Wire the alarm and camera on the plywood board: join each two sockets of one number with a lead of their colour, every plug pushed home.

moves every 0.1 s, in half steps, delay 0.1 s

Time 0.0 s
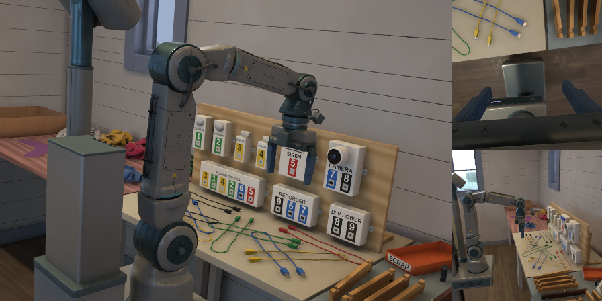C512 R546584570500600500570500429110e475517519

hold
B500500502
B500500508
B500500516
B500500525
B500500533
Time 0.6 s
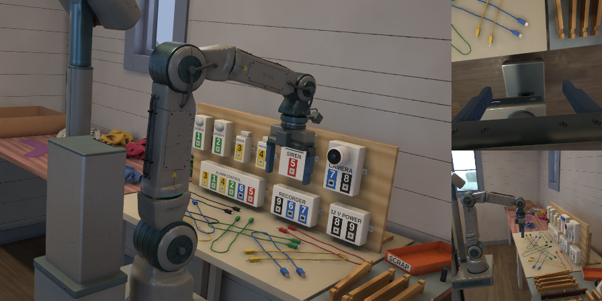C512 R545584572500600500572500430110e475517519

B500500541
R498500502 B500500548
B500500554
B500500559
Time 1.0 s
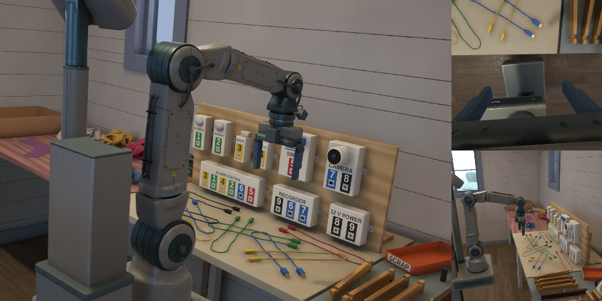C512 R537584581500600500579500439110e474517520

B500500564
B500500570
B500500575
B500500579
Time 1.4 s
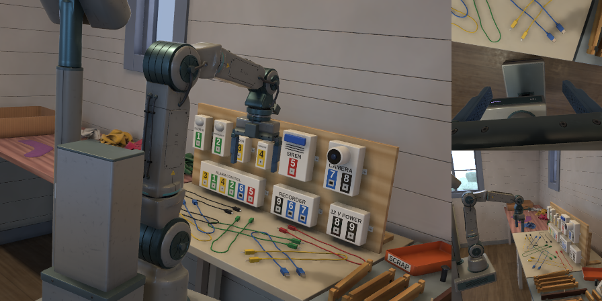C512 R522584593500600500589500455110e471517522

B500500582
B500500584
B500500586
B500500587
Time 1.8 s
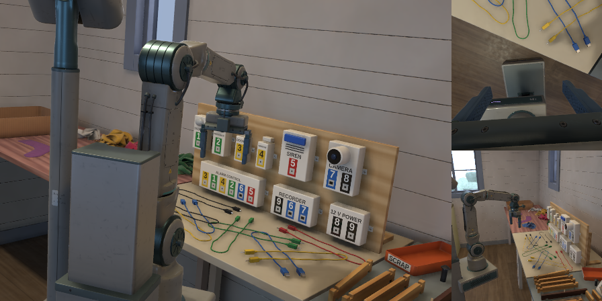C512 R501584604500600500597500477110e468517523

B500500587
B500500586
B500500584
B500500582
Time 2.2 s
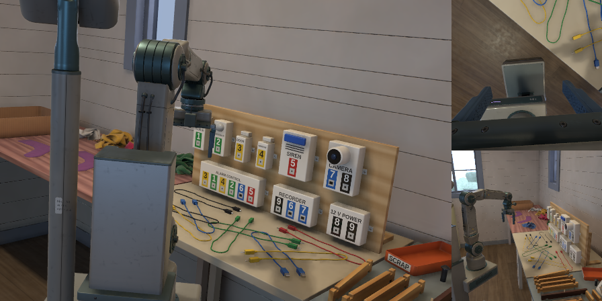C512 R476584610500600500600500502110e465517524

B500500579
B500500575
B500500570
B500500565
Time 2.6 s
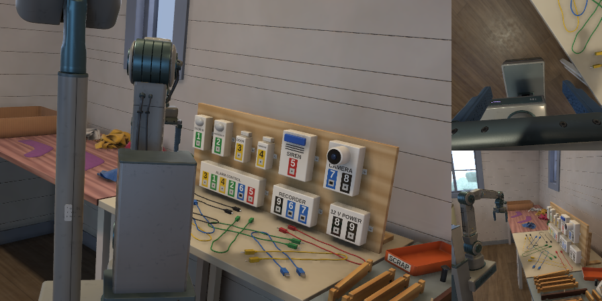C512 R452584610500600500597500525110e461517523

B500500559
B500500553
B500500546
B500500539
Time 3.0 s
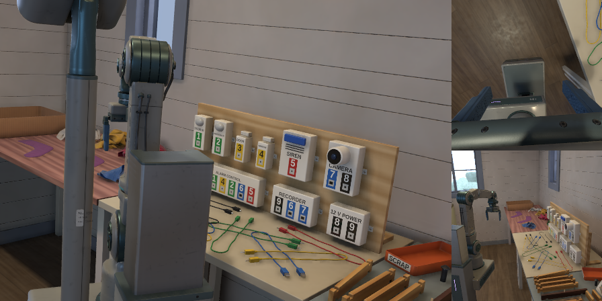C512 R434584607500600500591500542110e459517522

B500500531
B500500523
R502500502 B500500515
B500500507
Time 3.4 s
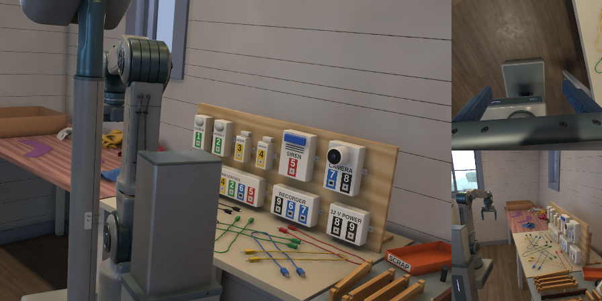C512 R425584603500600500586500551110e457517522

B503500502
B512500499
B523500499
B534500499
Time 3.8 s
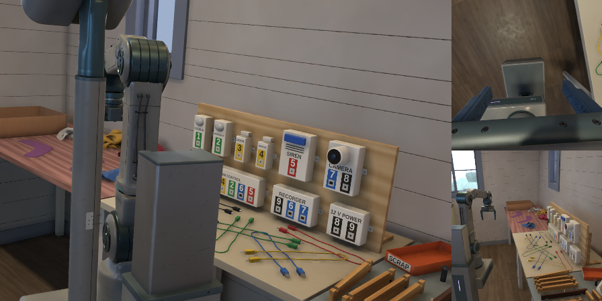C512 R423584604500600500586500552110e456517523

B543500499
R500500500 B551500499
B558500499
B563500499
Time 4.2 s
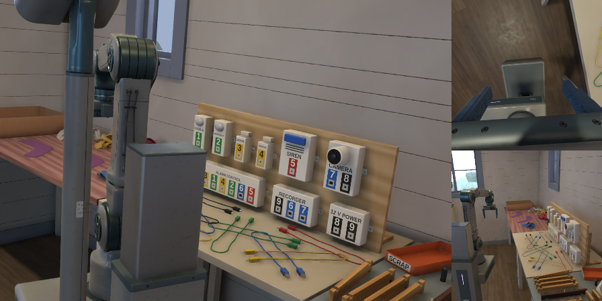C512 R414584619500600500586500552110e448517538

B567500500
B569500500
B569500500
B567500499
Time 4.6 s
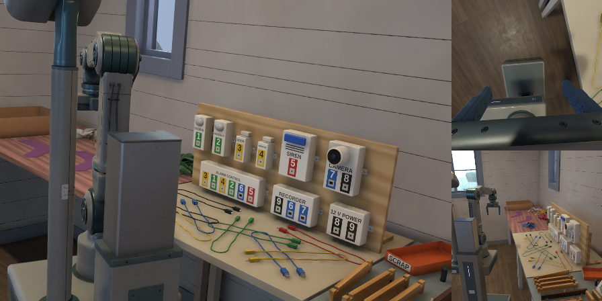C512 R400584643500600500586500551110e433517562

B563500499
B558500499
B551500499
B543500500
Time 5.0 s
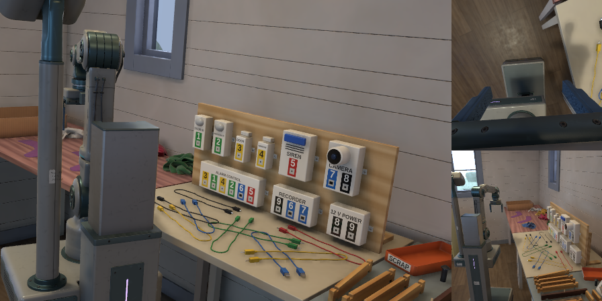C512 R386584667500600500586500551110e420517586

B534500500
B524500500
B512500500
B503500498
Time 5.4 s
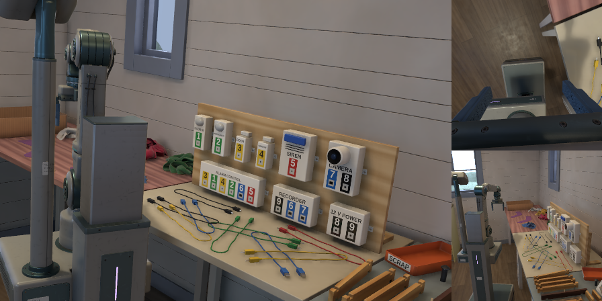C512 R379584680500600500586500551110e412517599

B499500493
B499500484
B500500474
R502500502 B501500466
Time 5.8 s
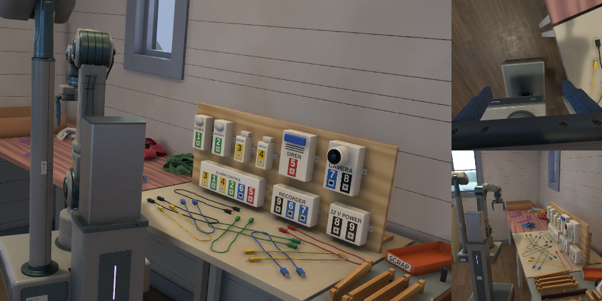C512 R380584681500600500587500550110e412517599

B501500458
B500500451
B500500444
B500500439
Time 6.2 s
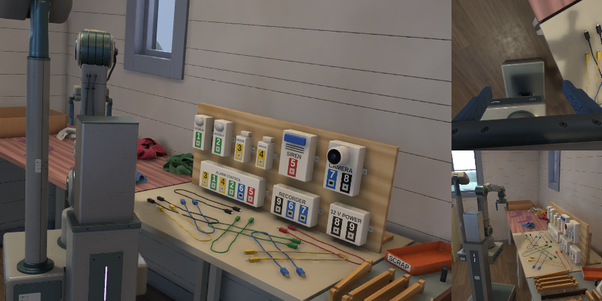C512 R392584686500600500592500539110e413517601

B500500433
R502500500 B500500428
B500500423
B500500420
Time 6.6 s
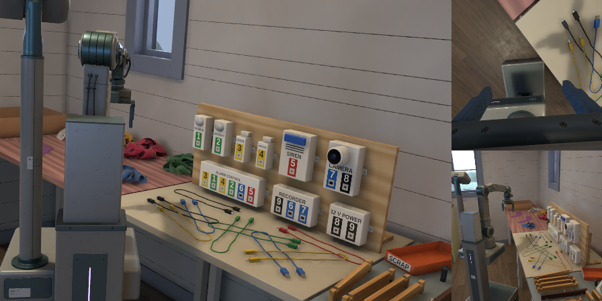C512 R411584689500600500598500521110e416517601

B500500417
B500500415
B500500414
B500500414
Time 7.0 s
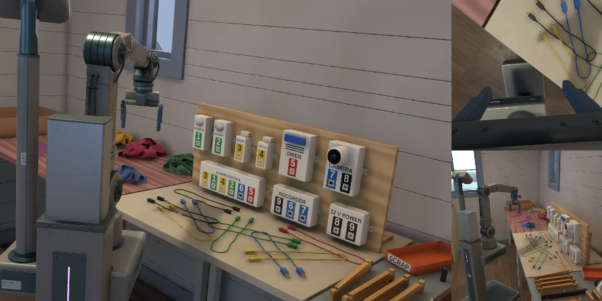C512 R436584687500600500600500497110e419517601

B500500415
B500500417
B500500419
B500500423
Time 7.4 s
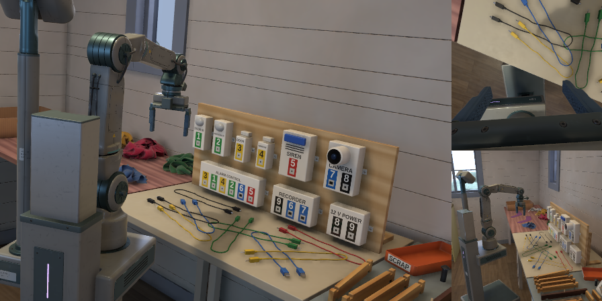C512 R460584680500600500596500472110e423517601

B500500427
B500500433
B500500438
B500500445
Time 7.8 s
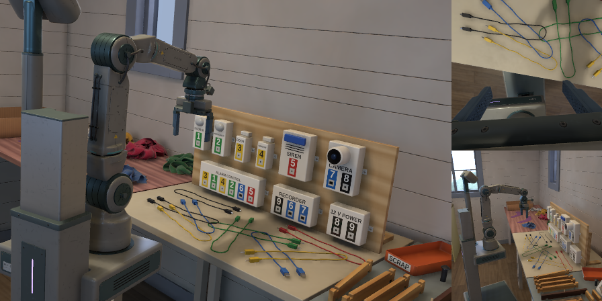C512 R479584669500600500588500452110e426517599

B500500452
R498500500 B500500459
B500500467
B500500475
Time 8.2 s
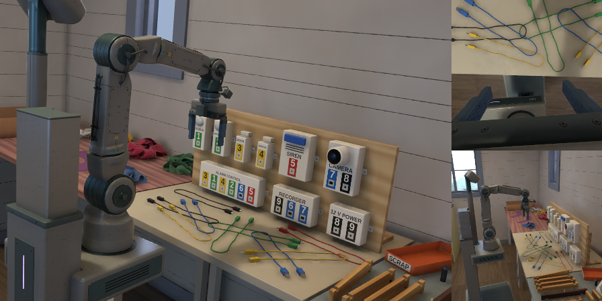C512 R491584659500600500580500440110e427517598

R500500502 B500500484
B500500492
hold
hold
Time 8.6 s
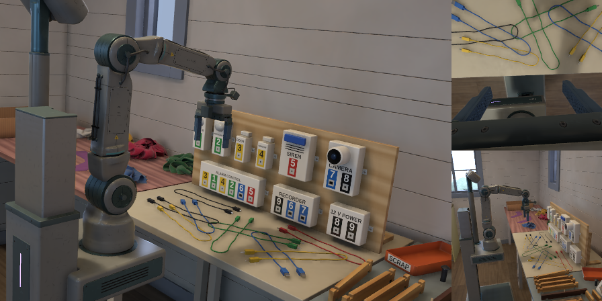C512 R494584655500600500576500435110e428517598

R501504506502504498500 B500500500
R505510515502510498492
R510518525504520496500
R515524536507528495492
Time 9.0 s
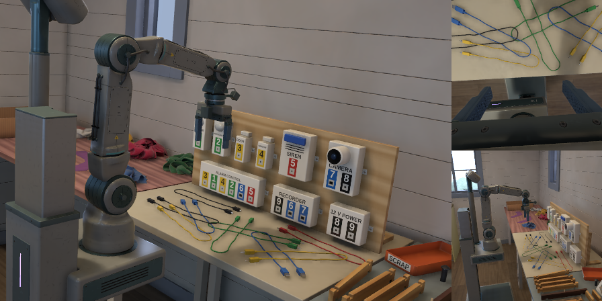C512 R495585656501600501574500433103e429517598

R514528542507534491500
R516530546507534491494
R516530546507534491500
R518530544507536489493
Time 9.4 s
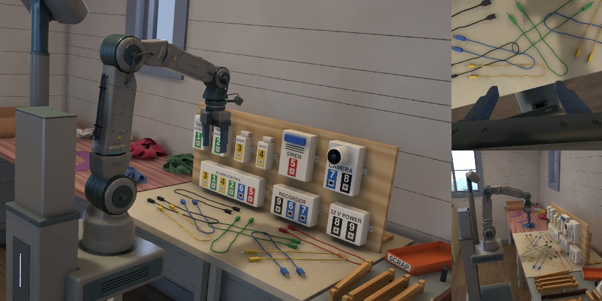C512 R498591665507600505557500418089e432517602

R516530546505536488500
R516530546505536488493
R518530546505534488500
R516530546503534488494
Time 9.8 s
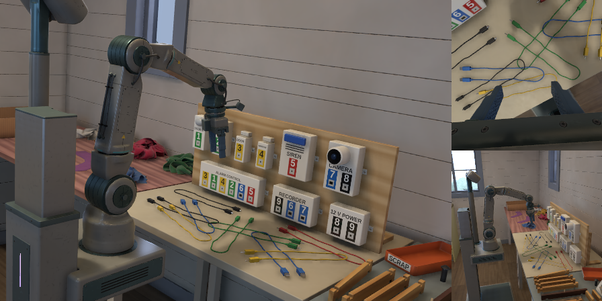C512 R501597675516599506533500406075e436518607

R516530546503536488500
R516530546503536488493
R516530544501536488500
R516530546499536488494
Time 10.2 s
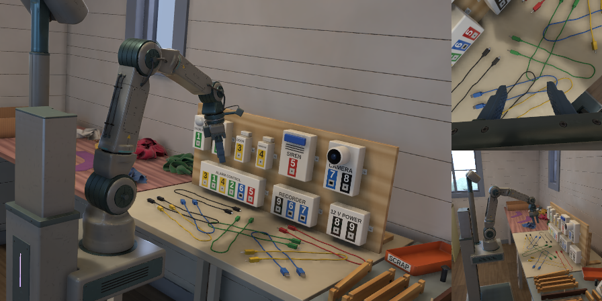C512 R505604684525597502508500400062e441519615

R518530546499536488500
R518530546499534488493
R516530544499534488500
R516530546497536488493
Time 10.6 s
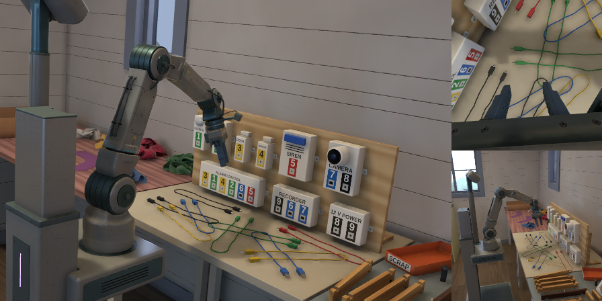C512 R508610694533594494482500402049e447523627

R516530546497536488500
R518530546497536490494
R516530546495534489500
R516532546493534489494
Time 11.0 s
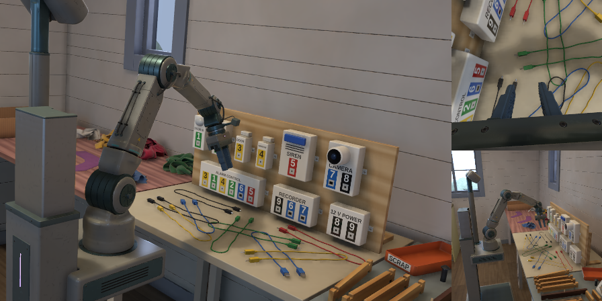C512 R512617704537591482457500410036e451531642

R514542544495532489500
R514548538495530491500
R510544525497520494500
R505536511498510498500
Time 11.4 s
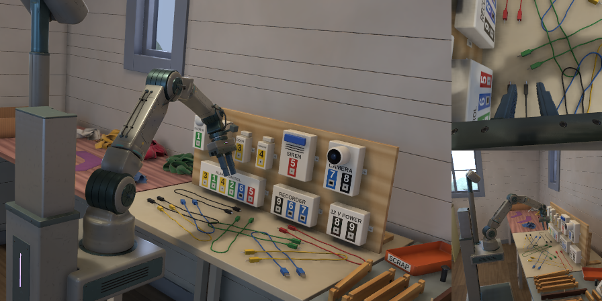C512 R515625713537587469436500423030e455543658

R500518502
R500506500
hold
hold
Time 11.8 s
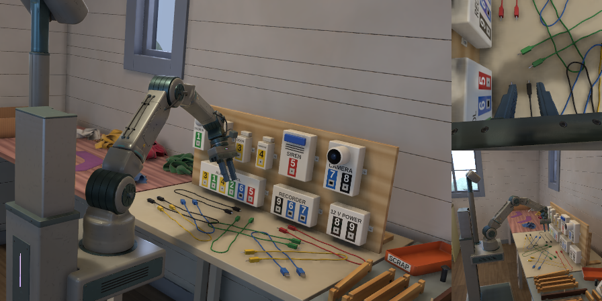C512 R515630714537587466433500426030e456547662

R500500500
R500510500e502508498
R500526500e502524498
R500540500e500538500
R500550500e500544502
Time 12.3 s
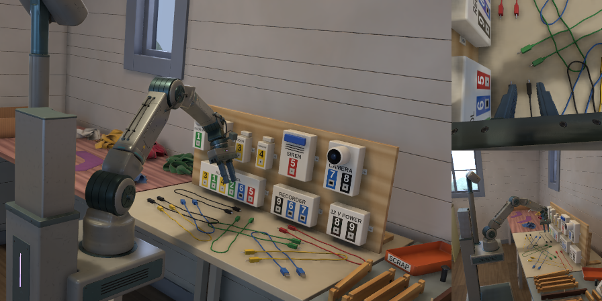C512 R515633714537587467433500426030e456549662

R500548500e500544502
R500546498e500542500
R500540500e500540498
R500538500e500540498
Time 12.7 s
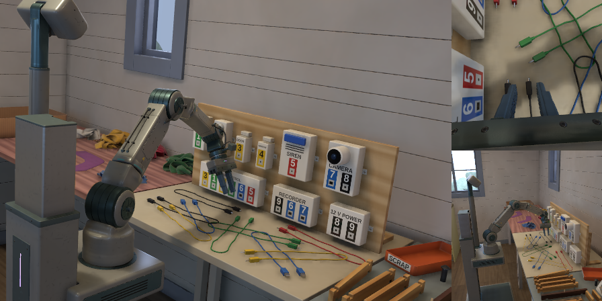C512 R515643714537587467433500426030e456558662

R500530500e498538496
R500518498e498526496
R500504500
hold
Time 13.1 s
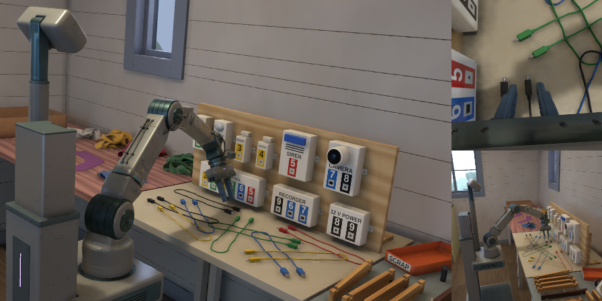C512 R515650714537587466433500426030e456566661

hold
hold
R502512498500500498497
R502524496500500498495
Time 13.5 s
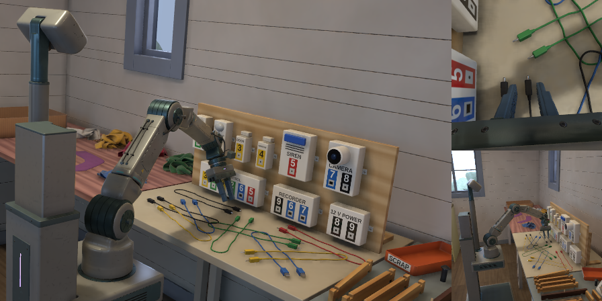C512 R515650714537587467433500426030e456566662

R502538496
R504544496
R504538498
R502524498
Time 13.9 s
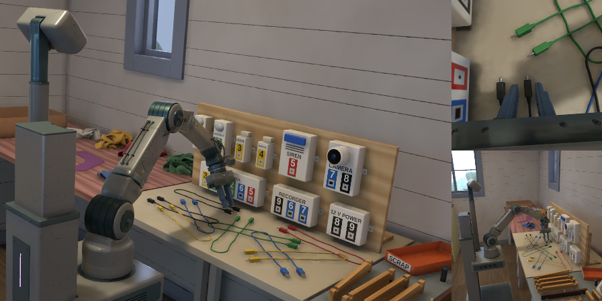C512 R516657714537587467433500426025e457568663

R500514498
R500510500
hold
hold
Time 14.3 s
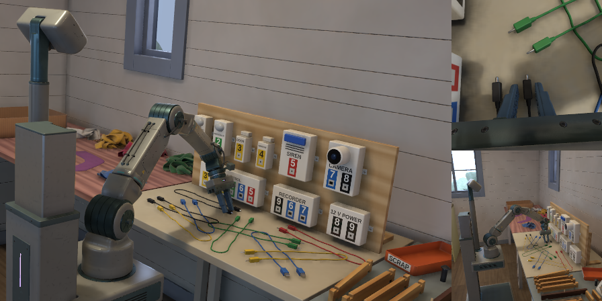C512 R516660713537586466433500426025e457569664

R500504500500500500475
hold
hold
hold
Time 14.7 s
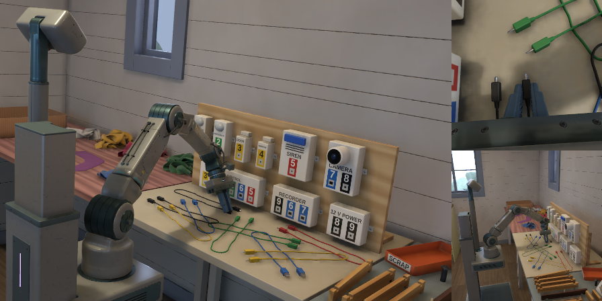C512 R516660713537586466433500426012e457569664

R502502502
R502490502
R502472498
R501444486500496500500
R503426468500492500500
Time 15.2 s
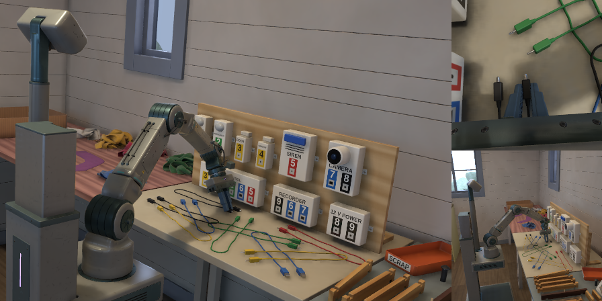C512 R516658713537586466433500426012e457568664

R506424444500484500500
R506434422500478500500
R507440410500476502500
R509444406500474502500
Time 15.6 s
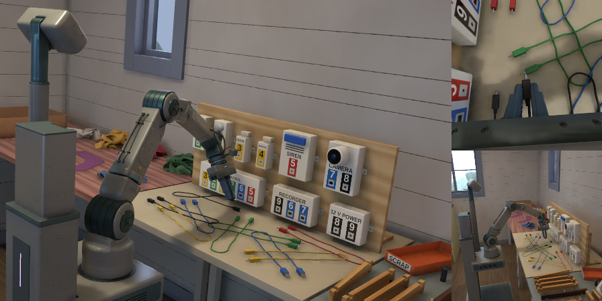C512 R517643703541586471442501419012e452556651

R511446407500472500500
R513448405498472500500
R517448407498472500500
R521450408500470500500
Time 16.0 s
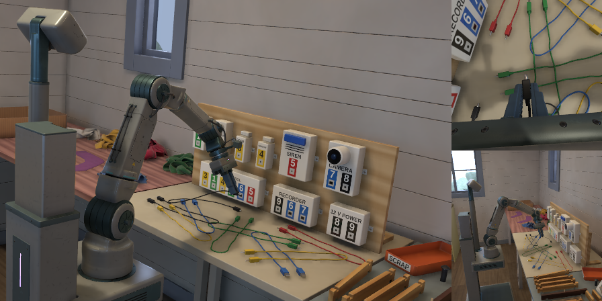C512 R519631683546586480459501409012e446543629

R527452406500468502500
R531456407500466502500
R541464412500466500500
R549470414500464500500
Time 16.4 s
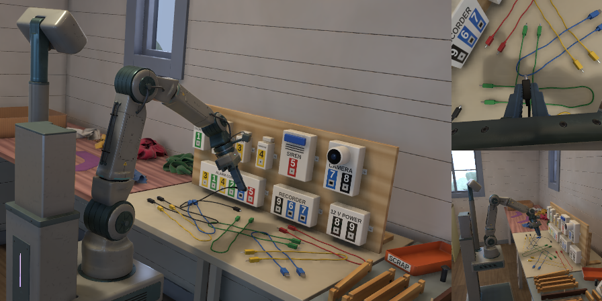C512 R525621663549587491482500402012e439537610

R562480422498462500500
R571490433498462500500
R580502444498462500500
R589512453500462500500
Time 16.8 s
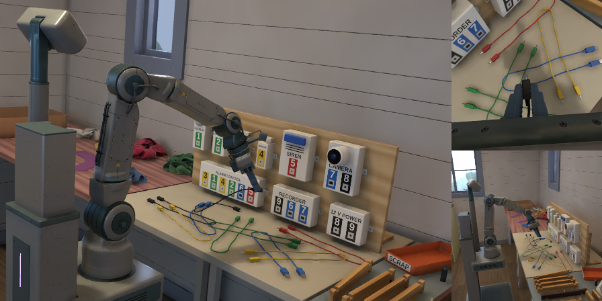C512 R537617646550587505509500400012e436537602

R596522463500462498500
R599528474500462498500
R600536482498464500500
R599542490498468500500
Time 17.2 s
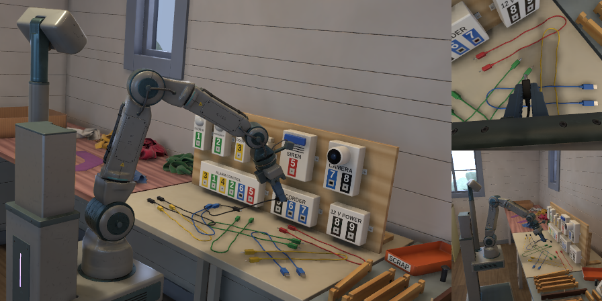C512 R557621638547587518535501406012e449539608

R599546498500470498500
R596546501500470498500
R596548505500472500500
R596550507500472500500
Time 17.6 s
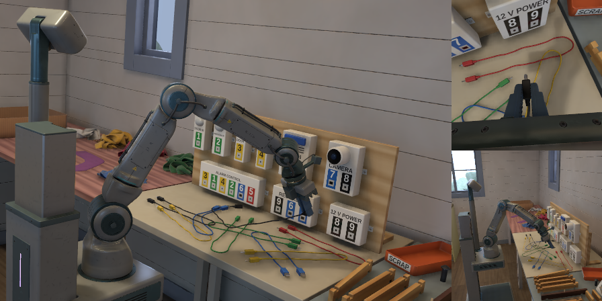C512 R578630636542587527555500416012e472548611

R592552509500474500500
R583556512500478498500
R568560519500484498500
R554560521500490498500
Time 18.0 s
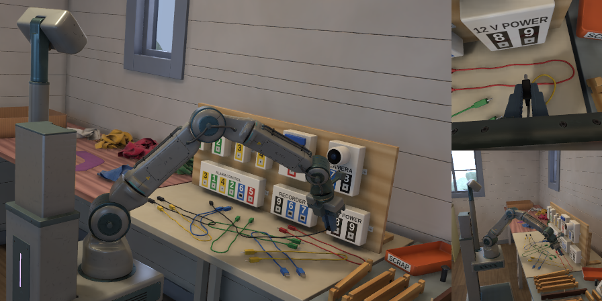C512 R598641638536587535569500428012e493563610

R536548522
R521534516500498500500
R507516509
hold
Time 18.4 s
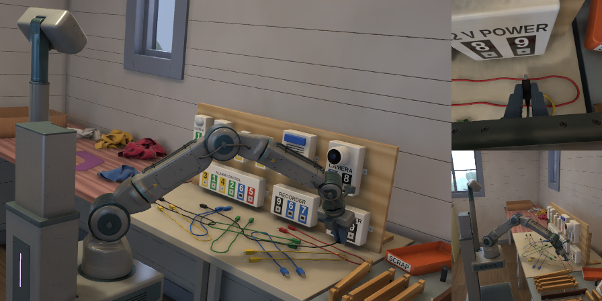C512 R606652642534587537573500431012e503574612

hold
hold
R505496507
R511490513
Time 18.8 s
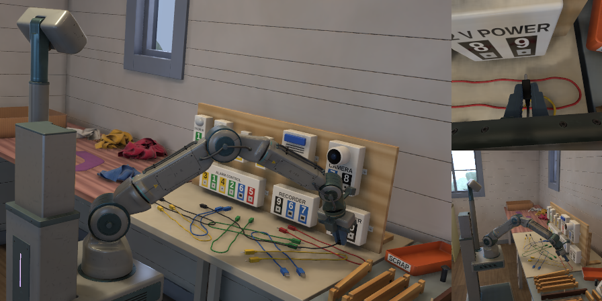C512 R606652642534587537573500432012e503574612

R516488518
R520488520
R518492520
R513498515
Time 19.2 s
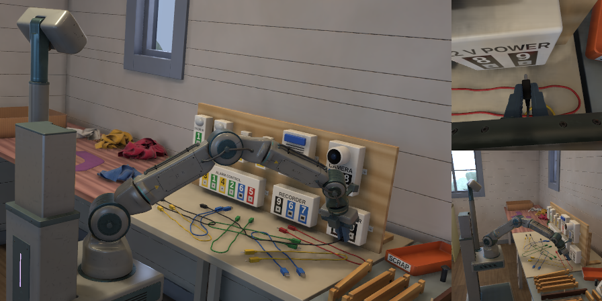C512 R610650645534587537573500432012e505577614

R511498511
R511500511
R509502511
R509500511
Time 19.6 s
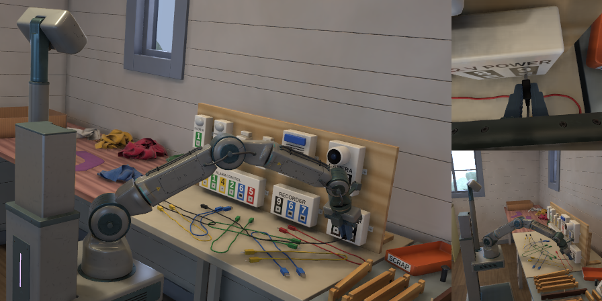C512 R612650648534587537573500432012e507581615

R507498509
hold
hold
R507498509
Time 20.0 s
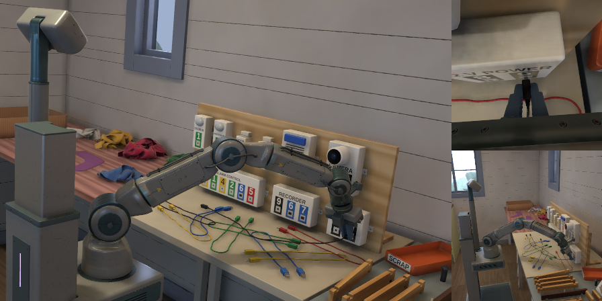C512 R613650649533587536573500432012e508582616

R511498513
R513498515
R513498515
R513498513
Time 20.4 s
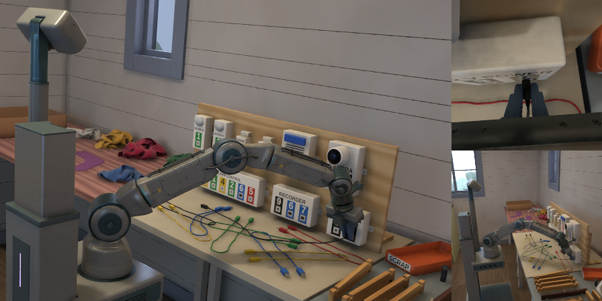C512 R614650650533587536573501431012e509584616

hold
R513498515
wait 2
R511500513
R509500511502500496500
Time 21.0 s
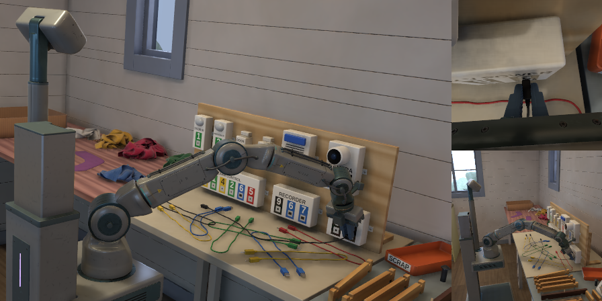C512 R614650650532588535573501431012e509585617

R513500513
R516500518504500496500
hold
hold
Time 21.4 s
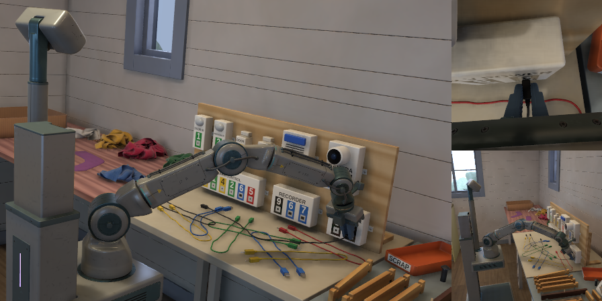C512 R614650650532588536573501431012e509585617

R511500511
R504500504
R500500500
R496500498
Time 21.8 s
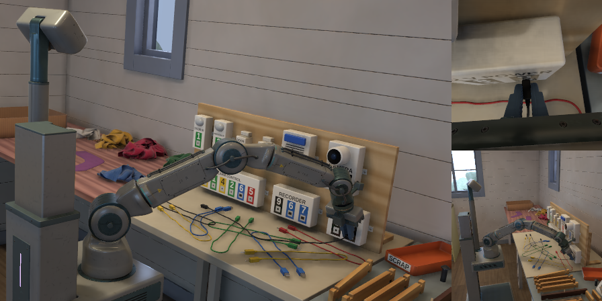C512 R614650650533587536573501431012e509584616

hold
hold
R496498498500500500518
hold
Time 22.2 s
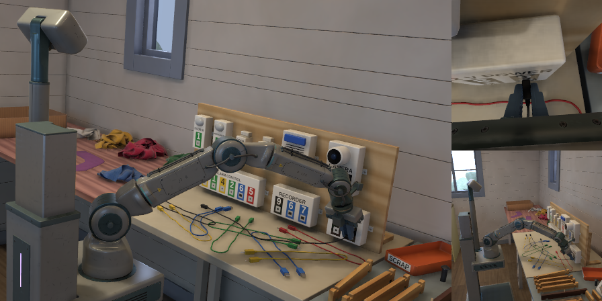C512 R614650650534586537573500431012e508582616

R498498498
hold
R500500500
R493492493
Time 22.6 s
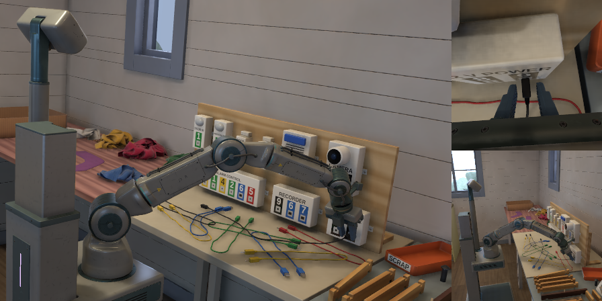C512 R614650649534586537573500431030e508582615

R483482488
R466464483500496500500
R445454483500492500500
R424454500500486500500
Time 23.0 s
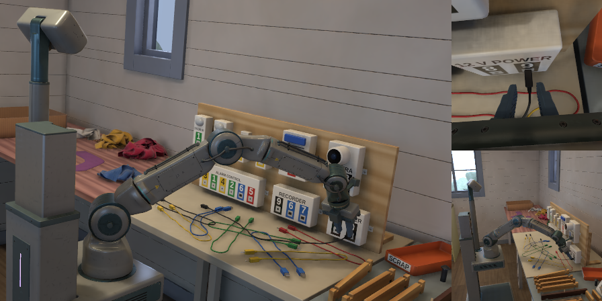C512 R608645647534586538574500433030e505577614

R411462525500480500500
R406468541500476500500
R405472543500474502500
R403474543500474502500
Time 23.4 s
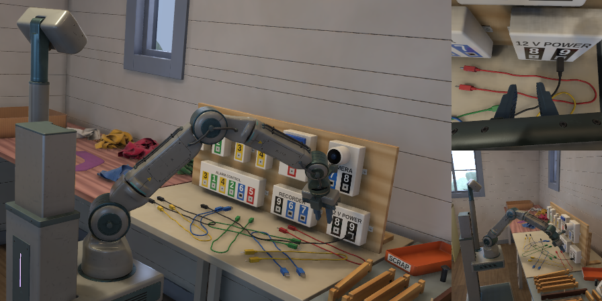C512 R590637652529586542583500444030e492562611

R403476545500474502500
R403476545500474502500
R405478545500474502500
R405480545500474500500
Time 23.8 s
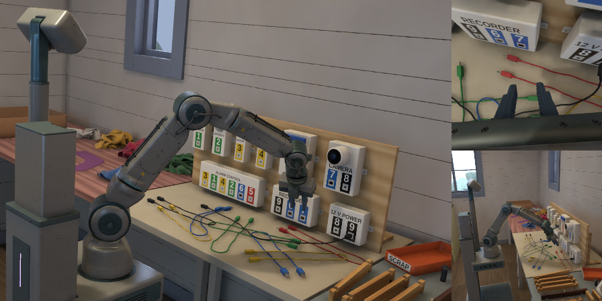C512 R569632661520586547592500461030e480552611

R403482545500472500500
R401484546500472502500
R403488545500474502500
R403492547500474500500
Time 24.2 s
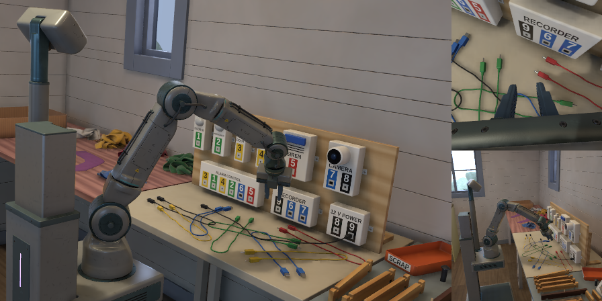C512 R548628671510586549598500480030e469546610

R403496547500474500500
R403500545500474500500
R401502546500474502500
R401506546500474502500
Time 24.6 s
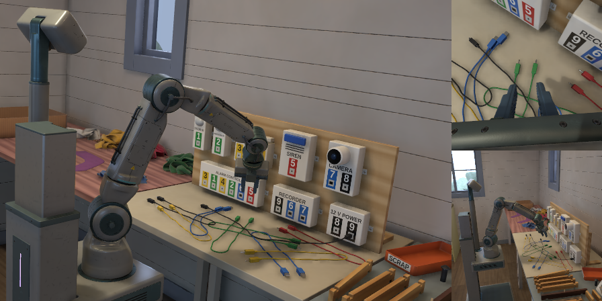C512 R528628681501586550600500499030e459542610

R403510545500472500500
R403514545500472500500
R403516545500474500500
R405520545500474502500
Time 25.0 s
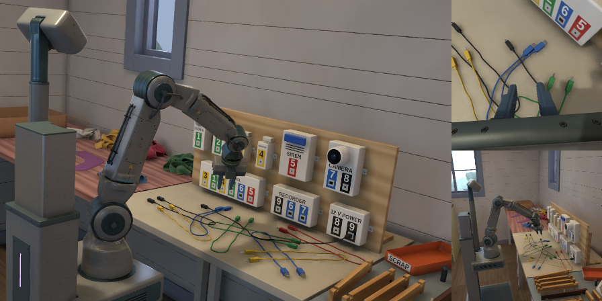C512 R507630691491587549598500519030e453540611

R405522545500474502500
R405526545500474500500
R405526545500474500500
R405528543500474500500
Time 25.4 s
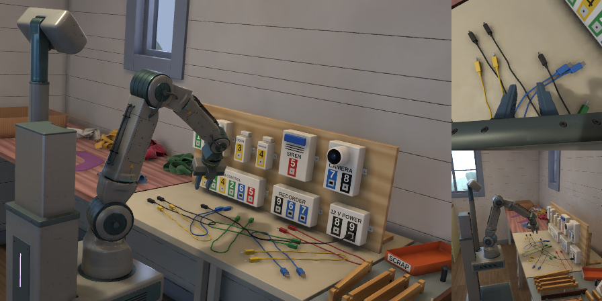C512 R486635700482587546593500537030e450540613

R409530543500476500500
R416538538500478500500
R428544533500482500500
R456542522500488500500
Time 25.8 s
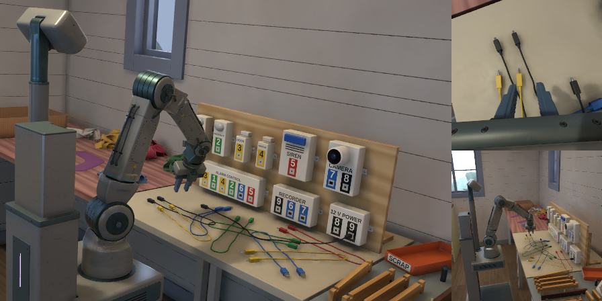C512 R468643709474587542585500552030e451541618

R479534510500494500500
R494520501
hold
hold
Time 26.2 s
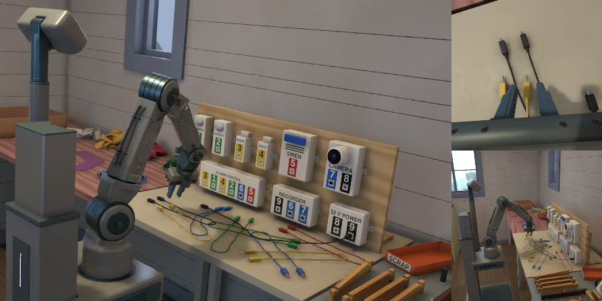C512 R463649711472587541583500556030e454543623

hold
hold
R500510500502502500497
R500522498502504500500
R502534498500506502500
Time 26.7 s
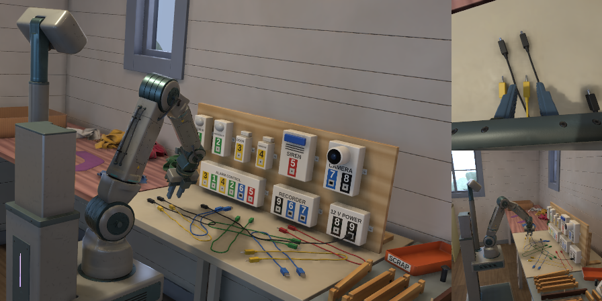C512 R463650711473586542584500555027e455543623

R502540498500508502500
R500534500
R500522498
R500512500
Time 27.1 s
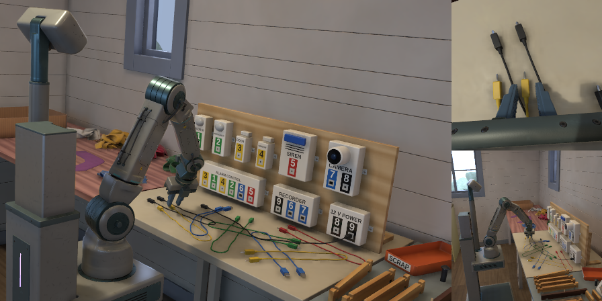C512 R463657711474586543586500552027e459545625

R500510500
hold
hold
hold
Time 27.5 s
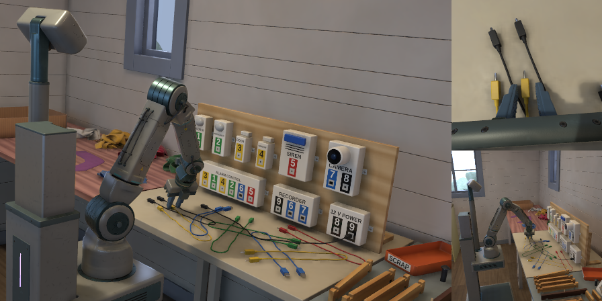C512 R463659711474586543586500551027e460546626

R500500500500500500473
hold
hold
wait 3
R500484500
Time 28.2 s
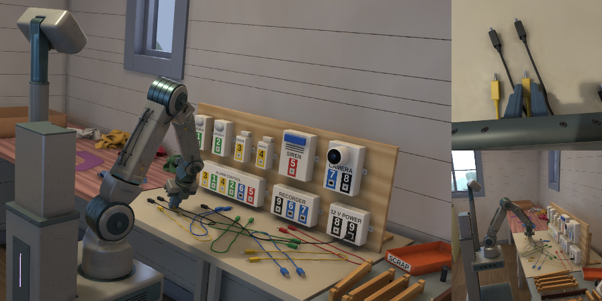C512 R464659711474586543586500551012e460546626

R500466502500502500500
R503440508500510498500
R506426519500518500500
R509430533500526500500
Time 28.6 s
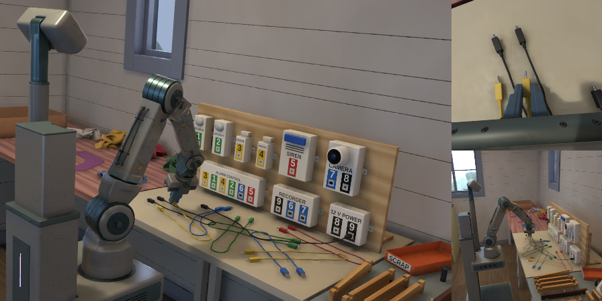C512 R464652712475586544587500549012e455544623

R512446543500534500500
R513458548500538500500
R514462546500538500500
R514468546500538500500
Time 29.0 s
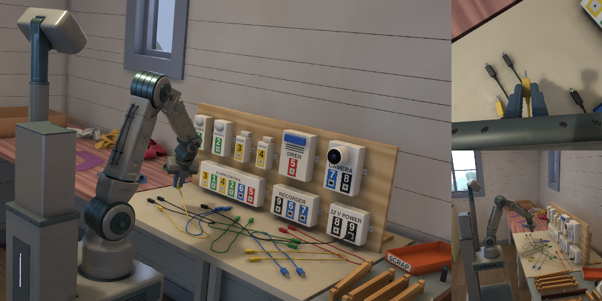C512 R466640720486586548596500528012e448541622

R513474548500540500500
R513480548502540500500
R513484548502540498500
R514490546500540498500
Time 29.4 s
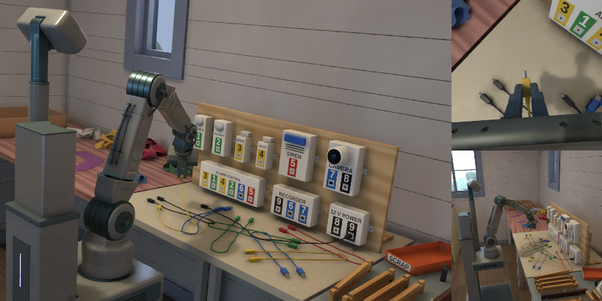C512 R469634730500586550600501500012e444542626

R514496546500538500500
R514504546500538500500
R514508546500540500500
R511514547502540500500
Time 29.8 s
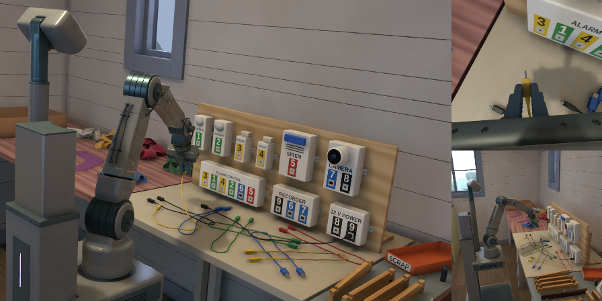C512 R472633739514587548596500472012e440544635

R513520548502540500500
R515528548500538498500
R517536548500538498500
R521550548500530500500
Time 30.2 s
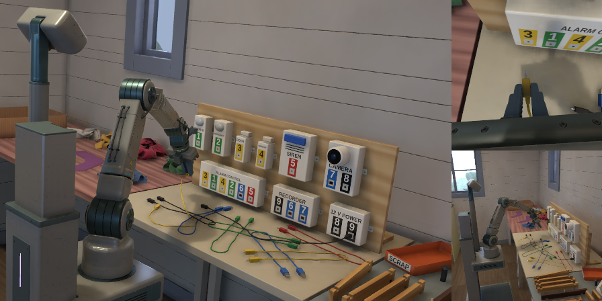C512 R475637749527587542584500446012e435551648

R526558545502522500500
R525552533502512500500
R516536520
R509518509
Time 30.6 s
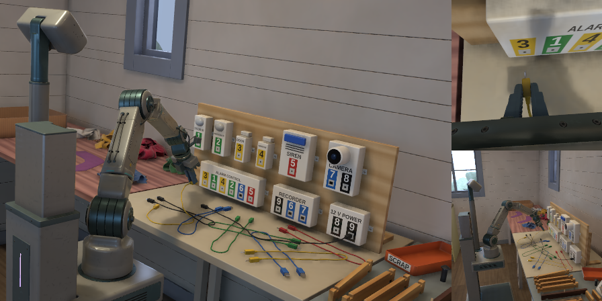C512 R480649759534586537573500432012e433560662

R504506502500500500500
hold
hold
R500500500
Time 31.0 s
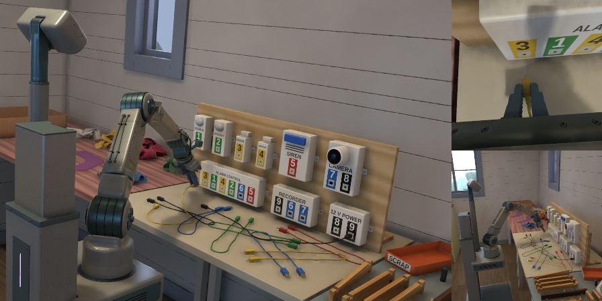C512 R481651760534586537573500432012e433562663

R502498502
R507494507
R511492511
R513494513
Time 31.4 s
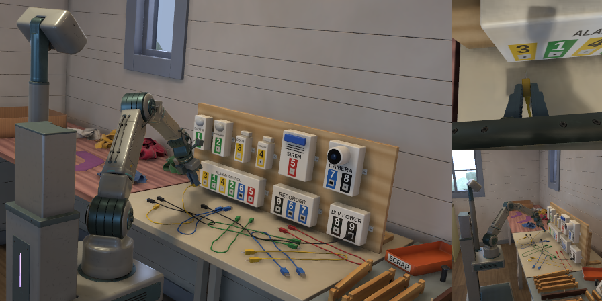C512 R482650761534586537573500432012e434562664

R513496515
R513498513
R513498511
R511498511
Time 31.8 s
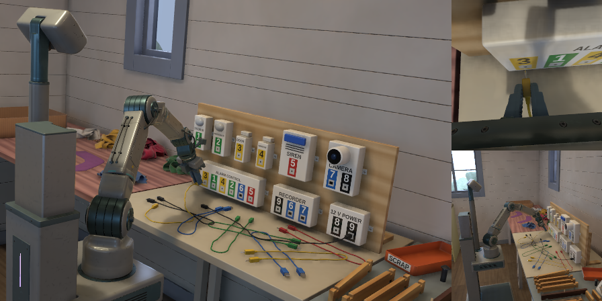C512 R484649764534586537573500432012e436564666

R513500515
R516502518
R520498522
R520498522
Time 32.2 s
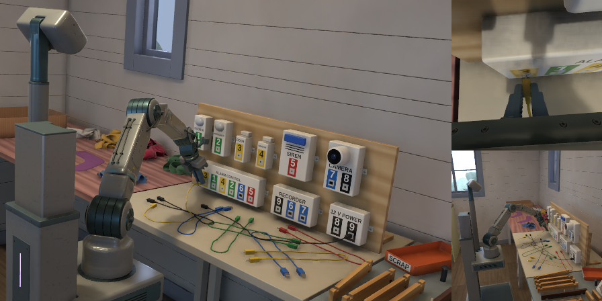C512 R487649766534587536573500432012e438567668

R518500522
hold
hold
R515500516
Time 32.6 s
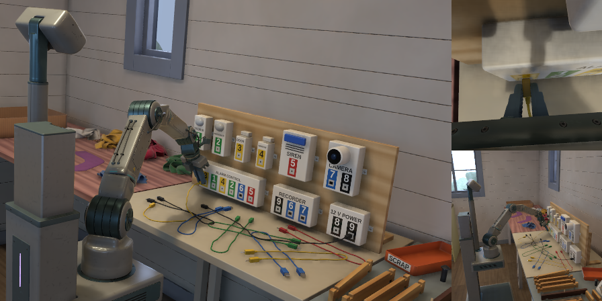C512 R488649767533588535573500432012e439569669

R511500513
R505500507
R502500502
R498498498
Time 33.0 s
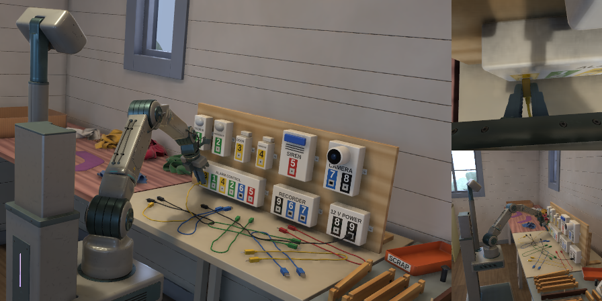C512 R488649767533587536573500432012e439568669

R496498498
hold
hold
hold
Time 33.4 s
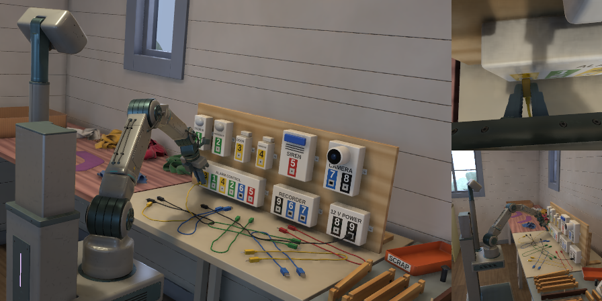C512 R488649767534586537573500432012e439567668

hold
R496498498
hold
hold
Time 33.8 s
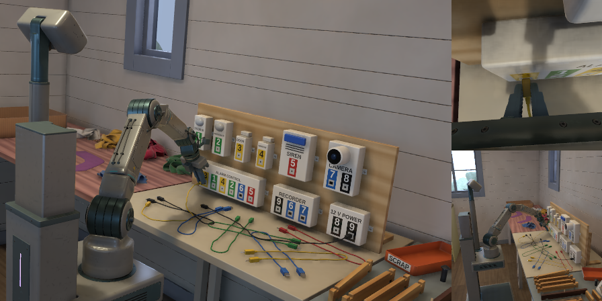C512 R488649767534586537573500432012e438567668

hold
hold
R498498496
hold
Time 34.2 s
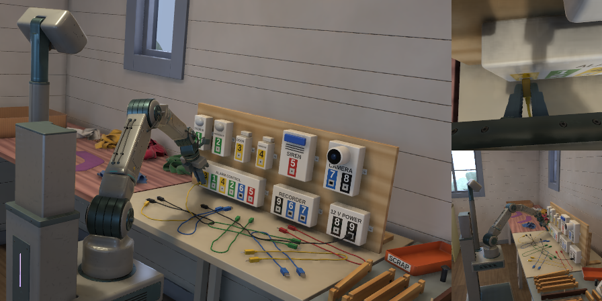C512 R488649767534586537573500432012e438567668

hold
hold
hold
hold
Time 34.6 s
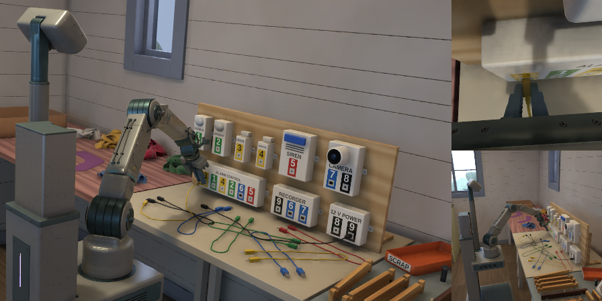C512 R488649767534586537573500432012e438567668

hold
R496498498500500500518
hold
hold
hold
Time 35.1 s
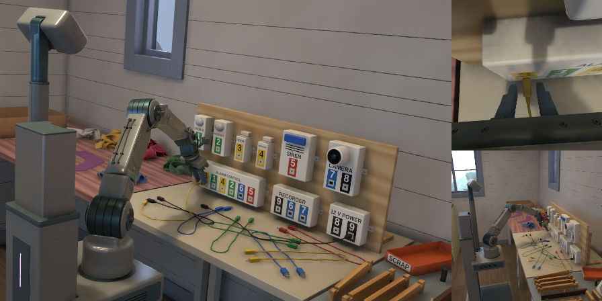C512 R487649767534586537573500432030e438567668

R500500498
R495492493
R489482487
R485466470
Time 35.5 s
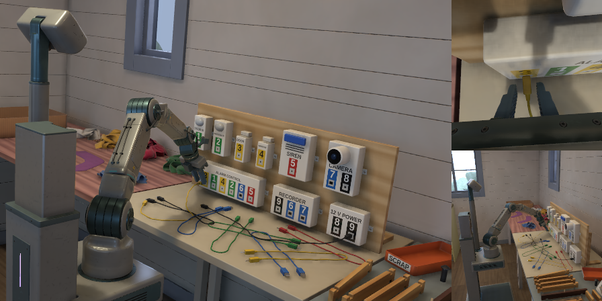C512 R486648766534586537573500432030e438566667

R487454450500502502500
R508450437
R537456427498502500497
R558468423498504500497
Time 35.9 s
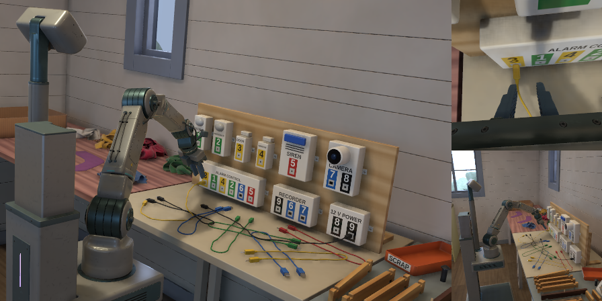C512 R486639755534586537573501431030e436558658

R564476422
R564490422500504500500
R566504420
R564518422498504500500
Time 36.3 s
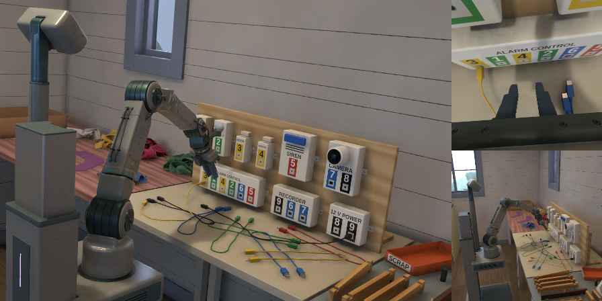C512 R500635738535586536571500430027e440550647

R562530424
R553544435
R544552446500502500500
R527548467
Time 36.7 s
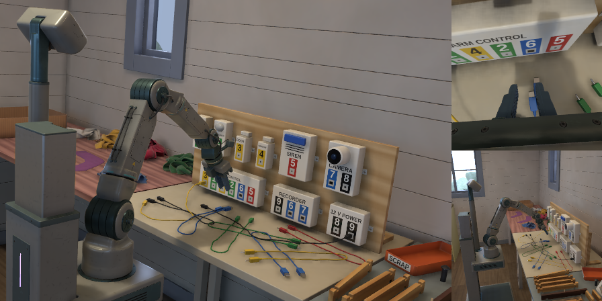C512 R512643723536587535570500428027e446548641

R514538485500502500500
R504522496
hold
hold
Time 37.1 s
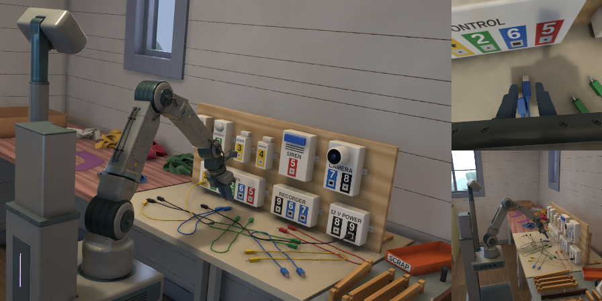C512 R515649720536587535569500428027e449549642

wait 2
R506508505
R509520511500498500500
R513534513
R511542511
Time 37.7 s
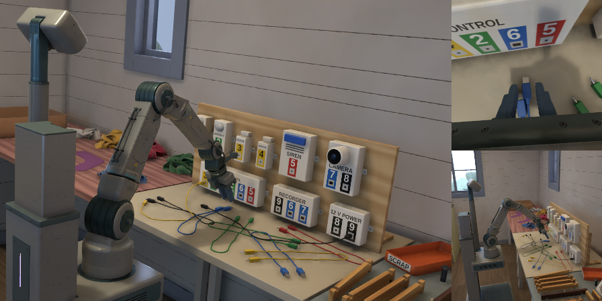C512 R516651721536587535569500428027e450551644

R507536507
R502526502
R493514493
R487508489
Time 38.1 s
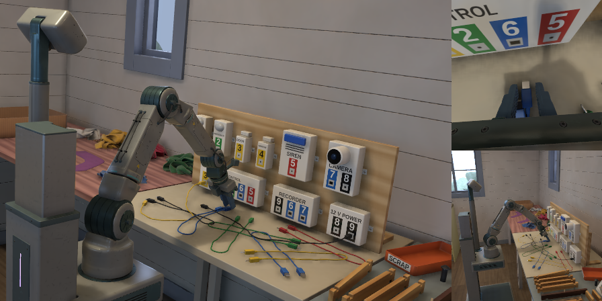C512 R517658723536587535570500428027e453554648

R485500486
R487500487
R493500491
hold
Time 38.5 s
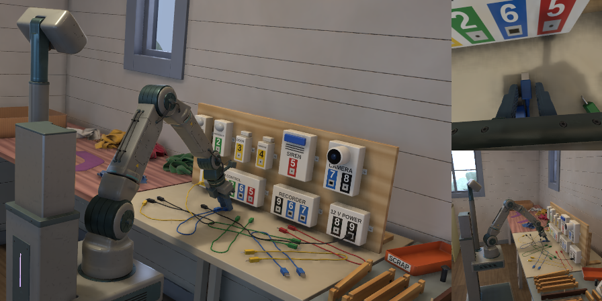C512 R514659721536587535570500428027e451553647

hold
R500500500500500500473
hold
hold
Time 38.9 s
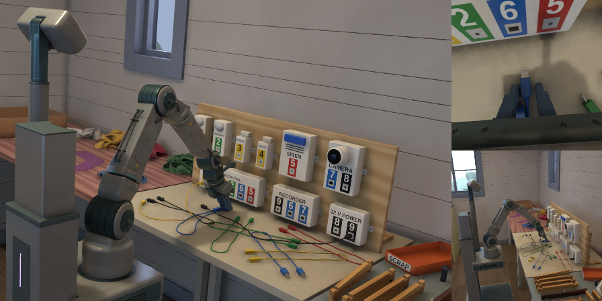C512 R514659720536586535570500428015e451552647

hold
hold
hold
R500486500
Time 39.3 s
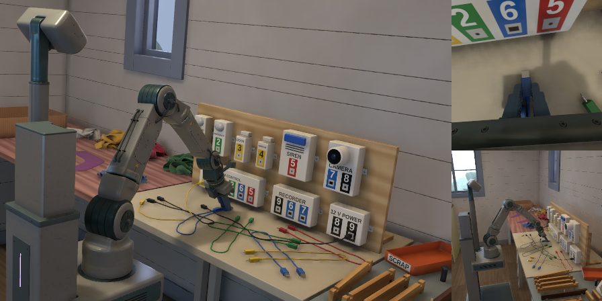C512 R514659720536586535570500428015e451553647

R500468496
R501444486
R503428472
R507426446498498502500
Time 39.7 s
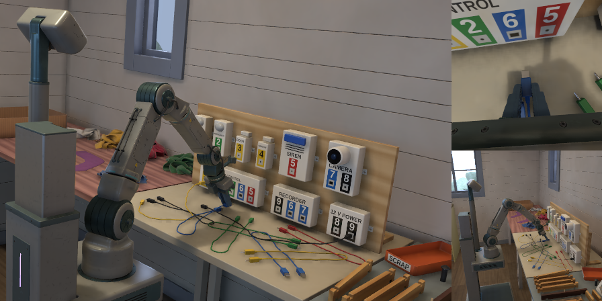C512 R514653719536586535570500428015e449550643

R513432425
R519440413500498500500
R525446410500498500500
R537456409
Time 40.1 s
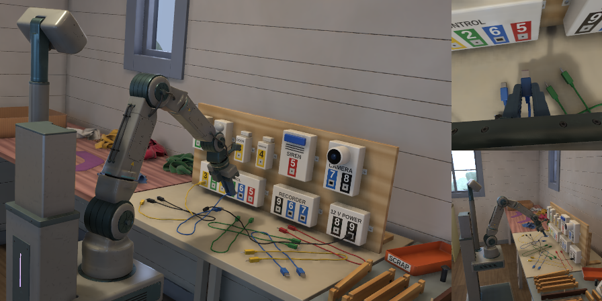C512 R517638705536587535571500429015e447542627

R553466415500498500500
R570486426
R586502440500498500500
R596522461
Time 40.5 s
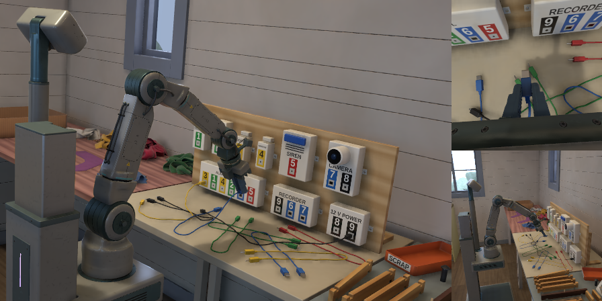C512 R527631687535586536572500430015e447540616

R599534478500498500500
R593546491
R585552498500498498500
R569556509
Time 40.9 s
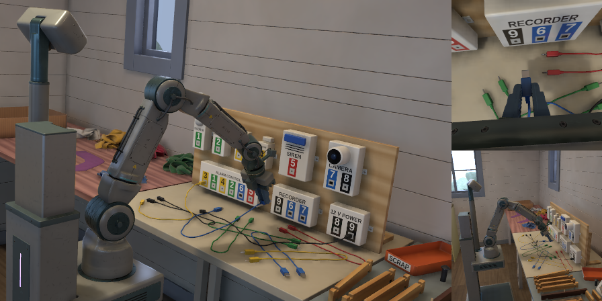C512 R547638681534587536573500431015e461545620

R557558516
R536550518500500500500
R521534514
R507516507
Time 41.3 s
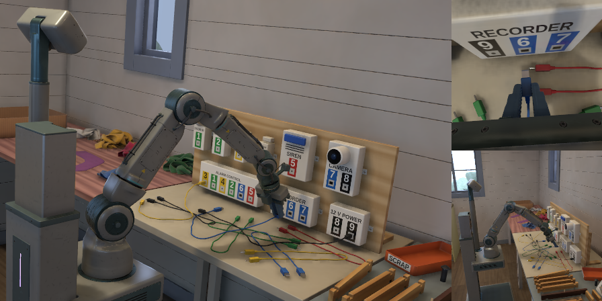C512 R560650684534587536573500432015e474553625

hold
R500500500
hold
R500498502
R504494504e497502510
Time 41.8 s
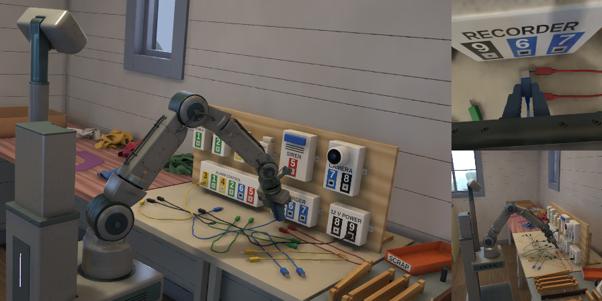C512 R561652685534587537573500432015e476554626

R509490509
R513490513
R517490516
R515492516
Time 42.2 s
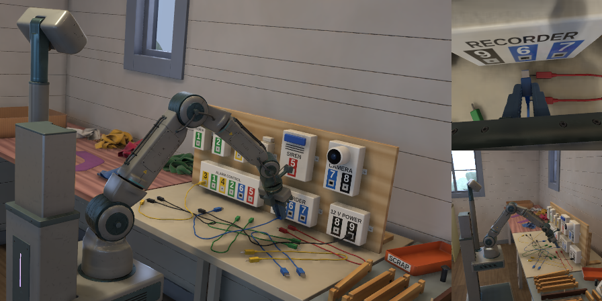C512 R563650686534587536573500432015e476555628

R511496513
R511500509
R511500511
R509500511
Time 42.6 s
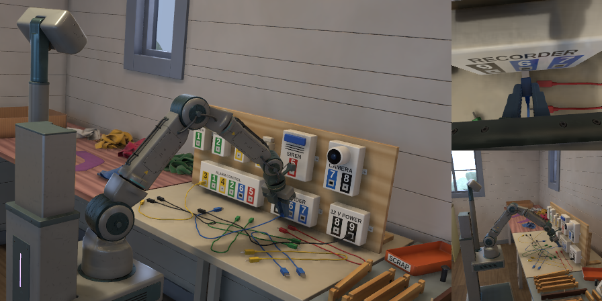C512 R565649689534587536573500432015e478557630

R509498511
hold
hold
hold
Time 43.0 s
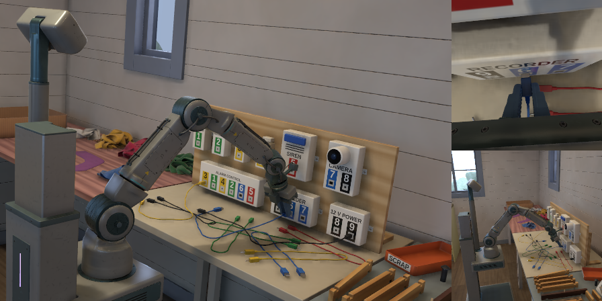C512 R567649691533587536573500432015e479558632

R507500509
R513498513500500500500
R518498520
R520500524
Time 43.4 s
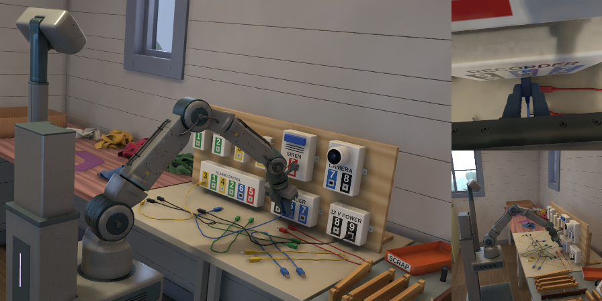C512 R567649691532588535573501432015e479559632

R520500524
hold
hold
R509500511
R504500504
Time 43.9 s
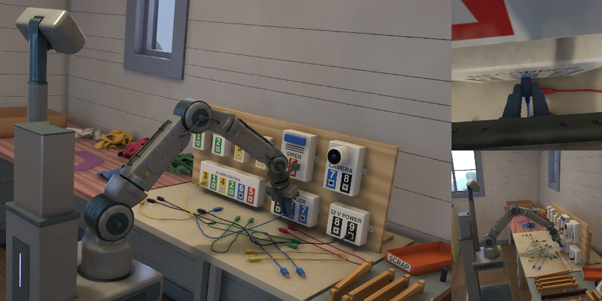C512 R568649692532589534573500432015e480560634

R500500500
R496498498
hold
R496498500
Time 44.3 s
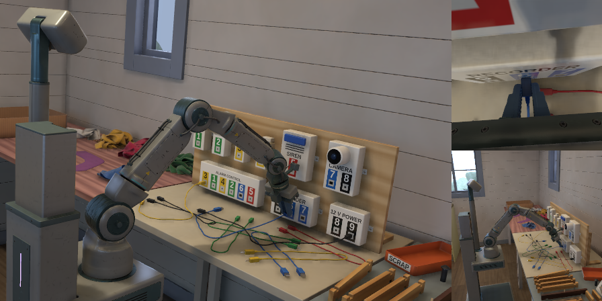C512 R568649692533587536573500431015e479559633

hold
hold
R496498500500498500515
hold
hold
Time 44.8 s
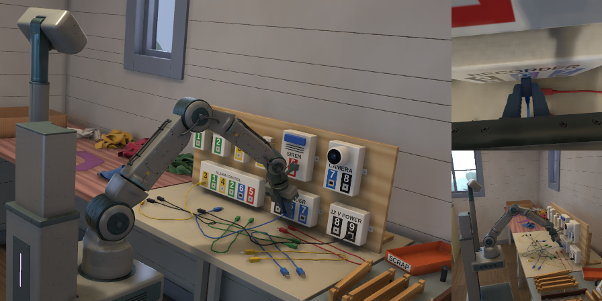C512 R568649692534587536573500432015e479559632

hold
hold
hold
hold
hold
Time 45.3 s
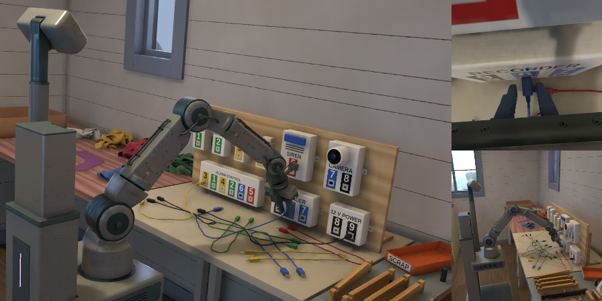C512 R567649692534587536573500432030e479558632

R496496496
R491488491
R477474484
R458458480500502500500
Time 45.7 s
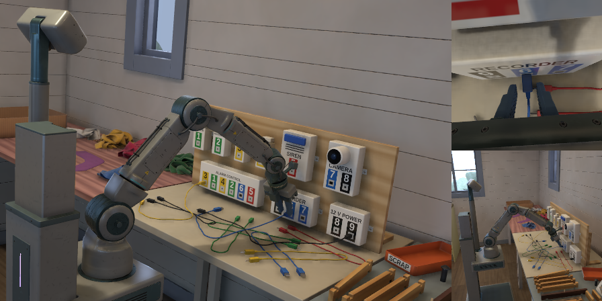C512 R566647690534587536573500432030e478557631

R439450490
R424454515
R416464536500502500500
R413468548
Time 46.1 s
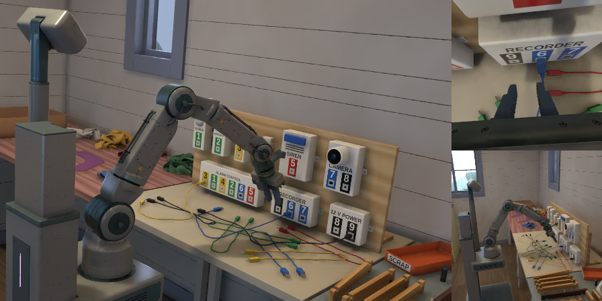C512 R552638691534587536573500431030e467549628

R411476549500502500500
R411488549500504500500
R409500551
R409508551
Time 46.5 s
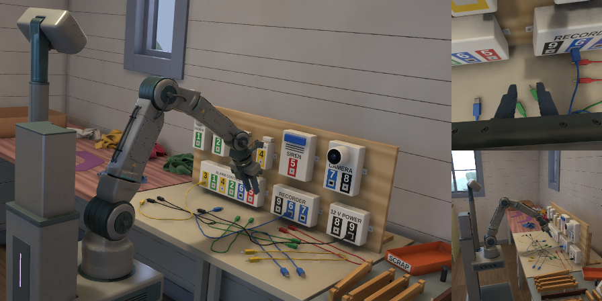C512 R533634701535587535571500430030e454545629

R411520549500502500500
R413530548
R419540544500502500503
R432550537
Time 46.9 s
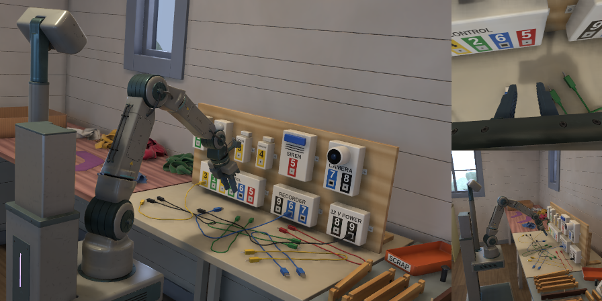C512 R514639712536587535570500429030e445544632

R451550527
R473544513
R492526503
R498512500
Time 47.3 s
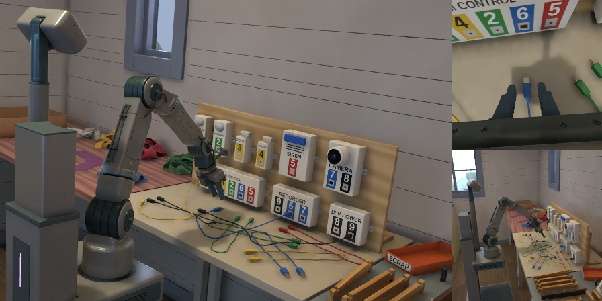C512 R505649716536587534570500428033e441546639

hold
hold
R500510500
R498522498
R498536498
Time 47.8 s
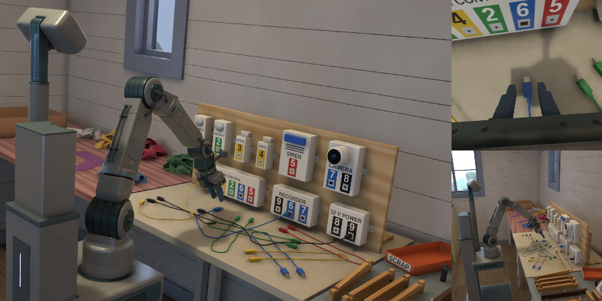C512 R505650716536587535570500428033e441547640

R498540498
R498534498502500500500
R498522500
R498514500
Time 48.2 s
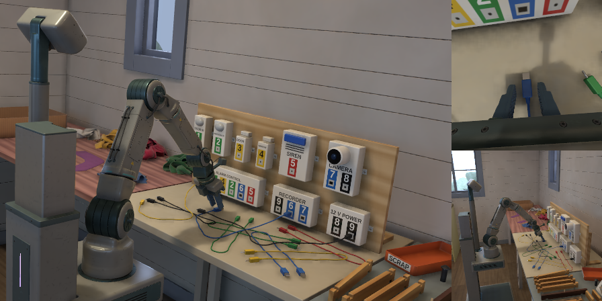C512 R505657716536587535570500428033e443549643

R500510500
hold
hold
R500500500500500500467
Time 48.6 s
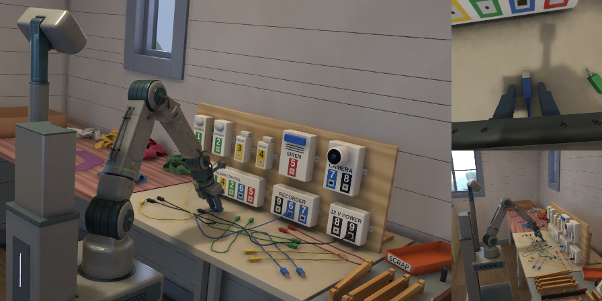C512 R505660716536586535570500428033e443550644

hold
hold
hold
R500498500
R500486500
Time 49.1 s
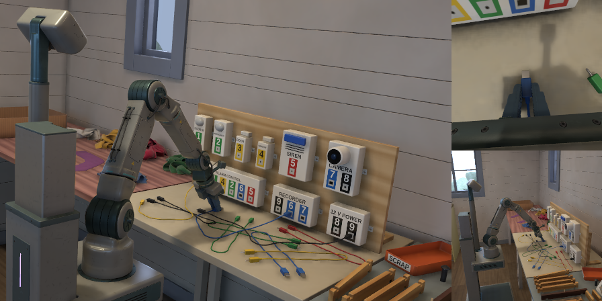C512 R505660716536586535570500428015e443550644

R500470500
R502446500
R509430507
R530430519500496500500
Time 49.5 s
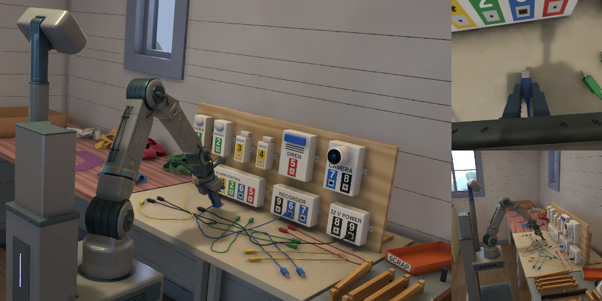C512 R505654716536586535570500428015e442548641

R549450533500492500500
R553498537
R541538534500498500500
R526548527
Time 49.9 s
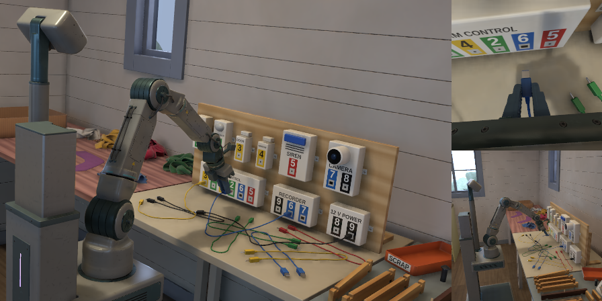C512 R513644722534587536572500431015e447548641

R515532516
R505516507
R502506502
hold
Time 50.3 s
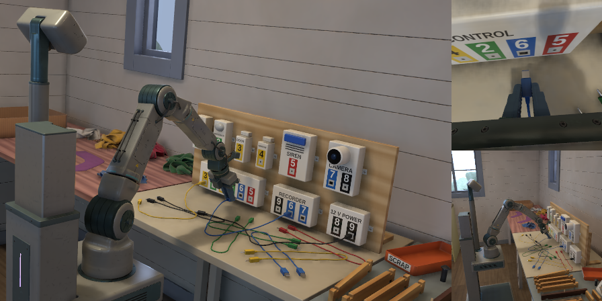C512 R517652726534587536572500431015e451553647

hold
hold
hold
hold
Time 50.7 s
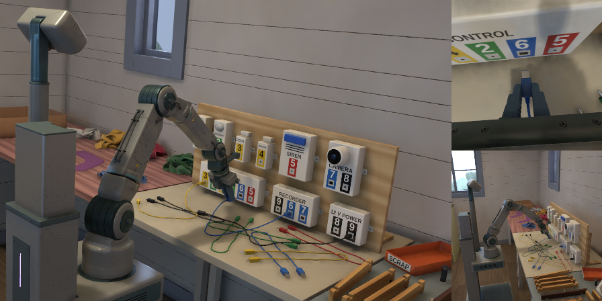C512 R517652726534587536572500431015e451553647

R506496505
R511492511
R515490516
R515492516
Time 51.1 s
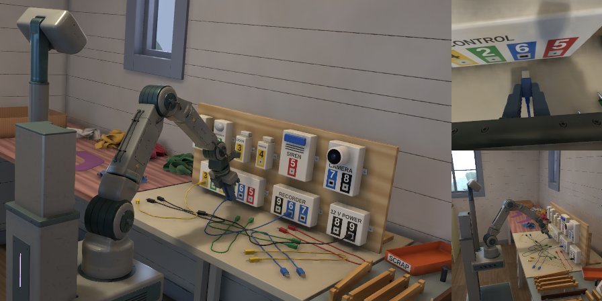C512 R518651727534587536572500431015e452553647

R513496513
R513500513
R511500511
R511498513
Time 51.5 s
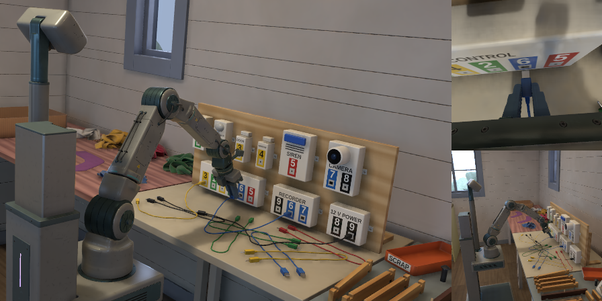C512 R521650730534587536572500431015e453555649

R515500516
R518500520
R520500520
R520500522
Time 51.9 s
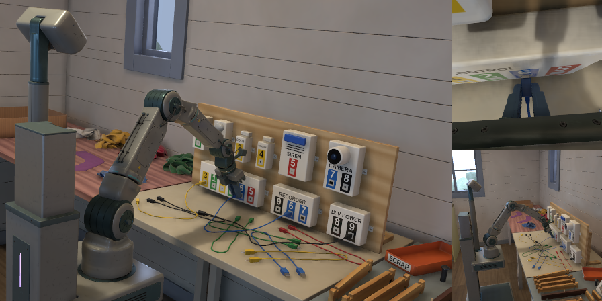C512 R523650732534587536572500431015e455557651

R516500518
R516500518504500496500
hold
hold
R509500511
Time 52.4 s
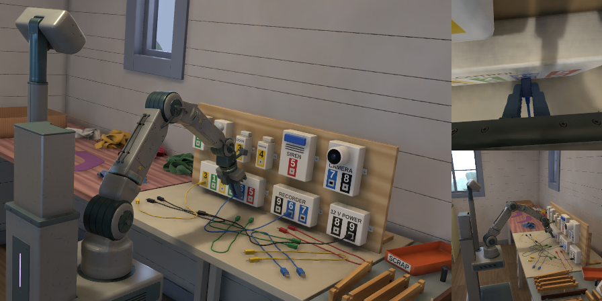C512 R524650733533588535573500431015e456558652

R502500504
R500500500
R498500498
R498500498
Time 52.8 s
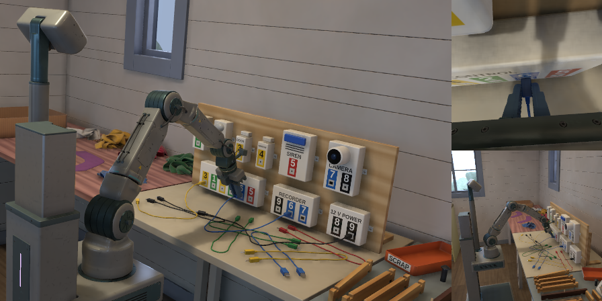C512 R524650733534587536572500431015e456557651

hold
hold
R498500498500500500515
hold
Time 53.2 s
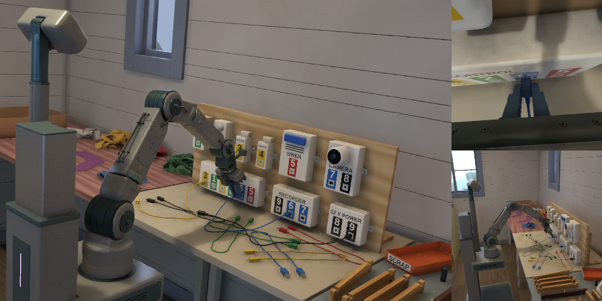C512 R524650733535586537573500431015e455557651

hold
hold
R496494496
R493486491
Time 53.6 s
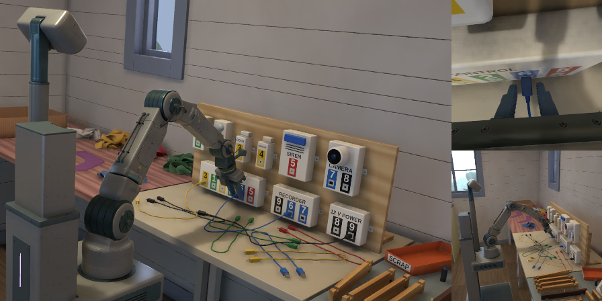C512 R524650733534586537573500431030e455557651

R486472479500498500500
R480460460500494500500
R490452443500488500500
R513454431500480500500
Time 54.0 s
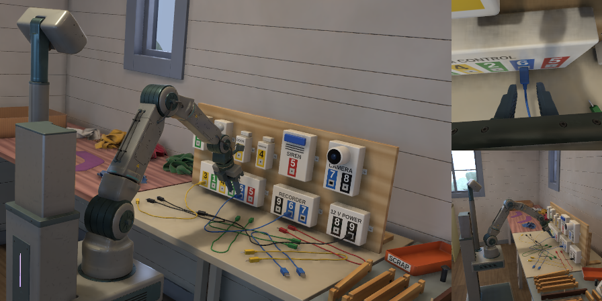C512 R520643726533586538575500434030e453552645

R534466425498472502500
R544480420498466502500
R548498420500464500500e542494440
R548514420500466500500
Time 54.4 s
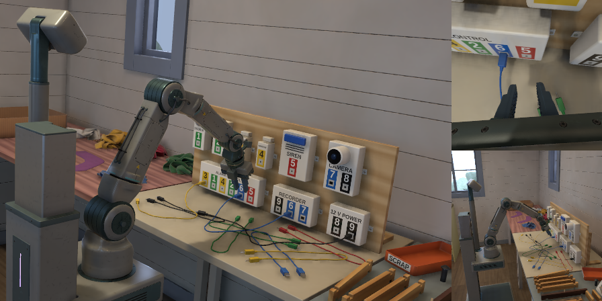C512 R527637710525587543587500451030e458546629

R541532428500468500500
R536550439500472500500
R526552458500482500500
R512542481498490500500
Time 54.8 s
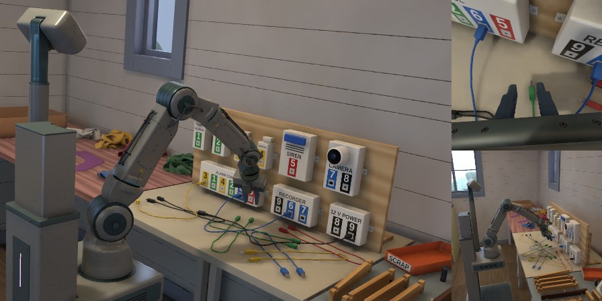C512 R536645696515586548595500470030e468548620

R503526494
hold
hold
hold
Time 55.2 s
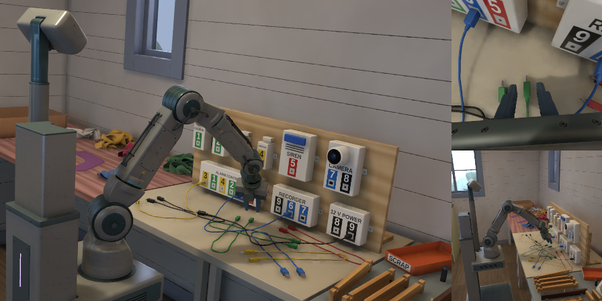C512 R537649695514587548596500473030e472550619

R500500500
R500506500500502500500
R500516500500504500500
R498528500500506502500
R498540500502508502500
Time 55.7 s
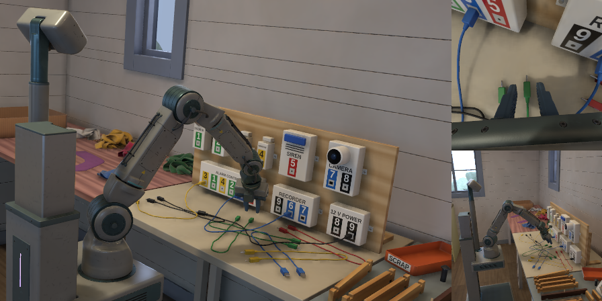C512 R537651695515587548596500471030e473550620

R498540500502506500500
R500528500500504500500
R500516500
R500512500
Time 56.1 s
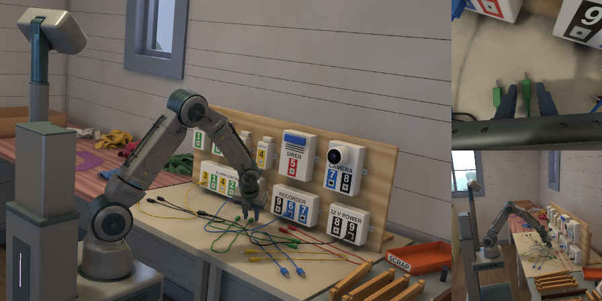C512 R536658695516586548594501467030e476552621

R500508500
hold
hold
R500500500500500500470
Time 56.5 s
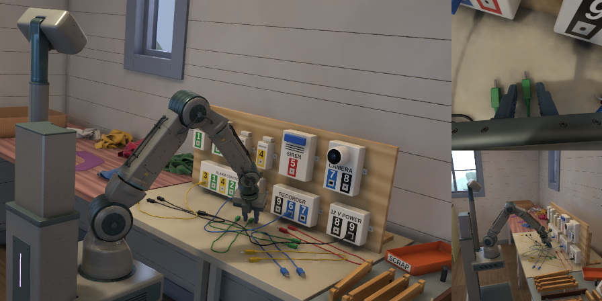C512 R536660695516587547594501467030e477553621

hold
hold
hold
R500496500
R500486500
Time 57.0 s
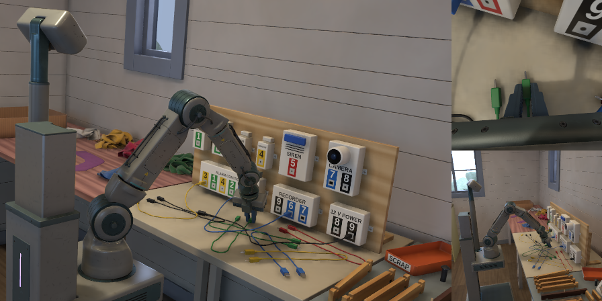C512 R536660695516587547594501467012e477553621

R498470500
R490448503500502500500
R477430506500506500500
R457424512500510500500
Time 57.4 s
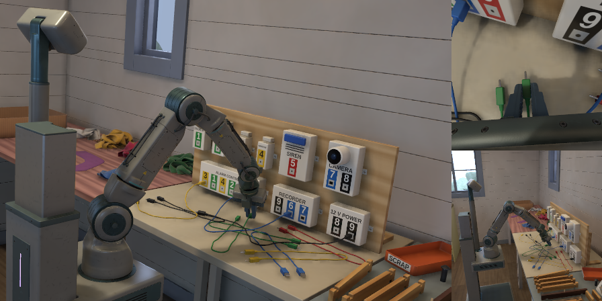C512 R536654695516587547594501467012e473551621

R438430520500514500500
R427440529500518500500
R422448538500522500500
R424464553500524500500
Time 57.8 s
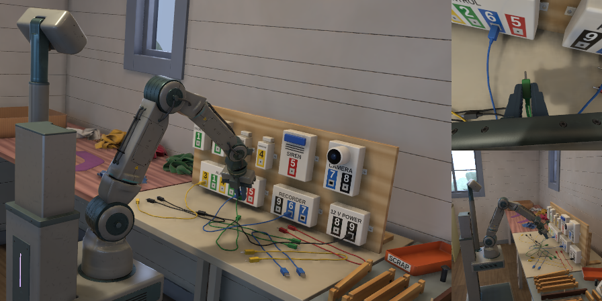C512 R524639699521586546590500457012e457543620

R431482568500524500500
R444504581500524500500
R455520586500524500500
R471536586500520500500
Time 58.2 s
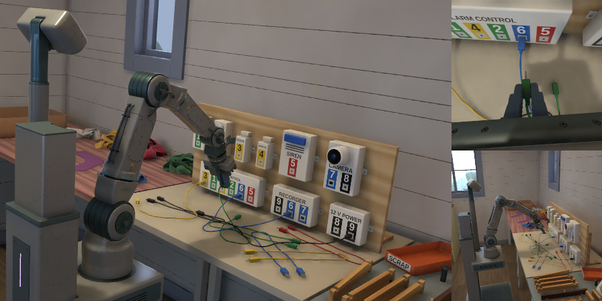C512 R509635712529587541582500443012e447542626

R484548581502516500500
R499558566502512500500
R509558551500508500500
R513546533
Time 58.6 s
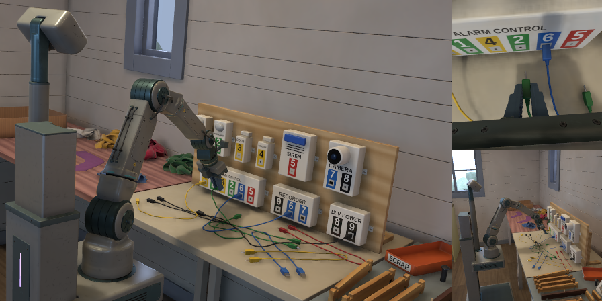C512 R505644729533587537574500433012e446549642

R512532519
R505516507
R502506502
hold
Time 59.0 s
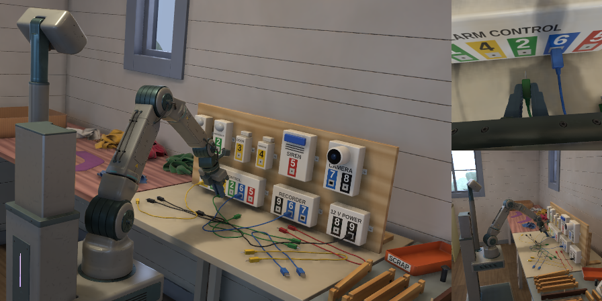C512 R508652734534587537573500432012e448554650

hold
R506494505
R511490509
R515490514
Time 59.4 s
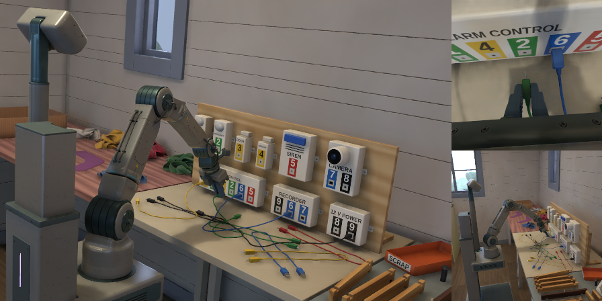C512 R508652735534587537573500432012e448554650

R517492516
R515494516
R513498513
R511500511
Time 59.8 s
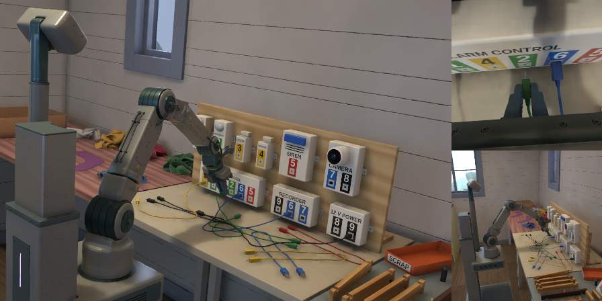C512 R511650738534587536573500432012e451556651

R513500511
R517498516
R518500520
R520498522502500498500
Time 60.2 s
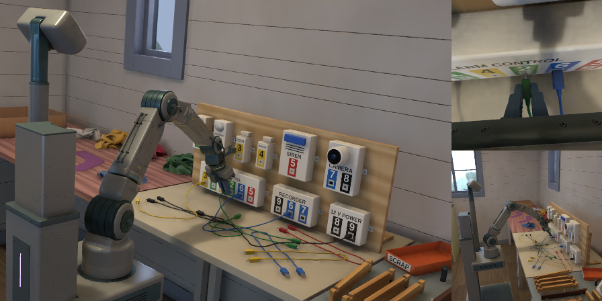C512 R514650740533587536573500432012e453558653

R518498522
R518498522
hold
hold
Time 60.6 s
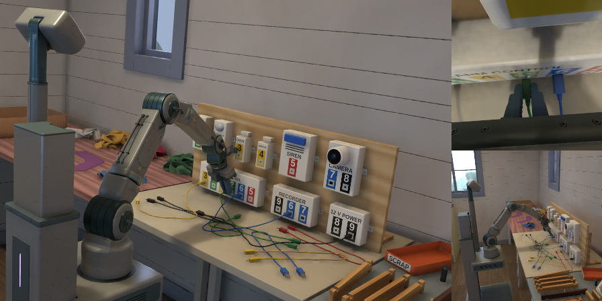C512 R515650741532588535573500432012e454559655

R511498513
R504498504
R500498500
R496498498
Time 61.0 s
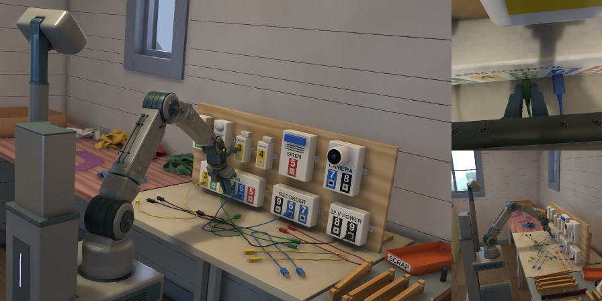C512 R515650741533587536573500432012e453559654

hold
hold
hold
R504498502
R507498507
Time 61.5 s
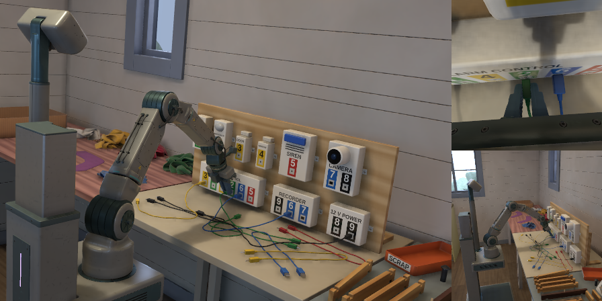C512 R515650741534587537573501432012e453558654

R511498511
R515498516
R516498518
R516498520
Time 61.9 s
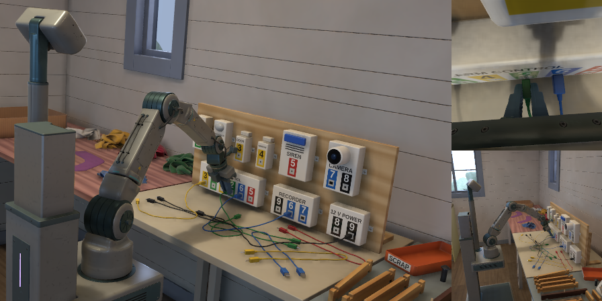C512 R515650741533588535573500432012e454559654

hold
hold
R509498513
R504498504
R500498500
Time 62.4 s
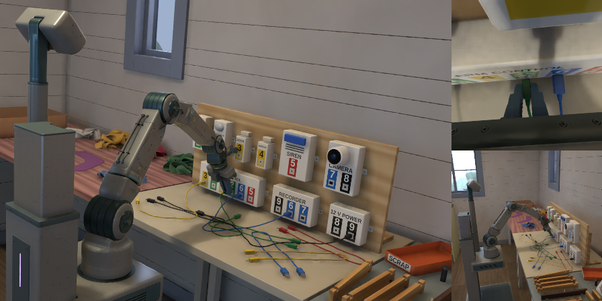C512 R515650741533588535573500432012e454559654

R498498498
R498498498
hold
hold
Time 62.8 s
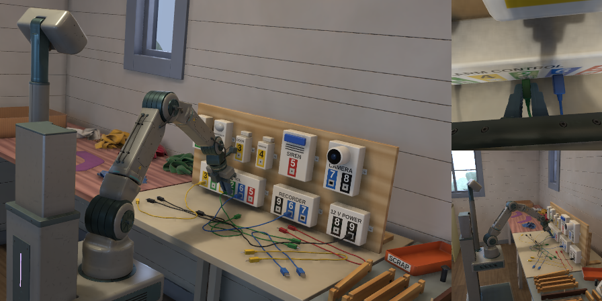C512 R515650741534587537573501432012e453558654

R504498502498502502500
R509498507496502504500
R513498511496500504500
R515498514498500502500
R515498516
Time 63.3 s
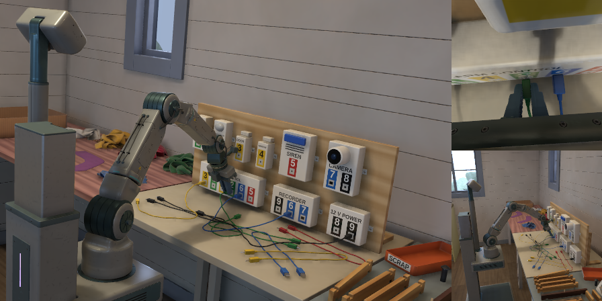C512 R515650741532589534573500432012e454559655

R517498516502500500500
hold
hold
R509498509
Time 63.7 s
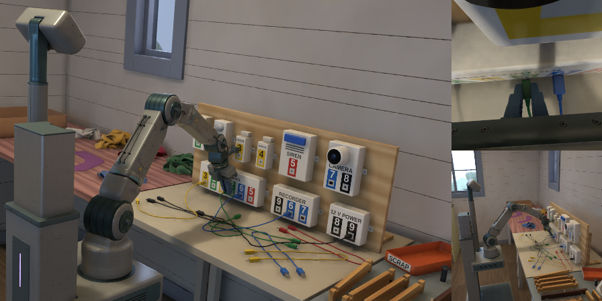C512 R515650741529590532573501432012e455560655

R504498504
R500498500
R498498498
hold
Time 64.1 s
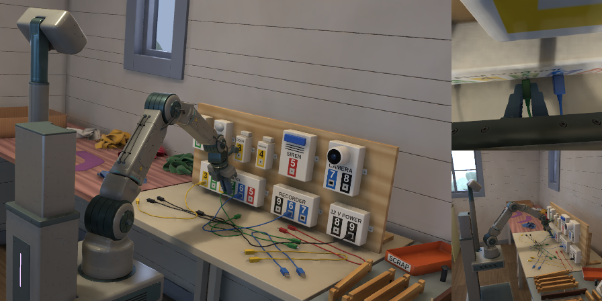C512 R515650741530589534573501432012e455559654

hold
R495498489
R488500483
R475502471500502498500
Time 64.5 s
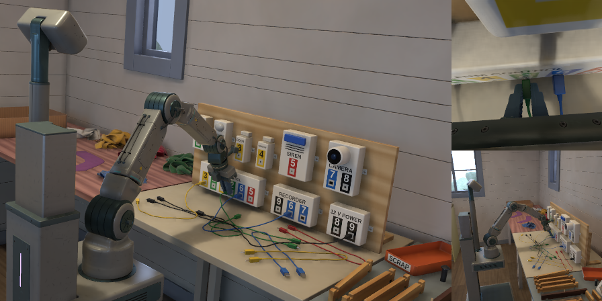C512 R515650741531589535573501432012e454559654

R471506467502502496500
R472510475502500496500
R482510482502500496500
R489506491
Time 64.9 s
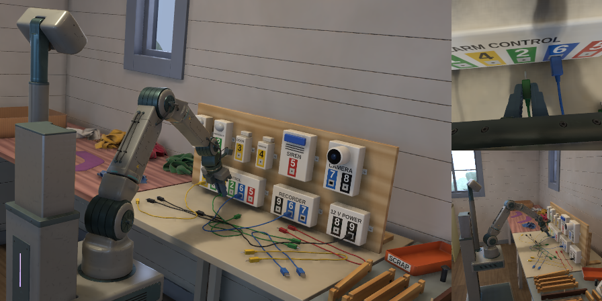C512 R509651735533587536573500431012e450555651

hold
hold
hold
R504496504
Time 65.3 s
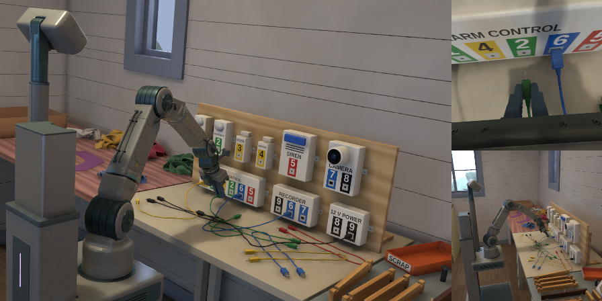C512 R508652734534587536573500431012e448554650

R509492511498500502500
R515492516496500504500
R517492516
R515496514
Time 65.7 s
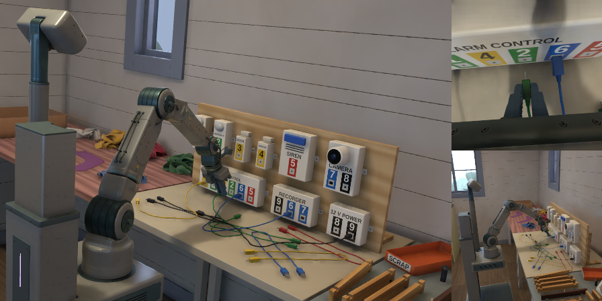C512 R510651737533588534573500431012e450555651

R511498513
R511500511
R511498511
R511500509
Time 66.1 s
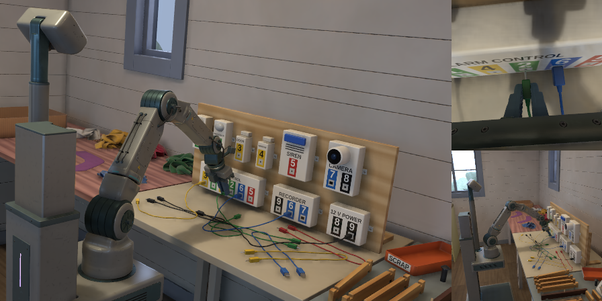C512 R513650739533588535573500431012e452557653

R509500509
R505500507
hold
hold
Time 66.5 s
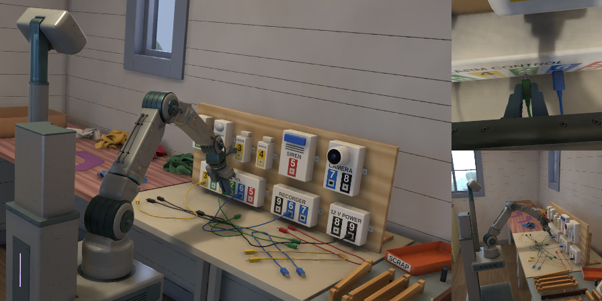C512 R514650740532588534573500431012e453558654

R509500511
R513500515
R516502520
R520502522
R518502522
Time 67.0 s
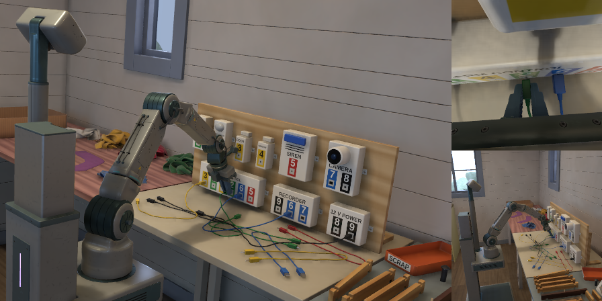C512 R515650741532589533573500431012e454560655

hold
hold
R507500511
R502500504
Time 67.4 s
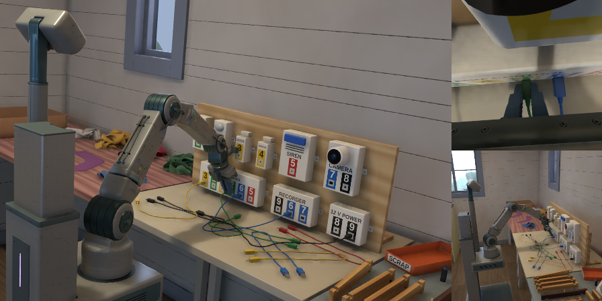C512 R515650742532589533573499431012e455561656

R500500502
R498500500
R498500500
hold
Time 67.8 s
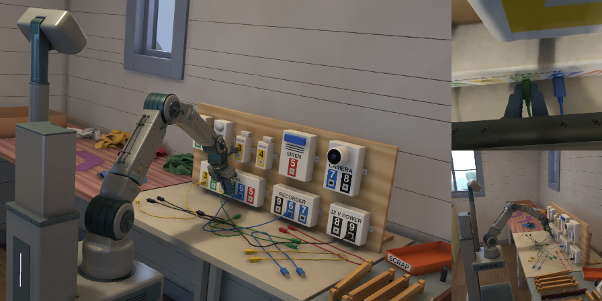C512 R515650742533588534573500431012e454560655

hold
hold
R498500498
R496500498
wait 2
R494500497498500502518
hold
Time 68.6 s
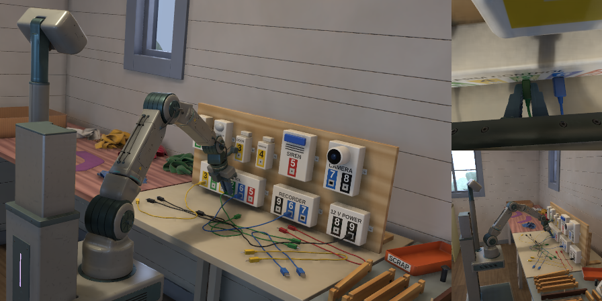C512 R515650742533588535573500431012e454559655

hold
hold
R498494496
R493486489502500498500
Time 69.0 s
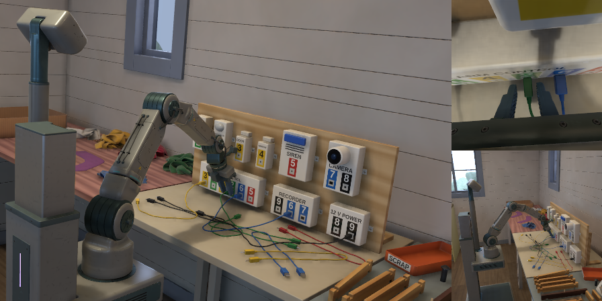C512 R514651742532588534573500431030e453559655

R480474476502496498500
R468460463502488498500
R466460454500480500500
R474474459500470500500
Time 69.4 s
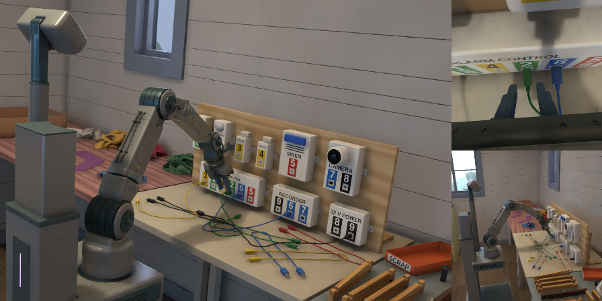C512 R510645737532587536575500434030e451554649

R481488468500464500500
R485492470500462502500
R485492470500462502497
R485494470500462500500
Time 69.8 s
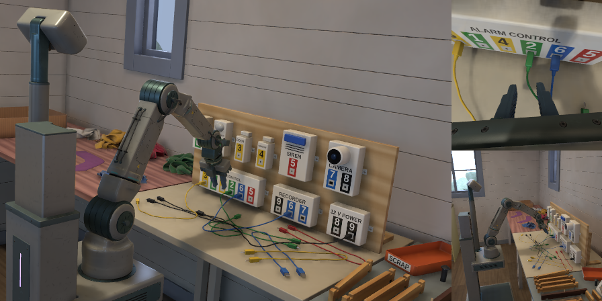C512 R506641729523587543589500454030e454548637

R485494472500462500500
R485494472500462500500
R485496470500462500500
R483496470500462500500
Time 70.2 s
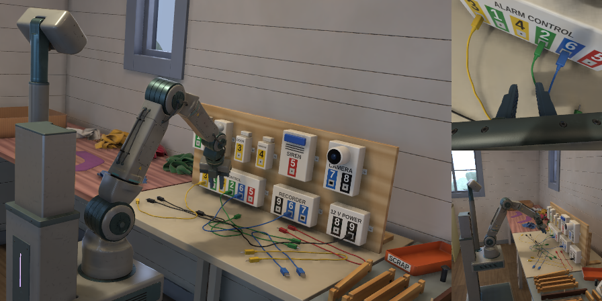C512 R503640723510587548598499481027e459546628

R485498470500462502500
R485500470500462502500
R485502470502462502497
R485502472502462500500
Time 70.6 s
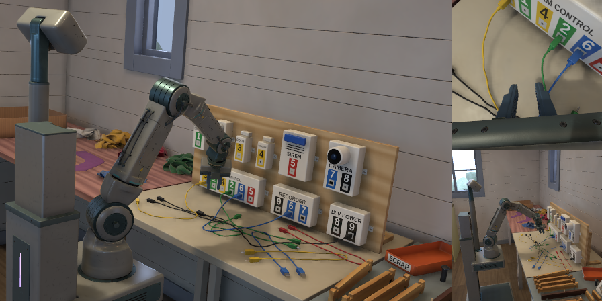C512 R499639717496587549600500508027e463546621

R487504473500462500500
R485506472500462500500
R485506470500462500500
R485508470500462502500
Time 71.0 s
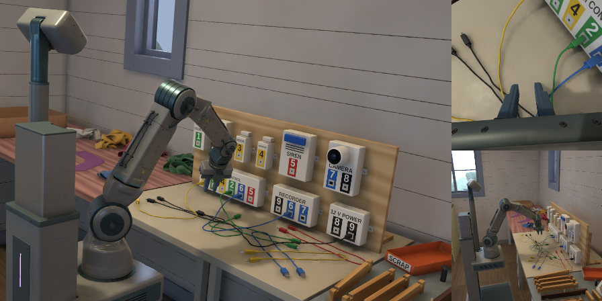C512 R496640711483587547593500535024e467547617

R485508470500462502500
R485510470500462500500
R485514470500462500500
R484526474500464502500
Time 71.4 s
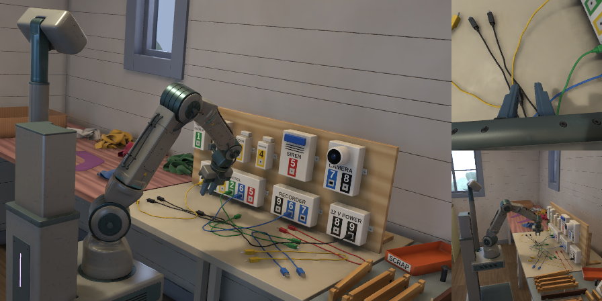C512 R493642705470587540580500560024e472548614

R490532479500472502500
R491534487500484500500
R497526494
R498514498500498500500
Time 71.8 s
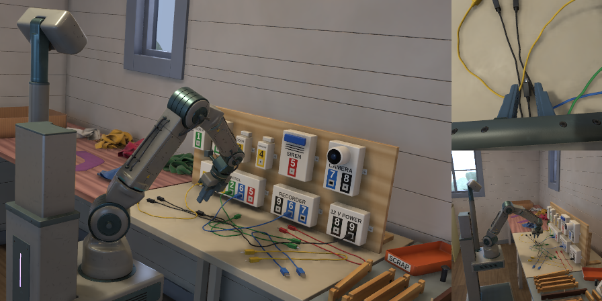C512 R490648700462586533566500575024e477551614

R500504500
hold
hold
hold
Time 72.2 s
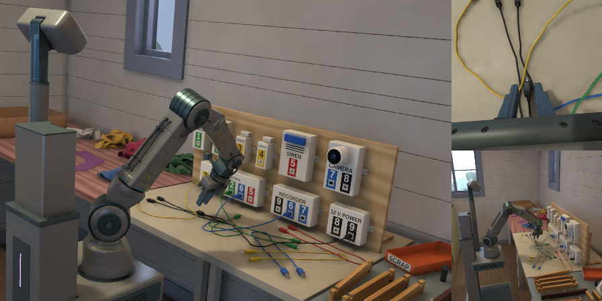C512 R490650700462586533565500576024e478552614

hold
R502500500
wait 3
R500508500
R500520500
R500534500498500500500
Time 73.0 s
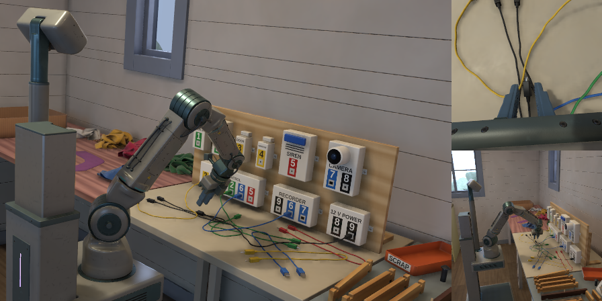C512 R490650700462586533565500576024e479552615

R500538502
R500530502
R502520500
R500512498
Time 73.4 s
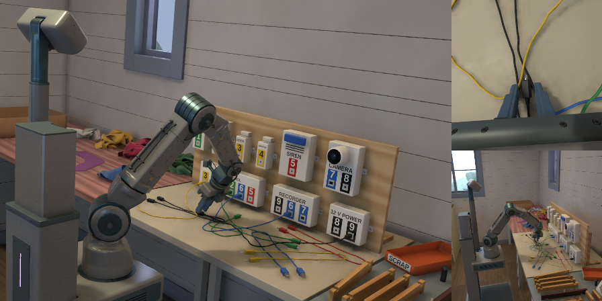C512 R490657700462587532565501576024e482555617

R500508500
R500504500
R500502500500500500497
R500502500500500500490
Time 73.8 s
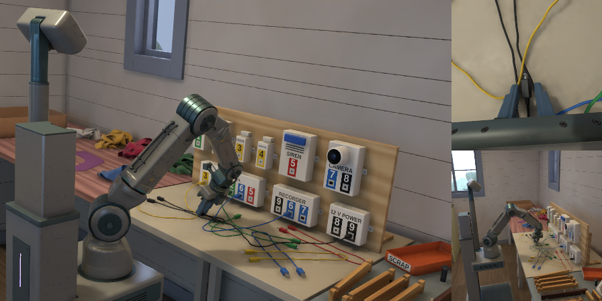C512 R490659700462587532565500576024e483556617

R500502500500500500490
R500502500500500500493
R500502500500500500494
R500502500500500500494
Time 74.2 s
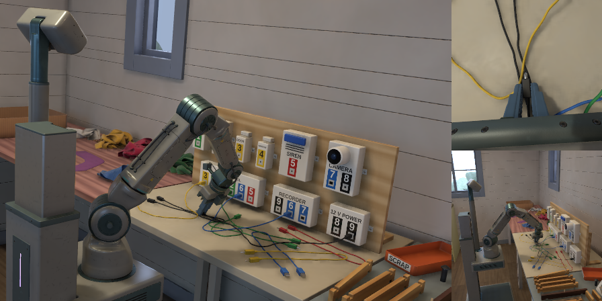C512 R490659700462587533565500576012e483556617

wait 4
R500488498
R500470498
R508444499500506500500
R516430498500514500500
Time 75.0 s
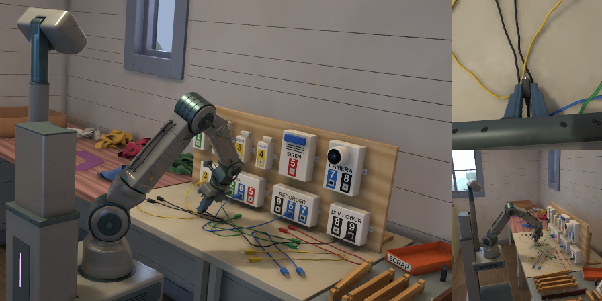C512 R490655700462587533566500575012e482555616

R529434495500524500500
R539446494500532500500
R547458493500536500500
R545464492500536500500
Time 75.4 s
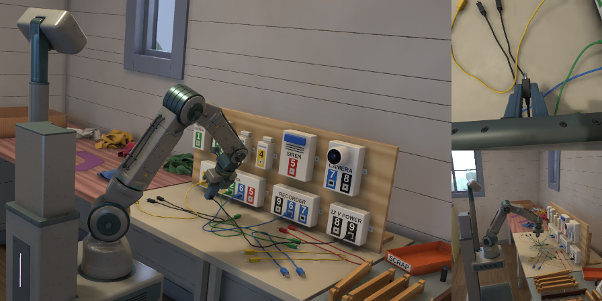C512 R497642699469587539579500561012e474549612

R545468492500536500500
R545470490498538500500
R545472490498538500500
R545474492500536498500
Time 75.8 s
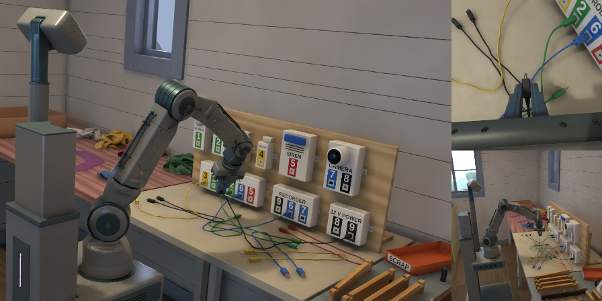C512 R507635697481587546593501538012e468546610

R545480492500536498500
R545484492500536500500
R545488492500536500500
R547494493500536498500
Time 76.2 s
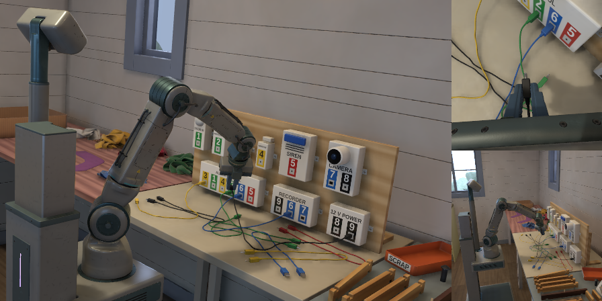C512 R516631696494587549599500512012e464544609

R545498492498536500500
R543502492498536500500
R545506492500538500500
R545510492500538498500
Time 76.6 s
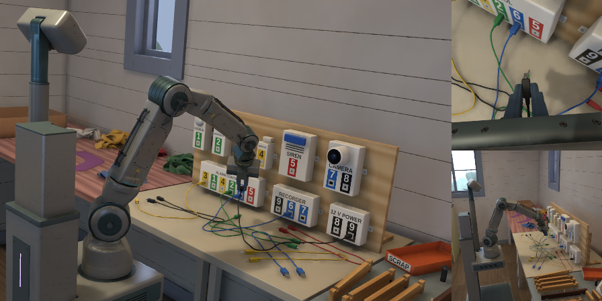C512 R526631694507587548599500485012e463544610

R545516492500536500500
R543520492500536500500
R545524492500536500500
R545526492498536500500
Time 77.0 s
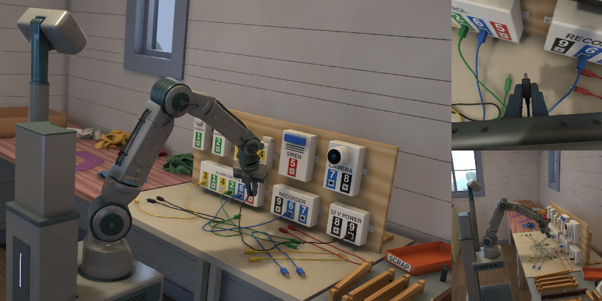C512 R536634692520587545591501459012e464545613

R547534495498536500500
R548540499500536498500
R546552507500528498500
R541558514500520500500
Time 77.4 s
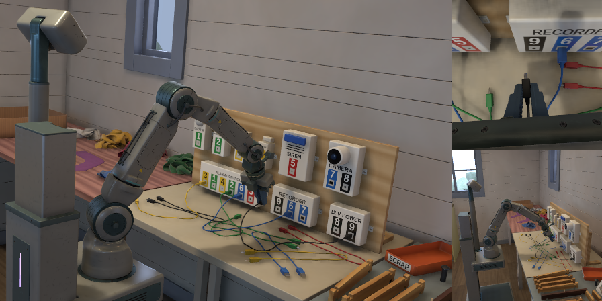C512 R546642692531587538578500437012e468548620

R530550517
R519534514500504500500
R507516507
hold
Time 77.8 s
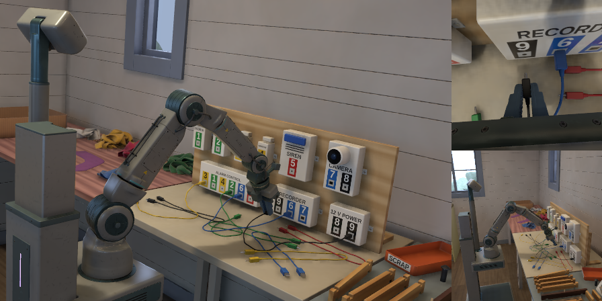C512 R551652695533588535573500432012e474553627

hold
hold
R506496505
R511492509
R515492514
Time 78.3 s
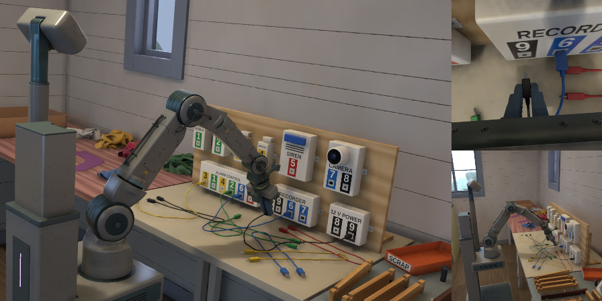C512 R552651695533588535573500432012e475554627

R515492516
R513494515
R513496513
R511500511
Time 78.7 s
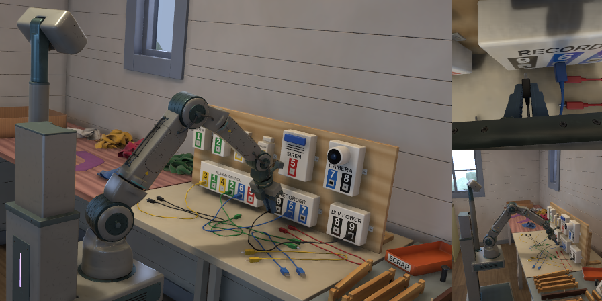C512 R555650698533588535573500432012e476555629

R509502509
R509500509
R509498509
hold
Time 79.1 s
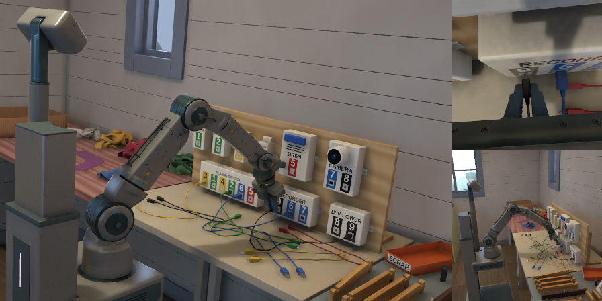C512 R557650700532588535573500432012e478557631

R506498505
hold
hold
R507498507500500498500
R511498511500500500500
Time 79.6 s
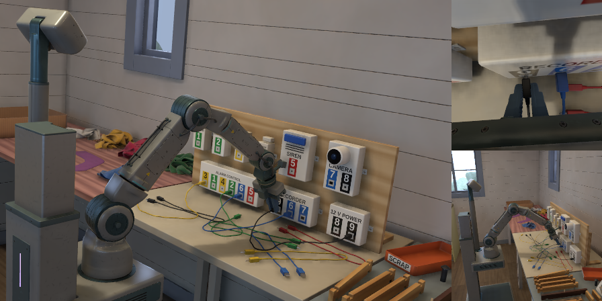C512 R557650700532588535573500432012e478557631

R517498516
R518498518
R515498516
hold
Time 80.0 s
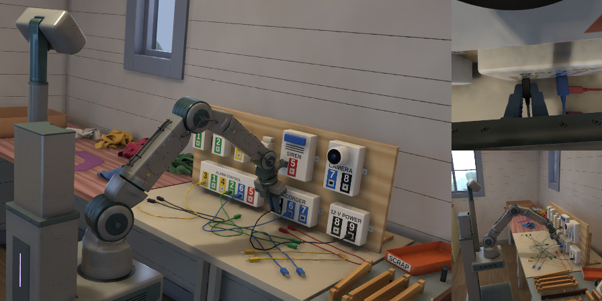C512 R558650701530589534573501432012e479559632

hold
R509498509
R504498502
R500498498
R498498498
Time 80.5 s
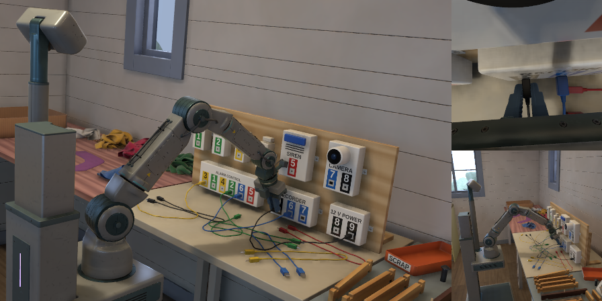C512 R558650701531589534573501432012e479558632

R498498498
hold
hold
R498498498500500500518
hold
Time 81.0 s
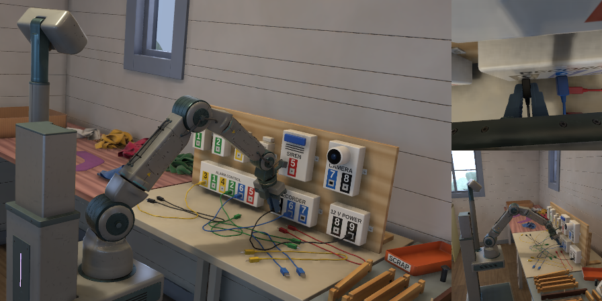C512 R558650701532588535573500432012e479558632

hold
hold
R496496496
R491488491
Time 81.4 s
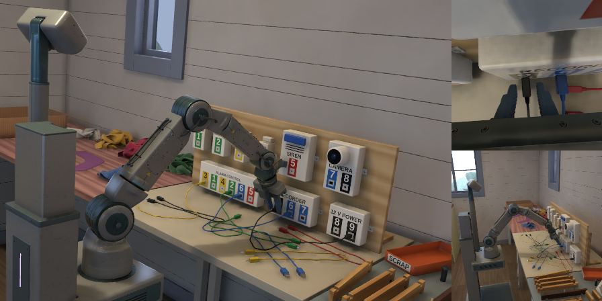C512 R558650701532588535573500432030e478558631

R484474478500496500500
R479460464502490498500
R488458457504482496500
R508470465507474495500
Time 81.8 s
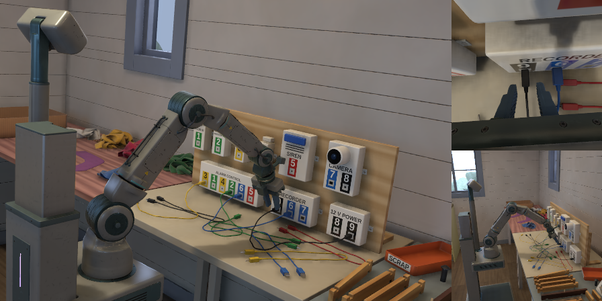C512 R555645697531588536576500434030e475554626

R523484474509468495500
R526490476511464495500
R526492476513464495500
R528494479513466495500
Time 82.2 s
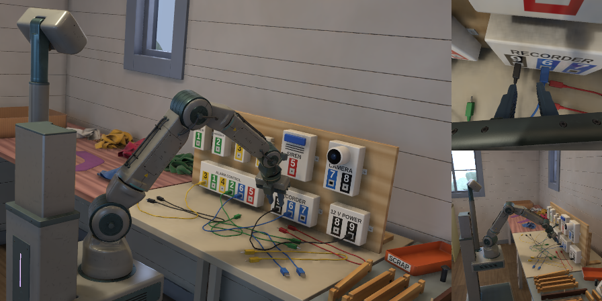C512 R558640690526584548588500452030e480553614

R528496479513466495500
R526498478512464497500
R526502476512464497500
R528504477512466497500
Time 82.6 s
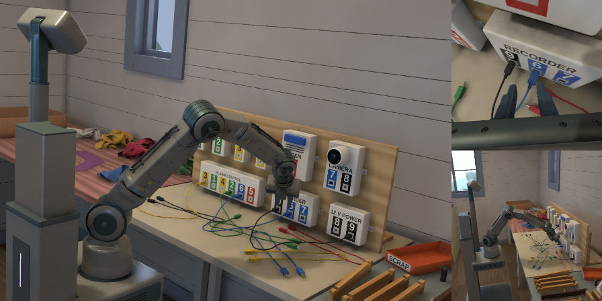C512 R564639685514578560597500476030e490559602

R526506478512466499500
R526510478512466499500
R528514479512466501500
R526514478512466501500
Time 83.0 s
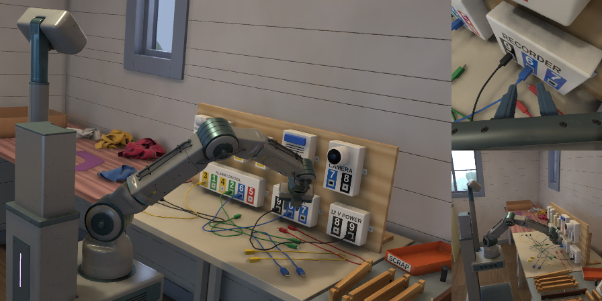C512 R569640681499573569600500502030e501570594

R526522480512466503500
R524534478512468503500
R520540484510476503500
R509536493506486501500
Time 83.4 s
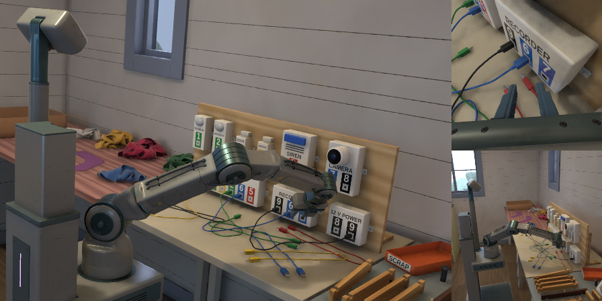C512 R575645676481566572597500526030e512586592

R502524498502494500500
R500512500
hold
hold
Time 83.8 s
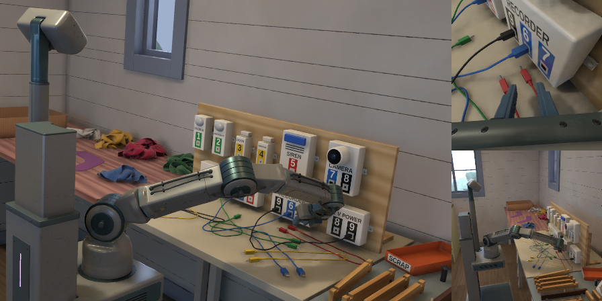C512 R577650674475564573595500532030e515593593

hold
R499506508
R496512516500502500500
R492520523
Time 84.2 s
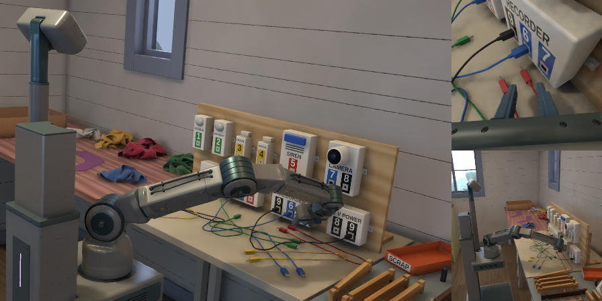C512 R576651676476564573595500532030e515593593

R491522525
R491522525
R492520523
R494514518
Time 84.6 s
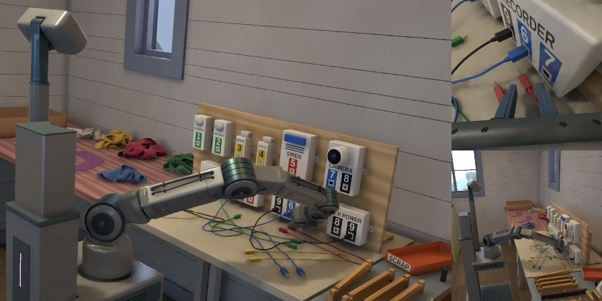C512 R575656681476564573595500531030e516594595

R497510512
R497508508
R497506508
hold
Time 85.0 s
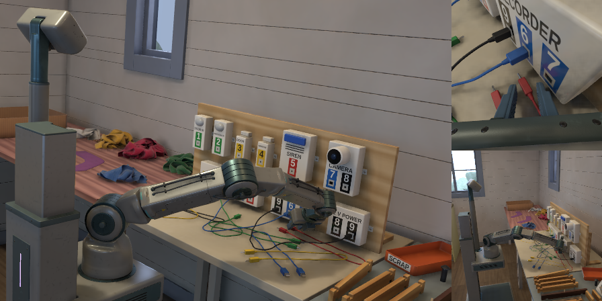C512 R574658683476564573595500531030e516595596

hold
R500500500500502500470
hold
hold
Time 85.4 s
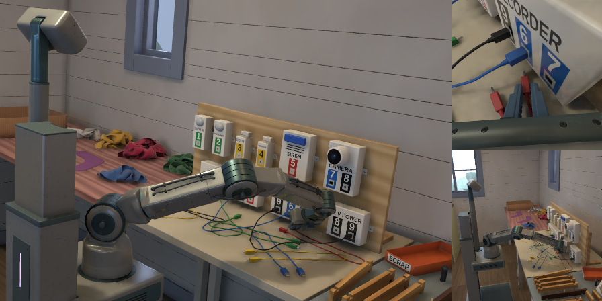C512 R574658684477564573595500531012e516595596

hold
R498500498
R491500489
R484500476
R477498464
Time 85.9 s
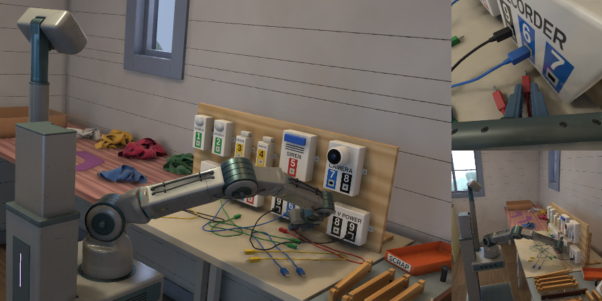C512 R573658682477564573595500531012e516594595

R472496457
R470488453
R472478457
R479452472500502500500
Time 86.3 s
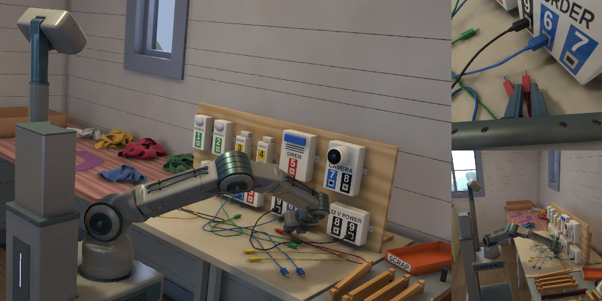C512 R567657673477564573595500530012e512588587

R483432486500506500500
R484430498498518500500
R485440507500530500500
R485450511500534500500
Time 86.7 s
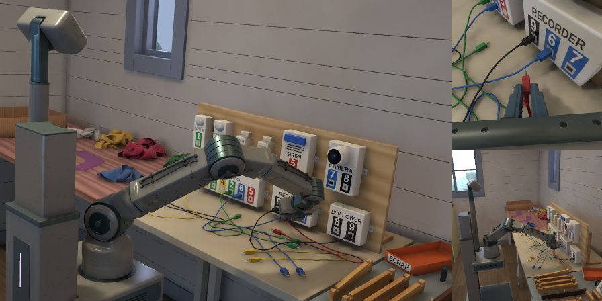C512 R563644671484565574598500521012e505577583

R485460511500536500500
R485464511500536500500
R485464511500536500500
R485464511500536500500
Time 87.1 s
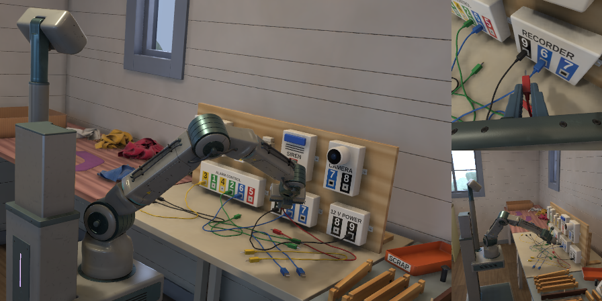C512 R560635673504565576600500495012e493564581

R485464513500536500500
R485464511500536500500
R485464511500536500500
R485464511500536500500
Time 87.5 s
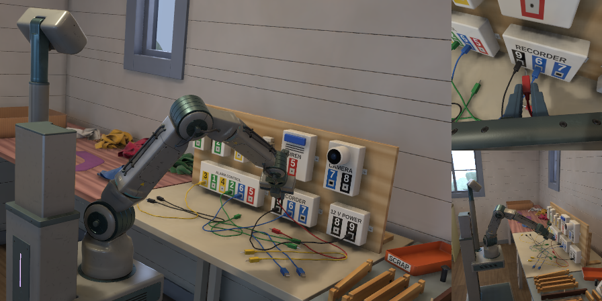C512 R557628676524565572595500469012e481553585

R483464512500536498500
R485464513500536498500
R488464517500536500500
R505468529500532500500
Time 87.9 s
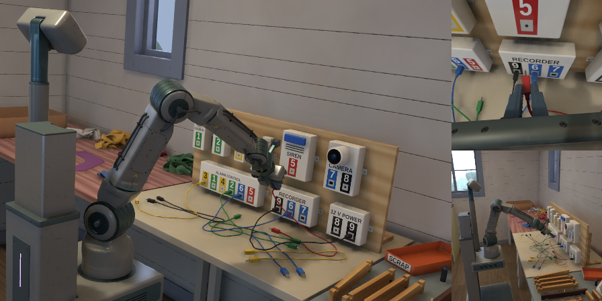C512 R553620678542564564583500445012e467545592

R518472542500526500500
R524482541500516500500
R521492530500508500500
R515498514
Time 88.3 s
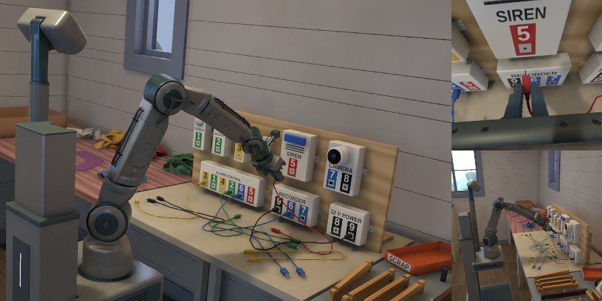C512 R557615686552565556574500432012e461542605

R506500505
hold
hold
R502492502
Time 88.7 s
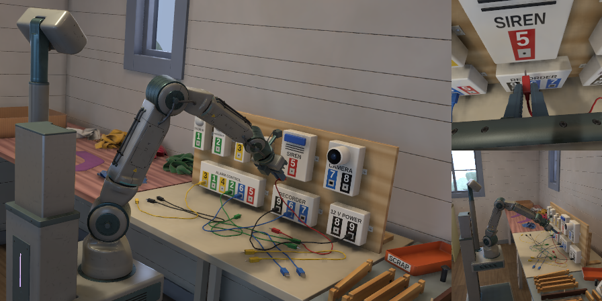C512 R558615687552565556573500432012e462543607

R505482507
R509476511
R513474513
R513484513
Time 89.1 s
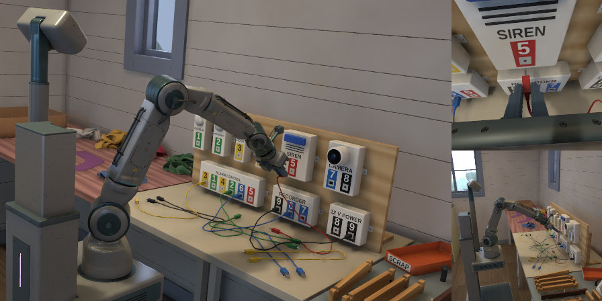C512 R559612689552565556573500432012e462543608

R511494511
R511500511
R511500511
R511500511
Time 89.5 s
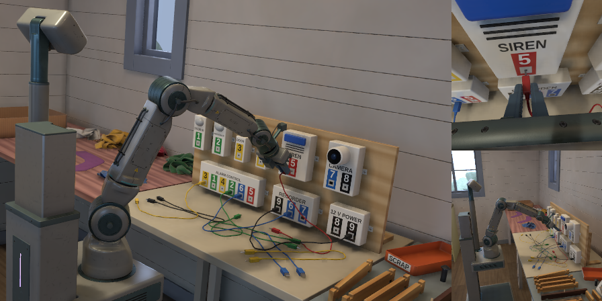C512 R562610691552565556573500432012e463544610

R509500513
hold
hold
hold
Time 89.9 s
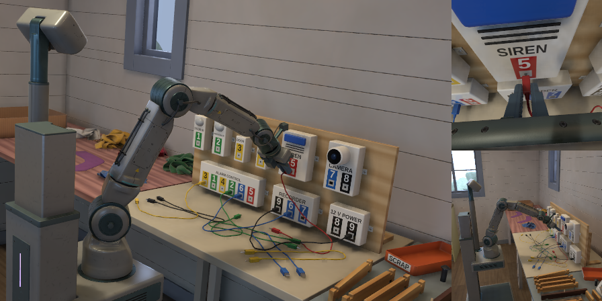C512 R563610692552565556573500432012e465545611

R505500507
R509500509
R515500516
R520500522500500498500
R524500526
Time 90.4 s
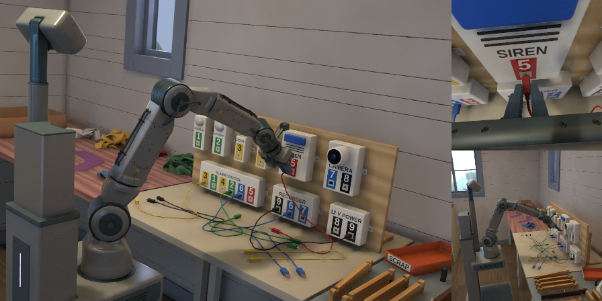C512 R564610693551566555573500432012e465545612

R522502524
hold
hold
hold
R511500511
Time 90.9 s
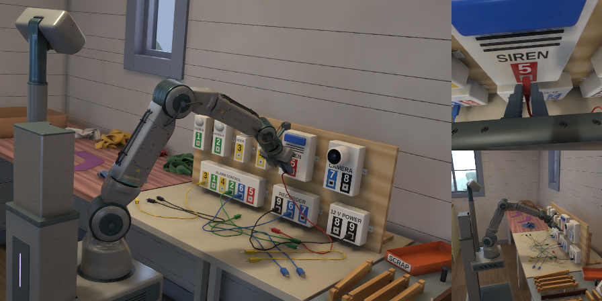C512 R564610694551567554573500432012e467546614

R504500504
R500500500
R498500498
hold
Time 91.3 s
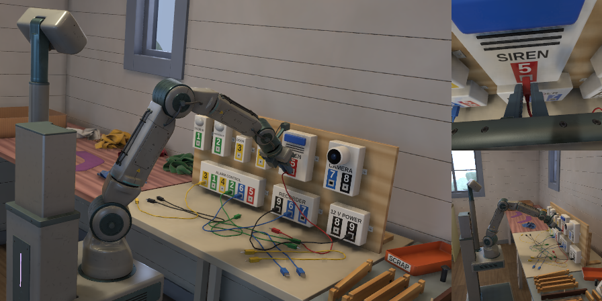C512 R564610694552565555573500432012e466545613

hold
R496500500500500500518
hold
hold
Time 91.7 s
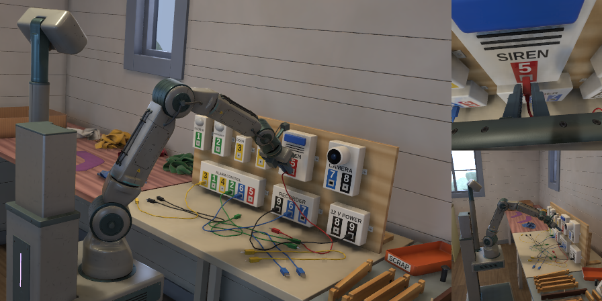C512 R564610694552565555573500432028e466545612

hold
R500498498
R495494493
R485490486
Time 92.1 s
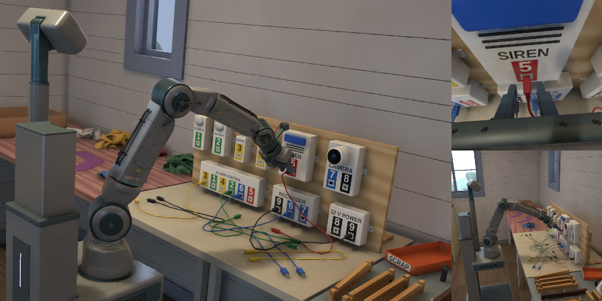C512 R564610693552565555573500432030e465545612

R462486478498498502500
R440488478493496505500
R426510497489494511500
R424540519485494513500
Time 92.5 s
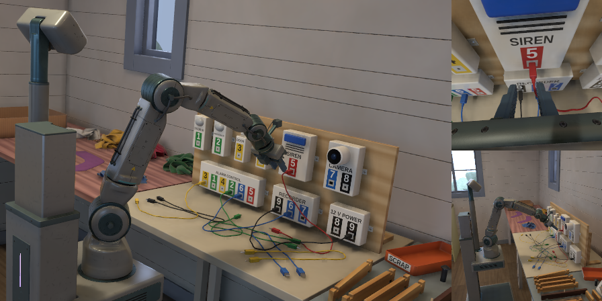C512 R554608689549568554574499433030e458542609

R431566527485494513500
R439576524487494511500
R446582521487494511500
R446584521487494511500
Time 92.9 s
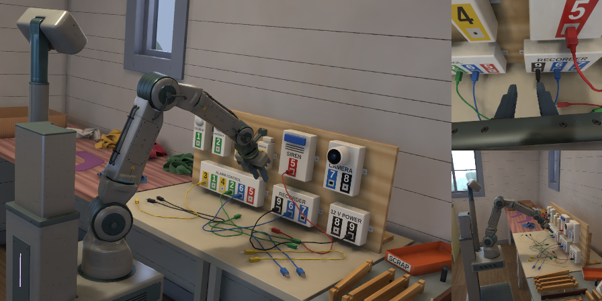C512 R540622694541577549577499437030e455541612

R442580522487494511500
R442576522487494511500
R448574521489496509500
R460572516491496507500
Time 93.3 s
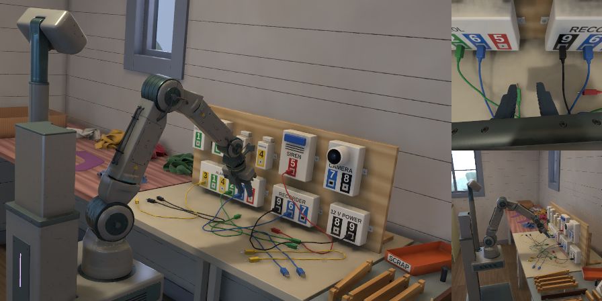C512 R528639699532584543580499440030e457543619

R475556510
R490536503498500502500
R498516500
hold
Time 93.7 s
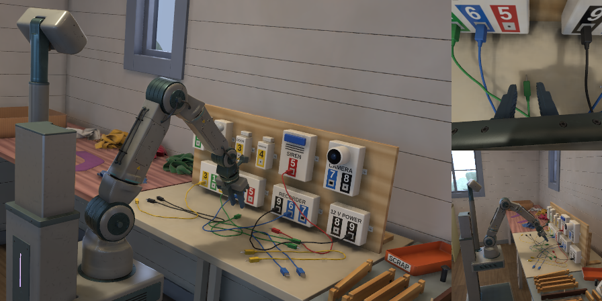C512 R524649701530587540581500441030e460546624

R500500500
hold
R500502500
R500510500
R498520500
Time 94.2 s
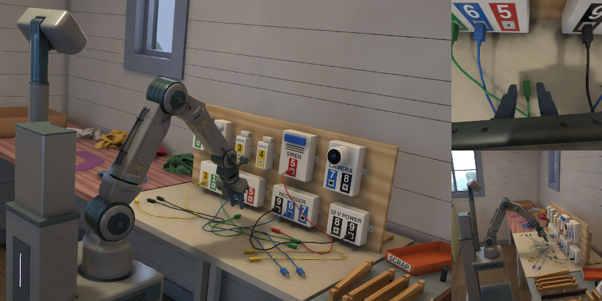C512 R524650701530586540581500441030e460546624

R498532500
R498540500500500502500
R500534500
R500520500
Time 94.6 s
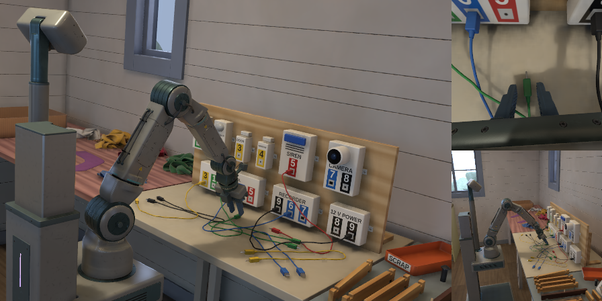C512 R523657701529587540581500441030e463548627

R500512500
R500508500
R500506500
hold
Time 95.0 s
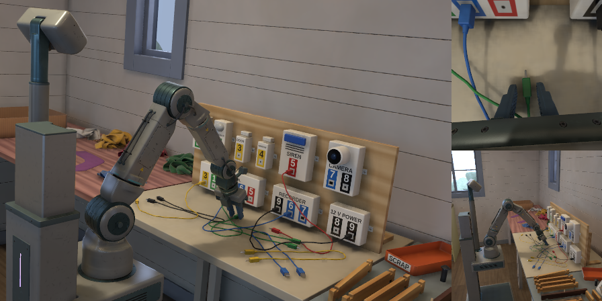C512 R524659701529587540581500441030e465549628

R500500500
R500500500500500500470
hold
hold
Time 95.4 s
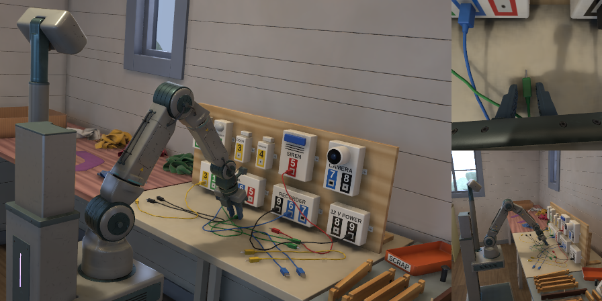C512 R523660701529587540581500441014e465549628

hold
R500498500
R500486500
R500472500
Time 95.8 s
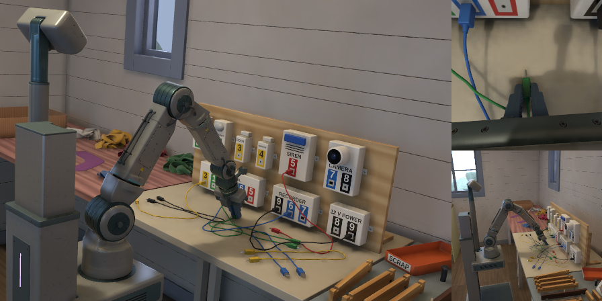C512 R523659701529587540581500441012e465549628

R492450503500502500500
R479434510
R456430520500502500500
R439438526500504500500
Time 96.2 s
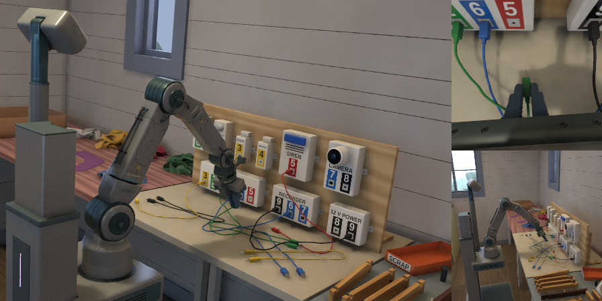C512 R520648702530587540580500440012e459546625

R428444535500504500500
R426446541500504500500
R427448549500504500500
R430448553500504500500
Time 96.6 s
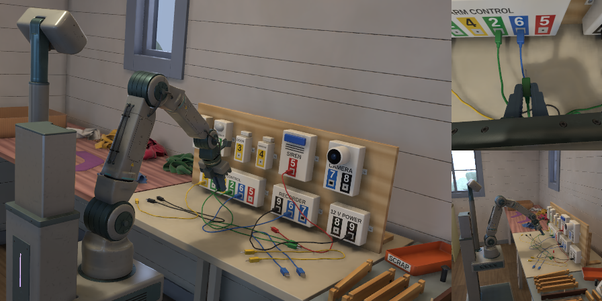C512 R505636710531587539578500438012e447542623

R440448560500506500500
R445448565
R451450573500504500500
R456450576500504500500
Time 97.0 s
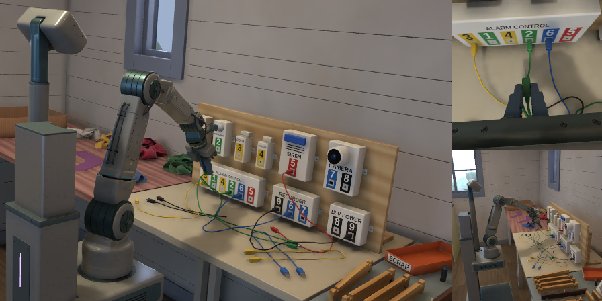C512 R492625723532587538576500435012e441541626

R466452579500504500500e508516545
R478456580500504500500
R500466578
R513478574
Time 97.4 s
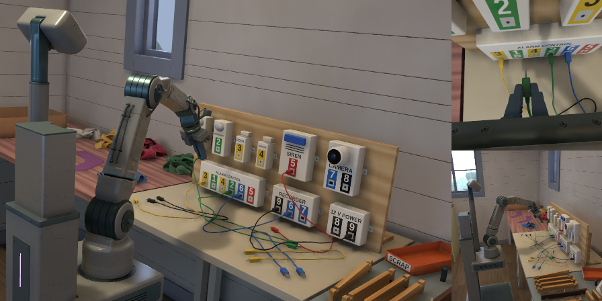C512 R486615740533587536574500433012e442545635

R521488552502502500500
R519496532
R511498513
hold
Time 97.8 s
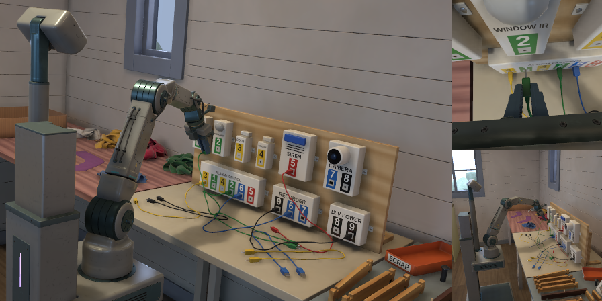C512 R490613750533587537573500432012e445550645

hold
hold
hold
R506496505
R513492511
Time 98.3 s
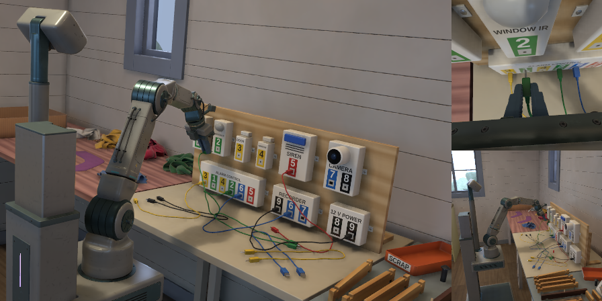C512 R490613750534587537573501432012e445550645

R517492514
R517492516
R515494516
R513498513
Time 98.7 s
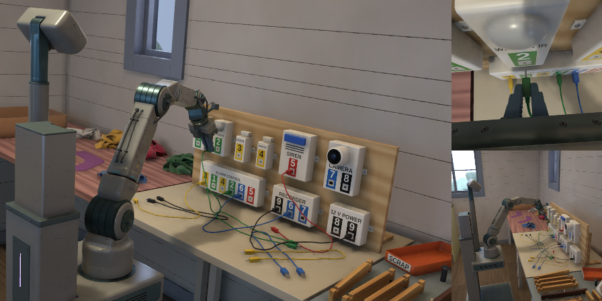C512 R494611753533587537573501432012e447552648

R511498511
R513498511
R516500518
R520500522
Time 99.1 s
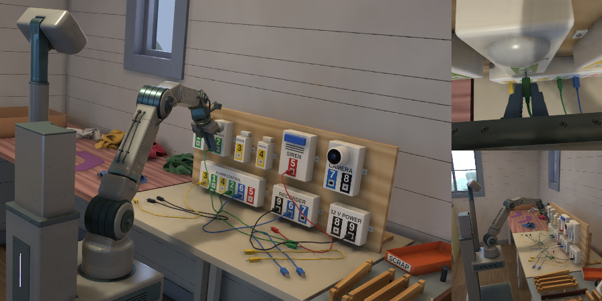C512 R496611756533587536573501432012e449555651

R522500522
R522502524
R520502522504498496500
hold
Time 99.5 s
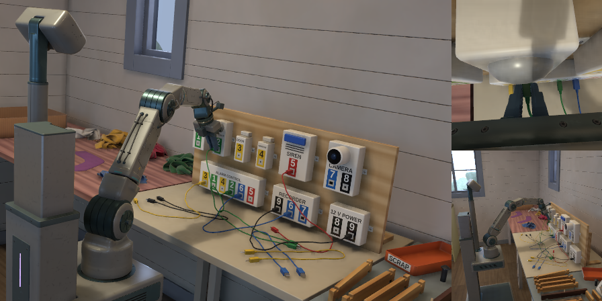C512 R498611757532588535573500432012e451558654

R518502518
hold
R516502518
R511502511
R506502505
R502502500
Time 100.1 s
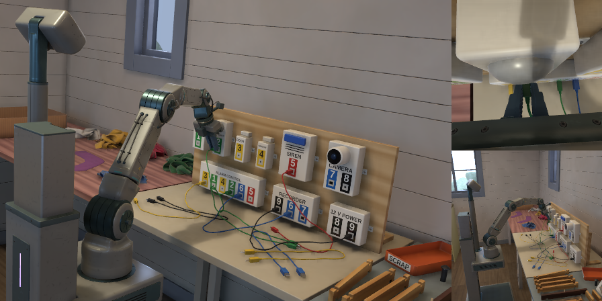C512 R498611757532588535573500432012e451558654

R498500500
R500500498
R500500498
hold
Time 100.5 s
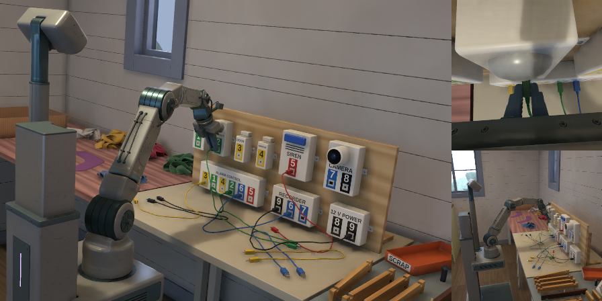C512 R498611757533587537574500432012e450556653

R500500498
R498500498500500500518
hold
hold
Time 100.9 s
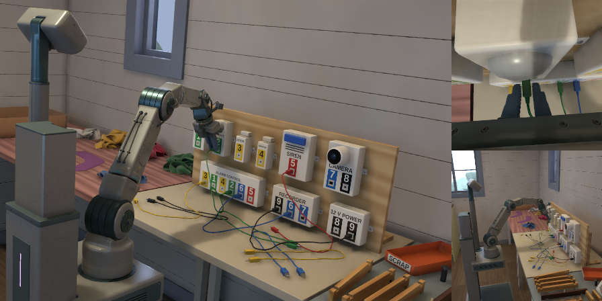C512 R497611757533587537574500432029e450556652

R500500500
R502498498
R497490494
R485482484
R463476468500494500500
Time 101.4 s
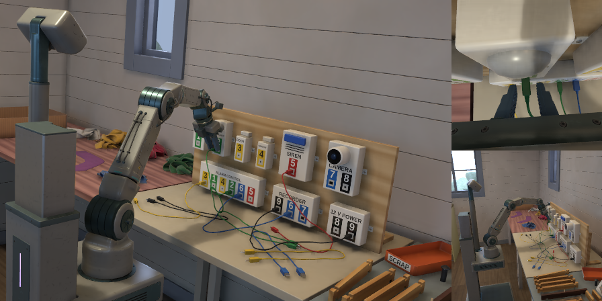C512 R497610757533587537574500432030e449555652

R444478454500488500500
R429502451500478500500
R420532456500468500500
R416548458498464500500
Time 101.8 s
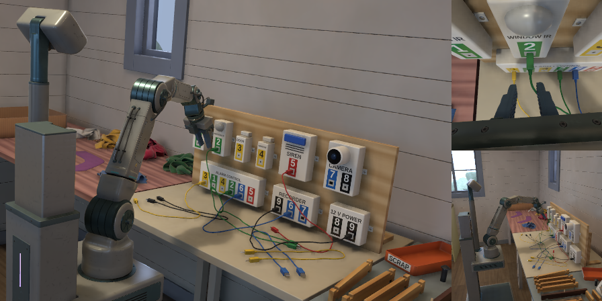C512 R486607749530586540579500439030e444548641

R414550457498462500500
R414552459500462500500
R416554459500462502500
R416552459500462502500
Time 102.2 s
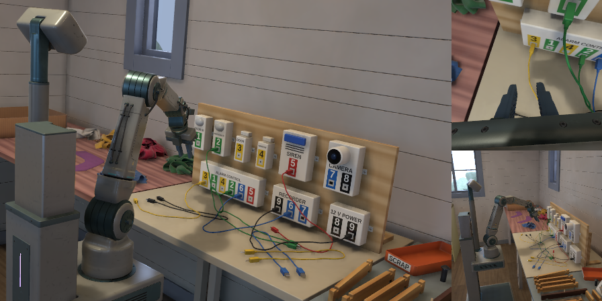C512 R468618740519586547593499463030e440542630

R416552459500462500500
R416552458500464500500
R416552458498464500500
R416552459498462500500
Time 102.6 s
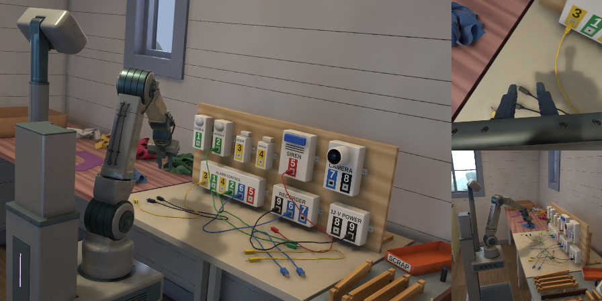C512 R450629731506586550599499490030e437540623

R417552462500462502500
R425558464500468502500
R439560470500474500500
R460552482498482500500
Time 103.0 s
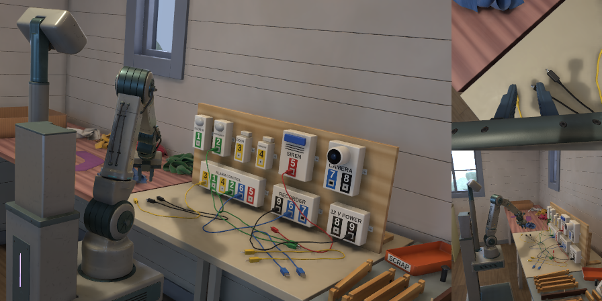C512 R433641723493586550599499516030e437540622

R483538492
R494520497500498502500
hold
hold
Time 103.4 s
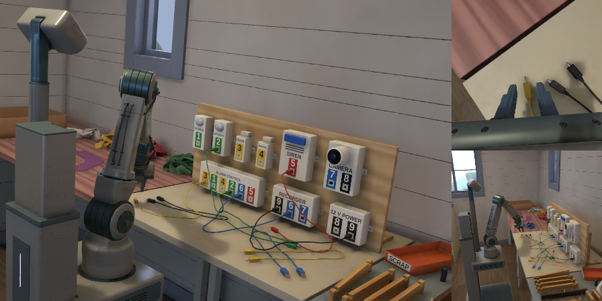C512 R427649720488587549597500524030e439541626

hold
R500510500500496500500
R502522498500492500500
R502534496500490500500
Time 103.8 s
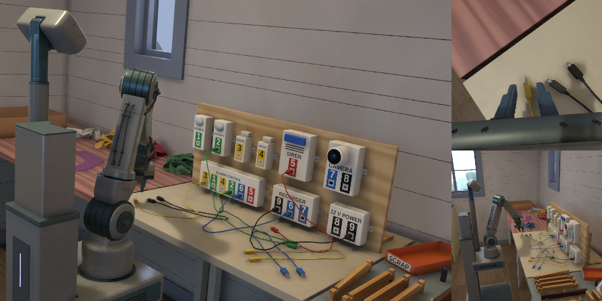C512 R427650720488587549597500525030e440541626

R502540496500488500500
R500534498500490500500
R500522498
R500512498
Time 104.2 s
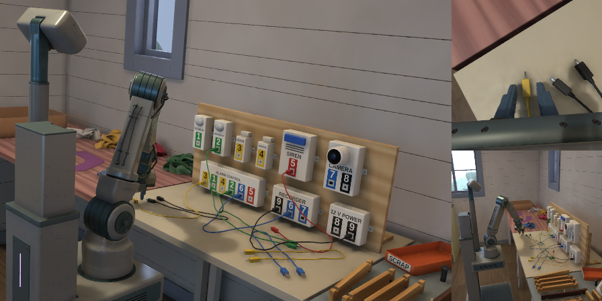C512 R428657720484587547595500532030e446544631

R500508498
R500506500
hold
hold
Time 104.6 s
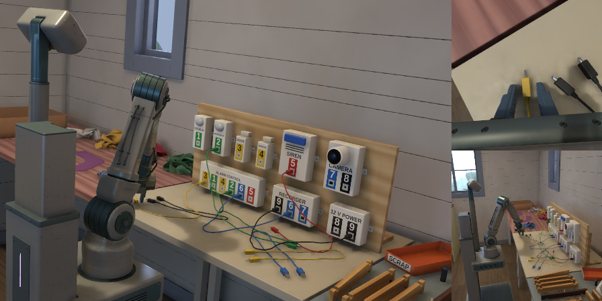C512 R427660719484587547595500533030e447544632

R500498500500500500470
hold
hold
hold
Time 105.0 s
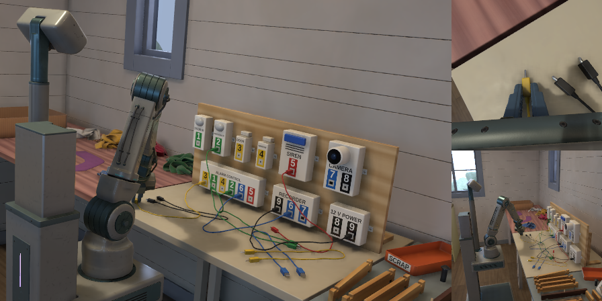C512 R427659720484587547595500533012e446544632

R502498500
R502486500
R502468500
R514446499500506500500
R532430501500512500500
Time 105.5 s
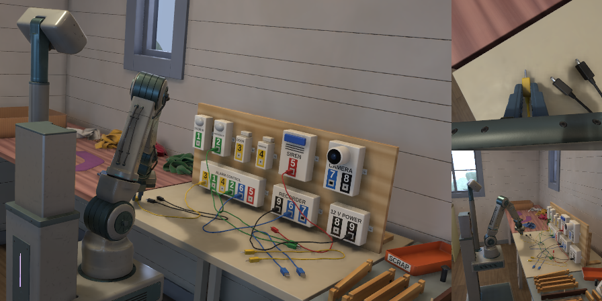C512 R428656720484587547595500533012e446543630

R558430504500522500500
R578440504500532500500
R590448505500536500500
R594452505500538500500
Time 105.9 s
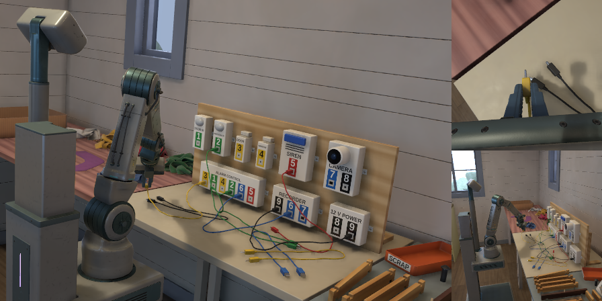C512 R439643720491587549598500518012e441540620

R596454505500538500500
R594454505500538498500
R594456503500538498500
R594458505500538500500
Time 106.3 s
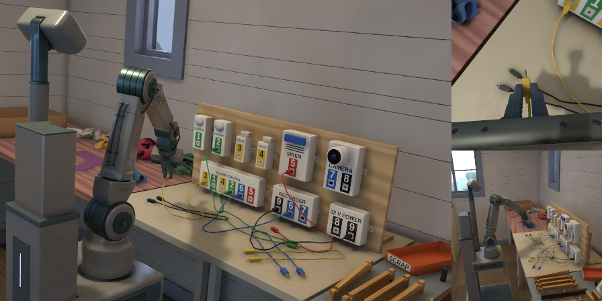C512 R459632721505587550599500490012e439539617

R594458505500538500500
R594460505500538500500
R594460505500538498500
R594462505500538498500
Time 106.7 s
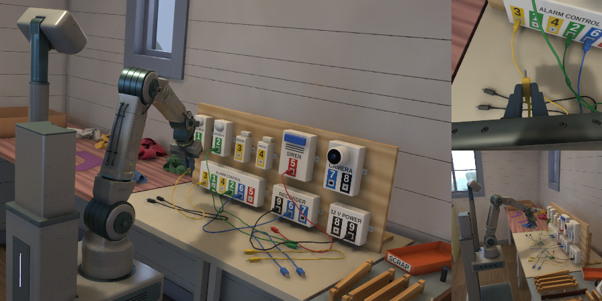C512 R479624722518587546593500463012e441539618

R594464507500536500500
R593466513500534500500
R586474525500528498500
R573482533500520498500
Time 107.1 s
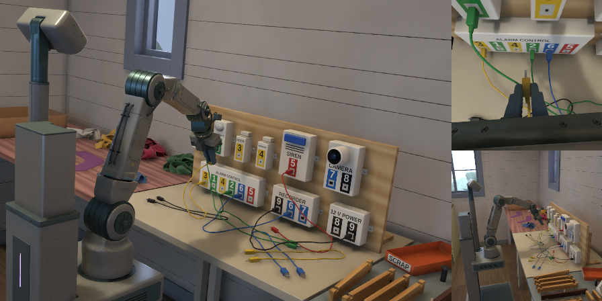C512 R499616724530587540580500440012e445541624

R553490531500510500500
R536494526500504500500
R517498514
hold
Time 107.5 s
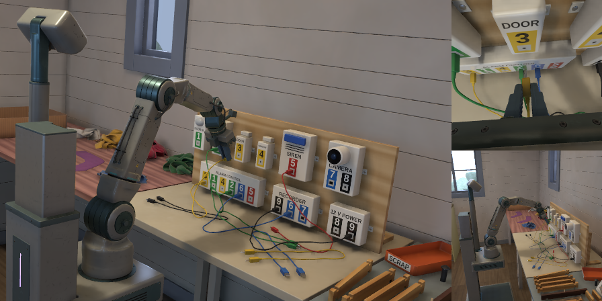C512 R511613730534587536573500432012e452546632

hold
hold
hold
R504494504
R509490511
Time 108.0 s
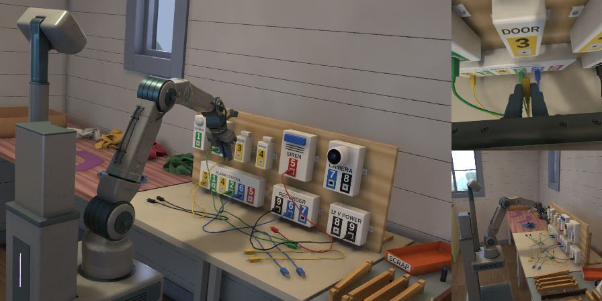C512 R511613731534587536573500432012e452546632

R515490516
R517490516
R515494514
R511498513
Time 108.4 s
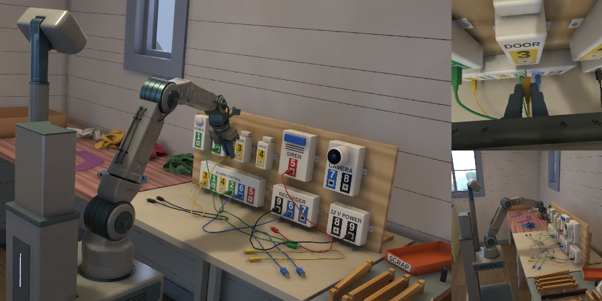C512 R514611733534587536573500432012e454547635

R511500513
R511498511
R515500516
R520500522
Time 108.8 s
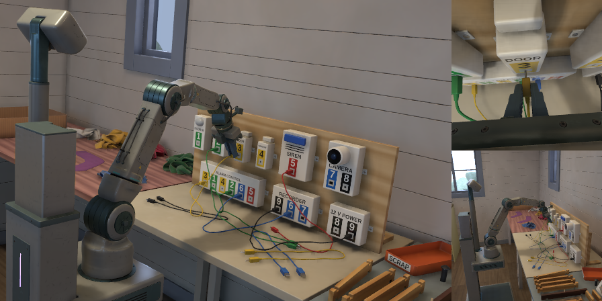C512 R517611736534587536573500432012e456549637

R520500524
R520500524
R516500520
hold
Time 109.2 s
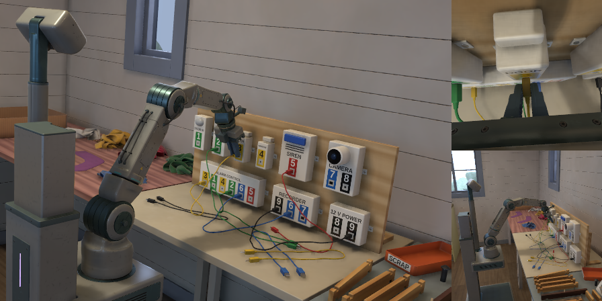C512 R518611738533588534573500432012e458552641

hold
R509500511
R502500504
R500500500
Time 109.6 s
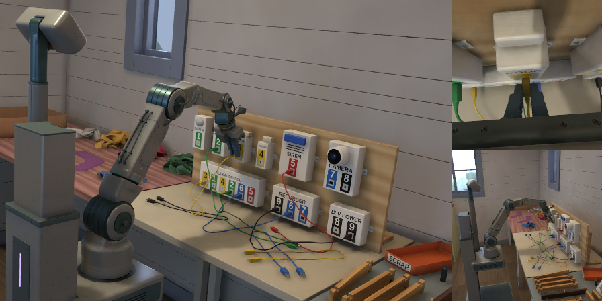C512 R518611738533588535573500432012e458552641

R498500498
R498500498
hold
hold
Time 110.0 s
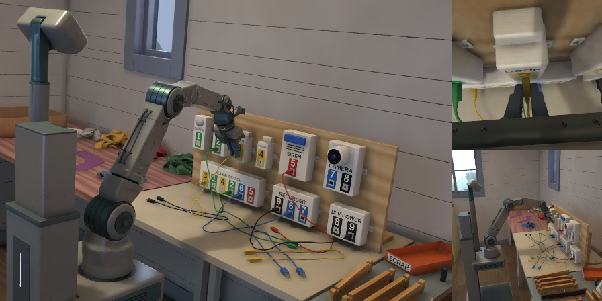C512 R518611738534587537573500432012e457550639

R498500498500500500518
hold
hold
hold
R496494498
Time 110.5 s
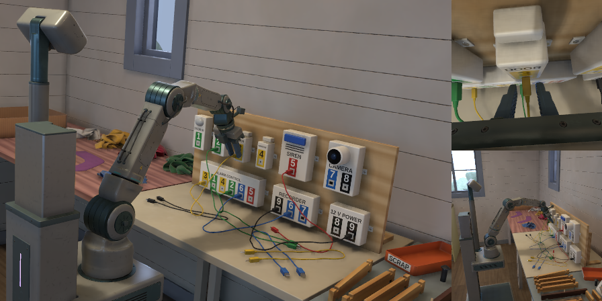C512 R518611737534587537573500432030e457550639

R491486491
R482476474500498500500
R477470449500494500500
R485478428500486500500
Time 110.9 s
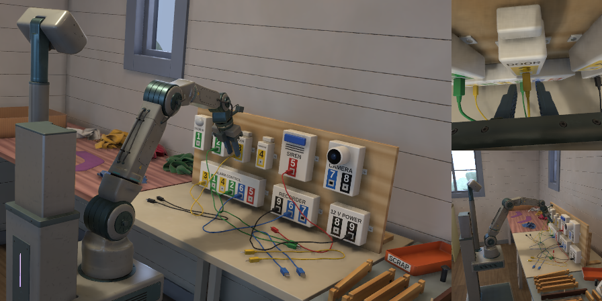C512 R516608735534587537574500433030e455548636

R503502412500478500500
R519522405500472502500
R526530404500468502500
R530532404500468500500
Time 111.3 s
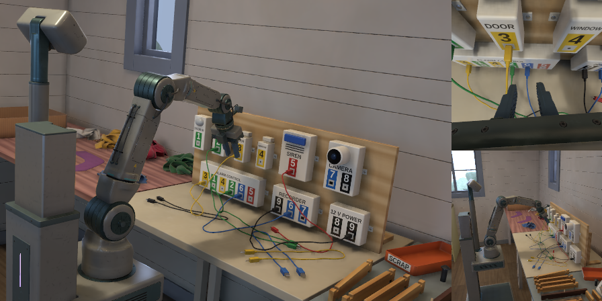C512 R516608718528587542583500444030e451542622

R531536407498468500500
R535536409498466500500
R539540413500464500500
R544540416500464500503
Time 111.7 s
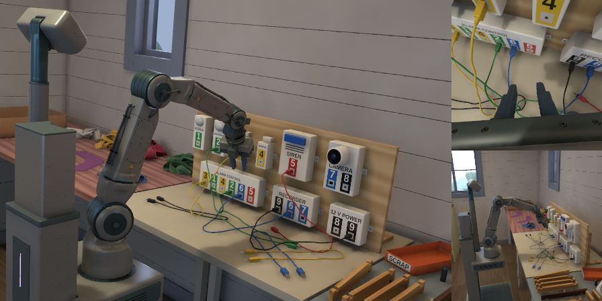C512 R522615698517587547594500465030e451540612

R548544418500464500500
R554546423498464500500
R559546427498464500500
R561548434500462500500
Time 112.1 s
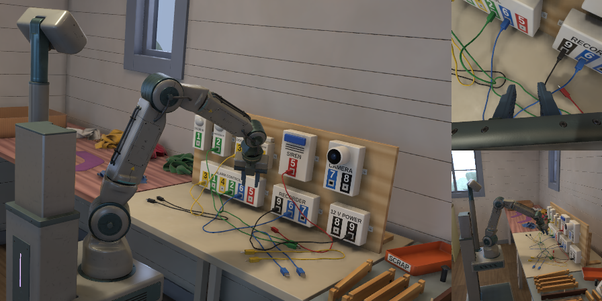C512 R532624681505586550600500490033e460542608

R562552440500464500500
R563556456500468500500
R562562482500472500500
R555562509500480500500
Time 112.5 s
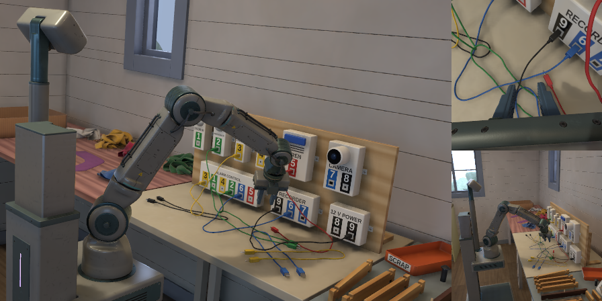C512 R546635668492586550599500516033e477550605

R545558533498490500500
R530546541
R519534534
R510518521500500498500
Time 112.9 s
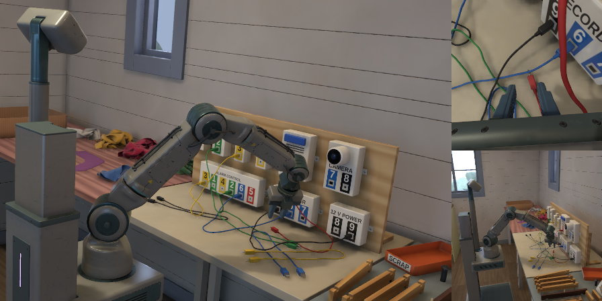C512 R556647673486587548597501526033e491561608

R505506509
hold
hold
R498510500
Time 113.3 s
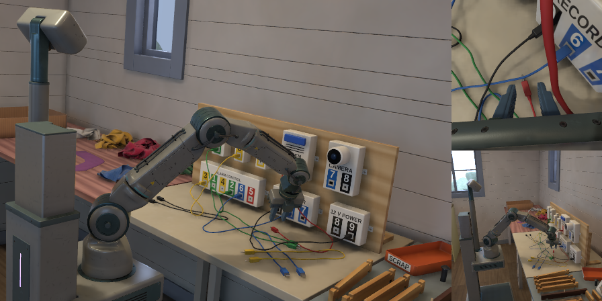C512 R557649676487587548597500526033e493563610

R498520500
R500534500500502500500
R500540500500504500500
R498532500
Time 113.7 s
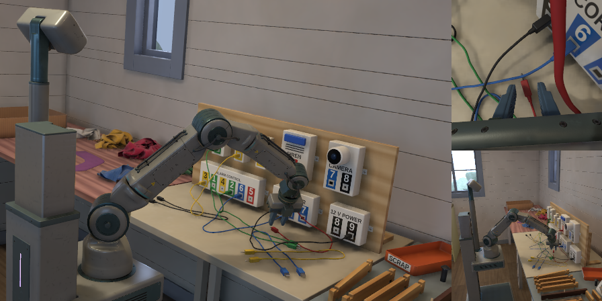C512 R557655676488587548597500525033e495564610

R498520500
R500512500
R500510500
hold
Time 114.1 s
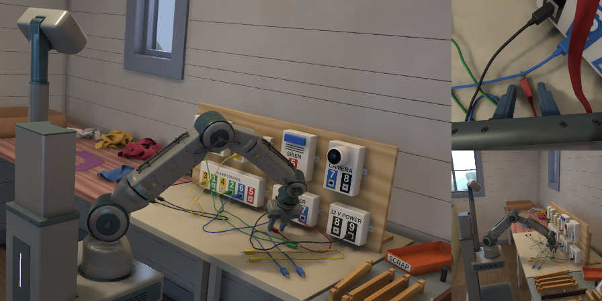C512 R557659676488587548597500524033e496566610

hold
R500500500500500500467
hold
hold
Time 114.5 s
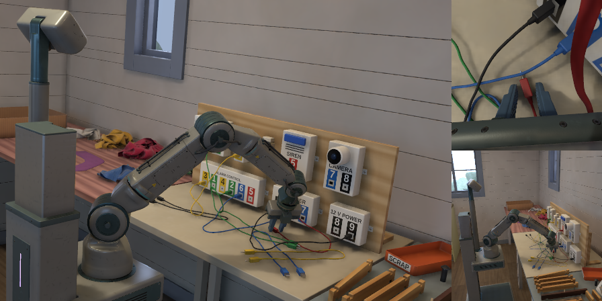C512 R557659676488587548597500524014e496566610

hold
R500498498
R501494486
R503486474
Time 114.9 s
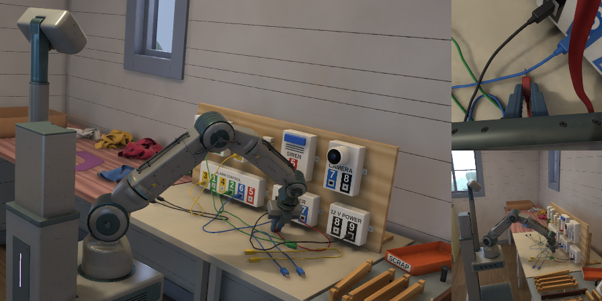C512 R557659675488587548597500524012e496566610

R498470464
R488454459
R478436458500504500500
R473428463500510500500
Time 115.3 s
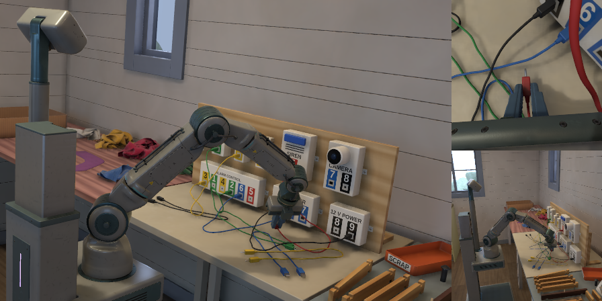C512 R555652668488587549597500524012e493562606

R474426481500520500500
R474432501500530500500
R464446535500536500500
R452460564500538500500
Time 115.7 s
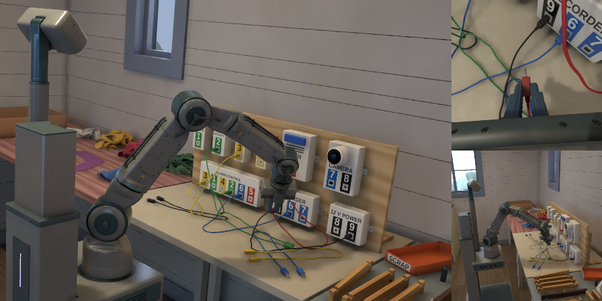C512 R550637665497587550600500507012e479551604

R446470581500536500500
R443474587502536500500
R443478589502534500500
R443480591500534500500
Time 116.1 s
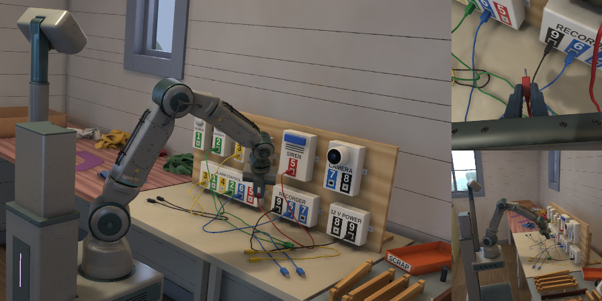C512 R538631682510586549598500480012e466545609

R445484593500534500500
R445490591500536500500
R449502587500536500500
R456518580500538500500
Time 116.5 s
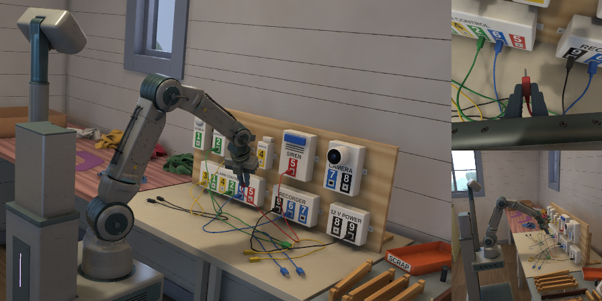C512 R526628702522587545590500456012e457543617

R476550558502536500500
R496574538502532500500
R514586525500524500500
R518580524500516500500
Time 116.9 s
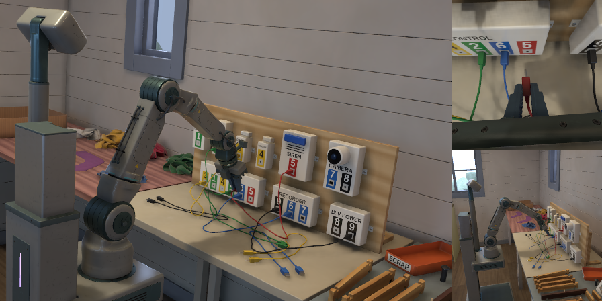C512 R522640713532587539577500436012e455545629

R518560520
R515538514
R509518507
hold
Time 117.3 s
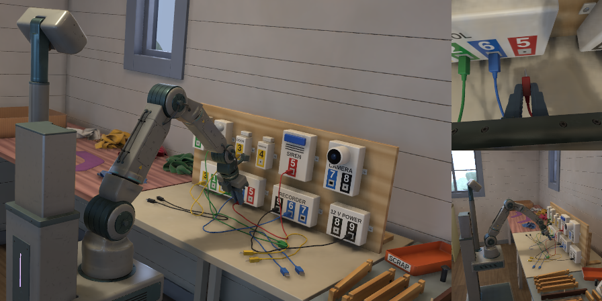C512 R526652717534587537573500432012e459551639

hold
hold
R504496504
R509492511
R515492514
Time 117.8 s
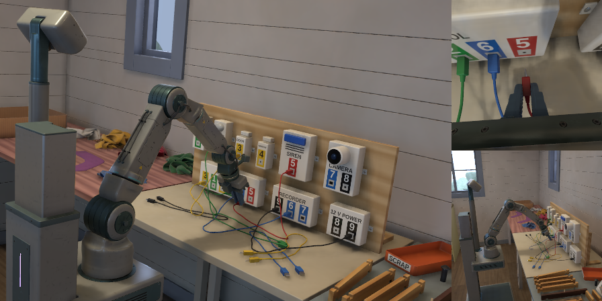C512 R526651717534586537573500432012e460552639

R517492516
R515496514
R511498513
R511500511
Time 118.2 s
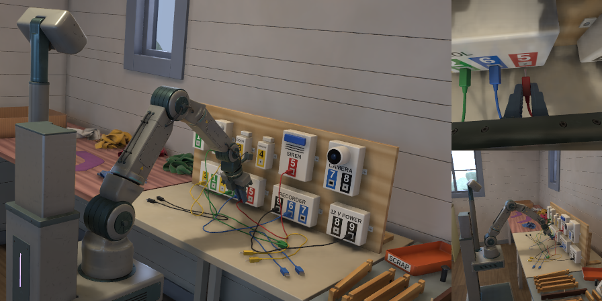C512 R529650720534587537573500432012e462553641

R513500513
R517500516
R518500520
R518500522
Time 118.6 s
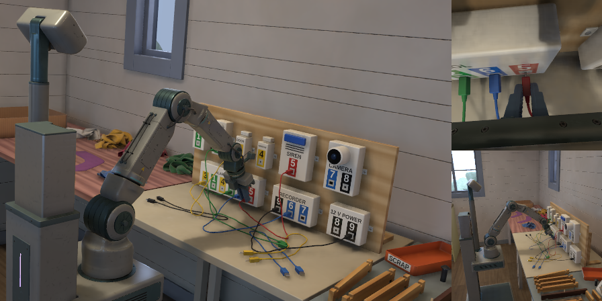C512 R532650723534587537573500432012e463555643

R518500520
R516500518
hold
hold
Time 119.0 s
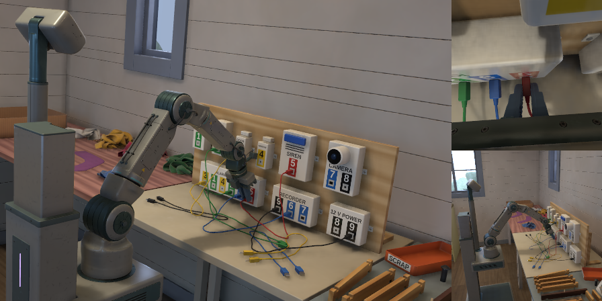C512 R533650724533588535573500432012e465557644

R509500511
R502500504
R498500500
R496500498
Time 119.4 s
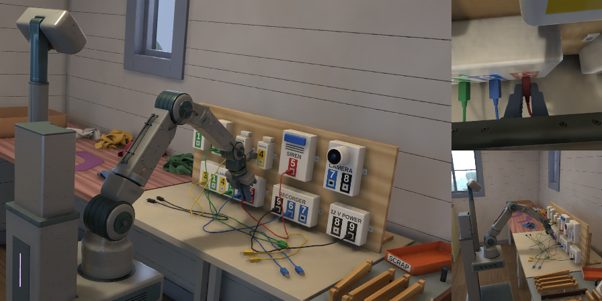C512 R533650724533587536573500432012e464556644

hold
hold
R498498498500500500518
hold
hold
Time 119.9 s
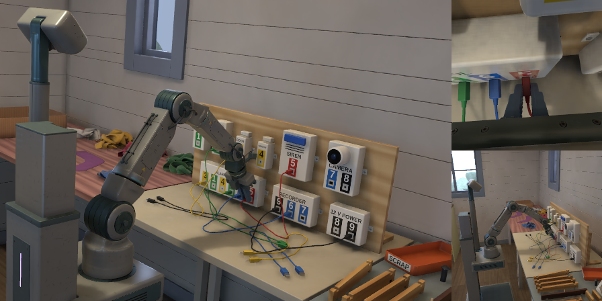C512 R533650724534586537573500432012e464556644

hold
hold
hold
hold
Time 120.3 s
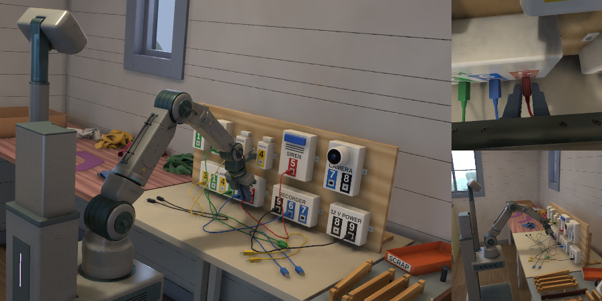C512 R533650724534586537573500432029e464556644

hold
R498498498
R493490493
R485478484
R476456474500496500500
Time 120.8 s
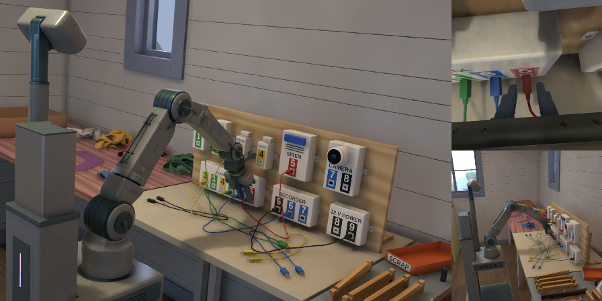C512 R532649723534586537573500432030e463555643

R473432469500490500500
R480410478500482500500
R489398491498472500500
R492394497498466502500
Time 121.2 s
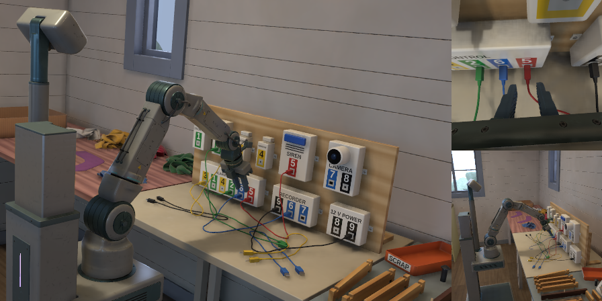C512 R527636718532586539578500437030e458548633

R488398501500462502500
R480410502500460500500
R472424503500460500500
R463440504500462502500
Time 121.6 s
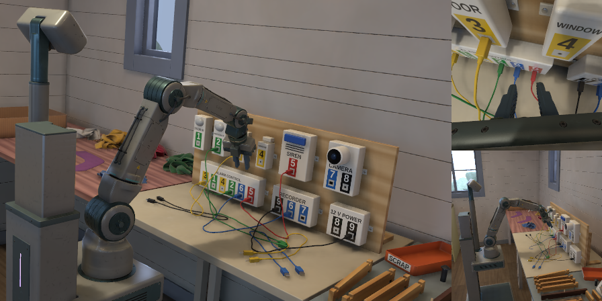C512 R524614718520587546592500461030e458545624

R457454504500462502500
R447468505500462500500
R437482506500460500500
R429498505500460500500
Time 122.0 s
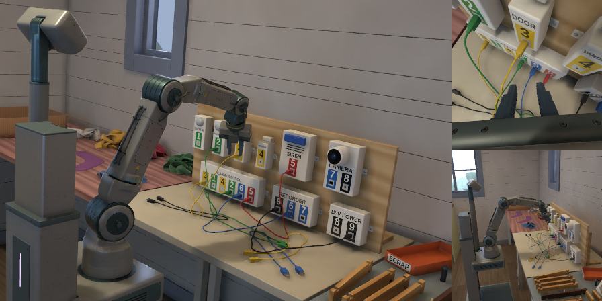C512 R515604718506587549599500488030e457544621

R423510506500462500500
R415522506500462500500
R409534507500462502500
R405544507500462502500
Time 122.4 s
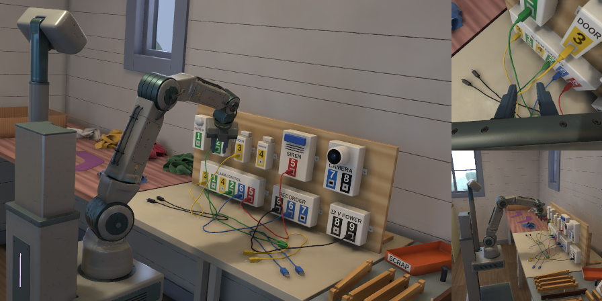C512 R499605720492587549599499517030e454542619

R401548506500462500500
R399550508500462500500
R401550508500462500500
R401552508500462502500
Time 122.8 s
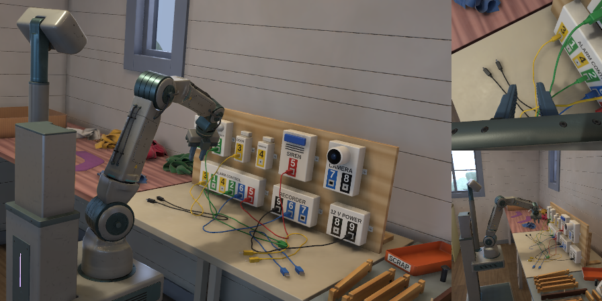C512 R478615721479587545590499544030e452542619

R403552506500460502500
R407552507500460500500
R411554505500462500500
R417554506500462500500
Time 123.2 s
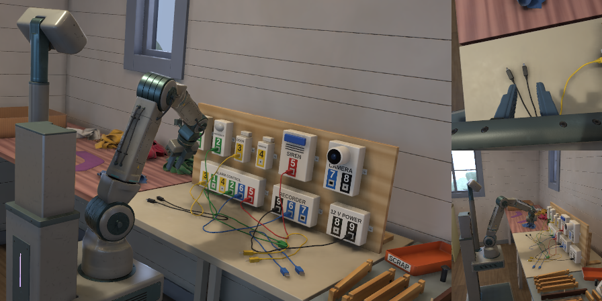C512 R457626723466587537574500567030e453543623

R429558505500462500500
R455568504500464500500
R480574500500468500500
R496564500500480500500
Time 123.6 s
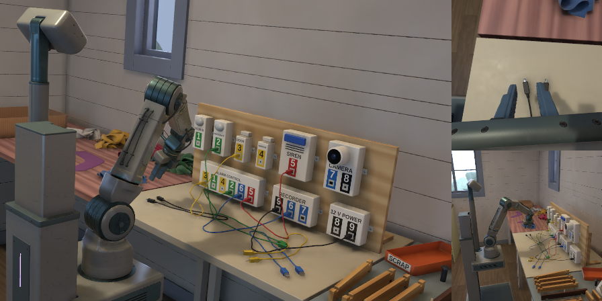C512 R442639724458587527553499585030e458547631

R500544500500492500500
R500522498
hold
hold
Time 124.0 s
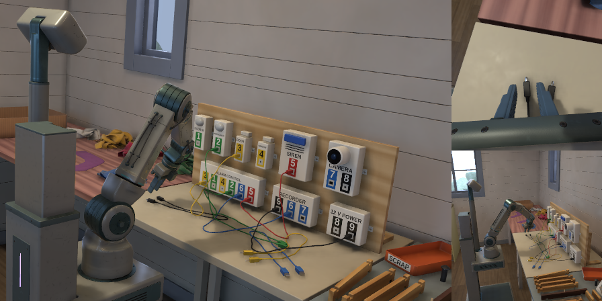C512 R442649724455587522544500590030e464552637

hold
hold
R500510500
R498522500
R498536502498502500500
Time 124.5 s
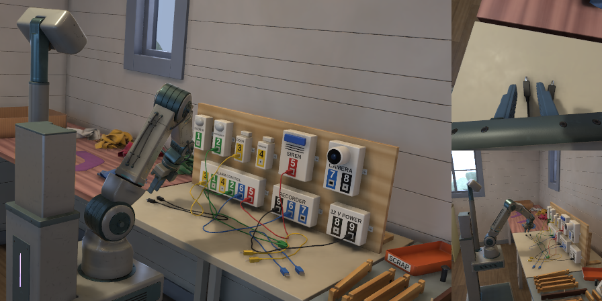C512 R442650724456587523545499589030e464552637

R498540502498504500500
R498534500
R498522500
R498514500
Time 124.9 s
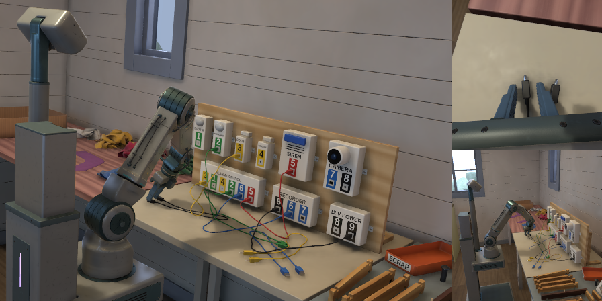C512 R441658724456587523546500589030e466555640

R500510500
hold
hold
R500500500500500500470
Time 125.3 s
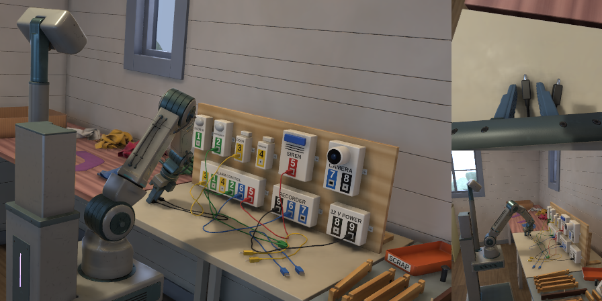C512 R441660724456587523546500589030e467556641

hold
hold
hold
R500498500
R500486500
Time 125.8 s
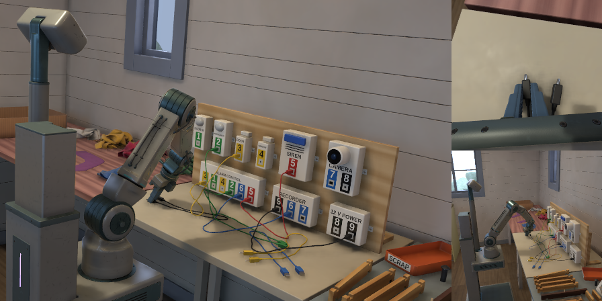C512 R441660724456587523546500589012e467556641

R502468498
R509446493500504500500
R520430484500510502500
R541424472500516500500
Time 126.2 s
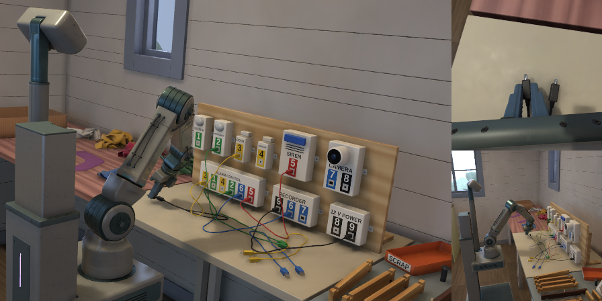C512 R442654724456587523547500588012e465553638

R558430460500522500500
R569436451500526500500
R573440449500528500500
R575444449500530500500
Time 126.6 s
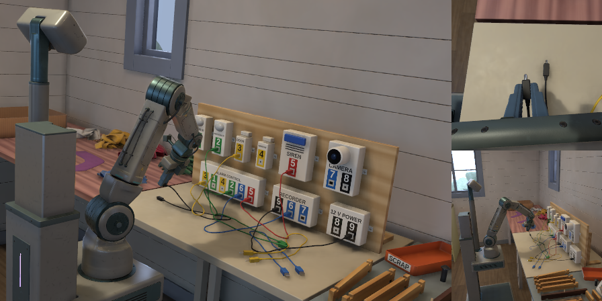C512 R453638716460587530560500580012e458545624

R575446449500530500500
R578446447500530500500
R578448447500530500500
R580452448500530500500
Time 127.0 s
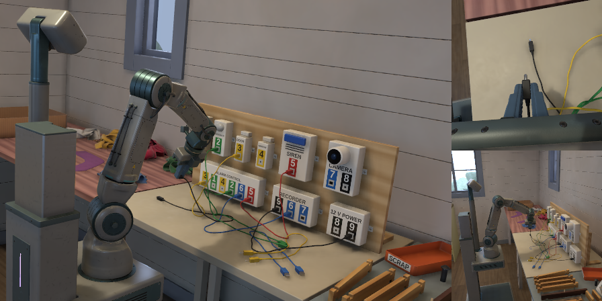C512 R469627705468587538576500565012e449540613

R582454448500530500500
R584458448500530500500
R585462450500532500500
R587466450500532500500
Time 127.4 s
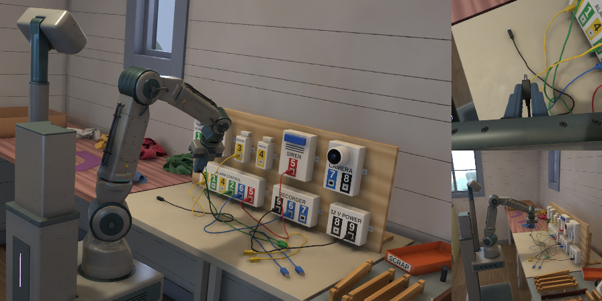C512 R486617694477587545589500546012e443538607

R589472449500532500500
R591480449498534500500
R593488451498534500500
R597496453500532500500
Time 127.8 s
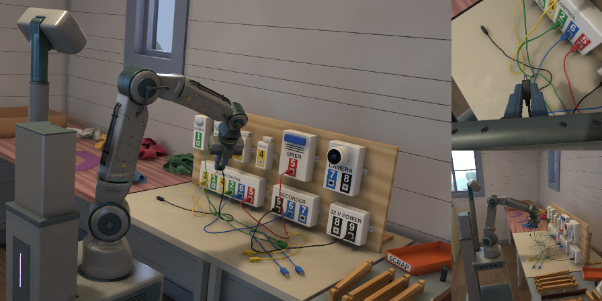C512 R505611683488587549597500524012e443538605

R597502453500532500500
R597510455500534500500
R597514457500534498500
R597522457500532498500
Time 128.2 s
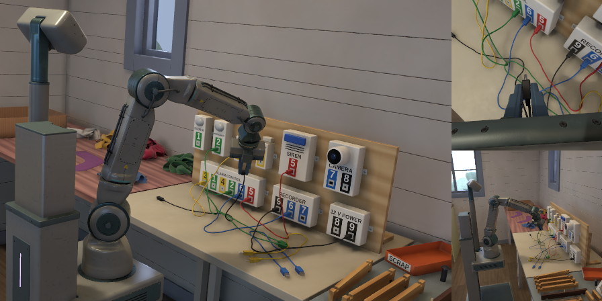C512 R526611673500587550600501499012e450539604

R594526459500532500500
R594532463500532500500e555518495
R594538465498530498500
R592542465498530498500
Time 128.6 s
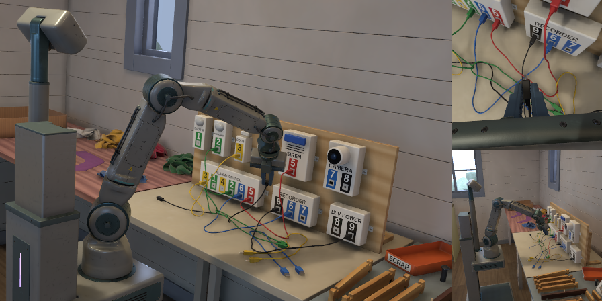C512 R546616664511587549597501476012e461542604

R590546469500530500500
R590548469500528500500
R589552471500528498500
R589552471500528498500
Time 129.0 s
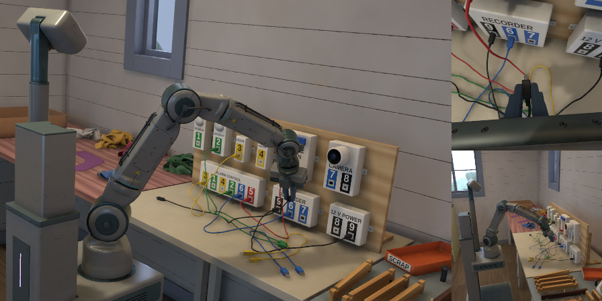C512 R566626657521587545590501456012e474548605

R587552472500528498500
R583554476500524498500
R576558485500522500500
R565560496500516500500
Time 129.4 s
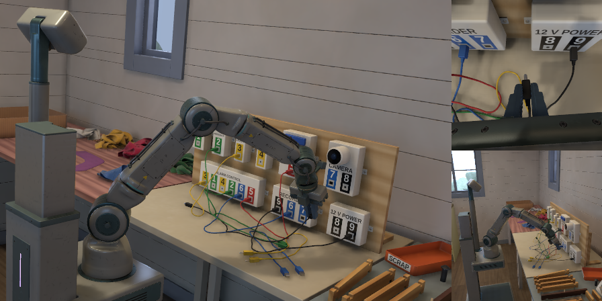C512 R584637651530587540579501439012e487557606

R552560507498512498500
R533548513
R519534512
R507518507
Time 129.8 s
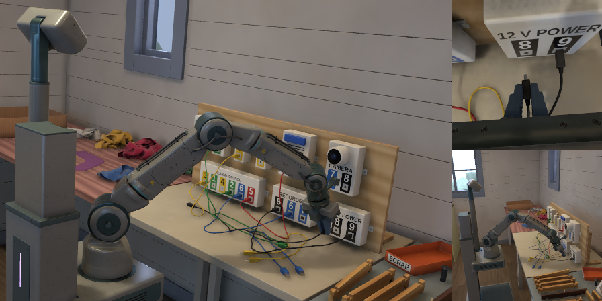C512 R596649652534587537573500432012e496566610

hold
hold
hold
R508494505500500502500
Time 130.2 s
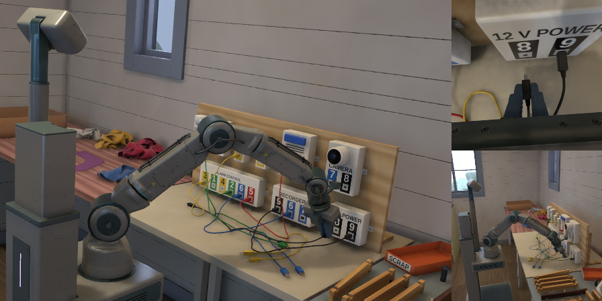C512 R597652653534587537573500432012e498568611

R515490512498500504500
R518490518496500504500
R516492518
R515496516
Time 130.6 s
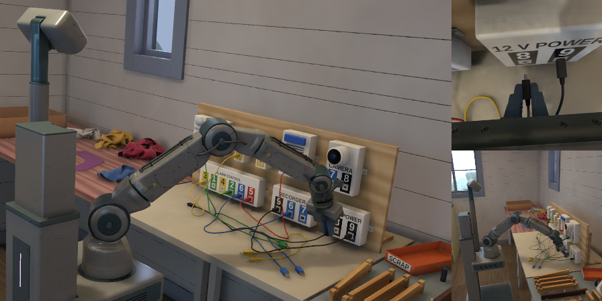C512 R599650655532588535573500432012e500570613

R515498514
R515500516
R516500518
R516500520
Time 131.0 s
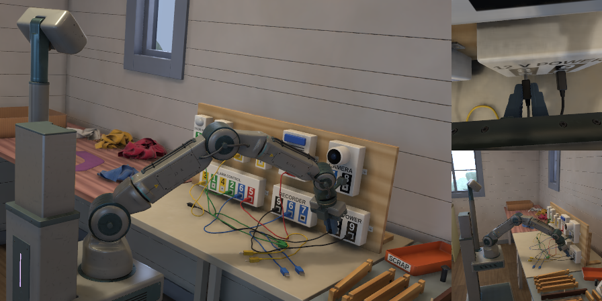C512 R602650658532588535573500432012e502574616

R518498522
R514498517
hold
R515498516
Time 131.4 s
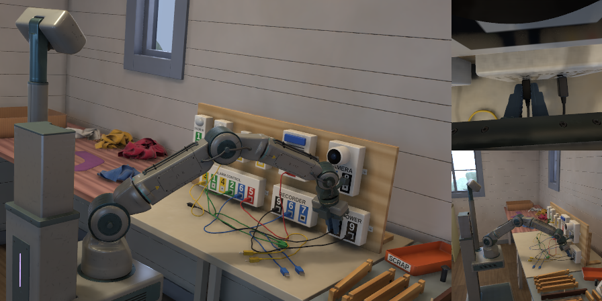C512 R604650659530589534573501432012e504577617

hold
R513498515
R507498509
R502498504
R500498502
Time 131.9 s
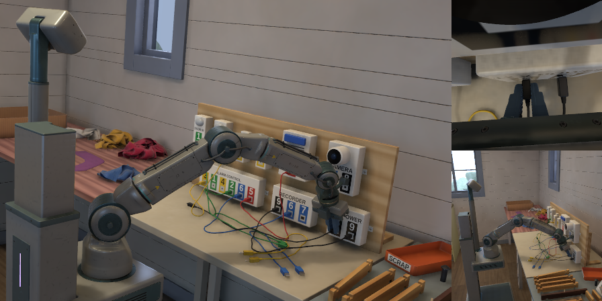C512 R604650659531589534573500432012e503576617

R498498500
R498498498
hold
hold
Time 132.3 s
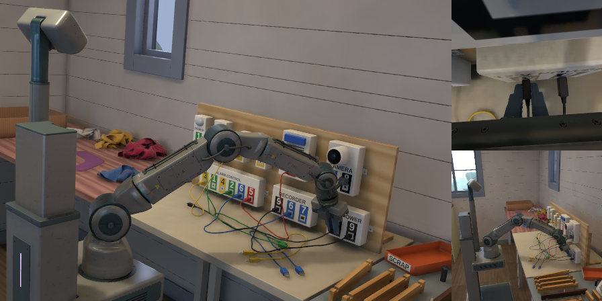C512 R604650659532588535573500432012e503575617

R498498500500500500518
hold
R498498498
hold
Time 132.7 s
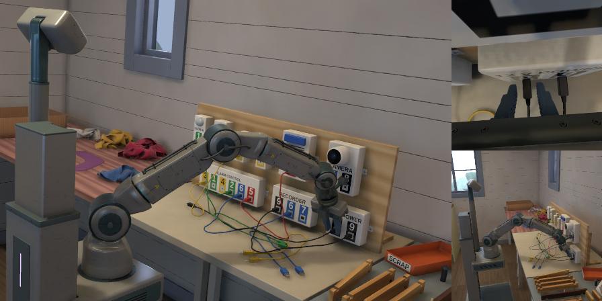C512 R603650659532588535573500432030e502575617

R496494496
R491486489
R477470484500498500500
R458452476500494502500
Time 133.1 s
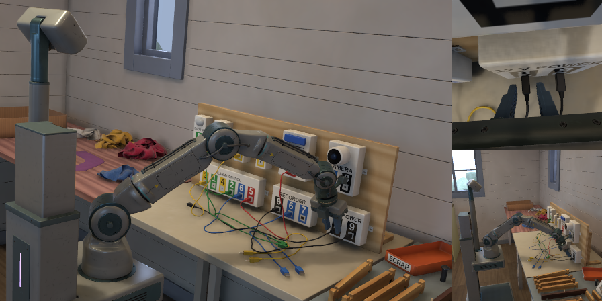C512 R602648657532588535573500432030e502573616

R441440482500484502500
R432436497498472504500
R428438513496464504500
R430442519496462504500
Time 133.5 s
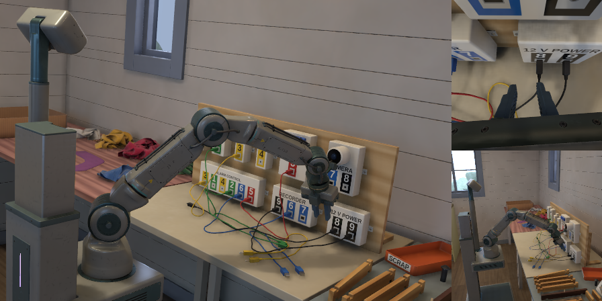C512 R589635655526589538582500443030e493563611

R430448521496462504497
R432456521496462504500
R431462523496462502500
R433468524494462501500
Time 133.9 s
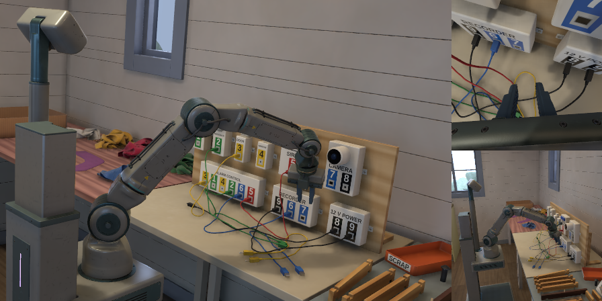C512 R575625660514590541595500468027e486556609

R433476524494462501500
R435484526496462502500
R435496526496462502500
R437508530494462501500
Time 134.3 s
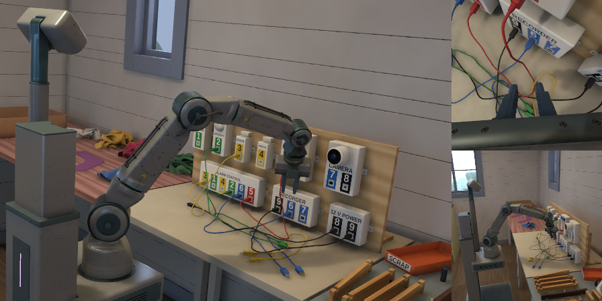C512 R560620665502592539600500496027e480552608

R439518532494462501497
R441526532496462502500
R441532532496462500500
R442534534496462498500
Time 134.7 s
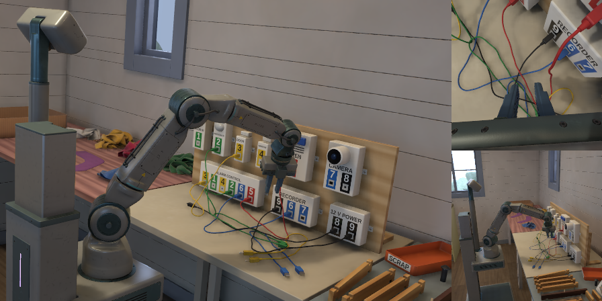C512 R547625672491593535597500524024e478551610

R444530537496462498500
R446528537494462499500
R448526539494462499500
R448526541496462498500
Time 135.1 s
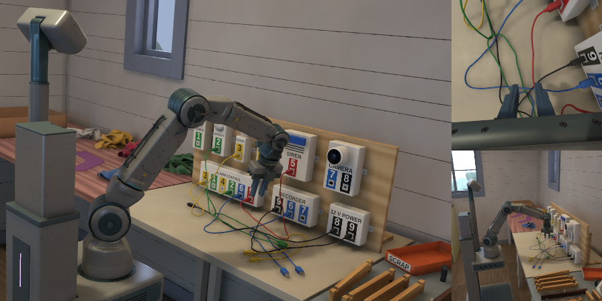C512 R536631680484595528587500550024e477551613

R450524541496462498497
R449522543496462498500
R451520545496464498500
R451520543496464496500
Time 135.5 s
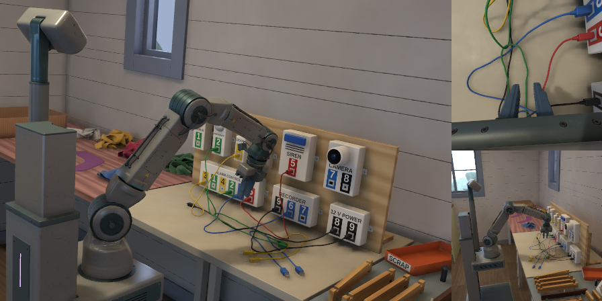C512 R525636689479596520569501572021e478552618

R456530540498466496500
R463550532498474498500
R474556522498484498500
R485548511
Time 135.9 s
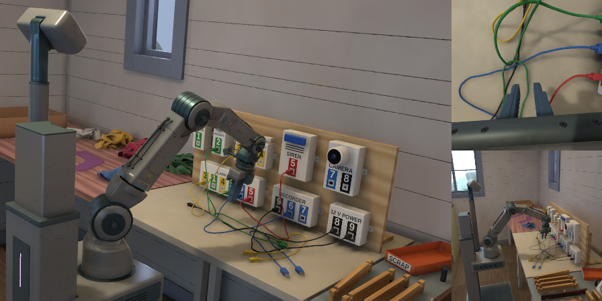C512 R516644697477597513552501585021e479555624

R494528503502498500500
R500512500
R502502500500500500500
R500500500
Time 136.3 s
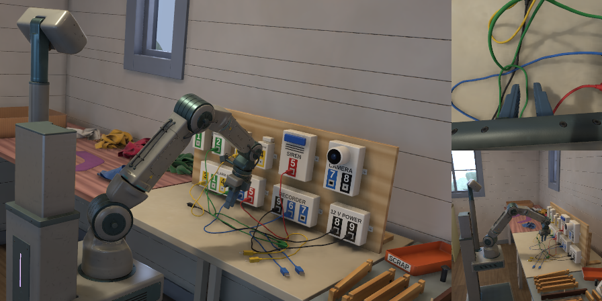C512 R515650697477597513550500587021e480557626

R500500500
R500502500500502500500
R500506500498506498500
R498516500497508494500
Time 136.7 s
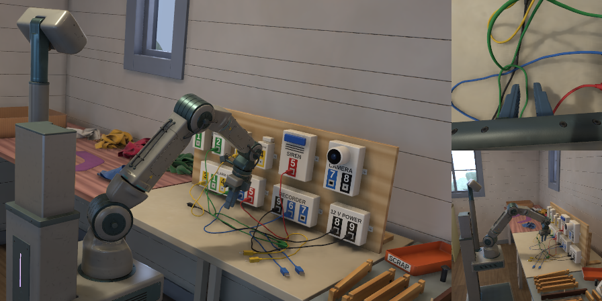C512 R515650698478597513551500586021e480557626

R496528500497510492500
R498534500497508494500
R500536500
R500532500500502500500
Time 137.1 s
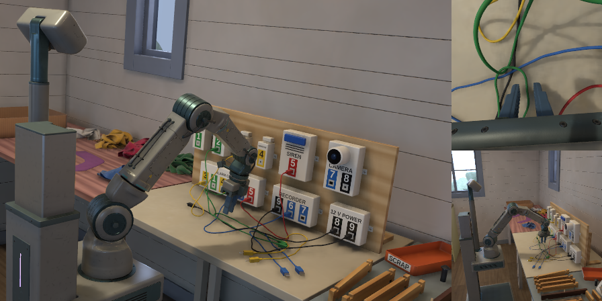C512 R515656698483598511556500583021e479557627

R500522500
R500510500
R500504500
hold
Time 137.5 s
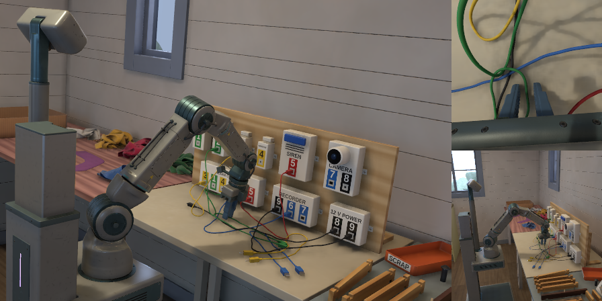C512 R515660698483598512557500582021e481558628

R500500500500500500479
hold
hold
hold
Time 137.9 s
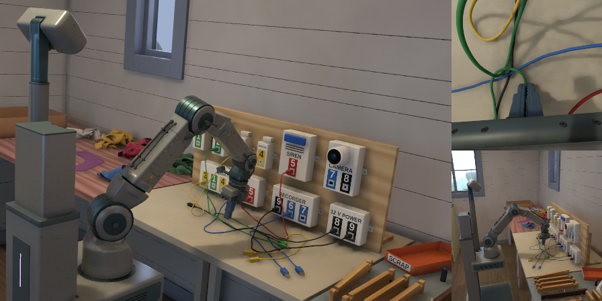C512 R515660698483598512557500582002e481558629

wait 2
R498486500
R496470498
R489446491502506504500
R482430482505510507500
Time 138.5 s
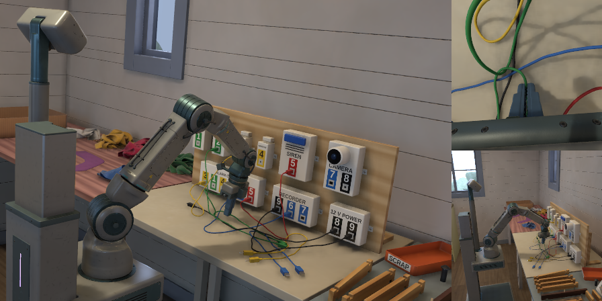C512 R514656697483598512557500582002e480557628

R476420480507514509500
R470416479507516509500
R468414483505518509500
R464412482507522509500
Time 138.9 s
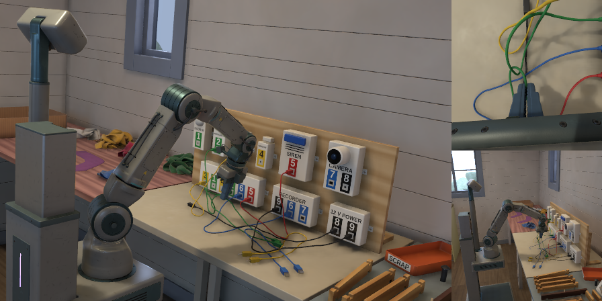C512 R508639693479596519566499575002e471549620

R463412486507524509500
R461410486507526509500
R457408488507528507500
R455406490509532507500
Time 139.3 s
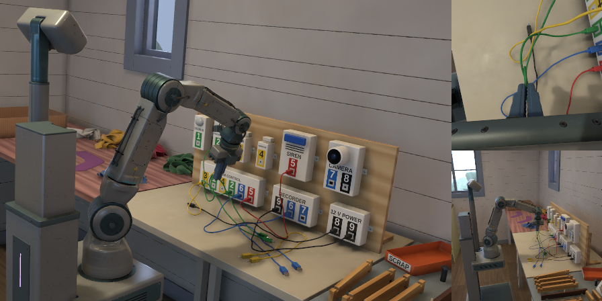C512 R500620690478593528578500562002e458542613

R455406491509534507500
R455408491509532507500
R453406491510532505500
R453406491510534503500
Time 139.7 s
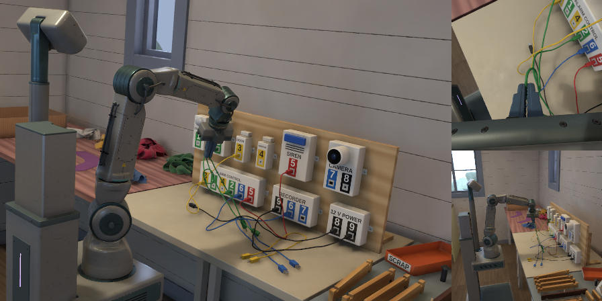C512 R490600688482590539591500541002e440537606

R454406493510534503500
R454408493510532505500
R457412492510532503500
R461418492508530501500
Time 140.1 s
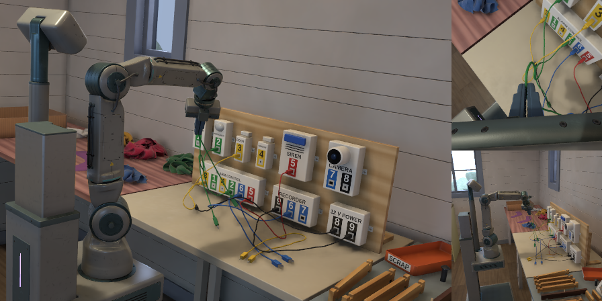C512 R481580687491587549598500518002e422536601

R470438495506522501500
R482462496504512502500
R494484499502506502500
R498494500
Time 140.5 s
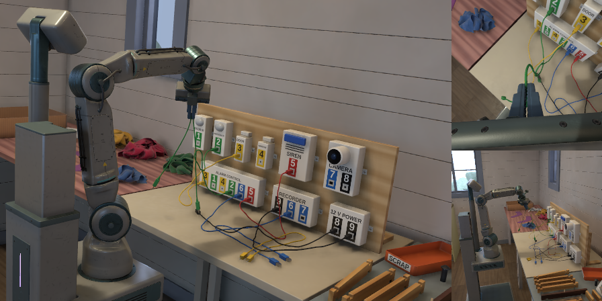C512 R475569685498585553600501504002e412538598

R500500500
hold
hold
hold
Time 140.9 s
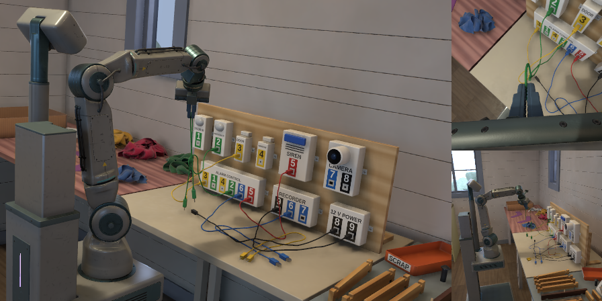C512 R475569685498585553600501503002e412538598

hold
hold
hold
hold
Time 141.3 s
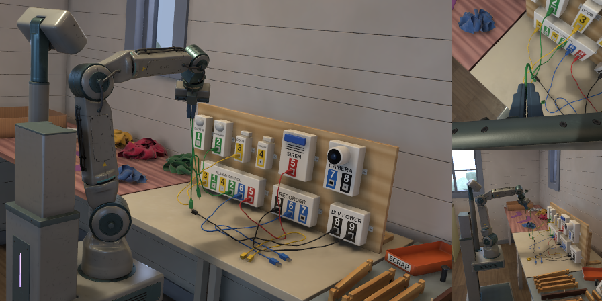C512 R475569686498585553600501503002e412538598

hold
hold
hold
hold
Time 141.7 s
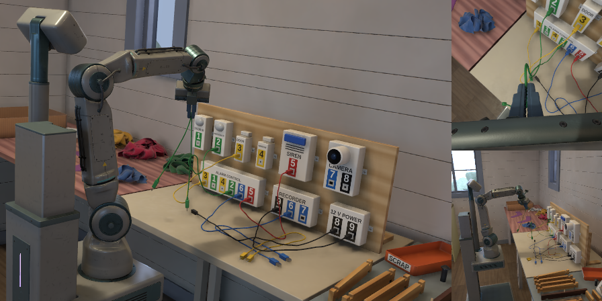C512 R475569686498585553600501503002e412538598

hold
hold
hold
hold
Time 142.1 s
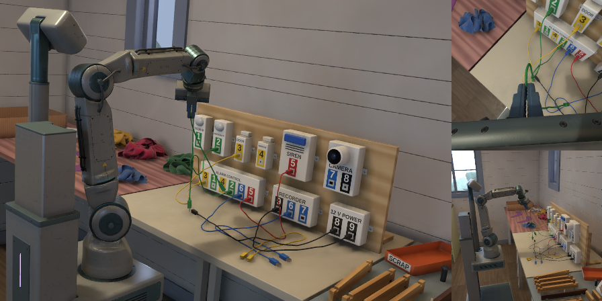C512 R475569686498585553600501503002e412538598

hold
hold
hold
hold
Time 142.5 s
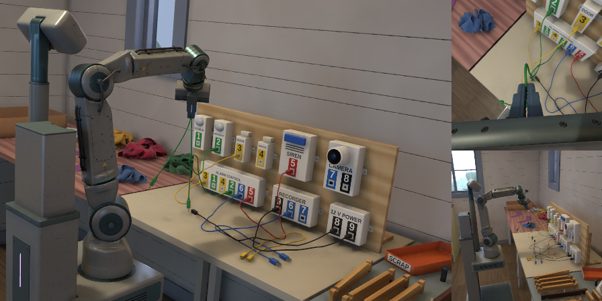C512 R475569686498585553600501503002e412538598

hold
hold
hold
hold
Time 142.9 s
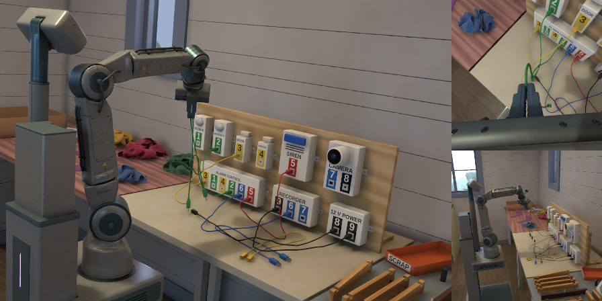C512 R475569686498585553600501503002e412538598

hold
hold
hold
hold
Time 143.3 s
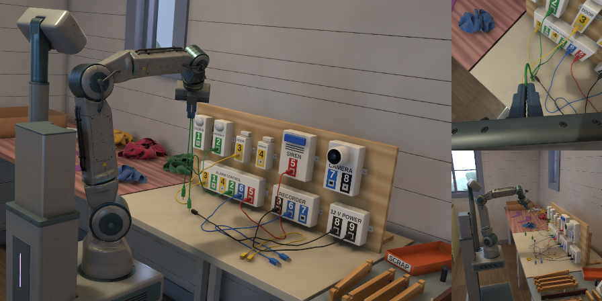C512 R475569686498585553600501503002e412538598

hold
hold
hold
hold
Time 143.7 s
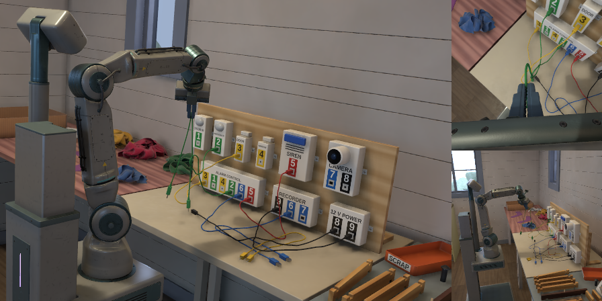C512 R475569686498585553600501503002e412538598

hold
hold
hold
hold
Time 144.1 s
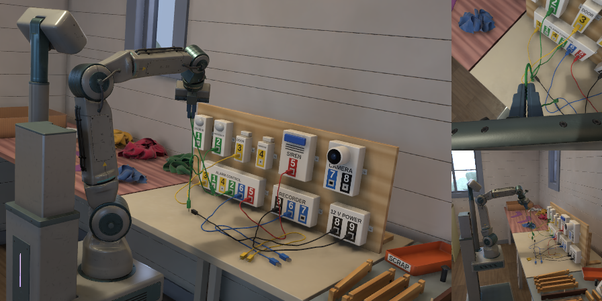C512 R475569686498585553600501503002e412538598

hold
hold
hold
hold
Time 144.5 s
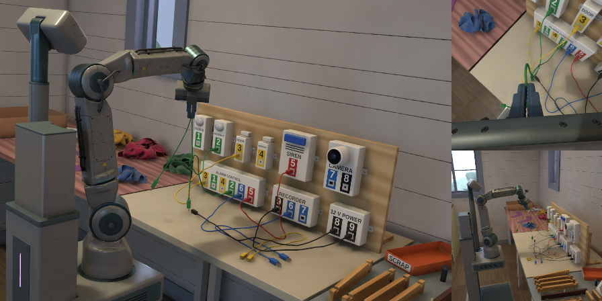C512 R475569686498585553600501503002e412538598

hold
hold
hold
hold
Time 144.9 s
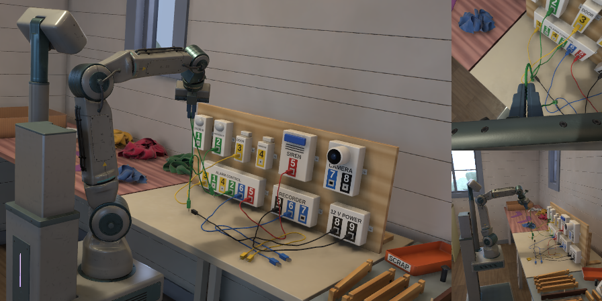C512 R475569686498585553600501503002e412538598

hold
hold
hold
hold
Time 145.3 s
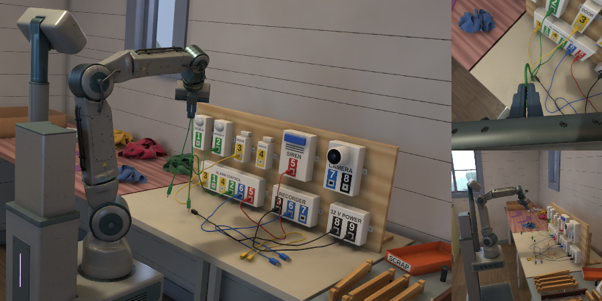C512 R475569686498585553600501503002e412538598

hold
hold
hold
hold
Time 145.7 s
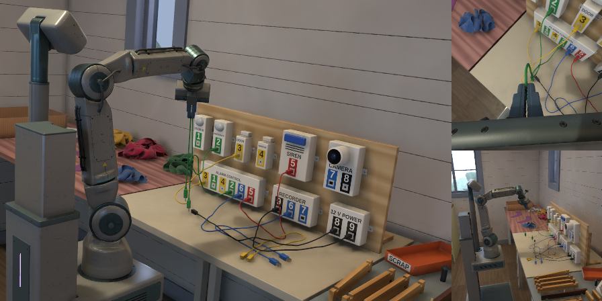C512 R475569686498585553600501503002e412538598

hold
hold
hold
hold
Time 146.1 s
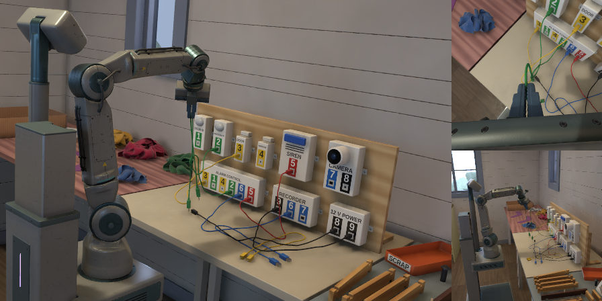C512 R475569686498585553600501503002e412538598

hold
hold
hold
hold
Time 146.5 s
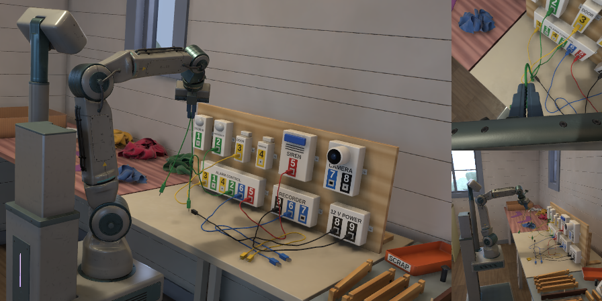C512 R475569686498585553600501503002e412538598

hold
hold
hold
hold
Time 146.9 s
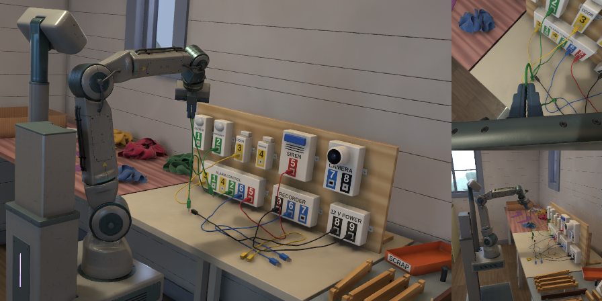C512 R475569686498585553600501503002e412538598

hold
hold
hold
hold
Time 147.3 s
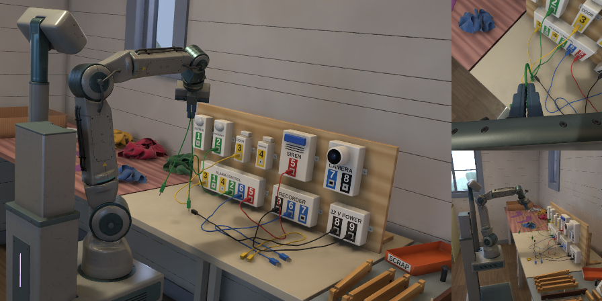C512 R475569686498585553600501503002e412538598

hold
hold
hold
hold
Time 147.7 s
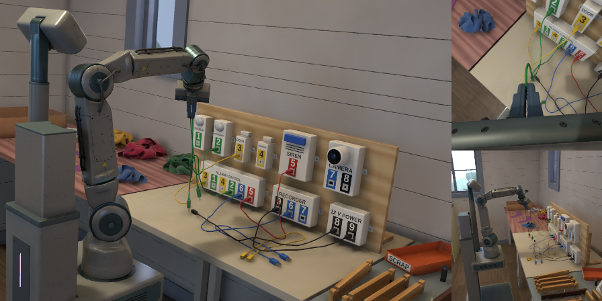C512 R475569686498585553600501503002e412538598

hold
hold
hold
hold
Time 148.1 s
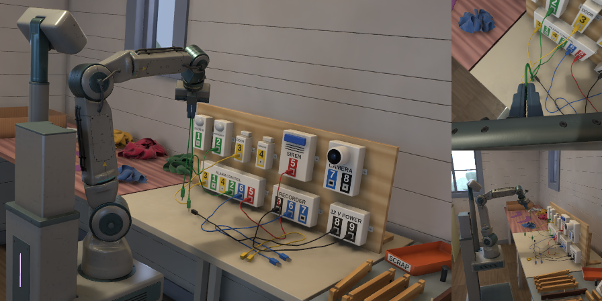C512 R475569686498585553600501503002e412538598

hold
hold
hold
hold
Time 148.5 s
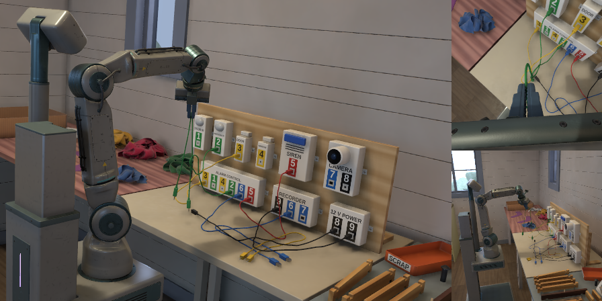C512 R475569686498585553600501503002e412538598

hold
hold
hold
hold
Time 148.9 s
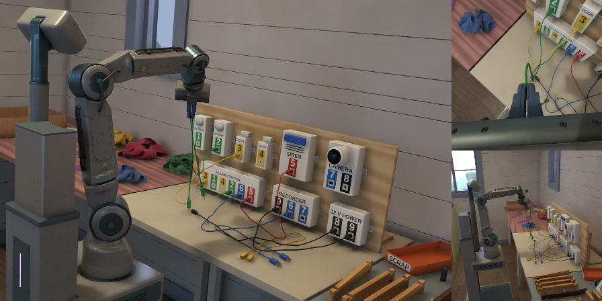C512 R475569686498585553600501503002e412538598

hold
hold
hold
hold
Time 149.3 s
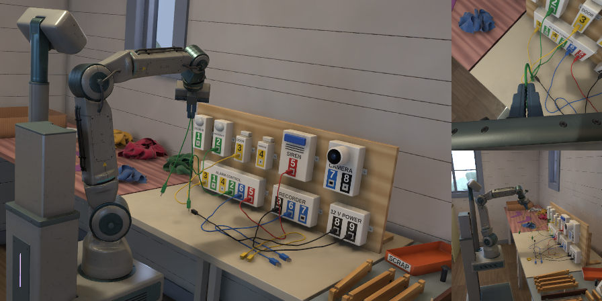C512 R475569686498585553600501503002e412538598

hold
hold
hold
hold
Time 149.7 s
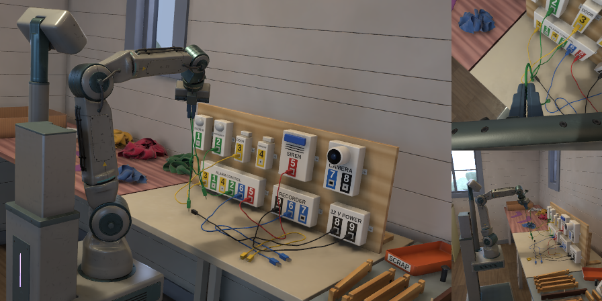C512 R475569686498585553600501503002e412538598

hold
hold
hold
R496486502504500498500
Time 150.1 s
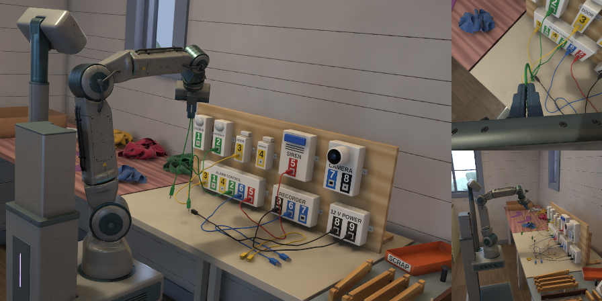C512 R475569686498585553600501503002e412538598

R491468505508500499500
R485442509514500499500
R481422514518500502500
R477412514520500502500e494502501
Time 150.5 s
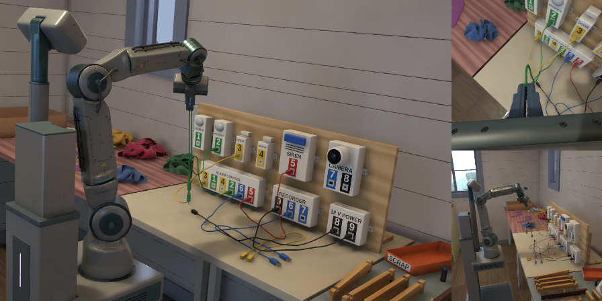C512 R473560687498581559600500503002e410538597

R476410516520500502500e496502504
R478410516520500500500e500500502
R478412516520498500500e504498500
R477412514520498500500
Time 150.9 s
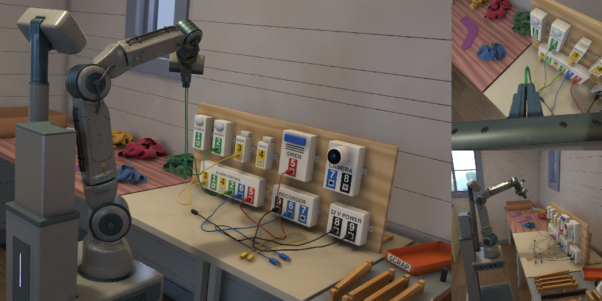C512 R468541690498572569600500503002e410538597

R479416514520500502500
R483434510516500502500
R489456507512500501500
R495478506
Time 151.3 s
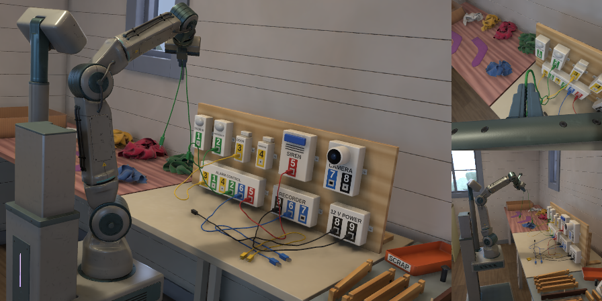C512 R463525693497563578600500504002e411538597

hold
hold
hold
hold
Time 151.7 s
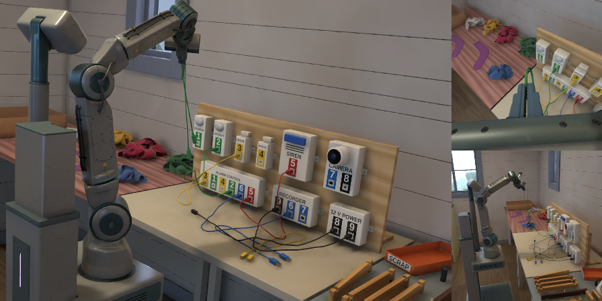C512 R463524693497561579600501503002e412538597

hold
hold
R498502500
R489508505498500500500
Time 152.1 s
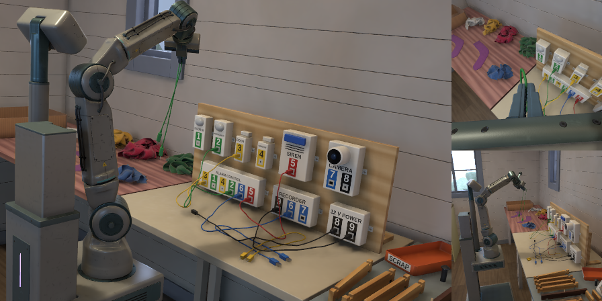C512 R463524693497562579600500503002e412538597

R477518514496500500500
R457534528494498499500
R442548538492496499500
R431556543490496499500
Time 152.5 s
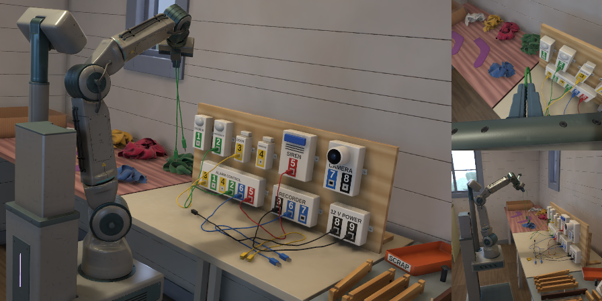C512 R457529697496564577600500504002e409538597

R431556543490498499500e472508503
R431556545492498499500
R431558545492498499500
R434564540490496501500
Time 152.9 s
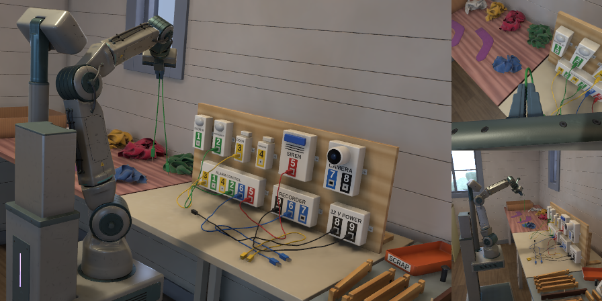C512 R442542707496569572600500506002e404539597

R443572531488498499500
R460584516486498499500
R478592498486500499500e495500487
R502594480486500501500e494502481
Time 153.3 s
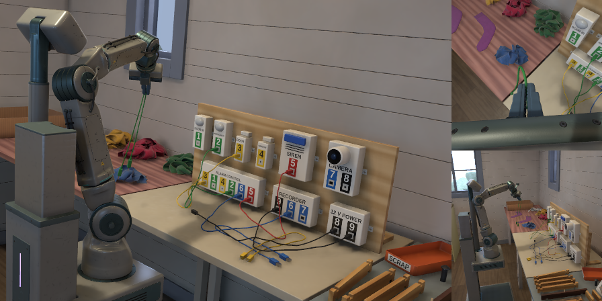C512 R431558713495576565600500508002e402540597

R517592468488502499500
R526590462488502499500e494502481
R528588459486502499500e506498480
R532588459486502499500
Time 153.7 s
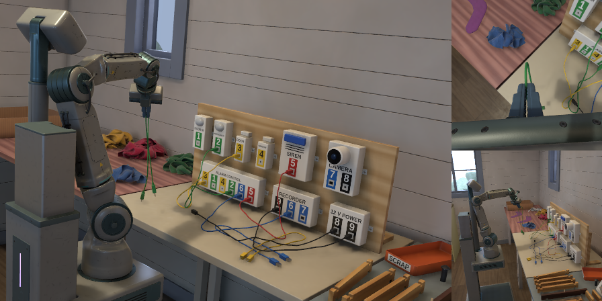C512 R435578706496581558600500507002e400541593

R532588459488502499500
R530588459488502499500
R530586459486502501500
R530586461486502501500
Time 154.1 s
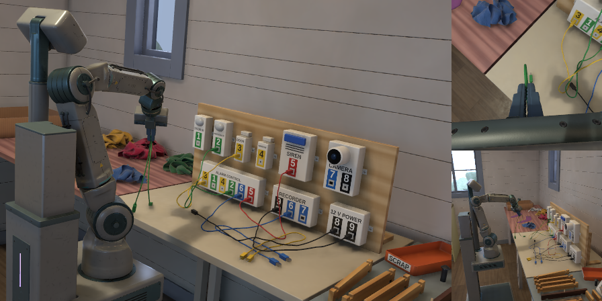C512 R442597697497586551600500505002e401541590

R532584459488502499500
R532580457488502499500e505500509
R532578459488502499500
R534574459490502499500
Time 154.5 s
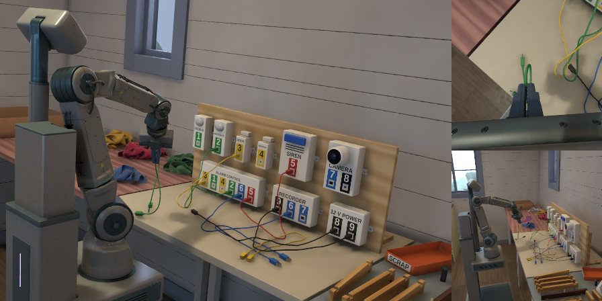C512 R448614688498590543600501504002e403540591

R536570457490500499500
R537566455490500499500
R536564457490500499500
R534562457492500499500
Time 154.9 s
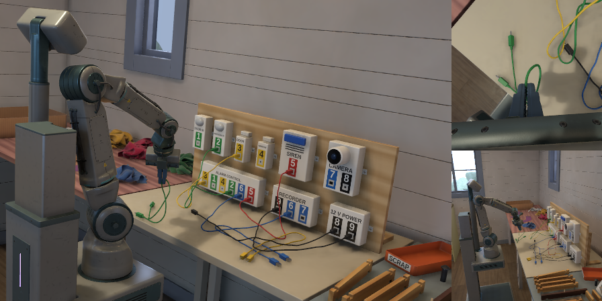C512 R456629679498593537600500504002e407539594

R534562457492500499500
R536560457490500499500
R536560457490500499500
R536560459492502499500
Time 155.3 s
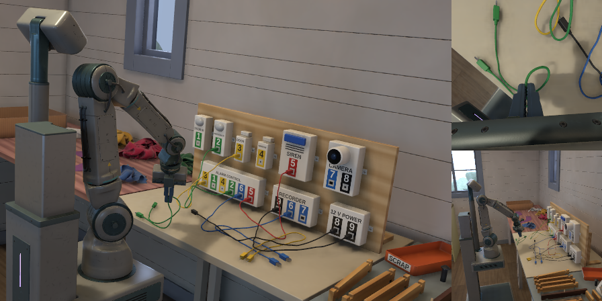C512 R463642670499595531600500504002e415537597

R534558461492502499500
R529552467494500499500
R523544474
R516534481498500500500
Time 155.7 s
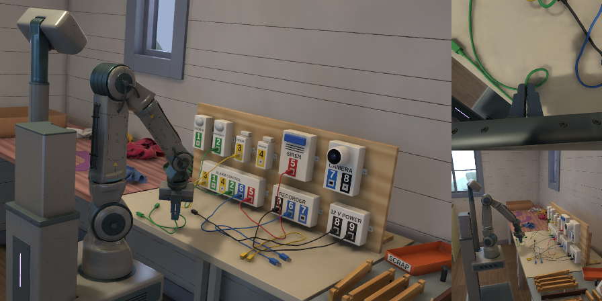C512 R470654663499596526600500503002e425536601

R511524489
R507514495
hold
hold
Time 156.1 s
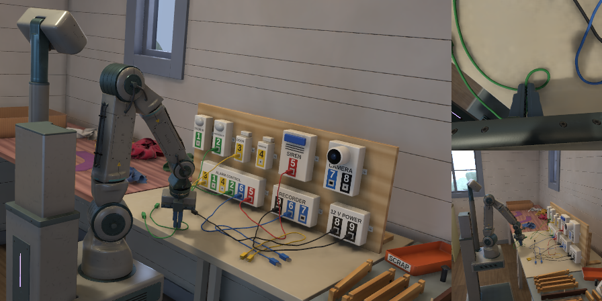C512 R472659661499597526600500503002e431537604

hold
R500500500500500500522
hold
hold
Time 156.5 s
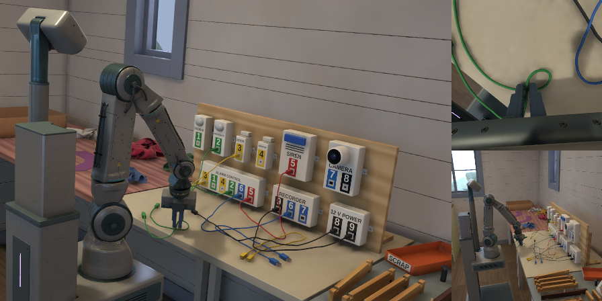C512 R472659661499597526600500503022e431537604

hold
R500498500
R500488500
R500472500
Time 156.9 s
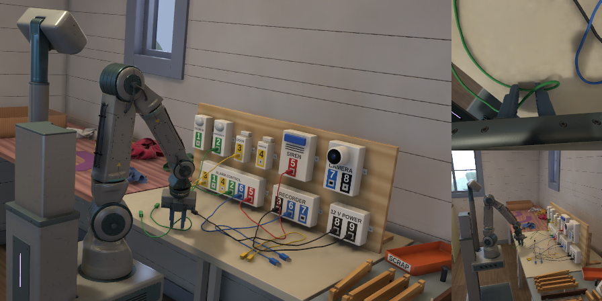C512 R472658661499597526600500503024e431537604

R500452500
R502436500
R500442500
R500458500
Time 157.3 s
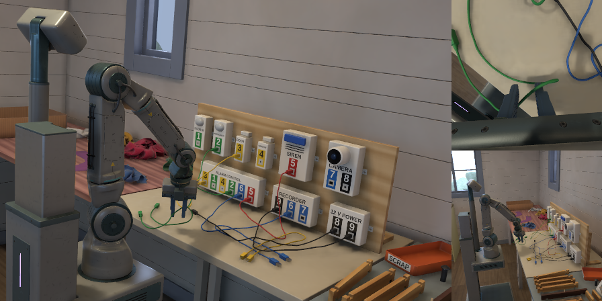C512 R472648661499597526600500503024e422537600

R500478500
hold
hold
hold
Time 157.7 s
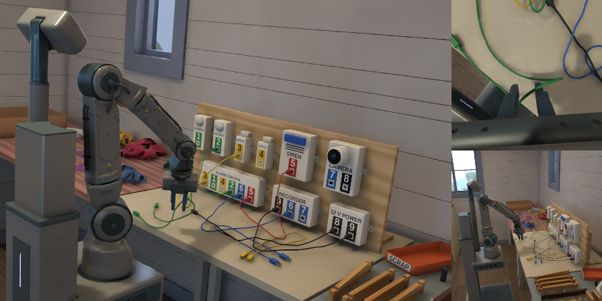C512 R472643661499597526600500503024e418537598

hold
hold
R491494507502496500500e488500503
R479488514504492500500
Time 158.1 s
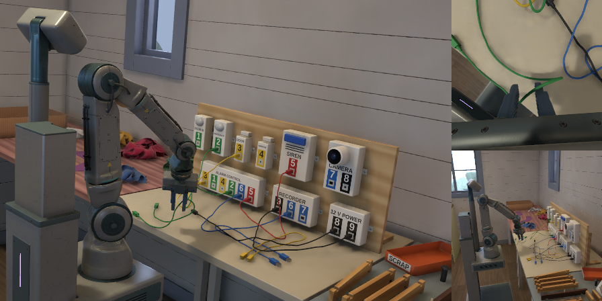C512 R472644661499597526600500504024e418537598

R459476526508484501500
R442470536512476501503
R431468543514472501500
R427474547514470503500
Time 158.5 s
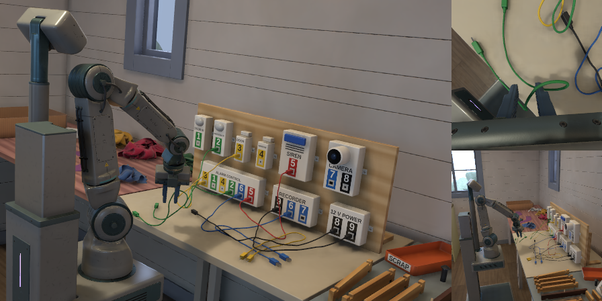C512 R462638667495595532599500517027e412538596

R425486549516468506500
R423500549516468506500
R423518549514468505500
R425532547513470507500
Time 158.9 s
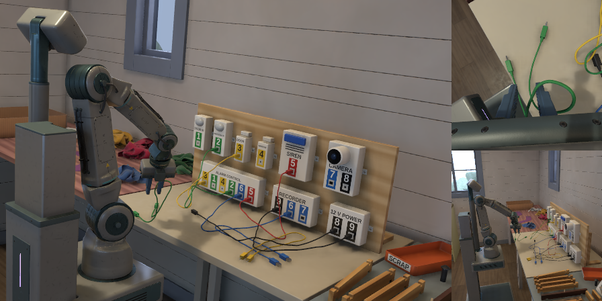C512 R446636677484591539592500539027e411538593

R438546540511474507500
R451552531510480505500
R470548519506488505500
R487534507502494502500
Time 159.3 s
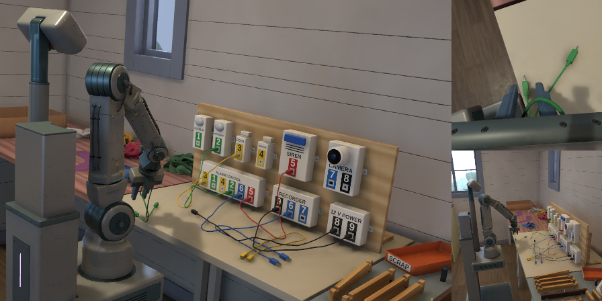C512 R434646685473587541584500555027e422536599

R498518502
R500506500
hold
hold
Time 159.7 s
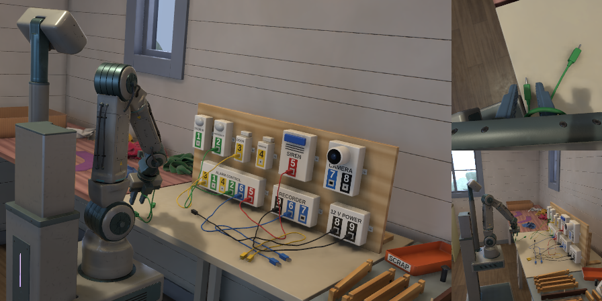C512 R433650686472587541583500556027e427536603

hold
hold
R515496495498502500500
R531490489496504498500
R554484479494506495500
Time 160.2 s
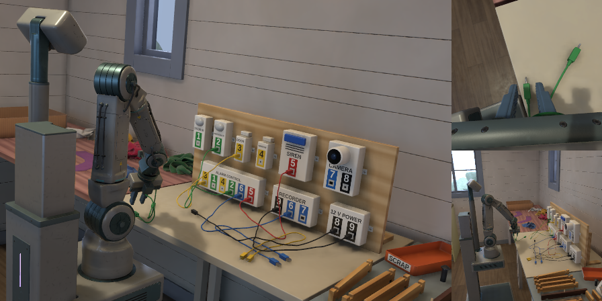C512 R434649685472587541583500555027e427536603

R573478471493506493500
R582478466489508493500
R582478462487510493500
R583480458485510492500
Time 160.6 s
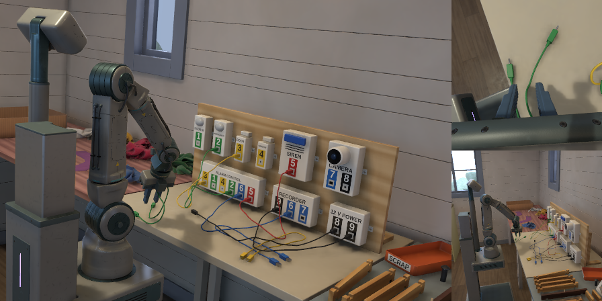C512 R448645680478590537586500551027e425536600

R581480456485510490500
R577470457485510490500
R568456461487508493500
R551436469e475502493
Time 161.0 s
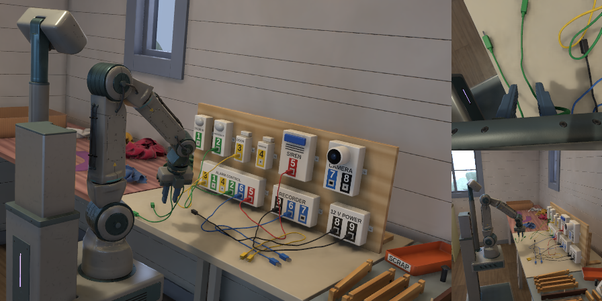C512 R465640671486595529589500545027e424536599

R534422477496500498500
R522412482496498498500
R516414485498496500500
R511434489
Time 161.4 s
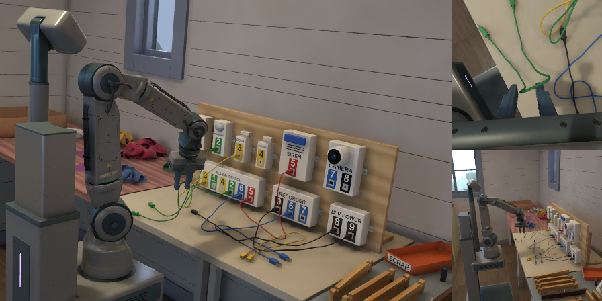C512 R473624665488596525590500544027e418537597

R507456495
R504478498
hold
hold
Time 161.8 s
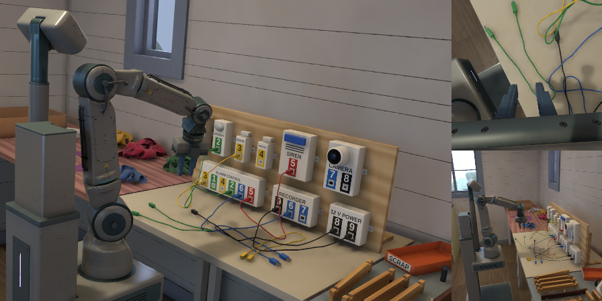C512 R475614663488596525589500545027e415537595

hold
hold
R489508505502494500500
R475518514504488502500
R453532524506480505500
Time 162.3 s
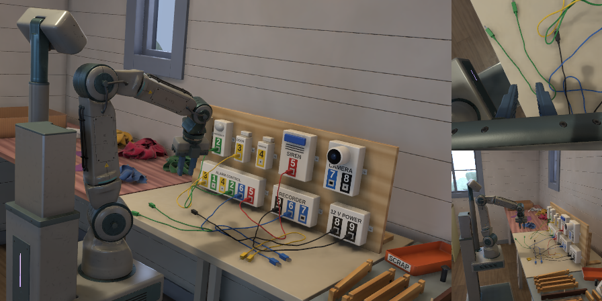C512 R474614664487596525589500546027e415537595

R436542534510472505500
R424550541509468507500
R419554542509466509500
R421556542509466509500
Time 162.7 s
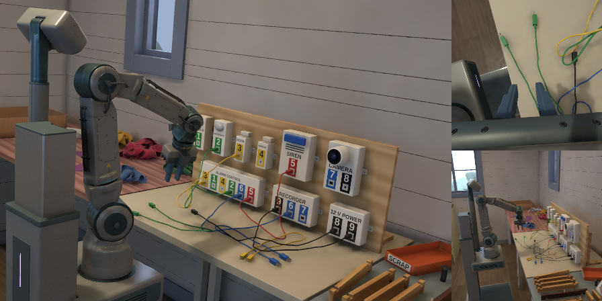C512 R462623670479594527578500562027e417537595

R419554542511464509500
R419554542509464511500
R421556542509466511500
R430560537507470511500
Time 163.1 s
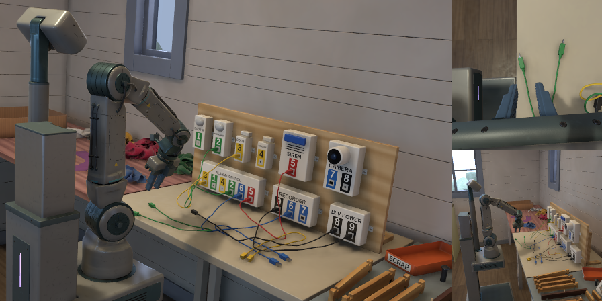C512 R445634679465590526560500580027e425536600

R441562530505476509500
R464552519503484506500
R485538509
R496518502
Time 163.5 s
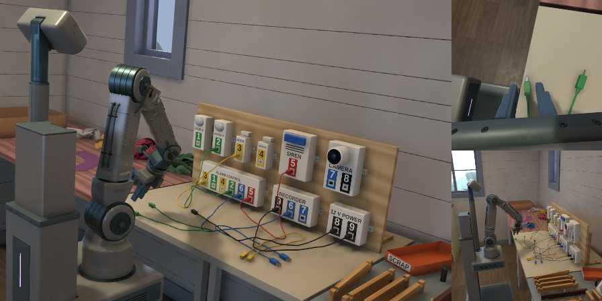C512 R432647686455587522544500590027e436538611

R500506500
hold
hold
hold
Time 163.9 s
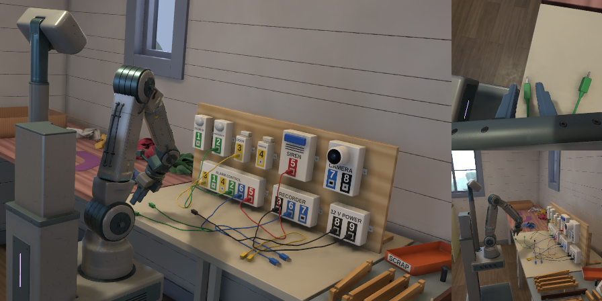C512 R432649686455586522544500590027e438538613

R502510498
R502522498500504500500
R504536496500506500500
R504540496500508500500
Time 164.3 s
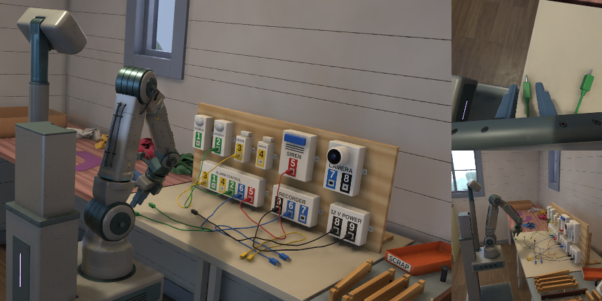C512 R432652686455587523546500589027e439538614

R504534496
R502522498
R500512500500502498500
R500508500
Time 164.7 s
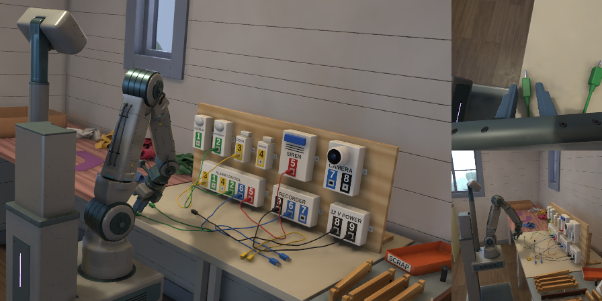C512 R433659686456587524548500588027e443540618

R500504500500500500500
hold
hold
R500500500500500500473
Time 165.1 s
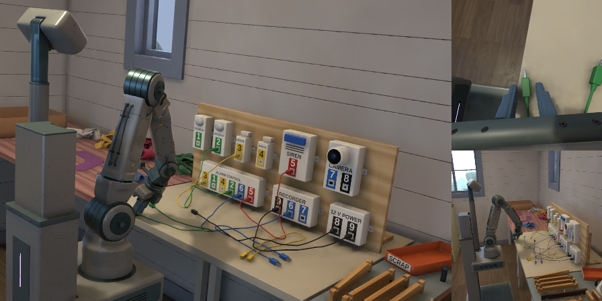C512 R433660686456587524548500587027e444540618

hold
hold
hold
R500498498
R500486500
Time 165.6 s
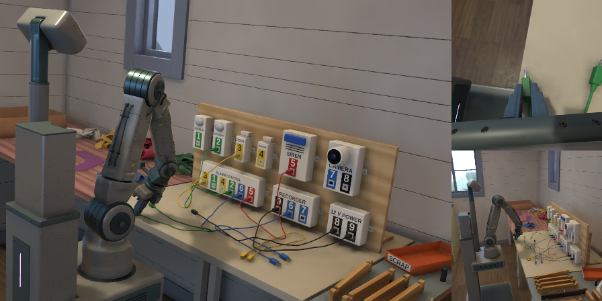C512 R433660686456587524548500587012e444540619

R500468502500502500500
R503446510500508500500
R510430523500514500500
R514436538500524500500
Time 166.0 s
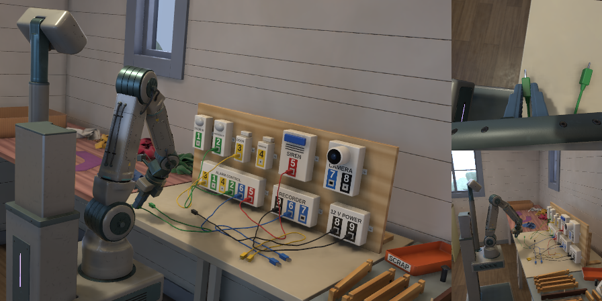C512 R434651687458587526552500585012e439538614

R519452550500534500500
R521464556500538500500
R521468556500538500500
R521468556502538500500
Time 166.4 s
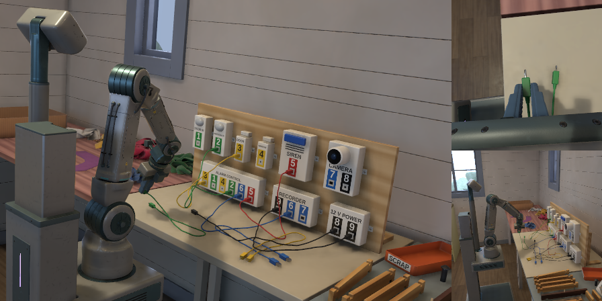C512 R438641697465587535571500571012e435537610

R521468554502538500500
R523468555500536500500
R523470556500536500500
R521472556500538500500
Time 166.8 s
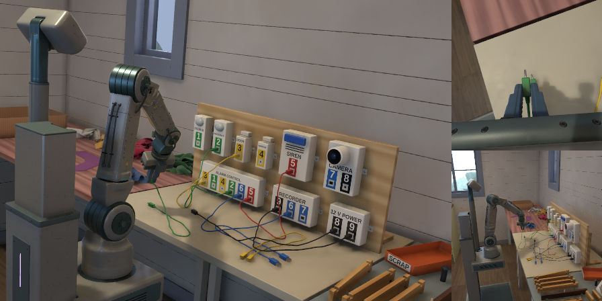C512 R442635709475587543587500549012e435538611

R521472554502538500500
R521472554502538500500
R523472555500538500500
R521474556500538500500
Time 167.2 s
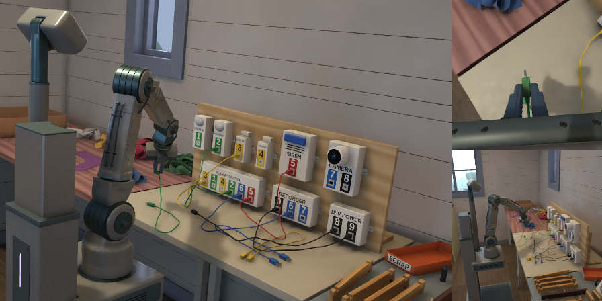C512 R447629721488587549597500523012e436538615

R521476556500538500500
R521476556500538500500
R521476554500538498500
R521478554500538498500
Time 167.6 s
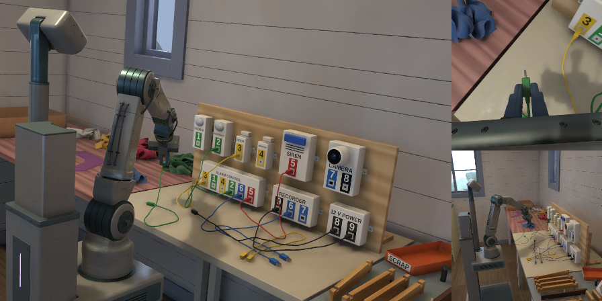C512 R451623733502587549600500496012e438540622

R521478554502540500500
R523480555502540500500
R523480555500538500500
R521480556500538500500
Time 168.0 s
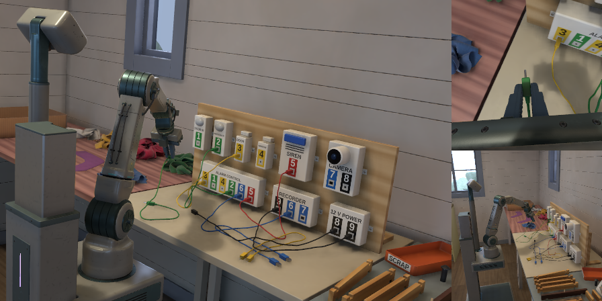C512 R456619744516587547595500468012e437543631

R521482556500538500500
R523482556502538500500
R526484559502536498500
R536486564500530498500
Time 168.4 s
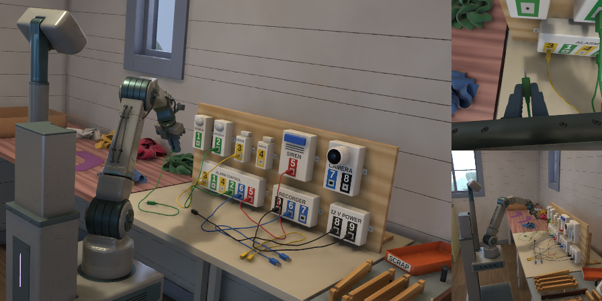C512 R461615757528587541582500443012e436549644

R542490566500522500500
R537494552500512500500
R527496533502506500500
R515496516
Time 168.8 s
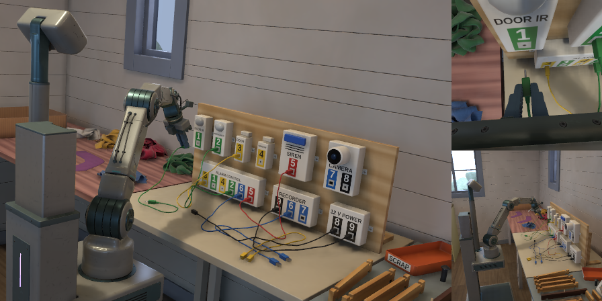C512 R468613769534587536574500432012e437559659

hold
hold
hold
hold
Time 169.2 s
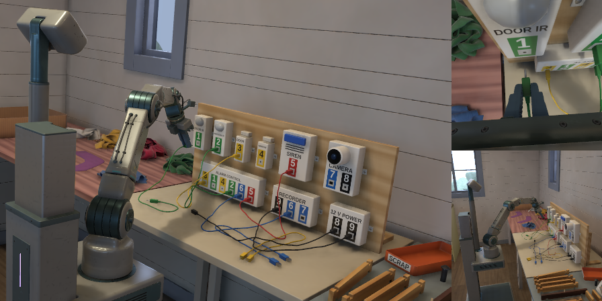C512 R469613770534587537573500432012e438561661

hold
hold
R506496505
R511492509
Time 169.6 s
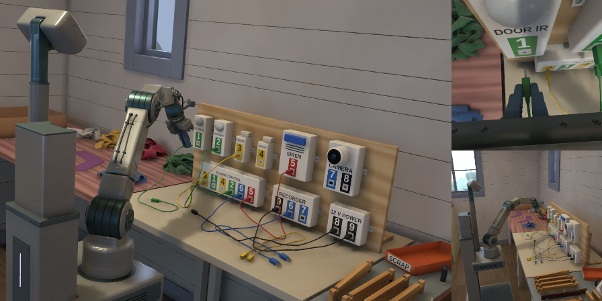C512 R469613770534587537573500432012e438561661

R517492514
R517494516
R515496514
R511498513
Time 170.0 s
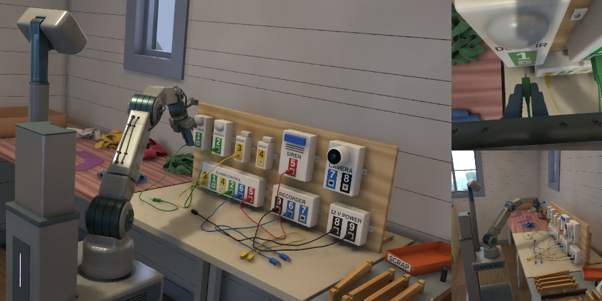C512 R473611773534587536573500432012e439563664

R511498511
R511500513
R515500516
R518500522
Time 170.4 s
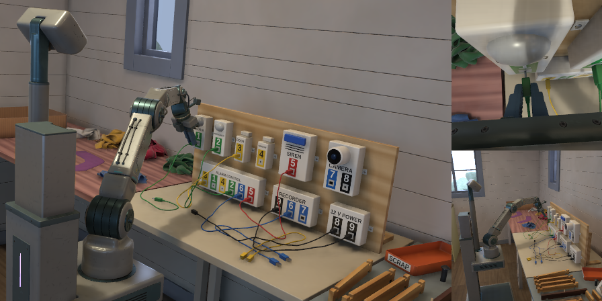C512 R475611775534587536573500432012e441567667

R520500522
R518500520502498498500
R514502517
hold
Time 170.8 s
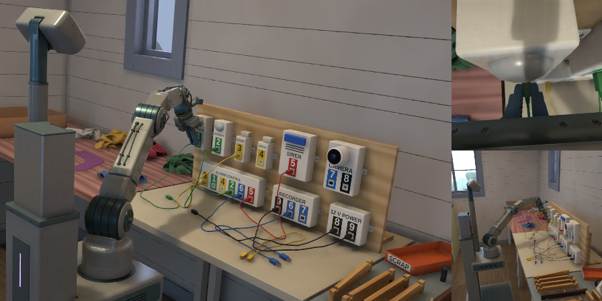C512 R477611777533588535573500432012e442572671

hold
R514502517
R511502513
R505502507
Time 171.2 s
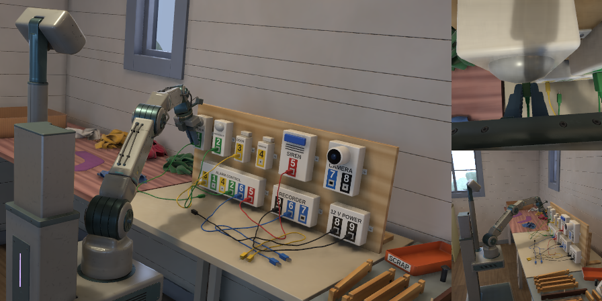C512 R477611777533588535573499432012e442572672

R502502502
R498500498
R496500498
hold
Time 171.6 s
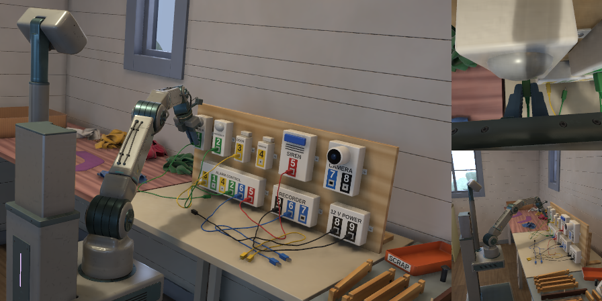C512 R477611777534587537573500432012e442569669

hold
R498500498498500500518
hold
hold
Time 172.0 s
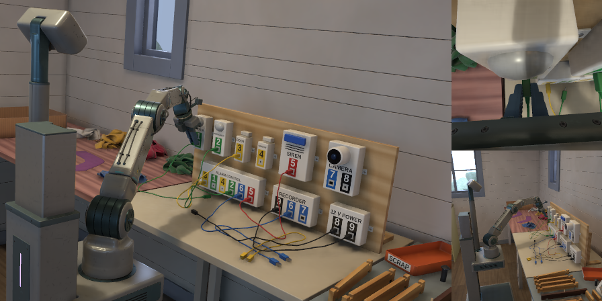C512 R477611777534587536573500432026e442569669

hold
R498498498
R497490492
R490480483502500500500
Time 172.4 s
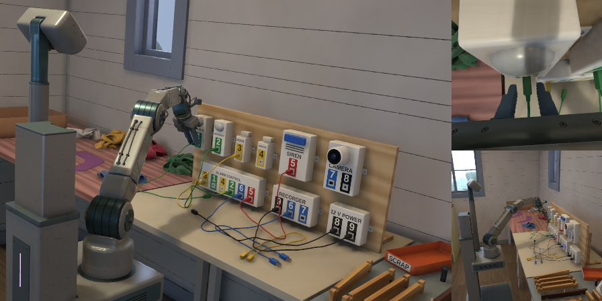C512 R476611776534587536574499432030e441569669

R477470464502496498500
R467466443502488498497
R473474423504478496500e498416399
R483492410506470497500
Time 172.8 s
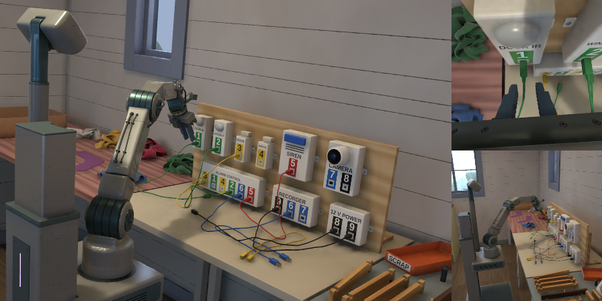C512 R471605768533585540577500437027e439560660

R493508407506464497500
R497514409506464497497
R506518414506464497500
R510518417506462497500
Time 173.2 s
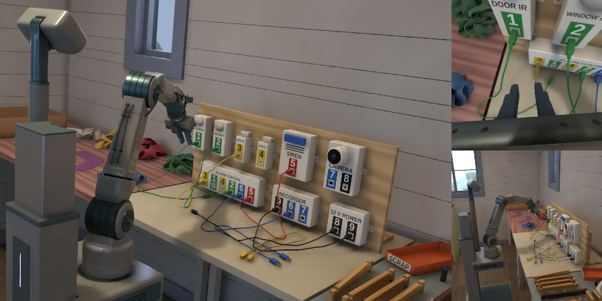C512 R469606748524582552591500458024e439544635

R514520421508462499500
R518520423508464499500
R523522428508464499500
R527522432508464499500
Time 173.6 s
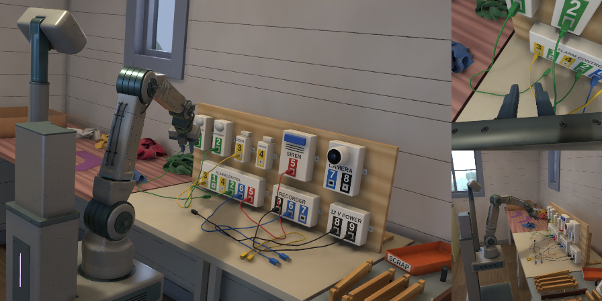C512 R473610732510578562599500484024e439539618

R531524435508462501500
R531524435508462501500
R535524435510462501500
R534524437510462501500
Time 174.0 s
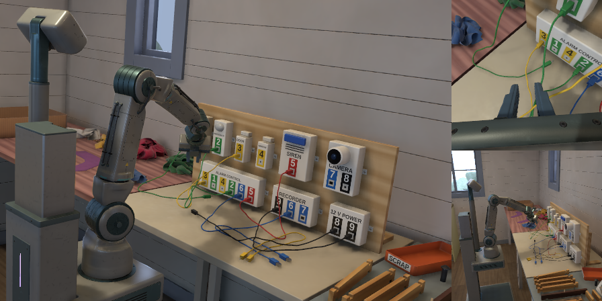C512 R479616718493574567599500510024e439538610

R534524437510462501500
R532526437510462503500
R530538441510462503500
R525556450508464505500
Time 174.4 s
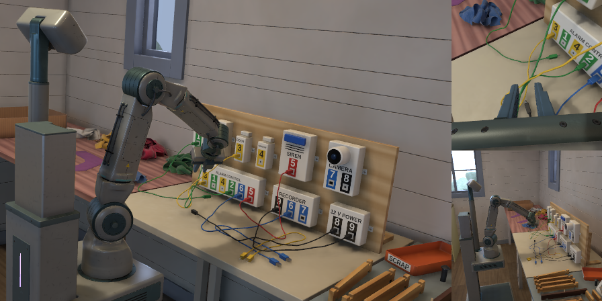C512 R486621704473568568593500537024e445538610

R513572471506470503500
R501582494504480502500
R489582513502488502500
R486578521500494500500
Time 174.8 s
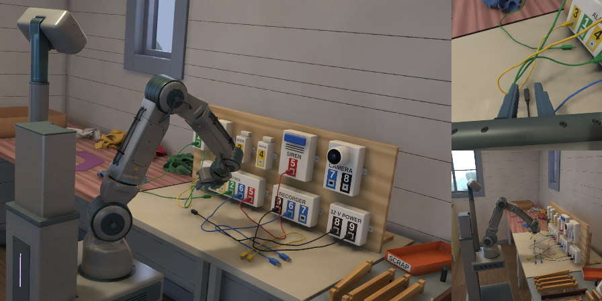C512 R488636699459564565584500554024e460543613

R486562521
R491544513500498500500
R495524508
hold
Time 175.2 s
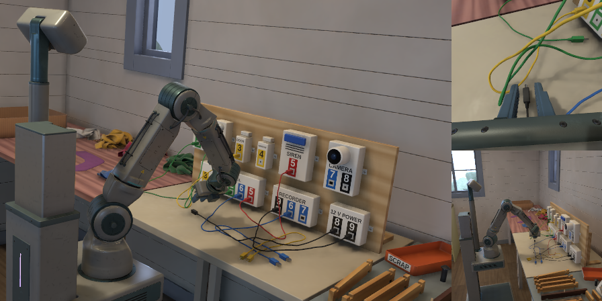C512 R486648703457564564583500556024e470548618

hold
hold
R498510500
R496522500
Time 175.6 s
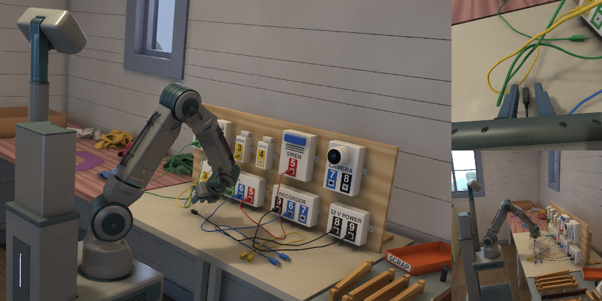C512 R486649703457564564583500556024e470549619

R496536502
R496540502498502500500
R496534502
R498520500
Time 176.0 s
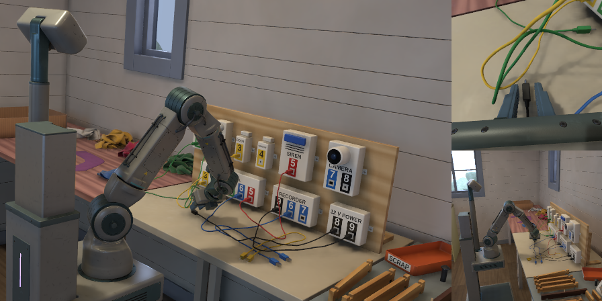C512 R485656704458564564583500555024e474551621

R500514500
R500510500
hold
hold
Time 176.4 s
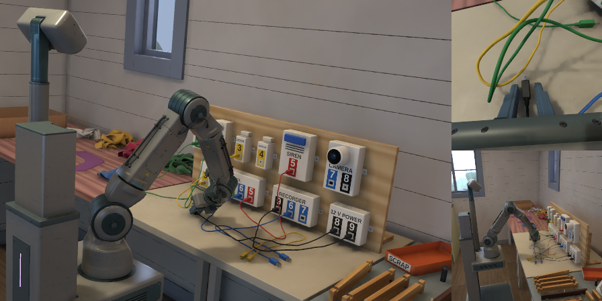C512 R485659704458565564583500555024e477553622

R500500500500500500476
hold
hold
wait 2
R502498498496500498500
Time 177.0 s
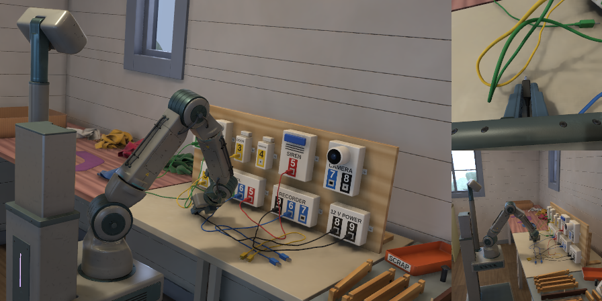C512 R485659704458564564583500555012e477553622

R505496494491500493500
R505492490481500486500
R507490487474500483500
R511486487470500479500
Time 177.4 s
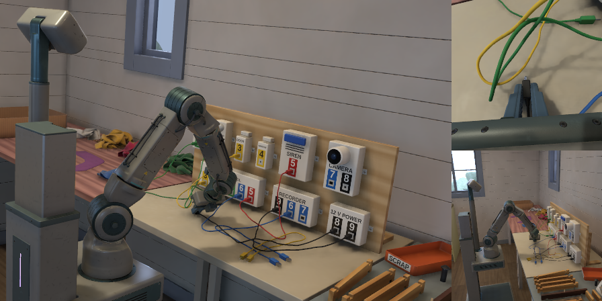C512 R485658703461571559583500555012e472551622

R512486485470500479500
R510484485470500479500
R509478487474500481500
R501454488487504493500
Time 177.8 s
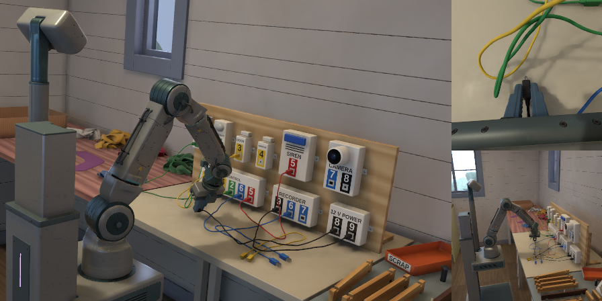C512 R487655700473587542583500555012e461546624

R492432483504510502500
R484428476519514512500
R481436472527518515500
R491442467529522515500
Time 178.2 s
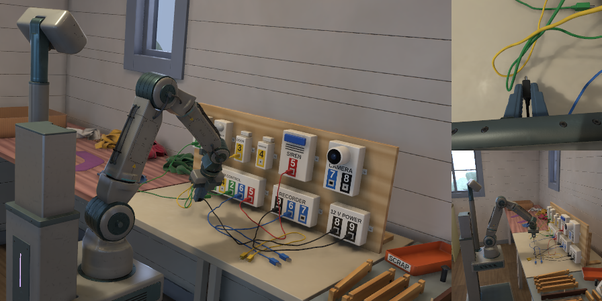C512 R486643696476587543587499550012e452541618

R504444460527524515500
R525444452525526513500
R541446448523526508500
R560448442520528506500
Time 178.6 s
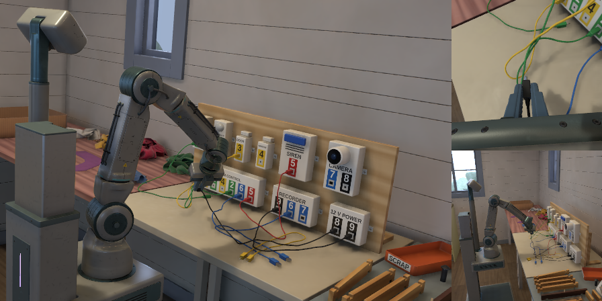C512 R487631688477574563594500534012e442538607

R576454441516528504500
R588462442510526503500
R592468445506524501500
R594474447502524500500
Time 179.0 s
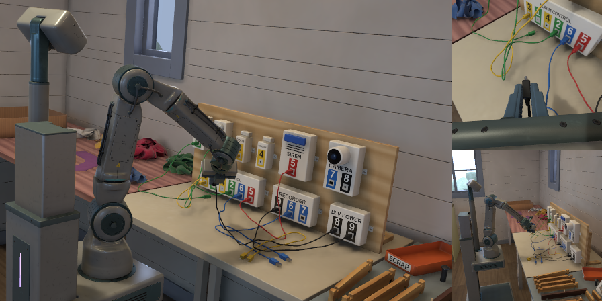C512 R502621675489565575599500514012e439537603

R595476449500524500500
R597478449500522500500
R597478449500522500500
R595478449500522500500
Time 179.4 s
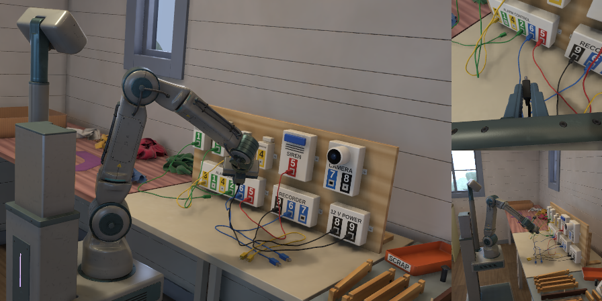C512 R522616664502564576600500498012e445538602

R595476449500522500500
R597476449500522498500
R597478449500522498500
R597478451500522500500
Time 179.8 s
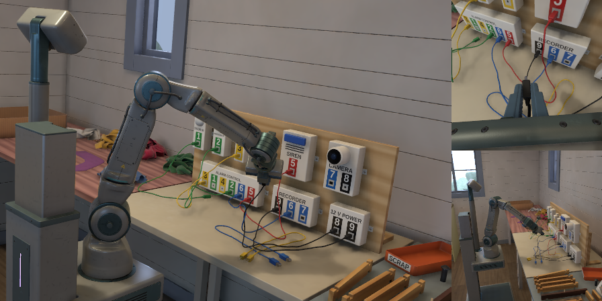C512 R543611653514564575598500482012e454540602

R597480453500524500500
R599482454500526498500
R601486456500528498500
R604494464500530500500
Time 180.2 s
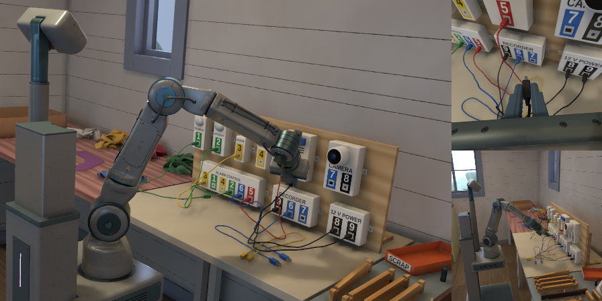C512 R564607643526564572594500465012e464543602

R603504478500532500500
R590524505498536498500
R573542531498536498500
R561542552500528498500
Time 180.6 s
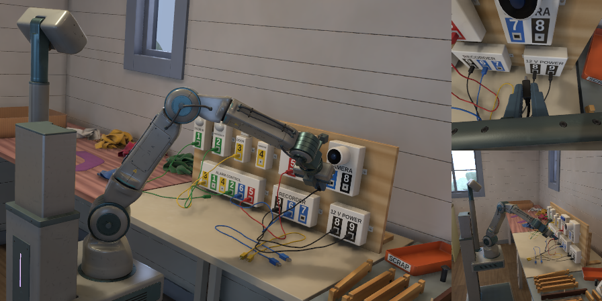C512 R585608638542565564583500445012e475549604

R555534558500520500500
R543520549500512500500
R529508535
R512500517
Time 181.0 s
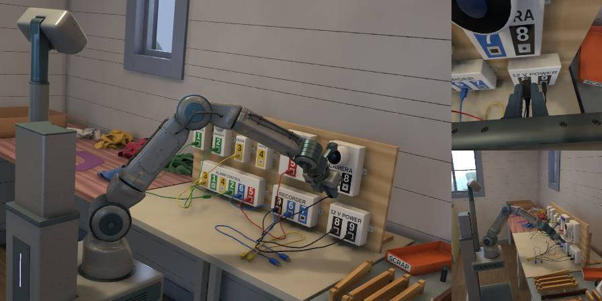C512 R597615649551565556573500432012e482554611

R503500506
hold
hold
R504492502
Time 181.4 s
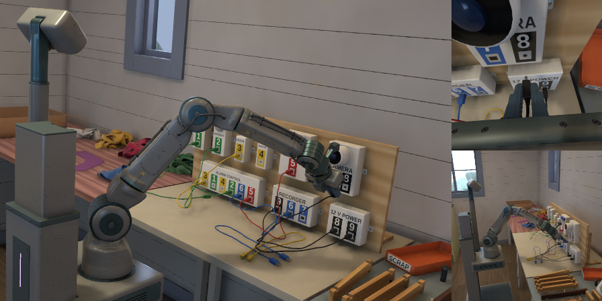C512 R598615651552565556573500432012e483555612

R507484507
R513478513
R517476516
R515484516
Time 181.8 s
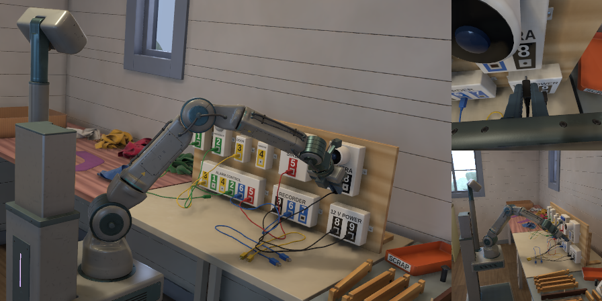C512 R600612653552565556573500432012e484556613

R513494513
R511498513
R511500513
R515500516
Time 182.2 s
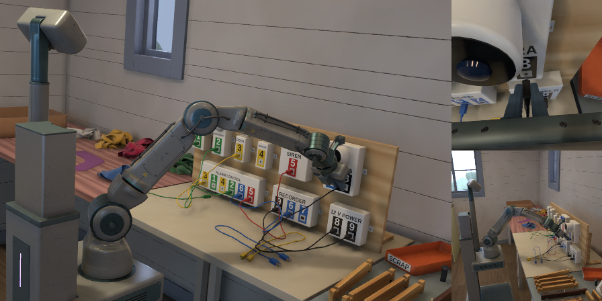C512 R603610656552565556573500432012e486558615

R518500518
R520500522
R520500524
R520500522502502496500
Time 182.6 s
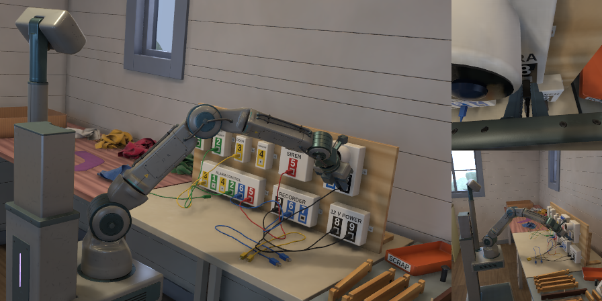C512 R605610657551566556574501432012e489560616

hold
R514500517
hold
R514500517
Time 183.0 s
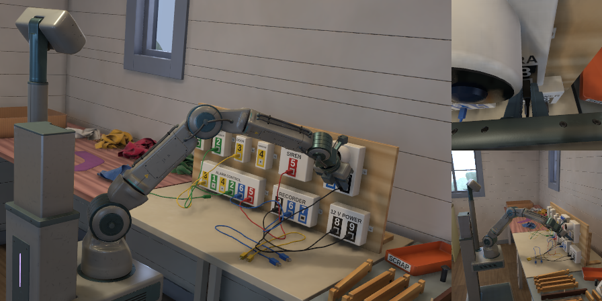C512 R605610658551565556573501432012e489561616

R511500515
R505500507
R500500502
R496500500
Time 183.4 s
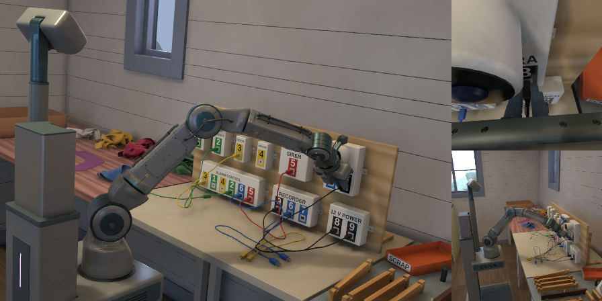C512 R605610658552564556573500432012e489560616

R496500498
hold
hold
R496500498500500500518
hold
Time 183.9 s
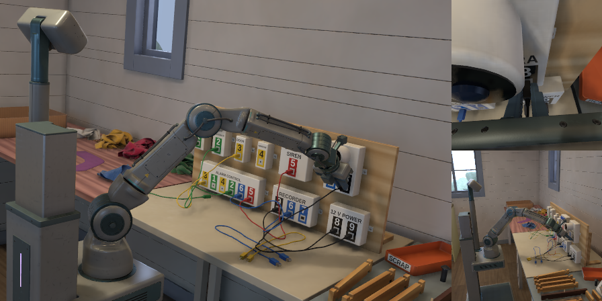C512 R605610658553564556573500431012e488559616

hold
hold
R496498496
R491490489
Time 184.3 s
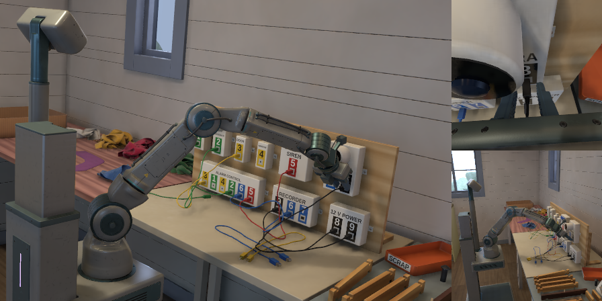C512 R605610657553564556573500431030e488559616

R478482480500504500500
R463478468498514500500e450464501
R459484466498524502500
R466496475498532504500
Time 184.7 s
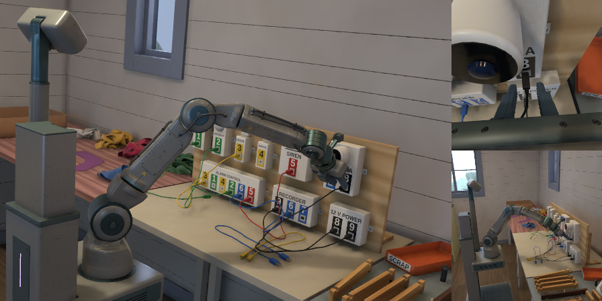C512 R601608653555565553570499428030e482555615

R476508484498536504500
R477512490498538504500
R477510490498538504500
R479510488497538506500
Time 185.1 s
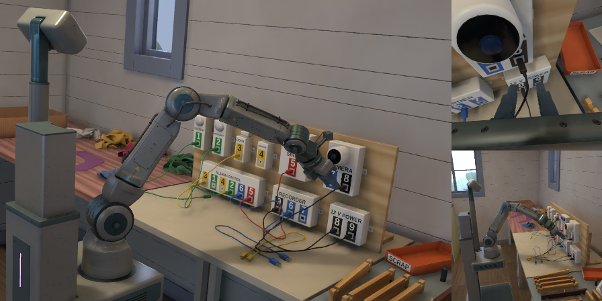C512 R594608649565567537549500413030e471549619

R479512488497536506500
R479512490498538504500
R477512490498538504500
R477510490500538504500
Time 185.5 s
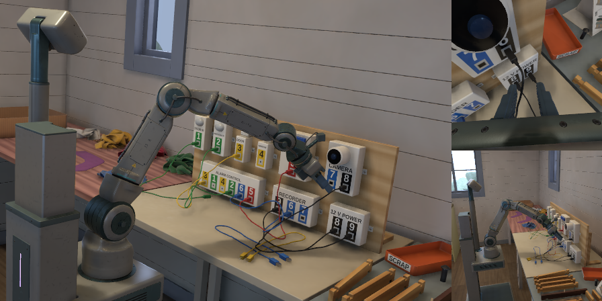C512 R590611646570570517524500403030e464548628

R477512488500538504500
R477512488500538504500
R475512489499538506500
R477510490502538504500
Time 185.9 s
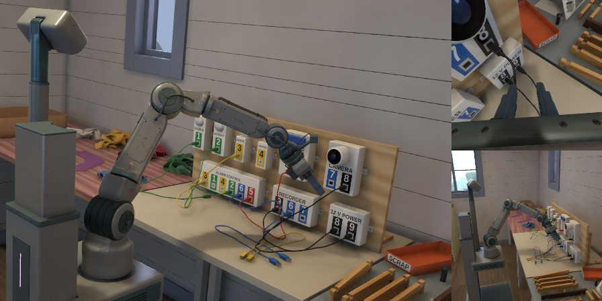C512 R585613644570572498497500400030e458552642

R477510490502538504500
R475512489502538504500
R475512487500538504500
R475512487502538504500
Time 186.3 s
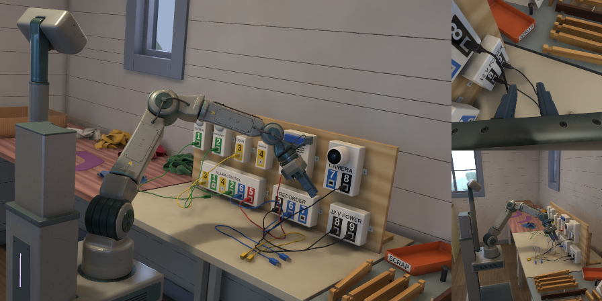C512 R580616642564574480470500405030e455560655

R475512487502536504500
R475514487502536504500e504544543
R475514487502538504500
R475516487504538504500
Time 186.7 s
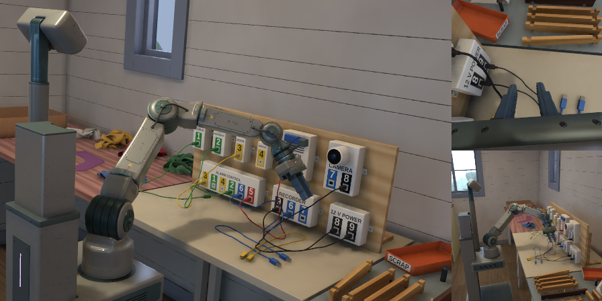C512 R574618639554576464445500416030e455568664

R473514485504538502500
R471514485504536502500
R471516485504536504500
R472516483504538504500
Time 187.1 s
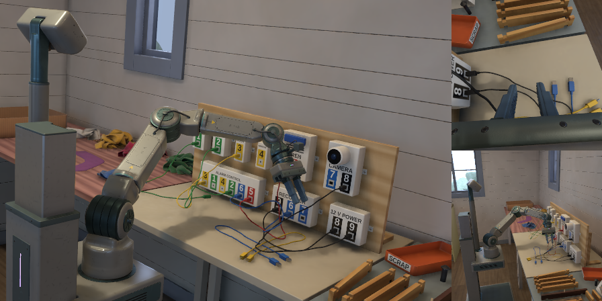C512 R568622636541578453424500435030e457575670

R469516485504538502500
R467516485504536502500
R466518483504536502500
R466520483504538502500
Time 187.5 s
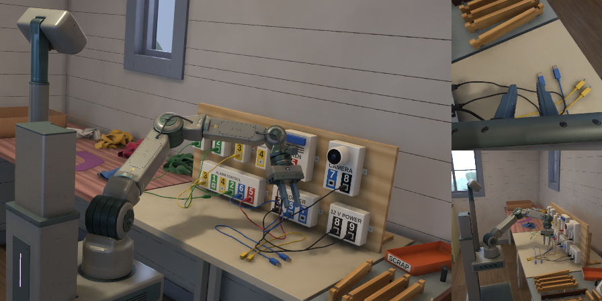C512 R562625633525581446409500458030e459580672

R464520482504538500500
R462520480504538500500e509520509
R458522478506536501500e507518509
R456522478506536501500
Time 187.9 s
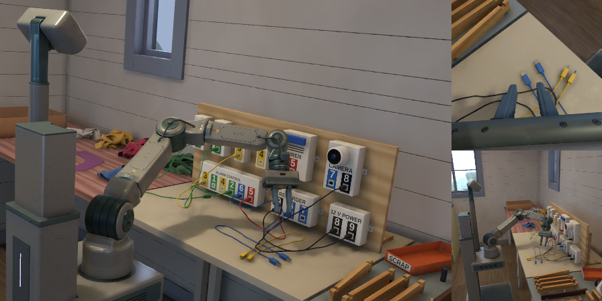C512 R554629629509582444401500484030e462584674

R452522477504538500500
R450526475504538500500
R444530472506536501500
R439532470506536501500
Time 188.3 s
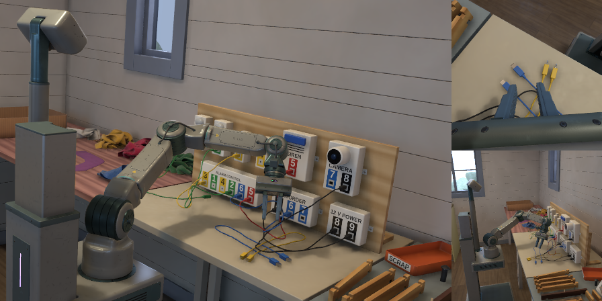C512 R544634624494584447401500512030e462587675

R439538470504536498500
R443548470504534498500
R452550475502528500500
R471544485502516500500
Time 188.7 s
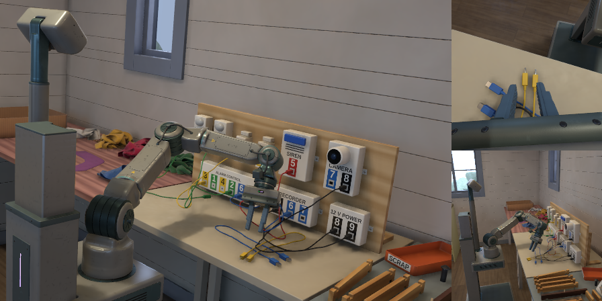C512 R531643618481586453407500537030e460588677

R488530495500506500500e503518508
R498514500500502500500
hold
hold
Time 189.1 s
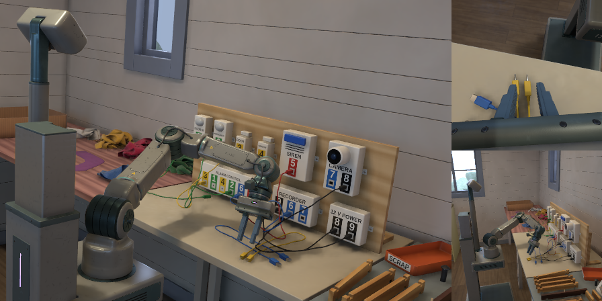C512 R527649616478586455410500544030e461592679

hold
R498510500500500500497
R496522500500502500495
R496536502
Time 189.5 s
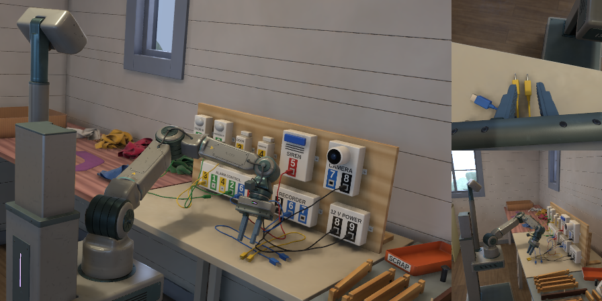C512 R527650616477586455410500545027e461592679

R496542504500502500500
R496536504
R498524502
R500514500
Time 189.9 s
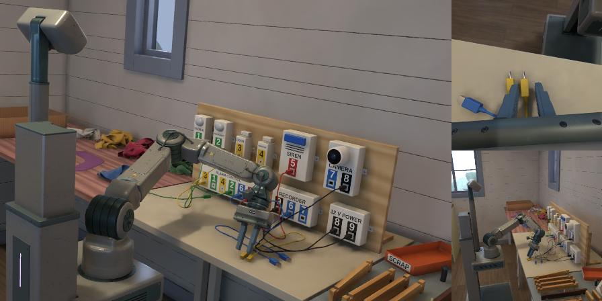C512 R526658616477586455411500546025e461595680

R500516500502500500475
R500518500
hold
hold
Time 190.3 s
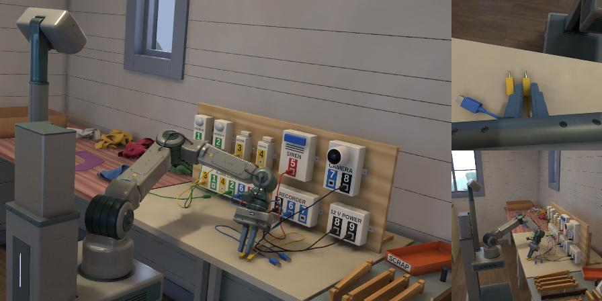C512 R527659616478587455411501546012e461595680

hold
hold
R498498500
R498480500
R498446500502494500500
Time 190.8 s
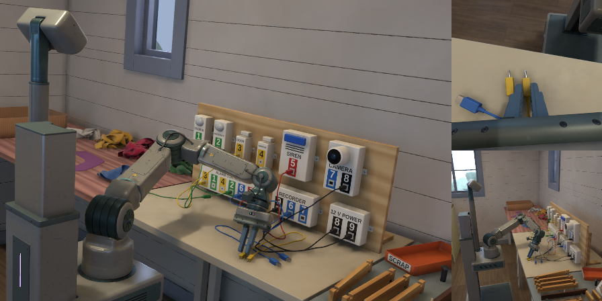C512 R527658616477587456411500546012e461595680

R498418500500488500500e475462491
R498410502500476500500e465458490
R500416504500468500500
R497424508498464500500
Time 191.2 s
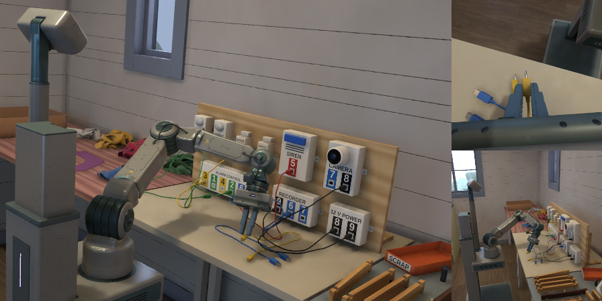C512 R526642617483587454406500534012e456588678

R495432514498462502500
R494438521500462502500
R493442527500462500500
R490446537500462500500
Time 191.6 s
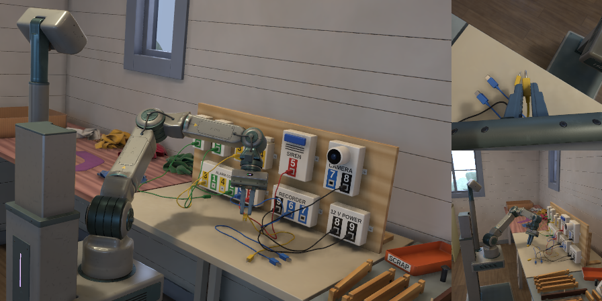C512 R525627620496587451400500507012e445578675

R488450545500462500500
R485456551500462500500
R484460557500462500500
R484464563500462500500
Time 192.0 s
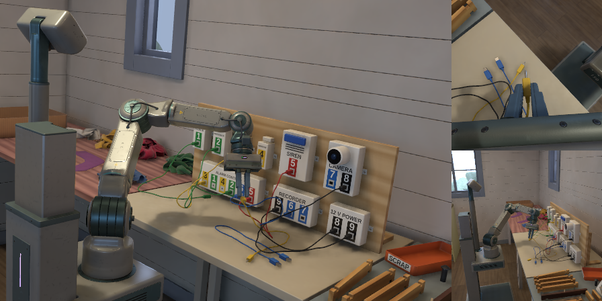C512 R523617630511587452402500478012e431571672

R483466569500462500500
R480470576500462500500
R478474580500462500500
R477478586500462500500
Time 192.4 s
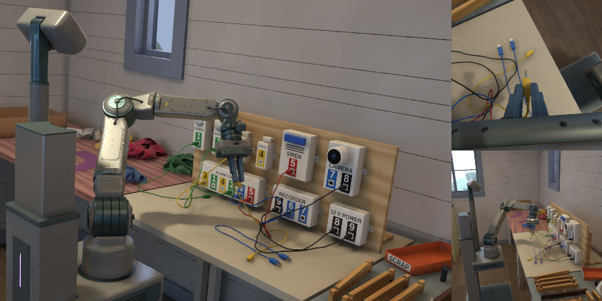C512 R519610645524587456412500452012e418567668

R475480590500462500500
R475482592500462500500e463498488
R475482592500462500500
R475480594500462500500
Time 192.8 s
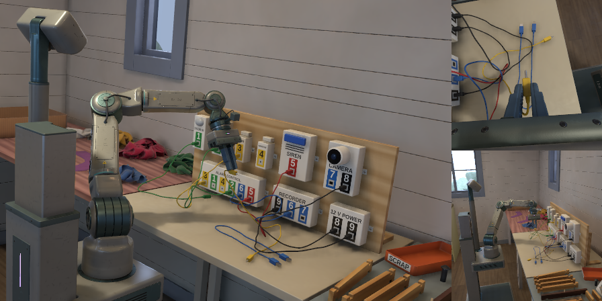C512 R514606665535587465429500429012e409566664

R475480594500462502500
R477482592500462502500
R477482592502462500500
R475480592502462500500
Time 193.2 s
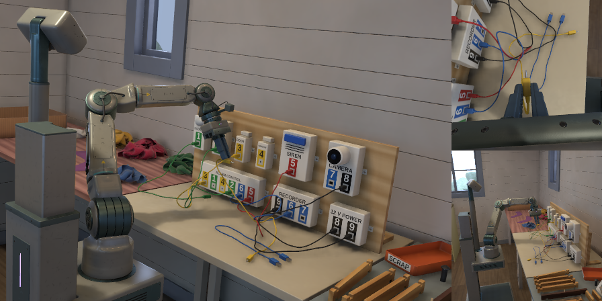C512 R508602685543587475452499412012e405564662

R475480592500462500500
R477484592500462500500
R477486592500462500500
R477490586502462500500e508500503
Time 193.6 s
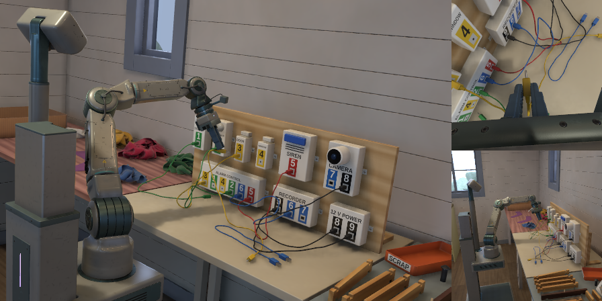C512 R503598704549587488478499403012e404563660

R478494582502462500500
R480502578500462500500
R483510573500462500500
R483520567500462500500
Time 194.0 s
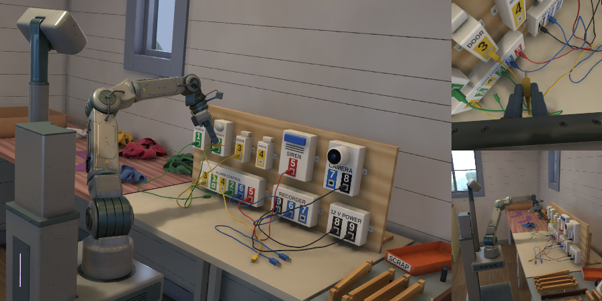C512 R498597722550587502506499400012e406563660

R482526561502462500500
R487540553502462500500
R490554543500462500500
R493570529500462500500
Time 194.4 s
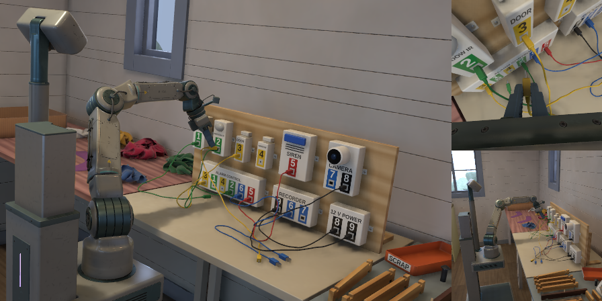C512 R495604734547587516533500406012e408562660

R494586520500462500500e503490490
R497600508500462500500e507490493
R500608504500464500500e519488494
R504606502500468502500e532492499
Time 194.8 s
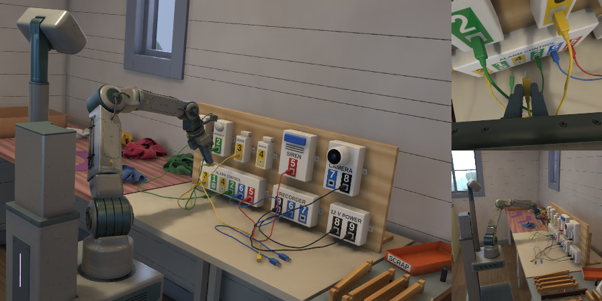C512 R494624738541587529558499419012e409560659

R508600505500472502500e539500510
R513592513500480500500
R516580518500486500500
R516560518
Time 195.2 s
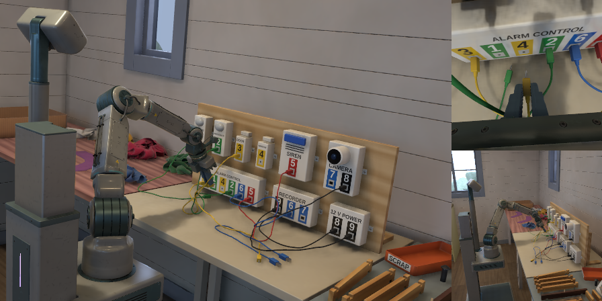C512 R496644740535587535572500430012e416560661

R515538514
R507518507
hold
hold
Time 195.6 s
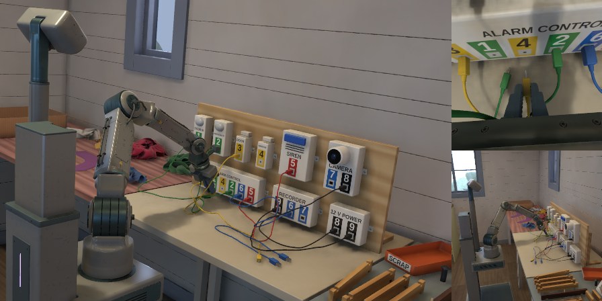C512 R498652742534587536573500432012e421564665

hold
hold
R506492505
R511486509
R517484514
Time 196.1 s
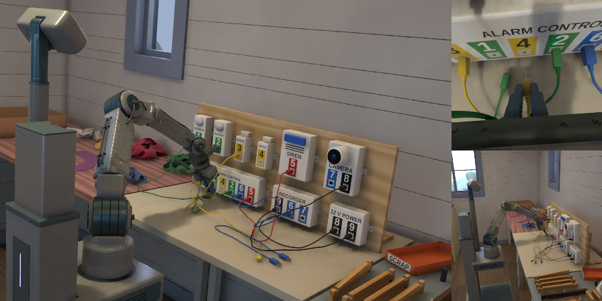C512 R499651743534587536573500432012e421564665

R517486516
R515492516
R513498513
R511500513
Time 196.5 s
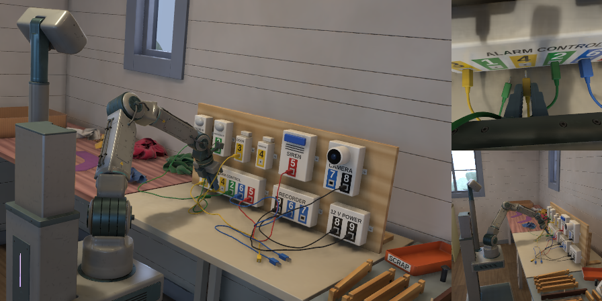C512 R502648746534587536573500432012e423566667

R511498513
R517498516
R520500520
R522500522502498498500
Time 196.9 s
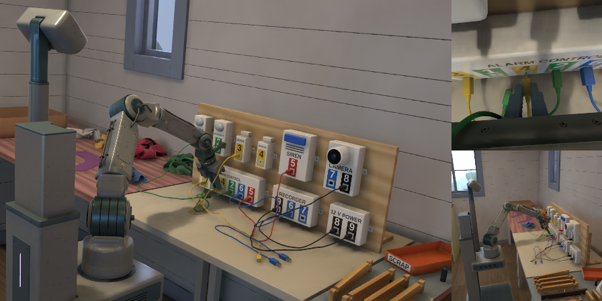C512 R504648748534587536573500432012e426568669

R522500522
R520502522
hold
R515502514
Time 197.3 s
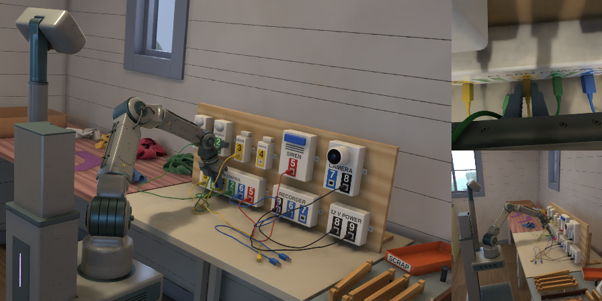C512 R506648750532588535574500432012e428570671

hold
hold
R515500516
R514500517
hold
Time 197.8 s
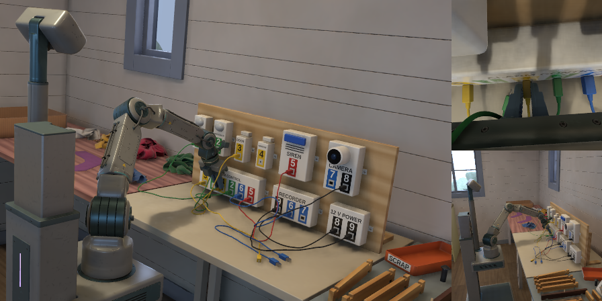C512 R506648750532588535574500432012e428570671

R515500516
hold
hold
hold
R509500509
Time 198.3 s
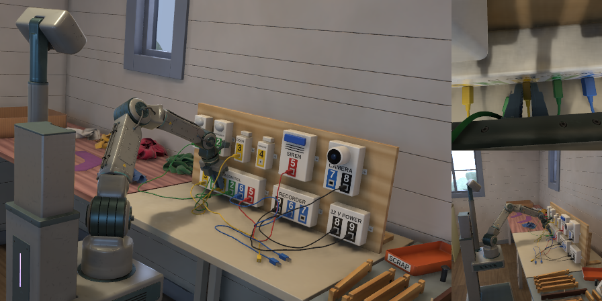C512 R507648751532588535574500432012e429570671

R504500502
R500500500
R498500498
hold
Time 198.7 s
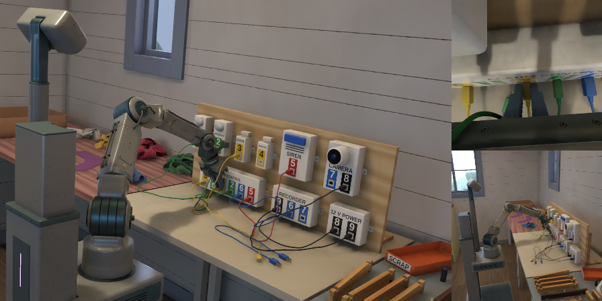C512 R507648751534587536574500432012e428569671

hold
R500500498500502500514
hold
hold
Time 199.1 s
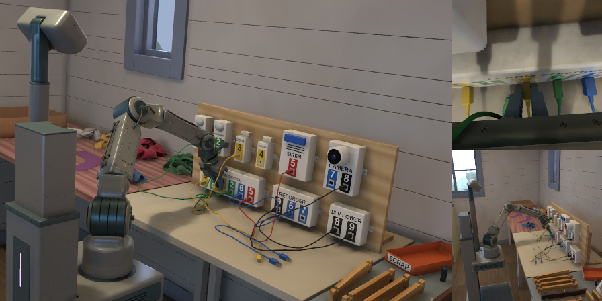C512 R507648751534586537573500432024e428569670

hold
R498498498
R493490493500498500500
R487480487e483486486
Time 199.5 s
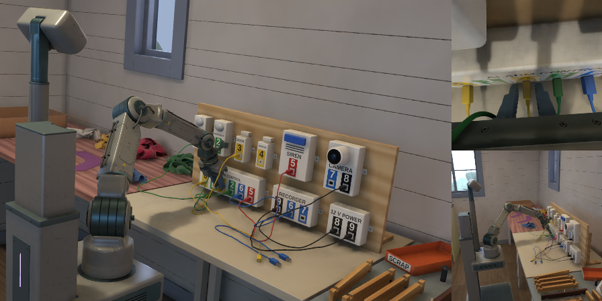C512 R506648750534587537573500432026e427569670

R476472482500502500500
R466472481500508500500
R462480498500518500500
R462496518500528500500
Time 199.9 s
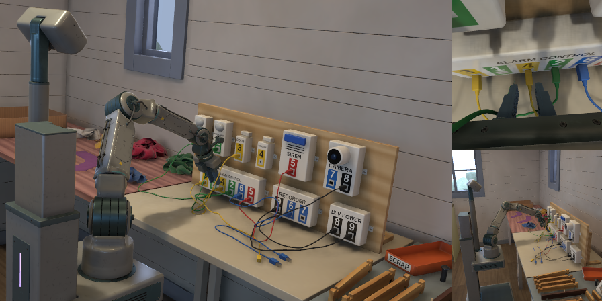C512 R501642747536586536571500429026e422565667

R467514531500528500500
R475524526500522500500
R488530517500514500500
R495532512
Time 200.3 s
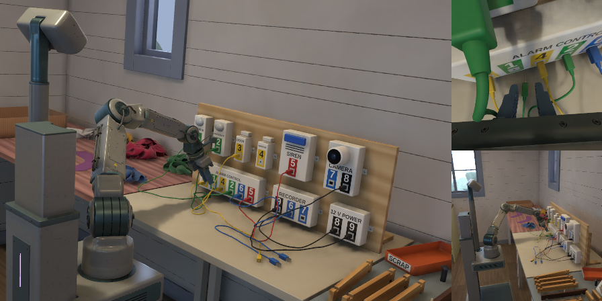C512 R495646752541586529557500418026e413573672

R499520506
hold
hold
hold
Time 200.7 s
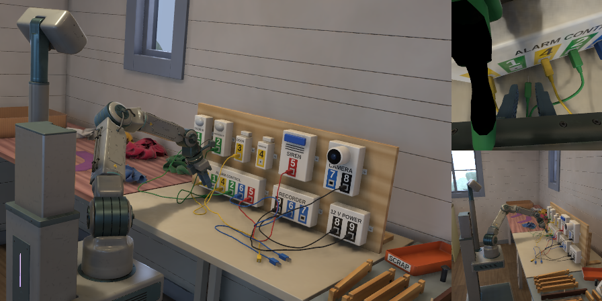C512 R494649753542586528556500417026e412576674

R500512498500504500500
R500526498500508500503
R498540500498512500500
R498544500498514500500
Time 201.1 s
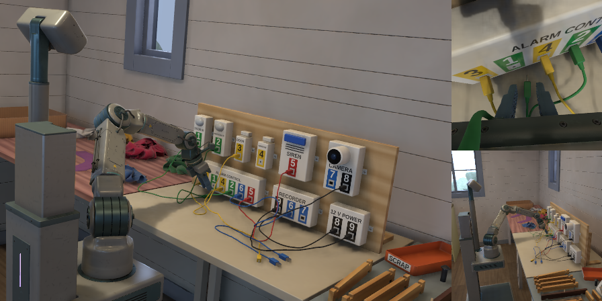C512 R494653753543586527553500415029e411577675

R498538500500512500500
R500526500
R500516500500502500500
R500510500
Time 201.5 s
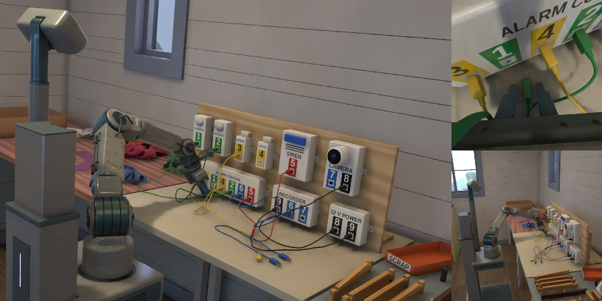C512 R494660753544587523547500412029e410582678

R500506500
hold
hold
R500500500500500500490
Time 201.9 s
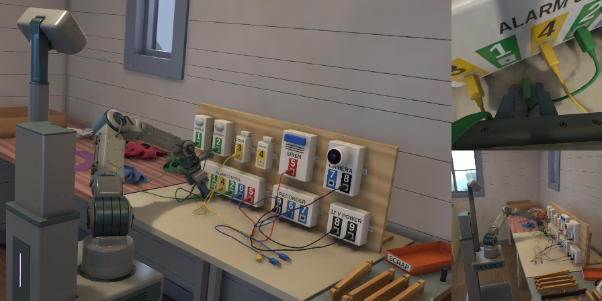C512 R494661753544587523547500411029e410583678

R500500500500500500490
R500500500500500500481
hold
hold
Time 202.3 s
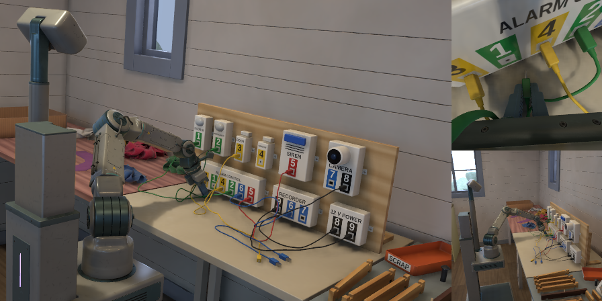C512 R494661753544587523547500411012e410583678

hold
R500498498
R496490496
R495482493500498500500e491492493
R491476493500490500500
R490476495500482500500
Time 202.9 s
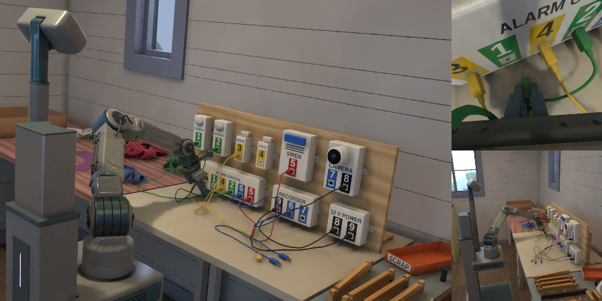C512 R493659752544587524547500412012e409582678

R490476495500476500500
R490482497500470500500
R490484497500470500500
R492486497500474500500
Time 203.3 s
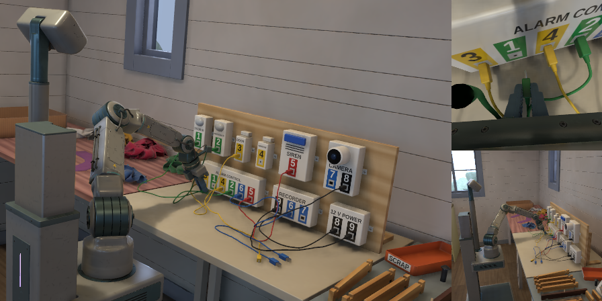C512 R491654751540586531561500421012e411574672

R494490499500480500500
R496494500500488502500
R498496500500494502500
hold
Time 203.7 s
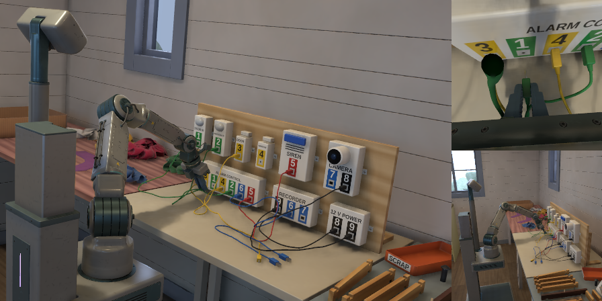C512 R490652751534587536573500431012e416568668

R500500500
hold
hold
R506498505
R513496511
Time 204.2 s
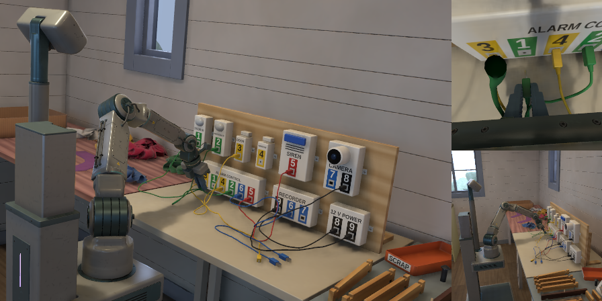C512 R490652751534587537573500432012e416568668

R517496516
R515496516
R513496515
R513498513500500498500
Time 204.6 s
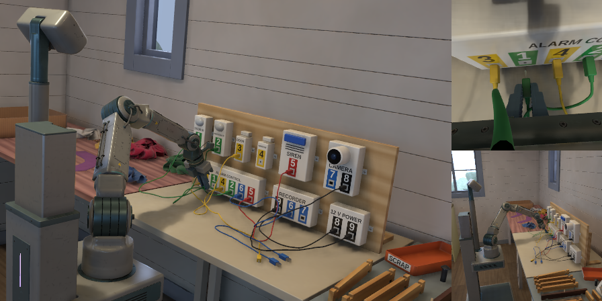C512 R493651754534587537573500432012e418570670

R511498511
R513498511
R517500516
R520502520
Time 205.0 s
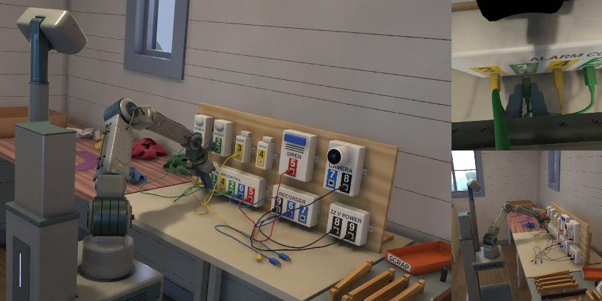C512 R495651757534586537573500432012e420572672

R518502522
R518502520
R514502517
hold
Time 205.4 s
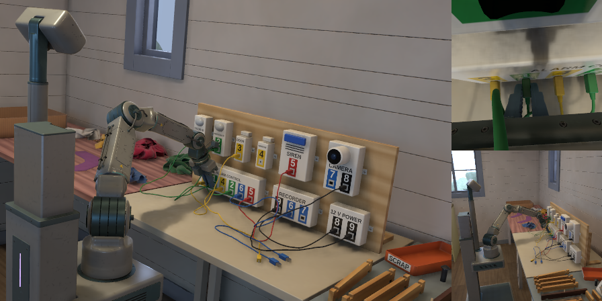C512 R497651758534587536573500432012e422574674

hold
R509502509
R502502504
R500502500
R498502498e492500499
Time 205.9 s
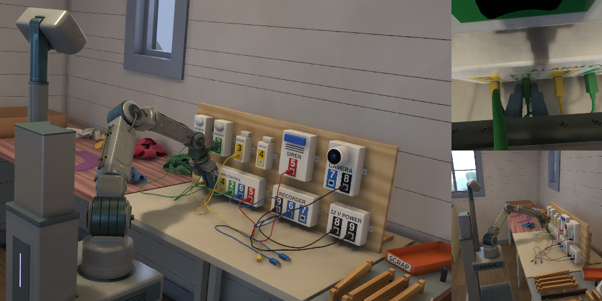C512 R497651758534587536573500432012e422573674

R498500498500500500500e492502501
R498500498
hold
hold
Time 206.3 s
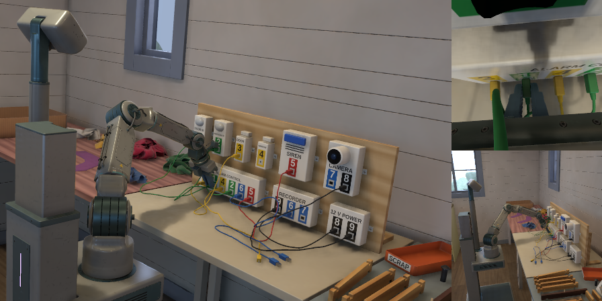C512 R497651758534586537573500432012e421573674

R498500498498500500518
hold
hold
hold
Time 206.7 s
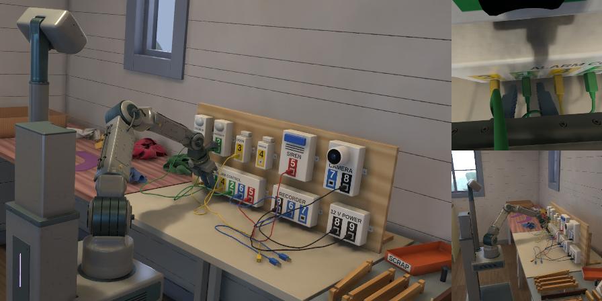C512 R497651758535586536573499432030e421573674

R496496496
R491488489500500500500
R480470478
R469450465500502500500
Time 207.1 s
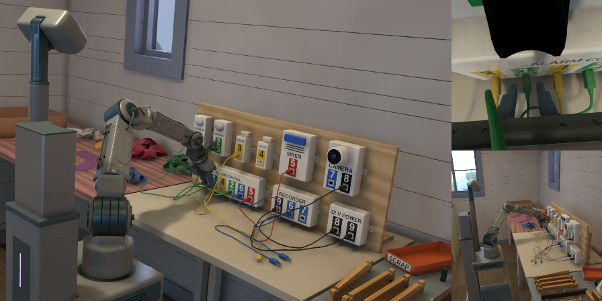C512 R495649757535586537573499432030e420572673

R462432456502504500500
R459422452502506498500
R461416448500510498503
R466416442500514498503
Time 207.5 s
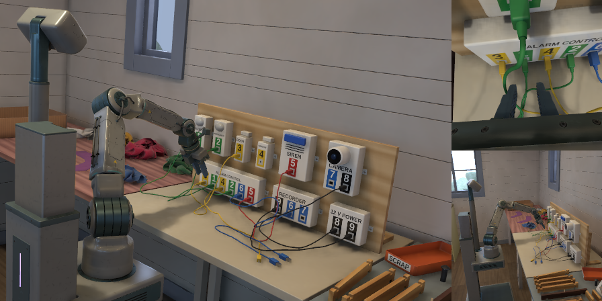C512 R487634747537586537571500430031e412563662

R475426429502518498500e450468437
R487440412502524496500
R498456401502530496500
R506470396502532496500
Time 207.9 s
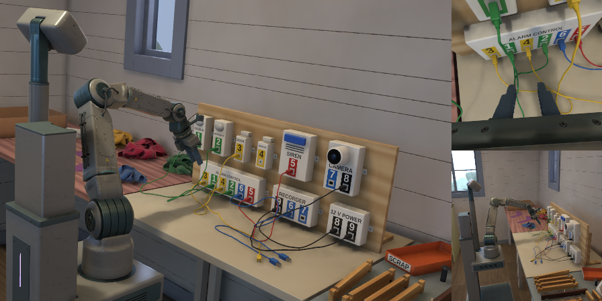C512 R482620731543584532560500420033e402555648

R515478393503534494500
R521482394503536494500
R529486394503536494500
R538492395501536492500e456518494
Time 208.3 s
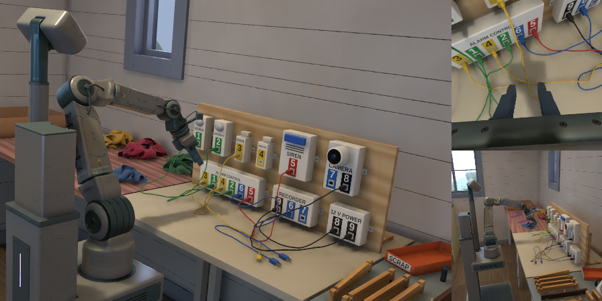C512 R485615709553582522539500408033e392553637

R546496398501536492500e463522508
R552500405501536492500
R559506407501534494500
R565510412499534494500
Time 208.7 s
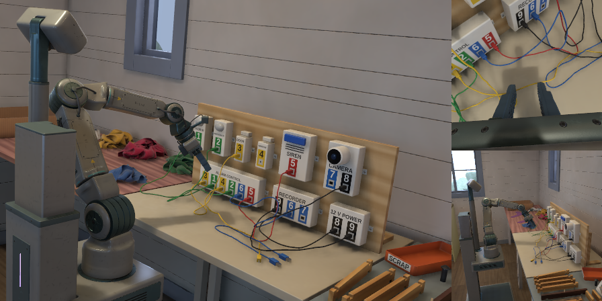C512 R495615688561579509514500401033e385556637

R571512417499534494500
R574516419499532494500
R576518419499530494500
R576518421499530492500
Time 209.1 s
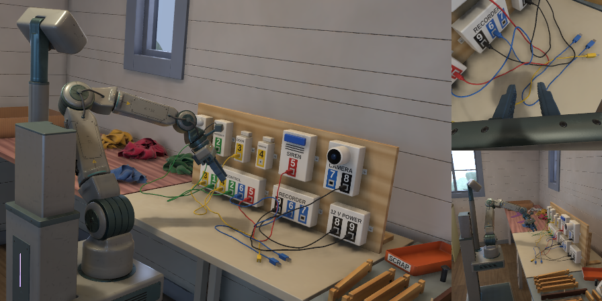C512 R510618670564577493490499400033e389558646

R574516423499532494500
R574516423499532494500
R574518423499530494500
R574518423499530494500
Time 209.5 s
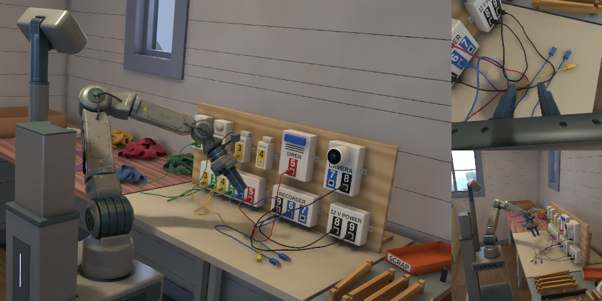C512 R526622653564573478468499405033e401561657

R574516423497530494500
R576516423497532494500
R574520425497532494500
R572526427496532496500
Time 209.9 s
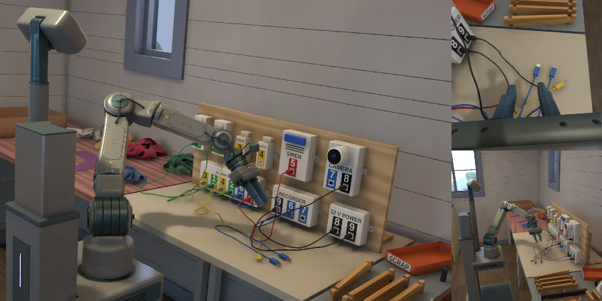C512 R542626637560570462447499415033e418566667

R563538434496532496500
R554552445497534494500
R540566460495532493500
R529574473494530495500
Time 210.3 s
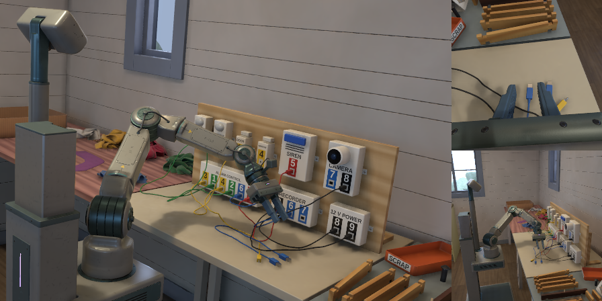C512 R555635623551567446428500431033e439577676

R516568483496526496500
R507552493498518498500
R502530498498510498500
R500512500
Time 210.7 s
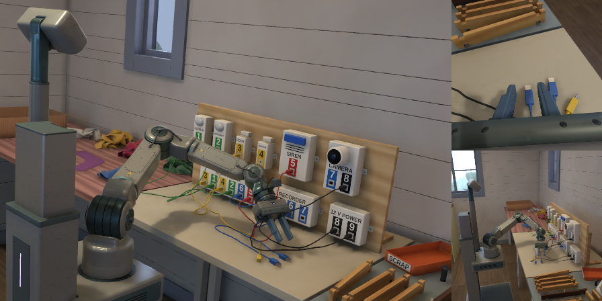C512 R558648620543564436417499444033e450594683

R500502502500500500500
R500500500
hold
R500506500500498500500
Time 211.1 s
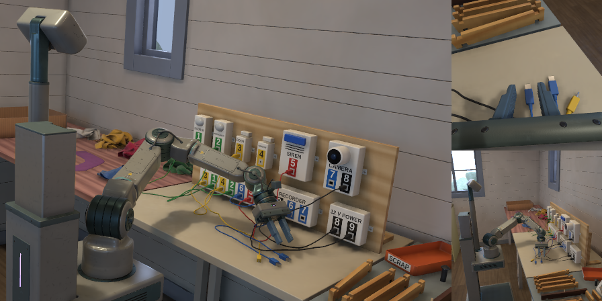C512 R558649620542564436417500445033e451595684

R498516500500496500500
R498530500500494500500
R498540498502492500500
R498540498502492500500
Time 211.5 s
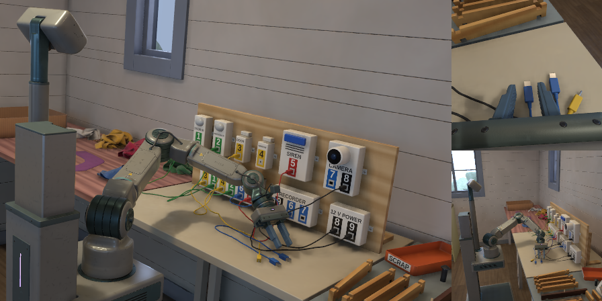C512 R558653620544564437419500442033e450596684

R498530498
R500520500500498500500
R500512500
R500508500
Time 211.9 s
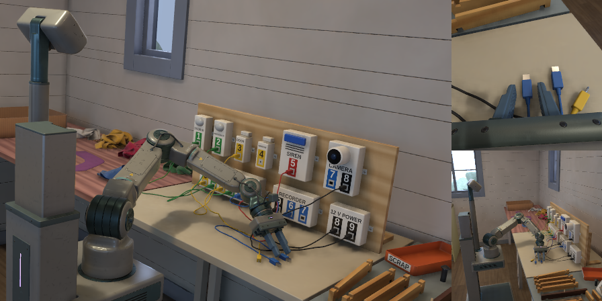C512 R558659620546564439420500439033e451597684

hold
hold
R500500500500500500467
hold
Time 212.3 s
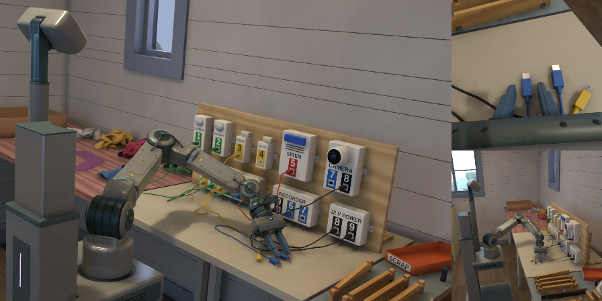C512 R558660620546564439420500440033e451597684

hold
hold
R500496500
R500484500
R500468500500498500500
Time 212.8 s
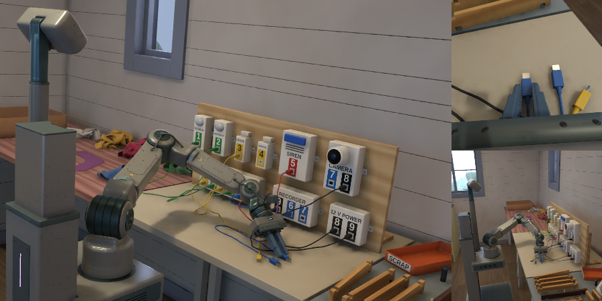C512 R558660620546564439420500440015e451597684

R504446504500490500500e485466488
R509430511500482500500
R512440517500472500500
R516458522500466500500
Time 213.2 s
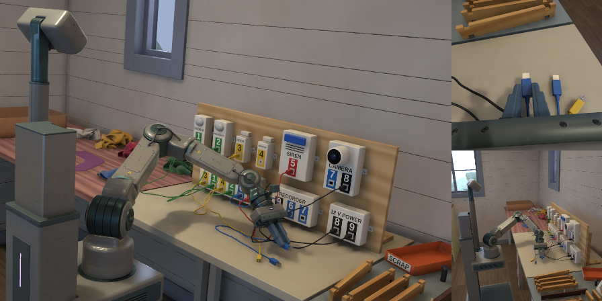C512 R559650621550565443425500434015e448590682

R516468524500462500500
R516466522500462500500
R516460520500462500500
R516458522500460500500
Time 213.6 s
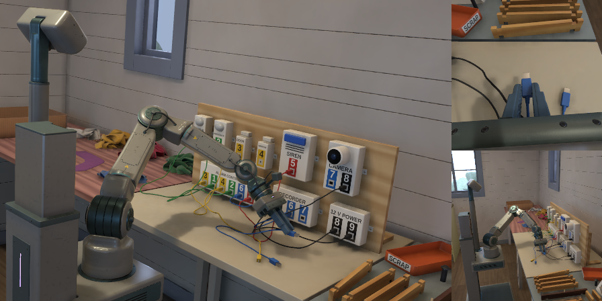C512 R562641626564564458445500417015e445573672

R514452519500460500500
R512446517500462500500
R513438515500462500500
R510432517500462500500
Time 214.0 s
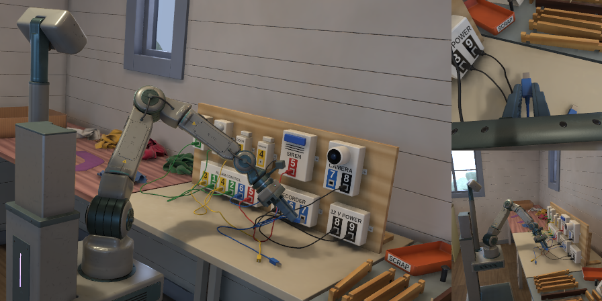C512 R565631630573564478471500404015e443556654

R509424515500462502500
R509420515500462502500
R511426513502462500500
R513436515502462500500
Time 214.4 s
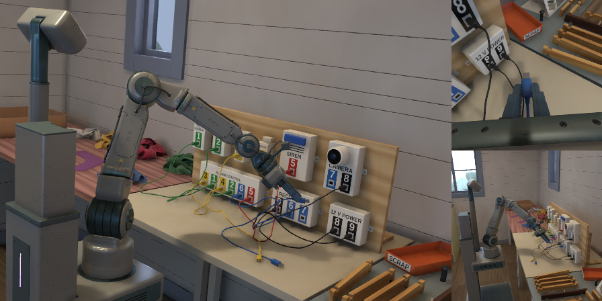C512 R567615634576565499499499400015e442542630

R514450519500462500500e514486423
R516464524500462500500e519496454
R519486530500460500500
R523500530500460500500
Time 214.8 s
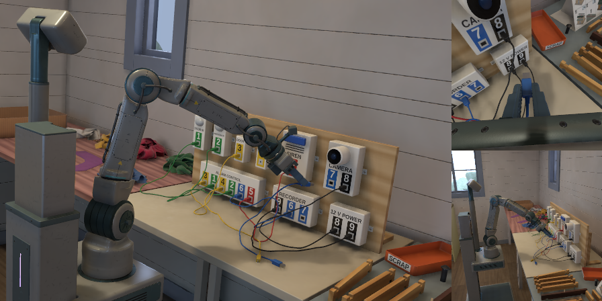C512 R570604638573565520526500403015e444539612

R525518533500460500500
R527530537500460498500
R532540539500460498500
R536542542500462500500
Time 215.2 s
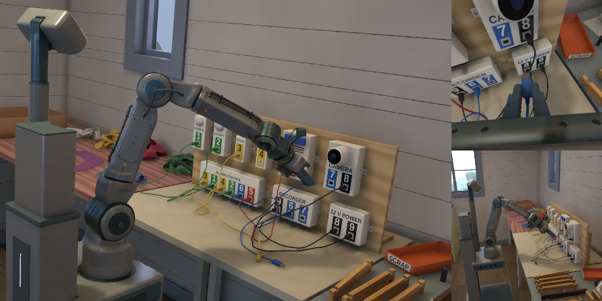C512 R575607645565565540553500415015e454541612

R541538550500468500500
R547530555500474500500
R541518548500484500500
R529508533
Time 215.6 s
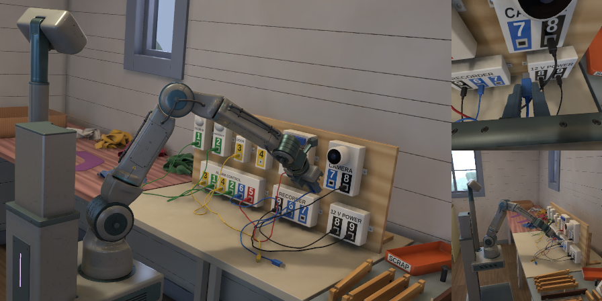C512 R584614655553565554571500430015e470548616

R513500515
hold
hold
R500498500
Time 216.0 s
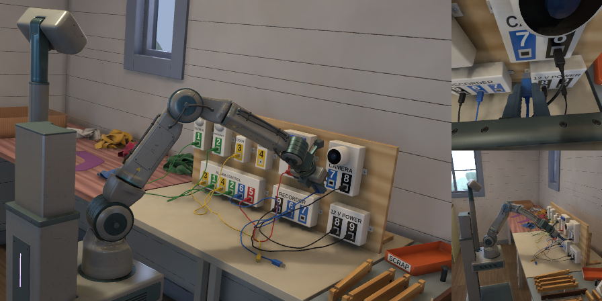C512 R588616659552565556573500432015e474551619

hold
R504492502
R509482507
R515476512
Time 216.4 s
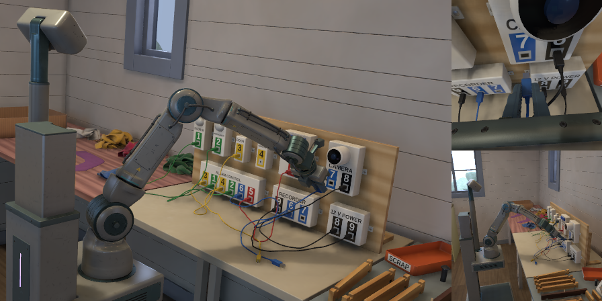C512 R589614660552564556573500432015e474551619

R517476516
R515484516
R513494513
R513498513
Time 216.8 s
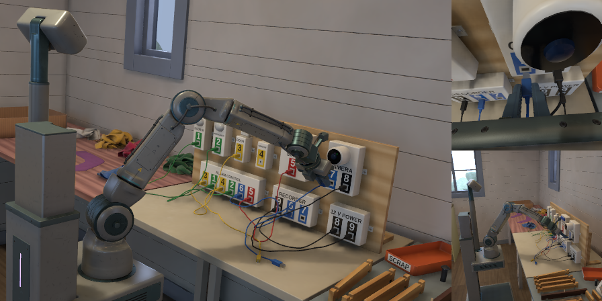C512 R592610663552565556573500432015e476552621

R513500513
R514498517
R522500522500500498500
R526500527
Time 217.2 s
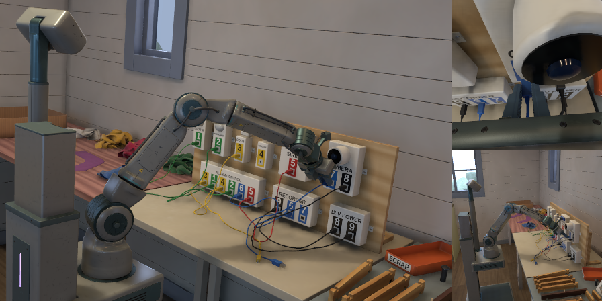C512 R594610665551565556573500432015e478554622

R526500527
R526500527
R524502526
hold
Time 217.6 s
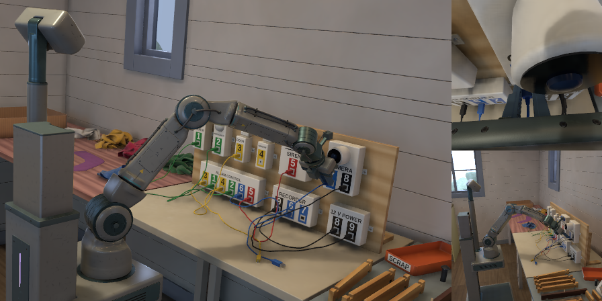C512 R595610666550567555574501432015e480556623

hold
R515502516
R505502507
R500502502
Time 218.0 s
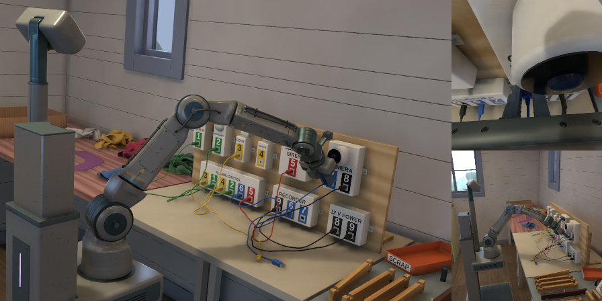C512 R595610666551566555574500432015e480556623

R498500500
R498500498
R498500500
hold
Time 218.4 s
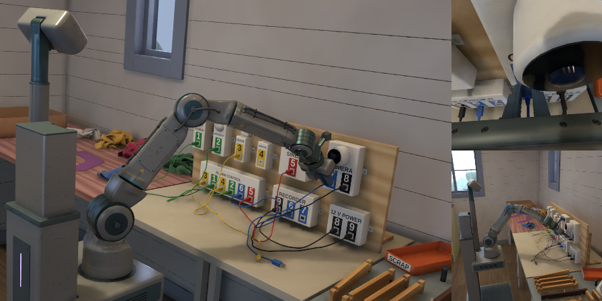C512 R595610666552564556573500432015e478554622

R498500498
R498500500
R504500504
R509500509
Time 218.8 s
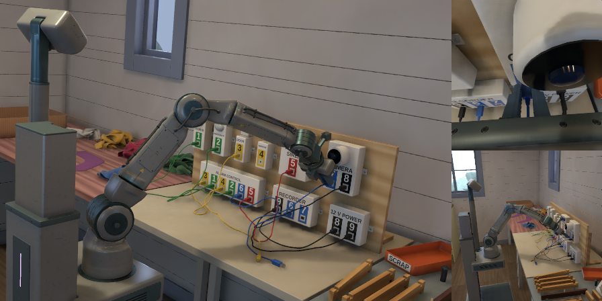C512 R595610666552564556573500432015e478554622

R513500513
R516500520
R518500520
R520500522
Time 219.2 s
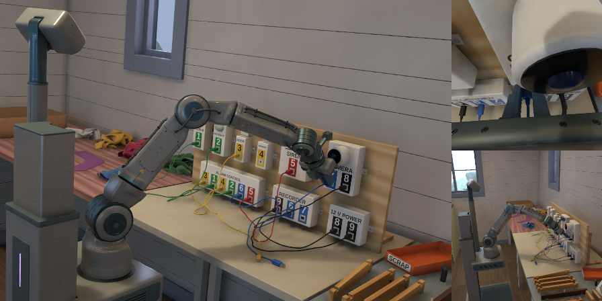C512 R595610666551566555574500432015e480555623

hold
R520500522
hold
hold
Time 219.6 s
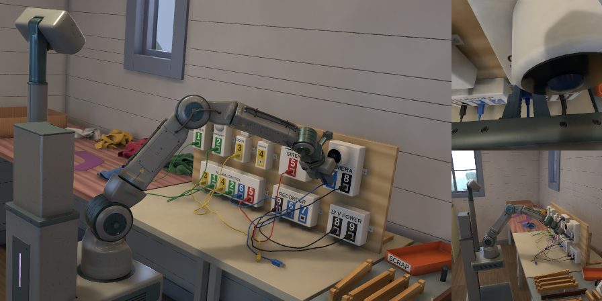C512 R595610666550567555574500432015e480556623

R513502513
R505502507
R500500502
R498500500
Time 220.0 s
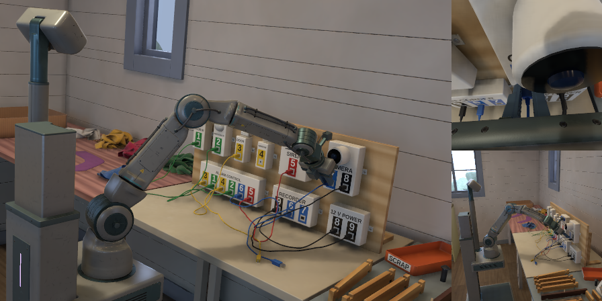C512 R595610666552565556573500432015e479555623

R498500498
hold
hold
R504500504
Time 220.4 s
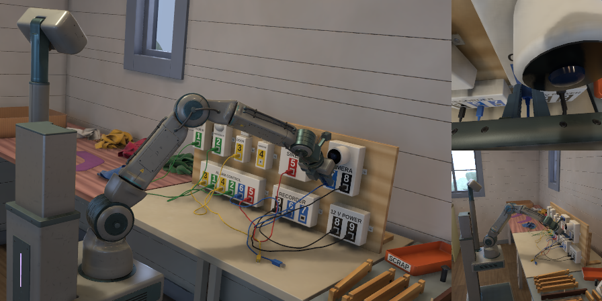C512 R595610666552564556573500432015e478554622

R509502511502500498500
R515504516504500496500
R518504520
R522506522505500494500
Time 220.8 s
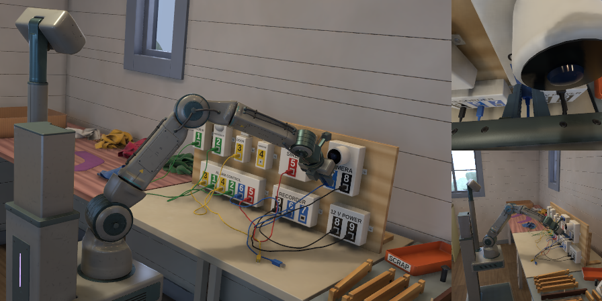C512 R595610666552564557574500432015e479555622

R524506524
hold
hold
R511502509500502498500
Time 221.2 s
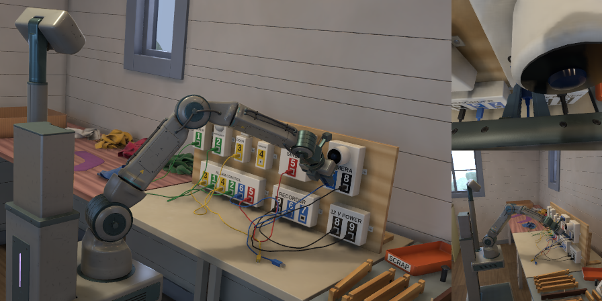C512 R595610667552563557574500433015e480555622

R504500502498502500500
R500498498498502502500
R498498498498500502500
R498498498
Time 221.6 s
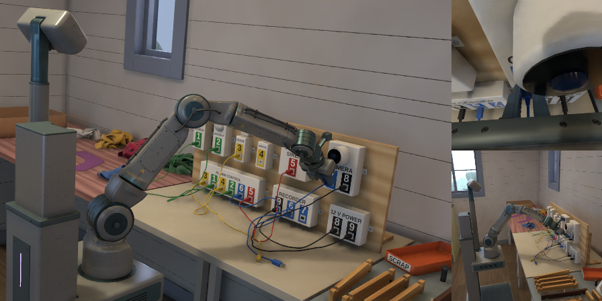C512 R595610667552564556573500432015e479555622

hold
hold
R498498498500500500515
hold
hold
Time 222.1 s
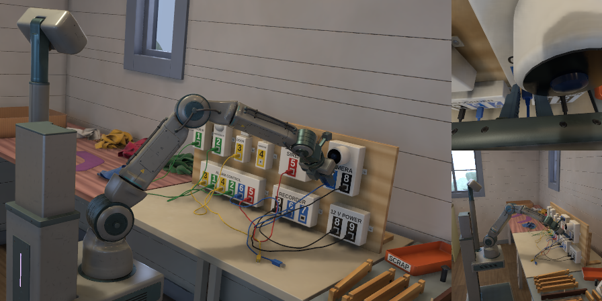C512 R595610667553564556573500432030e479555622

hold
R494498495
R487490489
R474484473498504500500
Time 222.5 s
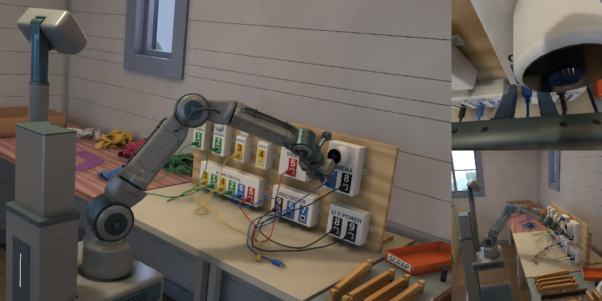C512 R594610666552564556573500432030e479554622

R462484456498514502500
R455494449498524504500
R460512454495532506500
R470526461495536506500
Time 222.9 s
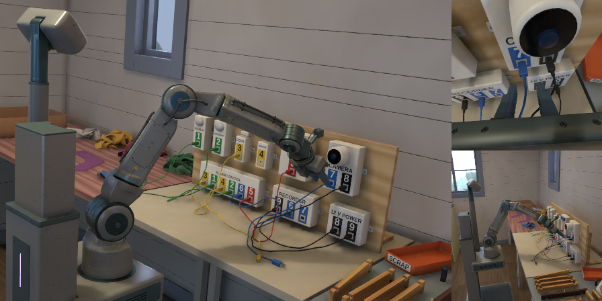C512 R586608657558566548564500423030e469548619

R472528463495536506500e458486518
R470526463495538506500
R470528463495538508500
R472528463497538508500
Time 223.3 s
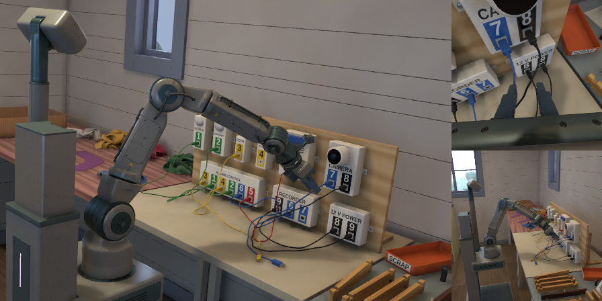C512 R580614649565570529541499409030e460545622

R472528463497538508500
R471530465497538508500
R472528463499538508500
R472528461499538508500
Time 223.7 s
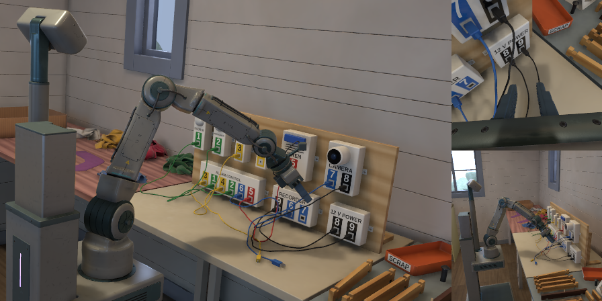C512 R574620641567574509515499401030e453545629

R470526463499538508500
R469528465499538508500
R472526463501538506500
R472528463501538506500
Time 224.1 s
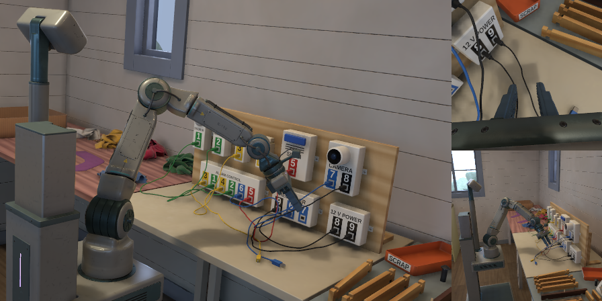C512 R568626633562578492487500401030e449549641

R472528463501536508500
R471528465501536508500e498540558
R472528463503538506500
R469528465503538506500
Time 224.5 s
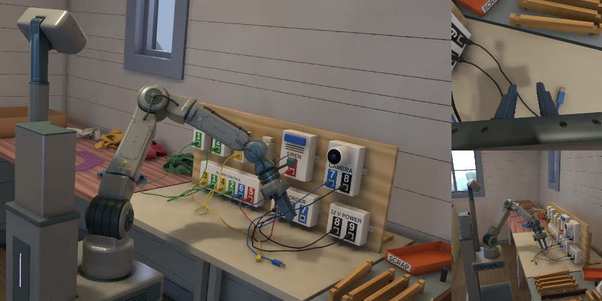C512 R561632625554581477461500408030e447556653

R470528463503538506500
R472528461503538506503
R472528463503536506500
R472534463505536507500
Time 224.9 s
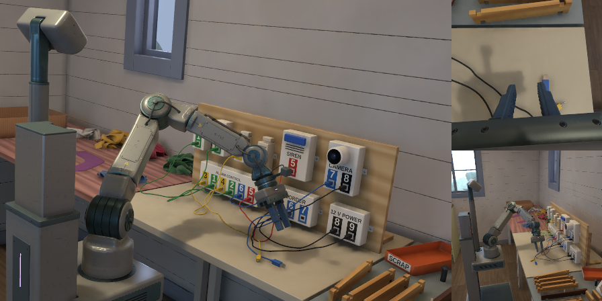C512 R555638617542584466437500423033e449564662

R471542465505534507500
R479546472504528504500
R487542485502516502500
R494530495
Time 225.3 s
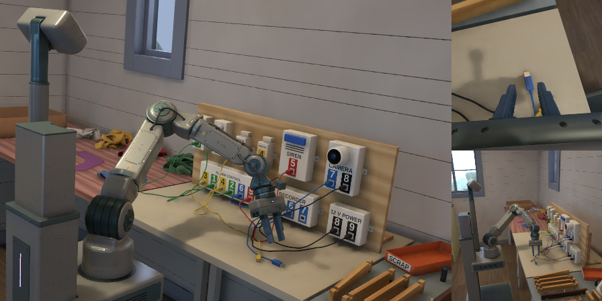C512 R550647611531586460421500439033e453570666

R498512498500502500500
hold
hold
R502504500500496500500
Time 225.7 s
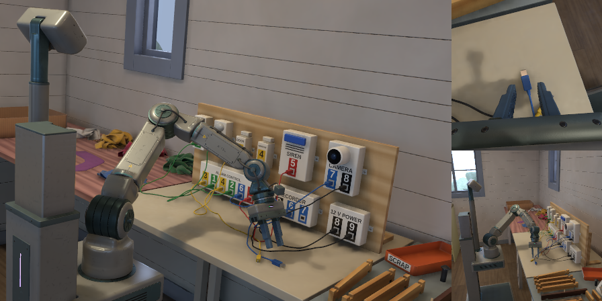C512 R549649610530586460420499440033e455571667

R504510496500492500500
R507518493502484500500
R509524491502480500500
R507534491500482500500
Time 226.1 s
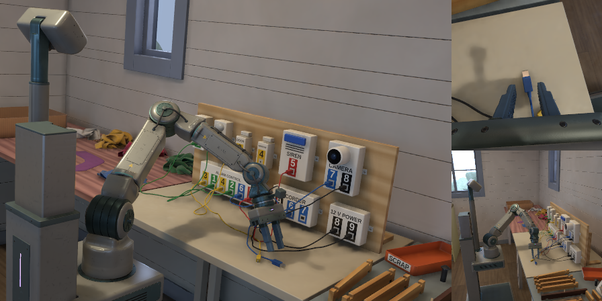C512 R551652610533587463425500433033e456569665

R507540495500486500500
R502532496
R500518498
R500512500
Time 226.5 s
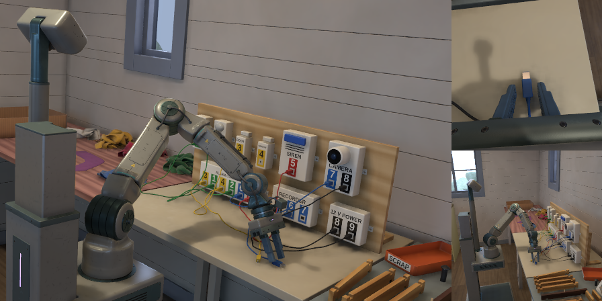C512 R552659608536587466431500428033e459567661

R500510500
hold
hold
R500500500500498500467
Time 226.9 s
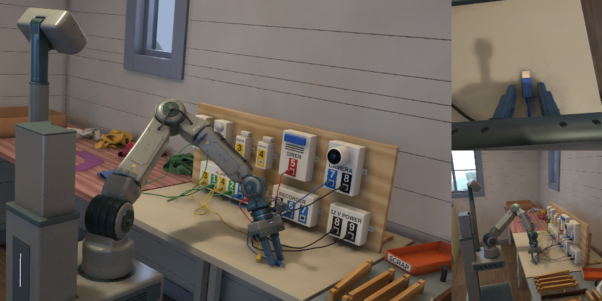C512 R552660608536587466431500428033e460567661

hold
R500500500500500500500
hold
R500498500
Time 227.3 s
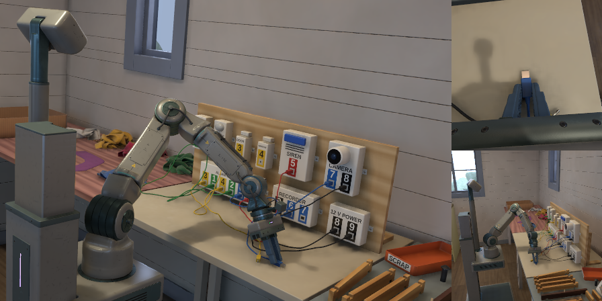C512 R552660608536587466431500427015e460567660

R500486500e491500505
R498468500
R490446497
R479430492
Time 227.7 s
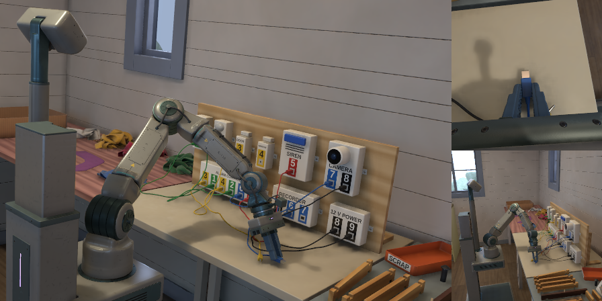C512 R551656608536587466431500427015e459566661

R465430487
R453436483
R444442480500500500500
R441442482500498500500
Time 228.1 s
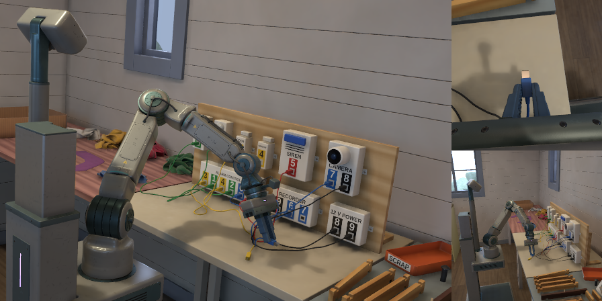C512 R543641606536587466431500427015e448560658

R445438483500488500500
R455436486500478502500
R474448495500470502500
R499464512498464500500
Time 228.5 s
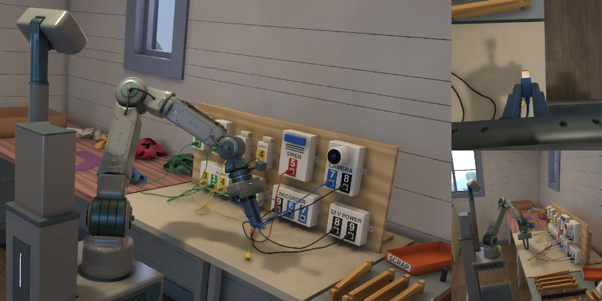C512 R533628602540587471440501420015e432552650

R517478534498462500500
R527484553500462500500
R535490570500462500500
R541496576500462500500
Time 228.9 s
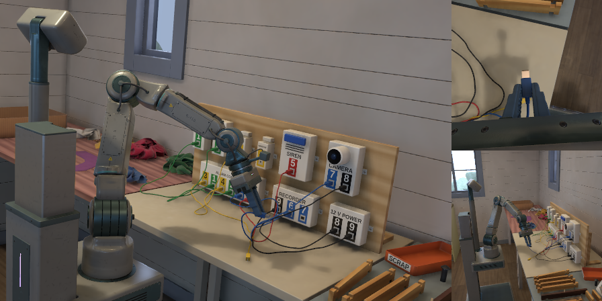C512 R536624611546587482464500407015e427546640

R544498583500462500500
R546500587502462500500e535490473
R545502591502460500500e540496482
R547504595500460500500e545500490
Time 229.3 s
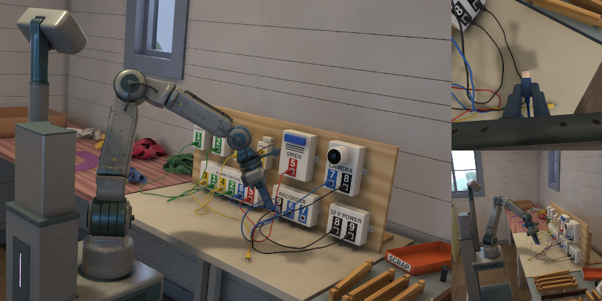C512 R546623629549587496492500400015e432543633

R547504595500462498500e548504501
R547506593502462498500e551510509
R545510589502462500500
R544512587500462500500
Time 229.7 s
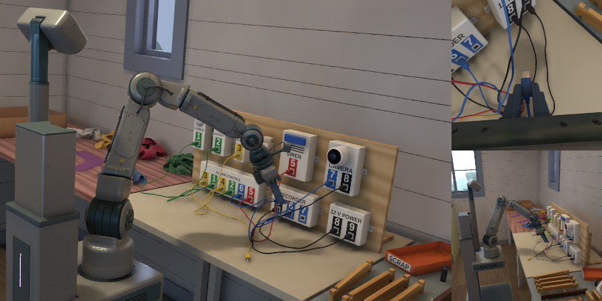C512 R555624648549587510520500402015e443544634

R540516582500460500500
R537520574500460500500
R534528564502462500500
R527536553502462500500
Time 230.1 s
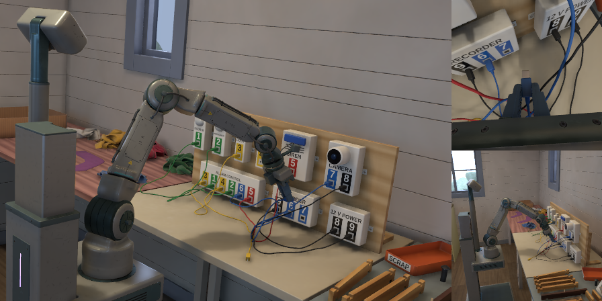C512 R564628665544587523547500412015e454549637

R517554534500462500500
R512570517500464500500e552522499
R515580514500472500500e554528507
R518578518500480500500e551534513
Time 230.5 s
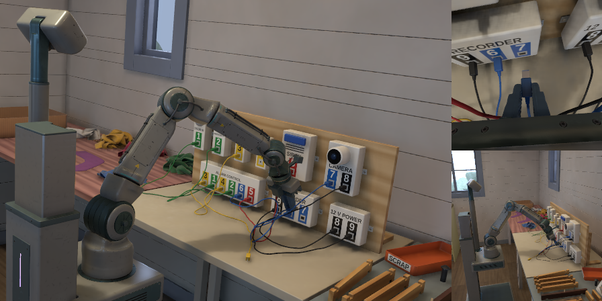C512 R568640672536587534569500427015e466553637

R516562520500490500500
R513540515
R507518509
R502506500500500500500
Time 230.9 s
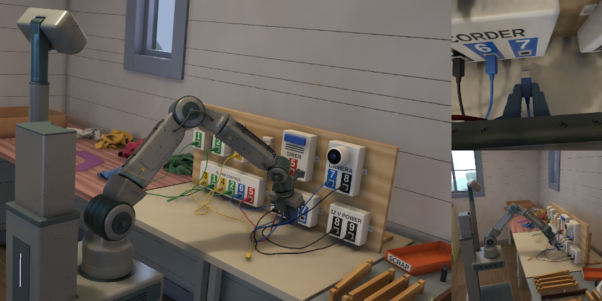C512 R571652676534587536573500432015e474559640

hold
hold
hold
R506496505
R511492511
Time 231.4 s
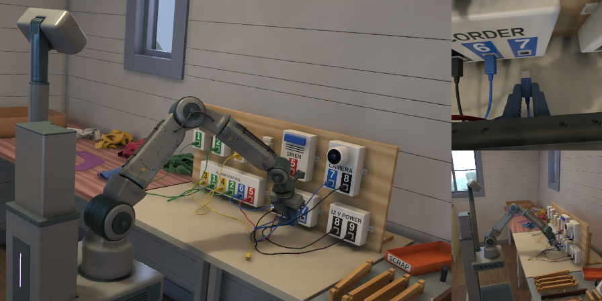C512 R571652675534587537573500432015e475560640

R515490516
R517492516
R515496514
R513498511
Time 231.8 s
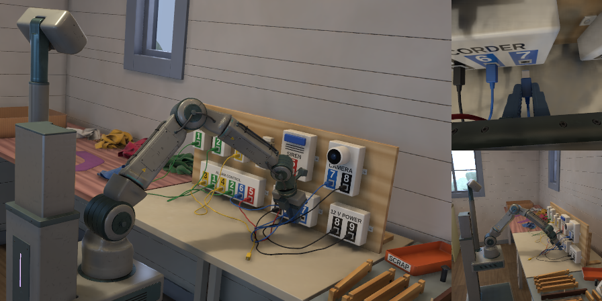C512 R574650678534587536573500432015e476562642

R511498511
R511500511
R515500516
R518500520
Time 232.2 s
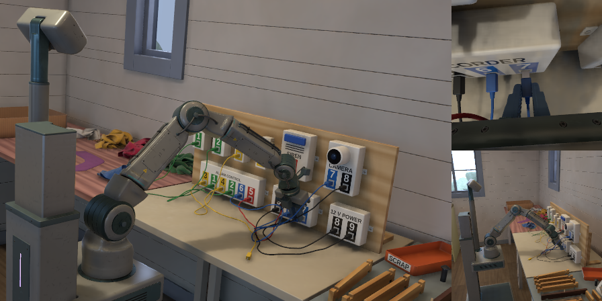C512 R576650681534587536573500432015e478564643

R522500524
R522500522
R520500522
hold
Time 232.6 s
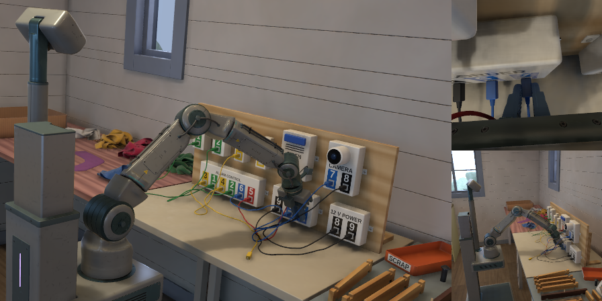C512 R578650682532588535573501432015e480566645

hold
R509500509
R504500502
R500500500
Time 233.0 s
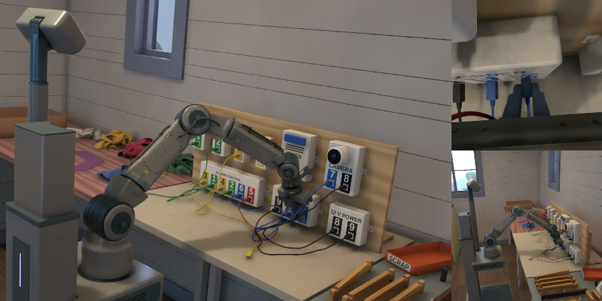C512 R578650682532588536573501432015e479566645

R498500498
hold
hold
R498500500500498500515
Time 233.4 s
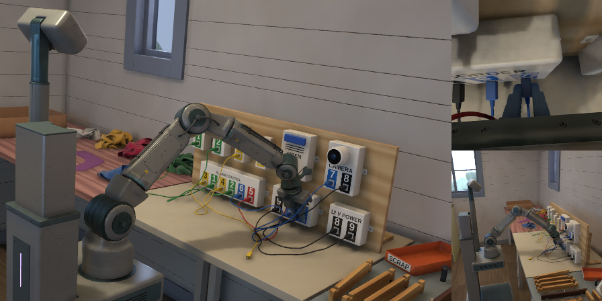C512 R578650682534587536573500432015e479565644

hold
R498500498500500500500
hold
R498498500
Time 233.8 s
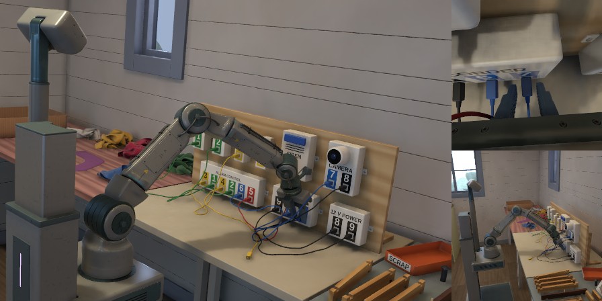C512 R578650682534587537574500432030e479565644

R492490495
R485478486
R475458471500504500500
R466440462500508500500
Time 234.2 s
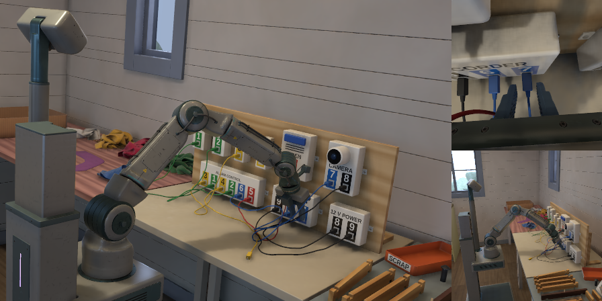C512 R576647680534587537573500432030e477563643

R464422460500518500500e439454482
R466414462500526500500e431458487
R467416465500532500500
R470426463500536500500
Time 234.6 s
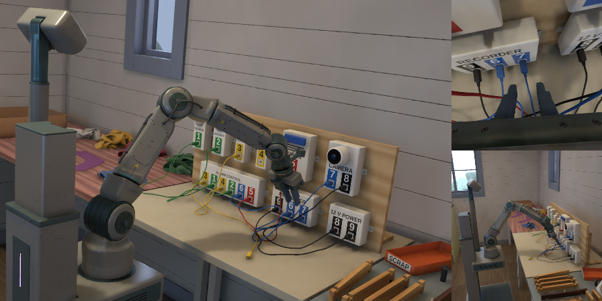C512 R568630672539587531563500422030e465553638

R473448463500538500500
R473470465500538500500
R477486468500538500500
R477496468500538500500
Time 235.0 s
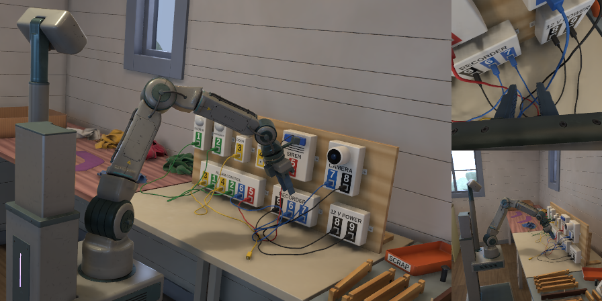C512 R562621664546586520539500408030e452548637

R479504466500538502500
R479504466500538502500
R479504466500538500500
R477504468500538500500e468512537
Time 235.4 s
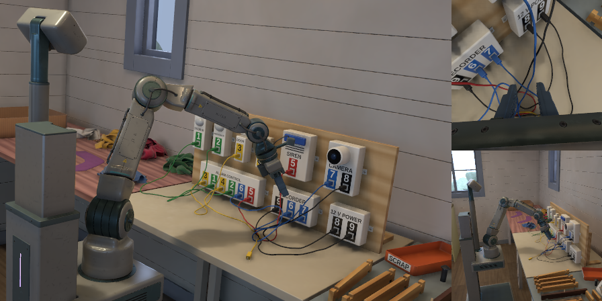C512 R558621657549587507512501401030e445548640

R477502468498538500500
R479502468498536500500
R479502466500536500500
R479504464500538500500
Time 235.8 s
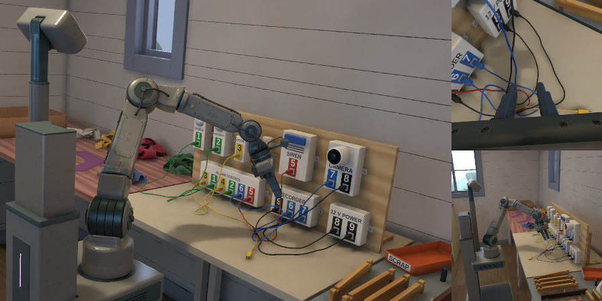C512 R553622650549587492485500401030e439550647

R477504466500538500500
R477502468500538500500
R477502466500538500500
R479504468500538500500
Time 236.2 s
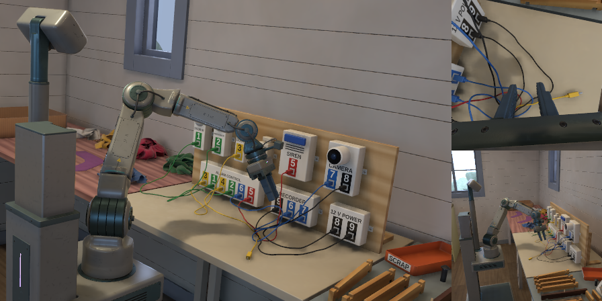C512 R548622643545587479458501409030e435555655

R479504468500538500500
R479502466500536500500
R479504466498536500500
R479506466500538500500
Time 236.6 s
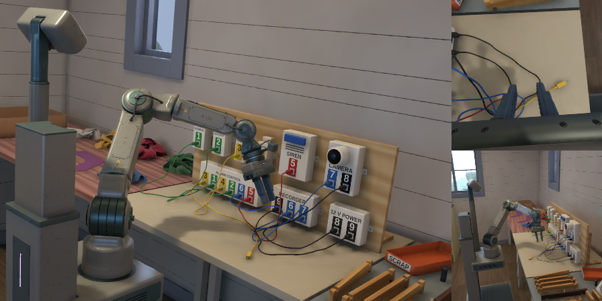C512 R544623636538587468435501424030e434561662

R481508470500538502500
R481512470500538502500e517536532
R483518472500538500500
R484522474500538500500
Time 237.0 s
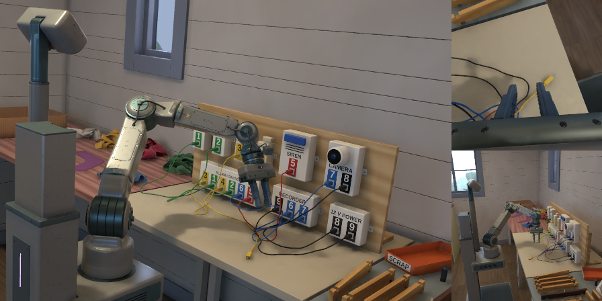C512 R539625629527587458416500446030e436567668

R486526477500536500500
R486530481500536500500
R486534483500538500500
R490538483500538500500
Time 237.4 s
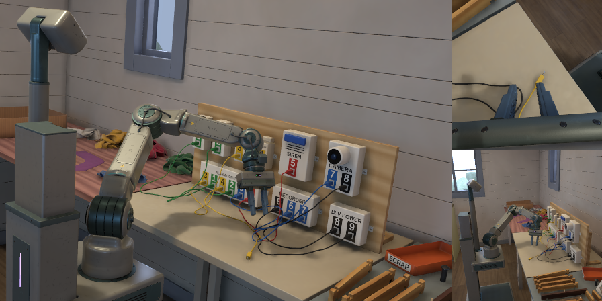C512 R536631624515587452404501470030e441575674

R492540483500536500500
R490540483500536500500
R489542485500538500500
R489542485500538500500
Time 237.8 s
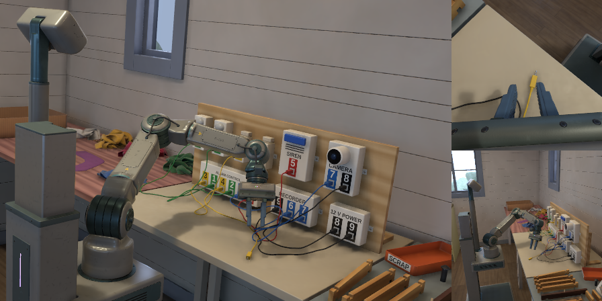C512 R534640621502587450400501498030e449582677

R489538485500536500500e537540510
R491536485500532500500
R495528489500524500500
R497516494500516500500
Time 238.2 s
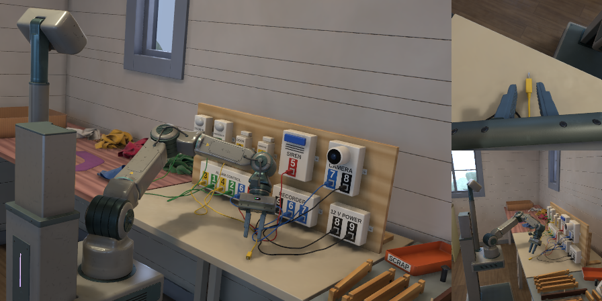C512 R532648618489586451403500523030e456591680

R496506498
hold
R500500500
hold
R500502500
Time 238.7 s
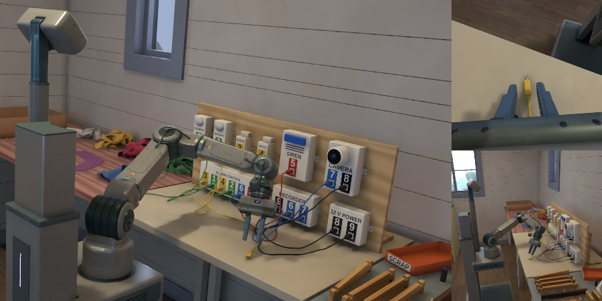C512 R532649617486586452404500528030e458592680

R500510500
R500522498
R500536498502500502500
R498544498
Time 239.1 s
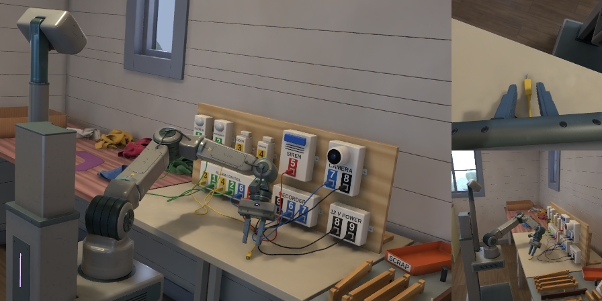C512 R532652617487587452404500528030e459593680

R498536498
R498522500
R500512500
R502510500
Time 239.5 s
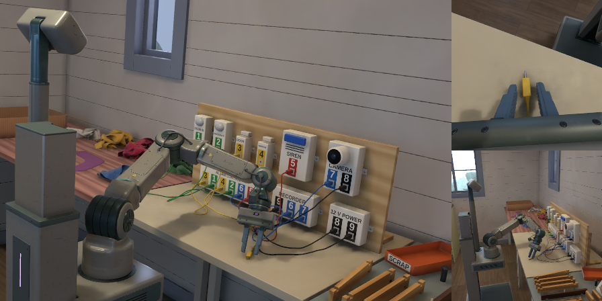C512 R531659617486587452404499528030e460596681

hold
R500502500
R500500500500500500470
hold
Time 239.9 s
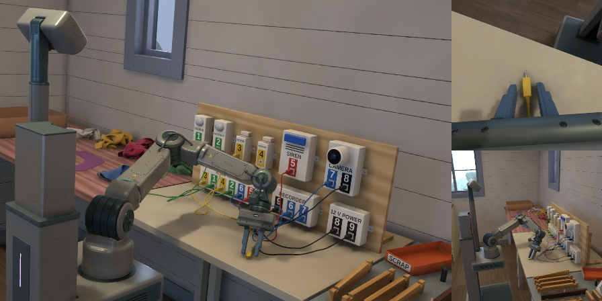C512 R531660617486587452404499528029e460596681

hold
hold
R500498500
R498486500
R498468502500498500500
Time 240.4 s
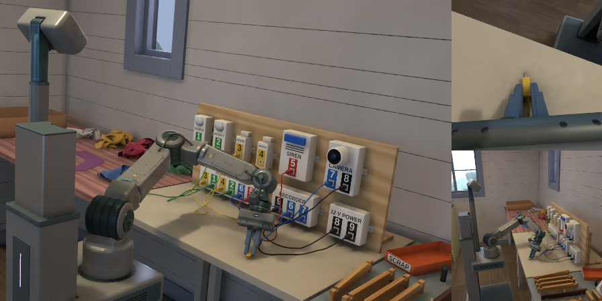C512 R531660617486587452404499528012e460596681

R499446508500492500500e480478498
R500432518500484500500e468470499
R497442530500474500500e454468499
R496462538500466500500e446472501
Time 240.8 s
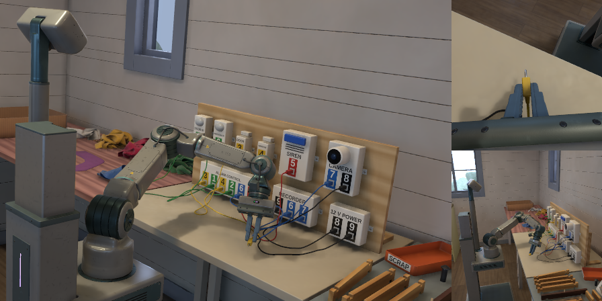C512 R531648619490587451402500519012e456592680

R496472542500462500500
R496474544500462500500
R496476542500464500500
R498478542500464500500
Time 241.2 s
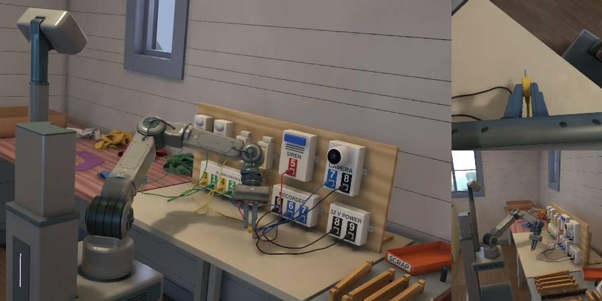C512 R530642628504587451400500492012e445586680

R498478542500464500500
R496476544500462500500
R496476544500462500500
R496478542500462500500
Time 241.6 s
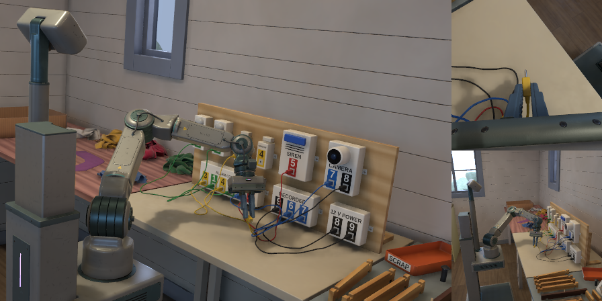C512 R530637638517587453406500465012e434580678

R498480542500464500500
R498478542500464500500
R498478542500462500500e464476482
R496478542500462500500e466476481
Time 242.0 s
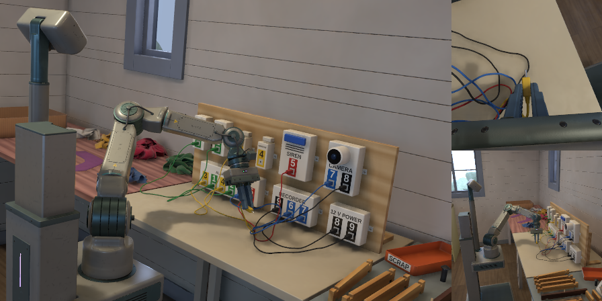C512 R529633647529587460419500441012e425574674

R496480544500464500500
R498480542500464500500
R498482542500462500500
R496482542500462500500
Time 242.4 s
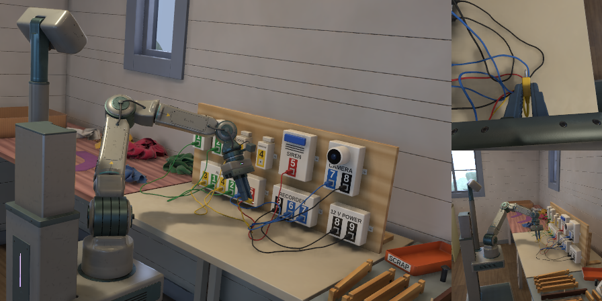C512 R528628656539587469438500421012e419569669

R496482542500462500500
R498482542500462500500
R498484542500464500500
R498484544500464500500
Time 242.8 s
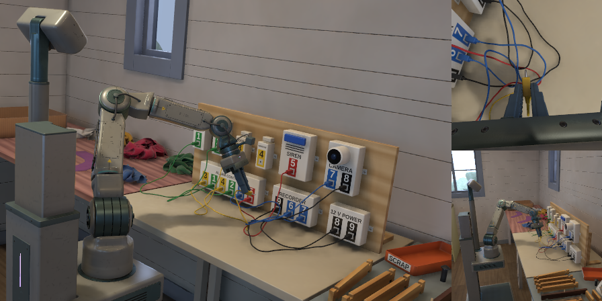C512 R528624665546587481463500407012e415562662

R496484544500462500500
R496484542502462500500
R496486542502462500500
R498486542500462500500
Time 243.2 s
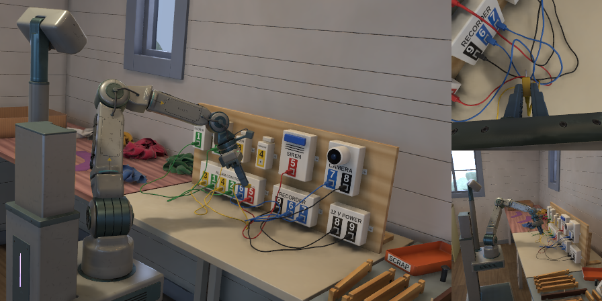C512 R527621674550587495490500401012e414555654

R498488542500464500500
R498488542500464500500
R498488542500462500500
R498488542500462500500
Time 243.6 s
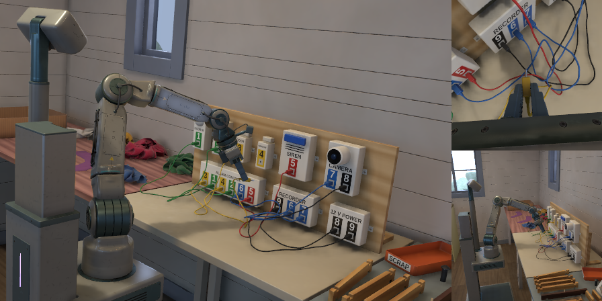C512 R526619683549587508517500401012e418549646

R498490542500462502500
R496490544500462502500e528488477
R496490544500464500500
R496490542500464500500
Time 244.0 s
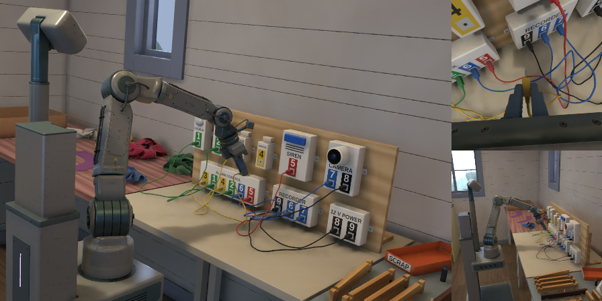C512 R526616692545587521544499410012e424545639

R500488544502462500500
R503488547502462500500
R515490556500468500500
R526494561500474500500
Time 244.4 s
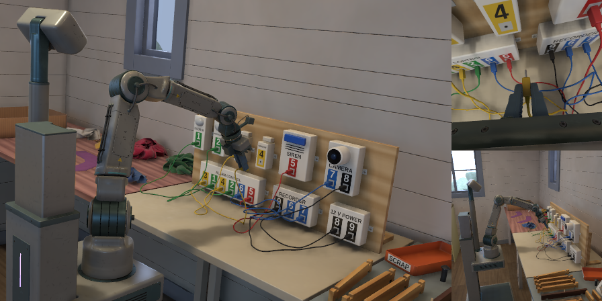C512 R526614702538587533566500425012e430544636

R529498553500484500500
R525498533
R513498515
hold
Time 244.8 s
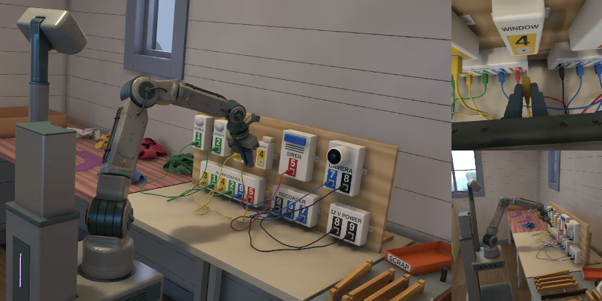C512 R531613712534587536573500432012e437548644

R500500500
hold
hold
R504498502502500498500
R507494507504500496500
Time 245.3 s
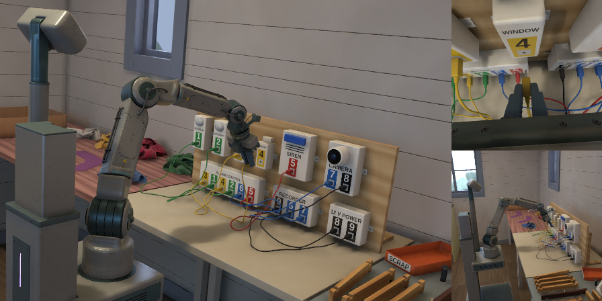C512 R532613712534587536573500432012e438549644

R513492511507500493500
R515492516509500493500
R515494516507500495500
R513498513
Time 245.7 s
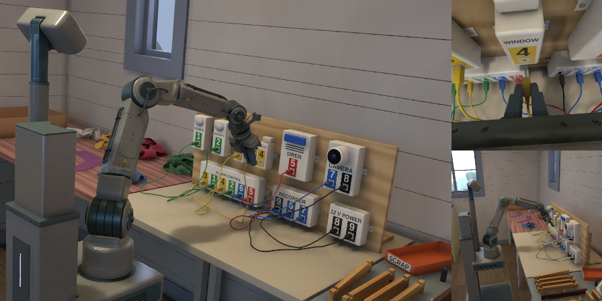C512 R534612714538584540573500432012e438549644

R511500513
R511500511
R511500511
R511500511
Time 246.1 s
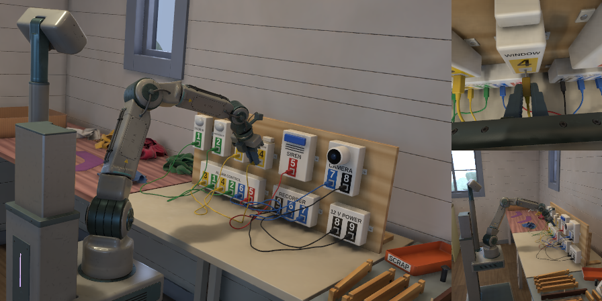C512 R536612717539583541573500432012e440550646

R507500509
hold
hold
R507500509
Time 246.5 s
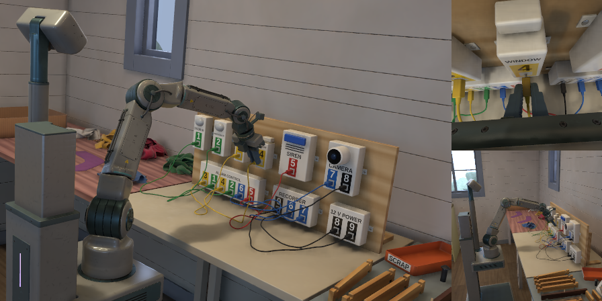C512 R537611718538583541573500432012e441551648

R513500515500500500500e508514519
R518502520e510516523
R522502524
R518502520
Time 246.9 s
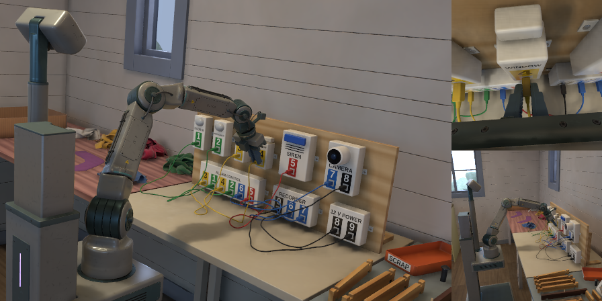C512 R539611719537584539573500432012e442553650

hold
hold
R509502511
R504502504
R500502502
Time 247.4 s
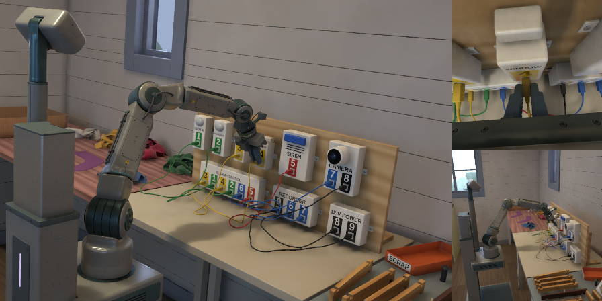C512 R539611719537584539573500432012e443553651

R498502500
R498500500
hold
hold
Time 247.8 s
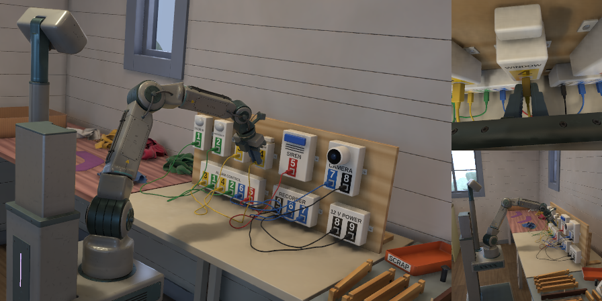C512 R539612719538583541573500432012e442552649

R504502504502500498500
R509504509
R513504513502500496500
R514506517504500496500
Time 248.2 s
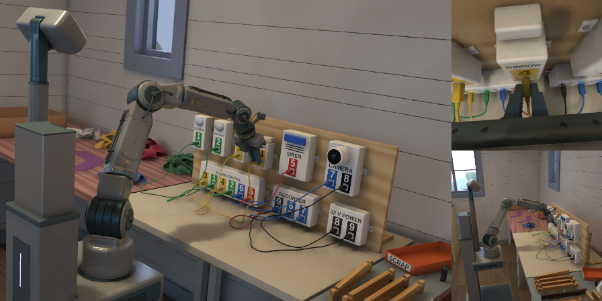C512 R539612719538583541573500432012e442552650

R516506518
R518508520
hold
R518508520505500494500
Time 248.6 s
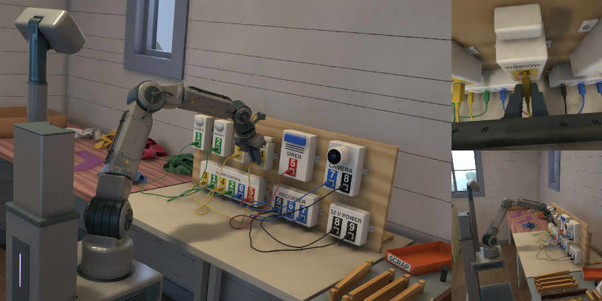C512 R539612719538583541573500432012e442553650

hold
hold
R511506513502500496500
R503502506502500498500
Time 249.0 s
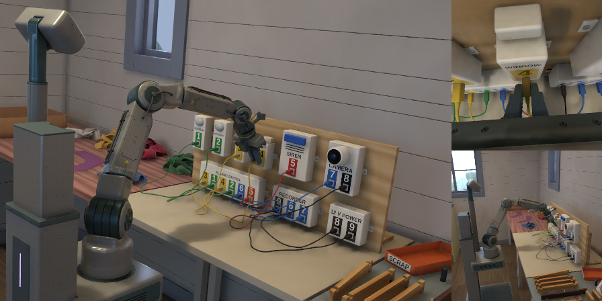C512 R539612719538583541573500432012e442553650

R500502502500500500500
R498500498
hold
hold
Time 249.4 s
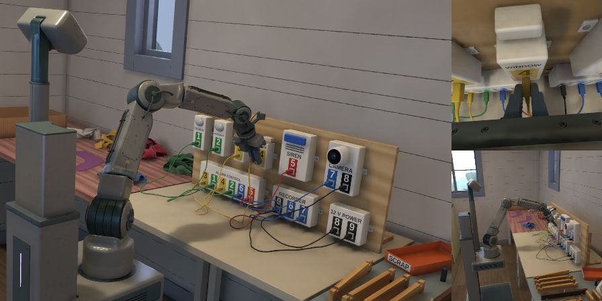C512 R539612719539583541573500432012e442552649

R498500498500500500518
hold
hold
hold
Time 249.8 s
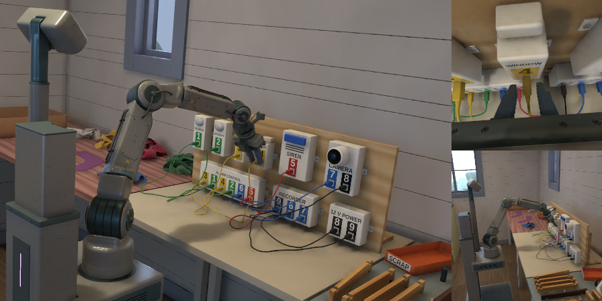C512 R538612719538583541573500432030e441552649

hold
R495490493
R486478483500500500503
R467464465
R451458447500500502508
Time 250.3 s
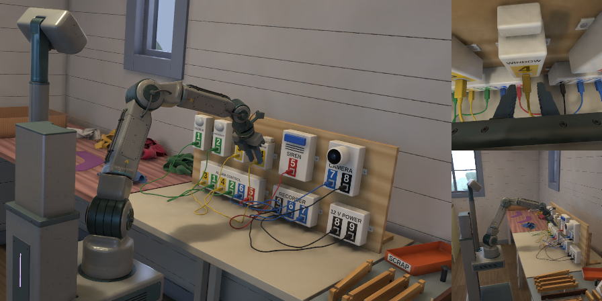C512 R537610717539583541573499432033e440550647

R436464431498500504500e454458419
R429478423496500504508
R427488422496500504500
R431490423495500506508e506466356
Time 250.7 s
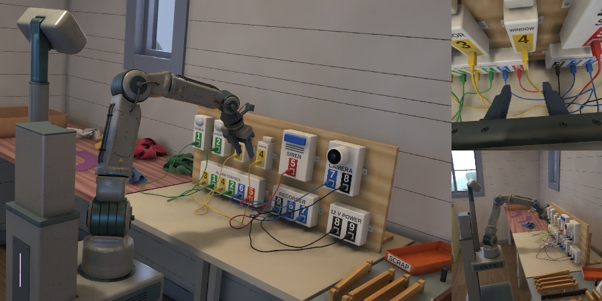C512 R524602704537584540573500432049e431542630

R435494427495500506500e545478334
R437494429495500506503e563494331
R446488438
R460490456
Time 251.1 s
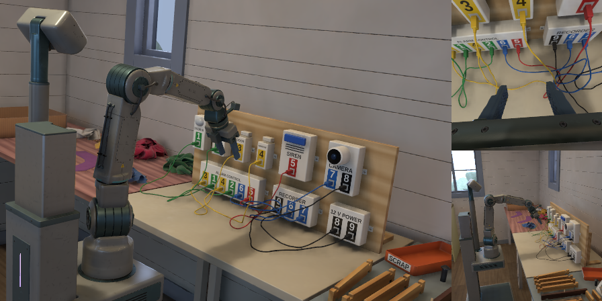C512 R510601688535586538574500432060e438537596

R478494478
R491498491
R498500498498500502500
hold
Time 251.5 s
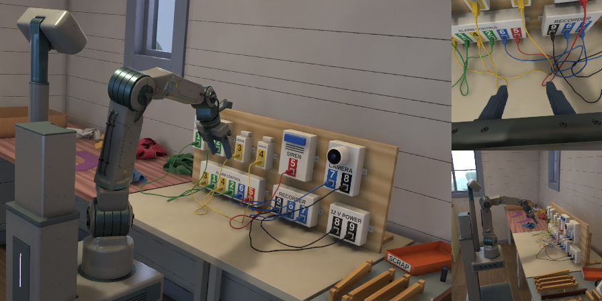C512 R504599682534586537573500432060e441538584

hold
hold
hold
hold
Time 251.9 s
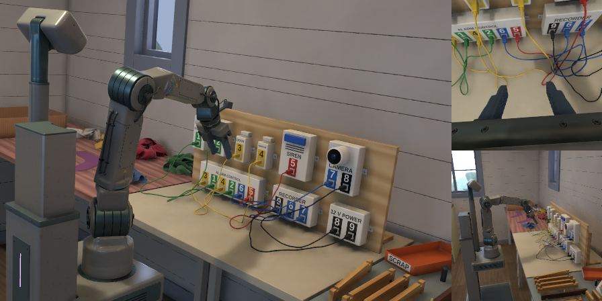C512 R504599682534587537573500432060e441538585

hold
hold
hold
hold
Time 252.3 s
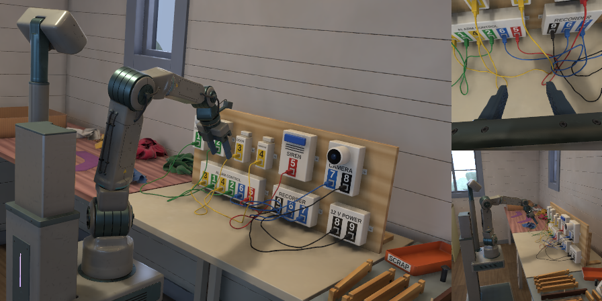C512 R504599682534587537573500432060e441538585

hold
hold
hold
hold
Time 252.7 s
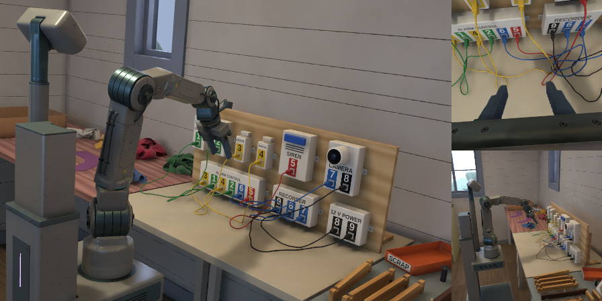C512 R504599682534587537573500432060e441538585

done
